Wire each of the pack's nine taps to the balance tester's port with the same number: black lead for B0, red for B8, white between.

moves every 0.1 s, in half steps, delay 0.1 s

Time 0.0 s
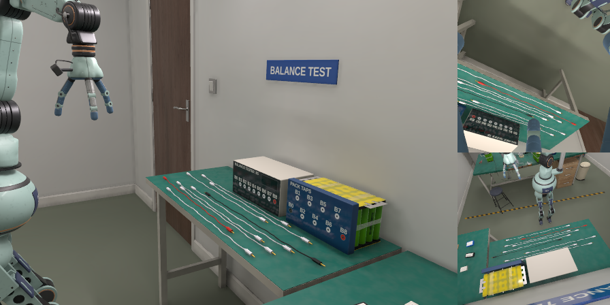C513 R402536507500600500447500585142t500418647i571541647m429541647e330456553

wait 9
Rt500501500i499500500m501500500
R500506500t500512500i490494500m510494500
R500510500
R500508500t500510499i491495499m509495499
Rt500507499i491495499m509495499
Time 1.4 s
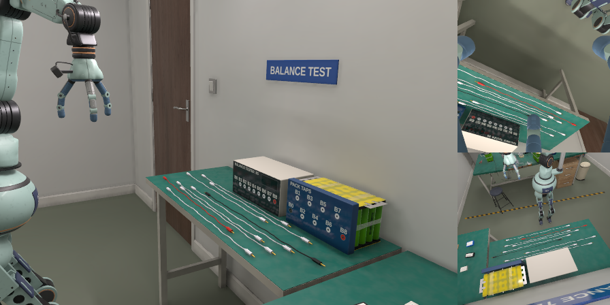C513 R402538507500600500447500585123t500430647i560535647m440535647e330456553

Rt500506500i490495500m510495500
Rt500505500i490494500m510494500
Rt500506500i489494500m511494500
Rt500507500i490494500m510494500
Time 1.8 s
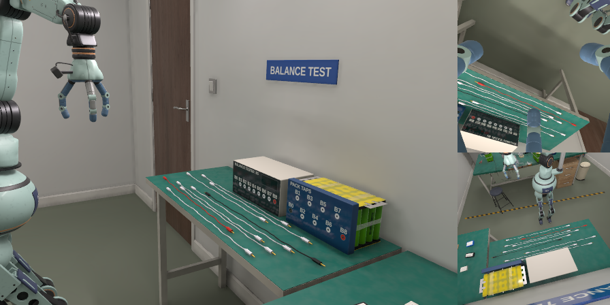C513 R402538507500600500447500585100t500438646i548528647m452528647e330456553

Rt500508500i490494500m510494500 B502498500
Rt500509500i490494495m510494495 B505495500
Rt500509500i490494492m510494492 B510490500
Rt500509500i488493487m512493487 B515485500
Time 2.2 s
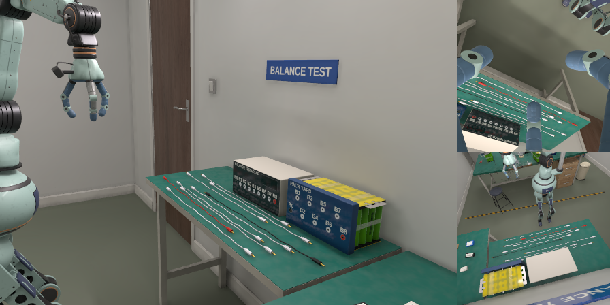C513 R404538506500600500447500585072t500449646i535520642m465520642e333456552

Rt500511495i490494490m510494490 B519481500
Rt500512492i491494494m509494494 B523477500
Rt500512489i491495498m509495498 B527474500
Rt500513491i489494500m511494500 B531471500
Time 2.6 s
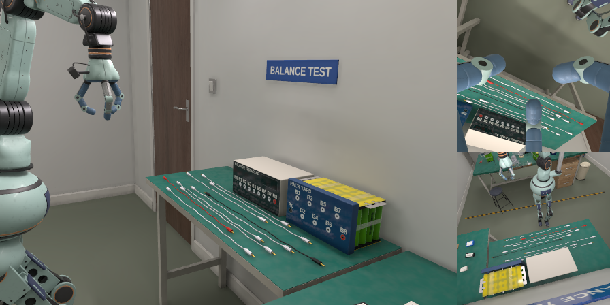C513 R418538503500600500447500585043t500464639i523513633m477513633e346456549

Ri490495500m510495500 B533468499
Rt500507497i495497500m504497500 B535466499
Rt500505499i497498500m503498500 B536465500
Rt500505500 B537464500
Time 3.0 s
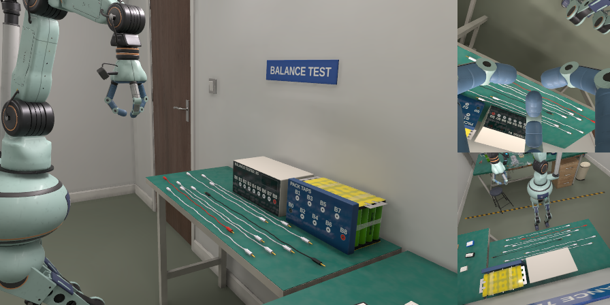C513 R439538499500600500447500585023t500474633i514508633m485508633e367456545

Rt500504500 B537462500
Rt500507500 B538462500
Rt500506500 B537464500
Rt500506500 B535466500
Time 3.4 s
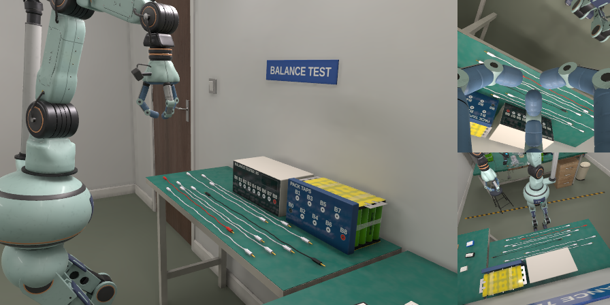C513 R462538493500600500447500585017t500482633i513508633m487508633e389456539

Rt500501499i497498498m503499498 B533467500
Rt500501500i499500500m501500500 B531470499
Rt500501500 B528473499
B524476500
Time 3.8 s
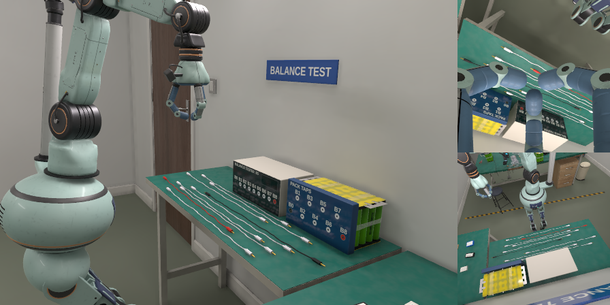C513 R481538489500600500448500585014t500484633i512507633m488507633e408456535

Ri501500500m499500500 B519481500
B515485500
B511490500
B507494500
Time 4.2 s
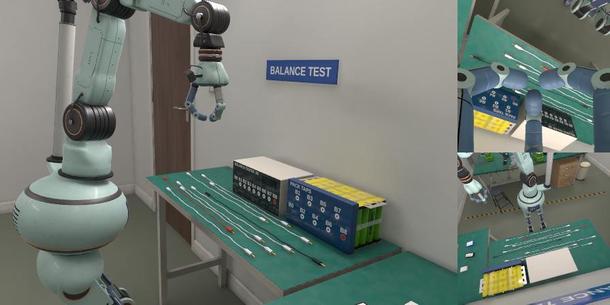C513 R490538487500600500448500585014t500485633i513507633m487507633e418456533

hold
hold
hold
hold
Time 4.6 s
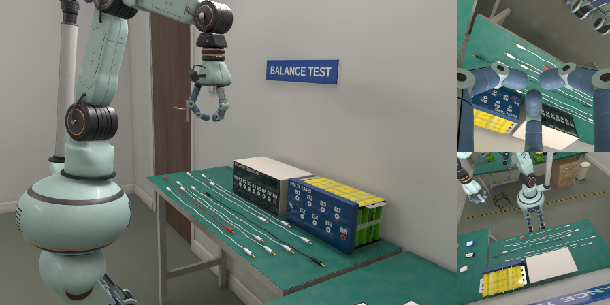C513 R490538487500600500448500585014t500485633i513507633m487507633e418456533

hold
hold
R499502498498502501500
R503508497496506500500
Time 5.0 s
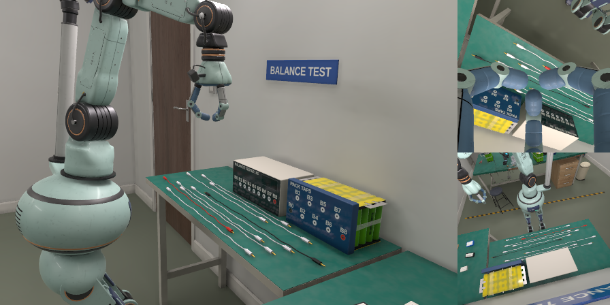C513 R491538487500600499448500585014t500485633i513507633m487507633e419456533

R507512495494508501500
R508518492491512499500
R511524489488518498500
R512528488486520497500
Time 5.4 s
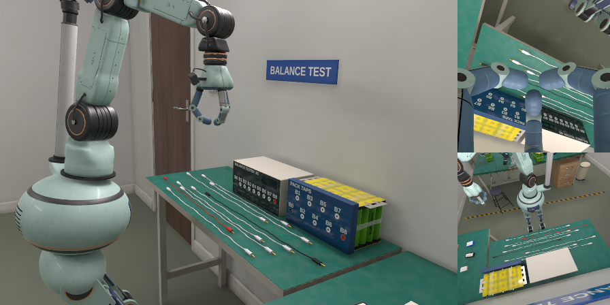C513 R492542485500600493456506590014t500485633i513507633m487507633e420457533

R516532487482522494500
R521534487481526491500
R526538489480528489500
R531540491479528485500
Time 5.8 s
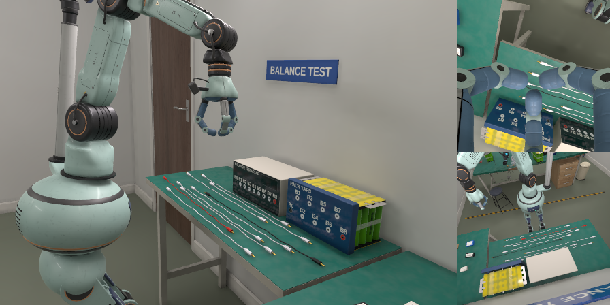C513 R497549482503598479474521594014t500485633i513507633m487507633e422457533

R536542498479526481500
R539540505482524477500
R544542512486524471500
R549544523490522467500
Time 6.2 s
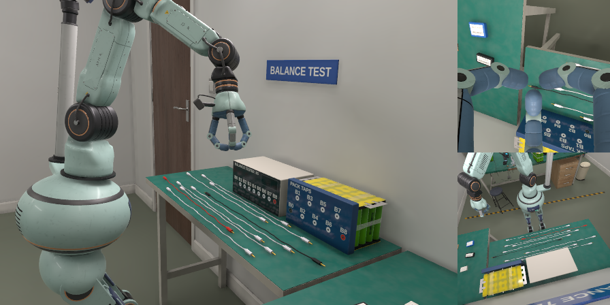C513 R506558482513593465497536593014t500485633i513507633m487507633e426459534

R552546536496520465500
R554548551501518462500
R556554572511516460500
R556558591521514463500
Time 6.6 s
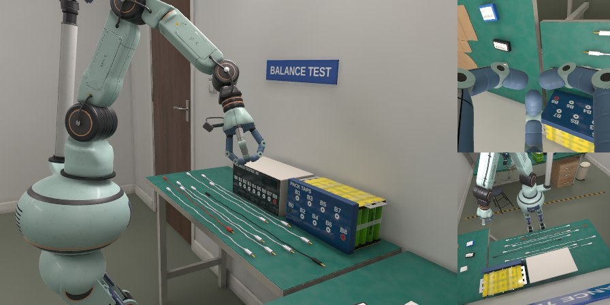C513 R518569494533587463520532593014t500485633i513507633m487507633e431461536

R551562609529512466500
R546566628537512469500
R533570640546512476500
R518570649551512483500
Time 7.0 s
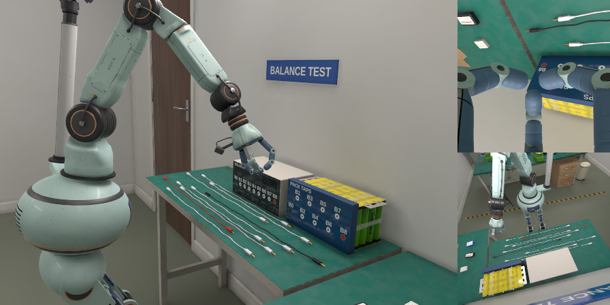C513 R528583522549585482533501594014t500485633i513507633m487507633e439465540

R502570653553512491500
R485570659556510498500
R468568659557510506500
R452568659558512514500
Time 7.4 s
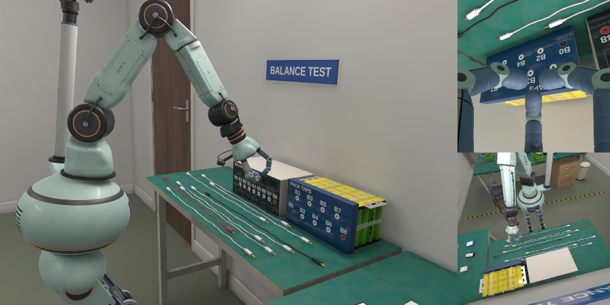C513 R526598557550586512541464584014t500485633i513507633m487507633e447470547

R444562650554512520500
R437558642550512526500
R430554636546514532500
R428550622539514536500
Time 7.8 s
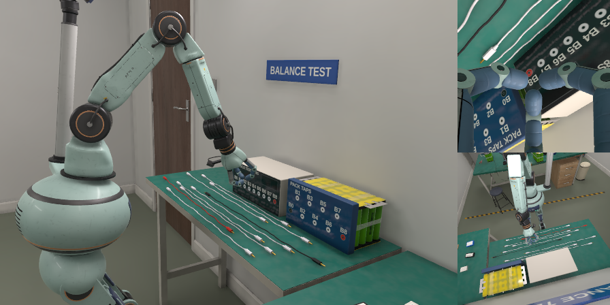C513 R512610589536585539558447561014t500485633i513507633m487507633e454477557

R427546609535512535500
R428540596530510535500
R427534585526510535500
R433530572520508533500
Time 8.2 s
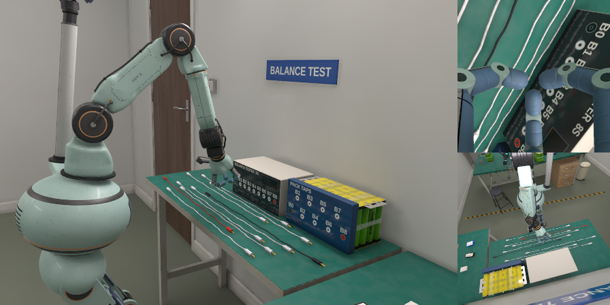C513 R495619611518582555576453544014t500485633i513507633m487507633e457485566

R440526558515508531500
R450520547513506525500
R460514534510504519500
R469510524506504515500
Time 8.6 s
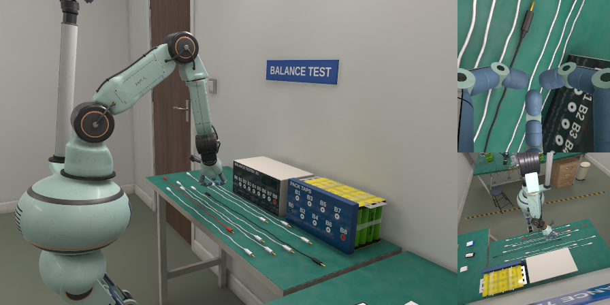C513 R483623622505578562586465536014t500485633i513507633m487507633e459490572

R482506514504502509500
R492502506
hold
R500500500
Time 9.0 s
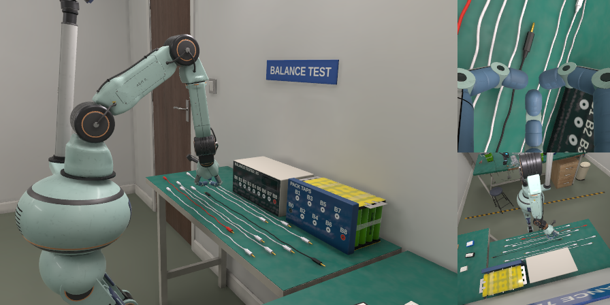C513 R480624624503578563588468535014t500485633i513507633m487507633e459490574

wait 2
R502502504498498501500
R502506510498496501500
R507516521498490501500
R510530533498486501500
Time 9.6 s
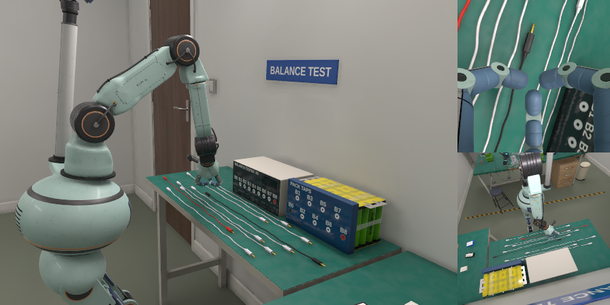C513 R480625625501578563587469537014t500485633i513507633m487507633e460492575

R511538537497484499500
R510540533497482499500
R508532523497484499500
R505522511500490500500
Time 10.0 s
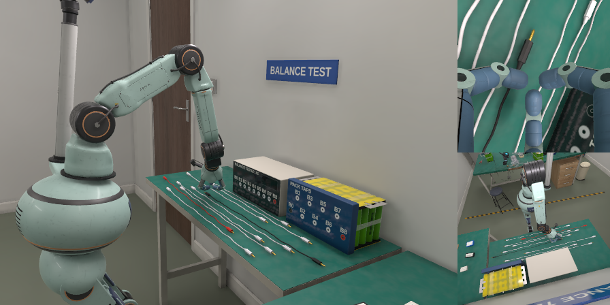C513 R482633633493579561582470549014t500485633i513507633m487507633e463501580

R502512504500494500500
hold
hold
R498502501
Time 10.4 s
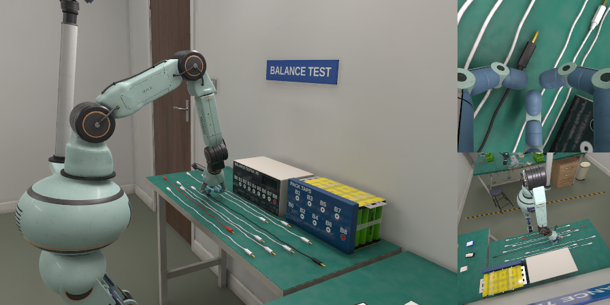C513 R482635633491579560580470552014t500485633i513507633m487507633e464503580

R497508503498494501500
R494516507497486499500
R491522510495480498500
R491524510495476498500
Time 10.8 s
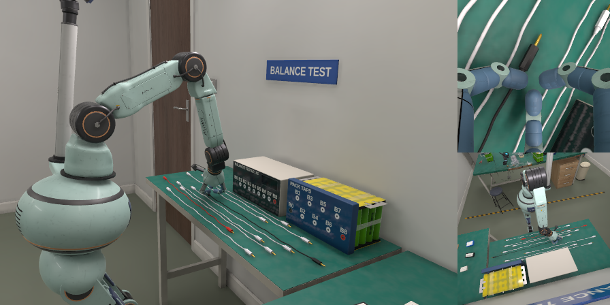C513 R481638634487580558576470558014t500485633i513507633m487507633e465506582

R494522507497484499500
R497518503498494501500
R498512501
R498512501
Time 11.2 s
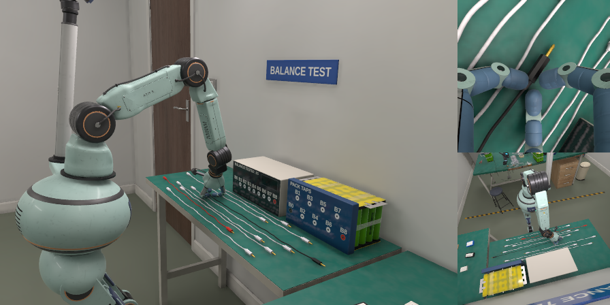C513 R480641635481582554569472566014t500486632i513507633m487508633e465509583

Rt500504501i496498500m504497500
R501512502
R502512504502500499500t500504501i496498500
Rt500499501i500499500m504497500
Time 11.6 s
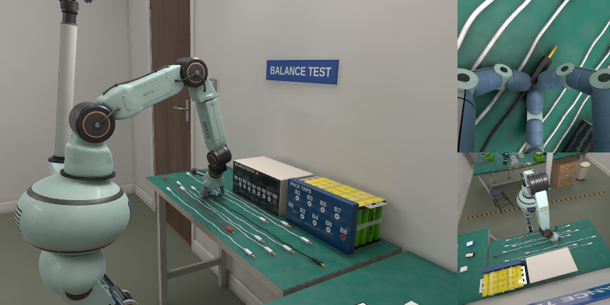C513 R480642635481582554569472566008t500488632i512507633m491507633e465509583

Rt500501500i497498499m502498499
Rt500503498i494496496m504497496
hold
hold
R502502504
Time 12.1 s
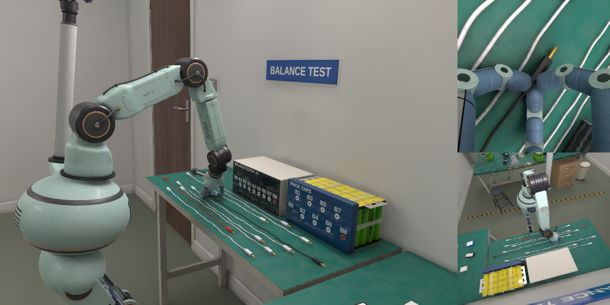C513 R480642635481582554569472566006t500488632i509505631m492506633e465509583

R502490504t500504498i496498498m505496496
R503470503502508499500i496498498m506496495
R502450499502516499500t500505497i496498498m507495495
R503444497502524499500t500504498i498499499m505496496
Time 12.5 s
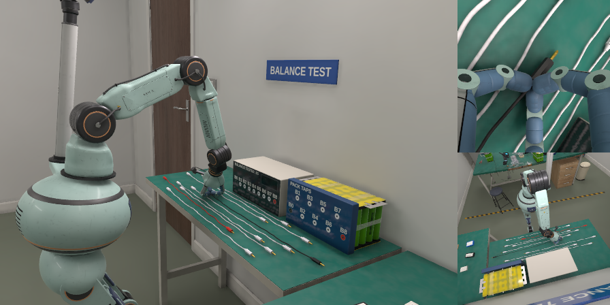C513 R480637636484582555572472563002t500490631i506503629m492506632e463503582

R506448498503532501500
R508464499503538501500i498499499
R510478498503538501500
R509492496503538501500
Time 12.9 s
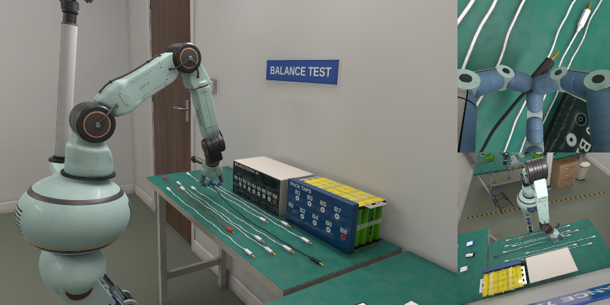C513 R482628635498581559585471543002t500490632i506503629m492506632e458495580

R512498497502538499500
R512500497502538499500
R510500498502538499500
R511500500502540499500
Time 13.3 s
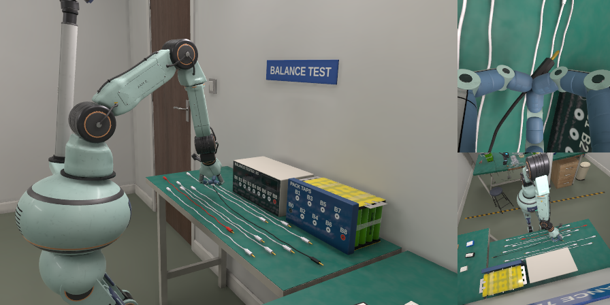C513 R485627634515580558594470517002t500490632i506503629m492506632e455493582

R511500500502538499500
R510500498502538499500
R511500500502540499500
R511500500502538499500
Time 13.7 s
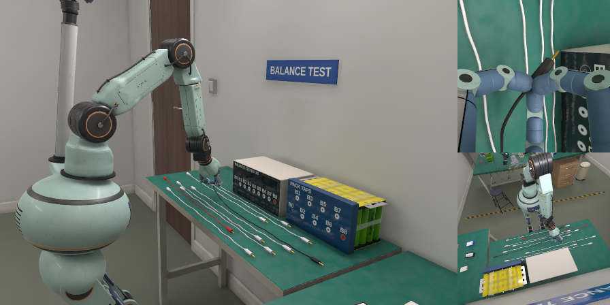C513 R488627634531579552595470489002t500490632i506503629m492506632e452493586

R513502499502540499500
R514504503502540499500
R513506505502538499500
R517512510501538497500
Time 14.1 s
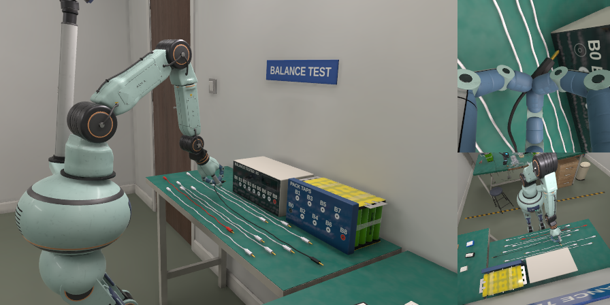C513 R491628634546578542587470462002t500490632i506503629m492506632e449494591

R521518513501538497500
R516516513501530497500t500505497i497498498m506495495
R510512509502520499500t500504498i497498499
R503506503500510500500m506495496
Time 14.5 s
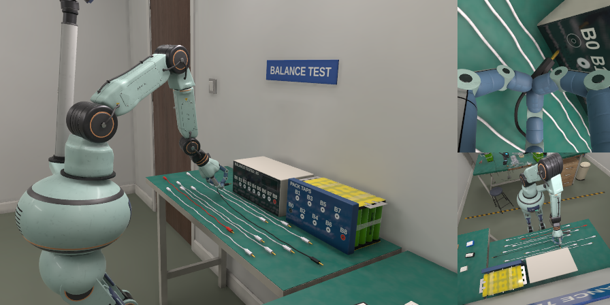C513 R495631636556577530575469442002t500490632i506503629m492506632e447499596

hold
hold
hold
R505496502501500497500
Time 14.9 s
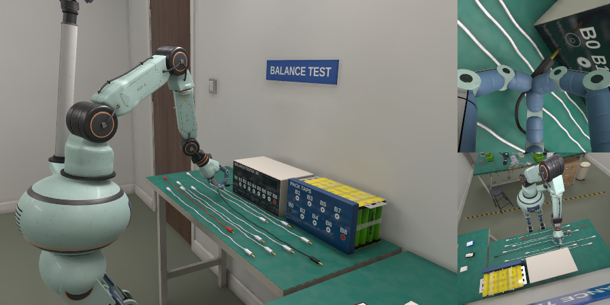C513 R496631636556577529573469440001t500490632i506503630m492506633e447499597

R510492504503500497500
R511490506503500497500
R512492508502500495500
R509496507
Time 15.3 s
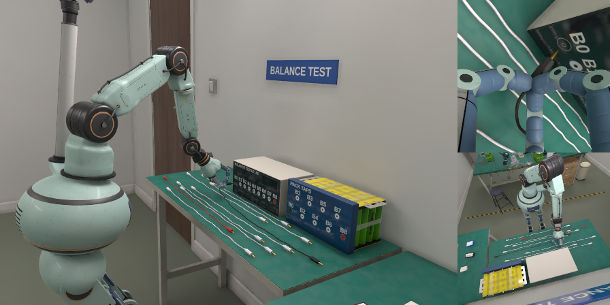C513 R498629638559575530572468439001t500490632i506503630m492506633e447499597

R507498506
R506498504
R506500504
R506500504
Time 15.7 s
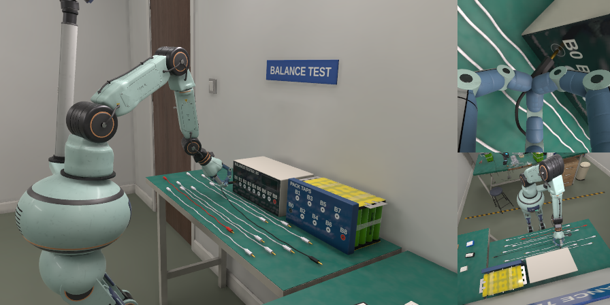C513 R500629639559575530572467439001t500490632i506503630m492506633e447499597

R506500504
hold
hold
hold
R506500504
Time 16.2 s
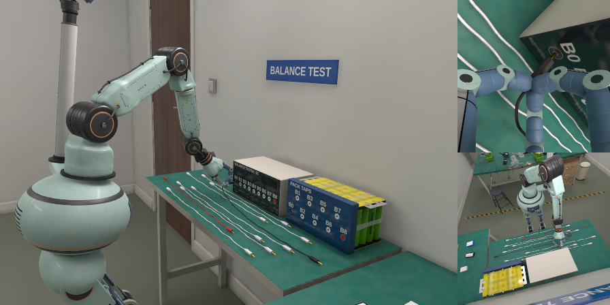C513 R500629639559575530572467439001t500490632i506503630m492506633e448499597

R512500508
R517500510t500505497i497499498m507495495
R518500512t500506497i496498498m508495494
R518500512t500507496i495498497m509494493
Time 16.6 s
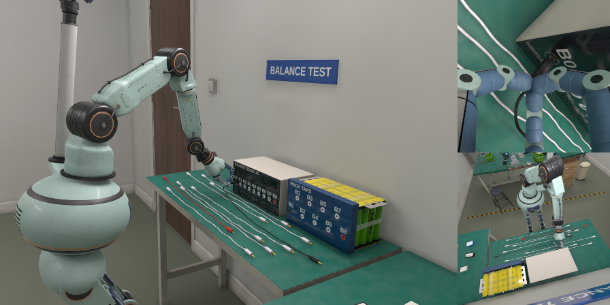C513 R503629641559575530572467439001t500490632i505503630m492505633e448500597

R520500511
R517500510
hold
R511500506i496498497
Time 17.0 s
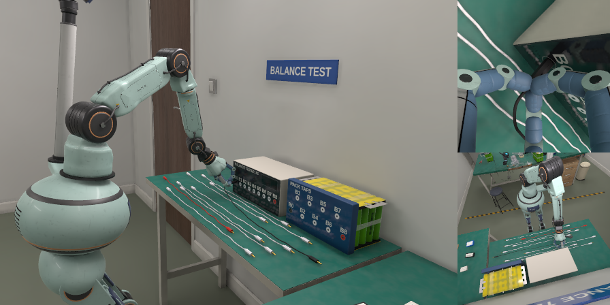C513 R503629641559575530573467440001t500489632i504502629m491505633e449501597

R504500500
R499500498
R497500497
hold
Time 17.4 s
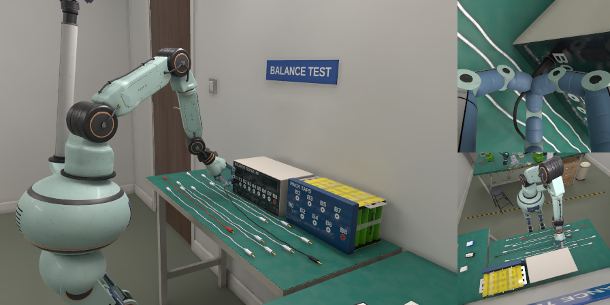C513 R503629641559575530572467439001t500490632i505503630m492506633e448500597

hold
Rm510493492
Rt500504497i498499498m506495494
Rt500499499i504502501m500499497
Rt500495500i507504503m496501499
Ri507504503m495502500
Rt500496501i506504503m495502501
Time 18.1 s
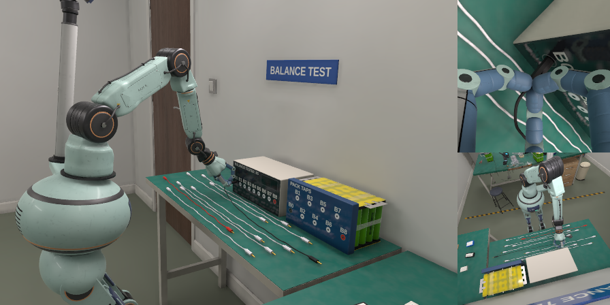C513 R503629641559575530572467439007t500487632i509505631m490506632e448500597

Ri503502501m498501501
Rm499500500
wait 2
R500496500
R497490499
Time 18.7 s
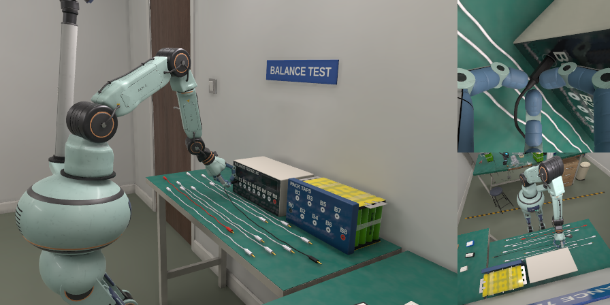C513 R503629641559575530572467439014t500485633i513508633m487507633e448500597

R495484498
R488472498500498500500
R483462501500492500500
R476468515500482500500
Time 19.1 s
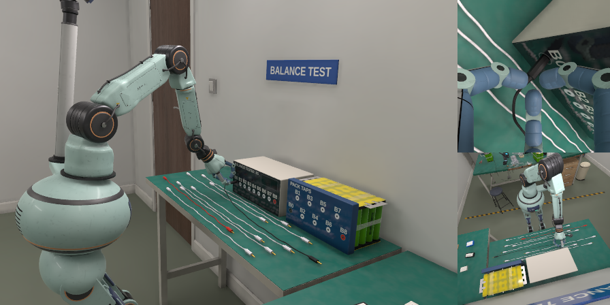C513 R501624640559575531573467440014t500485633i513508633m487507633e446495594

R469482530499474503500
R463490551499468503500
R456498564498468501500
R448500577498466501500
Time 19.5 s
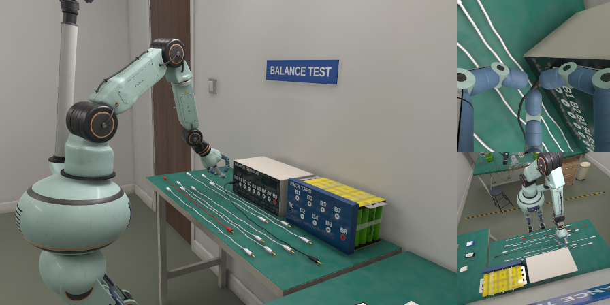C513 R494620649551576541584468456014t500485633i513508633m487507633e443492595

R445500580499464503500
R443500581499464503500
R445500580498466501500
R445498584498466501500
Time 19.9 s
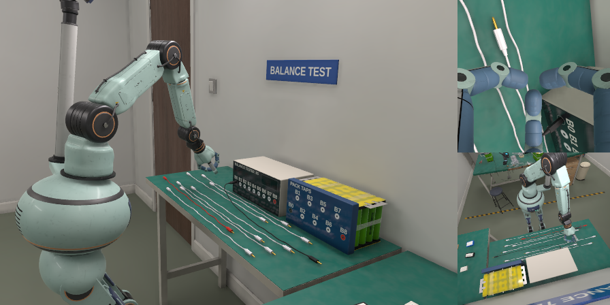C513 R481621667538577552593468480015t500485633i513508633m487507633e439495600

R445498584499466503500
R445500584501464502500
R447502581500466500500
R449508574498468501500
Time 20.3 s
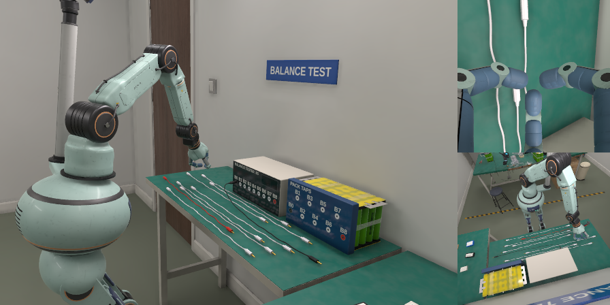C513 R468621685523577559595469505015t500485633i513508633m487507633e435499606

R454514570498472501500
R458524566500472500500
R461534562500470500500
R463540557500468500500
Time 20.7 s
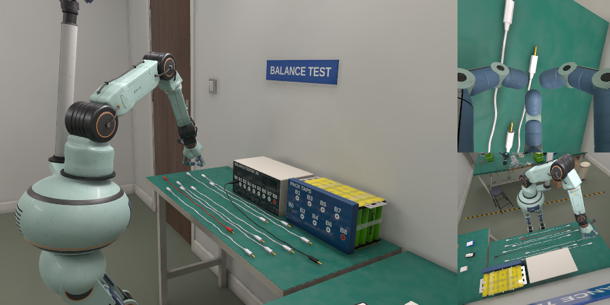C513 R458625700509578561592469526015t500485633i513508633m487507633e433508612

R472540547500468500500
R480538535500470500500
R491528519500476500500
R497518508500484500500
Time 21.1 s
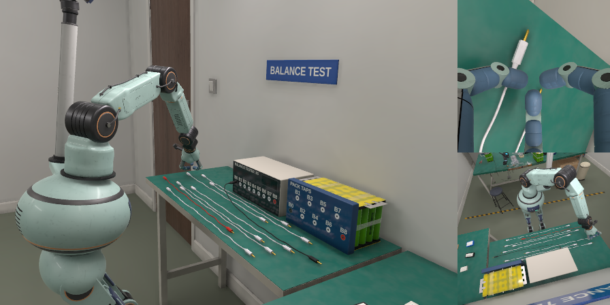C513 R451634709495579561583470546015t500485633i513508633m487507633e434520616

R501508502500492500500
hold
hold
R496506502497492499500
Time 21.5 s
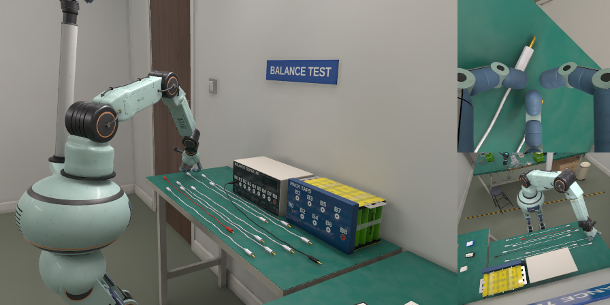C513 R451635710492579561581470550015t500485633i513508633m487507633e435521617

R494514502497484497500
R493520503495478498500
R493520505496478500500
R496522502496484500500
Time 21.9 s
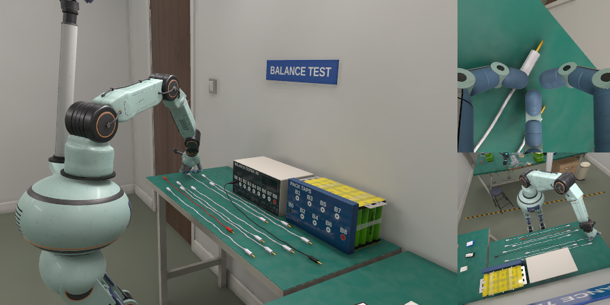C513 R450638710485581557573471561015t500485633i513508633m487507633e436526618

R498518501
R500512500
R500506500
hold
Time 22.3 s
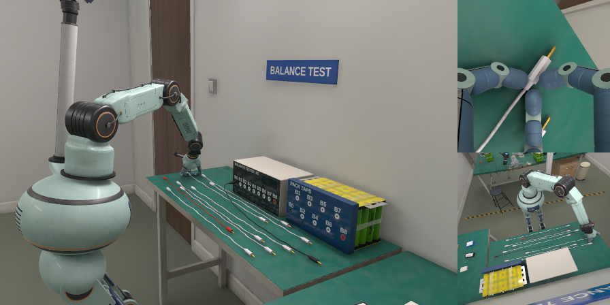C513 R449642710483582555570471565014t500485633i513508633m487507633e436529618

Rt500505500i495497500m505498500
hold
Rt500505500i495497500m505498500
Rm505497500
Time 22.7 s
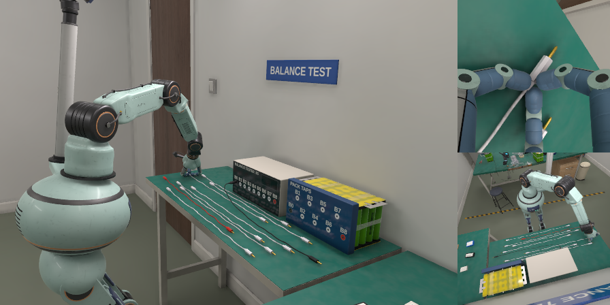C513 R449642710483582555570471565007t500489633i510506633m490506633e436529618

Rt500502498i497498497m503498497
Rt500504497i495497496m505496495
hold
Rt500504497m505496495
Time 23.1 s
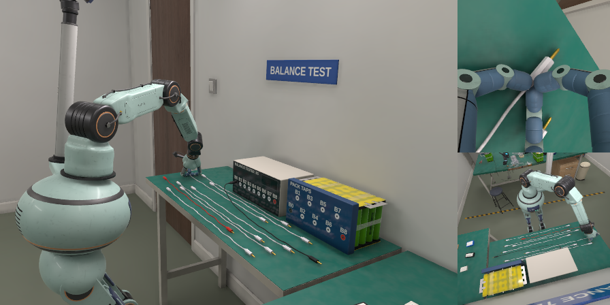C513 R449642710483582555570471565004t500489633i507504631m491506633e436529618

Rt500505496m506495494
Rt500505496i498499500m506495494
Rt500505497i499500501
hold
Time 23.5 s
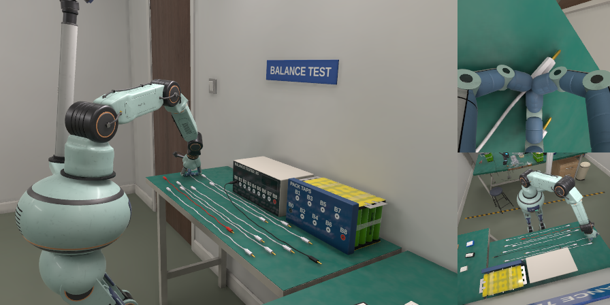C513 R449642710483582555570471565002t500490632i506503630m492506633e436529618

R500492500m506494494
R499482498i496498498m506496495
R502464490500504500500
R507450480502510499500
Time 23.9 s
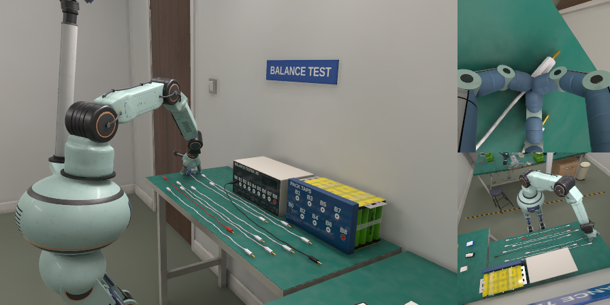C513 R450638709483582555571471564001t500490632i505503630m492505632e436525617

R513446460503518501500
R523448442501524502500
R534462422500526500500
R543480408500526500500t500506496i496497497m507495494
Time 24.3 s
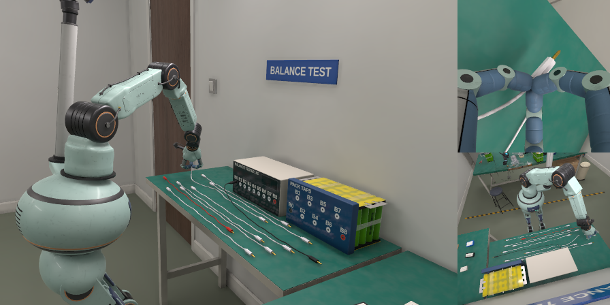C513 R455627698493581559581470551001t500490632i505503630m492505632e437509610

R547494402498526501500i495497497m508495494
R549500401498526501500
R549502401501528502500
R551502400503528501500
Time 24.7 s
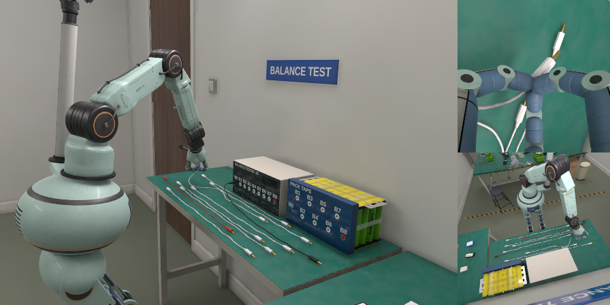C513 R466626677504580559589471534001t500490633i505503630m492505633e442500601

R552502402500526500500t500505497i496498498m507496495
R551502405500526500500m507495495
R553502404500528500500
R553500406499526498500
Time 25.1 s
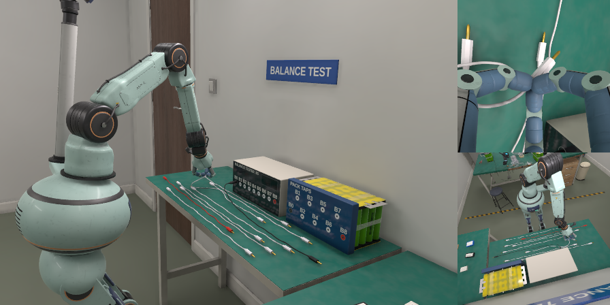C513 R478626655516580558594471515001t500490633i505503631m492505633e448495593

R555500405501526497500
R555500405502528499500
R555502405500528500500
R556500407500528500500
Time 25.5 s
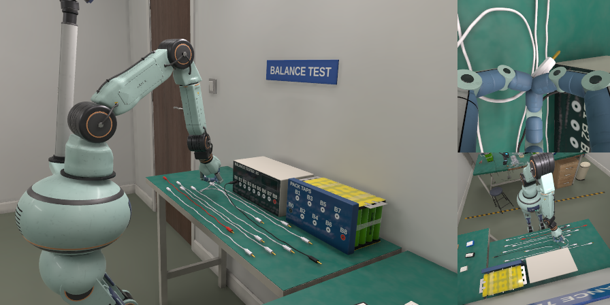C513 R490626634528579554595470495001t500490633i505503631m492505633e454493584

R558500406502528499500
R559500408501526497500
R559500408499526498500
R558500410500528500500
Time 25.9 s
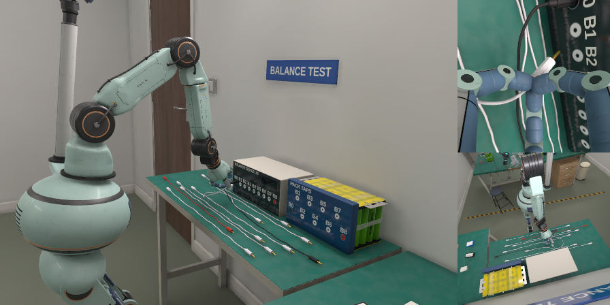C513 R503626614539578548592469476001t500490633i505503631m492505633e460492573

R558500410500528500500
R557500415499526498500
R555500429501528497500
R547504447501528497500
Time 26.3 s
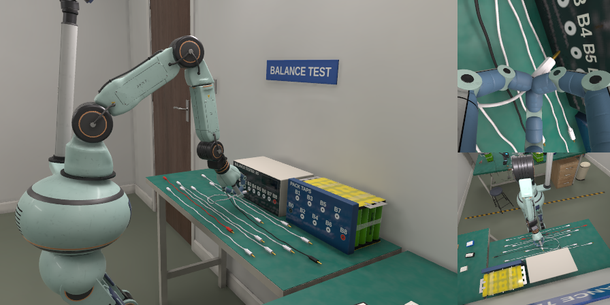C513 R516626595548578540585469457001t500490633i505503631m492505633e465492565

R540510472499528498500
R536514493500526500500
R528512505500520500500t500506496i495497497m508495494
R517508508499514498500i496498498m507495495
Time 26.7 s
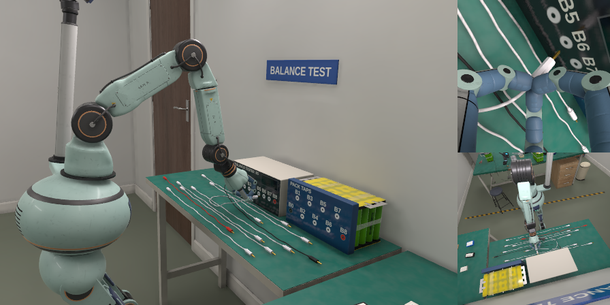C513 R524629592555578531576469442001t500490633i505503631m492505633e467496566

R507506506
R502502504500502500500i496498497
hold
hold
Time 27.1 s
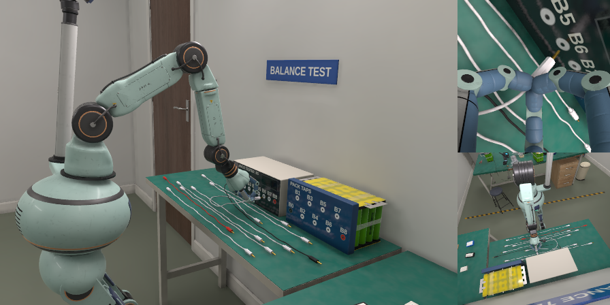C513 R525629593556577529574469440001t500490633i505503631m492505633e467497567

R500500500501498497500
R501500502503496497500
R501500502503496497500
R501500502502496495500
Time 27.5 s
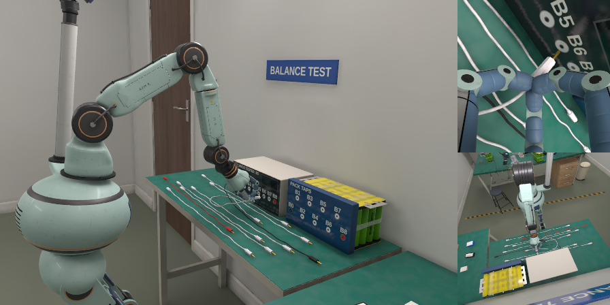C513 R525629593557576531574468441001t500490633i505503631m492505633e467497567

R503500503
R505500502
R506500504
R506500504
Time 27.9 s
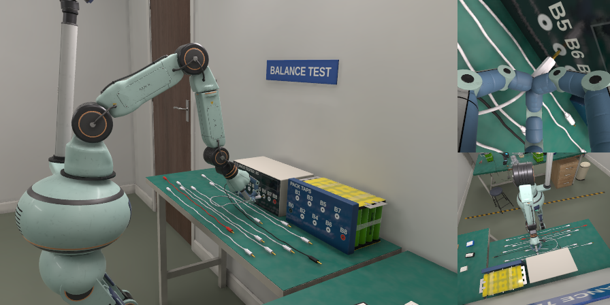C513 R526629594558575532574467442001t500490633i505503631m492505633e468498567

R506500504
R506500504
hold
hold
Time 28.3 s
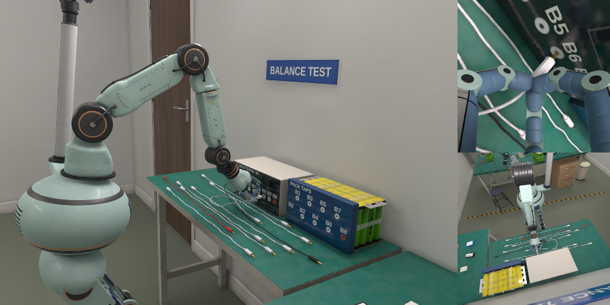C513 R527629594558575532574467442001t500490633i505503631m492505633e468498567

R509500505t500507495i494497496m509494493
R515500509t500508495i493496495m510494492
R518500512
R520500511
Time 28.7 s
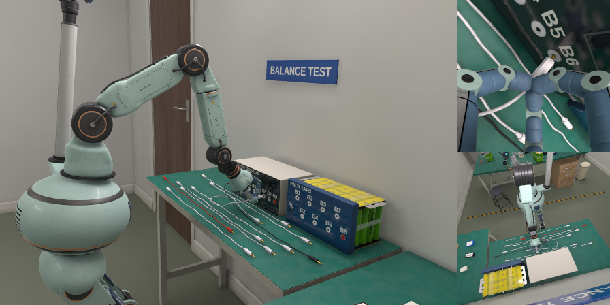C513 R529629595558575532575467442001t500490633i505503630m491505633e468499567

R521498513
R523498514
R523498512
hold
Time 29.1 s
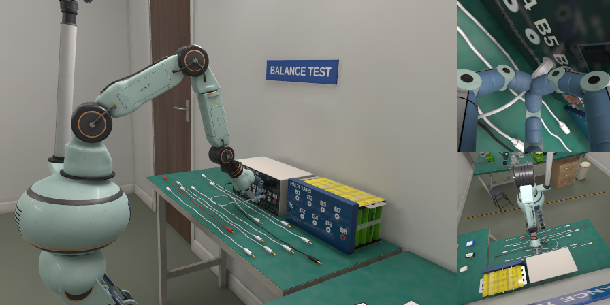C513 R530629597558575532575467442001t500490633i504502630m490505633e468499568

R510500504
R504500500
R499500498
R498500496
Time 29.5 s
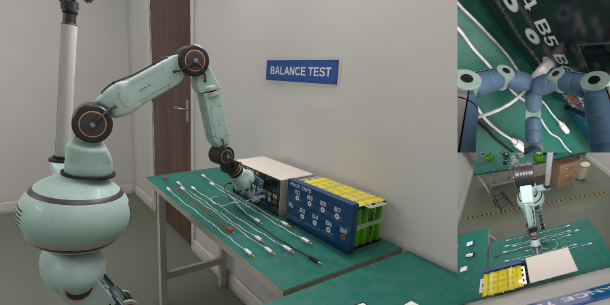C513 R530629596558575532575467442001t500490633i504503630m491505633e468499568

R498500496
Rt500507495i495497496m510494492
Rt500508494i494496495m511493491
hold
Rm511494492
Rt500505496i497498497m507496494
Rt500499498i504502500m501499497
Rt500495499i508505502m496502499
Rt500495500m495502500
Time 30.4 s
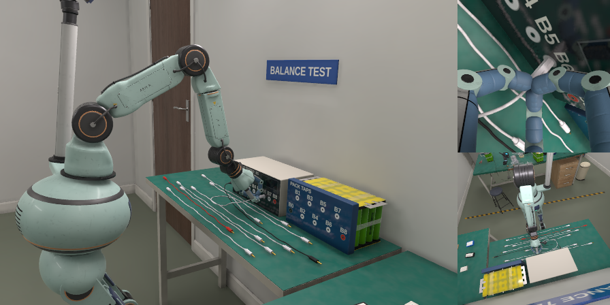C513 R530629596558575532574467442002t500489632i506503630m492505633e468499567

Rt500496501
Rm498501500
hold
Ri501500500
hold
R500496500
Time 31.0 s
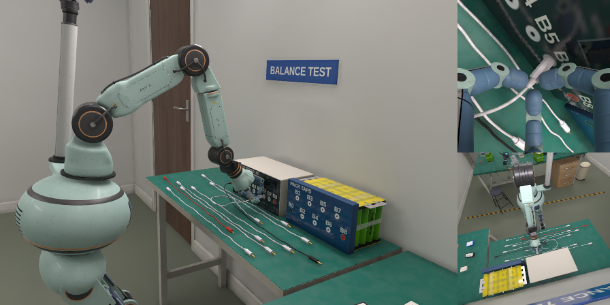C513 R530629596558575532574467442014t500485633i513507633m487507632e468499567

R497492499
R495484498
R488472498500498500500
R484462503500492500500
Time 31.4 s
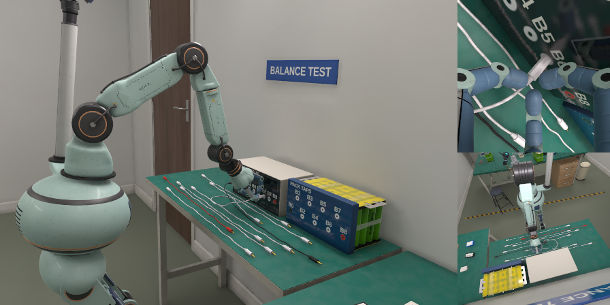C513 R529625596558575533575467442014t500485633i513507633m487507632e466495567

R478468516499484503500
R472480531499474503500
R466492553498470501500
R461498571498466501500
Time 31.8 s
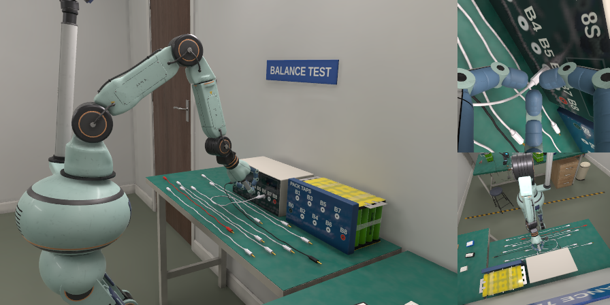C513 R522620603551576541584467456014t500485633i513507633m487507632e463491567

R456500582499466503500
R452500588499466503500
R452500586498466501500
R450500586500466500500
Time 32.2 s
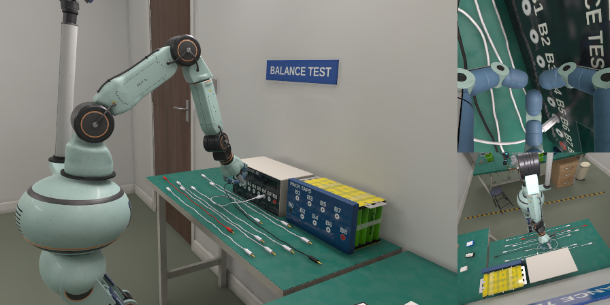C513 R512620622538577551592468480014t500485633i513507633m487507632e459491574

R452500588501468502500
R451500590499466503500
R452500588498466501500
R452500588498466501500
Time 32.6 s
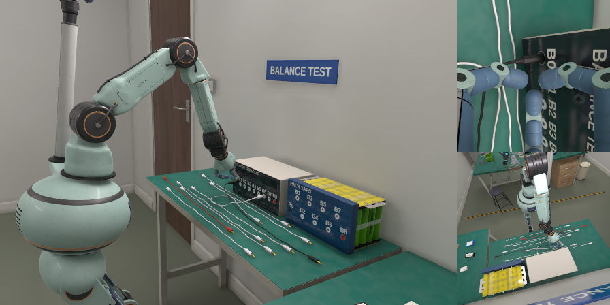C513 R501620641524578559595468504014t500485633i513507633m487507632e456493581

R452506588498466501500
R454514587500468500500
R457526583500466500500
R460538574498466501500
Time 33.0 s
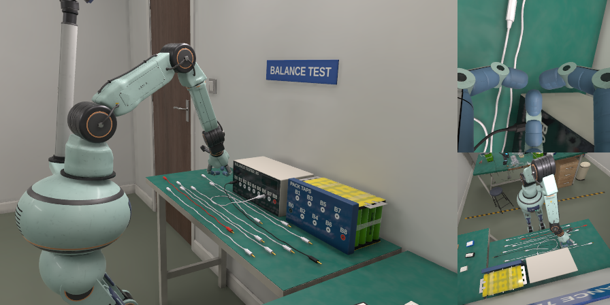C513 R490624660508578562591469528014t500485633i513507633m487507632e454499590

R470542556498468501500
R480540539500468500500
R490530522500474500500
R498518510500484500500
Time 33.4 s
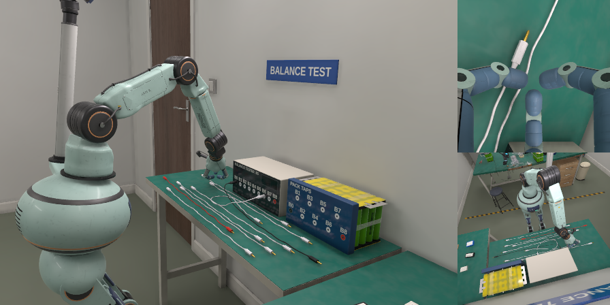C513 R484632669494579561582470548014t500485633i513507633m487507632e456509596

R499508503500492500500
R500502500
hold
hold
R497510503499494498500
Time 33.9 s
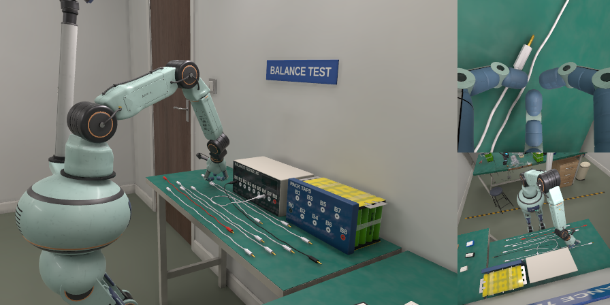C513 R484633670492579560581470551014t500485633i513507633m487507632e456511596

R495518504497486499500
R492526506495480498500
R492526506495478498500
R494526502496486500500
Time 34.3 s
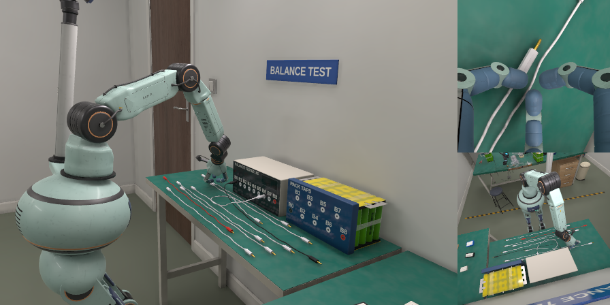C513 R483637670486581557574470560014t500485633i513507633m487507632e457516598

R498522501498494501500
R500514500
R502508499
hold
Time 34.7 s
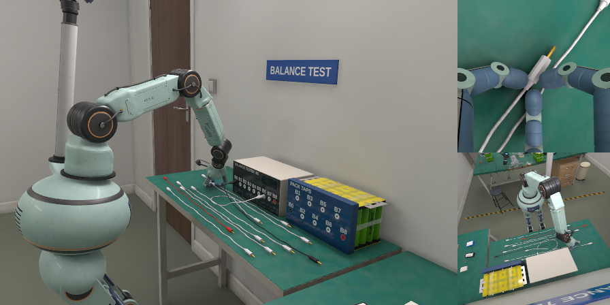C513 R482641670483582555571471564014t500485633i513507633m488507632e458519599

R500504500
Rt500505500i496498500m503498501
hold
Rt500505500i496498500m503497501
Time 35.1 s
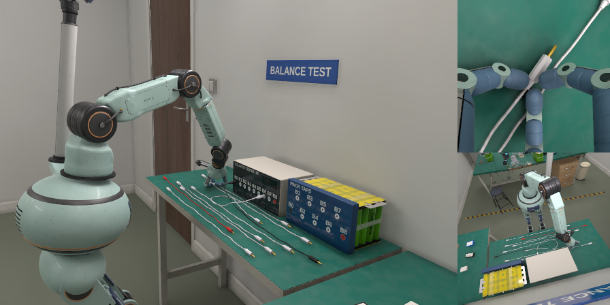C513 R482642670483582555571471564008t500488633i511506633m490507633e458519599

Rt500505500i496498500m504497500
Rt500500499i500500499m505497500
Rt500502499i498499499m502498498
Rt500505497i495497497m506496495
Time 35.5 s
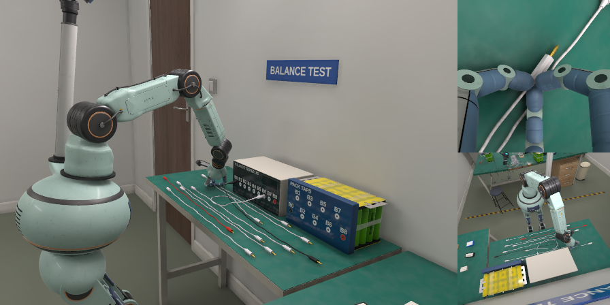C513 R482642670483582555571471564005t500490633i509505632m492506634e458519599

Rt500506497i494496497m506496495
Rt500506496i494496496m507495494
Rt500506496i495497497
Ri495497497m508494494
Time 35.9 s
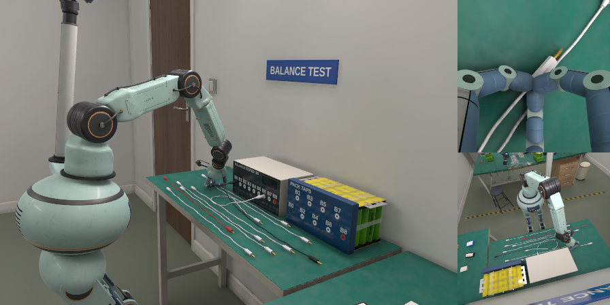C513 R482642670483582555571471564001t500491633i506503630m492506633e458519599

Rt500507495i494497496m508493493
hold
R499498503i493496495m509493492
R499490503
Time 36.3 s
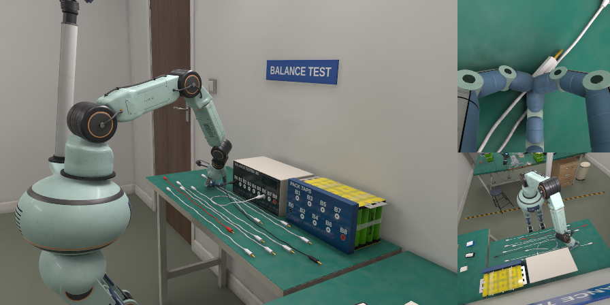C513 R482642670483582555571471564001t500491633i506503630m492506633e458519599

R497474497500502500500
R498456486500510500500t500506497i496498498m507494495
R501446471503520501500
R506444458503528501500t500506496
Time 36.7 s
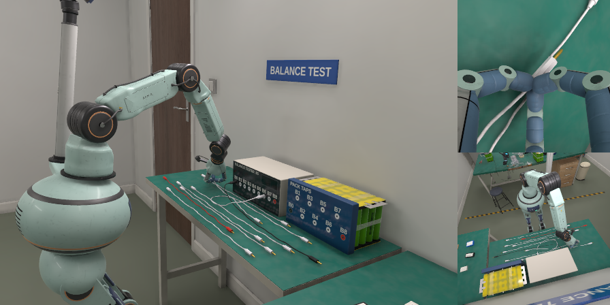C513 R482633667488581557576471558001t500492633i506504631m492506634e456510596

R513456443501534502500m507494494
R519472427501538502500
R522488419503536501500
R526496417502536499500
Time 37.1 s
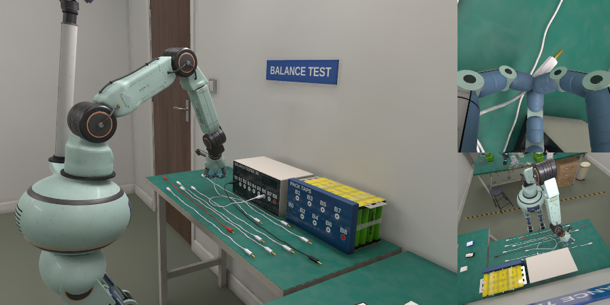C513 R486626653503580560589470535001t500492633i506504631m492506634e455498588

R528500417502538499500
R530502418502538499500
R531502419503538501500
R532502421503538501500
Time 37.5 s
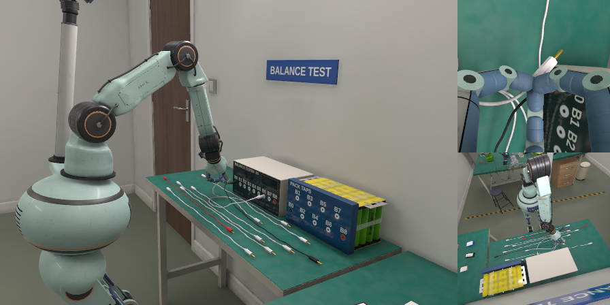C513 R494626635520579558595470508001t500492633i506504631m492506634e457494581

R532500421502538499500
R533500423501538497500i495497497m508494494
R535502424500538500500
R535502429502536499500t500507495i495497496m508493493
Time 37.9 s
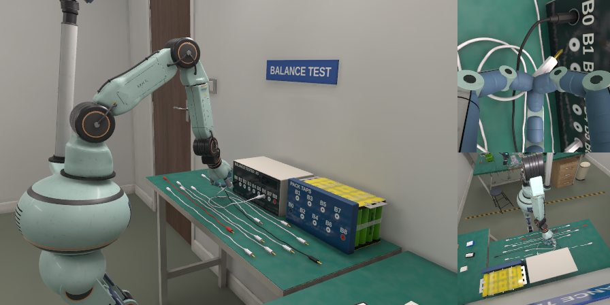C513 R502626618536578551593469481001t500492633i506504631m492506634e460492575

R536500437501538497500t500506496i495497497m507494494
R535502450501538497500m508494493
R533506471502538499500t500507495i494496496m509493493
R533514490502538499500t500508494i493496495m510493492
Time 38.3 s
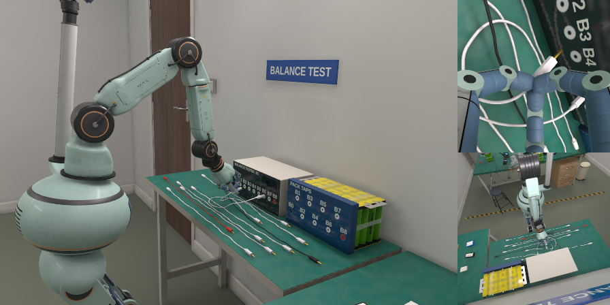C513 R510627606550577540584469455001t500492634i506503631m492506634e461493573

R530516505501532497500m510492491
R522512510499524498500
R513506510499514498500t500507495i494496496m509493493
Rt500506496i495497497m507494494
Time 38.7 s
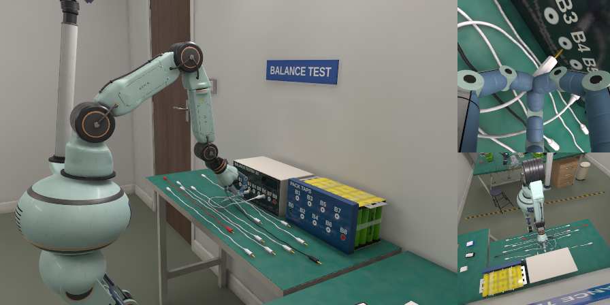C513 R515629607557576530574468440001t500492634i506503631m492506634e461496578

hold
hold
R502498504496502506500
R505498507494504511500
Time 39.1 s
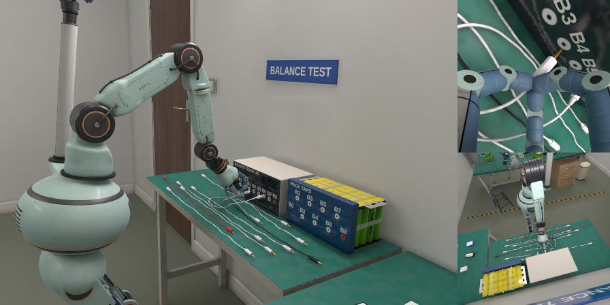C513 R515629607557577528573468440001t500491634i506503631m492506634e461496578

R506498508
R506500504
R508500503
R508500503
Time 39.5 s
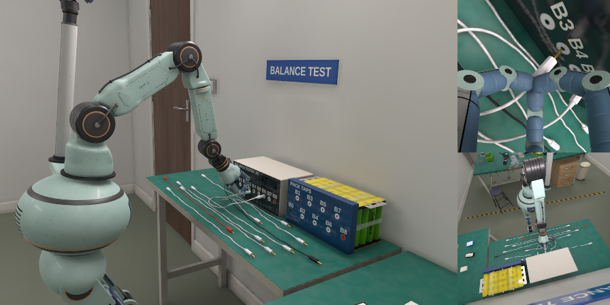C513 R517629609554580527574470440001t500491634i506503631m492506634e461496578

R506500504
R506500504
hold
hold
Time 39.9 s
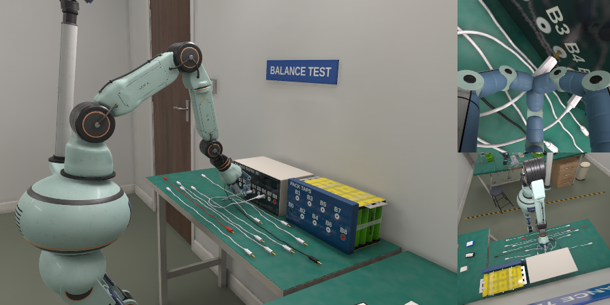C513 R518629609554580527574470440001t500491634i505503631m492506634e461496578

Rt500507495i494497496m509493493
Rt500508494i494496495m509493492
Rt500509494i493496494m510492491
R507500506
R515500509
R517500510
R517500510
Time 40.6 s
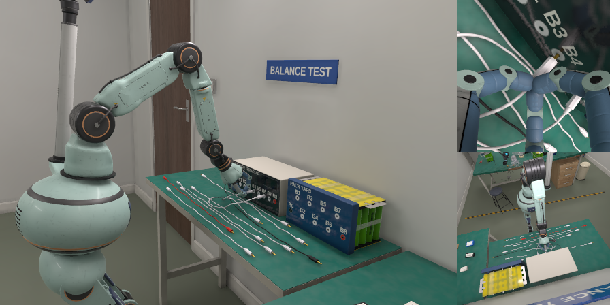C513 R519629610554580526574470440000t500492634i505503631m492506634e461497578

R521498513
R523498512
R517500510
hold
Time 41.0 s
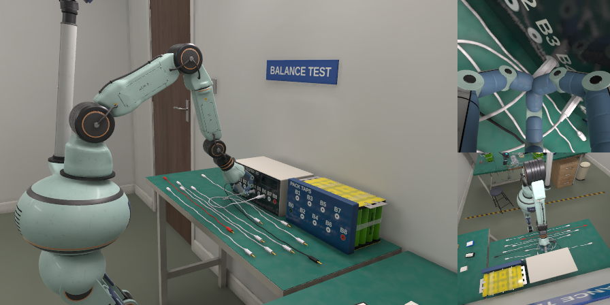C513 R521629611554580526574470440001t500491633i505503630m491505634e461497579

R511500506
R505500502
R500500500
R499500498
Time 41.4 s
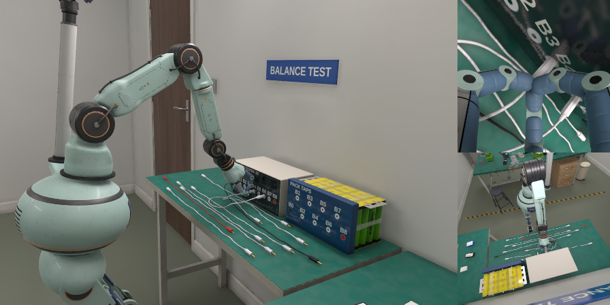C513 R521629611554580527574470440001t500491634i505503630m491506634e461497579

R499500498
hold
Rt500506496i496497498m508494494
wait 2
Rt500503496i499499498m505496495
Rt500498498i504502500m500499497
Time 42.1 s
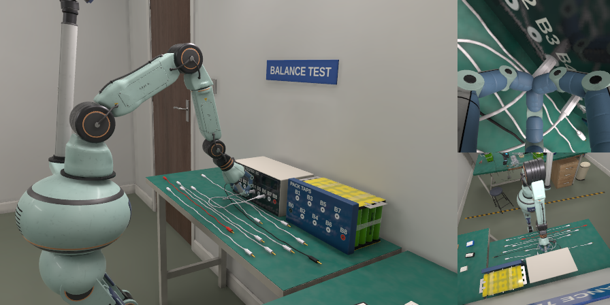C513 R520629611554580527574470440001t500491634i505503631m492506634e461497578

Rt500494499i507504502m496501499
Rt500494500i507504502m495502499
Ri506503502m495502500
Rm498501500
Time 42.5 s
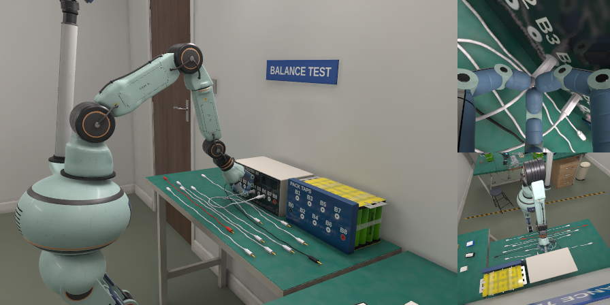C513 R520629611554580527574470440011t500486633i511507632m488507632e461497578

Ri501500500
hold
R500498500
R498496501
R497492499
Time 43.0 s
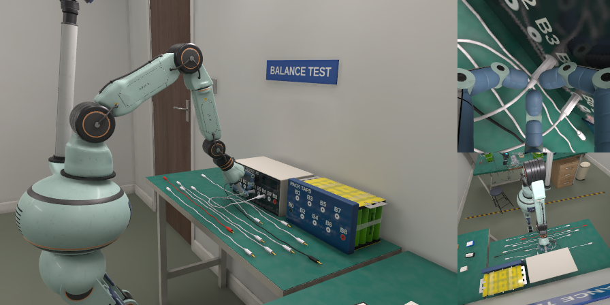C513 R520629611554580527574470440014t500485633i513507633m487508632e461497578

R494484496
R488472497500496500500
R480462500500492500500
R471468514500486500500
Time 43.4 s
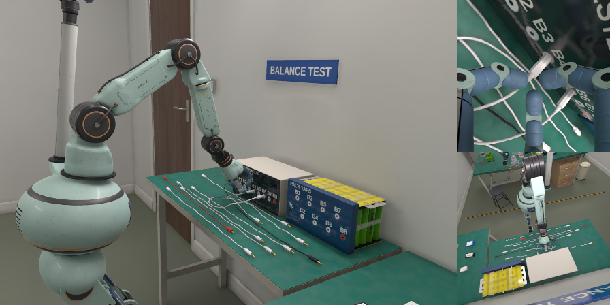C513 R518623611554580528575470442014t500485633i513507633m487508632e458491576

R467480534500476500500
R463492555500470500500
R455498573500468500500
R449500585500468500500
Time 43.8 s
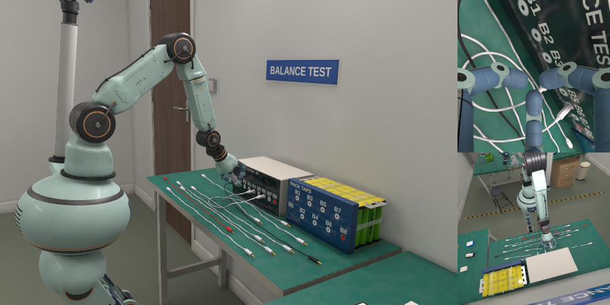C513 R509620622547579538586469459014t500485633i513507633m487508632e454489579

R450500591500470500500
R450500593500470500500
R450500593500468500500
R452500592501468502500
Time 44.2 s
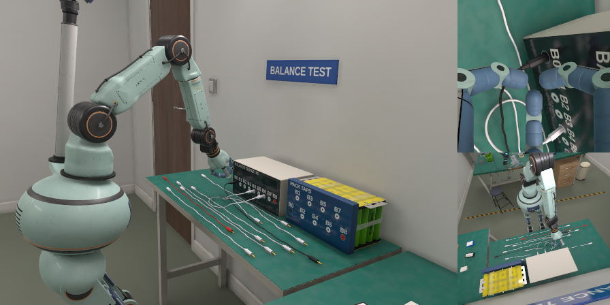C513 R497620643537580548593469480014t500485633i513507633m487508632e450491587

R453500594503468501500
R454500596502468499500
R455498598500468500500
R456500597500468500500
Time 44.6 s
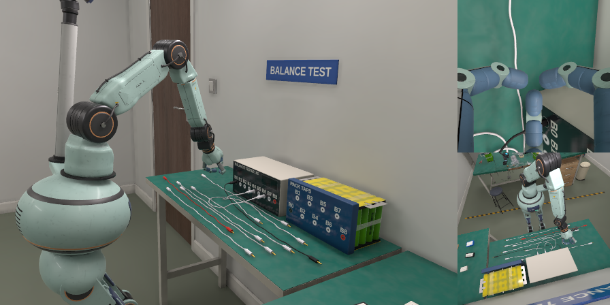C513 R487621664524580555595469502014t500485633i513507633m487508632e446495594

R457500599502468499500
R459506598502468499500
R461512597502468499500
R464524594503468501500
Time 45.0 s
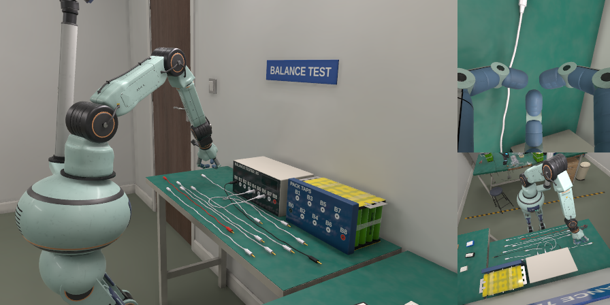C513 R477622686511579560592469525014t500485633i513507633m487508632e443503603

R471534584501468502500
R481540567500470500500
R488540549502470499500
R497530529502476499500
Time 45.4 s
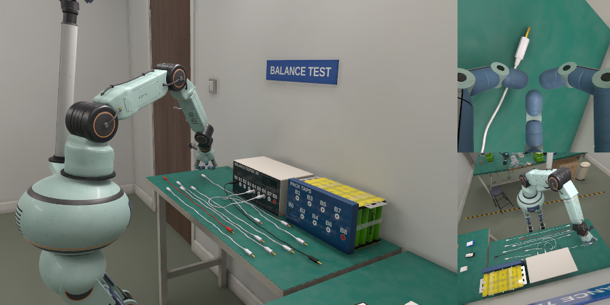C513 R471630700496579561584469545014t500485633i513507633m487508632e444517610

R504518514500484500500
R504508505500492500500
hold
hold
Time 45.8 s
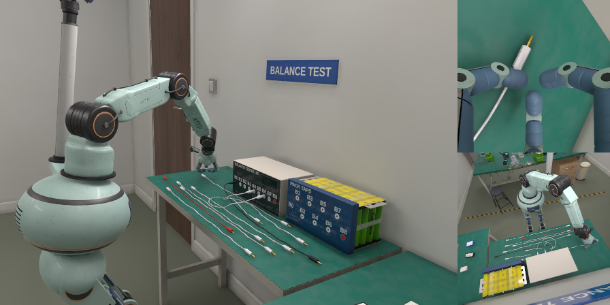C513 R472633702492580560580469552014t500485633i513507633m487508632e445522611

hold
R497510503500492500500
R493520505497484499500
R493528505496480500500
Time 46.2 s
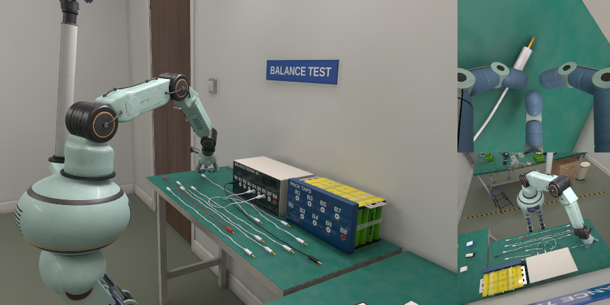C513 R471635703488580559577470556014t500485633i513507633m487508632e446525611

R493528505496478500500
R494526502496484500500
R498522501
R500516500
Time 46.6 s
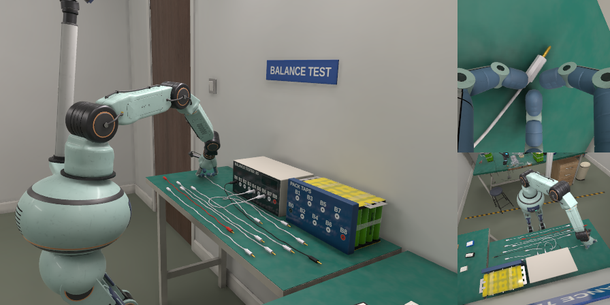C513 R470641703482582555570471566014t500485633i513507633m487508632e446532613

R500510500
hold
hold
Rt500505500i496498500m504498500
hold
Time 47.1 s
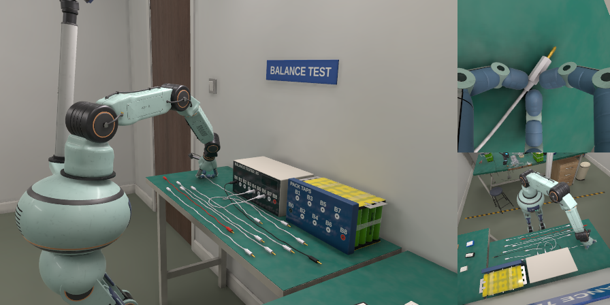C513 R470642703482582555570472566012t500486633i513507633m488507632e446533613

Rt500505500i496498500m504497500
Rt500505500i496498500m504497500
Rt500500499i499500499m501499499
Rt500503497i496498497m504497496
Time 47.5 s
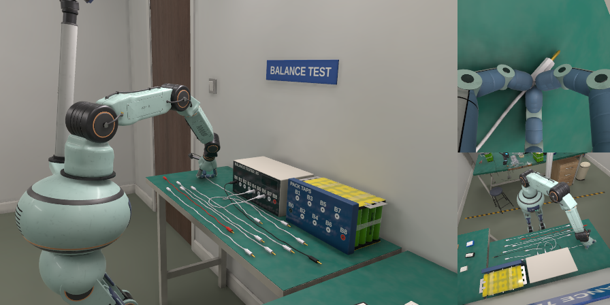C513 R470642703482582555570471565005t500490634i509505633m490506634e446533613

Rt500505495i494496495m507495493
Rt500507495i493496495m509495493
hold
Rt500504497i497498499m506496496
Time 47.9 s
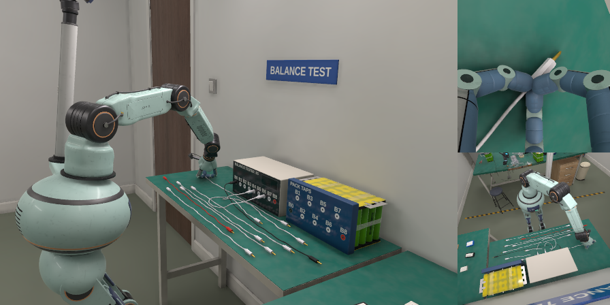C513 R470642703482582555570471565001t500491632i506503629m492506632e446533613

hold
hold
Rt500505497
R500496500
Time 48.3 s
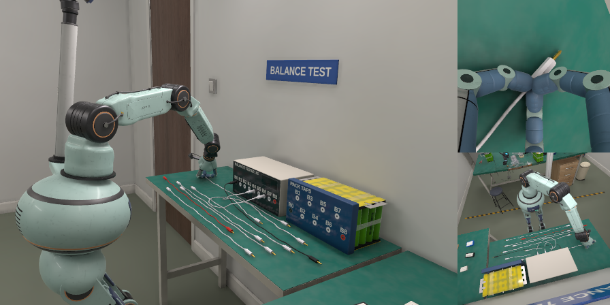C513 R470642703482582555570471565001t500490632i506503630m492506633e446533613

R500488500
R502474495502502499500
R503456488503508501500
R509446475505518502500
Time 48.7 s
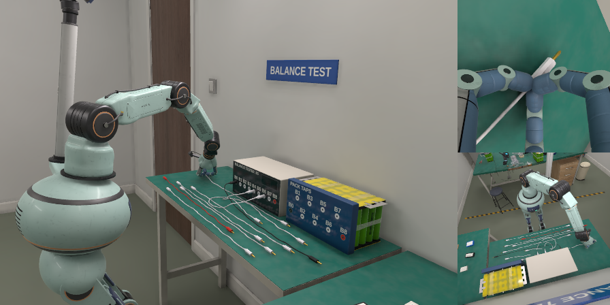C513 R470637702483581556572471563001t500491632i506503630m492506633e446527611

R514446457508526503500
R520458439510532502500
R525472422509534501500
R528488412507534501500
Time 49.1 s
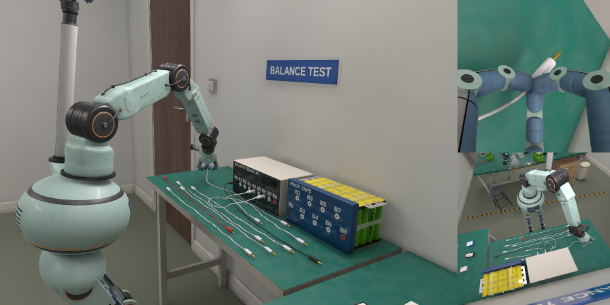C513 R474627690496576564584468543001t500491632i506503630m492506633e447510604

R531498409507534501500
R533502410506536499500
R533502410506536499500
R532502412504534500500
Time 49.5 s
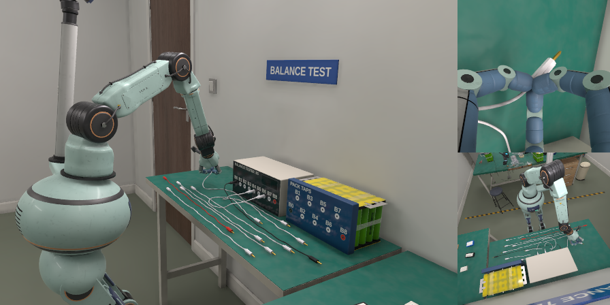C513 R482626671514573567592466518001t500491632i506503630m492506633e450502597

R532502411504534498500
R532500412502534499500
R532502412500534500500t500506496i495497497m507495494
R531500415500534500500t500507496m508494494
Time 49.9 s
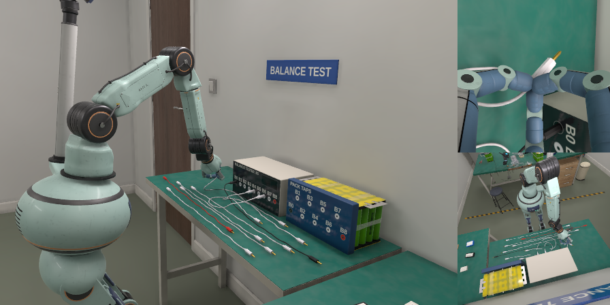C513 R490626651531571563594466493001t500491632i505503630m492506633e453498591

R531500415500536500500i494497496m509494493
R533500414498536501500t500507495
R532500417496534502500t500507495i494496496
R530502427495534504500
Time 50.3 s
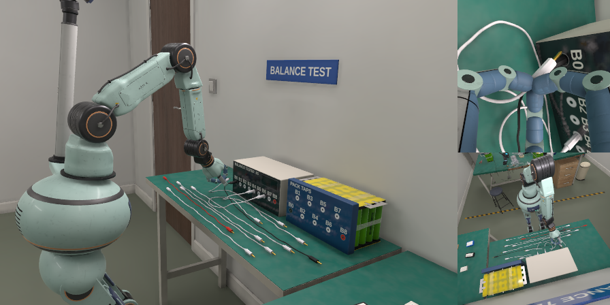C513 R497626632545572552589466470001t500491633i505503630m492506633e455496586

R529502440495536504500
R527506462495536504500
R528512484495534504500
R523514499496530506500
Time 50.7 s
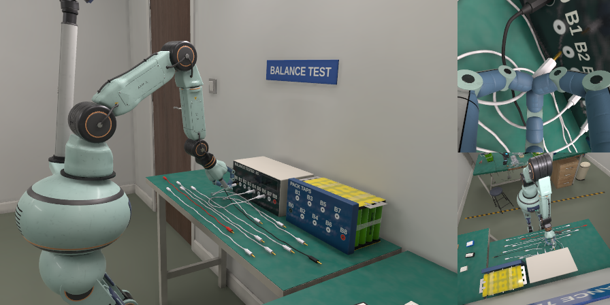C513 R504628622554575536579468448001t500491633i505503630m492506633e455495585

R513510505498522505500t500506496i495497497m508494494
R507506506499514503500t500505497i497498498m507495495
hold
R500502500i496498498
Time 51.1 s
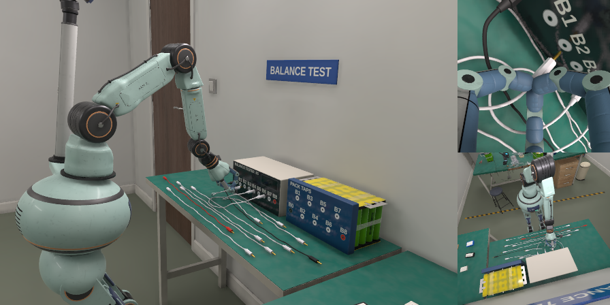C513 R506630623556577529574469440001t500491633i505503630m492506633e454497587

hold
R500500500
hold
hold
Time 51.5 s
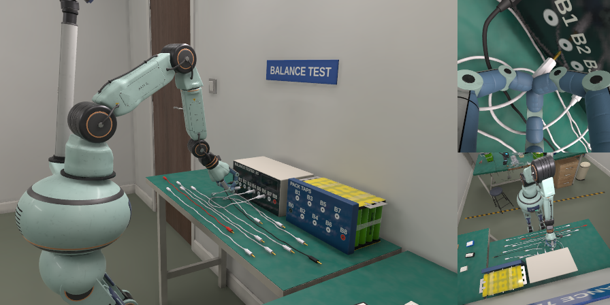C513 R506630622556577529574469440001t500491633i505503630m492506633e454497588

R505498502499496498500
R508498503501492497500
R508500503
R509500505
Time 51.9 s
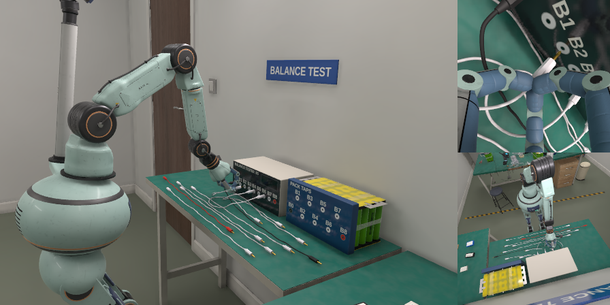C513 R507629623556576532575468442001t500491633i505503631m492506633e455497587

R507500506
R506500504
R506500504
R506500504
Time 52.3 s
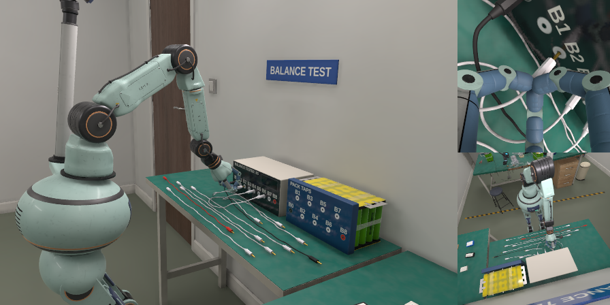C513 R509629624556576532575468442001t500491633i505503631m492506633e456498587

hold
hold
hold
R509500505
R514500507t500507495i495497496m508494493
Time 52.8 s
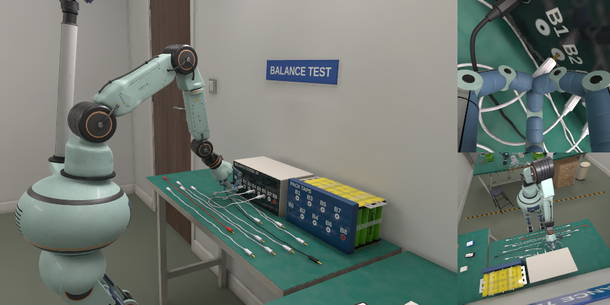C513 R509629624556576532575468442001t500491633i505503630m492506633e456498587

R517500508i494496496m509493493
R517500510t500508495m510493492
R518500512i494496496
R518500512
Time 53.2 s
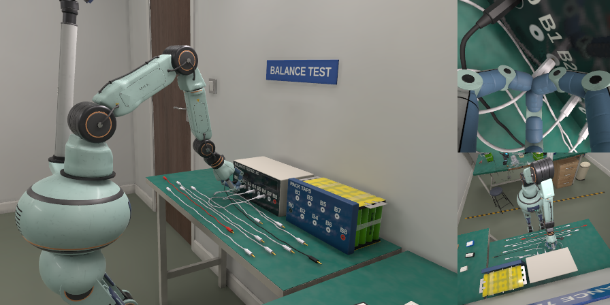C513 R512629626556577532576468443001t500491633i505503630m491505633e456499587

R517500510
hold
R511502506
R505502502
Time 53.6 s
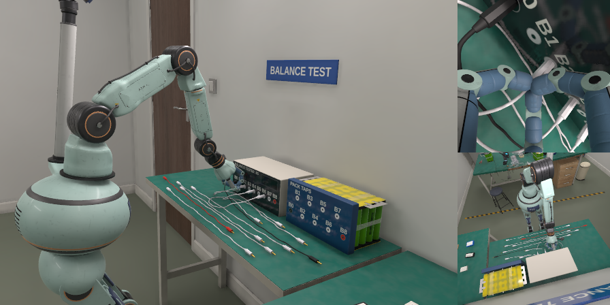C513 R512629626556577532576469443001t500490633i504503630m491505633e456499587

R500502500
R499502498
R499502498
hold
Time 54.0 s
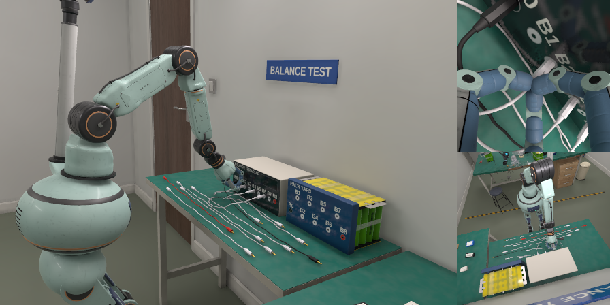C513 R512629626556576532575468442001t500491633i505503630m491506634e456498587

Rt500507495i495497497m509494493
Rt500506496i496498498m508495494
hold
Rt500504496i499499498m505496495
Rt500498499i504502501m500499498
R500500500t500495499i508504502m496502499
Rt500494500m495502500
Ri506504502m495502500
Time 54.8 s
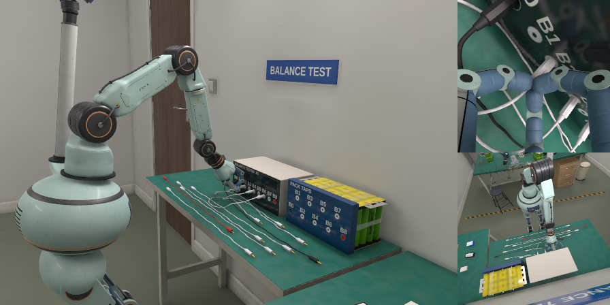C513 R512629626556576532575468442007t500488632i509505631m490506632e456498587

Ri506503502m498501500
hold
Ri501500501
hold
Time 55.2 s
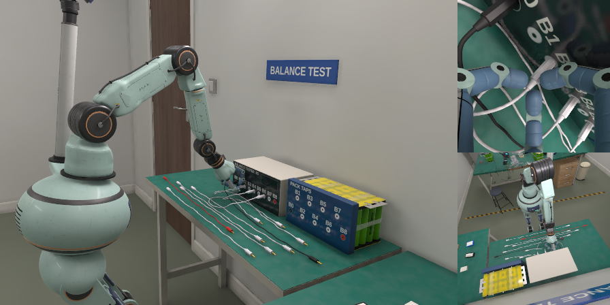C513 R512629626556576532575468442016t500485633i515508633m487508632e456498587

R499496498
R497490499t500501500i499500500
R495484498
R488472497500496500500
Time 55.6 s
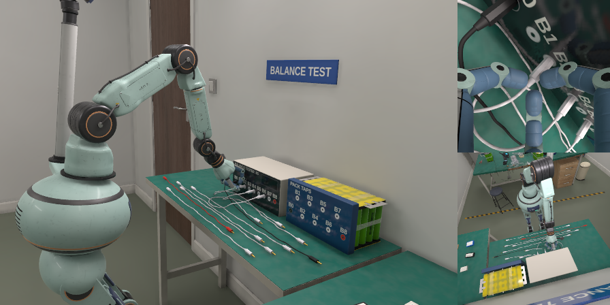C513 R511627626556576532575468442014t500485633i513508633m487508632e455497586

R481462495500492500500
R472468501498482501500
R460482508498472501500
R449492517498466501500
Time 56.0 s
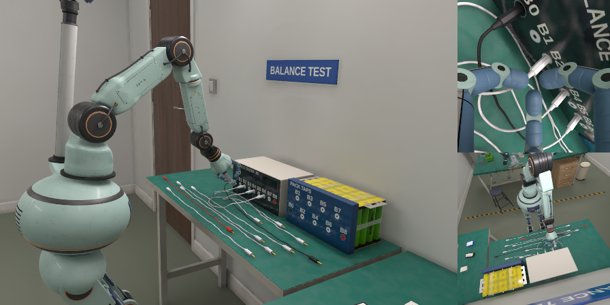C513 R505621626552577538582468453014t500485633i513508633m487508632e452490583

R437498527498462501500
R429500532499462503500
R423500533499462503500
R423500533500462500500
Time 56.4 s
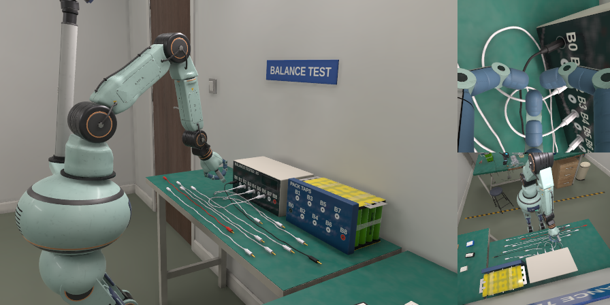C513 R489621633538578550592468478014t500485633i513508633m487508632e449488584

R425502534500462500500
R423500535498462501500
R423500535499462503500
R425506534499462503500
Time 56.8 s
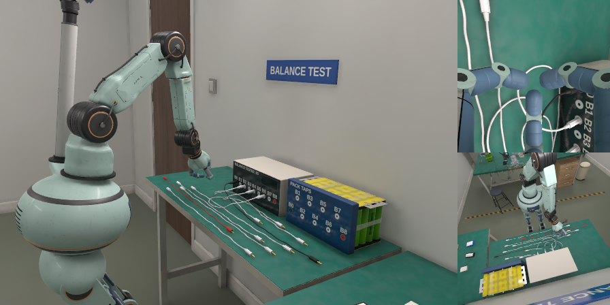C513 R472621641523578558595469505014t500485633i513508633m487508632e445487587

R425516534498462501500
R433528531500464500500
R440538528500464500500
R453542522498462501500
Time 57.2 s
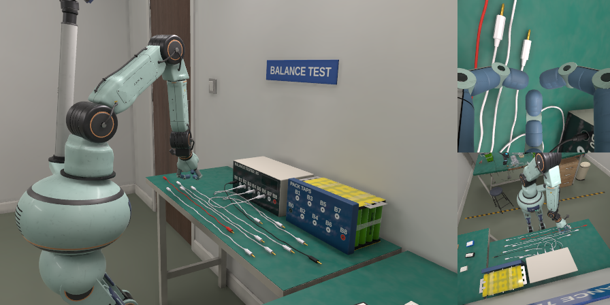C513 R456626647506579561590469531014t500485633i513508633m487508632e444491593

R468540516498464501500
R484530509500472500500
R494520502500482500500
hold
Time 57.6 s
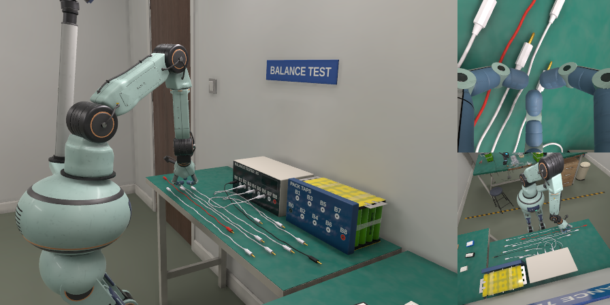C513 R451633650493579561581469550014t500485633i513508633m487508632e447498596

R500502500
hold
hold
R498510505498492501500
R495518509496484500500
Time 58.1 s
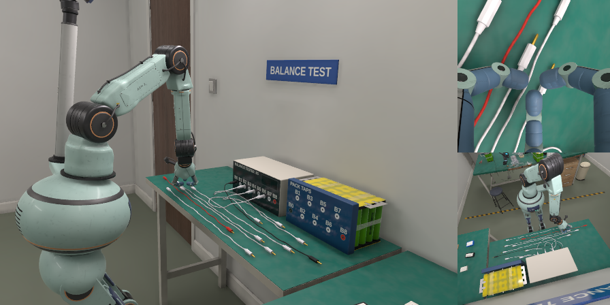C513 R451634650491579560579470553014t500485633i513508633m487508632e447499596

R496524510495480498500
R494526511495478498500
R495524509496484500500
R499520503
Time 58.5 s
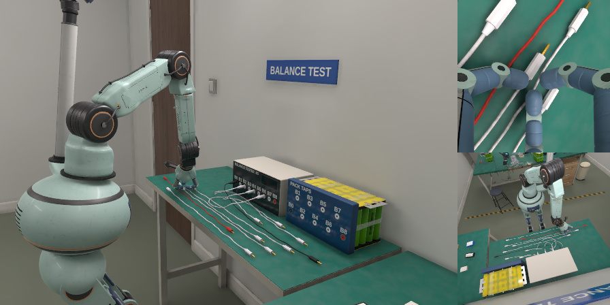C513 R449639652483582555571471564014t500485633i513508633m487508632e449503599

R500514500
R500508500
R500504500
Rt500505500i495497500m504498501
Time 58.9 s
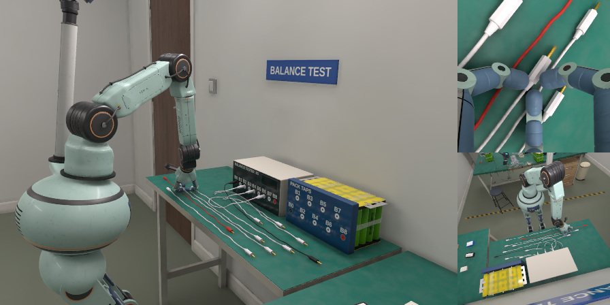C513 R449641652483582555571471565014t500486632i513508633m487508632e449505599

hold
R501504502i495497500m504497500
Rt500499500i499499499m505496499
Rt500500499m505496499
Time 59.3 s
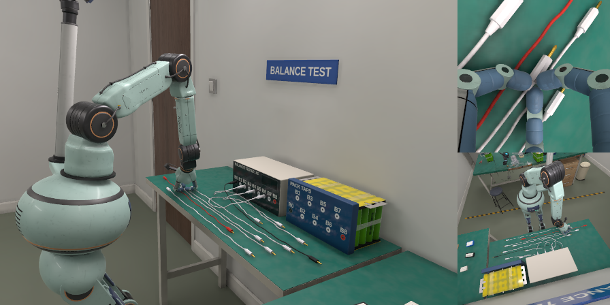C513 R449641652483582555571471565007t500489633i510506633m491506633e449505599

Rt500502499i497498498m502498498
Rt500505498i494497497m504497496
Ri494497496m504496495
Rt500505497i494496496m505496495
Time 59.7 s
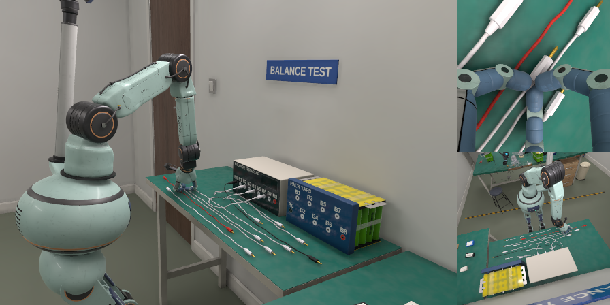C513 R449641652483582555571471565004t500489633i508505631m491506633e449505599

Rt500506497i494496497m506495494
Rt500506496i495497498m507495494
Rm508494494
Rt500506496i494497497
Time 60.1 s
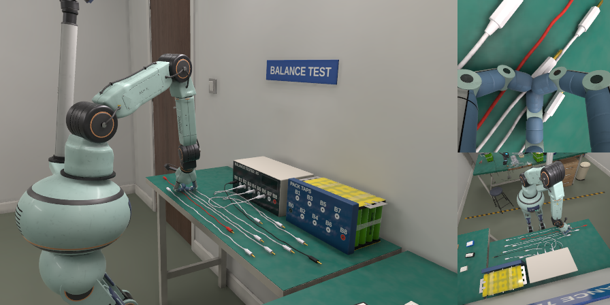C513 R449641652483582555571471565001t500490632i505503630m492506632e449505599

Rm509494493
R500498500
R500490500
R504474498500504500500i495497497m508494494
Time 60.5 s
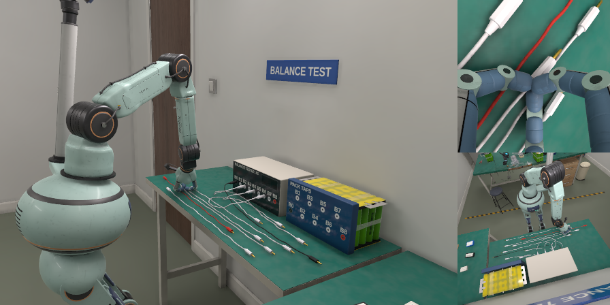C513 R449641652483582555571471565001t500490632i505503630m492506633e449504599

R509456492503510501500t500505497i497498498m506495495
R519446479503518501500
R534446468501528502500
R551454457501536502500
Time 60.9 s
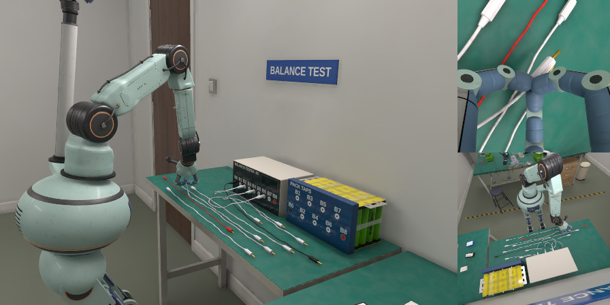C513 R454630648490581558579471554001t500490633i505503630m492505633e447495593

R565472444502538499500
R573486436502538499500
R578496434502538499500
R577500435502536499500
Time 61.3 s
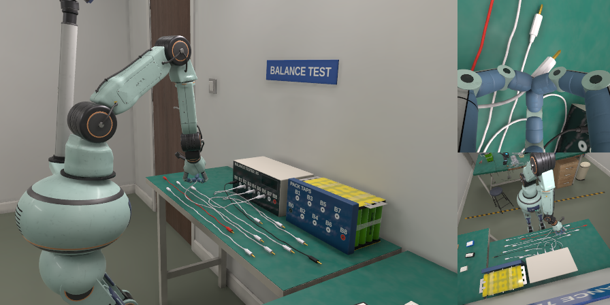C513 R470626635507580559591470529001t500490633i505503630m492505633e452490584

R578500434502538499500
R580500433502538499500
R577500435502538499500t500506496i496498497m507495494
R578500434502538499500i496498498m507495495
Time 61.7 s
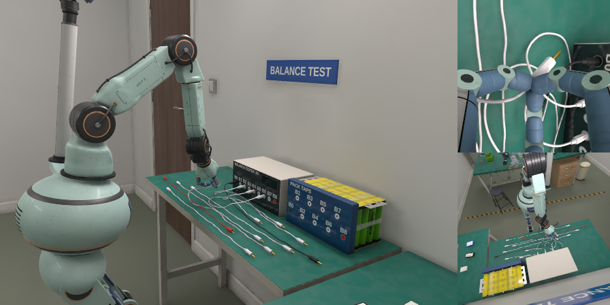C513 R488626620524579556595470502001t500490633i505503630m492505633e458490576

R578500434501538497500i495497497m508495494
R579500436501538497500i496498498m507495495
R574500438500538500500i495497497m508494494
R570502444500538500500i496498497m507495494
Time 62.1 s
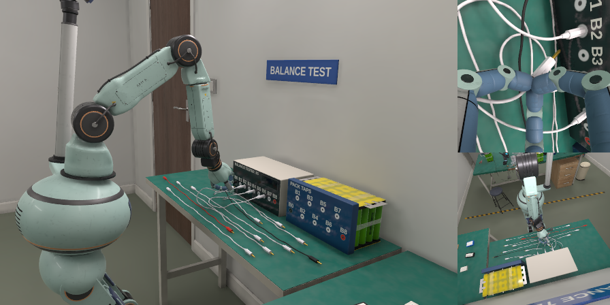C513 R505626606539579548592470475001t500490633i505503630m492506633e462491569

R562504456501538497500i495497497m508494494
R553508475501538497500t500507495i494497496m509494493
R544514490501538497500
R529516503501532497500t500508495
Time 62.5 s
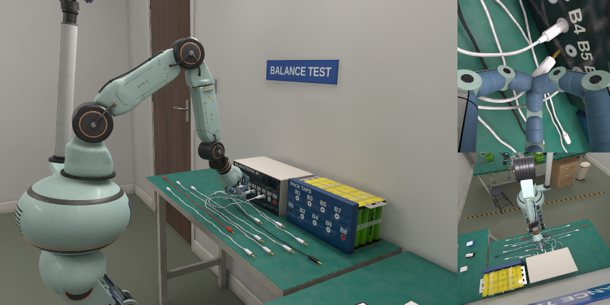C513 R518628599552578536581470449001t500490633i505503630m492505633e465494569

R517512508499524498500
R507508506499514498500t500507496i495497497m508494494
Rt500506496i496498497m507495494
R500500500500502500500
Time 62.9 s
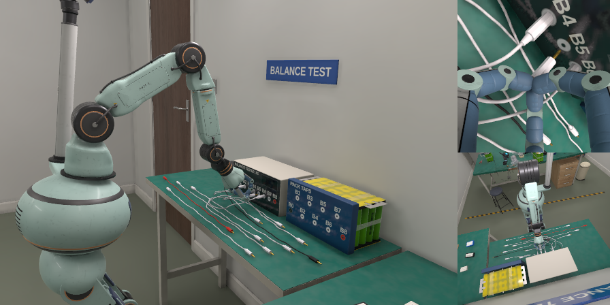C513 R520630600557577529574469440001t500491633i505503631m492506633e465497572

hold
hold
R501500502501496497500
R502498504501494497500
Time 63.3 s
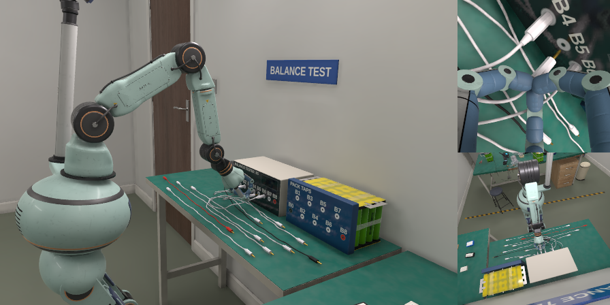C513 R520630600557577530574468441001t500491633i505503631m492506633e465497572

R504498505
R506498504
R506500504
R508500503
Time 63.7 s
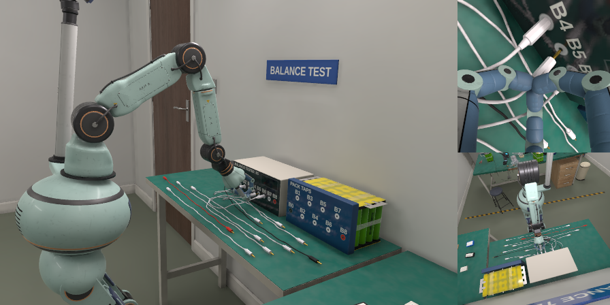C513 R521629601557576531575468442001t500491633i505503631m492506633e465497572

R507500506
R506500504
hold
R503500501
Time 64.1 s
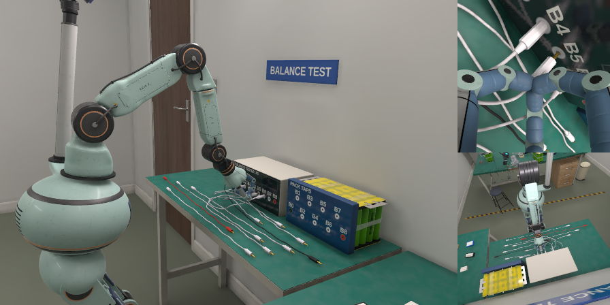C513 R522629602556577531575468442001t500491633i505503630m492506633e465497572

Rt500507495i494497496m509494493
Ri494496496m509493493
R503500503i493496495m510493492
R509500505
R514500507
R517500510
R518500512
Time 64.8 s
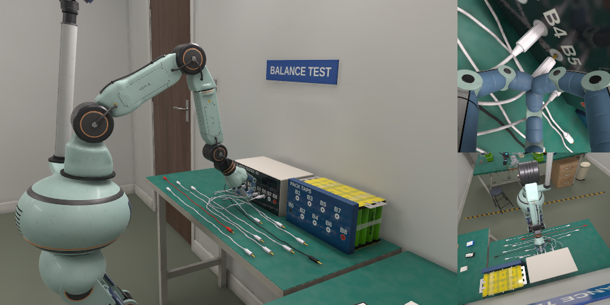C513 R524629603556577531575468442001t500491633i505503630m492505633e465498573

R521498513
R523500512
R522500510
hold
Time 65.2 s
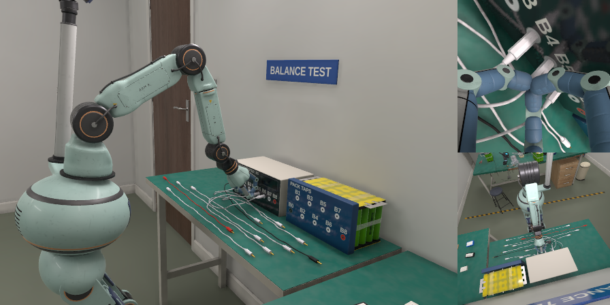C513 R526629604556577531575468442001t500490633i504502630m491505633e465498573

R509502505
R503502501
R500502500
R497502497
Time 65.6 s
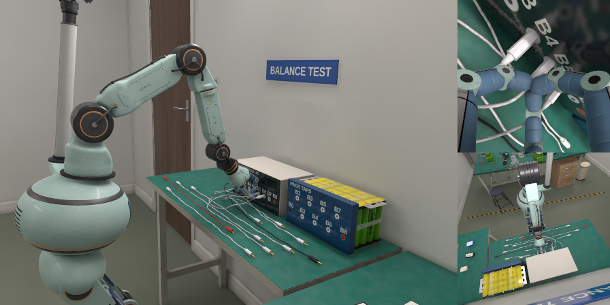C513 R526629604556577531575468442001t500490633i504502630m491505633e465498573

hold
Rt500506496i496498498m508495494
hold
Rt500507496i495497497m509494493
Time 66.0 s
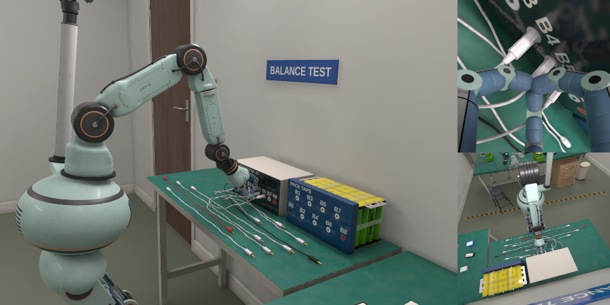C513 R525629604557576531575468442001t500491633i505503631m492506634e465498573

Rt500507495i494497496
Rm510494492
Rt500504496i497498498m506495494
Rt500499498i504502500m500499497
Rt500495499i508504502m496502499
Rt500494500i508505503m495502500
Rt500494501m494502501
Rm495502501
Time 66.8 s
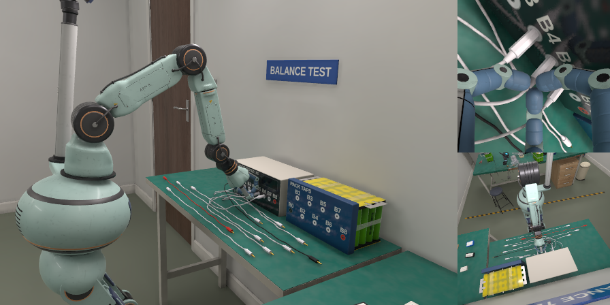C513 R525629603557576531575468442011t500486632i512507633m489507632e465498573

Rt500496501i501501500
hold
R500498500m497501501
R497496499
R497492499t500498502
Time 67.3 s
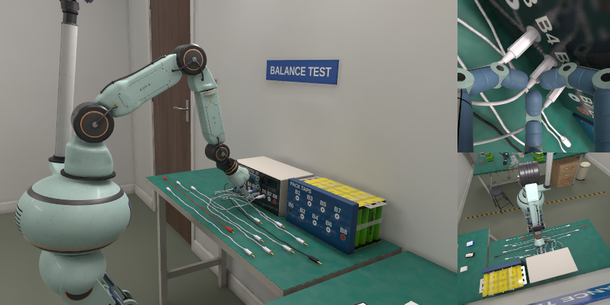C513 R525629603557577531575468442015t500484632i513508633m486508632e465498573

R495484498
R491470493502502499500
R491460489504508500500t500501500m501500500
R496468486509518505500m502500500
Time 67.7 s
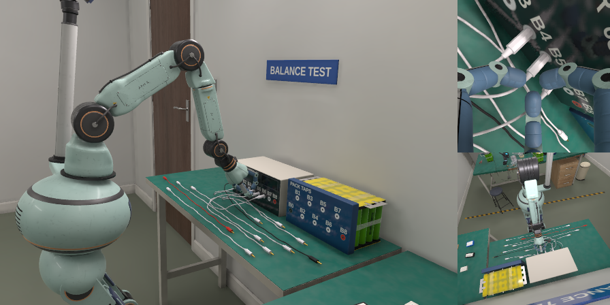C513 R524623602557576531573469439017t500483634i513508633m485508633e462493571

R501480482512526508500t500502499m502499500
R508492477514532507500
R514498472514534507500
R516500471514534507500
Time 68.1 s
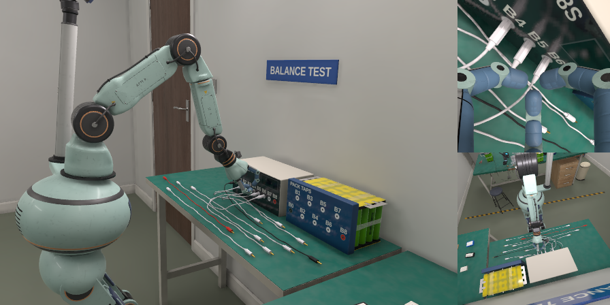C513 R525621597559577525559480422015t500485633i513508633m486507633e461490569

R517500469516536506500
R518500466516536506500
R518500466516536506500
R518500466518534506500
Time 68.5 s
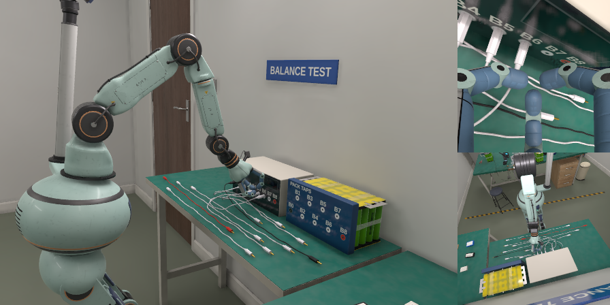C513 R529621590561577518536493407014t500485633i513508633m486507633e462490567

R519500468517534504500
R519500468515536505500
R516500467515536505500
R516500467516534502500
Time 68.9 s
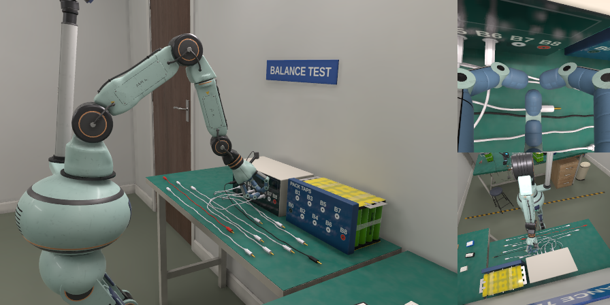C513 R533621582562577511510506401014t500485633i513508633m487507633e463491565

R518500466516534502500
R519500468516534502500
R519500468516536502500
R516500467516536502500
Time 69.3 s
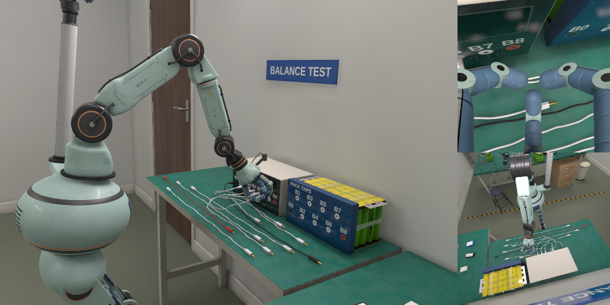C513 R537621575563577504484518403014t500485633i513508633m487507633e465491563

R516500467516534502500
R519500468518534501500
R519500468517536499500
R518500466517536499500
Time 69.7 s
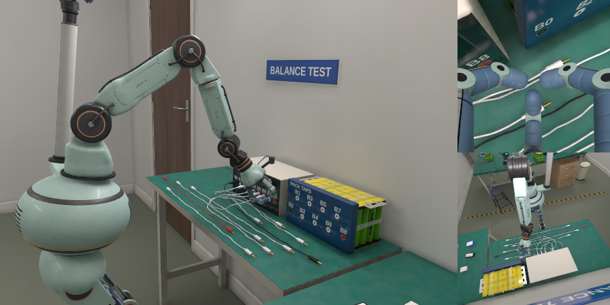C513 R541621567563578497459530414014t500485633i513508633m487507633e466492560

R519500468515534500500
R518500466517534499500
R516500467516534497500
R516500467516536497500
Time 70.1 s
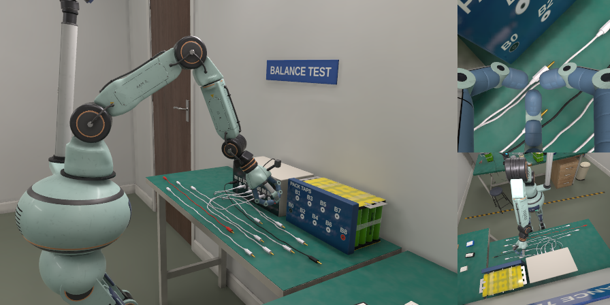C513 R545621560562578491439541432014t500485633i513508633m487507633e468493558

R519500468516536497500
R521500467516536497500
R518500466516534497500
R518498466516534496500
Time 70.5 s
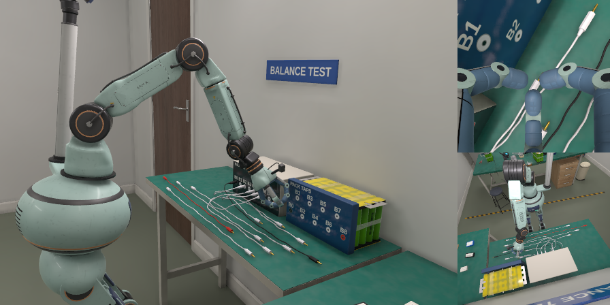C513 R549621552560578484424549457014t500485633i513508633m487507633e470495556

R519500468516536496500
R519500468516536496500
R517500469516534496500
R519500468515534494500
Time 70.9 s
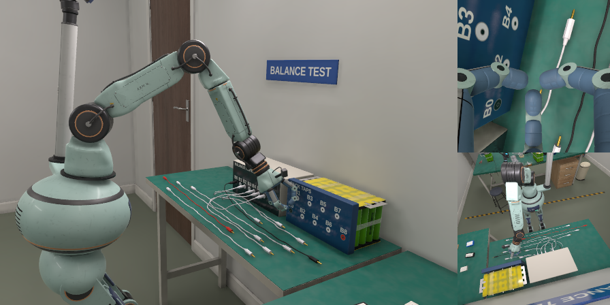C513 R553621545557579478418555484014t500485633i513508633m487507633e471497553

R520500465515536494500
R518504466515536494500
R517512469515534494500
R518524471514536492500
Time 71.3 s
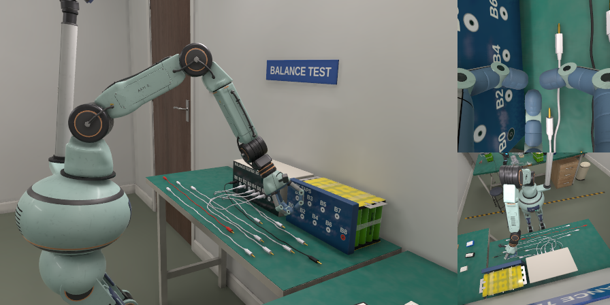C513 R557622537554579472420559513014t500485633i513508633m487507633e474500551

R517536473514536492500
R513540479514534492500
R509538485512532493500
R504524494507520495500
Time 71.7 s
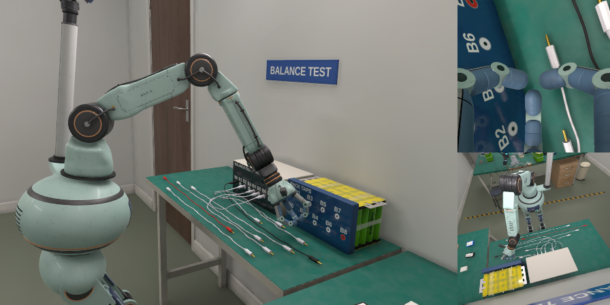C513 R560630532551579466431561539014t500485633i513508633m487507633e478508550

hold
hold
hold
R502506499504506498500
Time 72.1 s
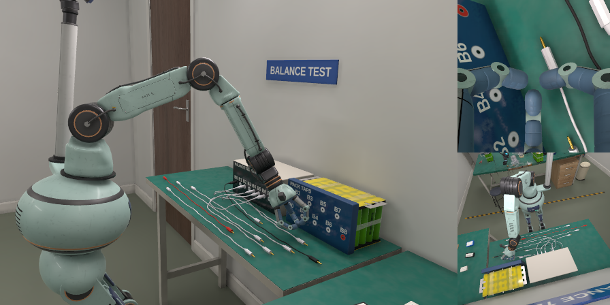C513 R560631532550579465433561541014t500485633i513508633m487507633e479509551

R502512499506512498500
hold
hold
hold
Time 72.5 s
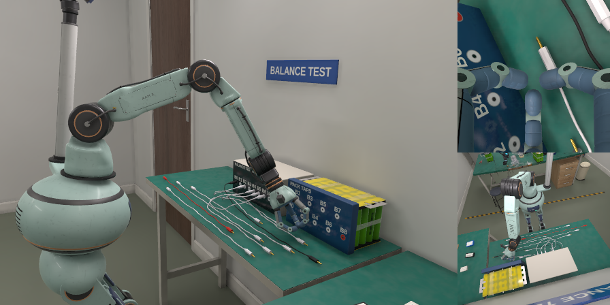C513 R560633532549579464436561546014t500485633i513508633m487507633e479511551

R501510497501508502500
R500520496503516503500
R499526494503520503500
R499528492503522503500
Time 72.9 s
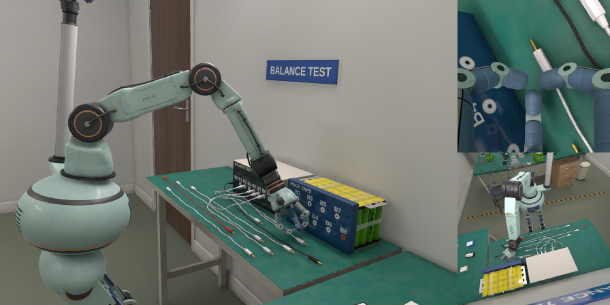C513 R560636531544581461440559553014t500485633i513508633m487507633e481515551

R498526494503516503500
R499522498
R500514500500502500500
R500510500
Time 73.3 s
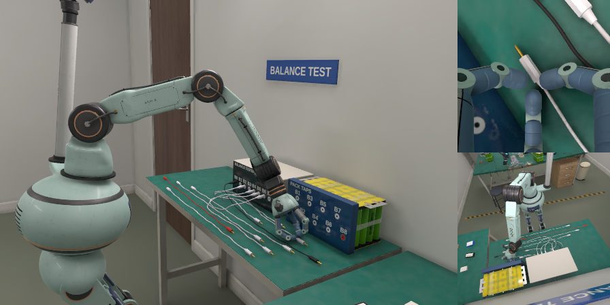C513 R559641530540582459443558559014t500485633i513508633m487507633e482519551

hold
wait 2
Rt500505500i496498501m505498500
R500502500
Rt500505500i496498500m505497500
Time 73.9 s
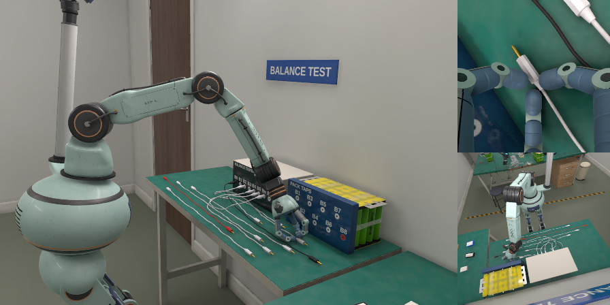C513 R559642530540582459443558559010t500487633i511506633m489506633e482520552

Rt500505500i495497500m505497500
Rt500501499i497498498m503499498
Rt500502498i494497495m505498495
hold
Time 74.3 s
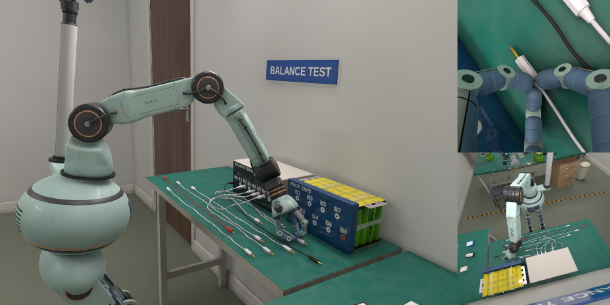C513 R559641530540582459443558559005t500490632i510505634m491505634e482520552

hold
Rm506498496
Ri493497495m507497495
hold
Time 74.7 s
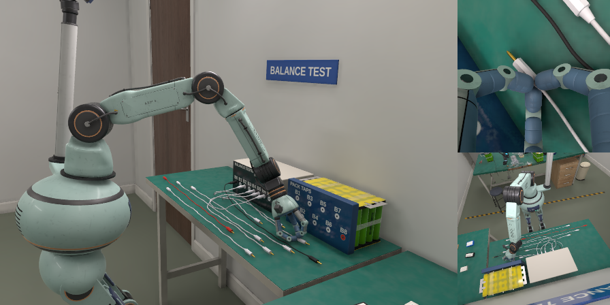C513 R559642530540582459443558559004t500491631i510505633m491505633e483520552

R500496500t500502499i492497494m508497494
R500488500t500503499i491496493m509496493
R500474500498496501500i490496493
R499456498496490502500t500504498i491496493m509496493
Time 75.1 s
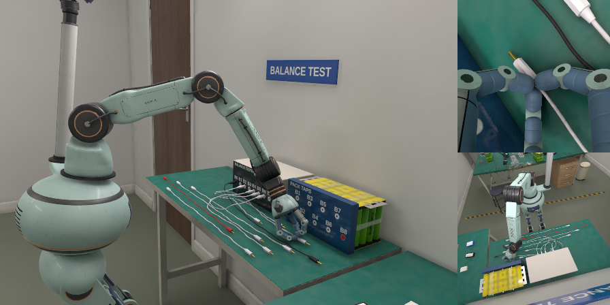C513 R559640530541582459443558558002t500492630i509504632m492504632e482517552

R497446499494482502500t500503499i492496495m508496495
R497446499490472502500t500502500i493497496m507497496
R496456500488468503500
R495472498488466503500m507497495
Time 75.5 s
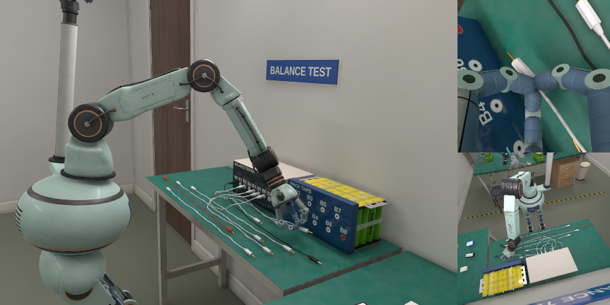C513 R559629530546580461433560545001t500493630i509504633m492504633e478507550

R495486498486464502500t500502499
R495496498486466502500
R495500498487466501500
R495500498487466501500
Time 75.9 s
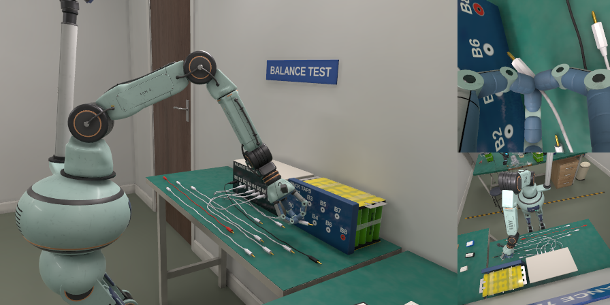C513 R558626530554577467424562519001t500493630i509504633m492504633e476504548

R494500496486466502500
R495502498485466500500
R497502497487466499500
R496500495487466499500
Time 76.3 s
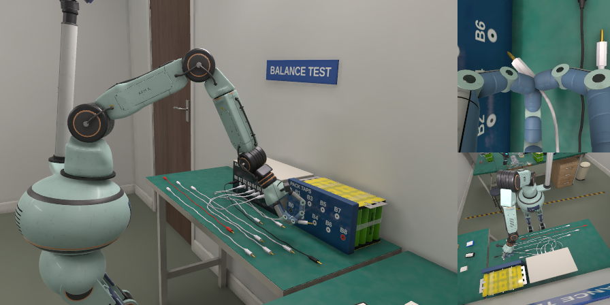C513 R557626530562574474422562493001t500493630i509504633m492504633e476503546

R494500496486464497500
R495500498486466497500
R497502497486466497500
R497500497486466497500
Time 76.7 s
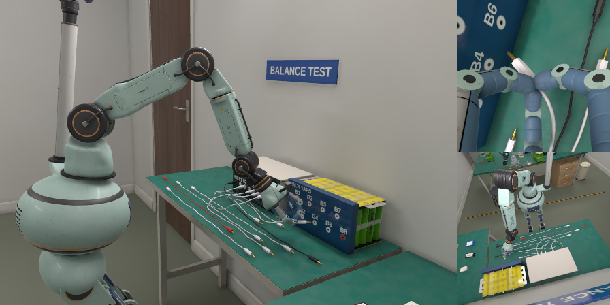C513 R557626530568571483428561467001t500493630i509504633m492504633e476502542

R497504499486466497500
R502506499485466495500
R508512503485466495500
R517518508484468494500
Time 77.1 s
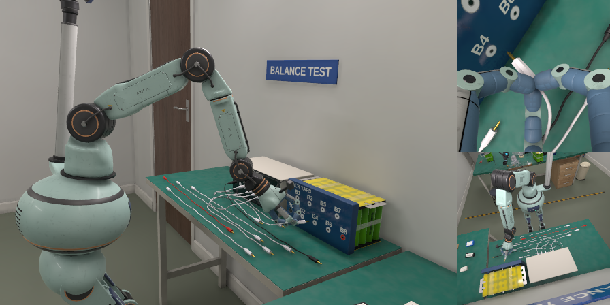C513 R557627530573568494441558443001t500493630i509504633m492504633e477504539

R519520509487472495500
R514516507492478497500
R506510504497486497500
hold
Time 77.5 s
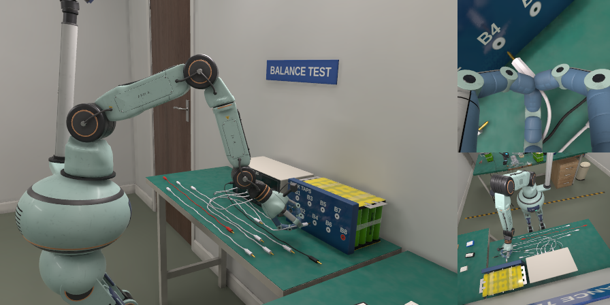C513 R560630532575566503456554429001t500493630i509504633m492504633e480509537

hold
hold
hold
R506500504500502500500
R511500506499504498500
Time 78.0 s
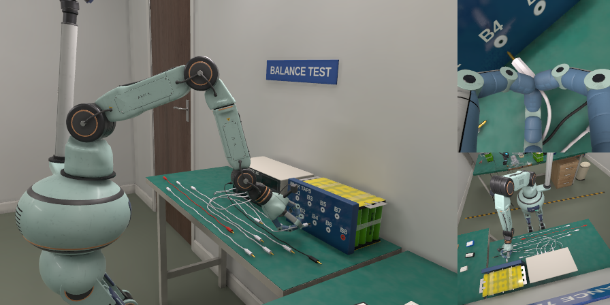C513 R560631532576565503457555428001t500493630i509504633m492504633e480509537

R514502507501504497500
R512502508501504497500
R509502507
R507500506
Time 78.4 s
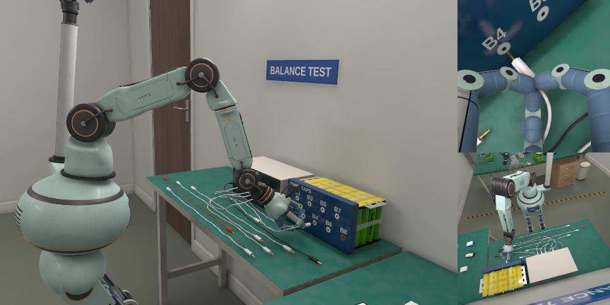C513 R563631534577564501455555430001t500493630i509504633m492504633e481511538

R508500503
R508500503
R506500504
R506500504
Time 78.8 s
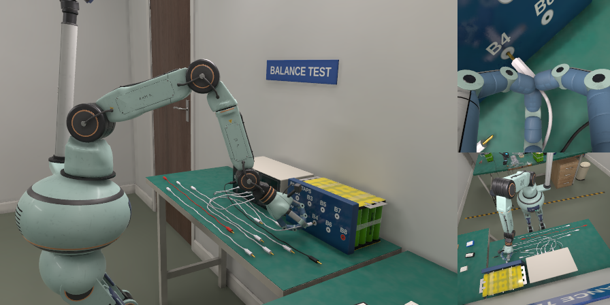C513 R565631535577564501455555430001t500493630i509504633m492504633e481511539

hold
Rt500502499i492496494m508496494
Rt500503499i491496494m509496494
Rt500504498i490495493m510495493
R503498503
R509498505m510495492
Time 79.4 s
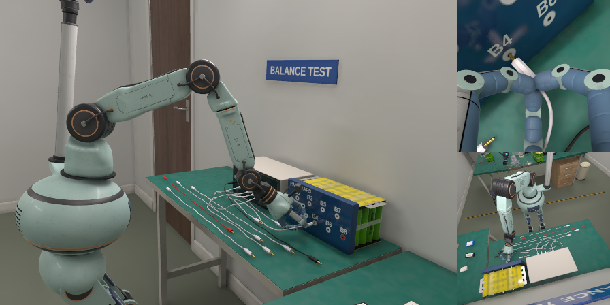C513 R565631535577564501455555430001t500494630i509504633m492504633e481511539

R515498509
R517500510
R518500512
R521498513
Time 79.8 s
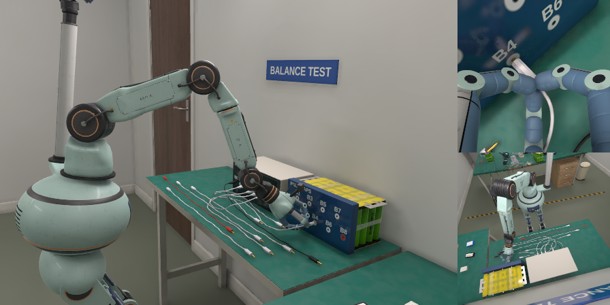C513 R567631536577564501455555430001t500495630i509505633m491505633e481512540

R521500513
R517500510
hold
R511500506
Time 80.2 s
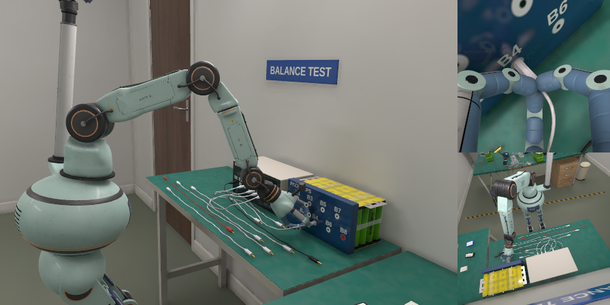C513 R568631537577564501455555430001t500496629i509506633m491506633e481512540

R505502502
R500502500
R497502499
hold
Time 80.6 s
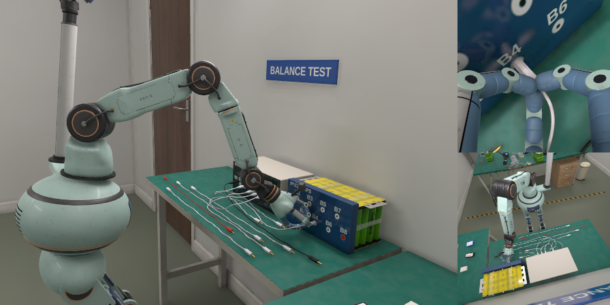C513 R568631537577564501455555430001t500494630i509505633m491505633e481512540

R500500500i490494492
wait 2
Rt500502499i491495493m509495493
Rt500498500i496498496m504498496
Rt500493502i502502499m498502499
Rt500491503i504503500m496503500
Rt500492503i505504500m495504500
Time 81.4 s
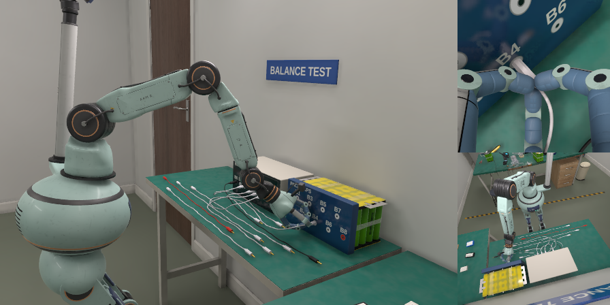C513 R568631536577564501455555430007t500489631i510506632m490506632e481512540

hold
Rt500499500i501501500m499501500
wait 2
R500498500
R498494501
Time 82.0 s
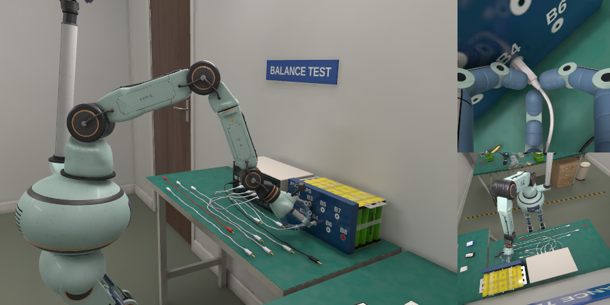C513 R568631536577564501455555430014t500485632i513508632m487508632e481512540

R493488505
R488478507503502501500
R483464505503504501500
R479464507505510502500
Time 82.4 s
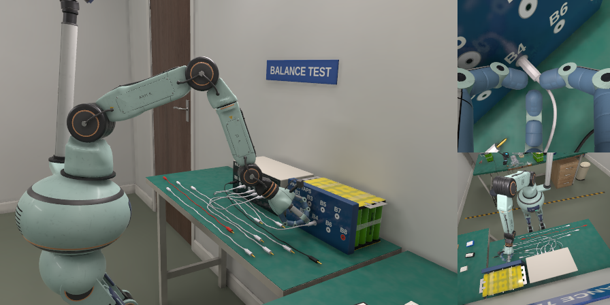C513 R565626538577564501454556431014t500485632i513508632m487508632e479507541

R479474513512520503500
R482486523515526505500
R481496532518530506500
R479500537519532505500
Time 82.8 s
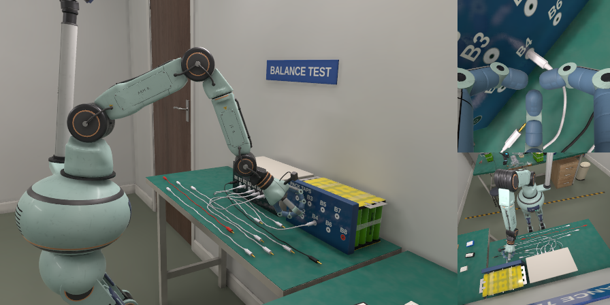C513 R561622542574567494441561447014t500485632i513508632m487508632e476502546

R477500538519532505500
R475500539517532504500
R476500541517532504500
R478500540517532504500
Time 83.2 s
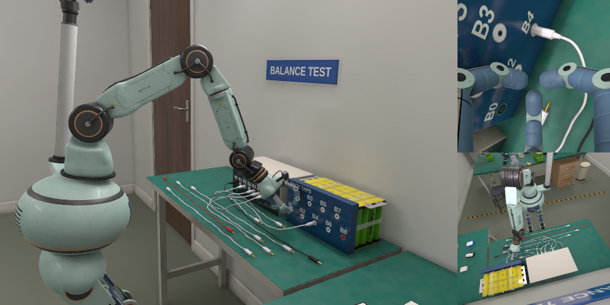C513 R555622550570570486429565471014t500485632i513508632m487508632e473500554

R477500538519532503500
R477502538518532501500t500499500i502501500m498501500
R477504538518532501500
R477512538518534501500
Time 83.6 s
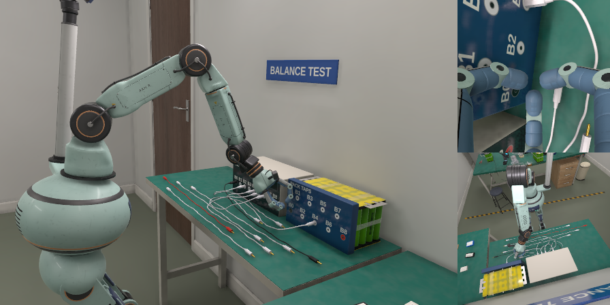C513 R550623558565573479425566498016t500484632i514508632m486508632e470499562

R480522535516534502500
R482534529515532500500
R487538525517532499500
R492534517515528500500
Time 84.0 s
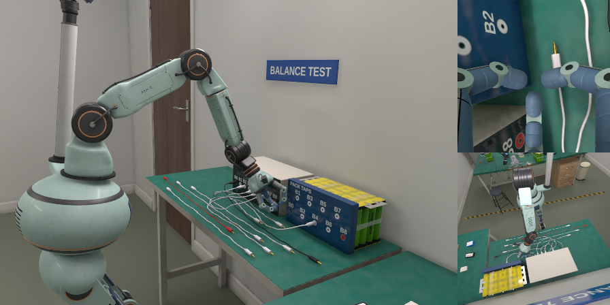C513 R546629564559576473428565525018t500484632i515509632m485509632e471504568

R497524508511522500500
R499512503506512499500
hold
R499502498
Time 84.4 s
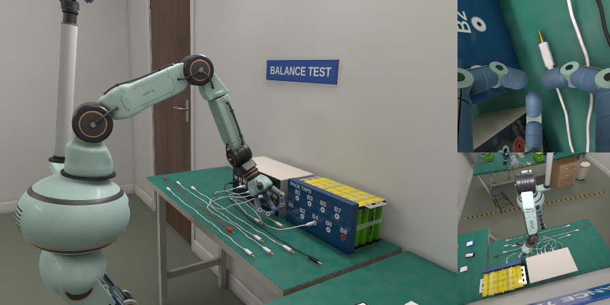C513 R545632565556578471431563536018t500484632i515509632m485509632e472506569

hold
hold
R503508497501508502500
R506518493501516502500
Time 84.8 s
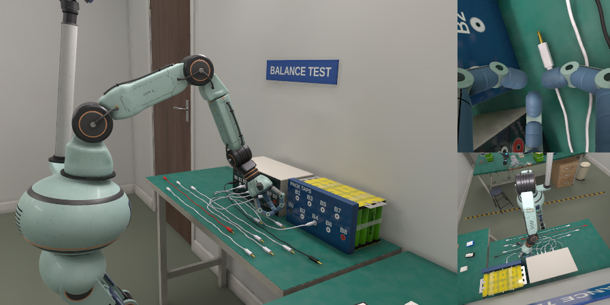C513 R545633565555578470432563538018t500484632i515509632m485509632e472507569

R507526491502522504500
R507528491502522504500
R504526494502516504500
R501522497
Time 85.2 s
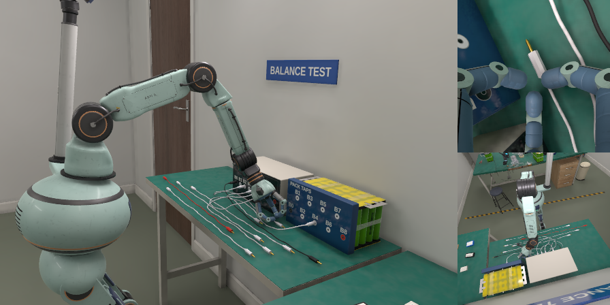C513 R546639563548580463437560548018t500484632i515509632m485509632e475514570

R500514500
R500510500
hold
hold
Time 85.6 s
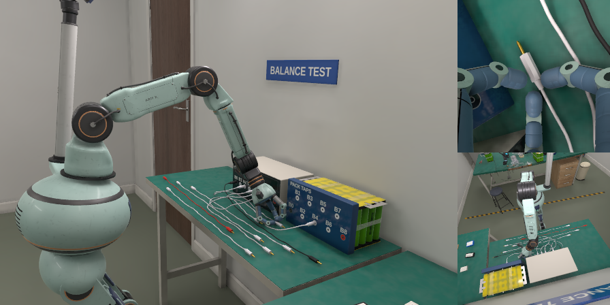C513 R546641563547580463437560548017t500484632i515508632m485508632e475516571

Rt500505500i496498500m504498500
hold
Rt500505500
R502502499t500504500i496498500m504498500
Rt500504500i496498500m504498500
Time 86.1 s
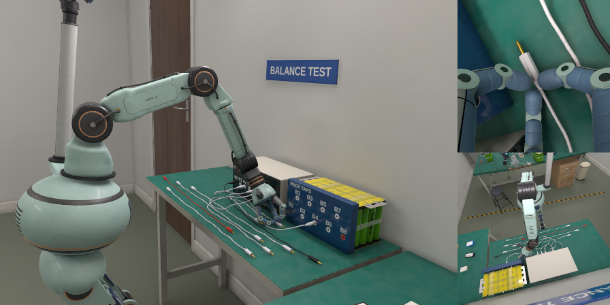C513 R546641563547580463436560548008t500489632i511506632m489506632e475516571

Rt500499500i500501500m504498500
Rt500502499i497499498m503499498
Rt500504498i494497496m505497496
Ri493497496m505497495
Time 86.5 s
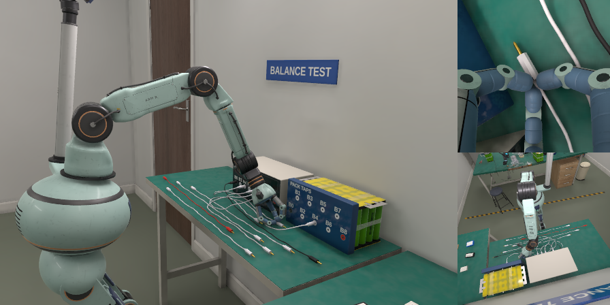C513 R546641563547580463437560548006t500490632i511506632m491505633e475516571

Rt500504498m505497496
Ri495497497
Ri494497496m506498496
Rt500502499m507498495
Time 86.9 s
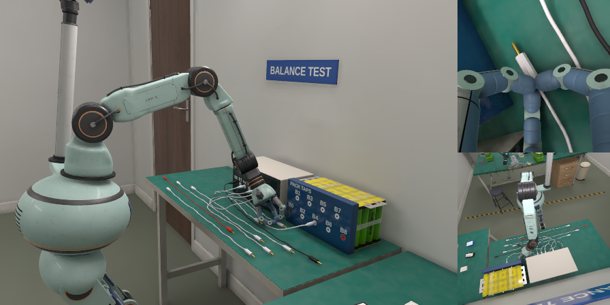C513 R546642563547580463437560548002t500494630i509504632m490504632e476516571

R499496498
R497488497
R491472495500498500500m507498496
R487456490497492499500i494497496
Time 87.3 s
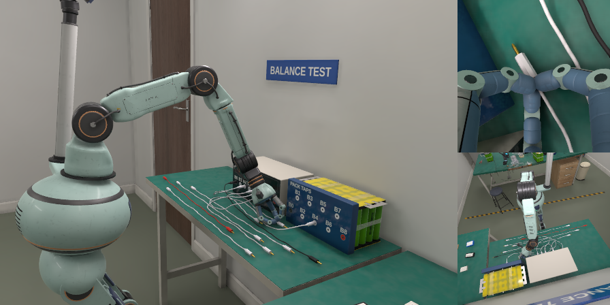C513 R546640562548580463437560548001t500494630i509504632m491504632e475513570

R489446485494482501500
R493446483492472501500
R499458483490468502500t500502499
R503472481488468503500
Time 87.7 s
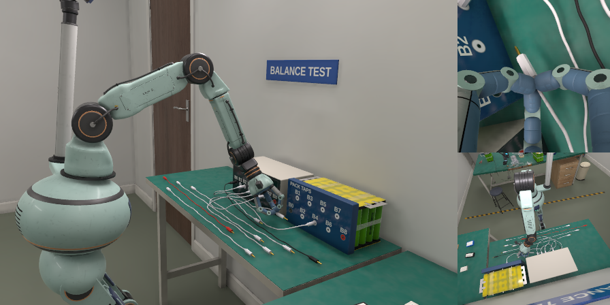C513 R544628559553578468430562535001t500494630i509504632m491504632e471502566

R506486478488466503500
R505496476489466500500
R506500478489466500500
R506500478489466500500
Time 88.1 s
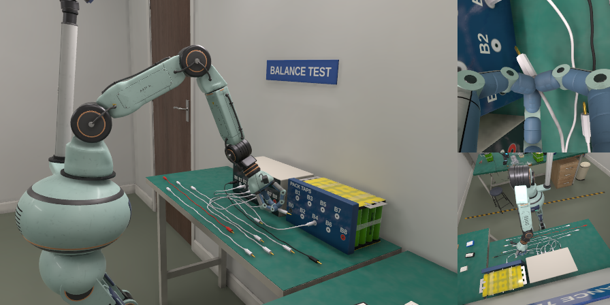C513 R546626555559577475423563510001t500494630i509504632m491504632e471499561

R506500478488466498500
R508500477488466498500
R508500477488466498500
R508500477488466498500
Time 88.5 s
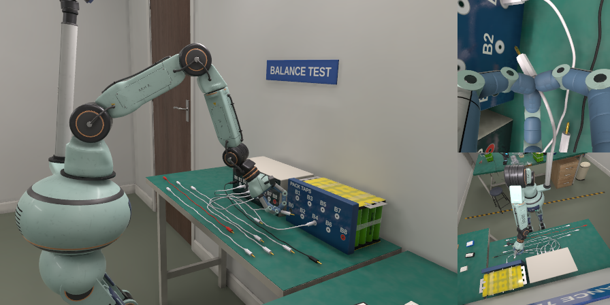C513 R547626551565575485424563485001t500494630i509504632m491504632e472499555

R507500480488466497500
R506502478488466497500
R507504482488468497500
R512506486488466497500
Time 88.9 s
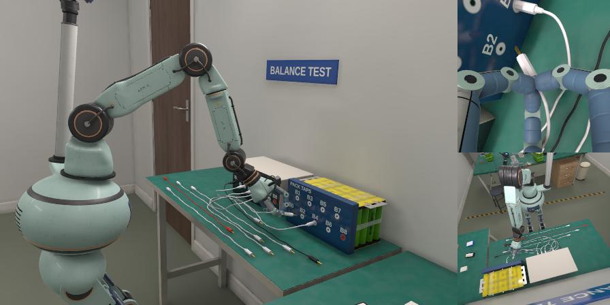C513 R549626546569572495432562461001t500494630i509504632m491504632e474499549

R515512494490466496500
R520522502490466496500
R519524505490472496500
R513518505494478496500
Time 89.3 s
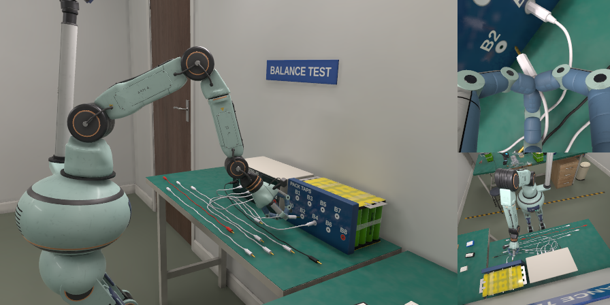C513 R553629546571571507446559440001t500494630i509504632m491504632e477504544

R508508503497486497500
R503502501
hold
hold
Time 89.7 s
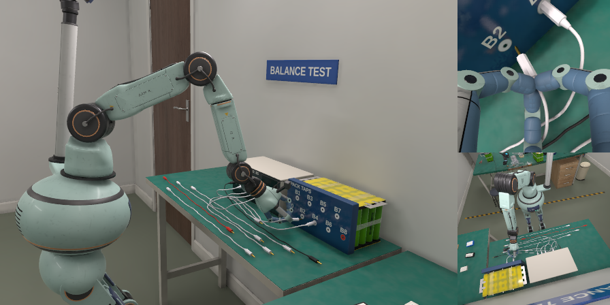C513 R554631547571570511452559435001t500494630i509504632m491504632e478506543

hold
R502500499502490495500
R501500497505482491500
R500500496508478488500
R500500496508478488500
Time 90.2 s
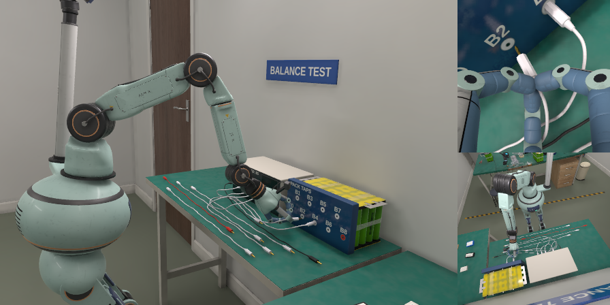C513 R554631547573566519461562432001t500494630i509504632m491504632e479508539

R499502498504486494500i493497496m507498496
R500500500i494497496
hold
hold
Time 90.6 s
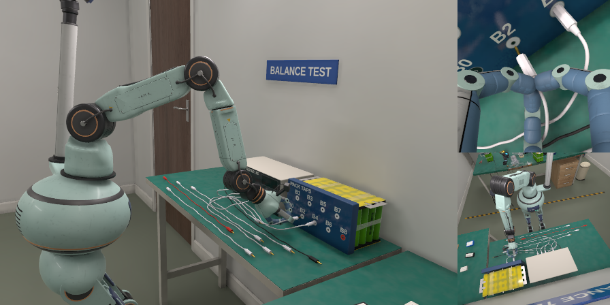C513 R554631547573563527469565431001t500494631i509504632m491504632e480509537

R502500499501500497500
R502500499503500497500
R503500501
R505500502
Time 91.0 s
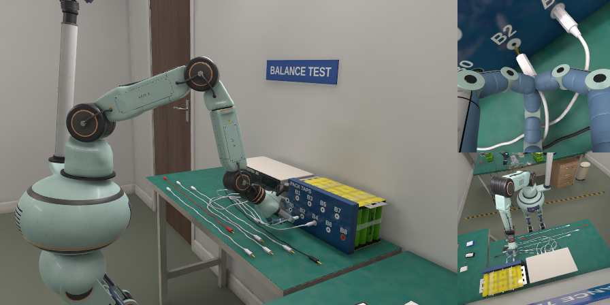C513 R554631547574561527470567432001t500494631i509504632m491504632e480509536

R506502504
R507502506
R507500506
R506500504
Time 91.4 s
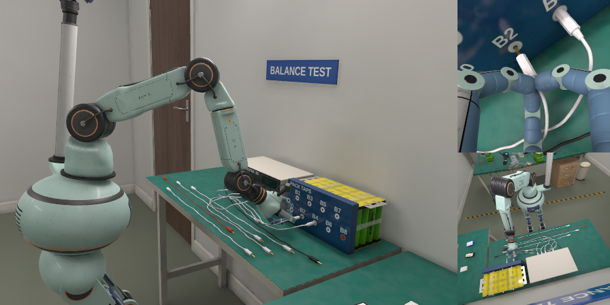C513 R556631548574561527470567432001t500494631i509504632m491504632e480510537

hold
Rt500503499i493497496m508497495
Rt500504498i492496495m509497494
Ri491495494m510496494
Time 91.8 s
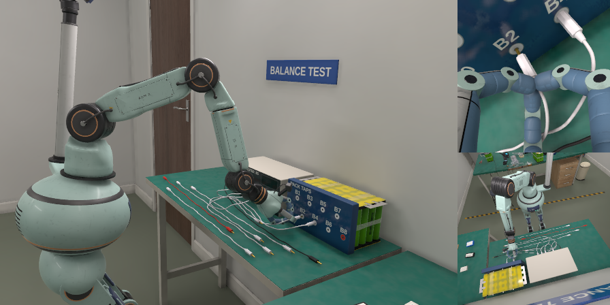C513 R556631548574561527470567432001t500494631i509505632m491504632e480510537

R503500501t500504497m510496493
R509500505
R515500509
R518498512
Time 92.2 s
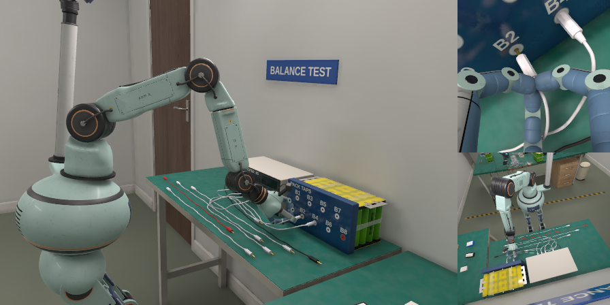C513 R557631548574561527470567432001t500495631i508505632m491504633e481511538

R518498512
R521498513
R523500514
R521498513
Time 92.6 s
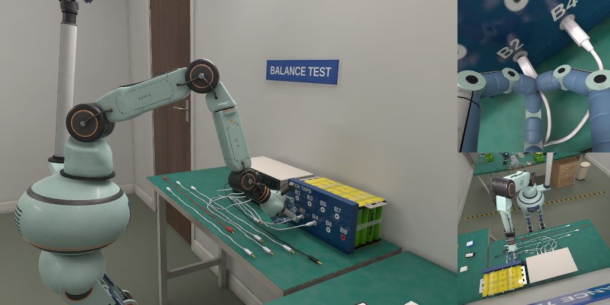C513 R559631550574562527469567432001t500495629i509506632m490505633e481511539

hold
R506502504499500498500
R501502502
R497502499
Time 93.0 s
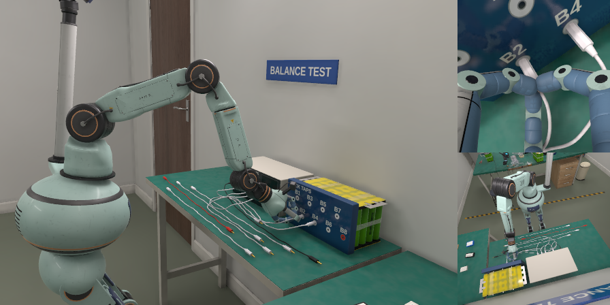C513 R560631550574561527470567432001t500495630i509506632m490505633e481511539

R497502497
hold
R497500499t500502500i493496496m508497495
Rt500503499i492496495m509497494
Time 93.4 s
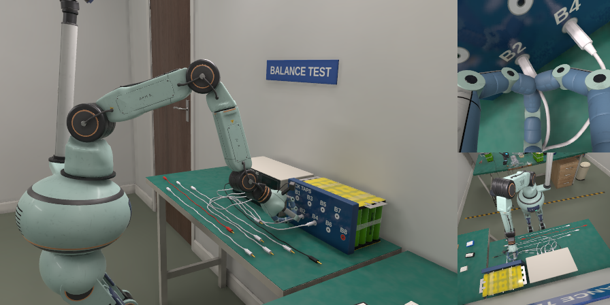C513 R559631550574561527470567432001t500494631i509504633m490504633e481511539

Rt500504498i491496494m510496493
Rt500503499i493497495m508497494
Rt500500499i495498496m506499495
Rt500495501i500501498m501502498
Rt500491502i504503500m497504499
Ri505503500m496504500
Ri504503501m496504501
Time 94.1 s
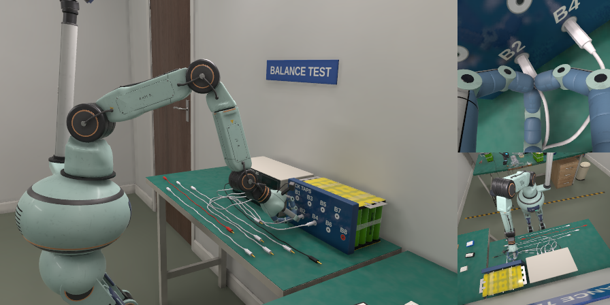C513 R559631550574561527470567432008t500488632i510506632m489506632e481511538

Ri502501500m498502500
hold
Rm500499500
R500498500
R500496500
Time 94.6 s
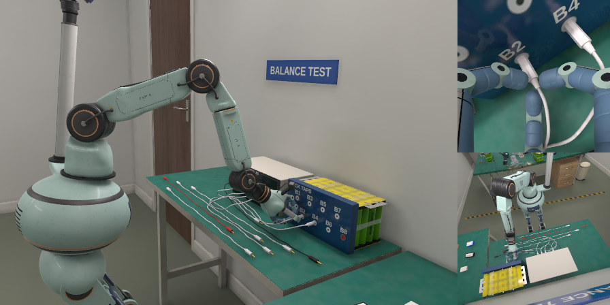C513 R559631550574561527470567432014t500485633i513507632m487507632e481511538

R496492502
R491486504
R486472502497500499500
R481462502493500499500
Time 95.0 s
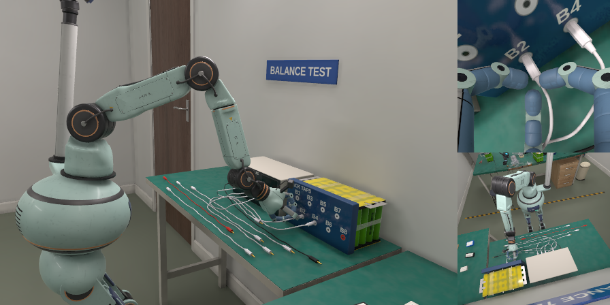C513 R557627550575561526470566431014t500485633i513507632m487507633e479507539

R477468508482500499500
R473480514471500499500
R466490523466500501500
R462496529464500502500
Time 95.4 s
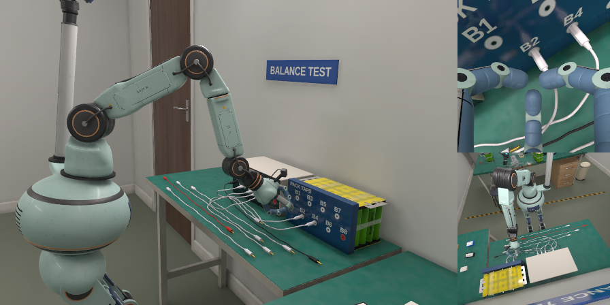C513 R551622552575565515471552420014t500485633i513507632m487507633e474499546

R459500531463500505500
R457500531464498507500
R457500531466498508500
R457500531467498510500
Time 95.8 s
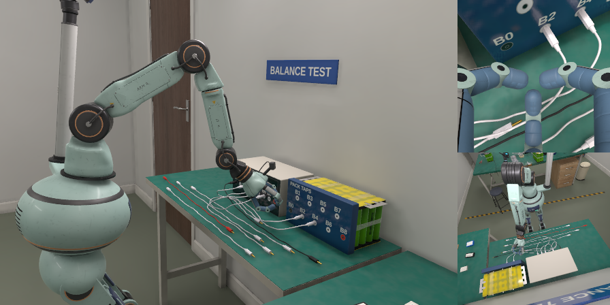C513 R542622559572569497470528409014t500485633i513507632m487507633e470495557

R456502530468496511500
R454502530467496514500
R457502531469496515500
R459508531472496516500
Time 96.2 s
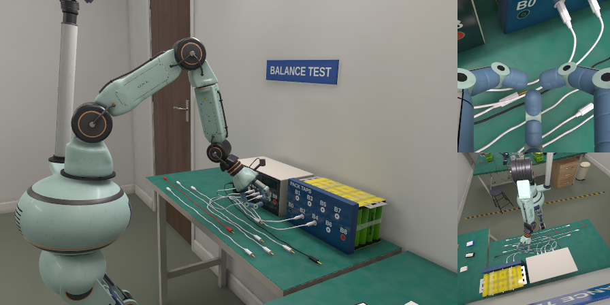C513 R532622565566573482472503404014t500485633i513507632m487507633e465493567

R460520528473496518500
R465530526474494520500
R472536521474494522500
R480538515478494520500
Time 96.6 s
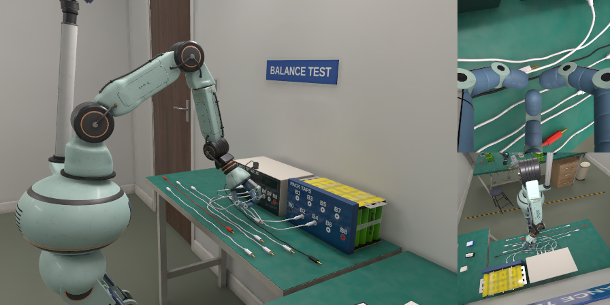C513 R524628570556577470477479405014t500485633i513507632m487507633e463497575

R489530509485494517500
R495520504490496513500
hold
R500502500
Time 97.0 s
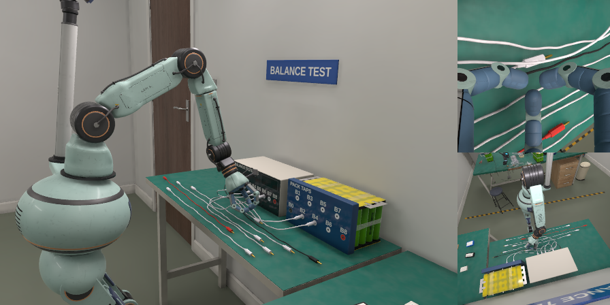C513 R523633571550579465482470406014t500485633i513507632m487507633e465501578

R500500500
hold
R500502500t500498500i502501500m498502500
R499508498501510502500
R498514494502520504500t500495500i504503500m496503500
R498520494504524505500
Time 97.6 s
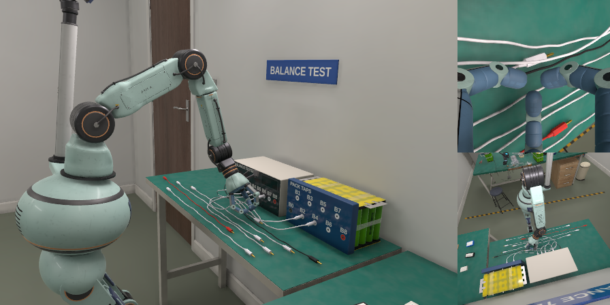C513 R522634570546580462475470408019t500482633i515509632m485509633e465503578

R497524493504522505500t500495499i504503500m496502500
R499522494502514504500i503502500m497502500
R505514496t500498500
R509510501
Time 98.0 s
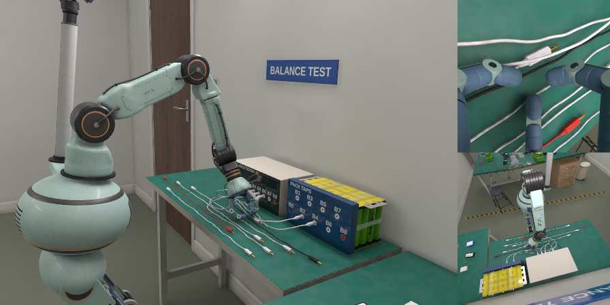C513 R522639569540582458466471411028t500478632i519511632m481511633e468507578

R513506505
R518504507
R519502509
R517500508
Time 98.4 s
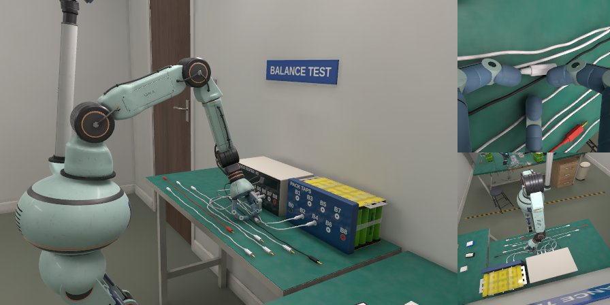C513 R525640570540582458466471411029t500477633i519512632m481511633e469509579

R513500505t500501500
R508496503t500503499i497498499m503498499
R498492501t500505500i496498500m504497500
R493488499i496498500
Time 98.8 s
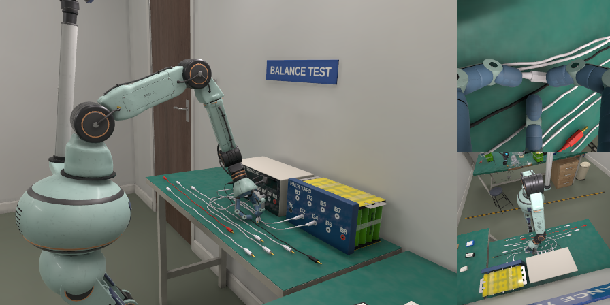C513 R527639571540582458466471411024t500480632i517510632m483510632e469509579

R490488498t500504500i497498500m504498500
R490490498t500499500i500499500m501500500
R490492498t500501499i497498498m503498498
Rt500502500i498499500m502499500
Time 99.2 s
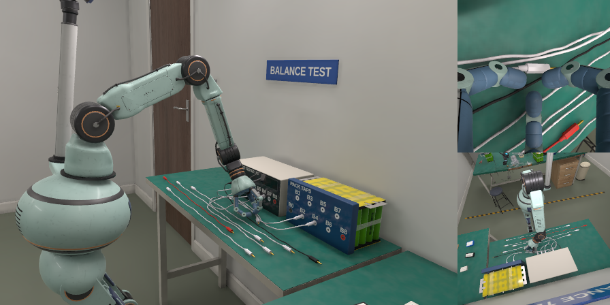C513 R525637570540582458466471410019t500482632i515509632m485508632e467506578

R497498499t500502499i497499499m503498499
Rt500504498i495497497m506497497
Rt500501500i499499500m501499500
Rt500498501i502501501m499501501
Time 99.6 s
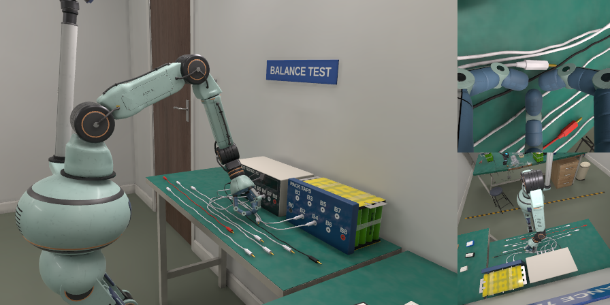C513 R524637570540582458466471411009t500486631i511506630m490506630e467506578

R502500499501506497500t500499502i502501503
R504500500502514495500
R507500501504520494500i500500501m499501501
R507500501504526494500
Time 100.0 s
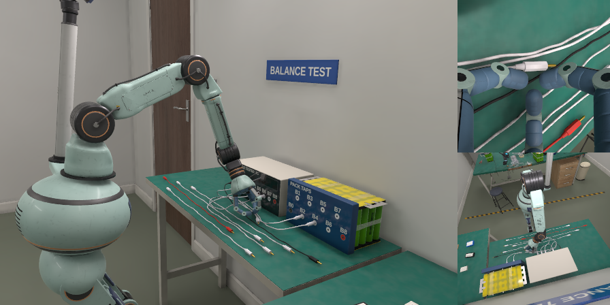C513 R525637570538581456458473413014t500485633i513508633m488507632e468507579

R509500501504530494500
R509502501503530492500
R509506501505528491500
R509510501506528493500
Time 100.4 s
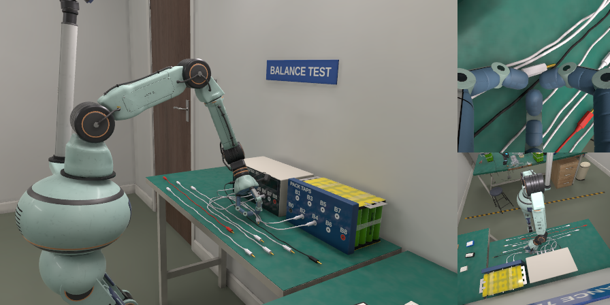C513 R527637570533581451438479424014t500485633i513508633m487508632e469510580

R509512501504526494500
R506516499502522495500
R503516501501514497500
R500512500
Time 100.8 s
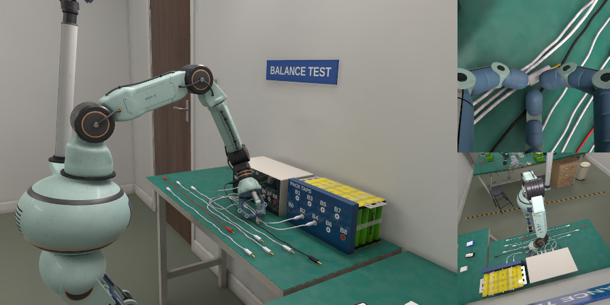C513 R528640570527581448426483435013t500485633i513508633m488508632e471515580

R500508500
R502508499m498499501
Rm496499502
Rt500505500i496497500m501497502
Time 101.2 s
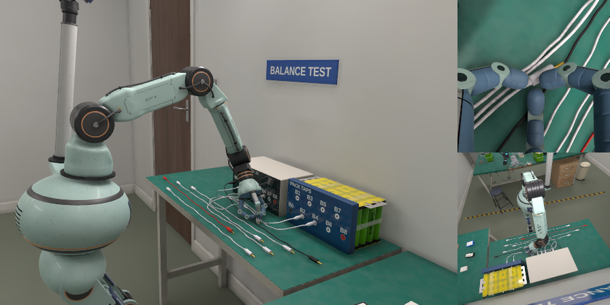C513 R528641570526581448426483435013t500485633i513508633m490508631e471516580

hold
Rt500505500i495497500
Rt500505500i495498500m502496501
Rt500500499i495498499m498498500
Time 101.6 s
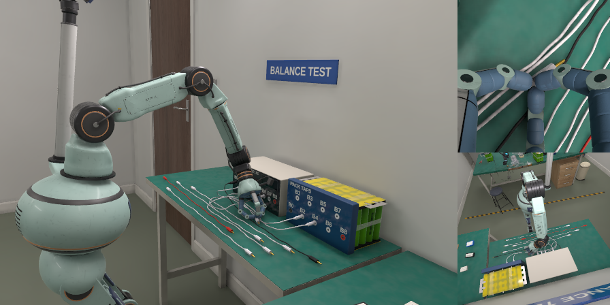C513 R528641570526581448426482435005t500490634i508504633m492508633e471516580

Rt500502498i499500499m499497499
Rt500505497i496498497m503495497
Rt500506497i495497497m505495497
hold
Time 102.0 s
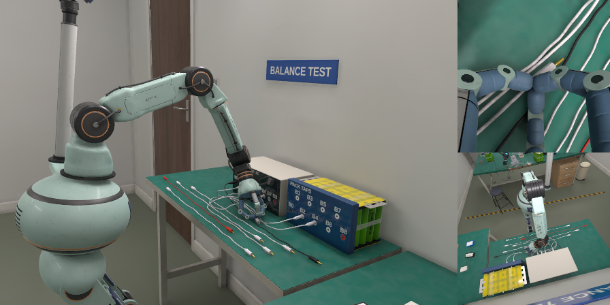C513 R528641570526581448426483435002t500491633i506503631m492508632e471516580

hold
Ri496498497m503495498
Rm503495498
Rt500506496i495497496m504494497
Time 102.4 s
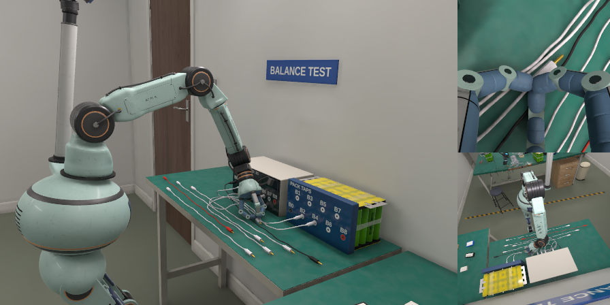C513 R528641570527581448426483435000t500491633i505503631m494507631e471516580

hold
R498496496t500507495i493496495m505494496
R498484494499498498500m506494496
R495466489499494498500t500506496i494497495m505495496
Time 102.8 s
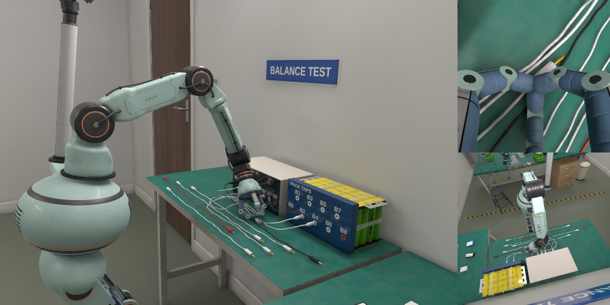C513 R528640570528581448426483435000t500493632i506503631m494505631e470514580

R494450485497486499500t500506496i493496495m506495496
R501446478493476499500i492496494
R510450472490468498500
R521464463490464498500
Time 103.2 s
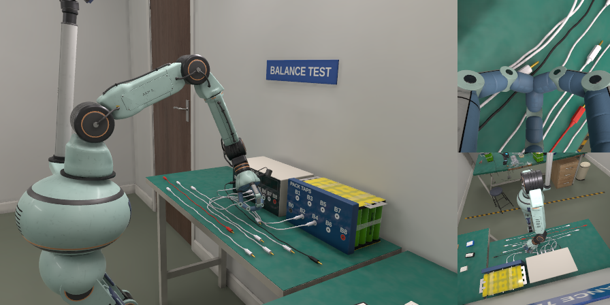C513 R528629565537578450438481424000t500493632i506503631m494504631e467504576

R530480457492464497500
R531492456492464497500t500505497i494497496m504497497
R531498454492464497500t500501499i498500499m500499500
R532500454492464497500
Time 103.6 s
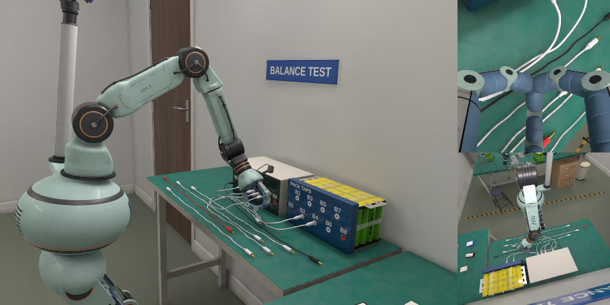C513 R536626556551575458460477411000t500492632i506503632m494504631e468500569

R534500453494464496500i498500499m500499500
R534500453494462496500
R532500454494462496500
R534500453495462498500
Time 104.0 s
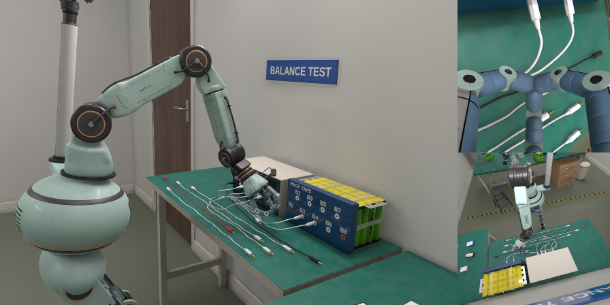C513 R543626546563572471485474405000t500492633i506504632m493504631e472500559

R532500454496464500500
R534500453496464500500
R534498453496462500500
R534500453496462500500
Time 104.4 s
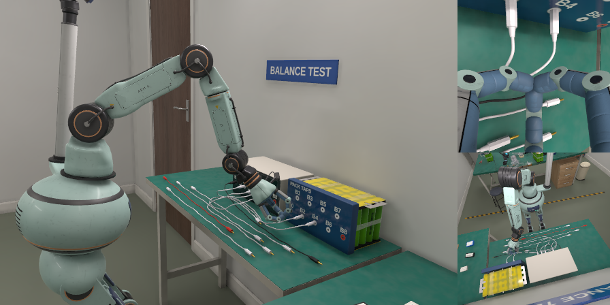C513 R551626537569571487511471405000t500492633i506504632m493504631e475500547

R534500453498462501500
R536498452496462502500
R536498452496462502500
R535500455495464504500
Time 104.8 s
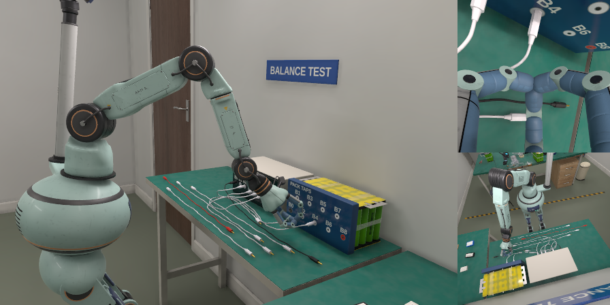C513 R559626527570572505537469412000t500492633i506504632m493504631e477503533

R534500457495464504500
R533502464495462504500
R530508474495462504500
R530516489495462504500
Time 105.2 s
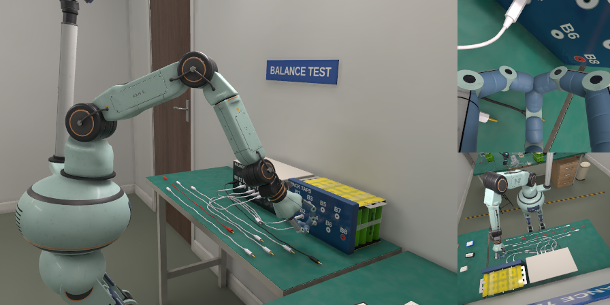C513 R566627520563575521561469427000t500492633i506504632m493504631e478508523

R528522499495464504500t500503499
R521520504495472504500
R512514503496482502500
R503506503498490501500
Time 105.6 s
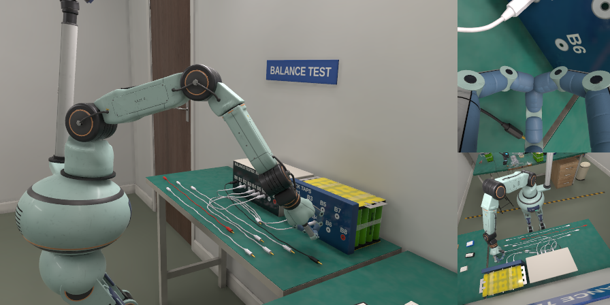C513 R570631520556577531575469442000t500492633i506504632m493505632e481516519

hold
hold
Rm502499499
R501500502500502500500
R496492506501506497500t500500499i500500499m500499500
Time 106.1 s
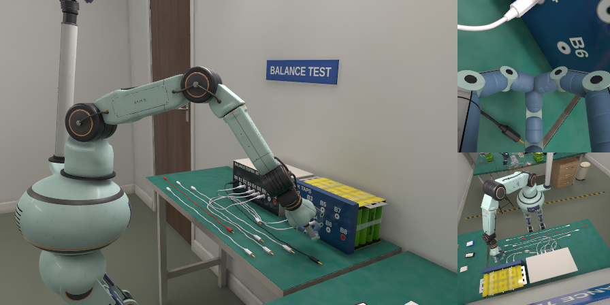C513 R570631520555577531576469444000t500493633i506504632m493505632e481516519

R489482511504512494500t500496499i504502500m497501500
R481468521504520490500t500493500i506504501m495503501
R472460531505528487500t500494500i506504501m495503501
R463464542507532486500
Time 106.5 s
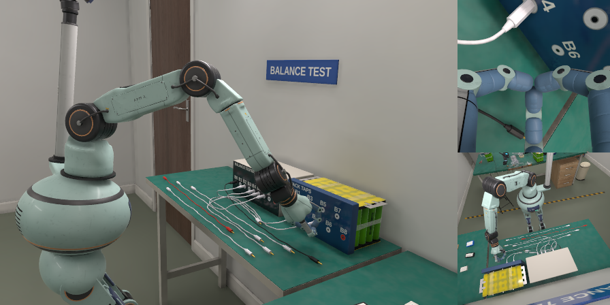C513 R568626524563573526567466434009t500487633i510507632m490506632e478507524

R455476547505534487500i502500500
R455490552503534486500
R455498552502534488500
R453502553501534491500
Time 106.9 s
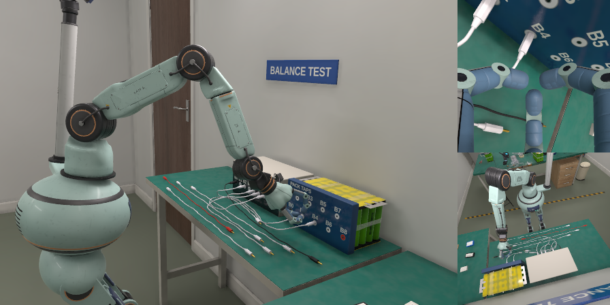C513 R558621534575565511544462419014t500485633i513508633m487508633e475500537

R455502552501534491500
R454502554499534494500
R455502554501534497500
R455500554501534502500
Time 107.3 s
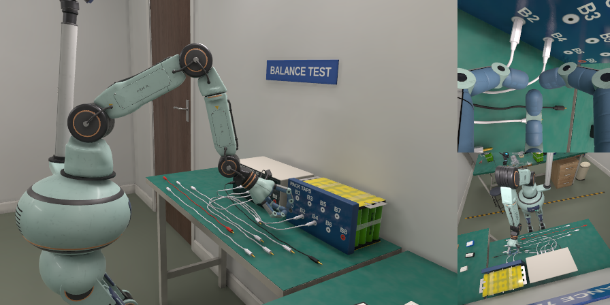C513 R548621545579561492521460411014t500485633i513507633m487508633e473499552

R455500554502534504500
R455500554502536506500
R455502552503534507500
R457506553504534509500
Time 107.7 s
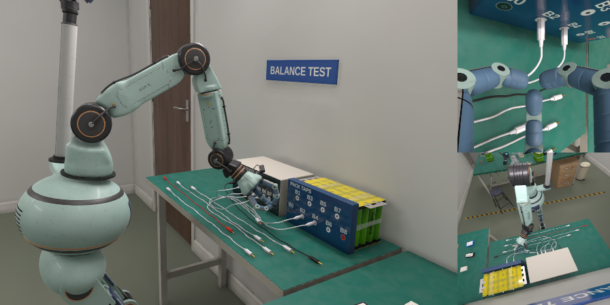C513 R538621556573563473499461408014t500485633i513507633m487508633e467497567

R457512553505534511500
R460524550508534514500
R466534543511534515500
R475540532513534514500
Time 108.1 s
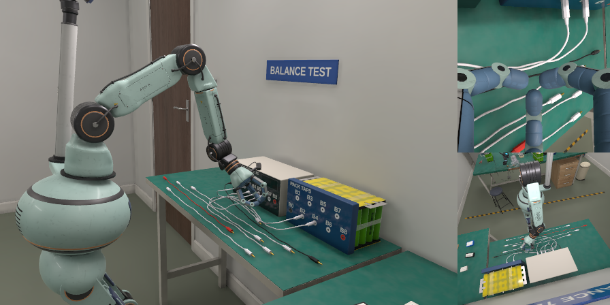C513 R529625566558570459479465409014t500485633i513507633m487508633e464500577

R482538525513532514500
R490530513509526511500
R496518506508516508500
R498510501504508505500
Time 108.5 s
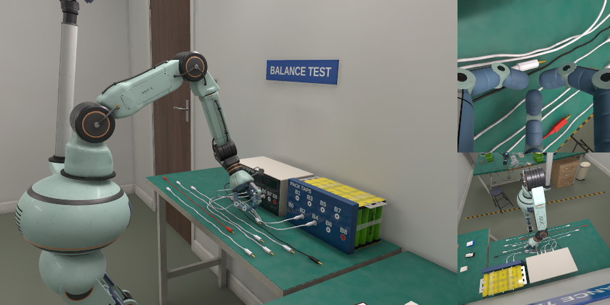C513 R525632571542578454463469413014t500485633i513507633m487508633e466505579

hold
hold
hold
R502498499502506499500
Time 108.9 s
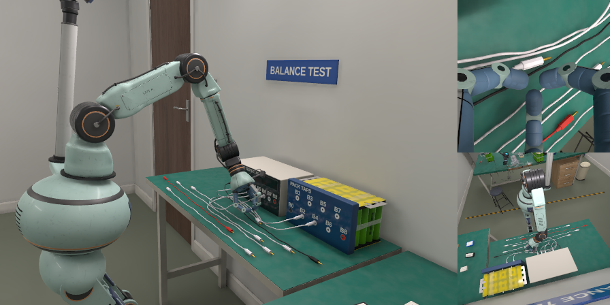C513 R525633571540579454462469413014t500485633i513507633m487508633e466505579

R506500498504510498500
R509510496506516498500
R511520495507520497500
R509526496507520497500
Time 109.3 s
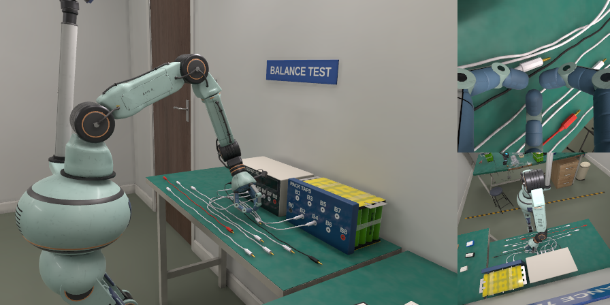C513 R526634570537580453453472416014t500485633i513507633m487508633e468507579

R507526497506518498500
R504524498502510499500
R504522498502504499500
R504516500
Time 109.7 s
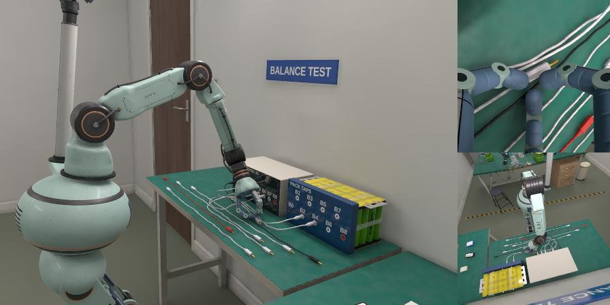C513 R527640569533581452444476421014t500485633i513507633m487508633e470513579

R505510502
R505506502
R504504500500500500500m498498501
Rt500505500i495497500m502496501
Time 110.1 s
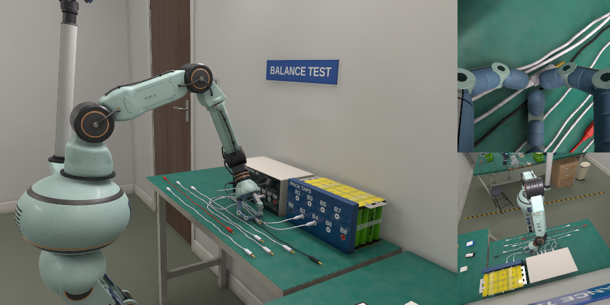C513 R528641570532582452444476421014t500485632i513507633m489510632e470513579

R502504499
Rt500505500m503495500
Rt500500499i499500500m503495500
Rt500503498i496498498m502496498
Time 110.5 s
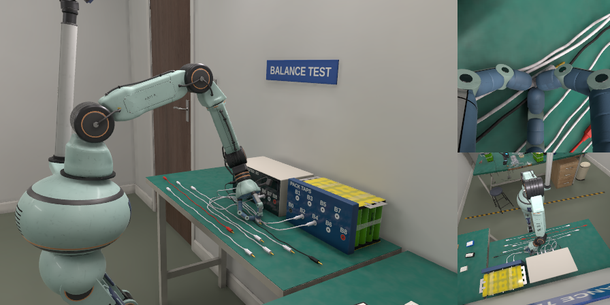C513 R528641570532582452444476421007t500489633i510505633m491508633e470513579

Rt500505497i494497496m504495496
hold
R502504499t500505496i495497497m504495496
Rt500505496i496497498m505495496
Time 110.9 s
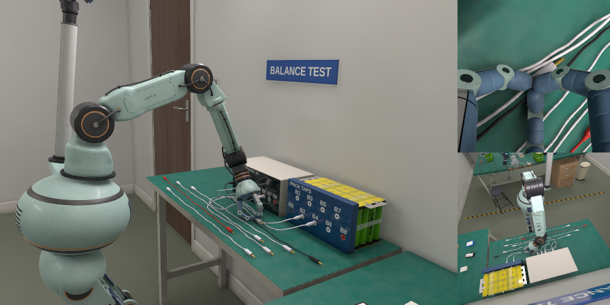C513 R528641570532582452444476421002t500490633i506503630m492507632e470514579

Rt500506496i496498498m506494496
hold
R502500499t500507496i495497497m507493495
R501494497
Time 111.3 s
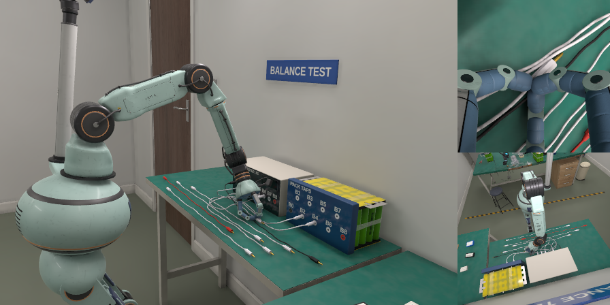C513 R528641570532582452444476421001t500490633i505503630m493507632e470514579

R498486496t500507495i494497496m508493493
R494478496t500506496i496498498m505494495
R491474495
R490472496
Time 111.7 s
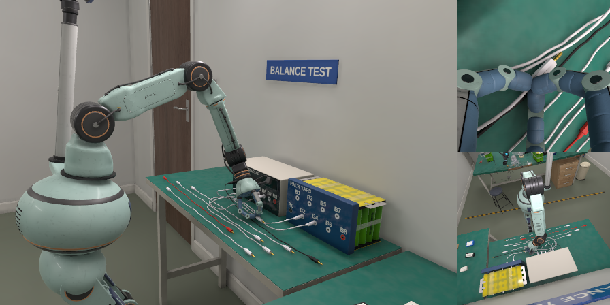C513 R527638569533582452444476421001t500490633i505503630m492507633e469510578

R491478495
R497490497
hold
hold
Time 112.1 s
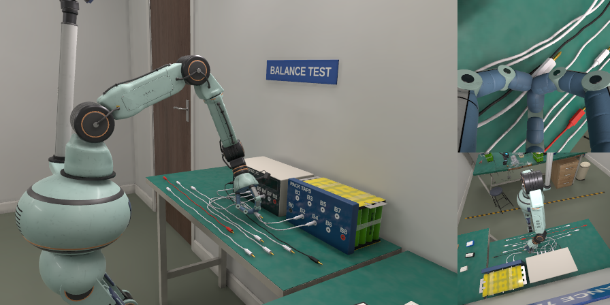C513 R526634568533582452444476421001t500490633i505503630m492507633e468507578

R503492497497494499500
R507482491492486497500
R512470482489478494500
R517464473487470490500
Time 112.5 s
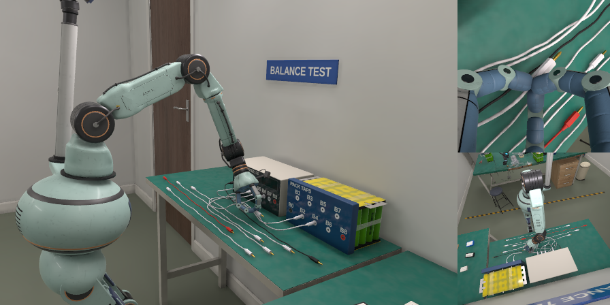C513 R527632567537579452449474418001t500490633i505503630m492507633e467504577

R525470461486466488500
R532482454486466488500
R535494450488466488500
R535500450491464489500
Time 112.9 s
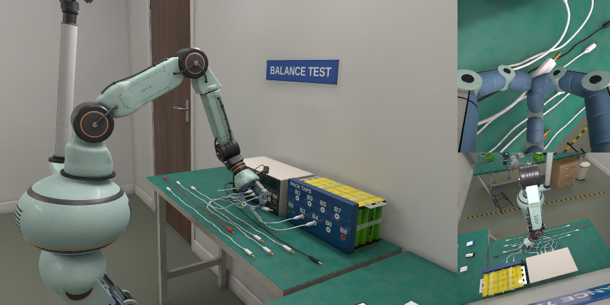C513 R534626558555571456468469410001t500490633i505503630m492507633e468501571

R535500450492464491500i495497497m507494495
R535500450492466491500i496498498m506494495
R537500449494466492500
R538500447496464495500i496498497
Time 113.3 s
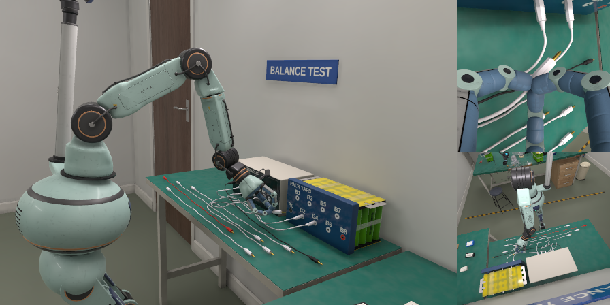C513 R542626548570565469490465407001t500490633i505503631m492507633e473502560

R539500449497464497500
R537500449497464497500t500507495i495497496m507494494
R537500449497464499500t500508495i494497496m508493493
R539498449499464503500m509493493
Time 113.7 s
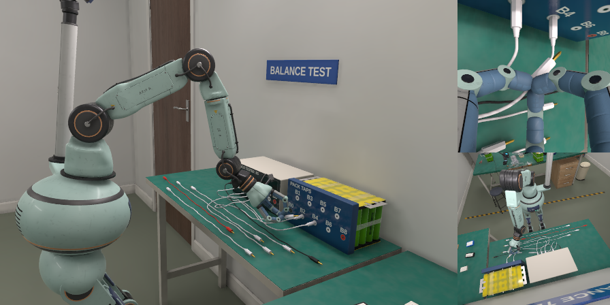C513 R550626537577563487514463408001t500490633i505503630m492507633e477503545

R539498449500466504500
R537498449499466507500i493496495
R538498451497464508500
R538498451498464510500i494497496m508493493
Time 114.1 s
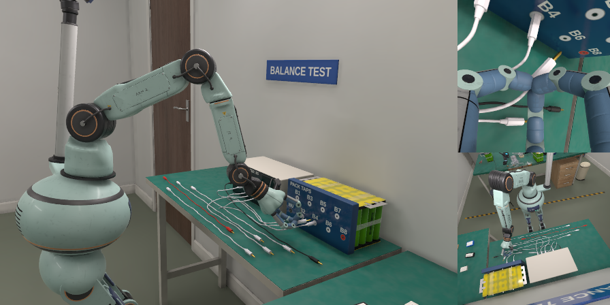C513 R559626527575566506539464415001t500491633i505503631m492507633e478505530

R535502459497464512500i495497497m507493494
R534506473494464511500i494497496m508493493
R533516486494464511500t500506496i496497497m506494495
R532522497492466512500
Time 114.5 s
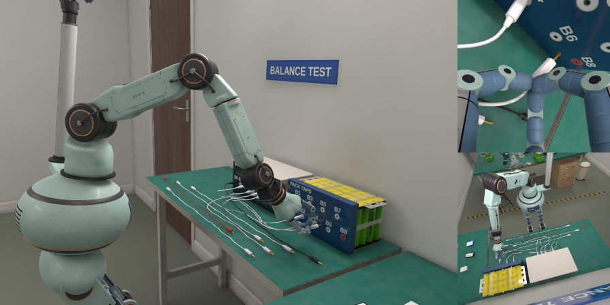C513 R566627520565572523563466430001t500491633i505503631m492507633e479511521

R521520504494474511500
R510512504497482508500
R503506503
hold
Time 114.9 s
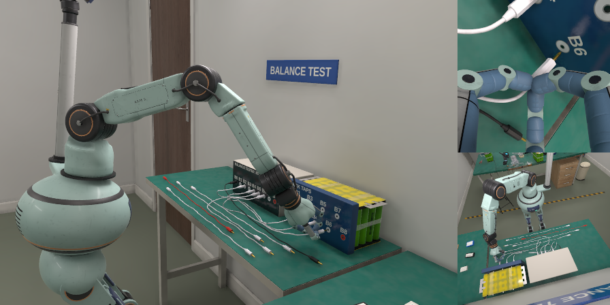C513 R570631521555578531576469443001t500491633i505503631m492507633e481516519

hold
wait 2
R503500501499498498500
R503500501501496497500
R505502502
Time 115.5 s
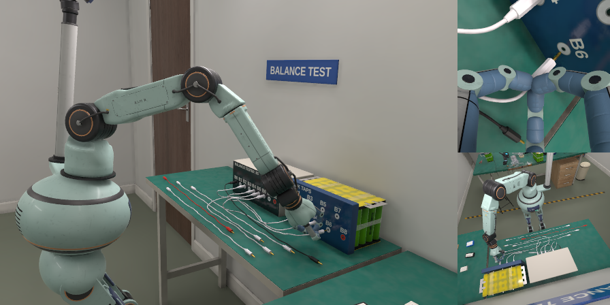C513 R570631521555577532576468444001t500491633i505503631m492507633e481517519

R505502502
R507500506
R509498505
R508500503
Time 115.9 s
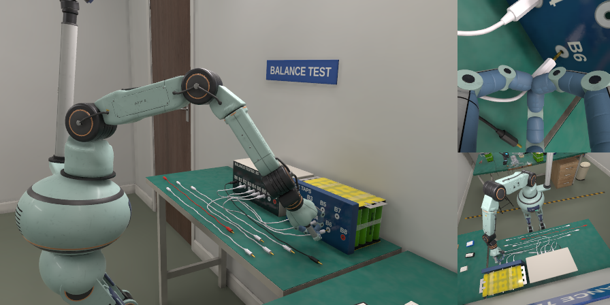C513 R572631522555577533577468444001t500491633i505503631m492507633e482518519

R505500502
hold
hold
R501500502t500507495i495497496m508493494
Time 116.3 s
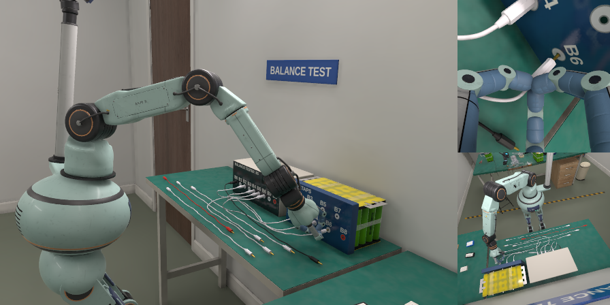C513 R572631522555577533577468444001t500491633i505503631m492507633e482518520

Rt500508495i494497496m508493493
R503500503t500508494i493496495m509492492
R509500505
R512500508
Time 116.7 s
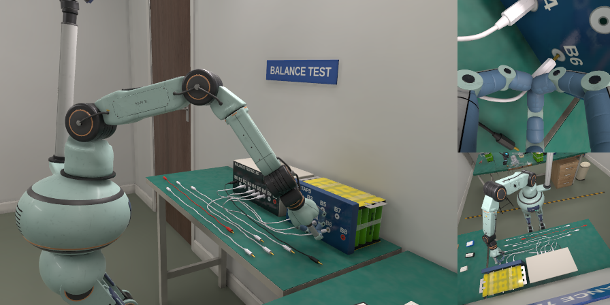C513 R573631522555577533577468444001t500491634i505503631m492507633e482518520

R517500510
R518500512
R518500512t500509494
R521502513
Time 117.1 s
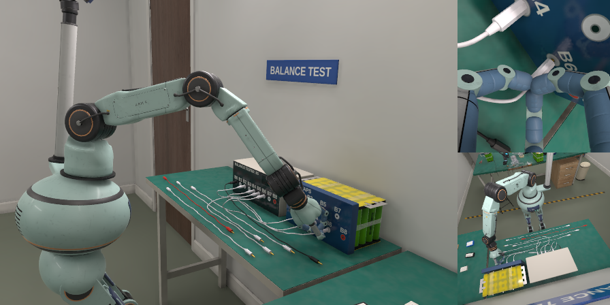C513 R575631524555577533577468444001t500490633i504502630m491505633e483520521

R515502511
R515502511
R509502507
R503502503
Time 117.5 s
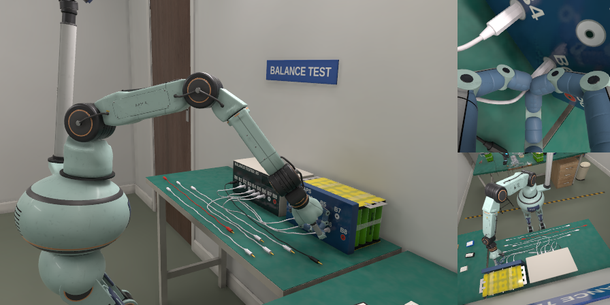C513 R576631524555577532577469444001t500489633i504502630m491505633e483520521

R500502500
R497502499
R497502499
Rt500508495i495497497m509494493
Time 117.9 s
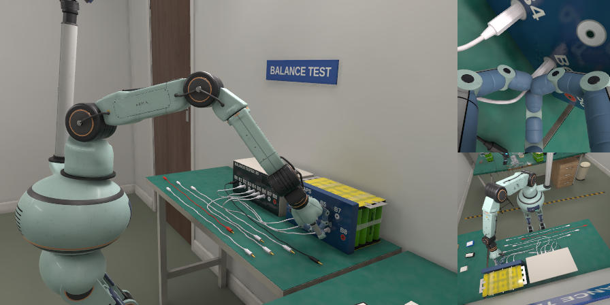C513 R575631524555577533577468445001t500490633i504503630m491506633e483520521

Rt500506496i497497498m508495494
hold
Rt500507495i496497497
Rt500504496i499499498m505496495
Rt500498498i504502501m500499498
Rt500495499i508504502m496501499
Rt500494500m495501500
Ri507504502m495502500
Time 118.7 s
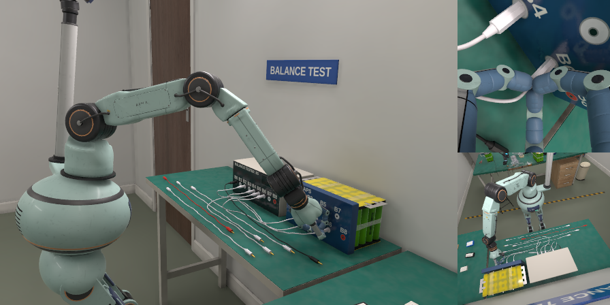C513 R575631523555577533577468444007t500487632i508505631m490506632e482520520

Rm498501500
Ri501501501
hold
R500498500t500501500
R500496500
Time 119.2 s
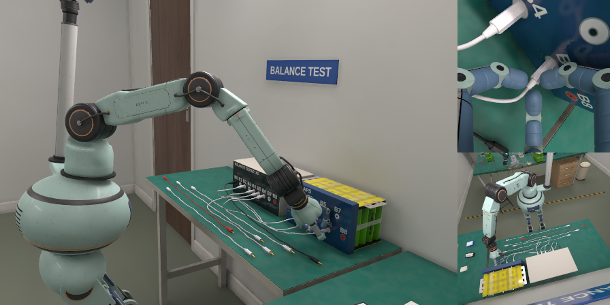C513 R575631524555577533577468444015t500484633i513508633m487507632e482520521

R497492499
R495484498
R491470493499502498500
R485462491503506497500
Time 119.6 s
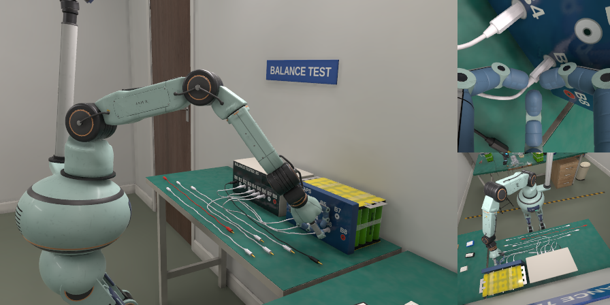C513 R574628523555577532577468444014t500485633i513508633m487507632e481516521

R485470489505516491500
R485482489507524486500
R486494487506530484500
R486500482505532485500
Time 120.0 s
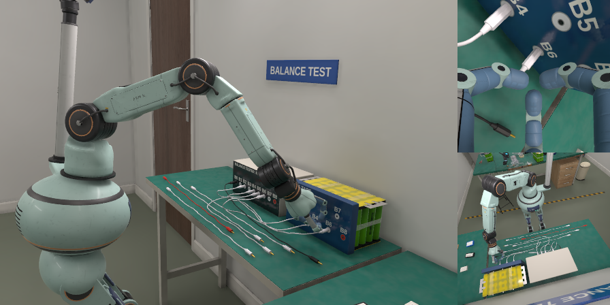C513 R572622521566571527565465433014t500485633i513508633m487507632e479509521

R485502480505534487500
R485502480503534488500
R484502478502534488500
R484500478501534491500
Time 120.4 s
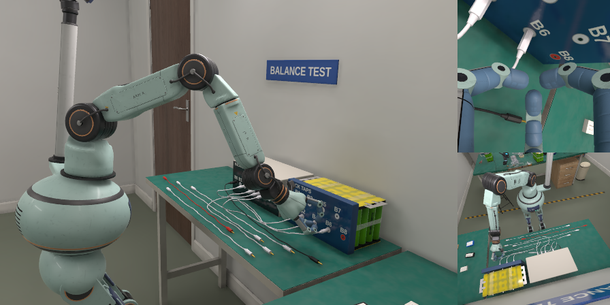C513 R569622516577563511543461418014t500485633i513508633m487507632e478507524

R486500478500534496500
R487500479500534500500
R485500480500534504500
R487500479501534506500
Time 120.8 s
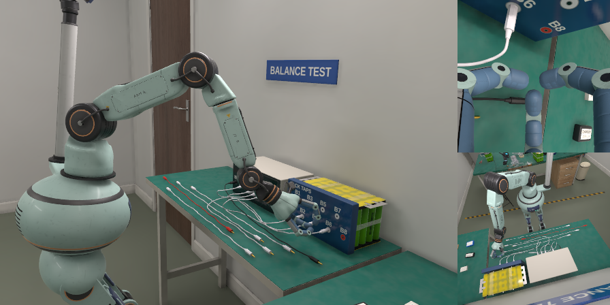C513 R566622510579561491521461410014t500485633i513508633m487507632e478506528

R487502479501534508500
R489506479503534512500
R490516482506534515500
R491528484509534516500
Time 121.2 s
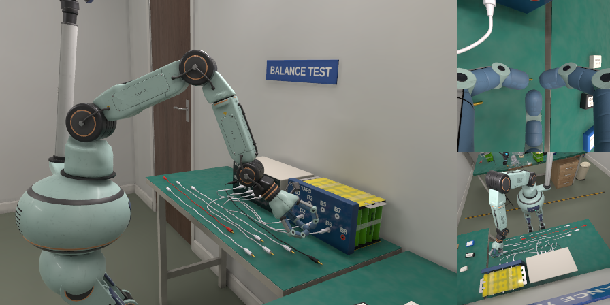C513 R563623505569567473500463407014t500485633i513508633m487507632e478505532

R493534488509534516500
R497536493509532516500
R498530496508526514500
R499518498508518509500
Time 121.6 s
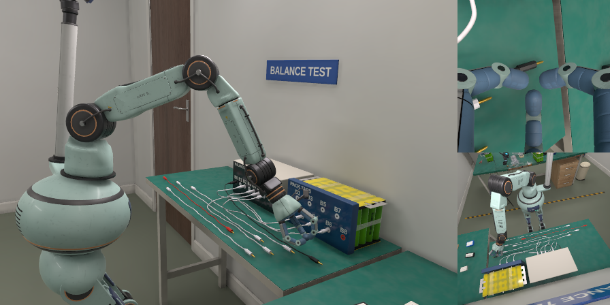C513 R561631502553576463482468407014t500485633i513508633m487507632e481511534

R500508500
hold
hold
hold
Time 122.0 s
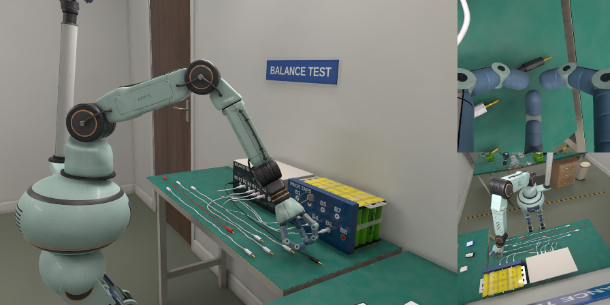C513 R561633502549579462478469407014t500485633i513508633m487507632e481511534

R506508498501506502500
R509518496502510504500
R513526495504512505500
R515528494504514505500
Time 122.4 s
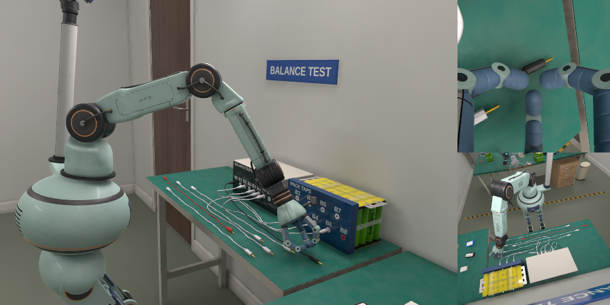C513 R562636502544581461473470408014t500485633i513508633m487507632e483516534

R509526496
R504522500
R501514502
R500508500
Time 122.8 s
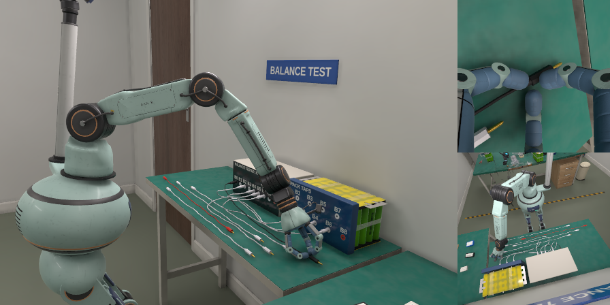C513 R564641501542582460470471409014t500485633i513508633m487507632e484521534

R500504500500502500500
R500502500
hold
Rt500505500i495497499m504498500
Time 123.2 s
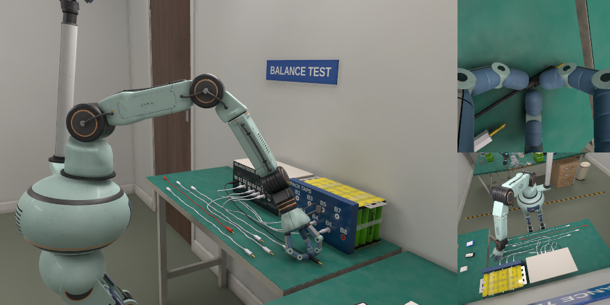C513 R564642501541582459469471410014t500485633i513508633m487508632e484521534

hold
Rt500505500m504498500
Rt500505500i496497500m504498500
Rt500500499i496497501m500499500
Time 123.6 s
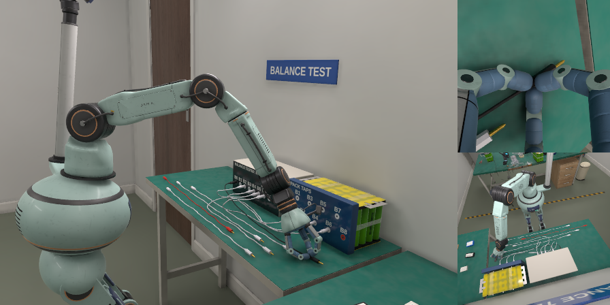C513 R563642501541582459469471410005t500490634i508505632m490506633e484521534

Rt500502498i499499499m503498497
Rt500504496i497498497m506496495
hold
R500502500m507495495
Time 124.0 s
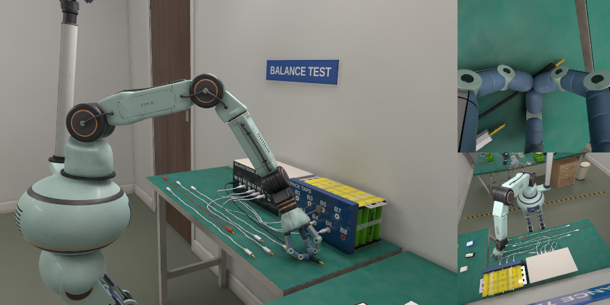C513 R563641501541582459469471410003t500490633i506504631m490507633e484521534

Ri497498497m507495494
Rt500505497i496498497m506495495
hold
hold
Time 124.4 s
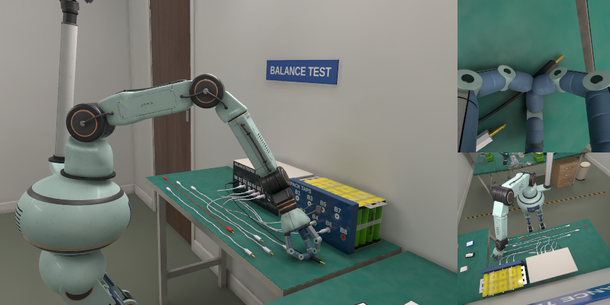C513 R563642501541582459469471410001t500491632i505503630m491506633e484521534

R500492500
R498480501500498500500
R496464506499494498500
R494450511498488496500
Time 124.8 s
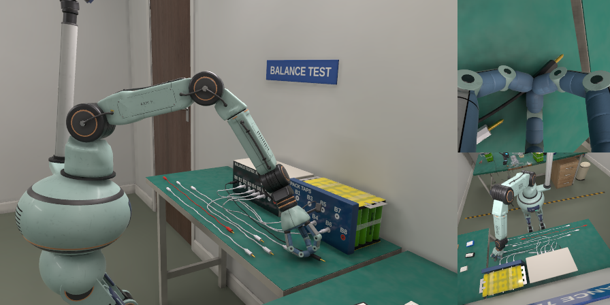C513 R563637502543581460471471409001t500491632i505503630m491506633e483517534

R489446524495478493500
R483450536492470492500
R475466548492466492500
R472482557494466492500
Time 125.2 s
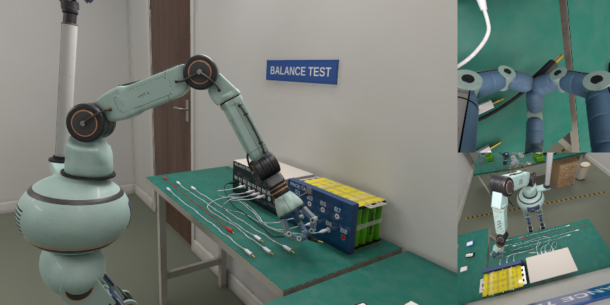C513 R560627509555577467488468406001t500491632i505503630m491506633e478505537

R472494562495466493500
R473500564497466493500
R472500566497466493500
R472502566498466496500
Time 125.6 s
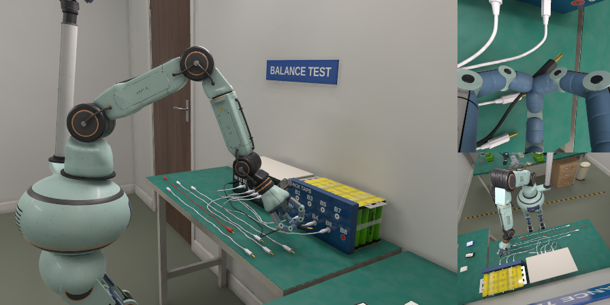C513 R554626524566572480510465407001t500491632i505504630m491506633e476501541

R474500566501464497500
R475500565501466497500t500506496i496497497m507495494
R475502565499466498500i495496496m508494493
R474502566500464500500t500507496i494496496
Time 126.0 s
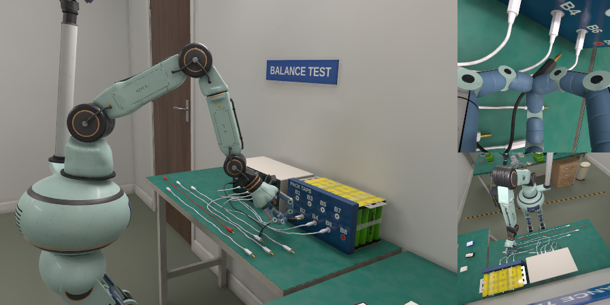C513 R549626539570571498533464413001t500491632i505503630m492506632e474499544

R473500564501464502500
R476500560500464504500m509494493
R486504554500466504500
R494510546499466507500
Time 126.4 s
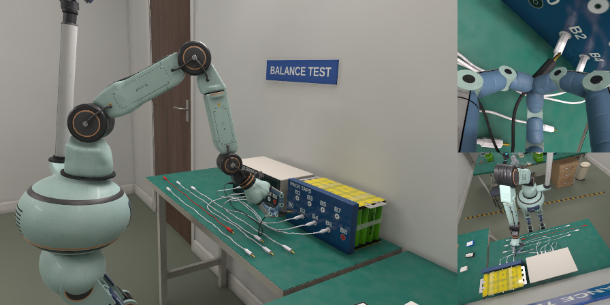C513 R543626553567573516556465425001t500492633i505504630m492507633e473498545

R504518535499466507500
R513522525499466507500
R515520515498474505500
R511514506497482503500
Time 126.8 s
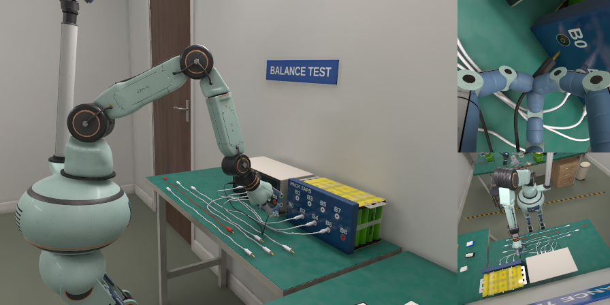C513 R545631559558576529573468440001t500492633i505504631m492507633e476502544

hold
hold
hold
R503500501503500497500
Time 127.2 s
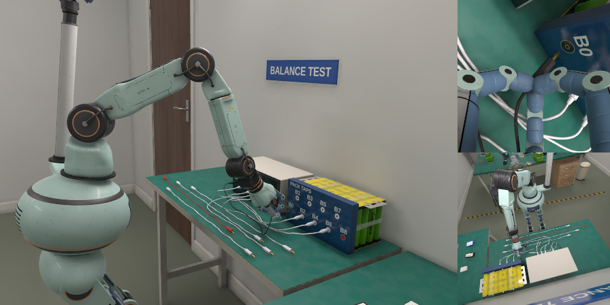C513 R545631560556577531576468443001t500492633i505504631m492507633e476502543

R503498503504500494500
R503498503506502493500
R503498503506502493500
R505500502502500495500
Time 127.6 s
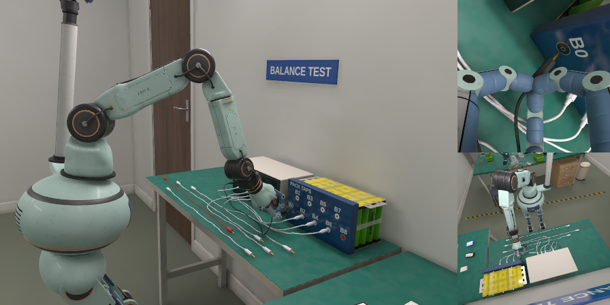C513 R546631560560573533574466441001t500492633i505504631m492507633e477504543

R506500504
R506500504
R508500503
R509500505
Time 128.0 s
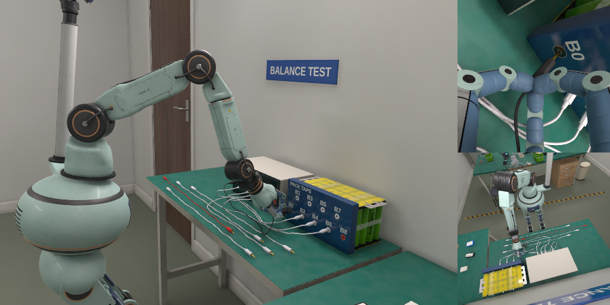C513 R548631561560572534574466442001t500492633i505504630m492507633e477504543

R506500504
hold
hold
R509500505
R515500509
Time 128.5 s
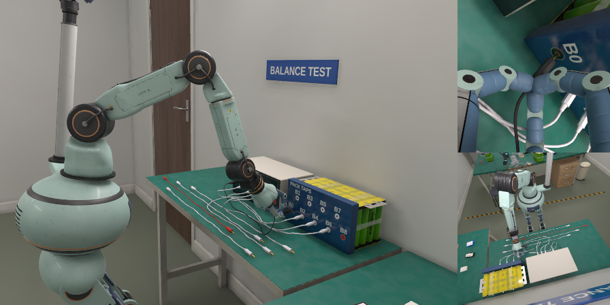C513 R548631561560572534574466442001t500492633i505504630m492506633e477505544

R518498512
R518500512
R520500511
R523500512
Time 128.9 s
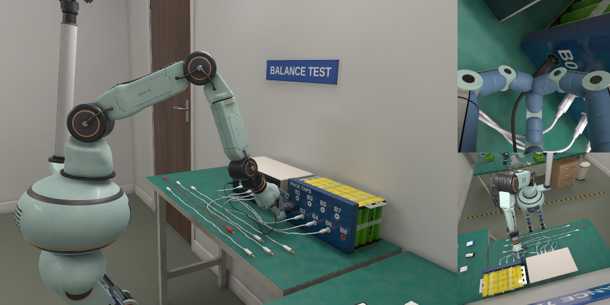C513 R551631563560573534574466442001t500491633i504503630m491506633e478506544

R521498513
R517502510
R509502505
R503502501
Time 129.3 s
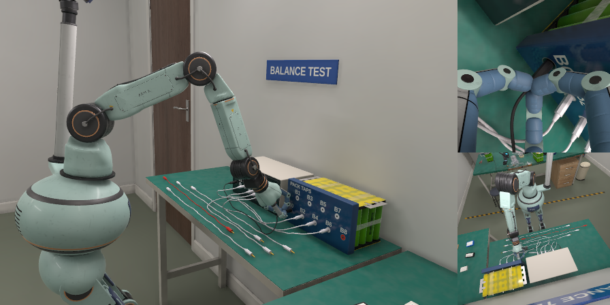C513 R552631564560573534574466442001t500490632i504503630m490506633e478506545

R499502498
R497502497
R497502497
hold
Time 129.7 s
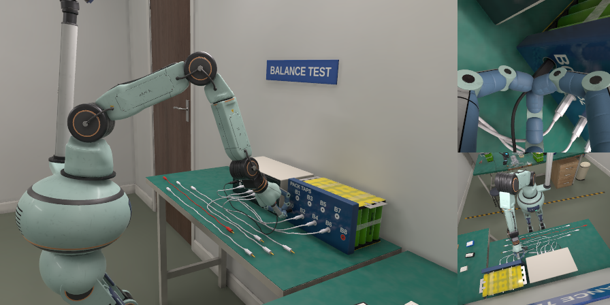C513 R551631563560572534574466442001t500491633i505504630m491507633e478505544

hold
Ri495496496m508494493
Rt500501497i500499499m503496496
Rt500496499i506503501m498500498
Rt500494500i508504502m496501499
Rt500494501i507504503m495501501
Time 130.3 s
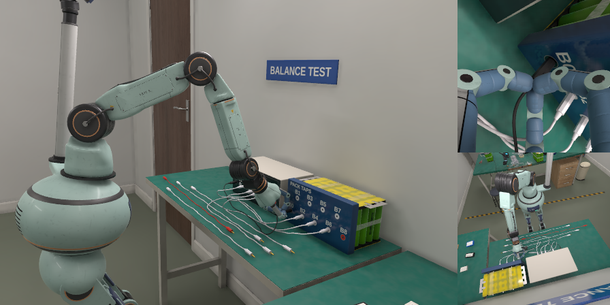C513 R551631563560572534574466442007t500488632i509506631m490507631e478506544

Rm496501501
Rt500499500
hold
R500498500m501500500
hold
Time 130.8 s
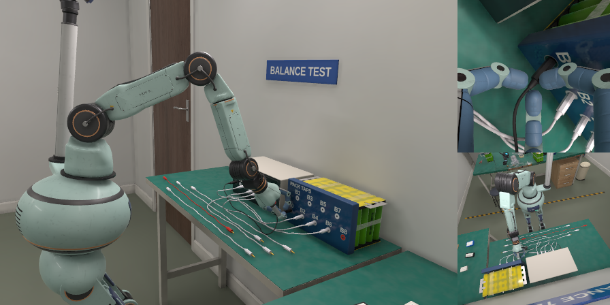C513 R551631563560572534574466442014t500485632i513508633m487508632e478505544

R498494501
R497488497
R492478497
R484466498500498500500m499500500
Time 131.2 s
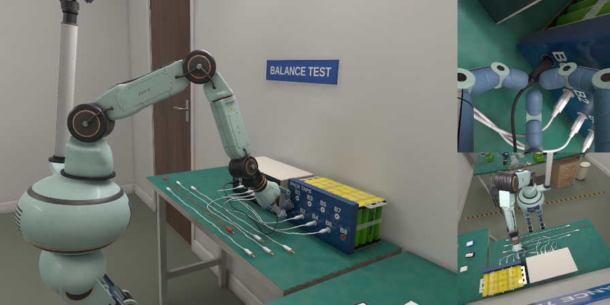C513 R550628563560572534574466442014t500485632i513508633m488507632e477503544

R477462508500490500500
R469474520499482503500
R459488537499478503500
R447496555499476503500
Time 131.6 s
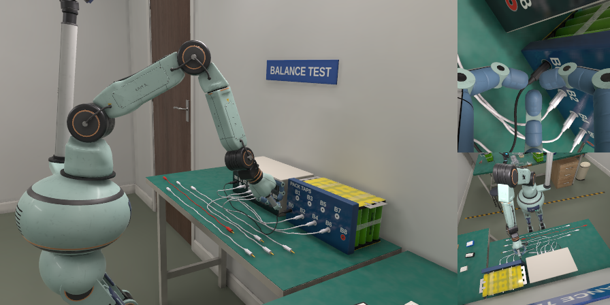C513 R543622567556573540580466451014t500485632i513508633m487507632e473496545

R438500568499474503500
R434500574499474503500
R431502573498474501500
R430500575498474501500
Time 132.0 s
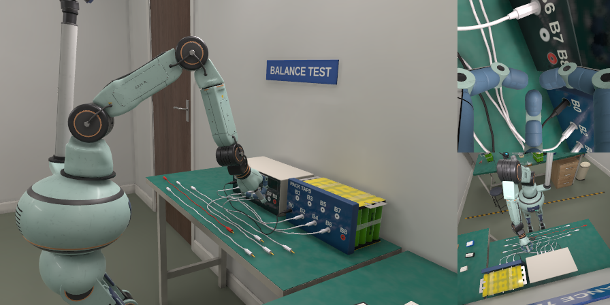C513 R528622583546574549588466467014t500485632i513508633m487507632e470493551

R429500578499474503500
R428500576499474503500
R428500576499474503500
R431500577499474503500
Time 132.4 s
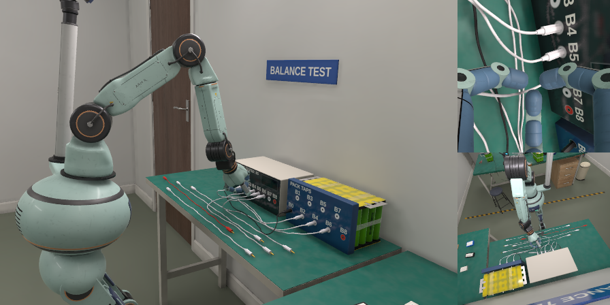C513 R512622600535575555593467485014t500485632i513508633m487507632e465491560

R430502575498474501500
R430500575498474501500
R428500576499474503500
R432500575499474503500
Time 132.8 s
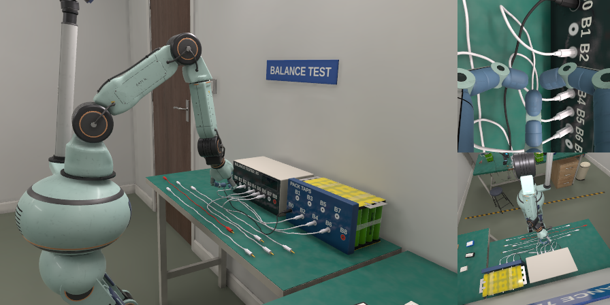C513 R497622617524577560595468504014t500485632i513508633m487507632e460490570

R433500576498474501500
R431498577498474501500
R430500575498474501500
R429504578498474501500
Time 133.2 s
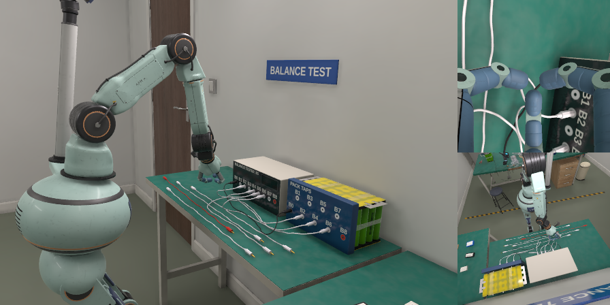C513 R481622633512578562592468523014t500485632i513508633m487507632e454489579

R432514575498474501500
R439526567498474501500
R448534557498474501500
R463538542498476501500
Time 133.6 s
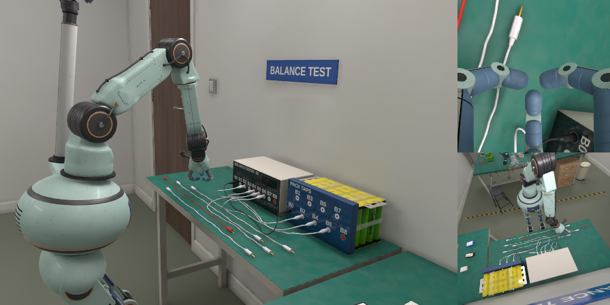C513 R467627648499579561586469541014t500485632i513508633m487507632e450494589

R477536527500478500500
R490524513500484500500
R495512504500490500500
hold
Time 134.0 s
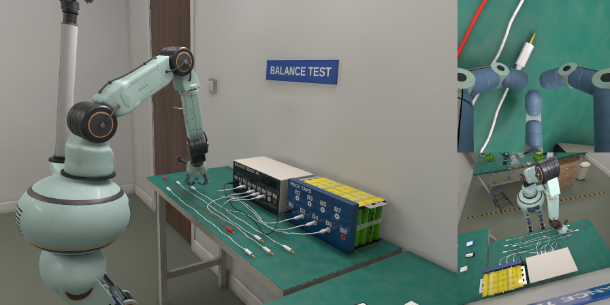C513 R464633652492579560580469551014t500485632i513508633m487507632e452500593

hold
hold
R499510503498494501500
R497520508496486500500
R494526511495480498500
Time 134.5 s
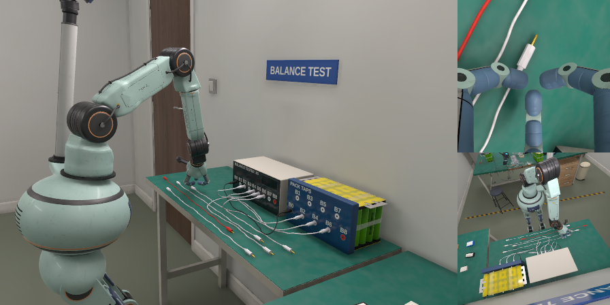C513 R463634652489580559578470555014t500485632i513508633m487507632e453502594

R493526509495478498500
R496524506496484500500
R497520503
R498516501
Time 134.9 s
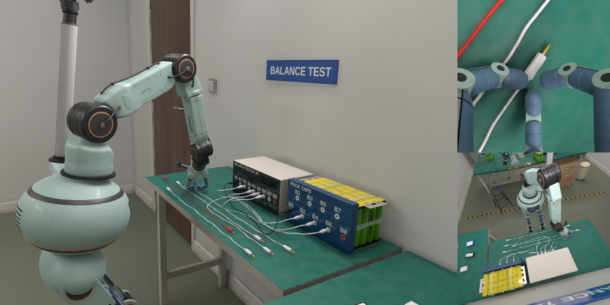C513 R462640653482582555570471565014t500485632i513508633m487507632e454507596

R500510500
hold
hold
Rt500499501
Rt500504501i496497500m504498500
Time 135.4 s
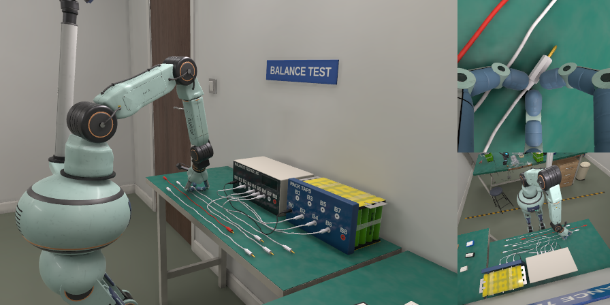C513 R462641653482582555570472565014t500486632i513508633m487507632e454507596

hold
Rt500505500i495497500m504498500
Rt500500499i495497499m504498500
Rt500501499i499499499m501500499
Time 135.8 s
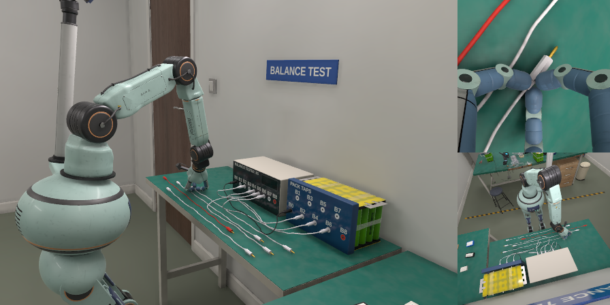C513 R462641653482582555570472565006t500488633i509505633m490506633e454507596

R501504502t500504498i496498497m504498497
Ri495498496m504497496
Rt500505498
Rt500505497i496497498m505496496
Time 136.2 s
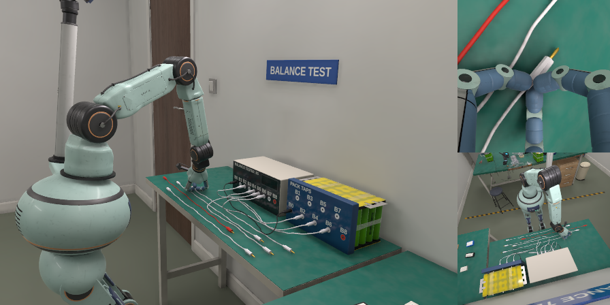C513 R461641653482582555570472565002t500489633i506503630m491506632e454508596

Ri497498499m505496496
Rt500505496i496498498m506496495
Rt500506497i496498498m507495495
Rt500506496i495497497m508495494
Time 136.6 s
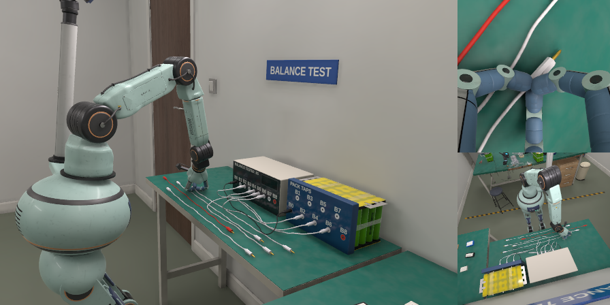C513 R461641653482582555570472565001t500490632i505503630m491505632e454508596

R503496501t500507496
R501488502
R504474498502504499500t500506496
R506456493502510499500t500505497i497498498m506496496
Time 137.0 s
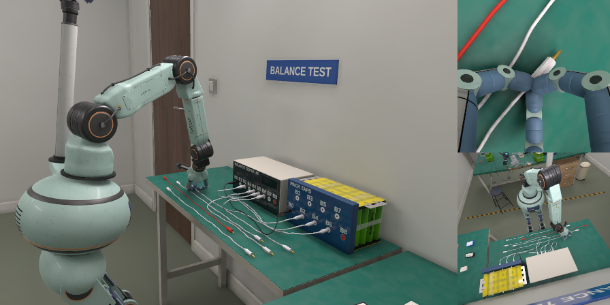C513 R462639653483582555571471564001t500490633i505503630m491506632e453505595

R513446486501518502500
R522446475501528502500
R533456466503536501500
R542472456502538499500
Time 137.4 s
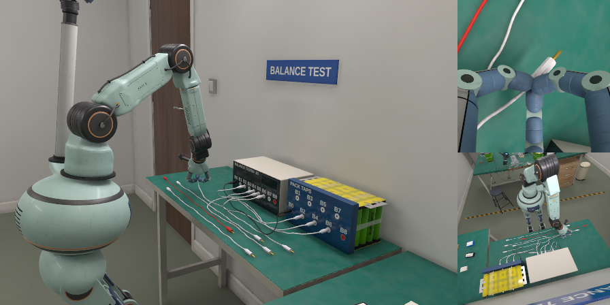C513 R467627649494581559582471549001t500490633i505503630m492506633e451495589

R547488452502538499500
R552494449503538501500
R552498449503538501500
R552500449502538499500
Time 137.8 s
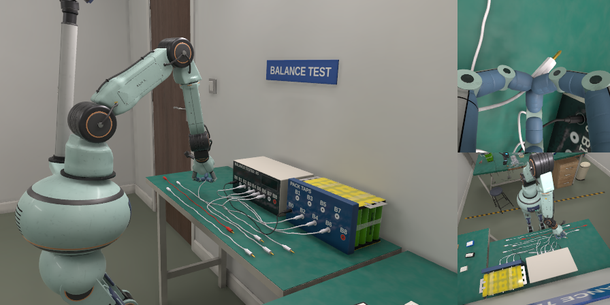C513 R479626638511580559593471523001t500490633i505503630m492506633e453492584

R551502452502538499500
R551502452500538500500
R551500450500538500500
R551500450501538497500
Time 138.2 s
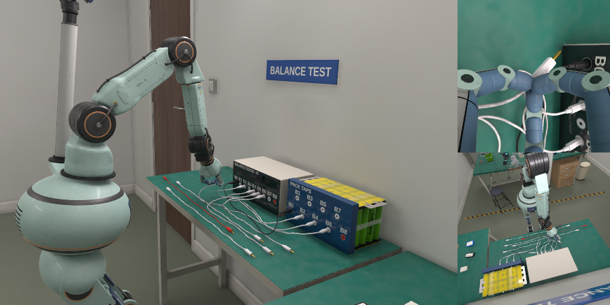C513 R491626627527579554595471495001t500490633i505503630m492506633e456491579

R551500452501538497500
R551500452502538499500t500506496i495497497m508495494
R547502458502538499500
R541504469501538497500
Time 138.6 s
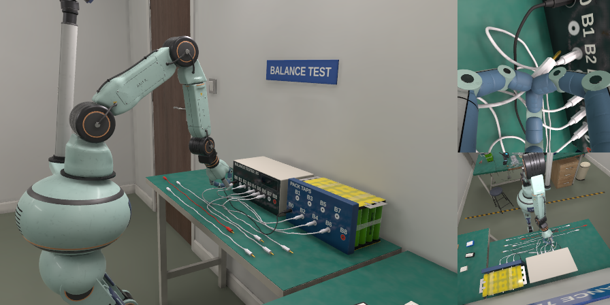C513 R502626616542578545590470468001t500490633i505503630m492506633e458492577

R537508484501538497500t500507496
R533514497501538497500t500507495i494496496m509494493
R526516504499532498500
R516512506500524500500t500507495m510494493
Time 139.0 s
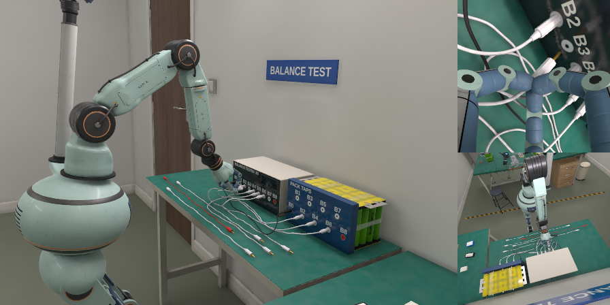C513 R510629614554578533578469445001t500491633i505503630m492506633e458495581

R507508506502514499500t500505496i496497497m507495495
R502504504499506498500
hold
hold
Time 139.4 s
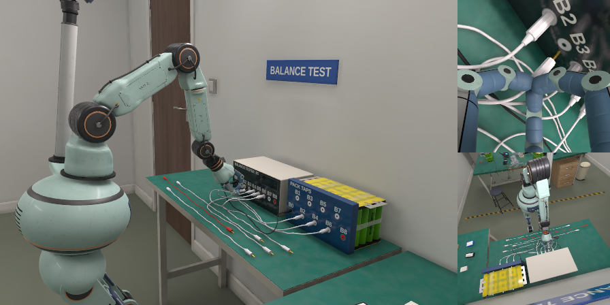C513 R511630615557577529574469440001t500490633i505503631m492505633e458497583

hold
R503498501503496497500
R505498502504492494500
R506500504503492497500
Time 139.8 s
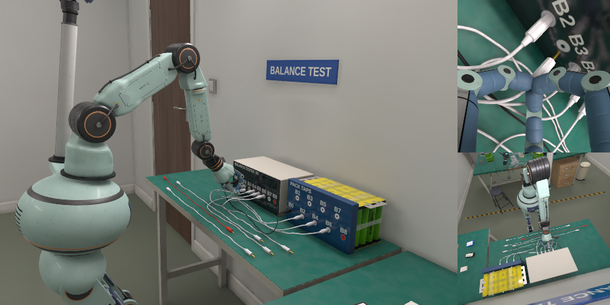C513 R511629615557576532575468442001t500490633i505503631m492505633e459497582

R506500504
R508500503
R508500503
R507500506
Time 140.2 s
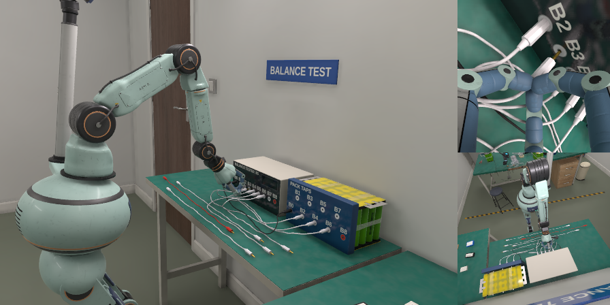C513 R513629616557575533576468443001t500490633i505503631m492505633e459497582

R506500504
R503500503
hold
Rt500507496i495497497m508495494
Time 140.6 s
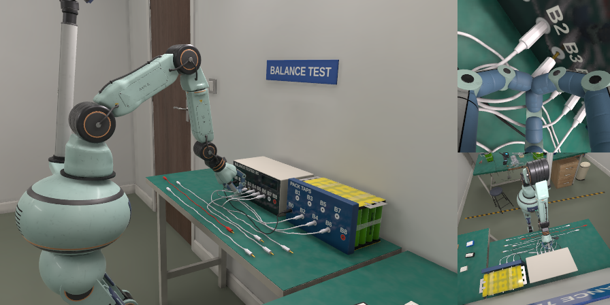C513 R513629617557575533576468443001t500490633i505503630m492505633e459498582

Rt500508495i494496496m509494493
R503500503m510494493
R509500505i493496495
R515500509
R520498511
R521500513
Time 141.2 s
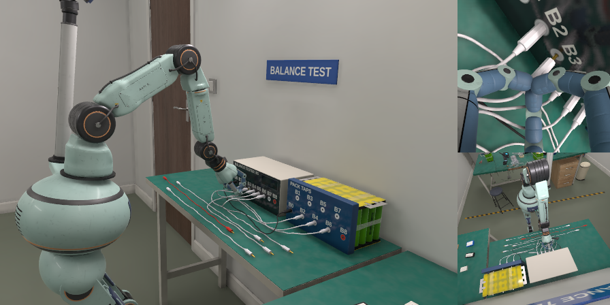C513 R515629617557575533576468443001t500490633i504503630m491505633e460498582

R521500513
R523500514
R523500512
hold
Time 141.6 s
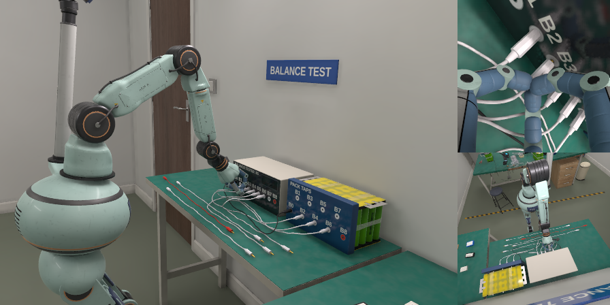C513 R517629619557576533576468443001t500489633i504502630m490505634e460499582

R510502504
R504502500
R500502500
R497502497
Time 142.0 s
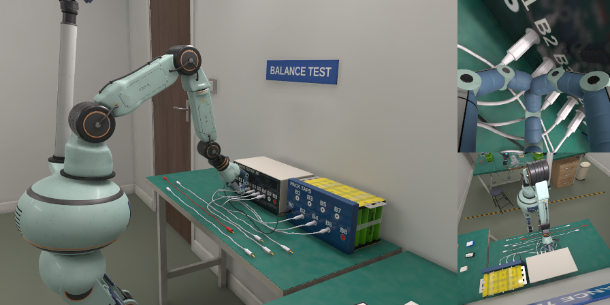C513 R517629619557575533576468443001t500490633i504502630m490505634e460498582

hold
Rt500507495i495497496m510495492
Rt500508495i494496496m510494492
Rt500508494i493496495m511494491
Ri494496495
Rt500505496i497498497m507496494
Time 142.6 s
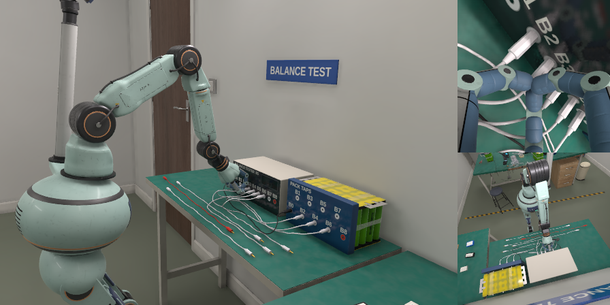C513 R516629618557575533575468443001t500490633i505503630m491506634e460498582

Rt500499498i504502500m501499497
Rt500495499i508504502m496502499
Rt500494499i508504502m495502499
Ri506504502m494502500
Rt500496501m495502501
Rt500496502i501501501m495502502
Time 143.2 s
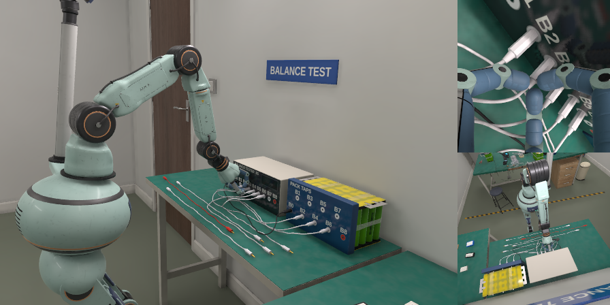C513 R516629618557575533575468443012t500486631i512507632m489507631e460498582

hold
R500498500
hold
R497492497m497501502
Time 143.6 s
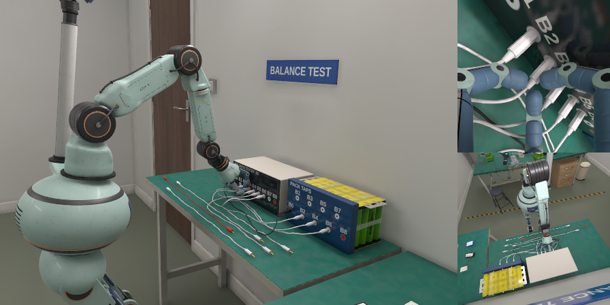C513 R516629618557575533576468443015t500484632i513508633m487508632e460498582

R492484497
R488470497500498500500t500499501
R481460502500494500500t500501500m501500500
R470468511498484501500t500502499m502499499
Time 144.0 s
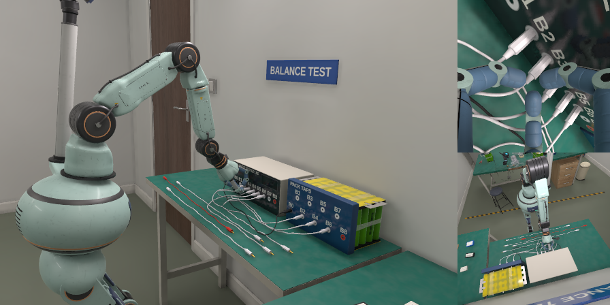C513 R514624618556575533576468444018t500483633i513508633m484508634e457493580

R459480522498474501500
R446492536498470501500
R436498549499470503500t500501500
R427500557501468502500m501500500
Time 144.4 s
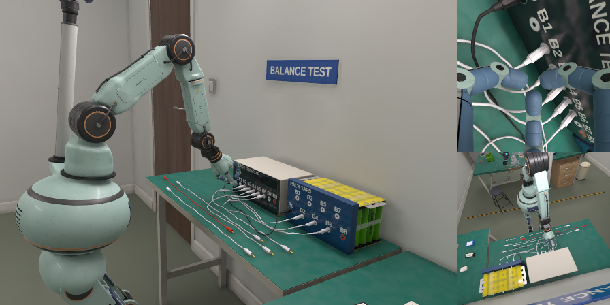C513 R504621624549576542586468460015t500484632i513508633m486508633e452489581

R421500560500468500500
R418500563498468501500
R420500562499468503500
R418500563499466503500
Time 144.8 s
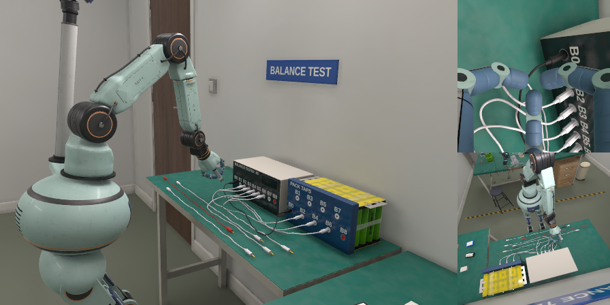C513 R486620638537577552593468481014t500485633i513508633m487508633e446488587

R419500560498468501500
R418500563498468501500
R418500563499468503500
R418506563499466503500
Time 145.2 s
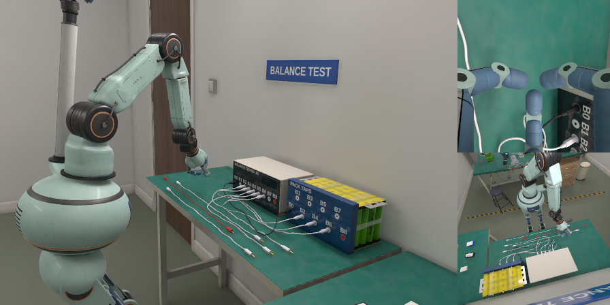C513 R468620651523578558595468505014t500485633i513508633m487508633e440488593

R420512562500466500500
R427524557500468500500
R435534552498468501500
R450542541498468501500
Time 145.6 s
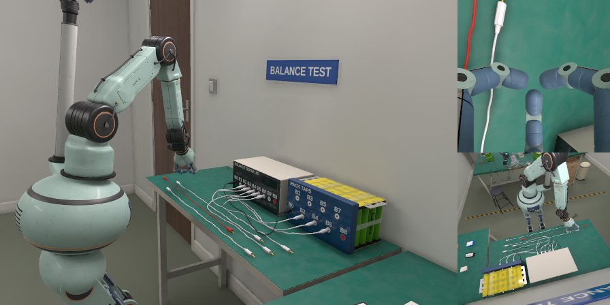C513 R450624664508579561591469528014t500485633i513508633m487508633e435493601

R466540527500470500500
R480530515500476500500
R492518506498484501500
R499508503500492500500
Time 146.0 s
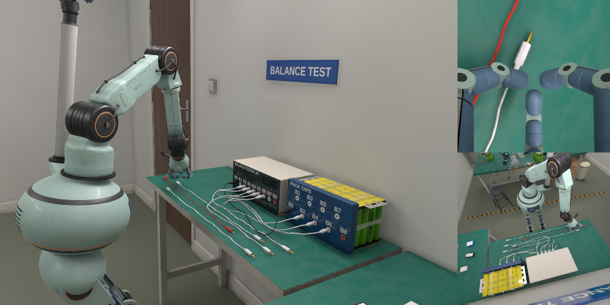C513 R443632670496579561583469546014t500485633i513508633m487508633e437500605

hold
hold
hold
R499508503498492501500
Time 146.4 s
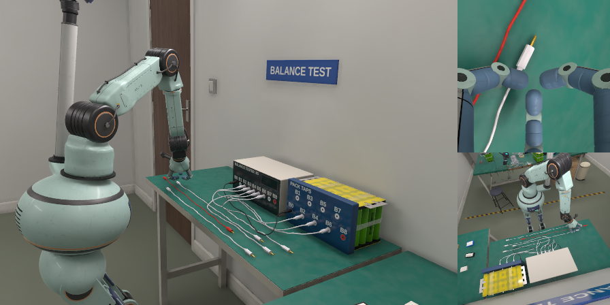C513 R443633670494579561582469548014t500485633i513508633m487508633e437500605

R496520506496484500500
R496526510496480500500
R497526512496480500500
R499526507496486500500
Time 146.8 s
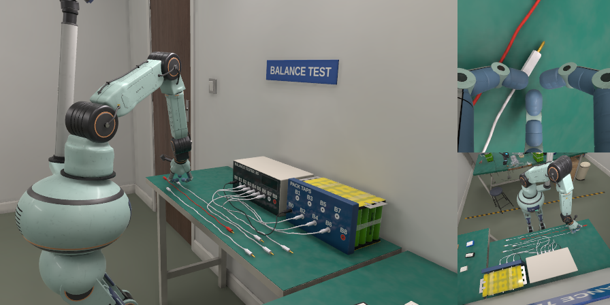C513 R442638672486581557575471560014t500485633i513508633m487508633e439505607

R498522501
R499514498500498500500
R500508500
hold
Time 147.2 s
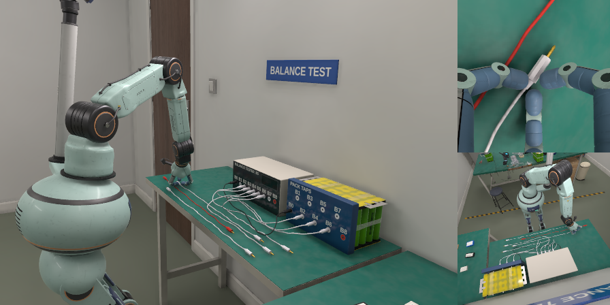C513 R442641672485582556573471562014t500485632i513508633m487508633e440508608

R500504500
hold
Rt500504501i495497500m505497500
hold
Rt500505500
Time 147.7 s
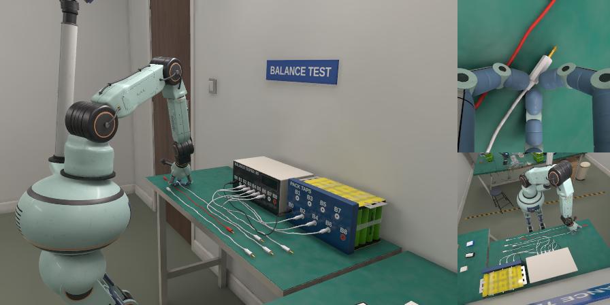C513 R441641672484582556573472562008t500487633i510506633m490506633e440508608

Rt500500499i499499499
Rt500503497i496498497m504498497
Rt500505497i494496496m506497496
Rm506496495
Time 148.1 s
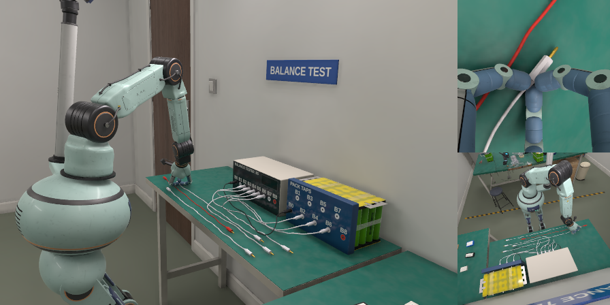C513 R441641672484582556573472562004t500488632i507504631m491505633e440508608

Rt500506497i495497497m507496495
Ri495497497m507495494
Rt500506496m508495494
Rt500507496i495497497
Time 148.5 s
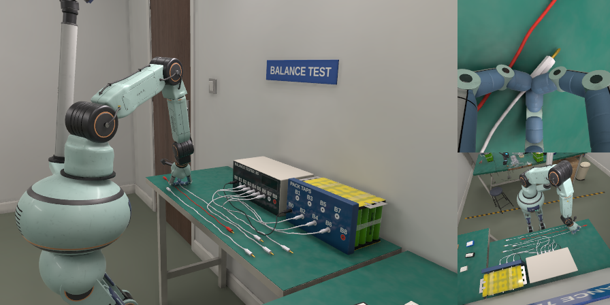C513 R442641672484582556573472562001t500489632i505503630m492505633e440508608

R501500502i494497496m509494493
R501492502
R503482501
R507466495500506500500t500505497i496498498m507495495
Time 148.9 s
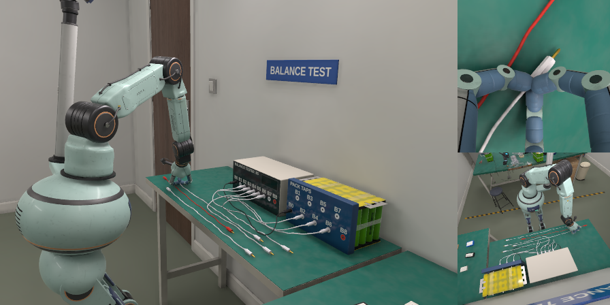C513 R442640672485582556573471562001t500490633i505503630m492505633e439507608

R512450488500514500500
R521444478502524499500
R532450469503532501500
R547464458503536501500
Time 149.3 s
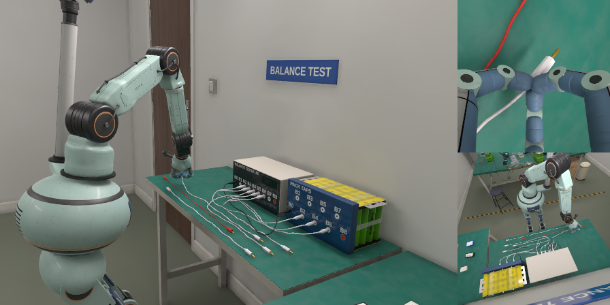C513 R447628668494581558582471549001t500490633i505503631m492505633e438496602

R560480451501538502500
R564492447500536500500
R564498447502536499500
R564500447502536499500
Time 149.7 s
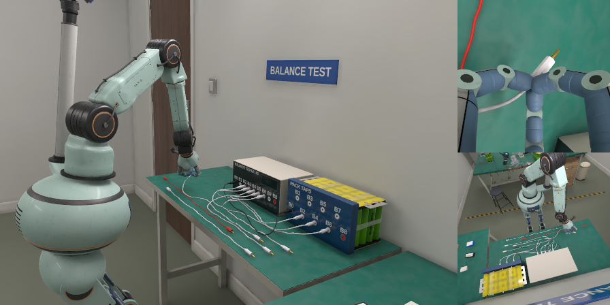C513 R461626656510580559593471523001t500490633i505503631m492505633e442492596

R564500447502536499500
R566500446502538499500
R566502446502538499500
R566502446501538497500t500507495i494497496m508494493
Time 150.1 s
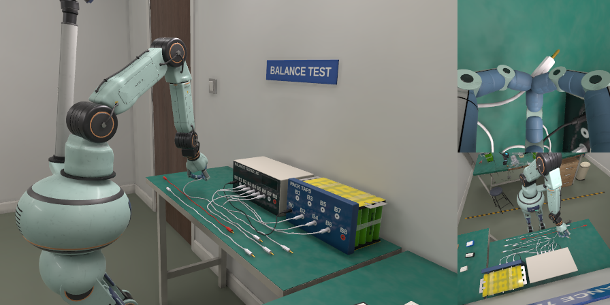C513 R476626645526579555595470497001t500490633i505503631m492505633e446492591

R566500446501538497500m509494492
R562500447502536499500t500508495i493497495m510493492
R560500451502536499500
R555502461499538498500t500507495i494497496m509494493
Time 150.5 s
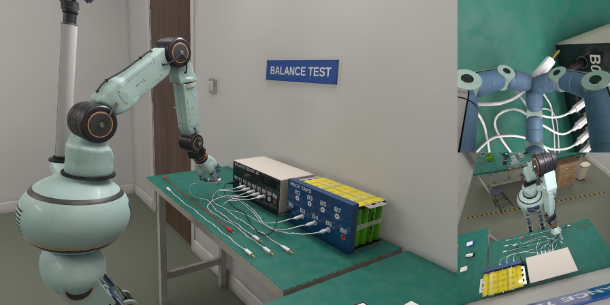C513 R490626633541578547591470470001t500490633i505503631m492506633e450492587

R549506473499536498500t500507495
R540512487501536497500i493496495m510493492
R533516501501536497500i494497496m509494493
R520516507502528499500m510493492
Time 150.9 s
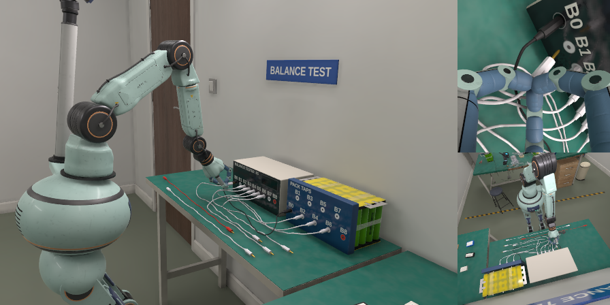C513 R500628629553578534579469446001t500490633i505503631m492506633e451495590

R511510506502518499500i493496495
R506504504t500506496i496498497m507495494
R501502502499502498500
hold
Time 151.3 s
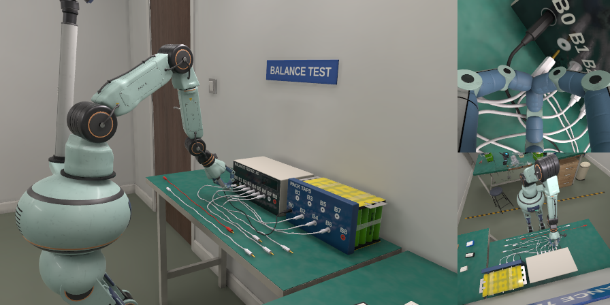C513 R502630630556577530574469440001t500490633i505503631m492506633e451497592

hold
R501498502501500497500
R504498505504498494500
R504498505
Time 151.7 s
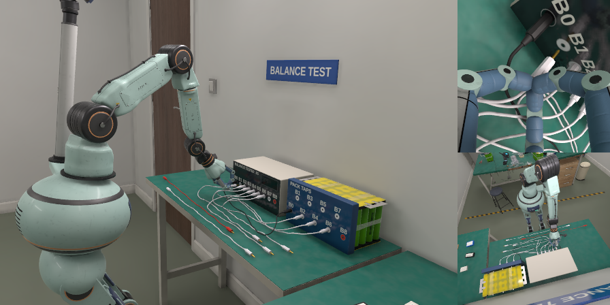C513 R502629630558575531573468440001t500490633i505503631m492506633e451498592

R506500504
R506500504
R508500503
R509500505
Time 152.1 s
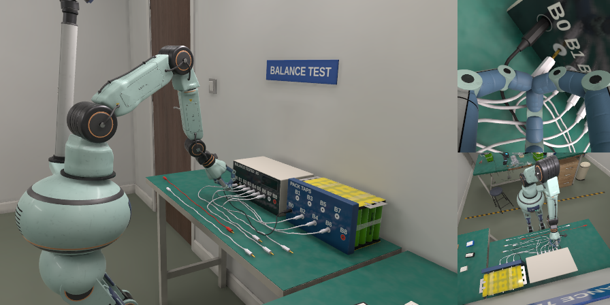C513 R504629631558575531573468440001t500490633i505503631m492506633e451498592

R507500506
R503500503
hold
Ri494497496m509494493
Rt500507495m510493492
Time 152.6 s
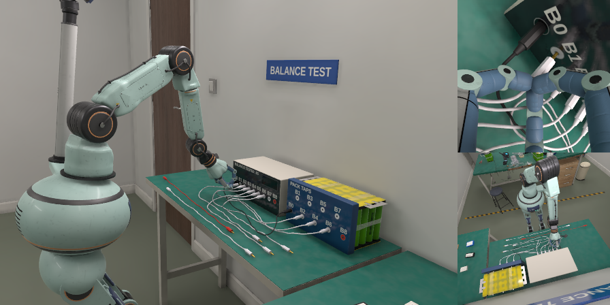C513 R504629632558575531573468440001t500490633i505503631m492506633e452498592

R503500501i493496495
R509500505
R512500508
R515500511
R518500512
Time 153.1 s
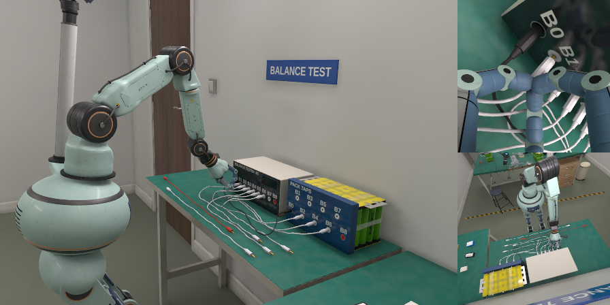C513 R506629633558575531574468440001t500490633i505503630m492505633e452499592

R520500511
R522500510
R517500510
R515500511
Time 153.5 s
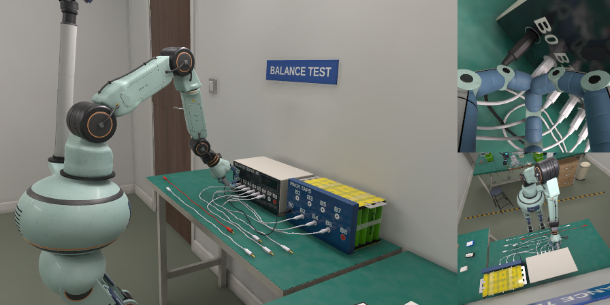C513 R507629633558576531574468441001t500490633i504502630m491504633e452499592

R509500507
R503500503
R500502500
R497502499
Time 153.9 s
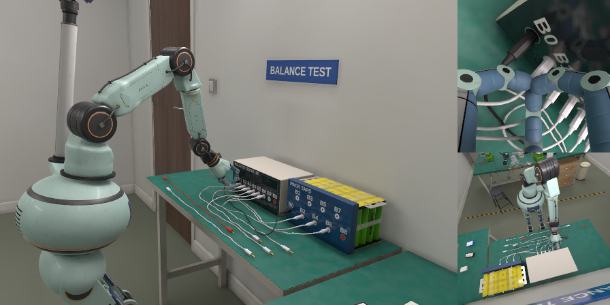C513 R507629633558575531574468440001t500490633i504502630m491505633e452499592

R497500499
Ri495497497m509494493
Rt500506496i496498497m508495494
hold
Ri496498497
Rt500503497i499499499m505497495
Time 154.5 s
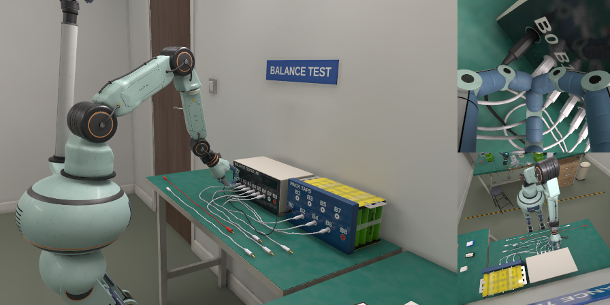C513 R507629633558575531573468440001t500490633i505503631m492505634e452499592

R499500498t500498499i504502501m499500498
Rt500495500i507504502m495502499
Rt500495500i507504502
Rt500495500m494502500
Rt500495501i503502501m496502501
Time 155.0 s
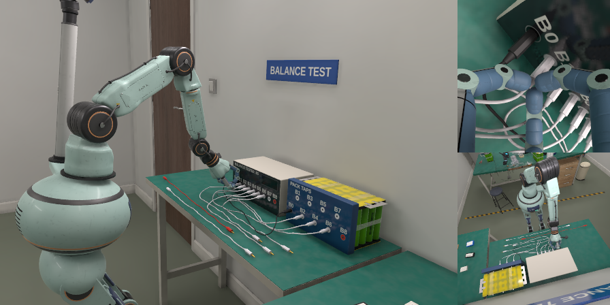C513 R507629633558575531573468440010t500487632i511506632m489507632e452499592

Rt500496501m496501501
Rm497501501
Rt500497501
R498498501m498501501
R496492500t500497502
R493484499500498500500
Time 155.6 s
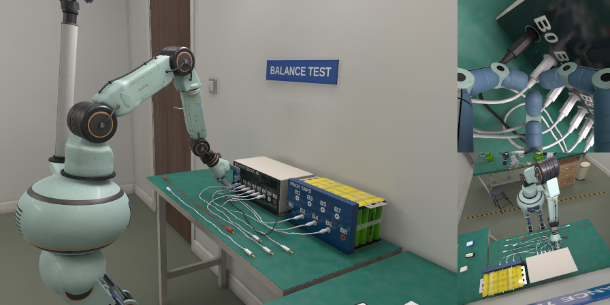C513 R507629633558575531573468440015t500485632i513508633m486508632e452498592

R488470497500496500500
R482462499500494500500t500501500m501500500
R471468508500486500500t500502499m502499500
R458480520498478501500t500502499
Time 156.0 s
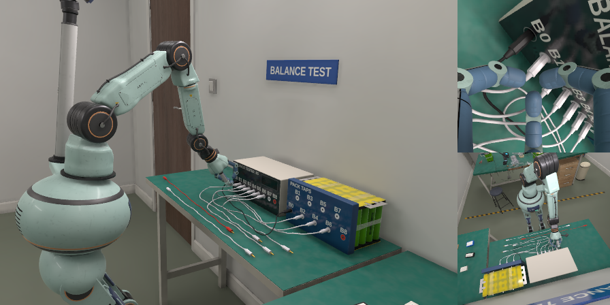C513 R504622633557575534576468443017t500483633i513508633m485508633e449492589

R443492535498472501500
R433498546499470503500t500501500
R425500554499470503500
R418500559498470501500
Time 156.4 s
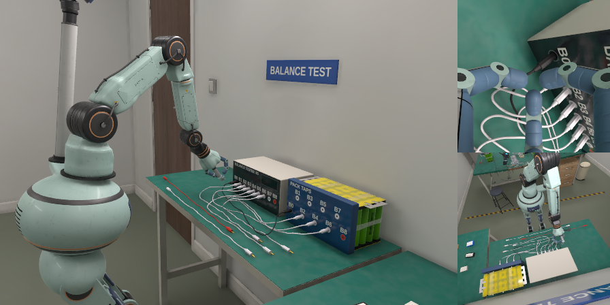C513 R490621641548576544586468461014t500485633i513508633m487508633e443490592

R418500559498470501500
R418500559501470502500
R417498559501470502500
R418498557498470501500
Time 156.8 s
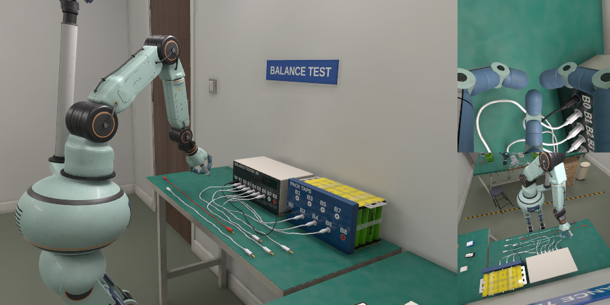C513 R472621654537577553593468481014t500485633i513508633m487507633e436489597

R419500556498470501500
R418500559499468503500
R418500559499470503500
R418500559498470501500
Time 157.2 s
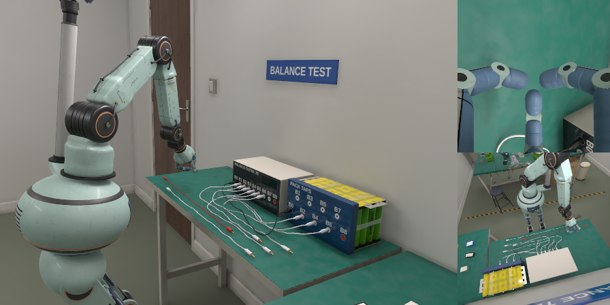C513 R453620667524578559595469503014t500485633i513508633m487507633e429490602

R418506559498470501500
R420512558498470501500
R427524553500470500500
R435534547500470500500
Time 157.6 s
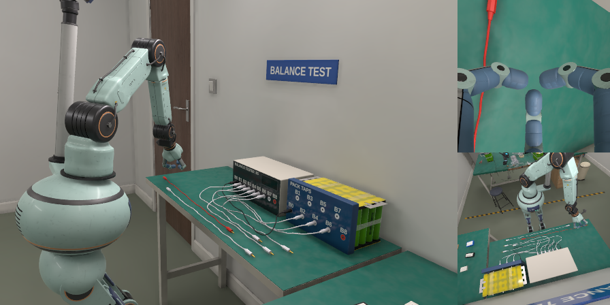C513 R435622680510579561592469525014t500485633i513508633m487507633e423494608

R450540536498470501500
R464540528498470501500
R480530515500478500500
R493518505500486500500
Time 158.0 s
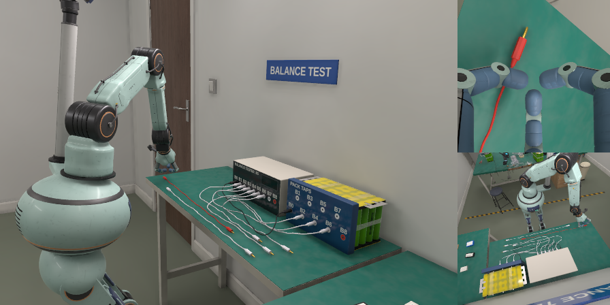C513 R425631688497579561584469544014t500485633i513508633m487507633e422502614

R498508501501492502500
hold
hold
hold
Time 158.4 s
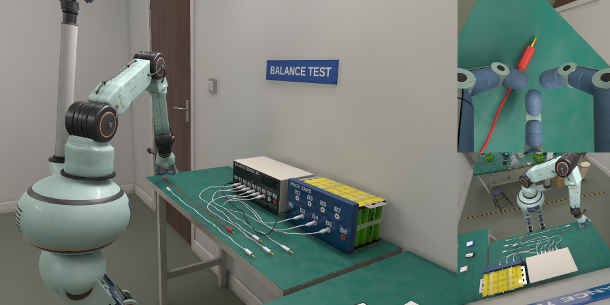C513 R424633688493579561582470549014t500485633i513508633m487507633e423503614

R500510504497494499500
R499520507497486499500
R498526510496480500500
R497526512495478498500
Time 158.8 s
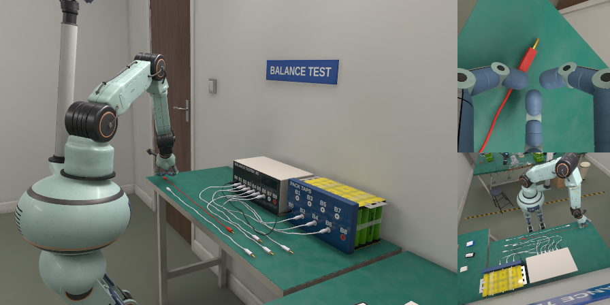C513 R423635689489580559578470555014t500485633i513508633m487507633e425507615

R497526508495486498500
R499522503497494499500
R499516498500498500500
R500510500
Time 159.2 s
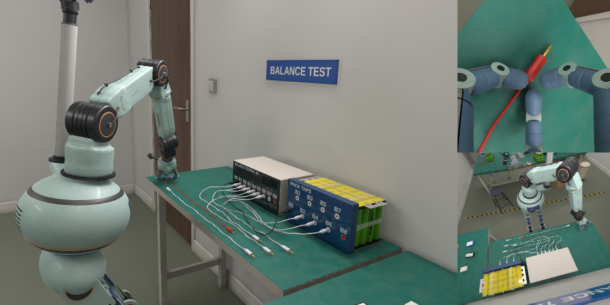C513 R423641690485582555573471562014t500485633i513508633m487507633e425511617

hold
hold
hold
Rt500505500i495497500m505497500
hold
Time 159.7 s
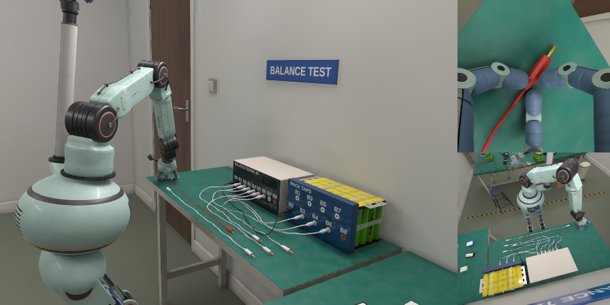C513 R423641690485582555573471562012t500486633i512507633m488507633e425511617

Rt500505500i495497500m505497500
Rt500500499i499499499m501500499
Rt500503497i496498496m504498496
Ri496498496m505497495
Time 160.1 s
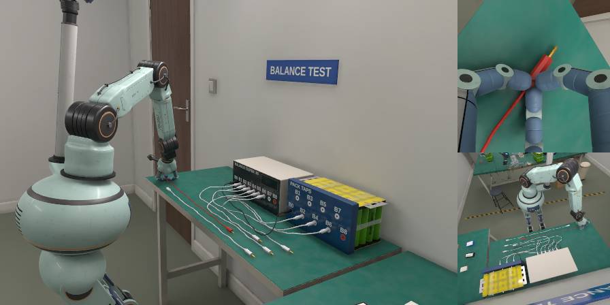C513 R423641690485582556573471562006t500489632i509505632m491506633e425512617

Rt500504498i496498498m505496496
Rt500504498m505495496
Rt500505497m505495496
Ri497498498
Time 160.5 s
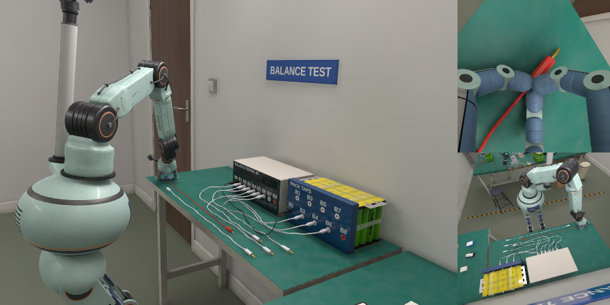C513 R423641690485582556573471562002t500490632i506503630m492505632e426512617

Rm505495496
R500496500m506496495
R500488500
R503474497500502500500
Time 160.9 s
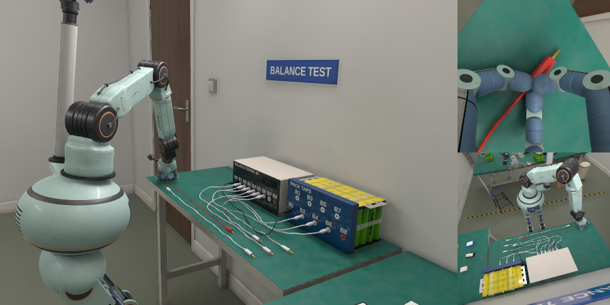C513 R423640690485582556573471562001t500490632i506503630m492505632e425511617

R509456490500506500500
R518446477500512500500
R532446463501518502500
R545456448501520502500
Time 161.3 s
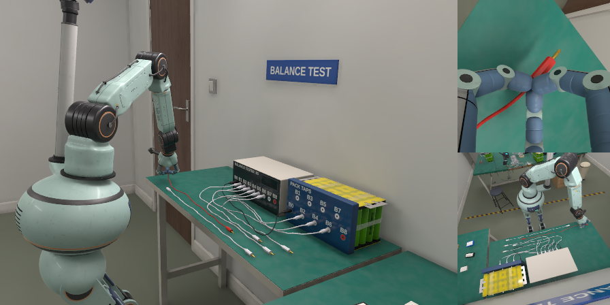C513 R427630685489581557578471555001t500490632i506503630m492505632e426500611

R558474436500522500500
R565488429502522499500
R569496423502522499500
R571500422500522500500
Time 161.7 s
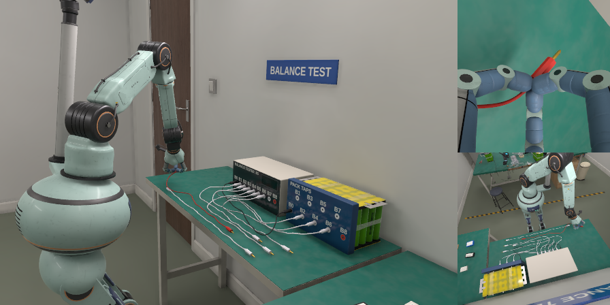C513 R441626670499581559586471541001t500490632i506503630m492505632e432493603

R571502422500524500500
R569502423500524500500
R569500423500522500500
R569500423500522500500
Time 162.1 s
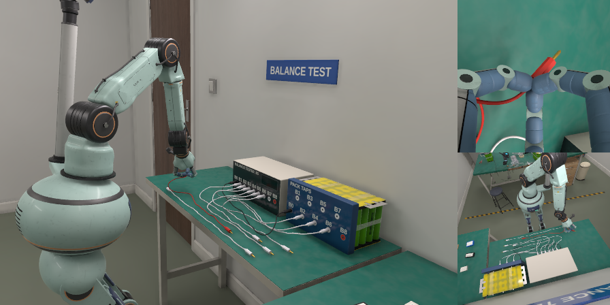C513 R457626653509580559592471526001t500490632i506503630m492505632e441491595

R569500423502524499500
R570502425502524499500
R570502425499522498500
R571500422499522498500
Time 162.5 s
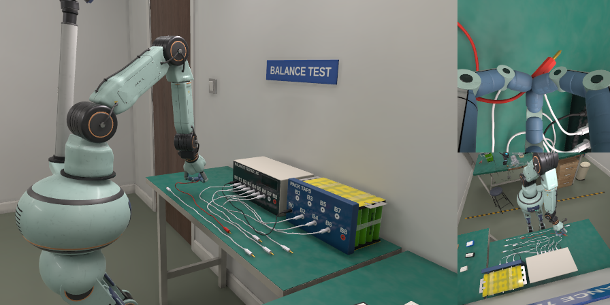C513 R473626636520580557595470509001t500490632i506503630m492505632e449490586

R570500425500522500500
R571500422500524500500
R571500422501524497500
R571500422501524497500
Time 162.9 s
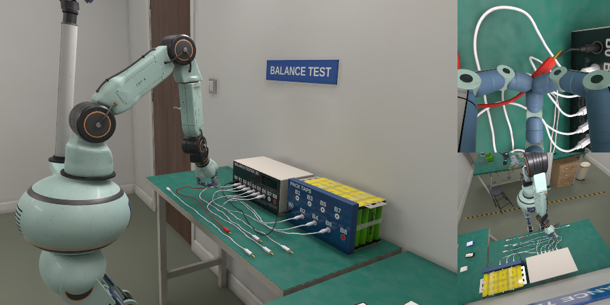C513 R489626619529579554595470492001t500490632i506503630m492505632e457490576

R570500425500524500500
R570500425500522500500
R570500425499522498500
R570500425501524497500
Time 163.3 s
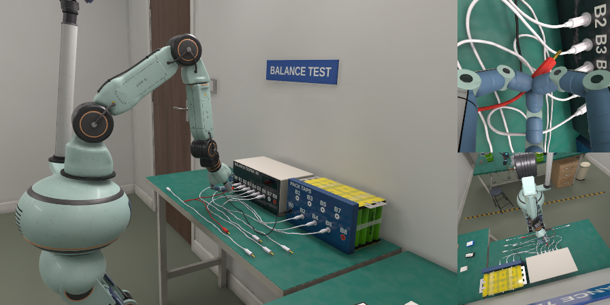C513 R505626602538579548592470476001t500490632i506503630m492505632e463491566

R569500423501524497500
R570500425500522500500
R568500425500522500500
R563500434499524498500
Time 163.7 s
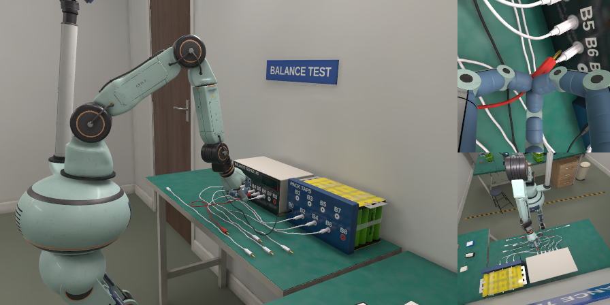C513 R520626585546578542587470460001t500490632i506503630m492505632e468493557

R558502447499524498500
R547508467499524498500
R540514487501524497500
R530516500501520497500t500505497i496498498m507495495
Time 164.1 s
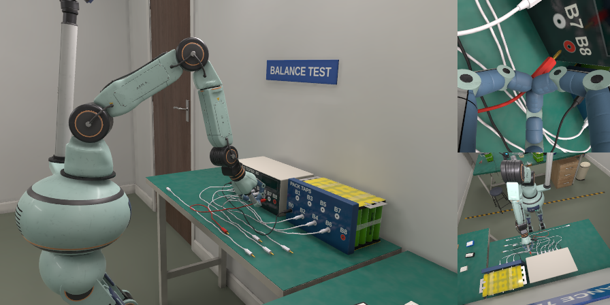C513 R532628577554577533578469445001t500490632i506503630m492505632e471496554

R517514504500514500500t500506496i495498497m508495494
R508506503500508500500t500504498i497498499m506496496
hold
Rt500505497
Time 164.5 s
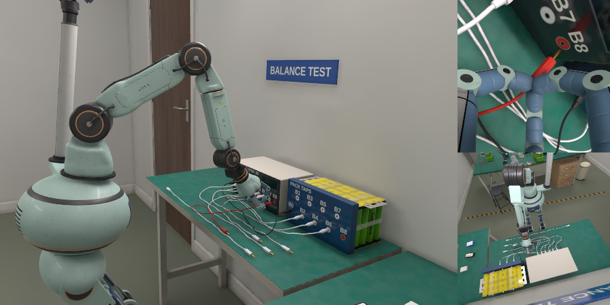C513 R534629577556577529574469440001t500490632i506503630m492505633e471498556

Ri496498498
hold
R499500503499500498500
R501500506501498497500
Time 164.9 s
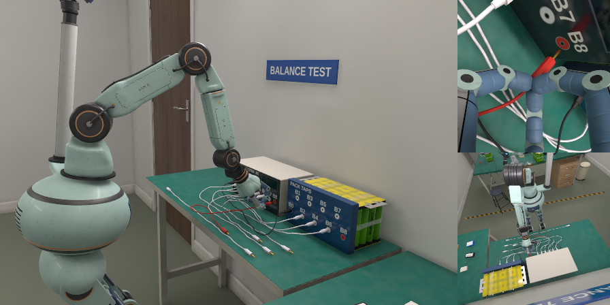C513 R534629578557577529574469440001t500490633i505503630m492505633e471498556

R501502508503498497500
R504502505
R506500504
R509498505
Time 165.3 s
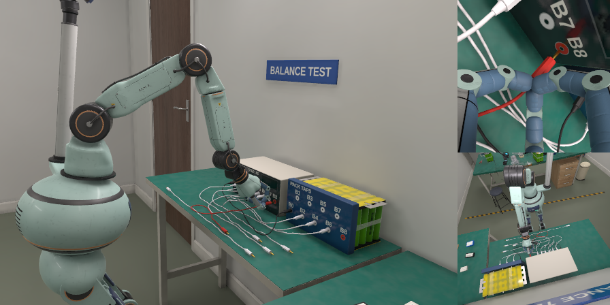C513 R535630579558576531574468440001t500490633i505503630m492505633e472499557

R509500505
R506500504
R503500503
Rm507495495
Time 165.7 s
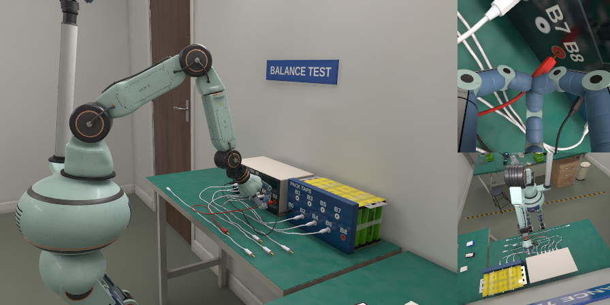C513 R536630580558576531574468440001t500490633i505503630m492505633e472499557

Rt500506496i495497497m508495494
Rt500507495i494497496m509494493
hold
R506500504
R512500508
R517498510
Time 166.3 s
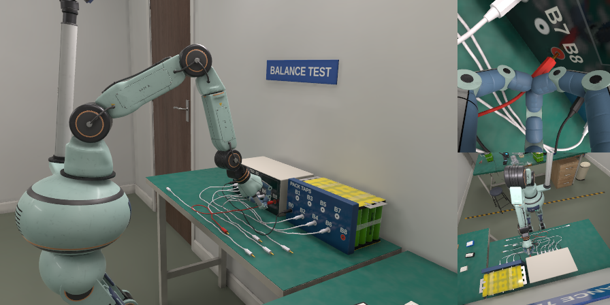C513 R537630580557576530574468440001t500490633i505503630m492505633e472499557

R521498513
R520500511
R522498510
R523498512
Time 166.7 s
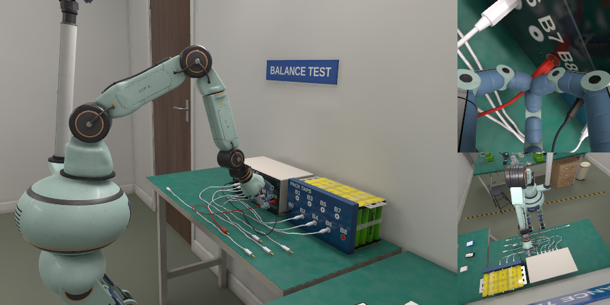C513 R539630581557576530574469440001t500489632i504502629m490505633e472500558

R523500512
R514504507
R505502502
R500502500
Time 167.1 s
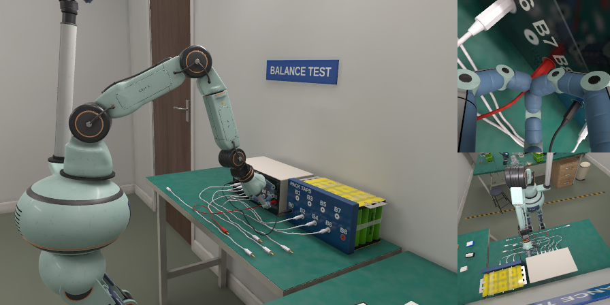C513 R539629582557576531574468440001t500489632i504502629m490505633e472500558

R497502497
R497502497
Rt500506496i496497497m509494493
Rt500505497i497498498m508495494
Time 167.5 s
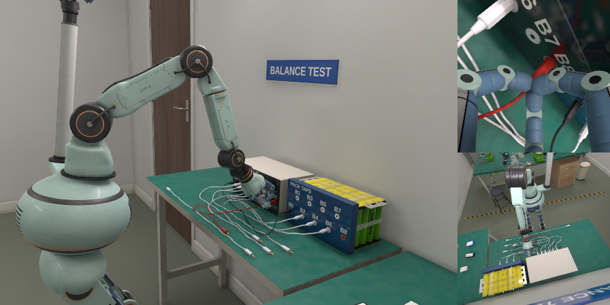C513 R539629582558576531574468440001t500490633i505503630m492506633e472500558

hold
Rt500506496i496497497m509494493
Rt500505497i497498498m507495494
R499500498t500501498i501501500m503497496
Rt500496500i506503502m497501499
Rt500495500i508504502m495502499
Rt500495500i507504502m494502500
Rt500497500i505503502m497501500
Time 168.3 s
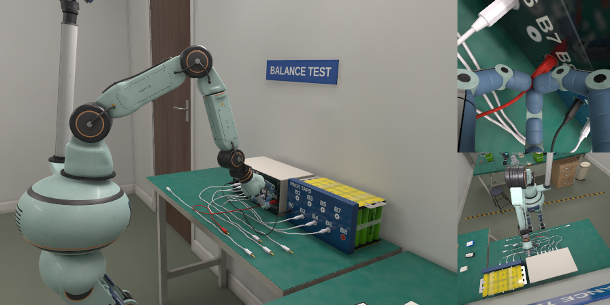C513 R539629581557576531574468440009t500486632i510505631m489507632e472500558

Rt500499500
Ri501501501
hold
R500498500
R500494500i499500500
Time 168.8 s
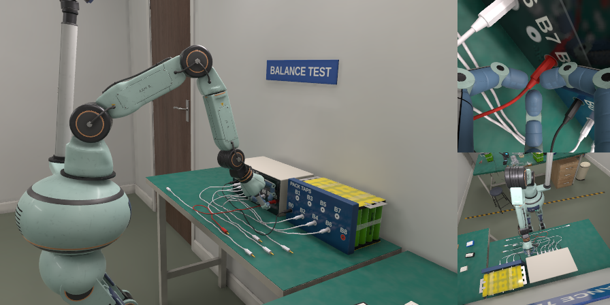C513 R539629581558576531574468440015t500485632i514508633m487507632e472500558

R497488499m500500501
R490478498500498500500
R483466496500496500500
R475464502498492501500
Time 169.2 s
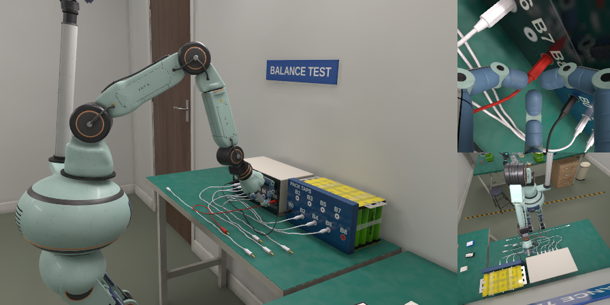C513 R537624581557576531574468441014t500485632i513508633m487508633e470495557

R464474513498484501500
R451486527500478500500
R437496540501474502500
R427500548499474503500
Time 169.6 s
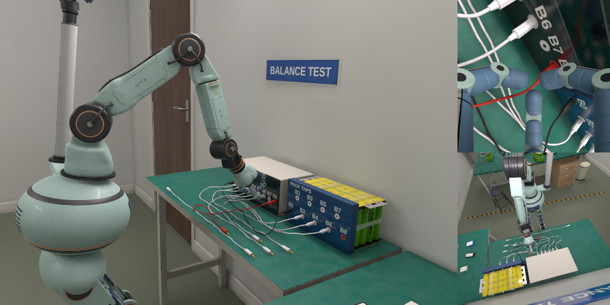C513 R526621586552576539582468453014t500485632i513508633m487508633e466490558

R421502553498474501500
R418500557500474500500
R417500555501474502500
R417502555499474503500
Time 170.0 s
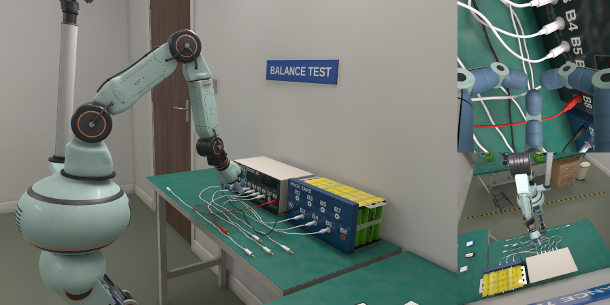C513 R508621599543577548590468470014t500485632i513508633m487508633e461487563

R418502557498474501500
R418500557500474500500
R417500555501474502500
R415502556499474503500
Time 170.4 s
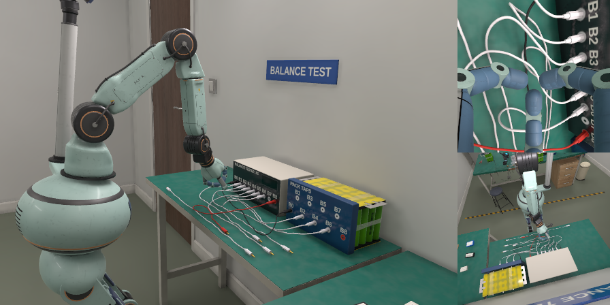C513 R489621611533577554594468488014t500485632i513508633m487508633e456486571

R418500557499474503500
R416500557500472500500
R417500555500474500500
R417500555499474503500
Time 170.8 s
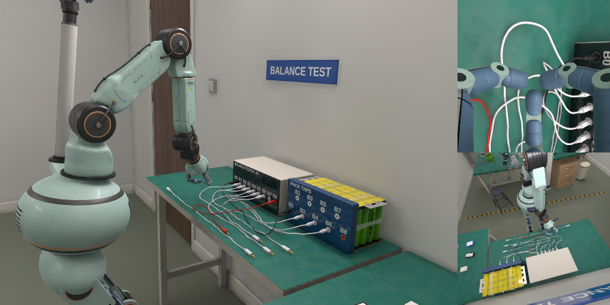C513 R471621623522578559595468507014t500485632i513508633m487508633e450485579

R418500557499474503500
R416504557500474500500
R416508557500474500500
R419518556500474500500
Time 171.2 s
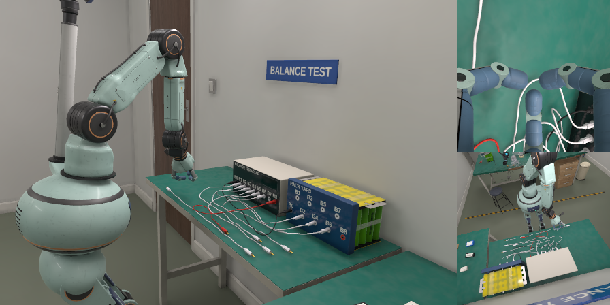C513 R452622636510579561591469526014t500485632i513508633m487508633e442485588

R430530549500474500500
R441538540499474503500
R456540530499474503500
R473534518500478500500
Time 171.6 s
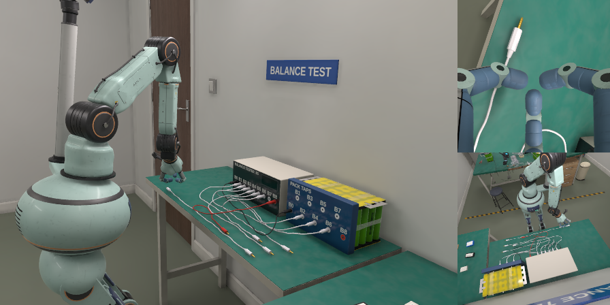C513 R438629645497579561585470543014t500485632i513508633m487508633e439493598

R489524509500484500500
R497514503500490500500
hold
hold
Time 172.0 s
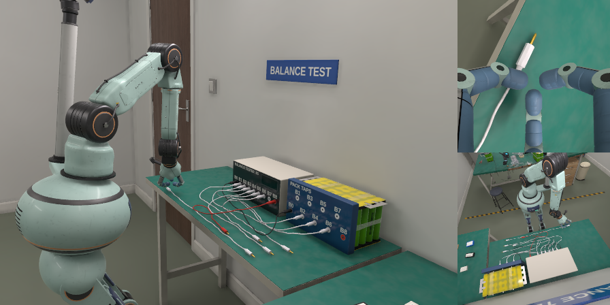C513 R436633646492579561581469550014t500485632i513508633m487508633e441496600

hold
R497508503498492501500
R494518507496484500500
R493524509495480498500
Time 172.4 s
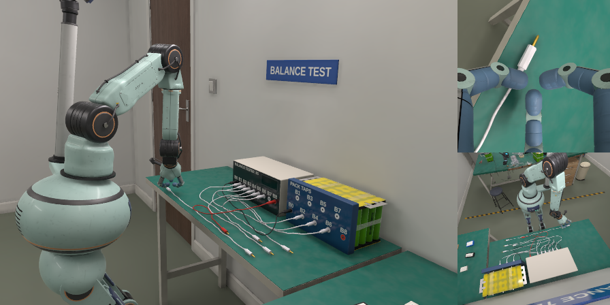C513 R436635647489580559578470555014t500485632i513508633m487508633e441498600

R493526509495480498500
R495526509496486500500
R497522503498492501500
R500514500
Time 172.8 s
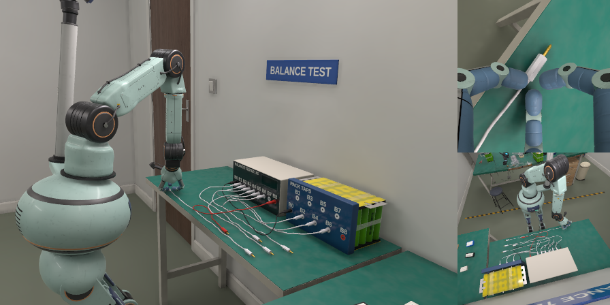C513 R434640648483582555571472564014t500485632i513508633m487508633e443502603

R500506500
R500504500
hold
Rt500505500i496497500m505497500
hold
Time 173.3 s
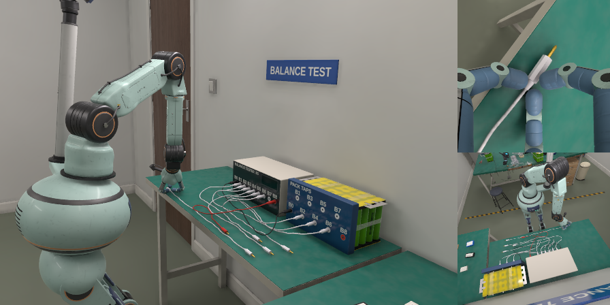C513 R434641648483582555571471564014t500485632i513508633m488507633e443503603

Rt500505500i496497500
Rt500499500i500500499m505497499
Rt500502498i497498497m503498497
Rt500503497i495497496m504497495
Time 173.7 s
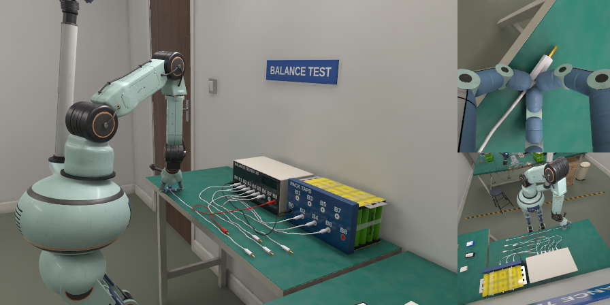C513 R434641648483582555571471564006t500488633i510506632m492505633e443503603

Rt500504497m504497496
Rt500505497m505496496
Ri497498500m506496495
Ri497498499
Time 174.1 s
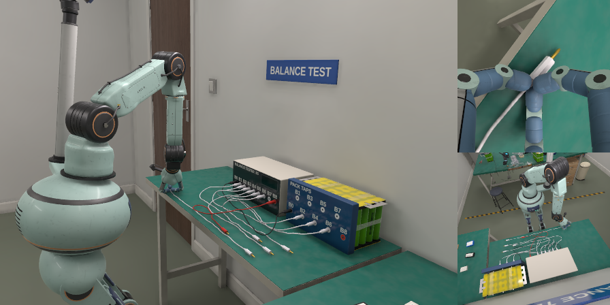C513 R434641648483582555571471564002t500489632i506503629m492505632e443503603

hold
Ri497499499
R500492500
R499482498500502500500
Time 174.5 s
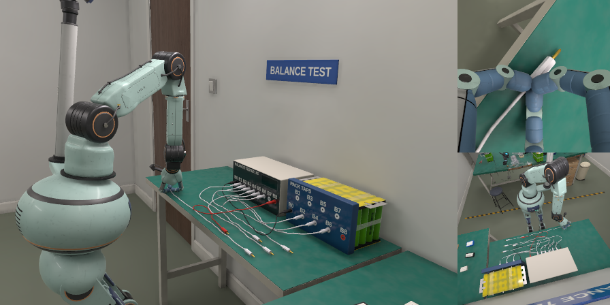C513 R434641648483582555571471564002t500489632i506503630m492505632e443503603

R506466493500506500500
R517450489500512500500
R531446476502520499500
R544450466503526501500
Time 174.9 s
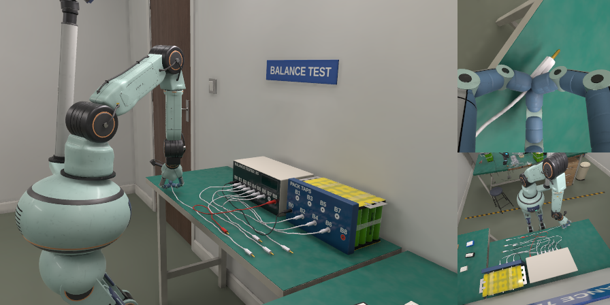C513 R437633646487582556575471559002t500489632i506503630m492505632e441494597

R562462452503530501500
R576478444500532500500
R583492439500532500500
R585498438502530499500
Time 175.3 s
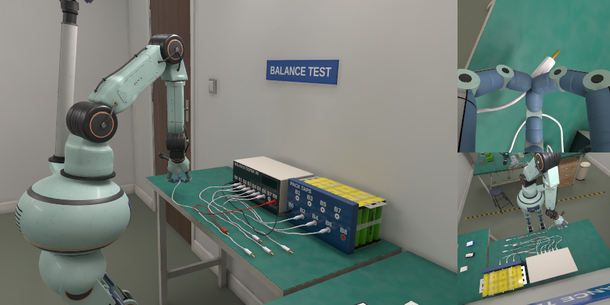C513 R452625635500581559587471540002t500489632i506503630m492505632e447488587

R585500438502530499500
R584500436502532499500
R584500436502532499500
R583500439500532500500
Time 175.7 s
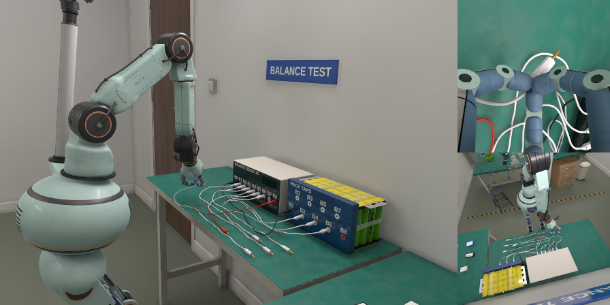C513 R471625622513580559594470519002t500489632i506503630m492505632e455489577

R585500438499532498500
R586500437501532497500t500505497i496498498m507495495
R585500438502530499500i496499498
R586500437502532499500m506496495
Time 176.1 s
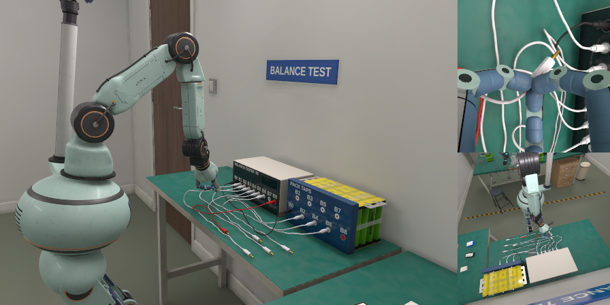C513 R490625608527579555595470496001t500489632i506503630m492505633e461489568

R585500438501532497500m507495495
R585500438499532498500t500506497i495498498m508495494
R582500441499532498500t500506496i495497497m509494493
R579500445501532497500t500507496i494497496
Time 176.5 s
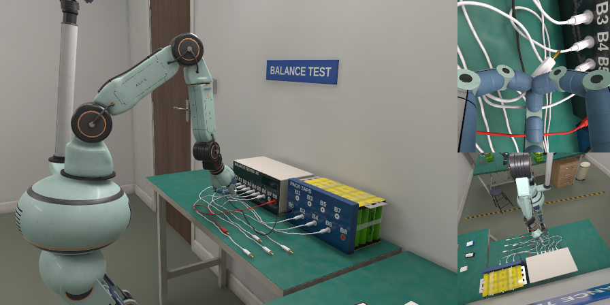C513 R509626594540579547592470473001t500490632i506503630m492505633e465491560

R571500452501532497500m510494492
R561504465499530498500
R550512485501530497500m510493492
R539518499502530499500
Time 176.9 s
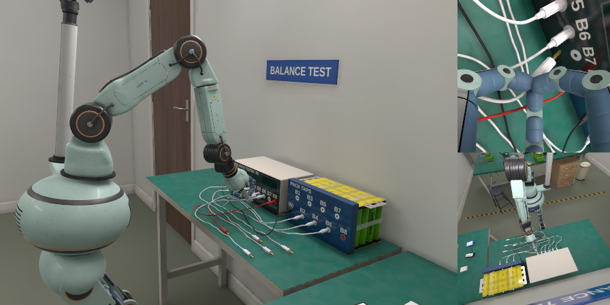C513 R524626585550578537583469453001t500490633i506503630m492505633e468494558

R524516505500524500500
R510510504499516498500
R503506503499508498500t500505497i496498498m507495495
R501502502
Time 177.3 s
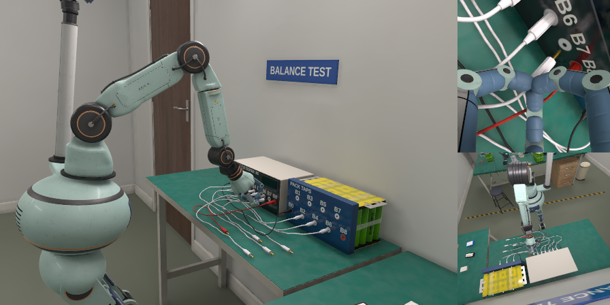C513 R529629585556577529574469440001t500490633i506503630m493505633e469497562

hold
hold
hold
R503498503
R506498504501498497500
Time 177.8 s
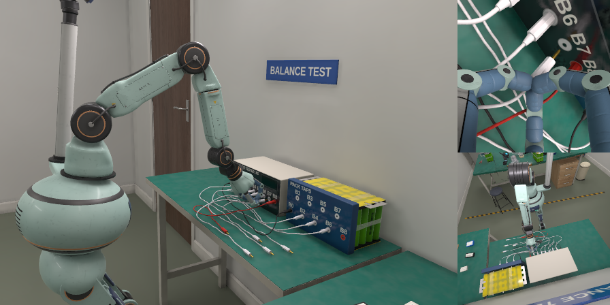C513 R529629586556577529574469440001t500490633i506503630m493505633e469497562

R508500503
R508500503
R509500505
R507500506
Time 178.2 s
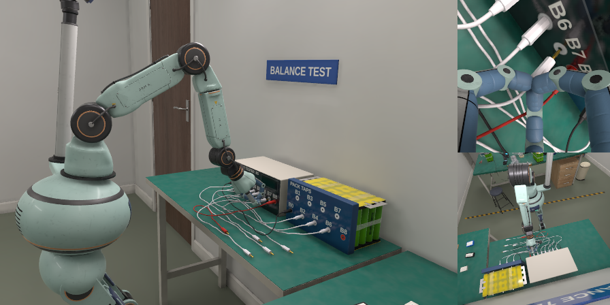C513 R531629586557577530574468441001t500490633i506503630m493505633e470498562

R506500504
R505500502
R503500503
Rt500506496i495498497m508494494
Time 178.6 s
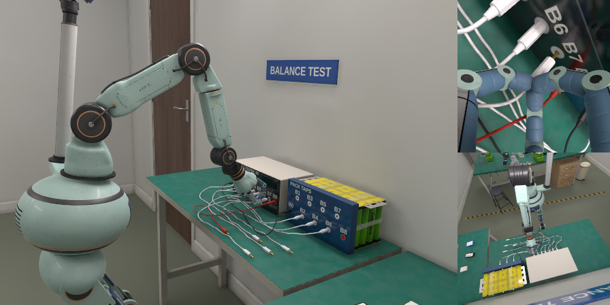C513 R532629587557577530574468441001t500490633i505503630m492505633e470498562

Rm509494493
Rt500507495i494497496m510493492
R503500501
R508500503i493497496
R514500507
R518500512
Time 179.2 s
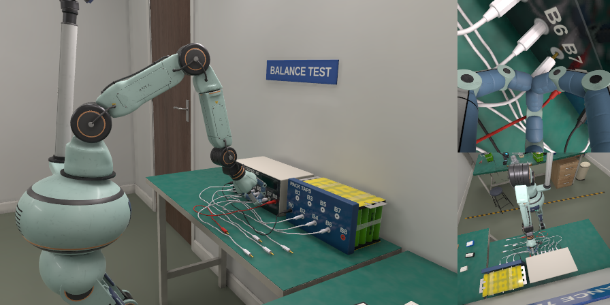C513 R532629587557577530574468441001t500490633i505502630m492505633e470498563

R518500512
R520498511
R521498513
R518500512
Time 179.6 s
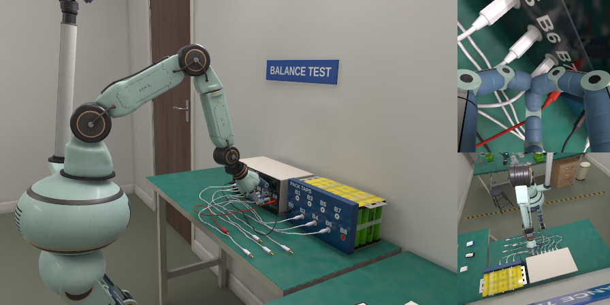C513 R535629589556577530574468441001t500489633i505502630m492504634e470499563

hold
R509500507
R503502503
R500502500
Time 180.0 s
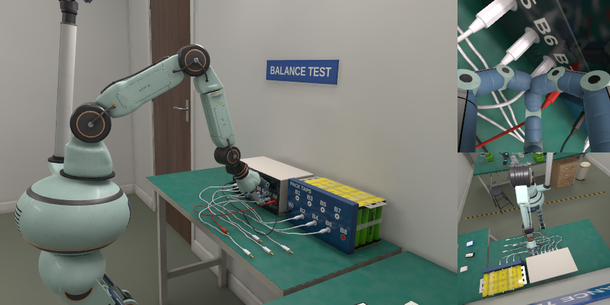C513 R535629589557577530574468441001t500489633i504502630m491504634e470499563

R497502499
R497502499
hold
hold
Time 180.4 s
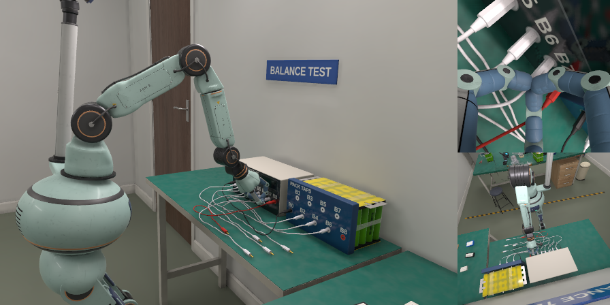C513 R534629589557577530574468441001t500490633i505503631m492505634e470499563

Ri495497496m510494492
R499500498t500502497i500500499m504497495
Rt500497499i506504501m497501498
Rt500495500i508505502m495502499
Rt500495500m494502500
Rt500495501m495503501
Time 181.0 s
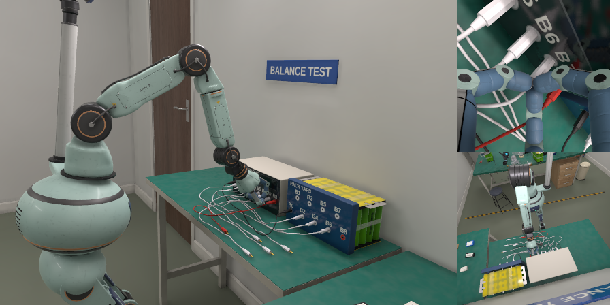C513 R534629589557577530574468441008t500488632i511506631m490506632e470499563

Rt500496501m496502501
Rt500496502
Rm497501501
R498498501
R498494501t500497501
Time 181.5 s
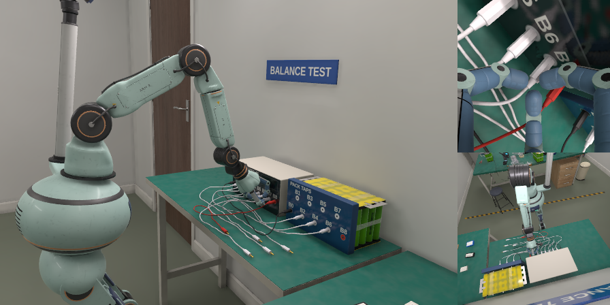C513 R534629589557577530574468441015t500485632i513508632m486508632e470499563

R496490500
R491478495500502500500
R486464488500506500500m500501500
R485462480500514500500t500501500m502500500
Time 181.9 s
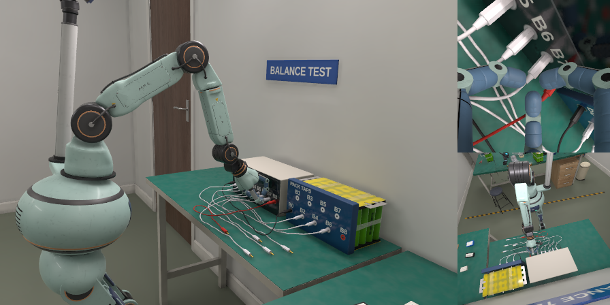C513 R533624587558577529573468439017t500482633i513508632m485508633e467494562

R485474469501524502500t500502500m502499500
R485486454501532502500
R483496440499536503500
R481500430498538501500
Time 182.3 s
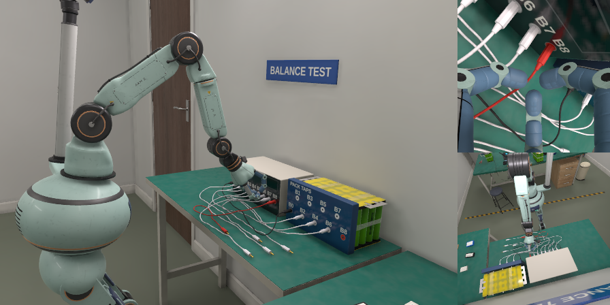C513 R529621577561577515558469425015t500484633i513508632m487508633e464489561

R481500425498538501500
R481502419499540503500
R481502419501538502500
R478504418500540500500
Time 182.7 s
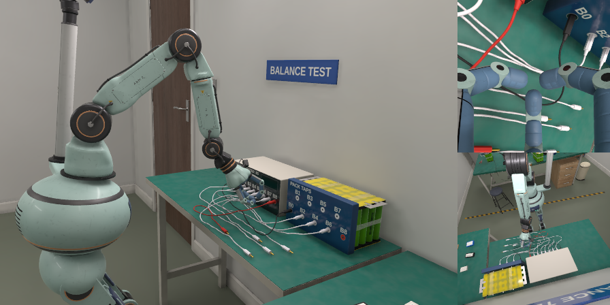C513 R525621559562578498535470411015t500484633i513508632m487507633e463487558

R481506419498540501500
R483516425499538503500
R484530431499538503500
R487540443499538503500
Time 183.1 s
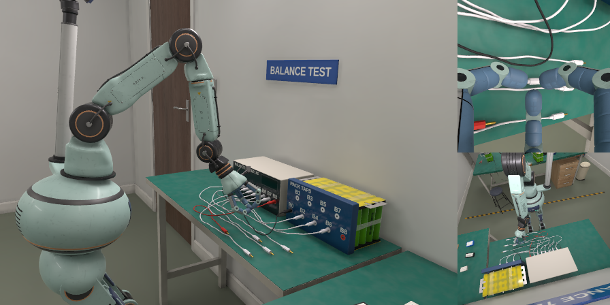C513 R521624542558579480508470405015t500484633i513508632m487507633e466489554

R490542456501538502500
R494536475500532500500
R497526488500526500500
R499512498500514500500
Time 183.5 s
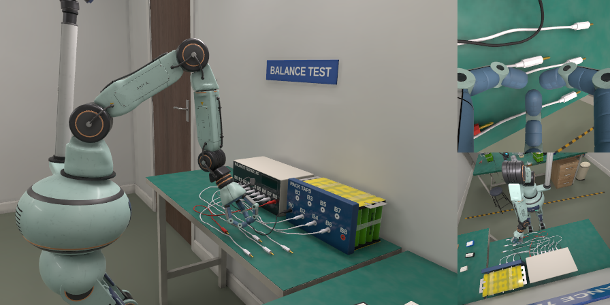C513 R519632535551579466485470406015t500484633i513508632m487507633e471496556

R500504500
R500500500498502501500
hold
hold
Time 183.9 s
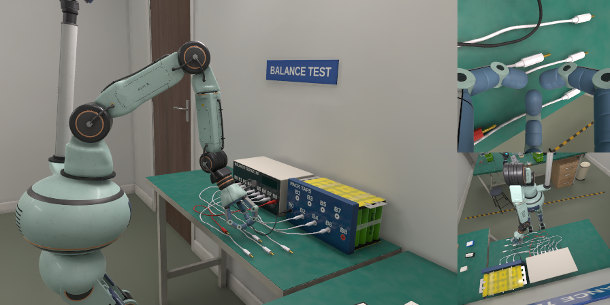C513 R519632535550579464482469407015t500484633i513508632m487507633e471497557

hold
R506510499503506501500
R514520498503514503500
R521526498503520503500
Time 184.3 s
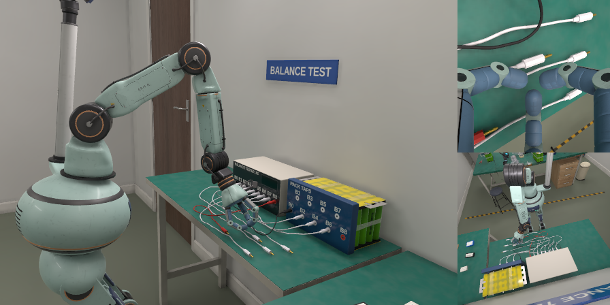C513 R521634534547580463478470407015t500484633i513508632m487507633e472499557

R522528500504522505500
R513526501503516503500
R505522502
R501516502
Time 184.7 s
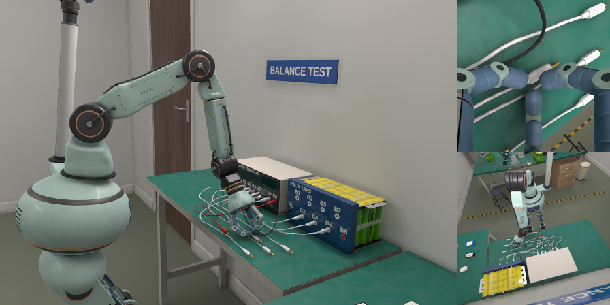C513 R523640534541582459468471410015t500484633i513508632m487507633e475504558

R500510500500500500500
Rt500501499
hold
Rt500505499i496498500m504497500
Rt500505500
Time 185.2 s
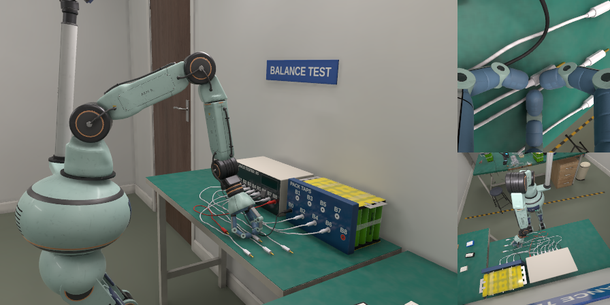C513 R523641534541582460468471410013t500486632i513507632m488508632e475505558

R502504499i496498500
Rt500504500i496497500m503497500
Rt500499500i499500500m499499500
Rt500503498i496497497m503497498
Rt500504497i495497496m505496497
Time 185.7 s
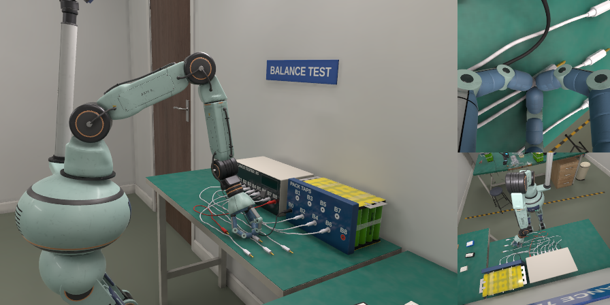C513 R523641534541582459468471410006t500490632i509506632m490507632e475505558

hold
Ri496497498m506495497
Rt500504497i497498498m506495496
Rt500505497i496498498
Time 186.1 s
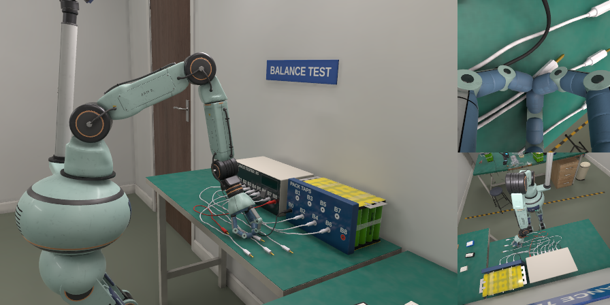C513 R523641534541582459468471410002t500491632i506503630m491506632e475505558

R502500499m507495495
R502494499t500506496i495497497m508494494
R502484499
R503464501500494500500t500505497i497498498m506495495
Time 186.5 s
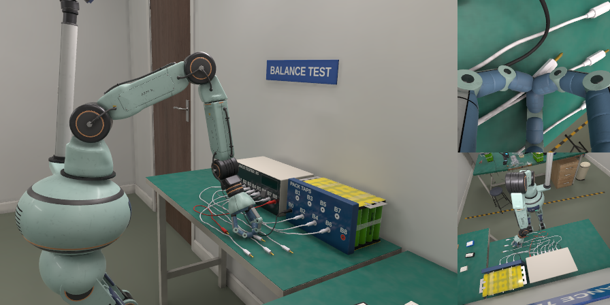C513 R523640534541582459468471410001t500491632i505503630m492506632e475504558

R503448503500486500500
R509440505499474498500
R515438509497466499500
R521436513497462499500
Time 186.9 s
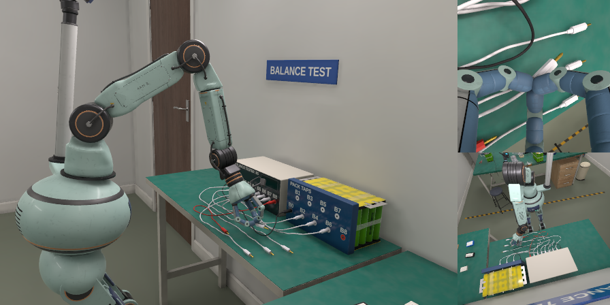C513 R526627536548581467484471406001t500491632i505503630m492506632e469493555

R524438516498462496500
R528444519499462498500
R529456518499460498500
R529474518499460498500
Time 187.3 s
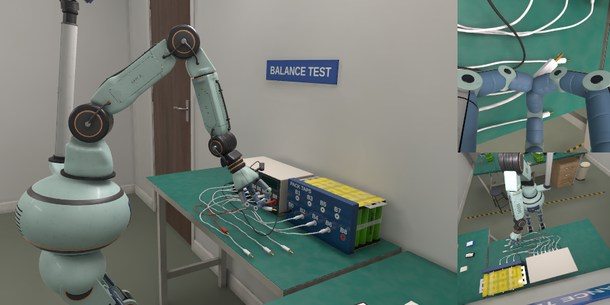C513 R532615540557580482512470405001t500491632i505503630m492506632e463484550

R529488518499462498500
R532496519499462498500
R532500519501462497500
R531500517500460496500
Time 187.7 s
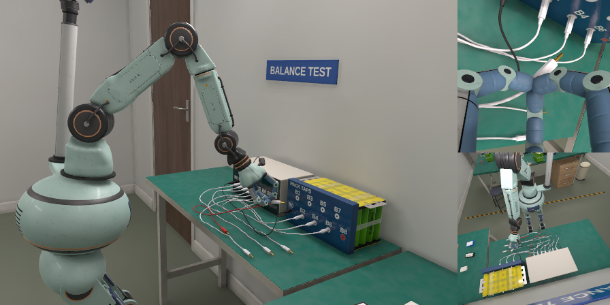C513 R539614545561579499538470413001t500491632i505503630m492506632e464485547

R529500518500460496500t500506496i495497497m507494494
R529500516501460497500t500505497i497498498m506495495
R529502516499460498500
R529506516499460498500i496497498
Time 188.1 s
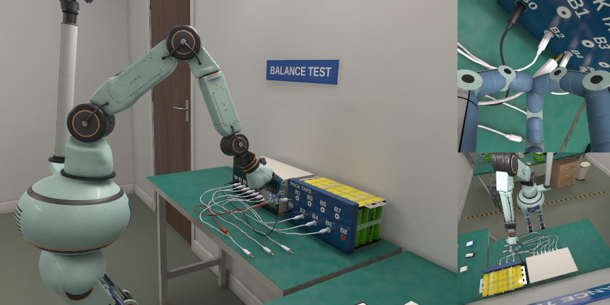C513 R545614550560578517561469428001t500491632i505503630m492506632e467488542

R525512513501462497500i497498498
R519510509501470497500
R511508506502480499500
R504504505500490500500
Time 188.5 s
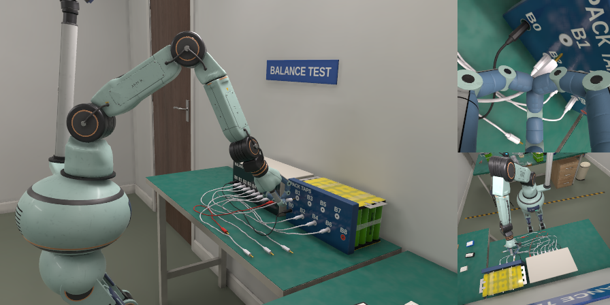C513 R549616552556577531575469442001t500491632i505503630m492506633e470492539

R501502502500496500500
hold
hold
R503500501500498500500
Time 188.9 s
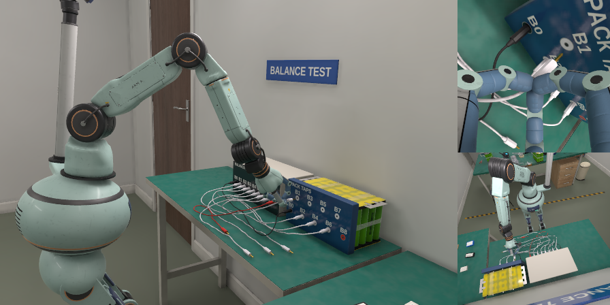C513 R549616553555577532576469444001t500491632i505503630m492506633e471493539

R504502505500496500500
R507502506500494500500
R507500506500494500500
R507498506
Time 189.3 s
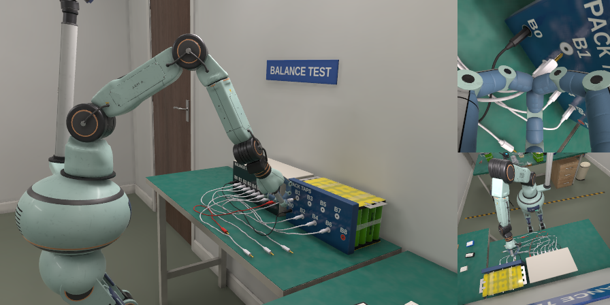C513 R550617554554577534578469446001t500491632i505503630m492506633e471494538

R506500504
R506500504
R507500506
R507500506
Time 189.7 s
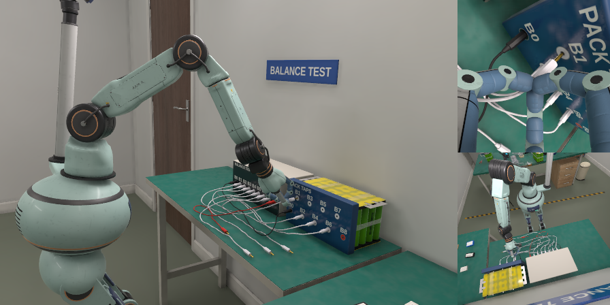C513 R552617555554577534579469447001t500491632i505503630m492506633e472494539

R506500504
hold
R503500501i496497497m507495494
Rt500506496i495497497m508494494
Rt500507495i494496496m509494493
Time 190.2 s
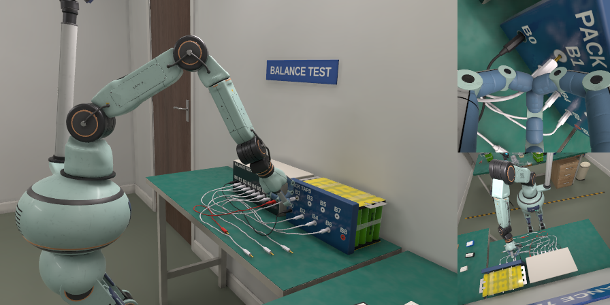C513 R552617555554577534579469447001t500491632i505503630m492506633e472494539

R503500501
R509500505
R515500509
R517500510
R519500509
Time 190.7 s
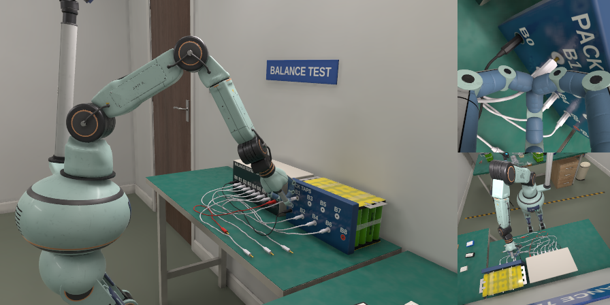C513 R554617556553577534579469447001t500491632i505503630m491506633e472495540

R521500513
R521500513
R520500511
hold
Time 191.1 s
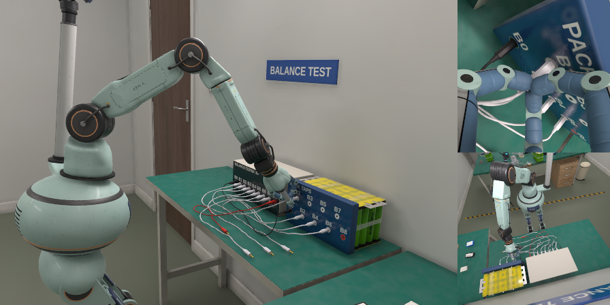C513 R556616557553578534579469447001t500490633i504502629m490505633e473496540

R509502507
R503502503
R498502501
R497502499
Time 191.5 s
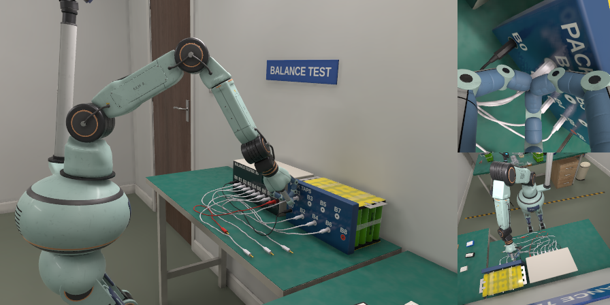C513 R556616557554577534579469447001t500490633i504502629m490505633e473496540

R497502499
hold
Rt500505497i497498499m507495495
hold
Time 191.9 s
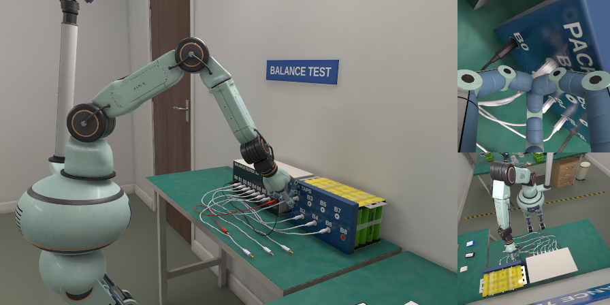C513 R555616557554577534579469447001t500491633i505503630m491506633e473496540

hold
Rt500506496i497498498
Rt500503497i499499499m505496496
Rt500498499i504502501m500499498
Rt500495499i508504502m496501499
Rt500494500i508504503m495502500
Ri508504503
Ri504502502
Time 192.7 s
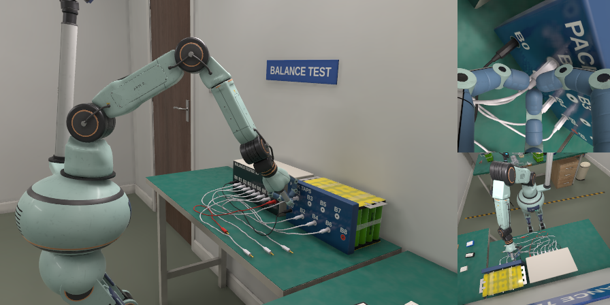C513 R555617557554577534579469447013t500485632i512507632m487508633e473496540

R500498500
R499496498i499500500
R497492497
R495484498
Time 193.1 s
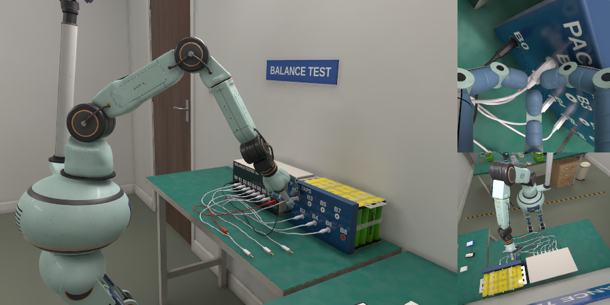C513 R555616557554577534579469447015t500484632i513508633m487508633e472495540

R491472493500502500500t500501500
R488462488500508500500
R486468482500518500500
R485482476500526500500
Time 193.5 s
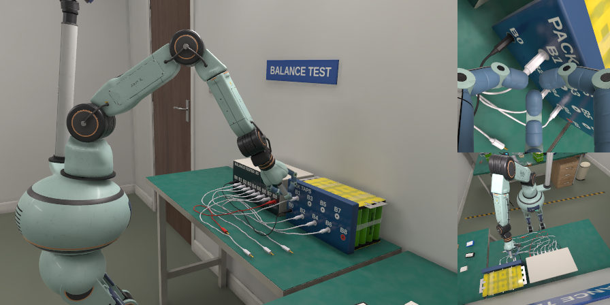C513 R553609554556577530575469441014t500485632i513508633m487508633e468489540

R486492467498532501500
R485498461499536503500
R484500457501536502500
R485500454500536500500
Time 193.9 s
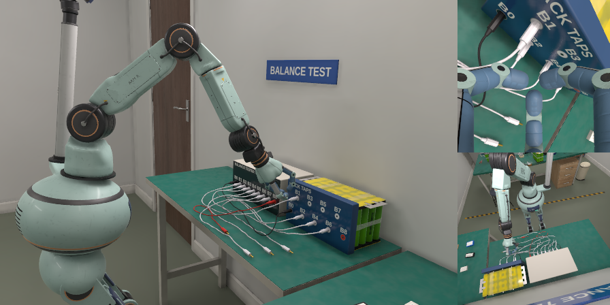C513 R550608545561578515558469425014t500485632i513508633m487508633e465485540

R484504452499536503500
R484510452501536502500
R483524451501536502500
R483538451500536500500
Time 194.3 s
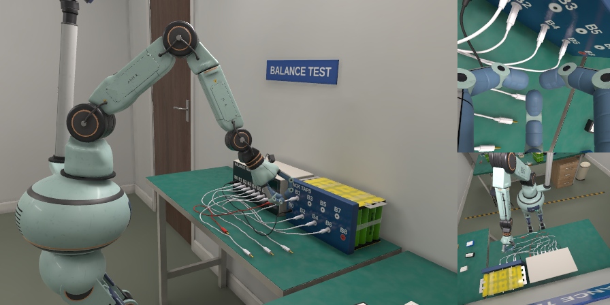C513 R546610534562578498536470412014t500485632i513508633m487508633e465485540

R486548452500536500500
R487552453499536503500
R488554455499538503500
R487554460500538500500
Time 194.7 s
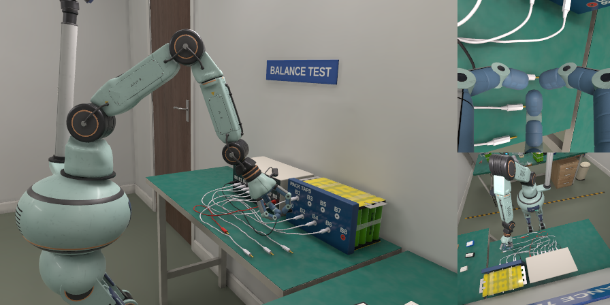C513 R543622523558579481511469405014t500485632i513508633m487508633e470492540

R492552471500536500500
R493548479500534500500
R498534490500526500500
R498520496500518500500
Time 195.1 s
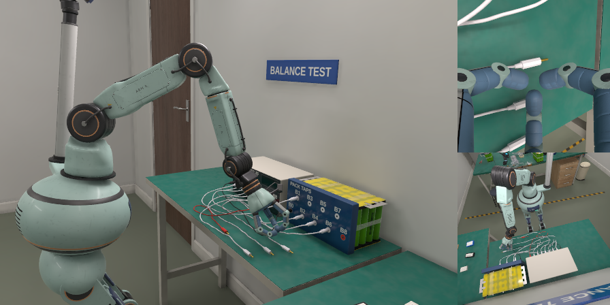C513 R542631518552579468489469405014t500485632i513508633m487508633e476501542

R499510498500510500500
hold
hold
hold
R506510499501508502500
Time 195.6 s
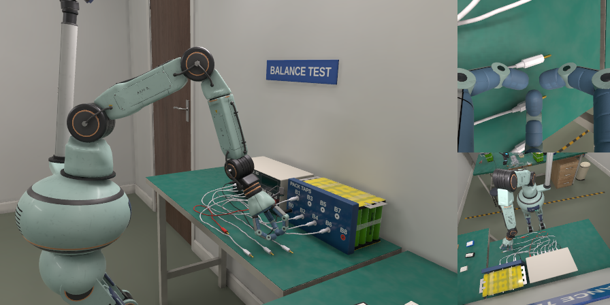C513 R541633517551579466485469406014t500485632i513508633m487508633e476502542

R514520498503516503500
R520526500503520503500
R520528500503522503500
R513526501503516503500
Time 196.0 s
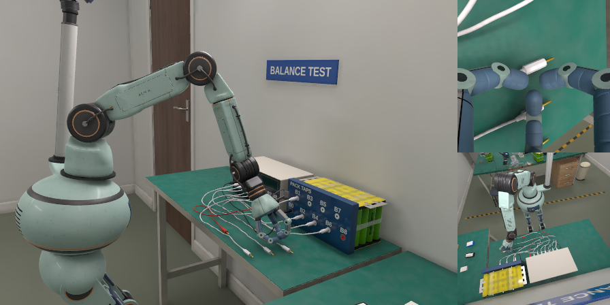C513 R544637517545581461474471408014t500485632i513508633m487508633e479508544

R506522499
R502516499
R500510500
Rm500499500
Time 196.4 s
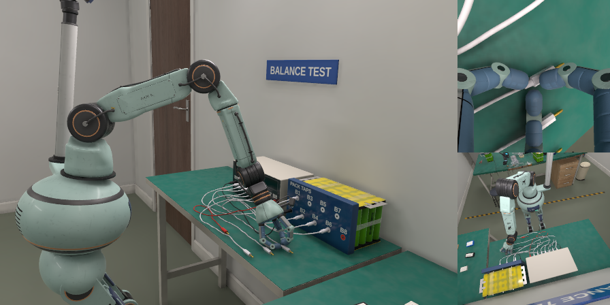C513 R545641517542582460470471409014t500485632i513508633m487508633e481512544

Rt500504500i496497500m504497500
hold
Rt500504500i496497500m504496500
Rt500504500i499500500m504497500
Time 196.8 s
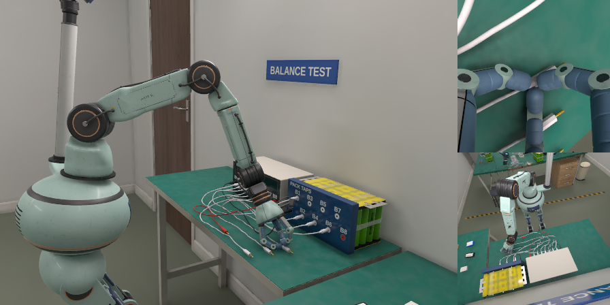C513 R545641517542582460470471409007t500489633i510506633m490507633e481512544

Rt500502499i497498498m502498498
Rt500504497i494496496m505496496
Ri493496496
Rm505496496
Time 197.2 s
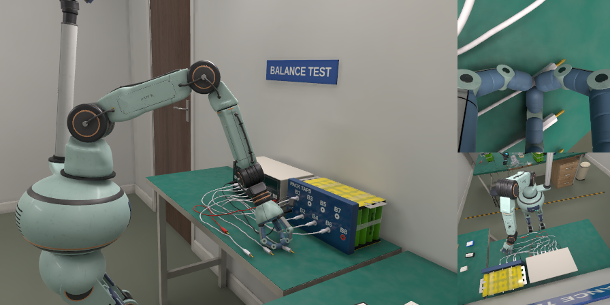C513 R545642517542582460470471409004t500490633i508504631m491506633e481512544

Rt500504497m506495496
Rt500504497i496498498m506495495
Rt500505497m507495495
Ri495498497m508494494
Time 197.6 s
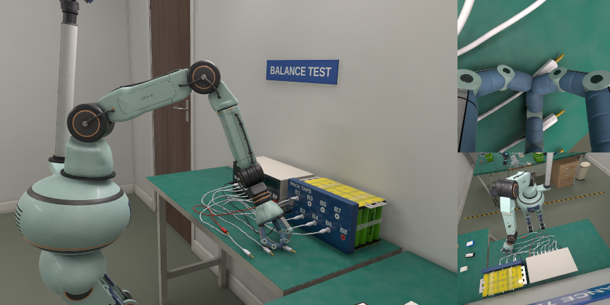C513 R545642517542582460470471409001t500490632i505503630m492506633e481512544

R500492500i497498498m506495495
R500482500
R501466502499494498500
R502450504497488497500
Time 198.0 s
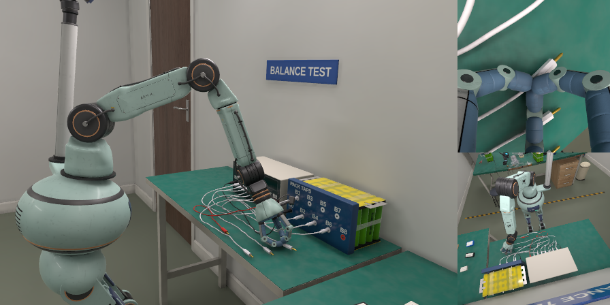C513 R545638517543581461471471409001t500490632i505503630m492506633e479508544

R501440508493478494500
R503438512492470492500
R504436516494466492500
R506440519494466492500
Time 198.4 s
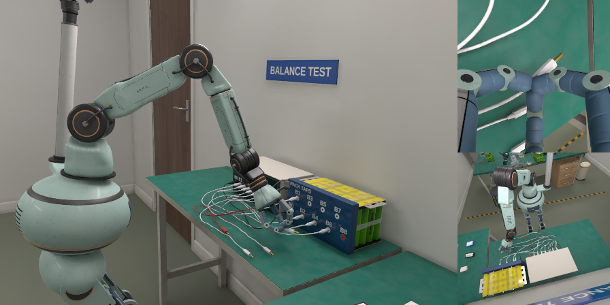C513 R546624520555577467489468406001t500490632i505503630m492506633e473497543

R509448520496466491500
R511456521497466493500
R511472521497466493500
R509488522498466494500
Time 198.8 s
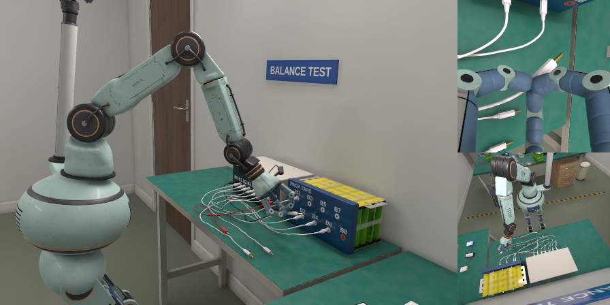C513 R549615525566573481510466407001t500490632i505503630m492506633e469491541

R509496522498464496500
R511500521499464498500
R511500521500464500500
R512500523500466500500
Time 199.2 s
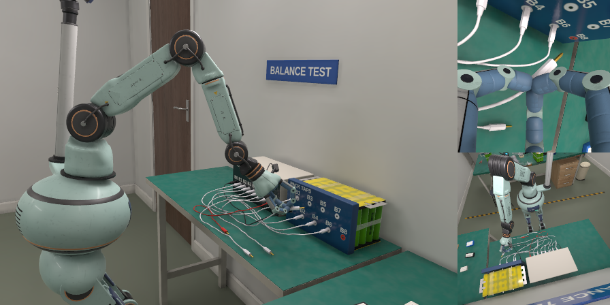C513 R551614531570572498534465413001t500490632i505503630m492506633e469491538

R511500521501466502500
R511500521499464503500
R515500520500464504500i496498497m507495494
R516502517499464507500i496498498m507495495
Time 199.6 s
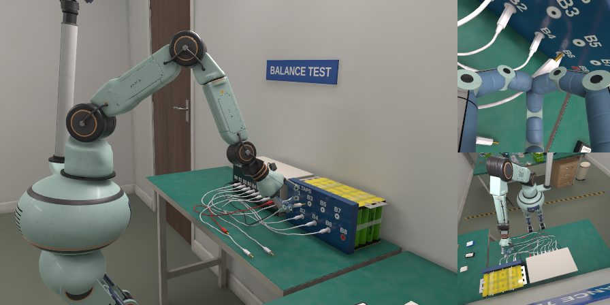C513 R554614536566573516556466424001t500490632i505503630m492506633e470492535

R520506517499466507500
R521510515498468505500
R517510510498474505500
R511508506497482503500
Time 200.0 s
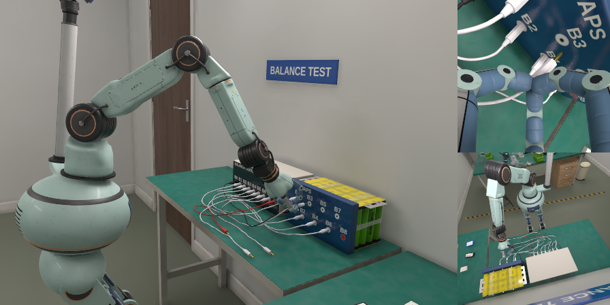C513 R558616540557576530573468440001t500490633i505503630m492506633e473496532

R506504504498490501500
hold
R500500500
hold
hold
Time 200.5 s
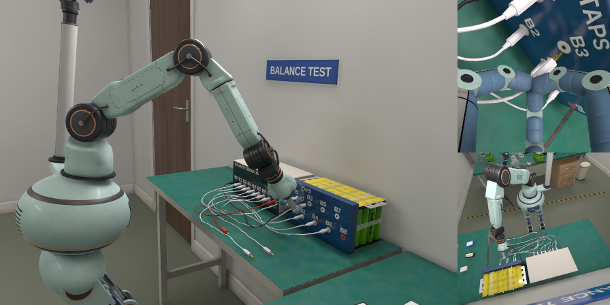C513 R558617540556577532576468444001t500490633i505503630m492506633e474497531

hold
R502498504499498503500
R502498506498496505500
R504498505
R506500504
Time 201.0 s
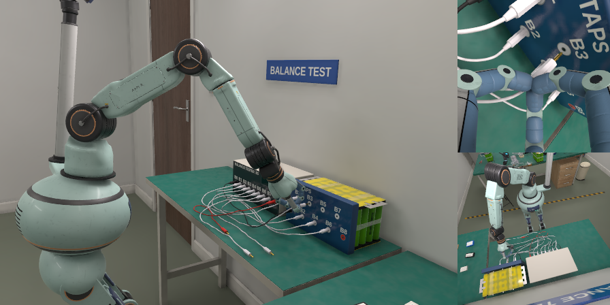C513 R559617541553578532578469445001t500490633i505503630m492506633e474497532

R508500503498500501500
R508500503
R507500506
R506500504
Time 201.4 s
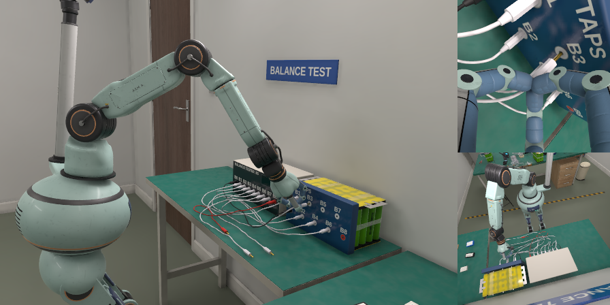C513 R560617542553579531578469446001t500490633i505503630m492506633e474498532

hold
Rt500506496m508495494
Ri495497497m509494493
Rt500507495i494497496
R503500501
R509500505
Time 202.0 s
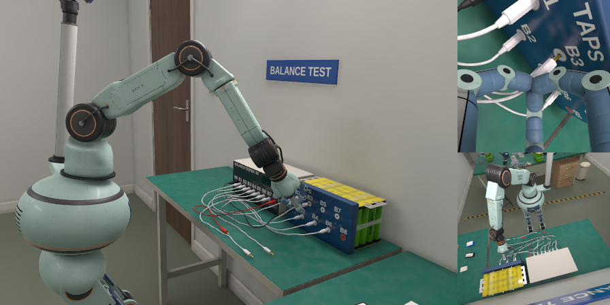C513 R561617542553579531578469445001t500490633i505503630m492506633e474498532

R515500509
R518500512
R518502512
R518500512
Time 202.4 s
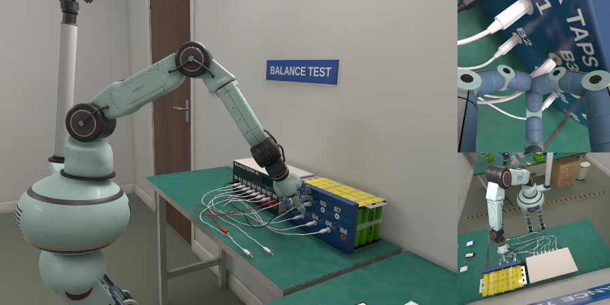C513 R563617543553579531578470445001t500490633i504502629m491505633e475500533

R521500513
R518502512
hold
R509502507
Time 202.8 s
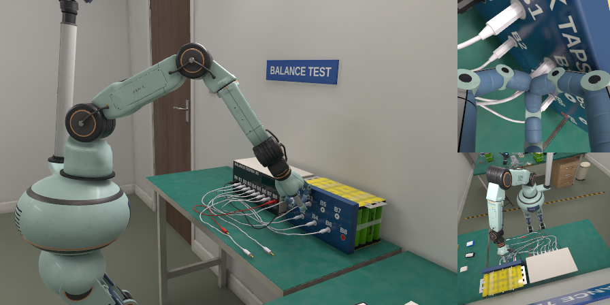C513 R564616544552579531578470445001t500489632i504502629m491505633e475500534

R503502503
R498502501
R496502500
hold
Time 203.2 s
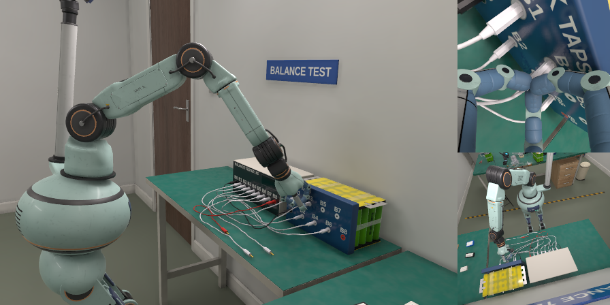C513 R564616544553579531578469446001t500490633i504502630m491505633e475500533

Rt500506496i496498497m509494493
Rt500505497i497498499m507495495
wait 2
Rt500503498i500500499m504497496
Rt500498499i504502501m499499498
Rt500495499i508504502m496501499
R500500500t500494500i508504503m495502500
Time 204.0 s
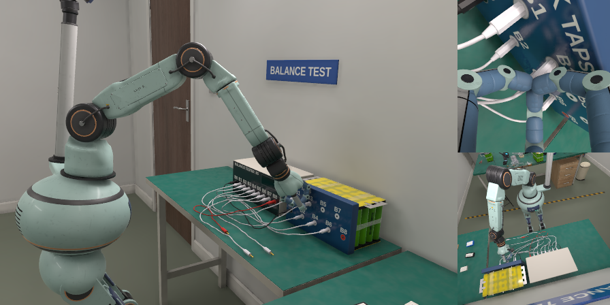C513 R563617544553579531578469446003t500489632i506504630m491506632e475500533

Ri507504503m495502500
Rm498501500
R500498500i501501500
R500496500t500501500
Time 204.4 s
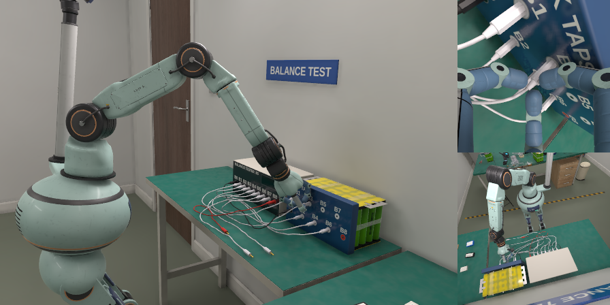C513 R563617544553579531578469446015t500484632i514508633m487508632e475499533

R497490499i499500500
R494484496
R488472492500504500500
R485462489500508500500
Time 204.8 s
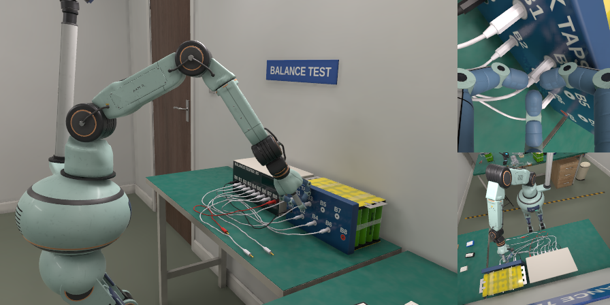C513 R562614543553579531578469445014t500485632i513508633m487508632e473496533

R479468485500518500500
R472480481500528500500
R466492477500534500500
R460498473501536502500
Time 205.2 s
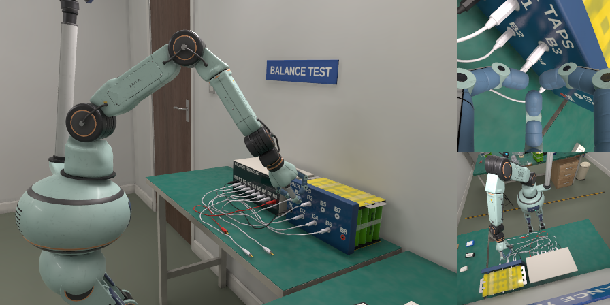C513 R557608539558579522568469433014t500485632i513508633m487508632e468489535

R454502469501536502500
R451502466500536500500
R451506466500536500500
R453512466501536502500
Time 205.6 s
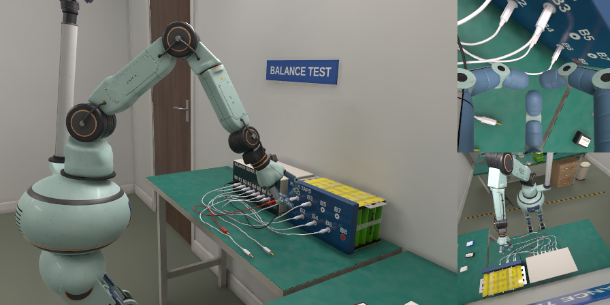C513 R548608532561579506548469418014t500485632i513508633m487508632e464484536

R455524465501538502500
R457538466500538500500
R455550465500538500500
R455554465500538500500
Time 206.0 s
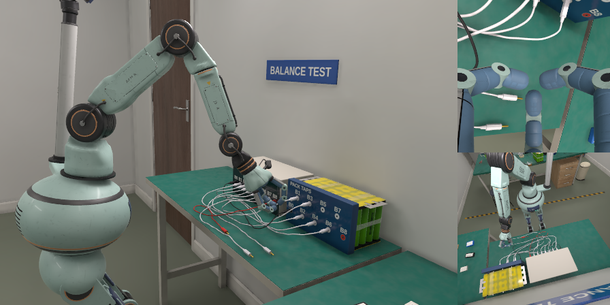C513 R538614524560579489523470408014t500485632i513508633m487508632e465486538

R458554468500538500500
R463556470498538501500
R474552479500536500500
R481546486500534500500
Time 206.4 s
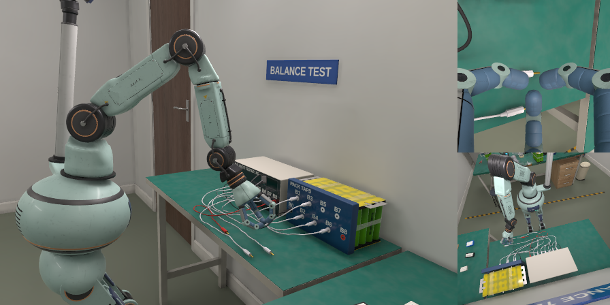C513 R529626516555579473497469405014t500485632i513508633m487508632e471494539

R488534492501528502500
R495522498500520500500
hold
R500504500
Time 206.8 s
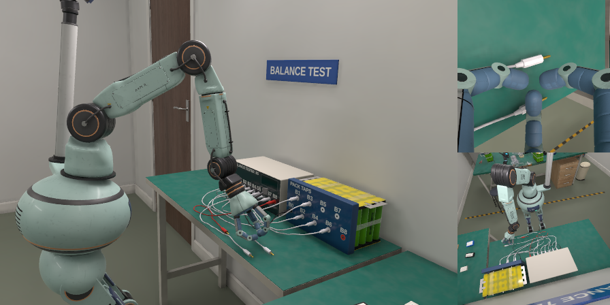C513 R526633514549579463479470407014t500485632i513508633m487508632e474499542

hold
hold
R508508499501508502500
R514518498502516504500
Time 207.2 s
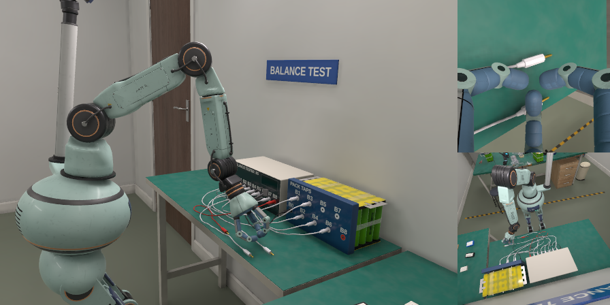C513 R527634514548579462477470407014t500485632i513508633m487508632e475499542

R519526498504520505500
R522528500504522505500
R513524501503516503500
R505520502
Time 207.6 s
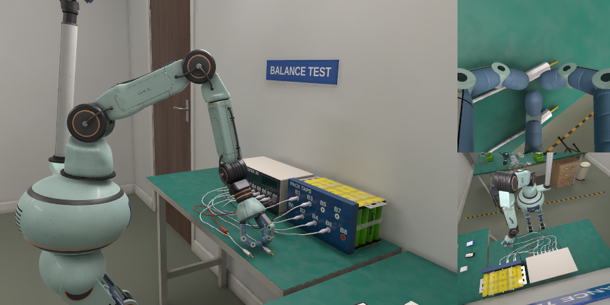C513 R531639514539582458465471411014t500485632i513508633m487508632e478505543

R500514500
R500508500
R500504500
hold
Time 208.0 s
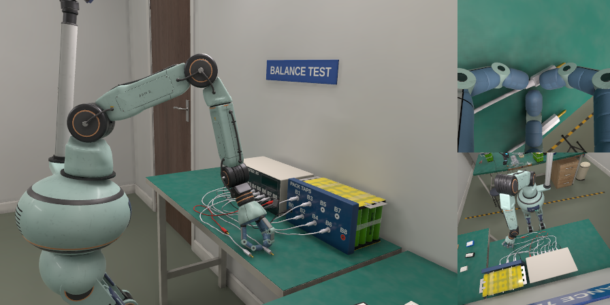C513 R531641514539582458465471411014t500485632i513508633m487508632e479507544

Rt500505500i496497500m504497500
hold
R502502499i496497500
Rt500502500i499500500m504497500
Rt500502498i497498497m503498498
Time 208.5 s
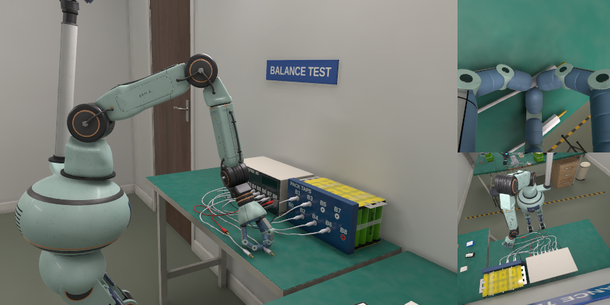C513 R531641514539582458465471411007t500489633i510506633m490506633e479507544

Rt500503497i495497496m504497496
Rm504497496
Rt500504497i497498499
Rm505496496
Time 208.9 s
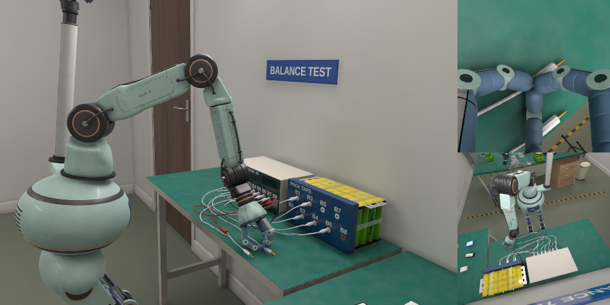C513 R531641514539582458465471411003t500490632i507504630m491506632e479507544

Rt500504498i497498499m505496496
hold
R500496500
R500488500m506496496
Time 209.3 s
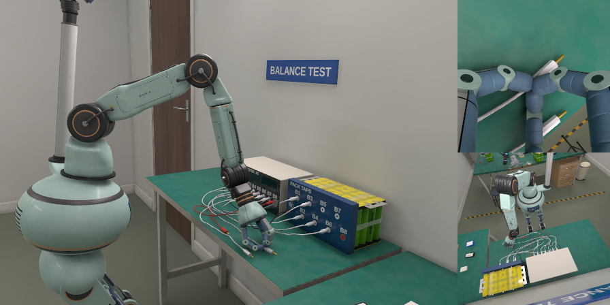C513 R531641514539582458465471411002t500491632i506503630m491506632e479507544

R500474500499498498500
R504456500497492497500
R510446502496482495500
R515438505493472494500
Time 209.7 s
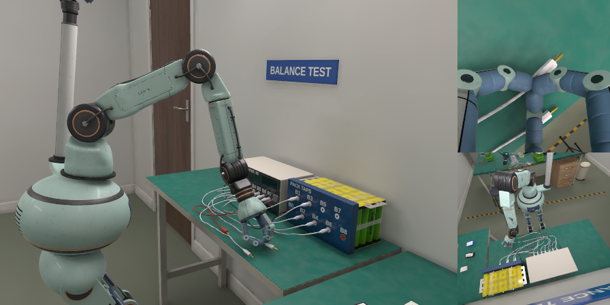C513 R532634514543581459468470410001t500491632i506503630m492506632e475500543

R520438507492466492500
R529436507494464492500
R534442507494464492500
R534450509496464491500
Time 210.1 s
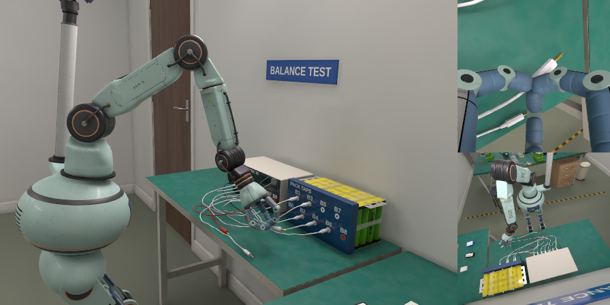C513 R537620516556576468490467406001t500491632i506503630m492506632e469491540

R537466510497466493500
R539482510498464494500
R539492510498464494500
R538498508500464496500t500505497i496498498
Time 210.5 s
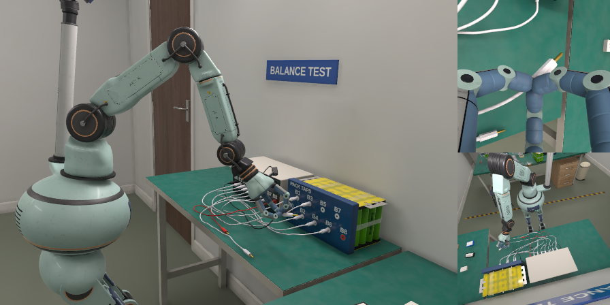C513 R546614519567572483514465407001t500491632i506503630m492506632e468489536

R537500510501464497500
R539500510500462500500
R539498510499462503500
R536500509499464503500t500506496i496497497m507495494
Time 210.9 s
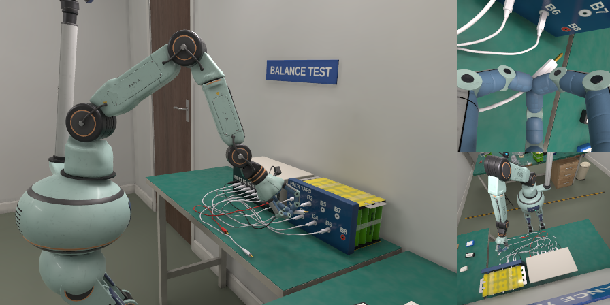C513 R554614521570572502538465414001t500491632i505503630m491506632e470493531

R536500509499464503500t500505497i497498498m506495495
R535500511500464504500
R533502510498464505500
R531508513499462507500
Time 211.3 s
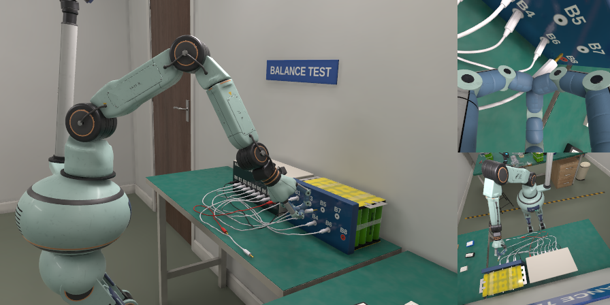C513 R562614524564574519560466428001t500491632i505503630m491506633e473497526

R524512511499468507500
R516510506498476505500
R506506504498486501500
hold
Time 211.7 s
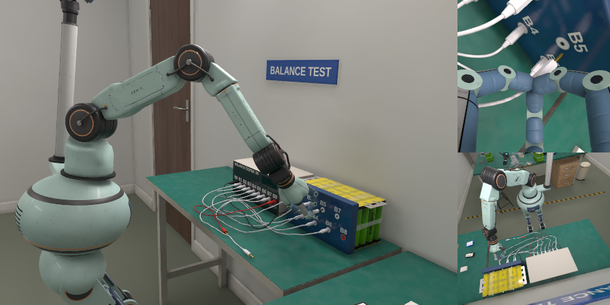C513 R566616526556577531576469442001t500491632i505503630m491506633e476503524

R501500502
hold
hold
hold
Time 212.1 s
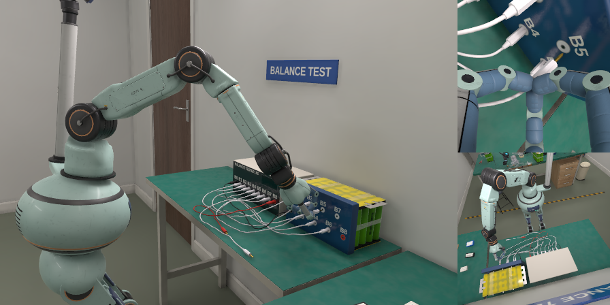C513 R566617527556577532576468443001t500491632i505503630m491506633e476503524

R499500503499498503500
R499502503497496503500
R502502504499494503500
R503500503499494503500
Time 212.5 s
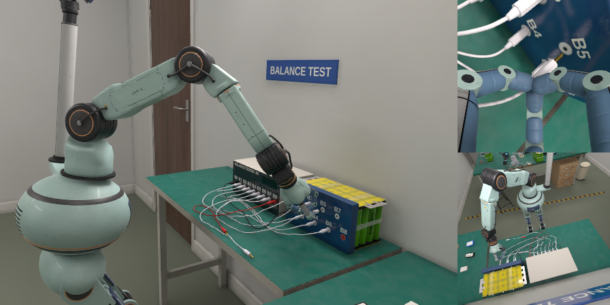C513 R566617527553578532578469446001t500491632i505503630m491506633e476503524

R503500503
R504500505
R506500504
R508500503
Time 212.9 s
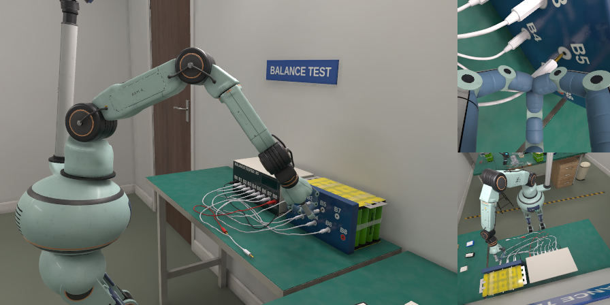C513 R567617528552579533579469447001t500491632i505503630m491506633e477504524

R508500503
R506500504
hold
hold
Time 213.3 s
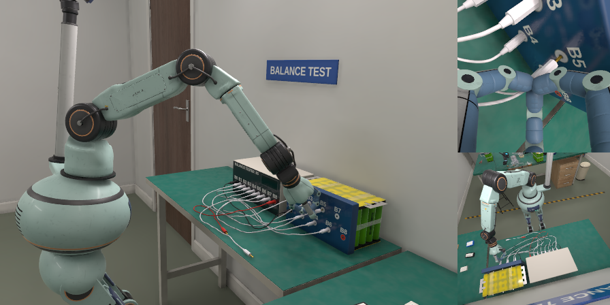C513 R568617529552579533579469447001t500491632i505503630m491506633e477505524

R509500505
R514500507
R517500510i496497498m507495495
R518500512t500506496i495497497m508495494
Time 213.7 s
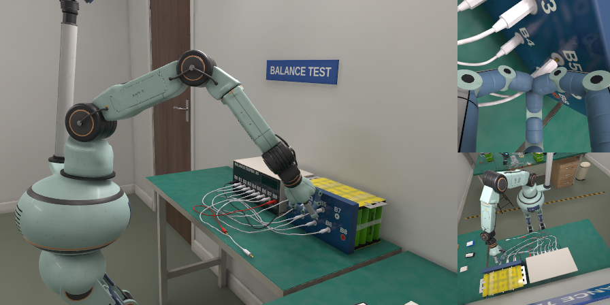C513 R570617530552579533579469447001t500491633i505503630m491505633e478506525

R518500512t500507495m509494493
R519500514i495497497
R514502512
Rm510495493
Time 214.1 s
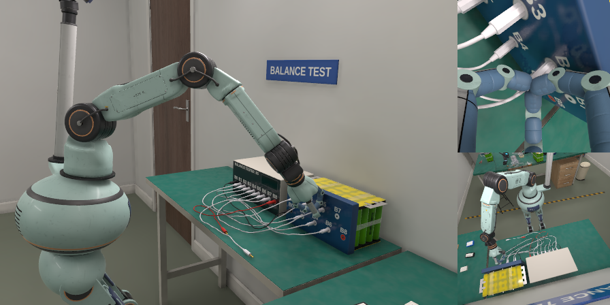C513 R572617531552579532579470447001t500489633i504502629m490505632e478507526

R508504508
R502504504
R498504501
R496504500
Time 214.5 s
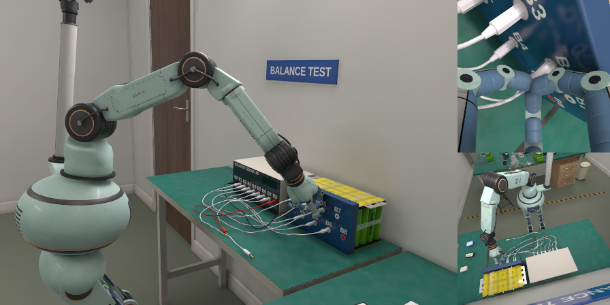C513 R572617531552579533579469447001t500490633i504503629m490505633e478506525

R496504500
hold
Rt500505497i497498499m507495495
Ri497498498
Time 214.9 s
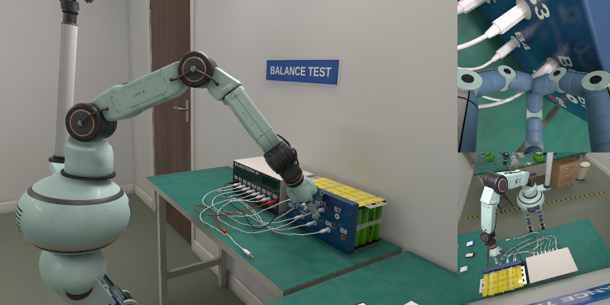C513 R571617530552579533579469447001t500491633i505503630m491506633e478506525

Rt500506496m507495494
Rt500503497i499499499m505496495
R500500500t500498499i504502501m500499498
Rt500494500i508504503m496501500
Ri508504503m495502500
Ri508504503
Ri504502502m498501500
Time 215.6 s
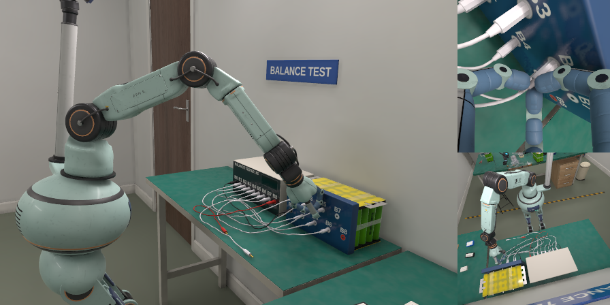C513 R571617530552579533579469447012t500486633i511507632m488507632e478506525

hold
Ri499500500
R500498500
R500496500
R497492499
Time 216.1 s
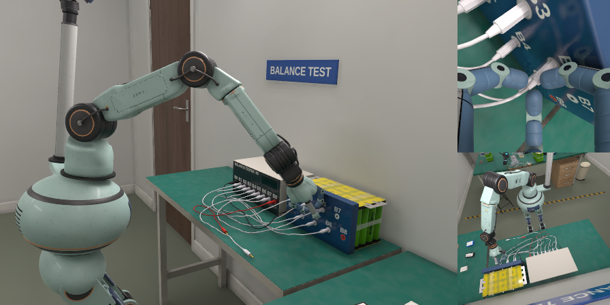C513 R571617530552579533579469447015t500485633i513508633m487508632e478506525

R495484498
R487472495502502499500
R479462496501506497500
R466468501502516495500
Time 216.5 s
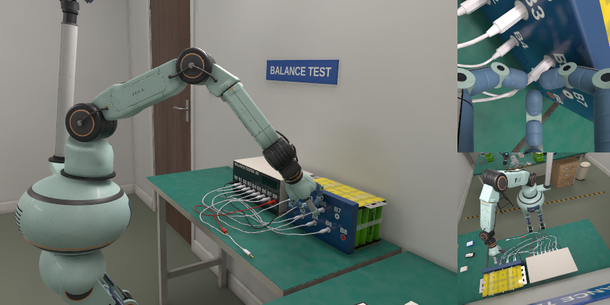C513 R569612530553578533578469446014t500485633i513508633m487508632e475500526

R454482509504526494500
R435492517504532494500
R422500522504532494500
R414502523504534494500
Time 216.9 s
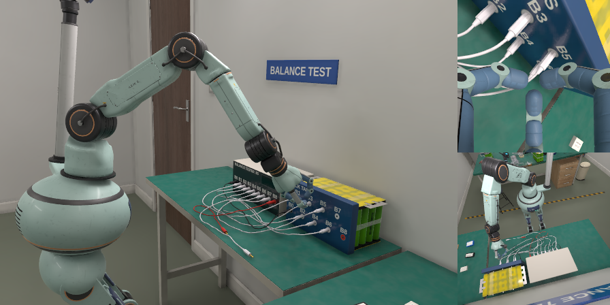C513 R558608532563574523565467431014t500485633i513508633m487508632e468489531

R411502527502534495500
R411502527500534496500
R409504526500534496500
R411506525499534498500
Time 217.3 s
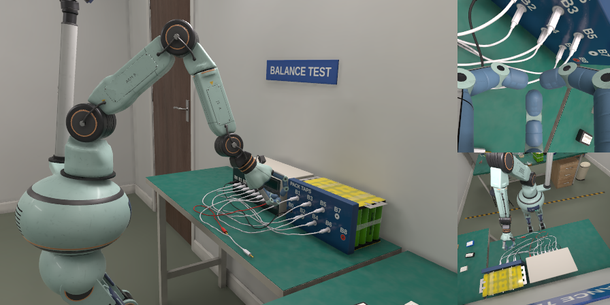C513 R539608537570571507543466417014t500485633i513508633m487508632e462482540

R413510526500534500500
R410524528501536502500
R411538525500536504500
R411548525501536506500
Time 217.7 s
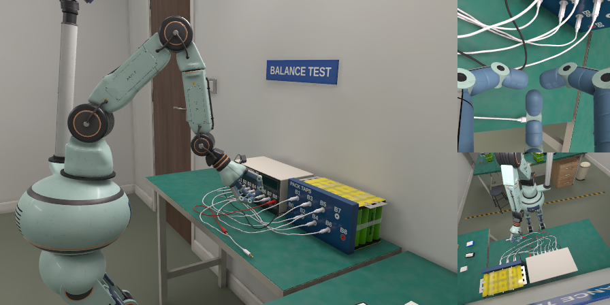C513 R519612542569571489521465409014t500485633i513508633m487508632e459482552

R411554527502534506500
R421554525503534507500
R431554521504534509500
R446552516504534509500
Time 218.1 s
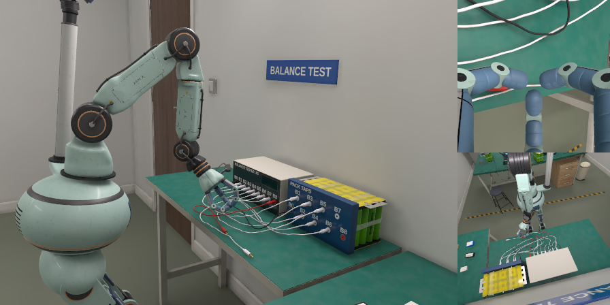C513 R500623547561575473499467406014t500485633i513508633m487508632e462490567

R462546512504532509500
R479534507503526507500
R493522503502516506500
R499510503503508503500
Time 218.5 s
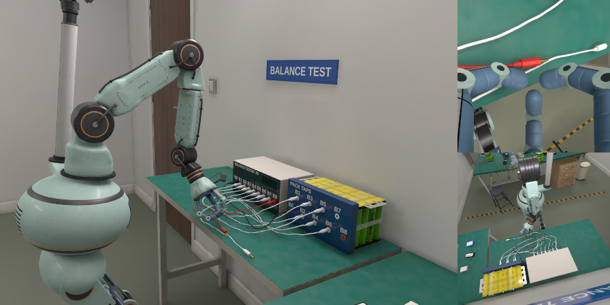C513 R493632548550578463480469407014t500485633i513508633m487508632e463495573

hold
R500500500
hold
R500500500500502500500
R504500498501506502500
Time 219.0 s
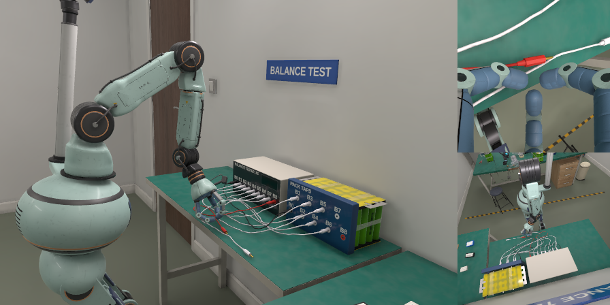C513 R492633549548579463478470407014t500485633i513508633m487508632e463496573

R508502499501514502500
R514508498501522502500
R517518499503528503500
R517526499503526503500
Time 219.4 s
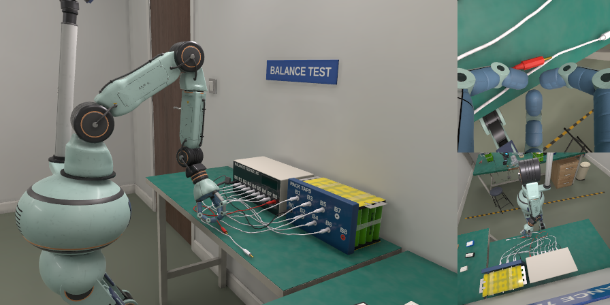C513 R495634548542580458467470411014t500485633i513508633m487508632e464497573

R514528498503522503500
R508524499501514502500
R504520498500506500500
R500516500
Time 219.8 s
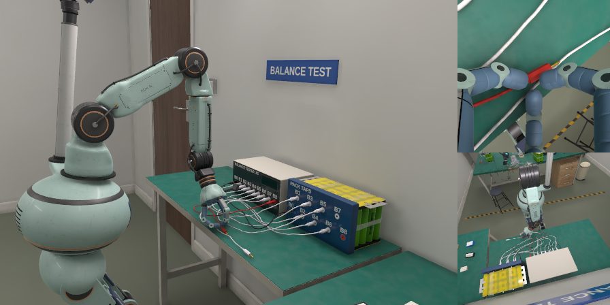C513 R497640548534581453455471416014t500485633i513508633m487508632e467502574

R500510500
hold
Rm499499502
Rt500505501i496497500m502497502
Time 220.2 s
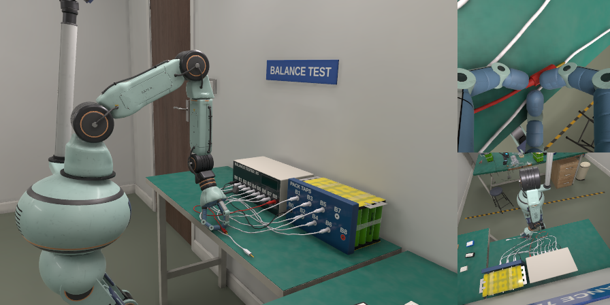C513 R497641548534582453455471416014t500485632i513508633m488509631e468503574

Rt500505500m502497501
Rt500505500i495497500m503497501
Rt500499499i500500499m504496500
Rm501498500
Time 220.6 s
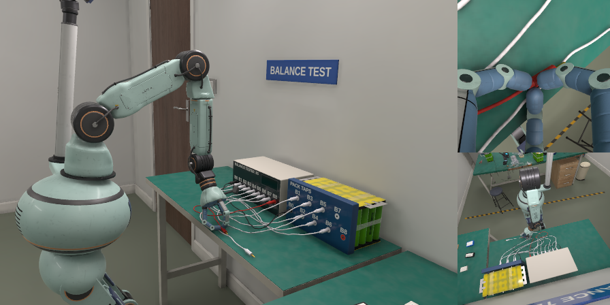C513 R497641548534581453455471416008t500489633i511506633m490507633e468503574

Rt500503498i495498497m503497497
Rt500505498i494497497m503497496
Rm503497497
Rt500505497i495497497m504496496
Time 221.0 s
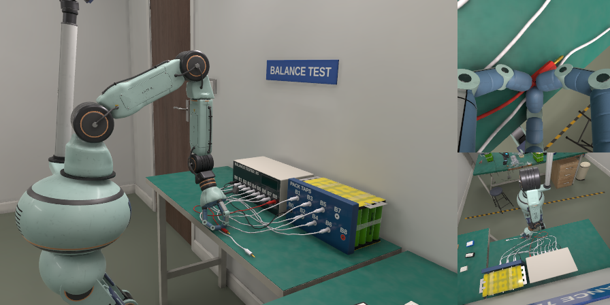C513 R497641548534582453455471416005t500489632i509505631m491506632e468503574

Rt500505497i495497498m505496496
Rt500506497i495497498
Rt500506496i495497498m506495495
Rt500506496i496497498m507494494
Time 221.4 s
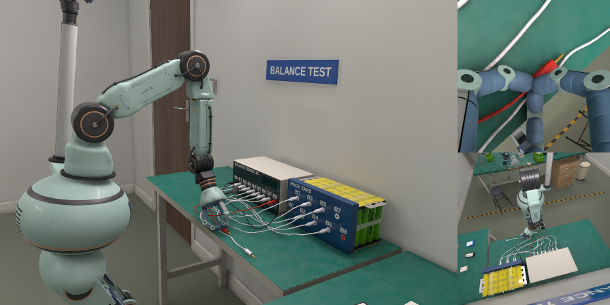C513 R497641548534582453455471416001t500491632i505503629m492506632e468503574

Rt500507495i495497497m508494493
R502498499
R502490499
R503474497499498498500t500506496i496498498m507494494
R506456493497492497500t500505497i498498499m506495496
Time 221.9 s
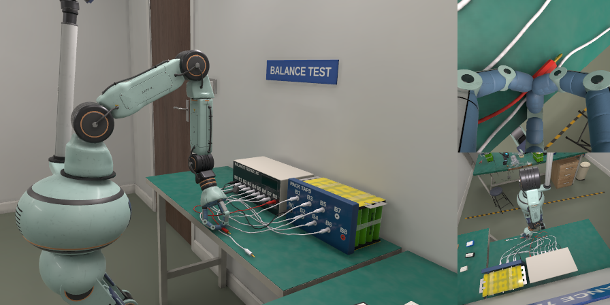C513 R497640547534581453455471416001t500491632i505503629m492506632e467501573

R513444486493484494500
R522440475490474491500
R535440465486470488500i497498499
R547444456487468486500
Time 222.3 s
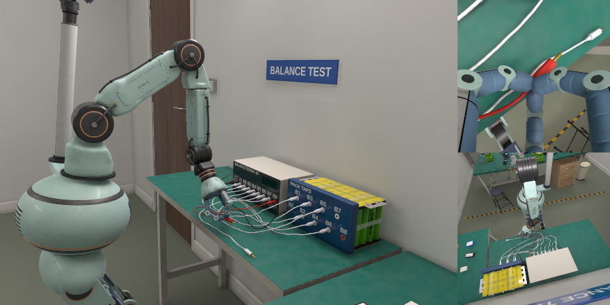C513 R501627544545577455466468411001t500491633i505503630m492506633e463491568

R555454451488468488500
R558470447490468487500i496498498m507495495
R561484448493468488500
R561494450493468490500t500507496i496497497m508494494
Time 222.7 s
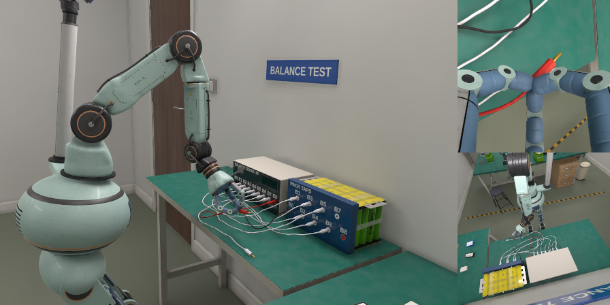C513 R514619533562569463485463408001t500491633i505503630m492506633e465489556

R565500453496468491500t500507495i495497496m509494493
R569500453496466491500t500508495i494496496
R571500452498466494500m509493492
R574500455498466496500
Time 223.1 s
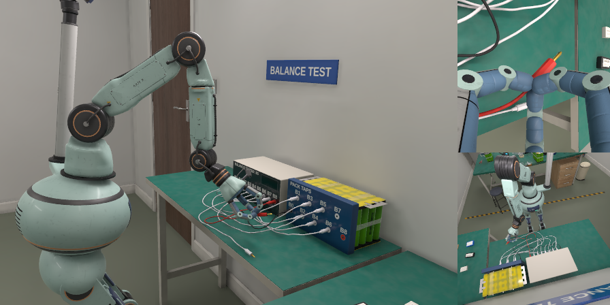C513 R529618524574564477505461408001t500491633i505503630m492506633e470492541

R577500456501466497500
R580500459502468499500
R581500461502468504500
R586498461501466506500
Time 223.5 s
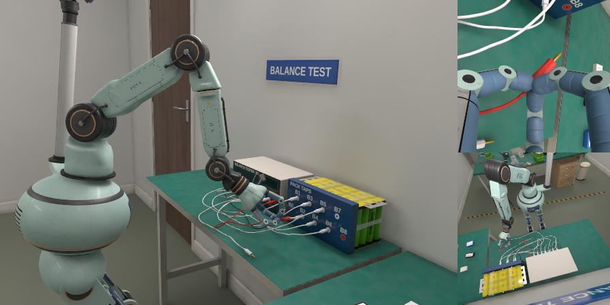C513 R546618515577563496527462412001t500491633i505503630m492506633e473496527

R586502461499466507500
R585508464497468508500
R583520469498468510500
R573532478497468512500
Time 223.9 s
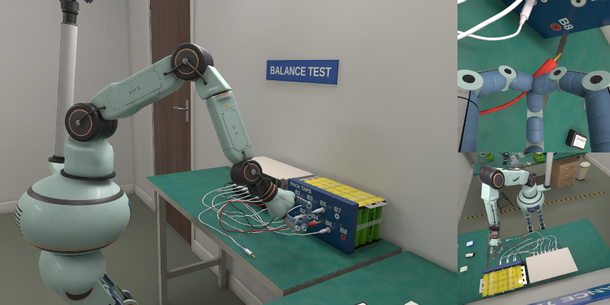C513 R565620508572568514550463422001t500491633i505503630m492506633e476506517

R560540488495468513500
R551542498495466513500
R535534507496472510500
R520524507497480508500t500507495i495497496m508494493
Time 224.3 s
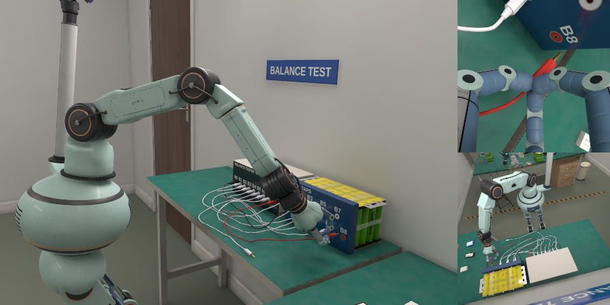C513 R577629506559575528571467438001t500491633i505503630m492506633e481522512

R509512505497488503500t500506496i496498498m507495495
hold
hold
hold
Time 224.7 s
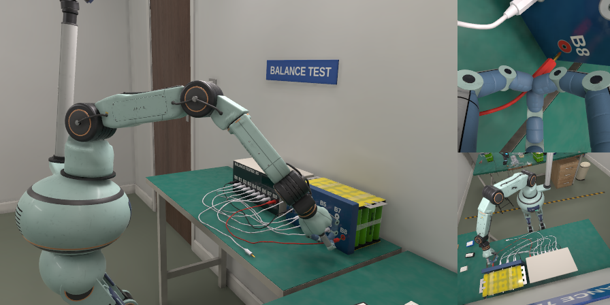C513 R578631507555577531576468443001t500491633i505503631m492506633e482526511

hold
R502500504
R502502506502498499500
R505502507
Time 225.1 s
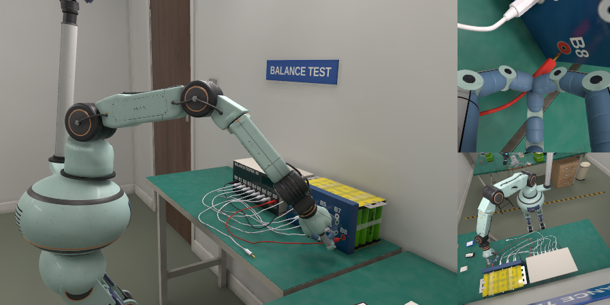C513 R578632508555577532576468444001t500491633i505503631m492506633e482526512

R506500504
R508500503
R508500503
R506500504
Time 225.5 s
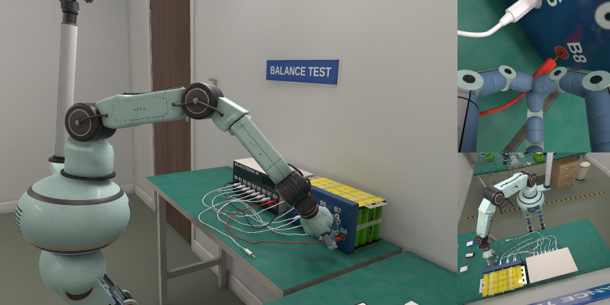C513 R580632508555577532577468444001t500491633i505503631m492506633e483527512

R506500504
R503500503
hold
Rt500507495i495497496m508494493
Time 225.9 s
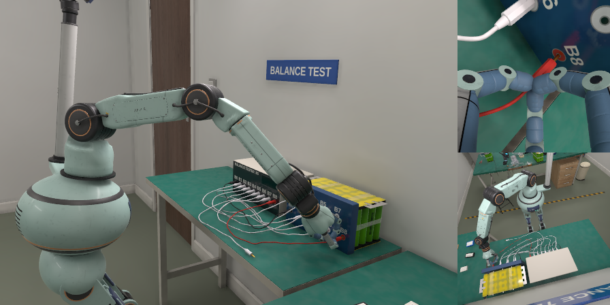C513 R580632509555577532576468444001t500491633i505503630m492506633e483528512

Rt500508495i494496496m509493492
R503500501m510493492
R509500505
R513500510
R518500512
R518500512t500508494
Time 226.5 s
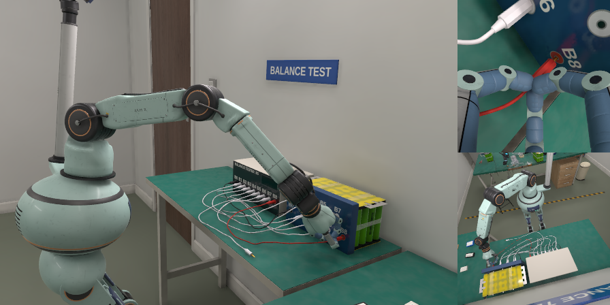C513 R582632510555577532577469444001t500491633i505503630m492506633e483529513

R521500513
R523500514
R518504512
hold
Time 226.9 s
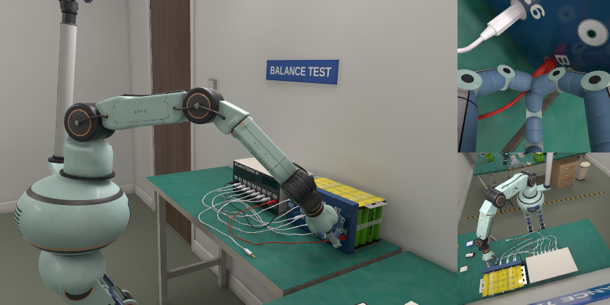C513 R584631511555577532577469444001t500490633i504502630m491505633e484531513

R510502509
R504502505
R501504502
R498504501
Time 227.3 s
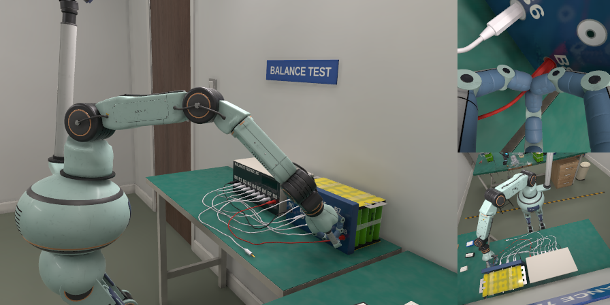C513 R583631511555577532577468444001t500490633i504503630m491505633e484530513

R498504501
hold
hold
Ri494496496
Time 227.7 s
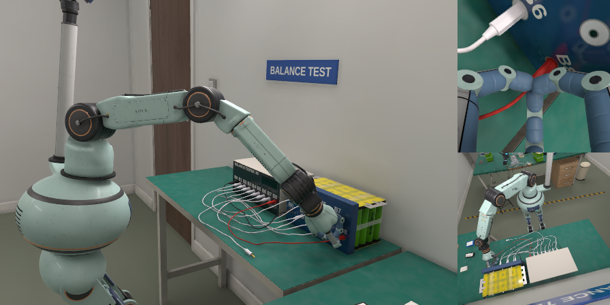C513 R583631511555577532576468444001t500491633i505503630m491506634e483530513

Rt500505496i497498498m507495494
R500500500t500499498i504501501m501498497
Rt500494499i508504502m496501499
Rt500494500i508504503m495501500
Ri507504503m495502500
Rm498501500
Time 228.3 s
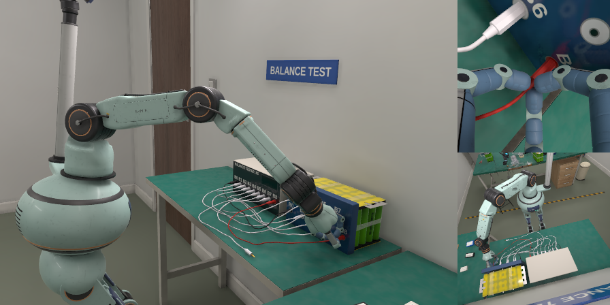C513 R583631511555577532577468444011t500486632i511506632m488507633e483530513

Ri501501500
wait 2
R500498500
R497492499
R495484498
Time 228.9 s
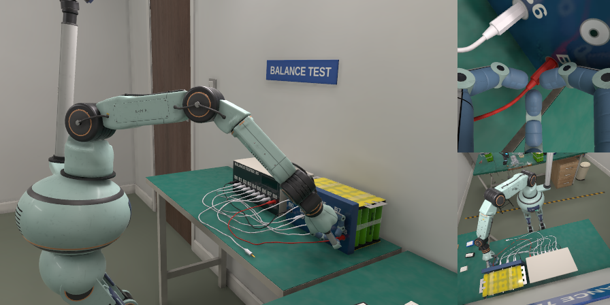C513 R583631511555577532577469444014t500485633i513508633m487507632e483529513

R487470495500504500500
R478462494500508500500
R466468497500518500500
R454482498498528501500
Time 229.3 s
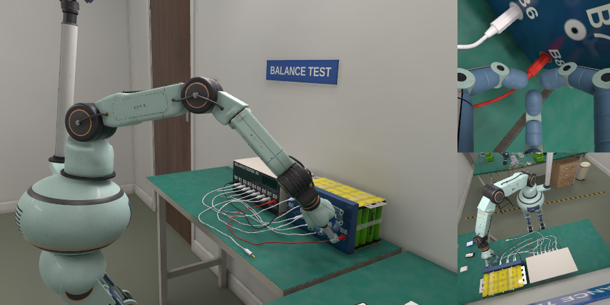C513 R580624509557576530574468440014t500485633i513508633m487507632e481518515

R435492501499532503500
R421498503501534502500
R408502504501534502500
R403502507500534504500
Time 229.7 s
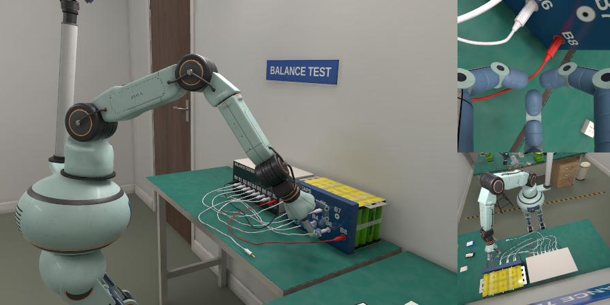C513 R565622509563577515557468424014t500485633i513508633m487507632e475503520

R403502507500536504500
R405502506501536502500
R406502505501536502500
R406502505501536502500
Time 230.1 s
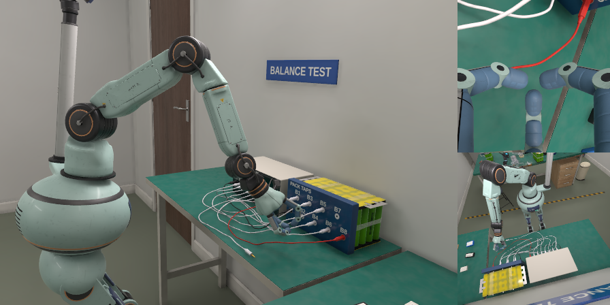C513 R544623510563578498536469412014t500485633i513508633m487507632e470493526

R404504504499536503500
R408508502499536503500
R417520505501536502500
R428530504501536502500
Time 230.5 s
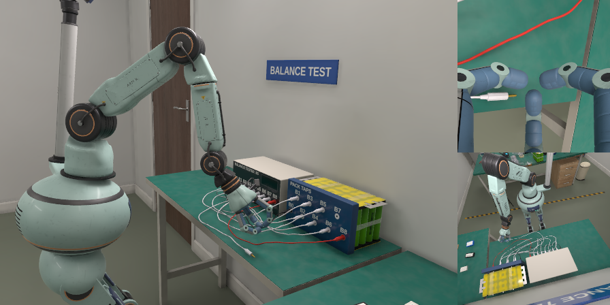C513 R523624510559578481511469406014t500485633i513508633m487507632e468490532

R442536503501536502500
R460536502501534502500
R477530503501526502500
R490520502501518502500
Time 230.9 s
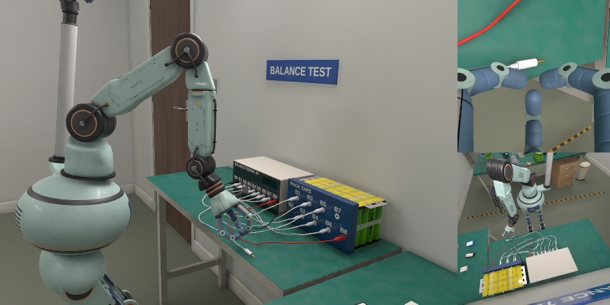C513 R511631510552579468487470406014t500485633i513508633m487507632e472495537

hold
R500502500500502500500
hold
hold
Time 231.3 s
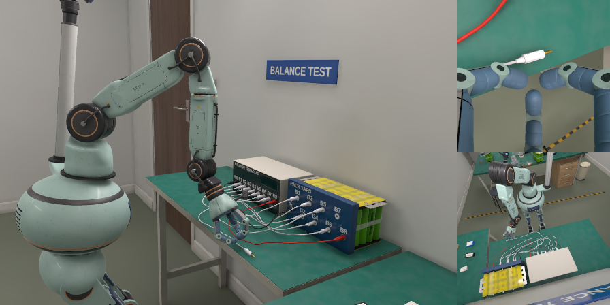C513 R511633510549579465482470406014t500485633i513508633m487507632e473496538

R509508501501508502500
R518518501502516504500
R525526502503522503500
R527528502503524503500
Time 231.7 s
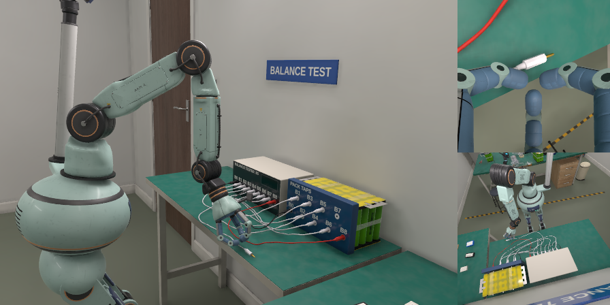C513 R514636510544581461473470408014t500485633i513508633m487507632e475499540

R518526501503516503500
R507520501
R502514499
R500508500
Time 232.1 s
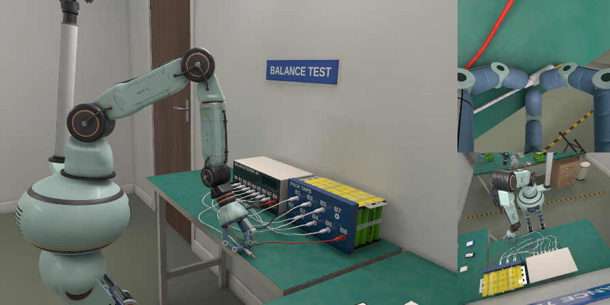C513 R516641510540582459467471410014t500485633i513508633m487507632e477503541

R500504500
hold
hold
Rt500505500i496497500m504498500
hold
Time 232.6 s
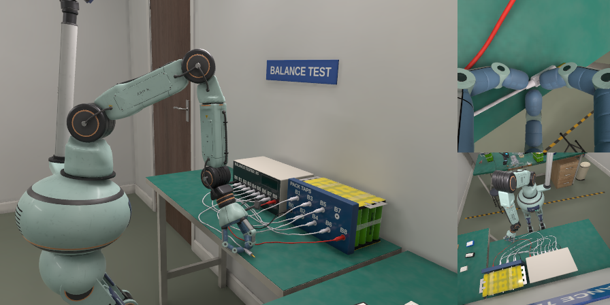C513 R516641510540582459467472410014t500485632i513508633m487507632e477504541

Rt500505500i496497500m504498500
Rt500499500i499500500m504497500
Rt500501499i497499498m502499498
Rt500504497i494497496m505497496
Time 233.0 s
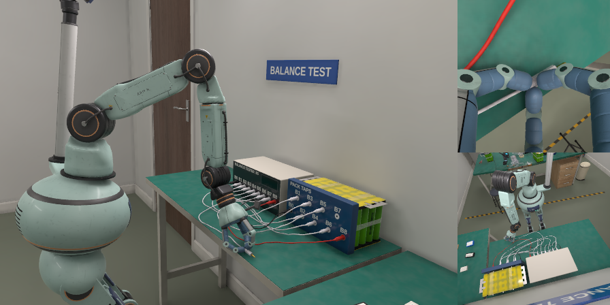C513 R516641510540582459467471410007t500489633i511506633m490506633e477504541

hold
Rt500504498
Rm505497497
Rt500505497i497498499m506496496
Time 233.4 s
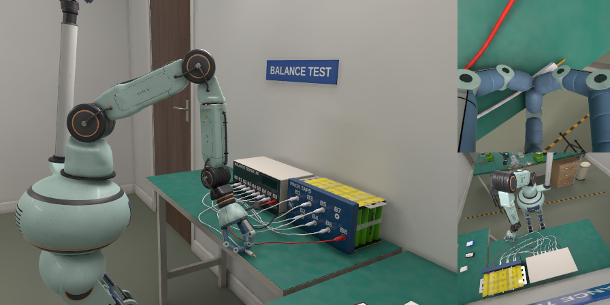C513 R516641510540582459467471410002t500490632i507504630m491506632e477504541

Ri497498499
Rm506496496
R500492500
R500482500t500505497
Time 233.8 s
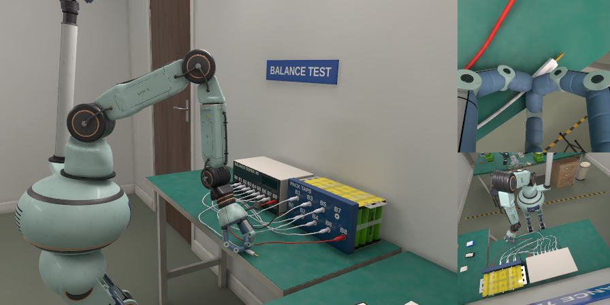C513 R516641510540582459467471410001t500490632i506503630m492506632e477503541

R504464500497494499500
R511450500497488497500
R523440499495478493500
R533438497492470492500
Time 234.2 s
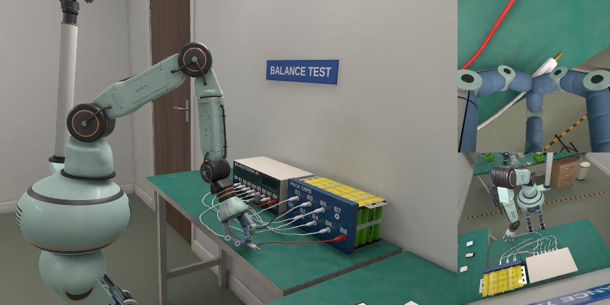C513 R518632510545580460473470409001t500491632i506503630m492506633e472495540

R547438498494466492500
R556438498494464492500
R560448498494466492500
R565458499496464491500
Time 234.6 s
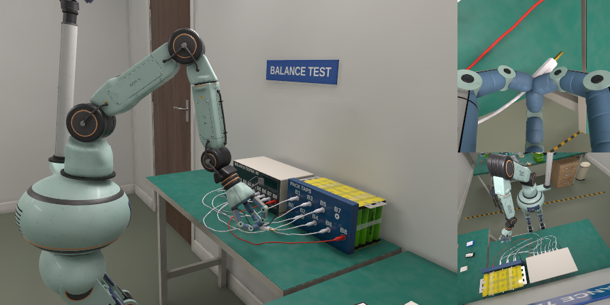C513 R529619510558575470495467406001t500491632i506503630m492506633e467488536

R564476497499464492500
R564490497499464494500t500506496i496497497m507495494
R565498499498464496500t500505497i496498498m507495495
R565500499499464498500t500506496i495497497m508494494
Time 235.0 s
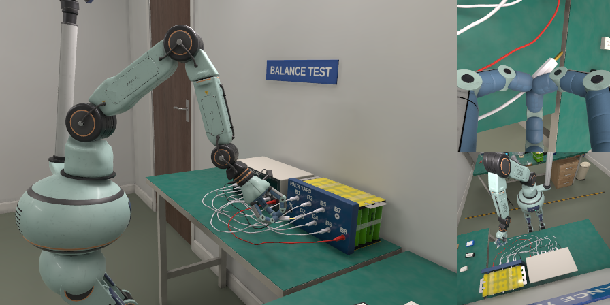C513 R544614510568572486518465408001t500491632i506503630m492506633e468490530

R565500499499466498500m509494493
R564498497500466500500t500507495i494496496
R564498497501464502500t500507496i495497497
R562500498499464503500t500507495i494497496
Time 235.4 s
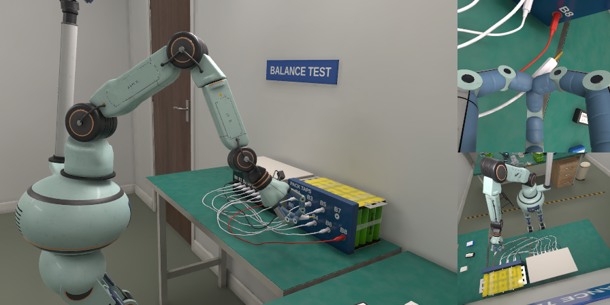C513 R558614511569572504541465416001t500491633i505503630m492506633e472496523

R556500500500464504500m509493493
R552500504500462504500t500505497i496498498m507495495
R544506507498464505500t500506496
R537510510496466506500
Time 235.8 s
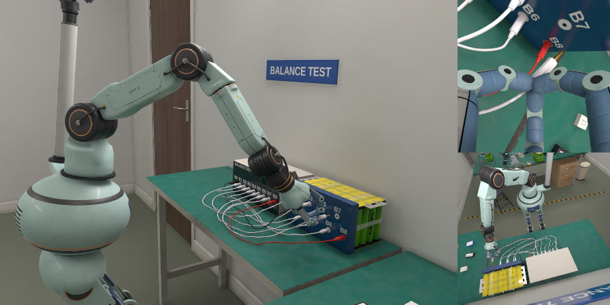C513 R570615512563574522564467430001t500491633i505503630m492506633e476504518

R524510510496474506500
R511508506500484504500
R503504503501490502500
hold
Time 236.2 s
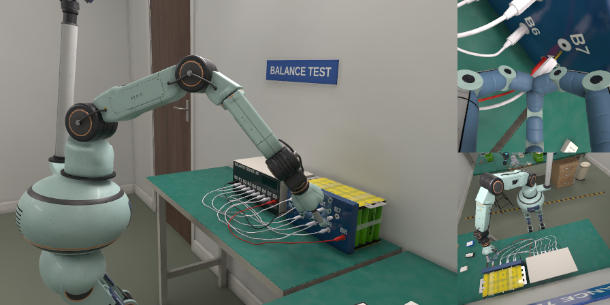C513 R574617514555577531576469443001t500491633i505503630m492506633e478510516

R500500500
hold
hold
R503500501498502501500
R504500505497504503500
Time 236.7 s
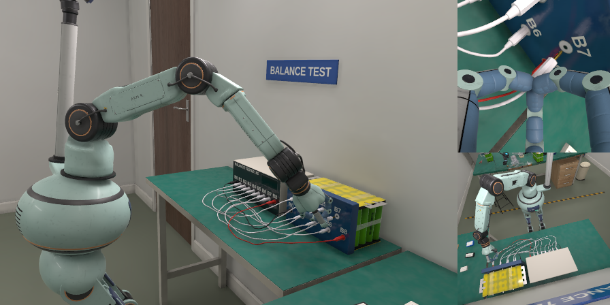C513 R574617514555577531576469444001t500491633i505503630m492506633e478510516

R505498507
R507500506
R508500503
R508500503
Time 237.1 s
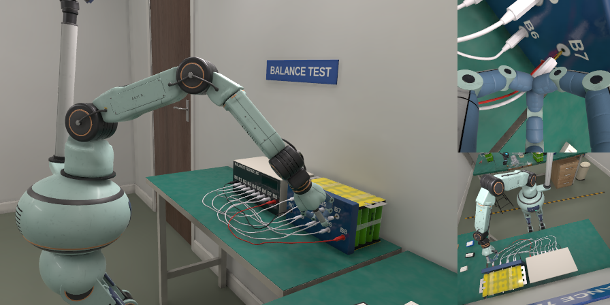C513 R575617515554579530576469443001t500491633i505503630m492506633e479511518

R506500504
R506500504
hold
hold
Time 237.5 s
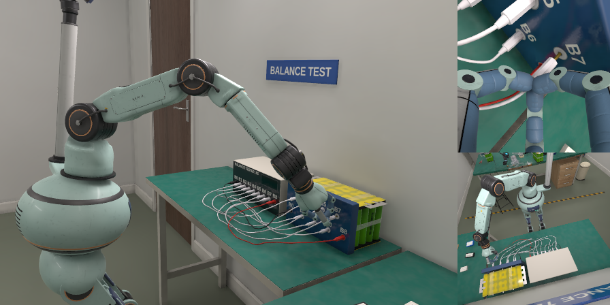C513 R576617515554579530576469443001t500491633i505503630m492506633e479511518

R507500506t500507495i495497496m509494493
R513500510t500508495i494496496m510493492
R517500510
R520500511
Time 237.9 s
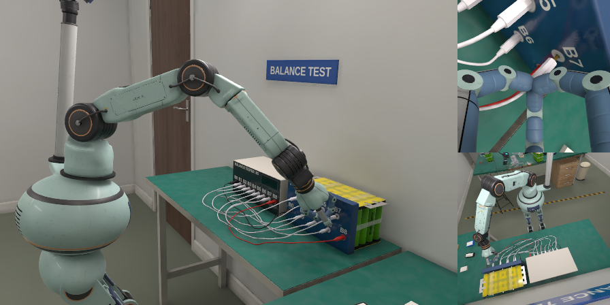C513 R578617516554579530576469443001t500491633i505503630m492506633e480513518

R521500513
R521500515
R518502512
R515502509
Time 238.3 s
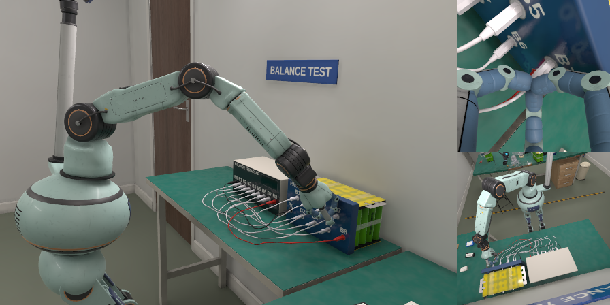C513 R580617517554579530576469443001t500490633i504502630m491505633e480514519

R509504507
R503504503
R500504500
R497504499
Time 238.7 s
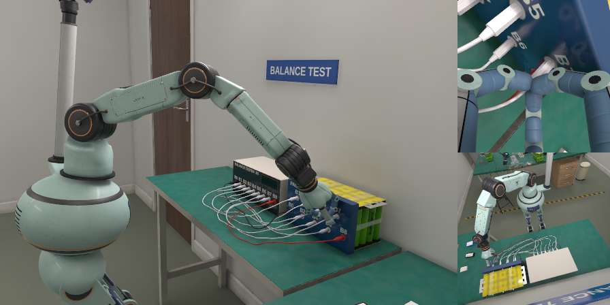C513 R579617517554579530576469443001t500490633i504503630m491505634e480513519

R497504499
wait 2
Ri494496496
Rt500504496i497498498m507495494
Rt500498498i503501500m500498497
Rt500494499i507504502m496501499
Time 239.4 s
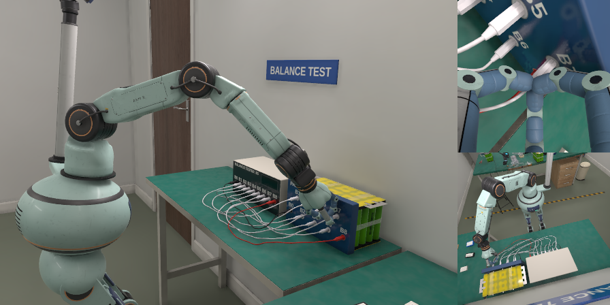C513 R579617517554578530576469443001t500491633i505503630m492506634e480513519

Rt500494500i508505502m495502499
Ri508505503m494502501
Ri507504503m497501500
Rm499500500
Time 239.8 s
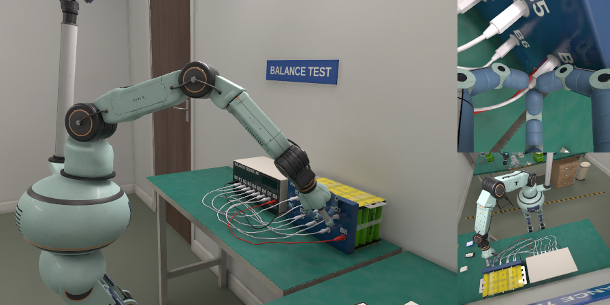C513 R579617517554579530576469443012t500485632i511506630m487508633e480513519

R503498501i506503504
R499492498i506504505
R494484496i507504505
R483474492i502501501
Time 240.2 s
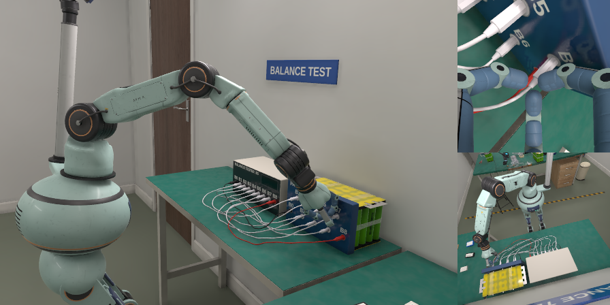C513 R579616516554578530576469443016t500485633i515509634m487508632e479511519

R474462485t500494500i503502498m495503500
R465452478t500485500i510506498m487508500
R456448473
R451448471i507504500
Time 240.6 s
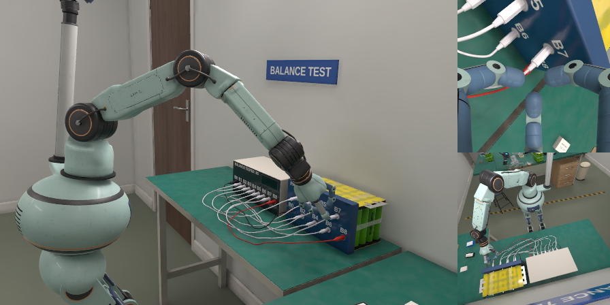C513 R572607513555578530576469443034t500475633i522513633m479512632e474501517

R447448468
R445446467
R445446467
R449448467
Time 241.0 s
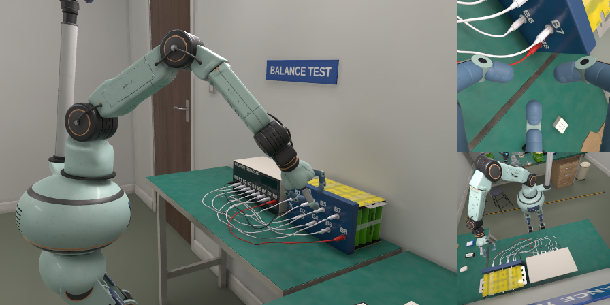C513 R561595506555578530576469443045t500469633i526515633m474515632e465488515

R453450472
R462452477
R471456484
R482468488
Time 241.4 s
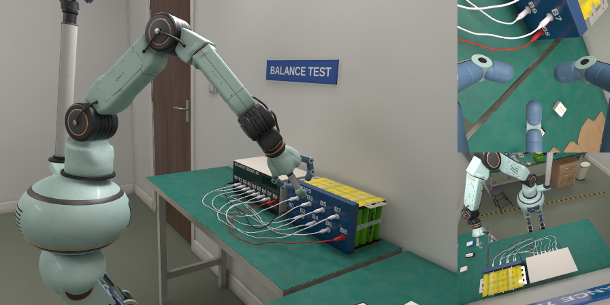C513 R551584500555578530576469443045t500469633i526515633m474515632e456480515

R489482494
hold
R499498498
hold
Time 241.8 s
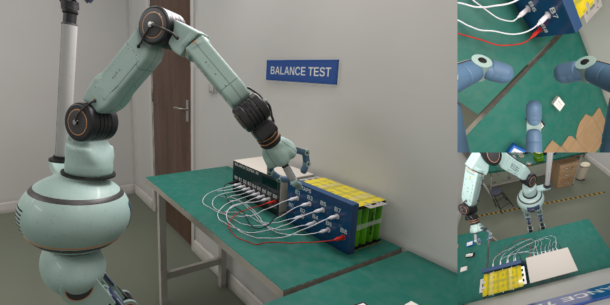C513 R549581499554578530576469443045t500469633i526515633m474515632e455478515

hold
hold
hold
hold
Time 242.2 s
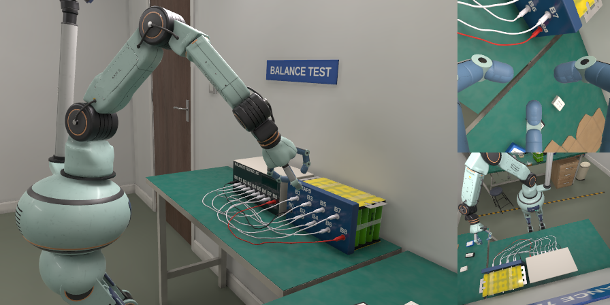C513 R549581499554578530576469443045t500470633i526515633m474515632e455479515

hold
hold
hold
hold
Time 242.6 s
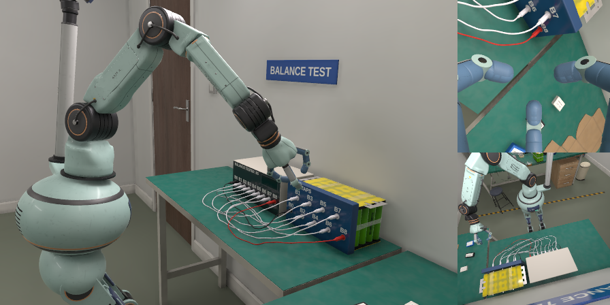C513 R549581499554578530576469443045t500469633i526515633m474515632e455479515

done
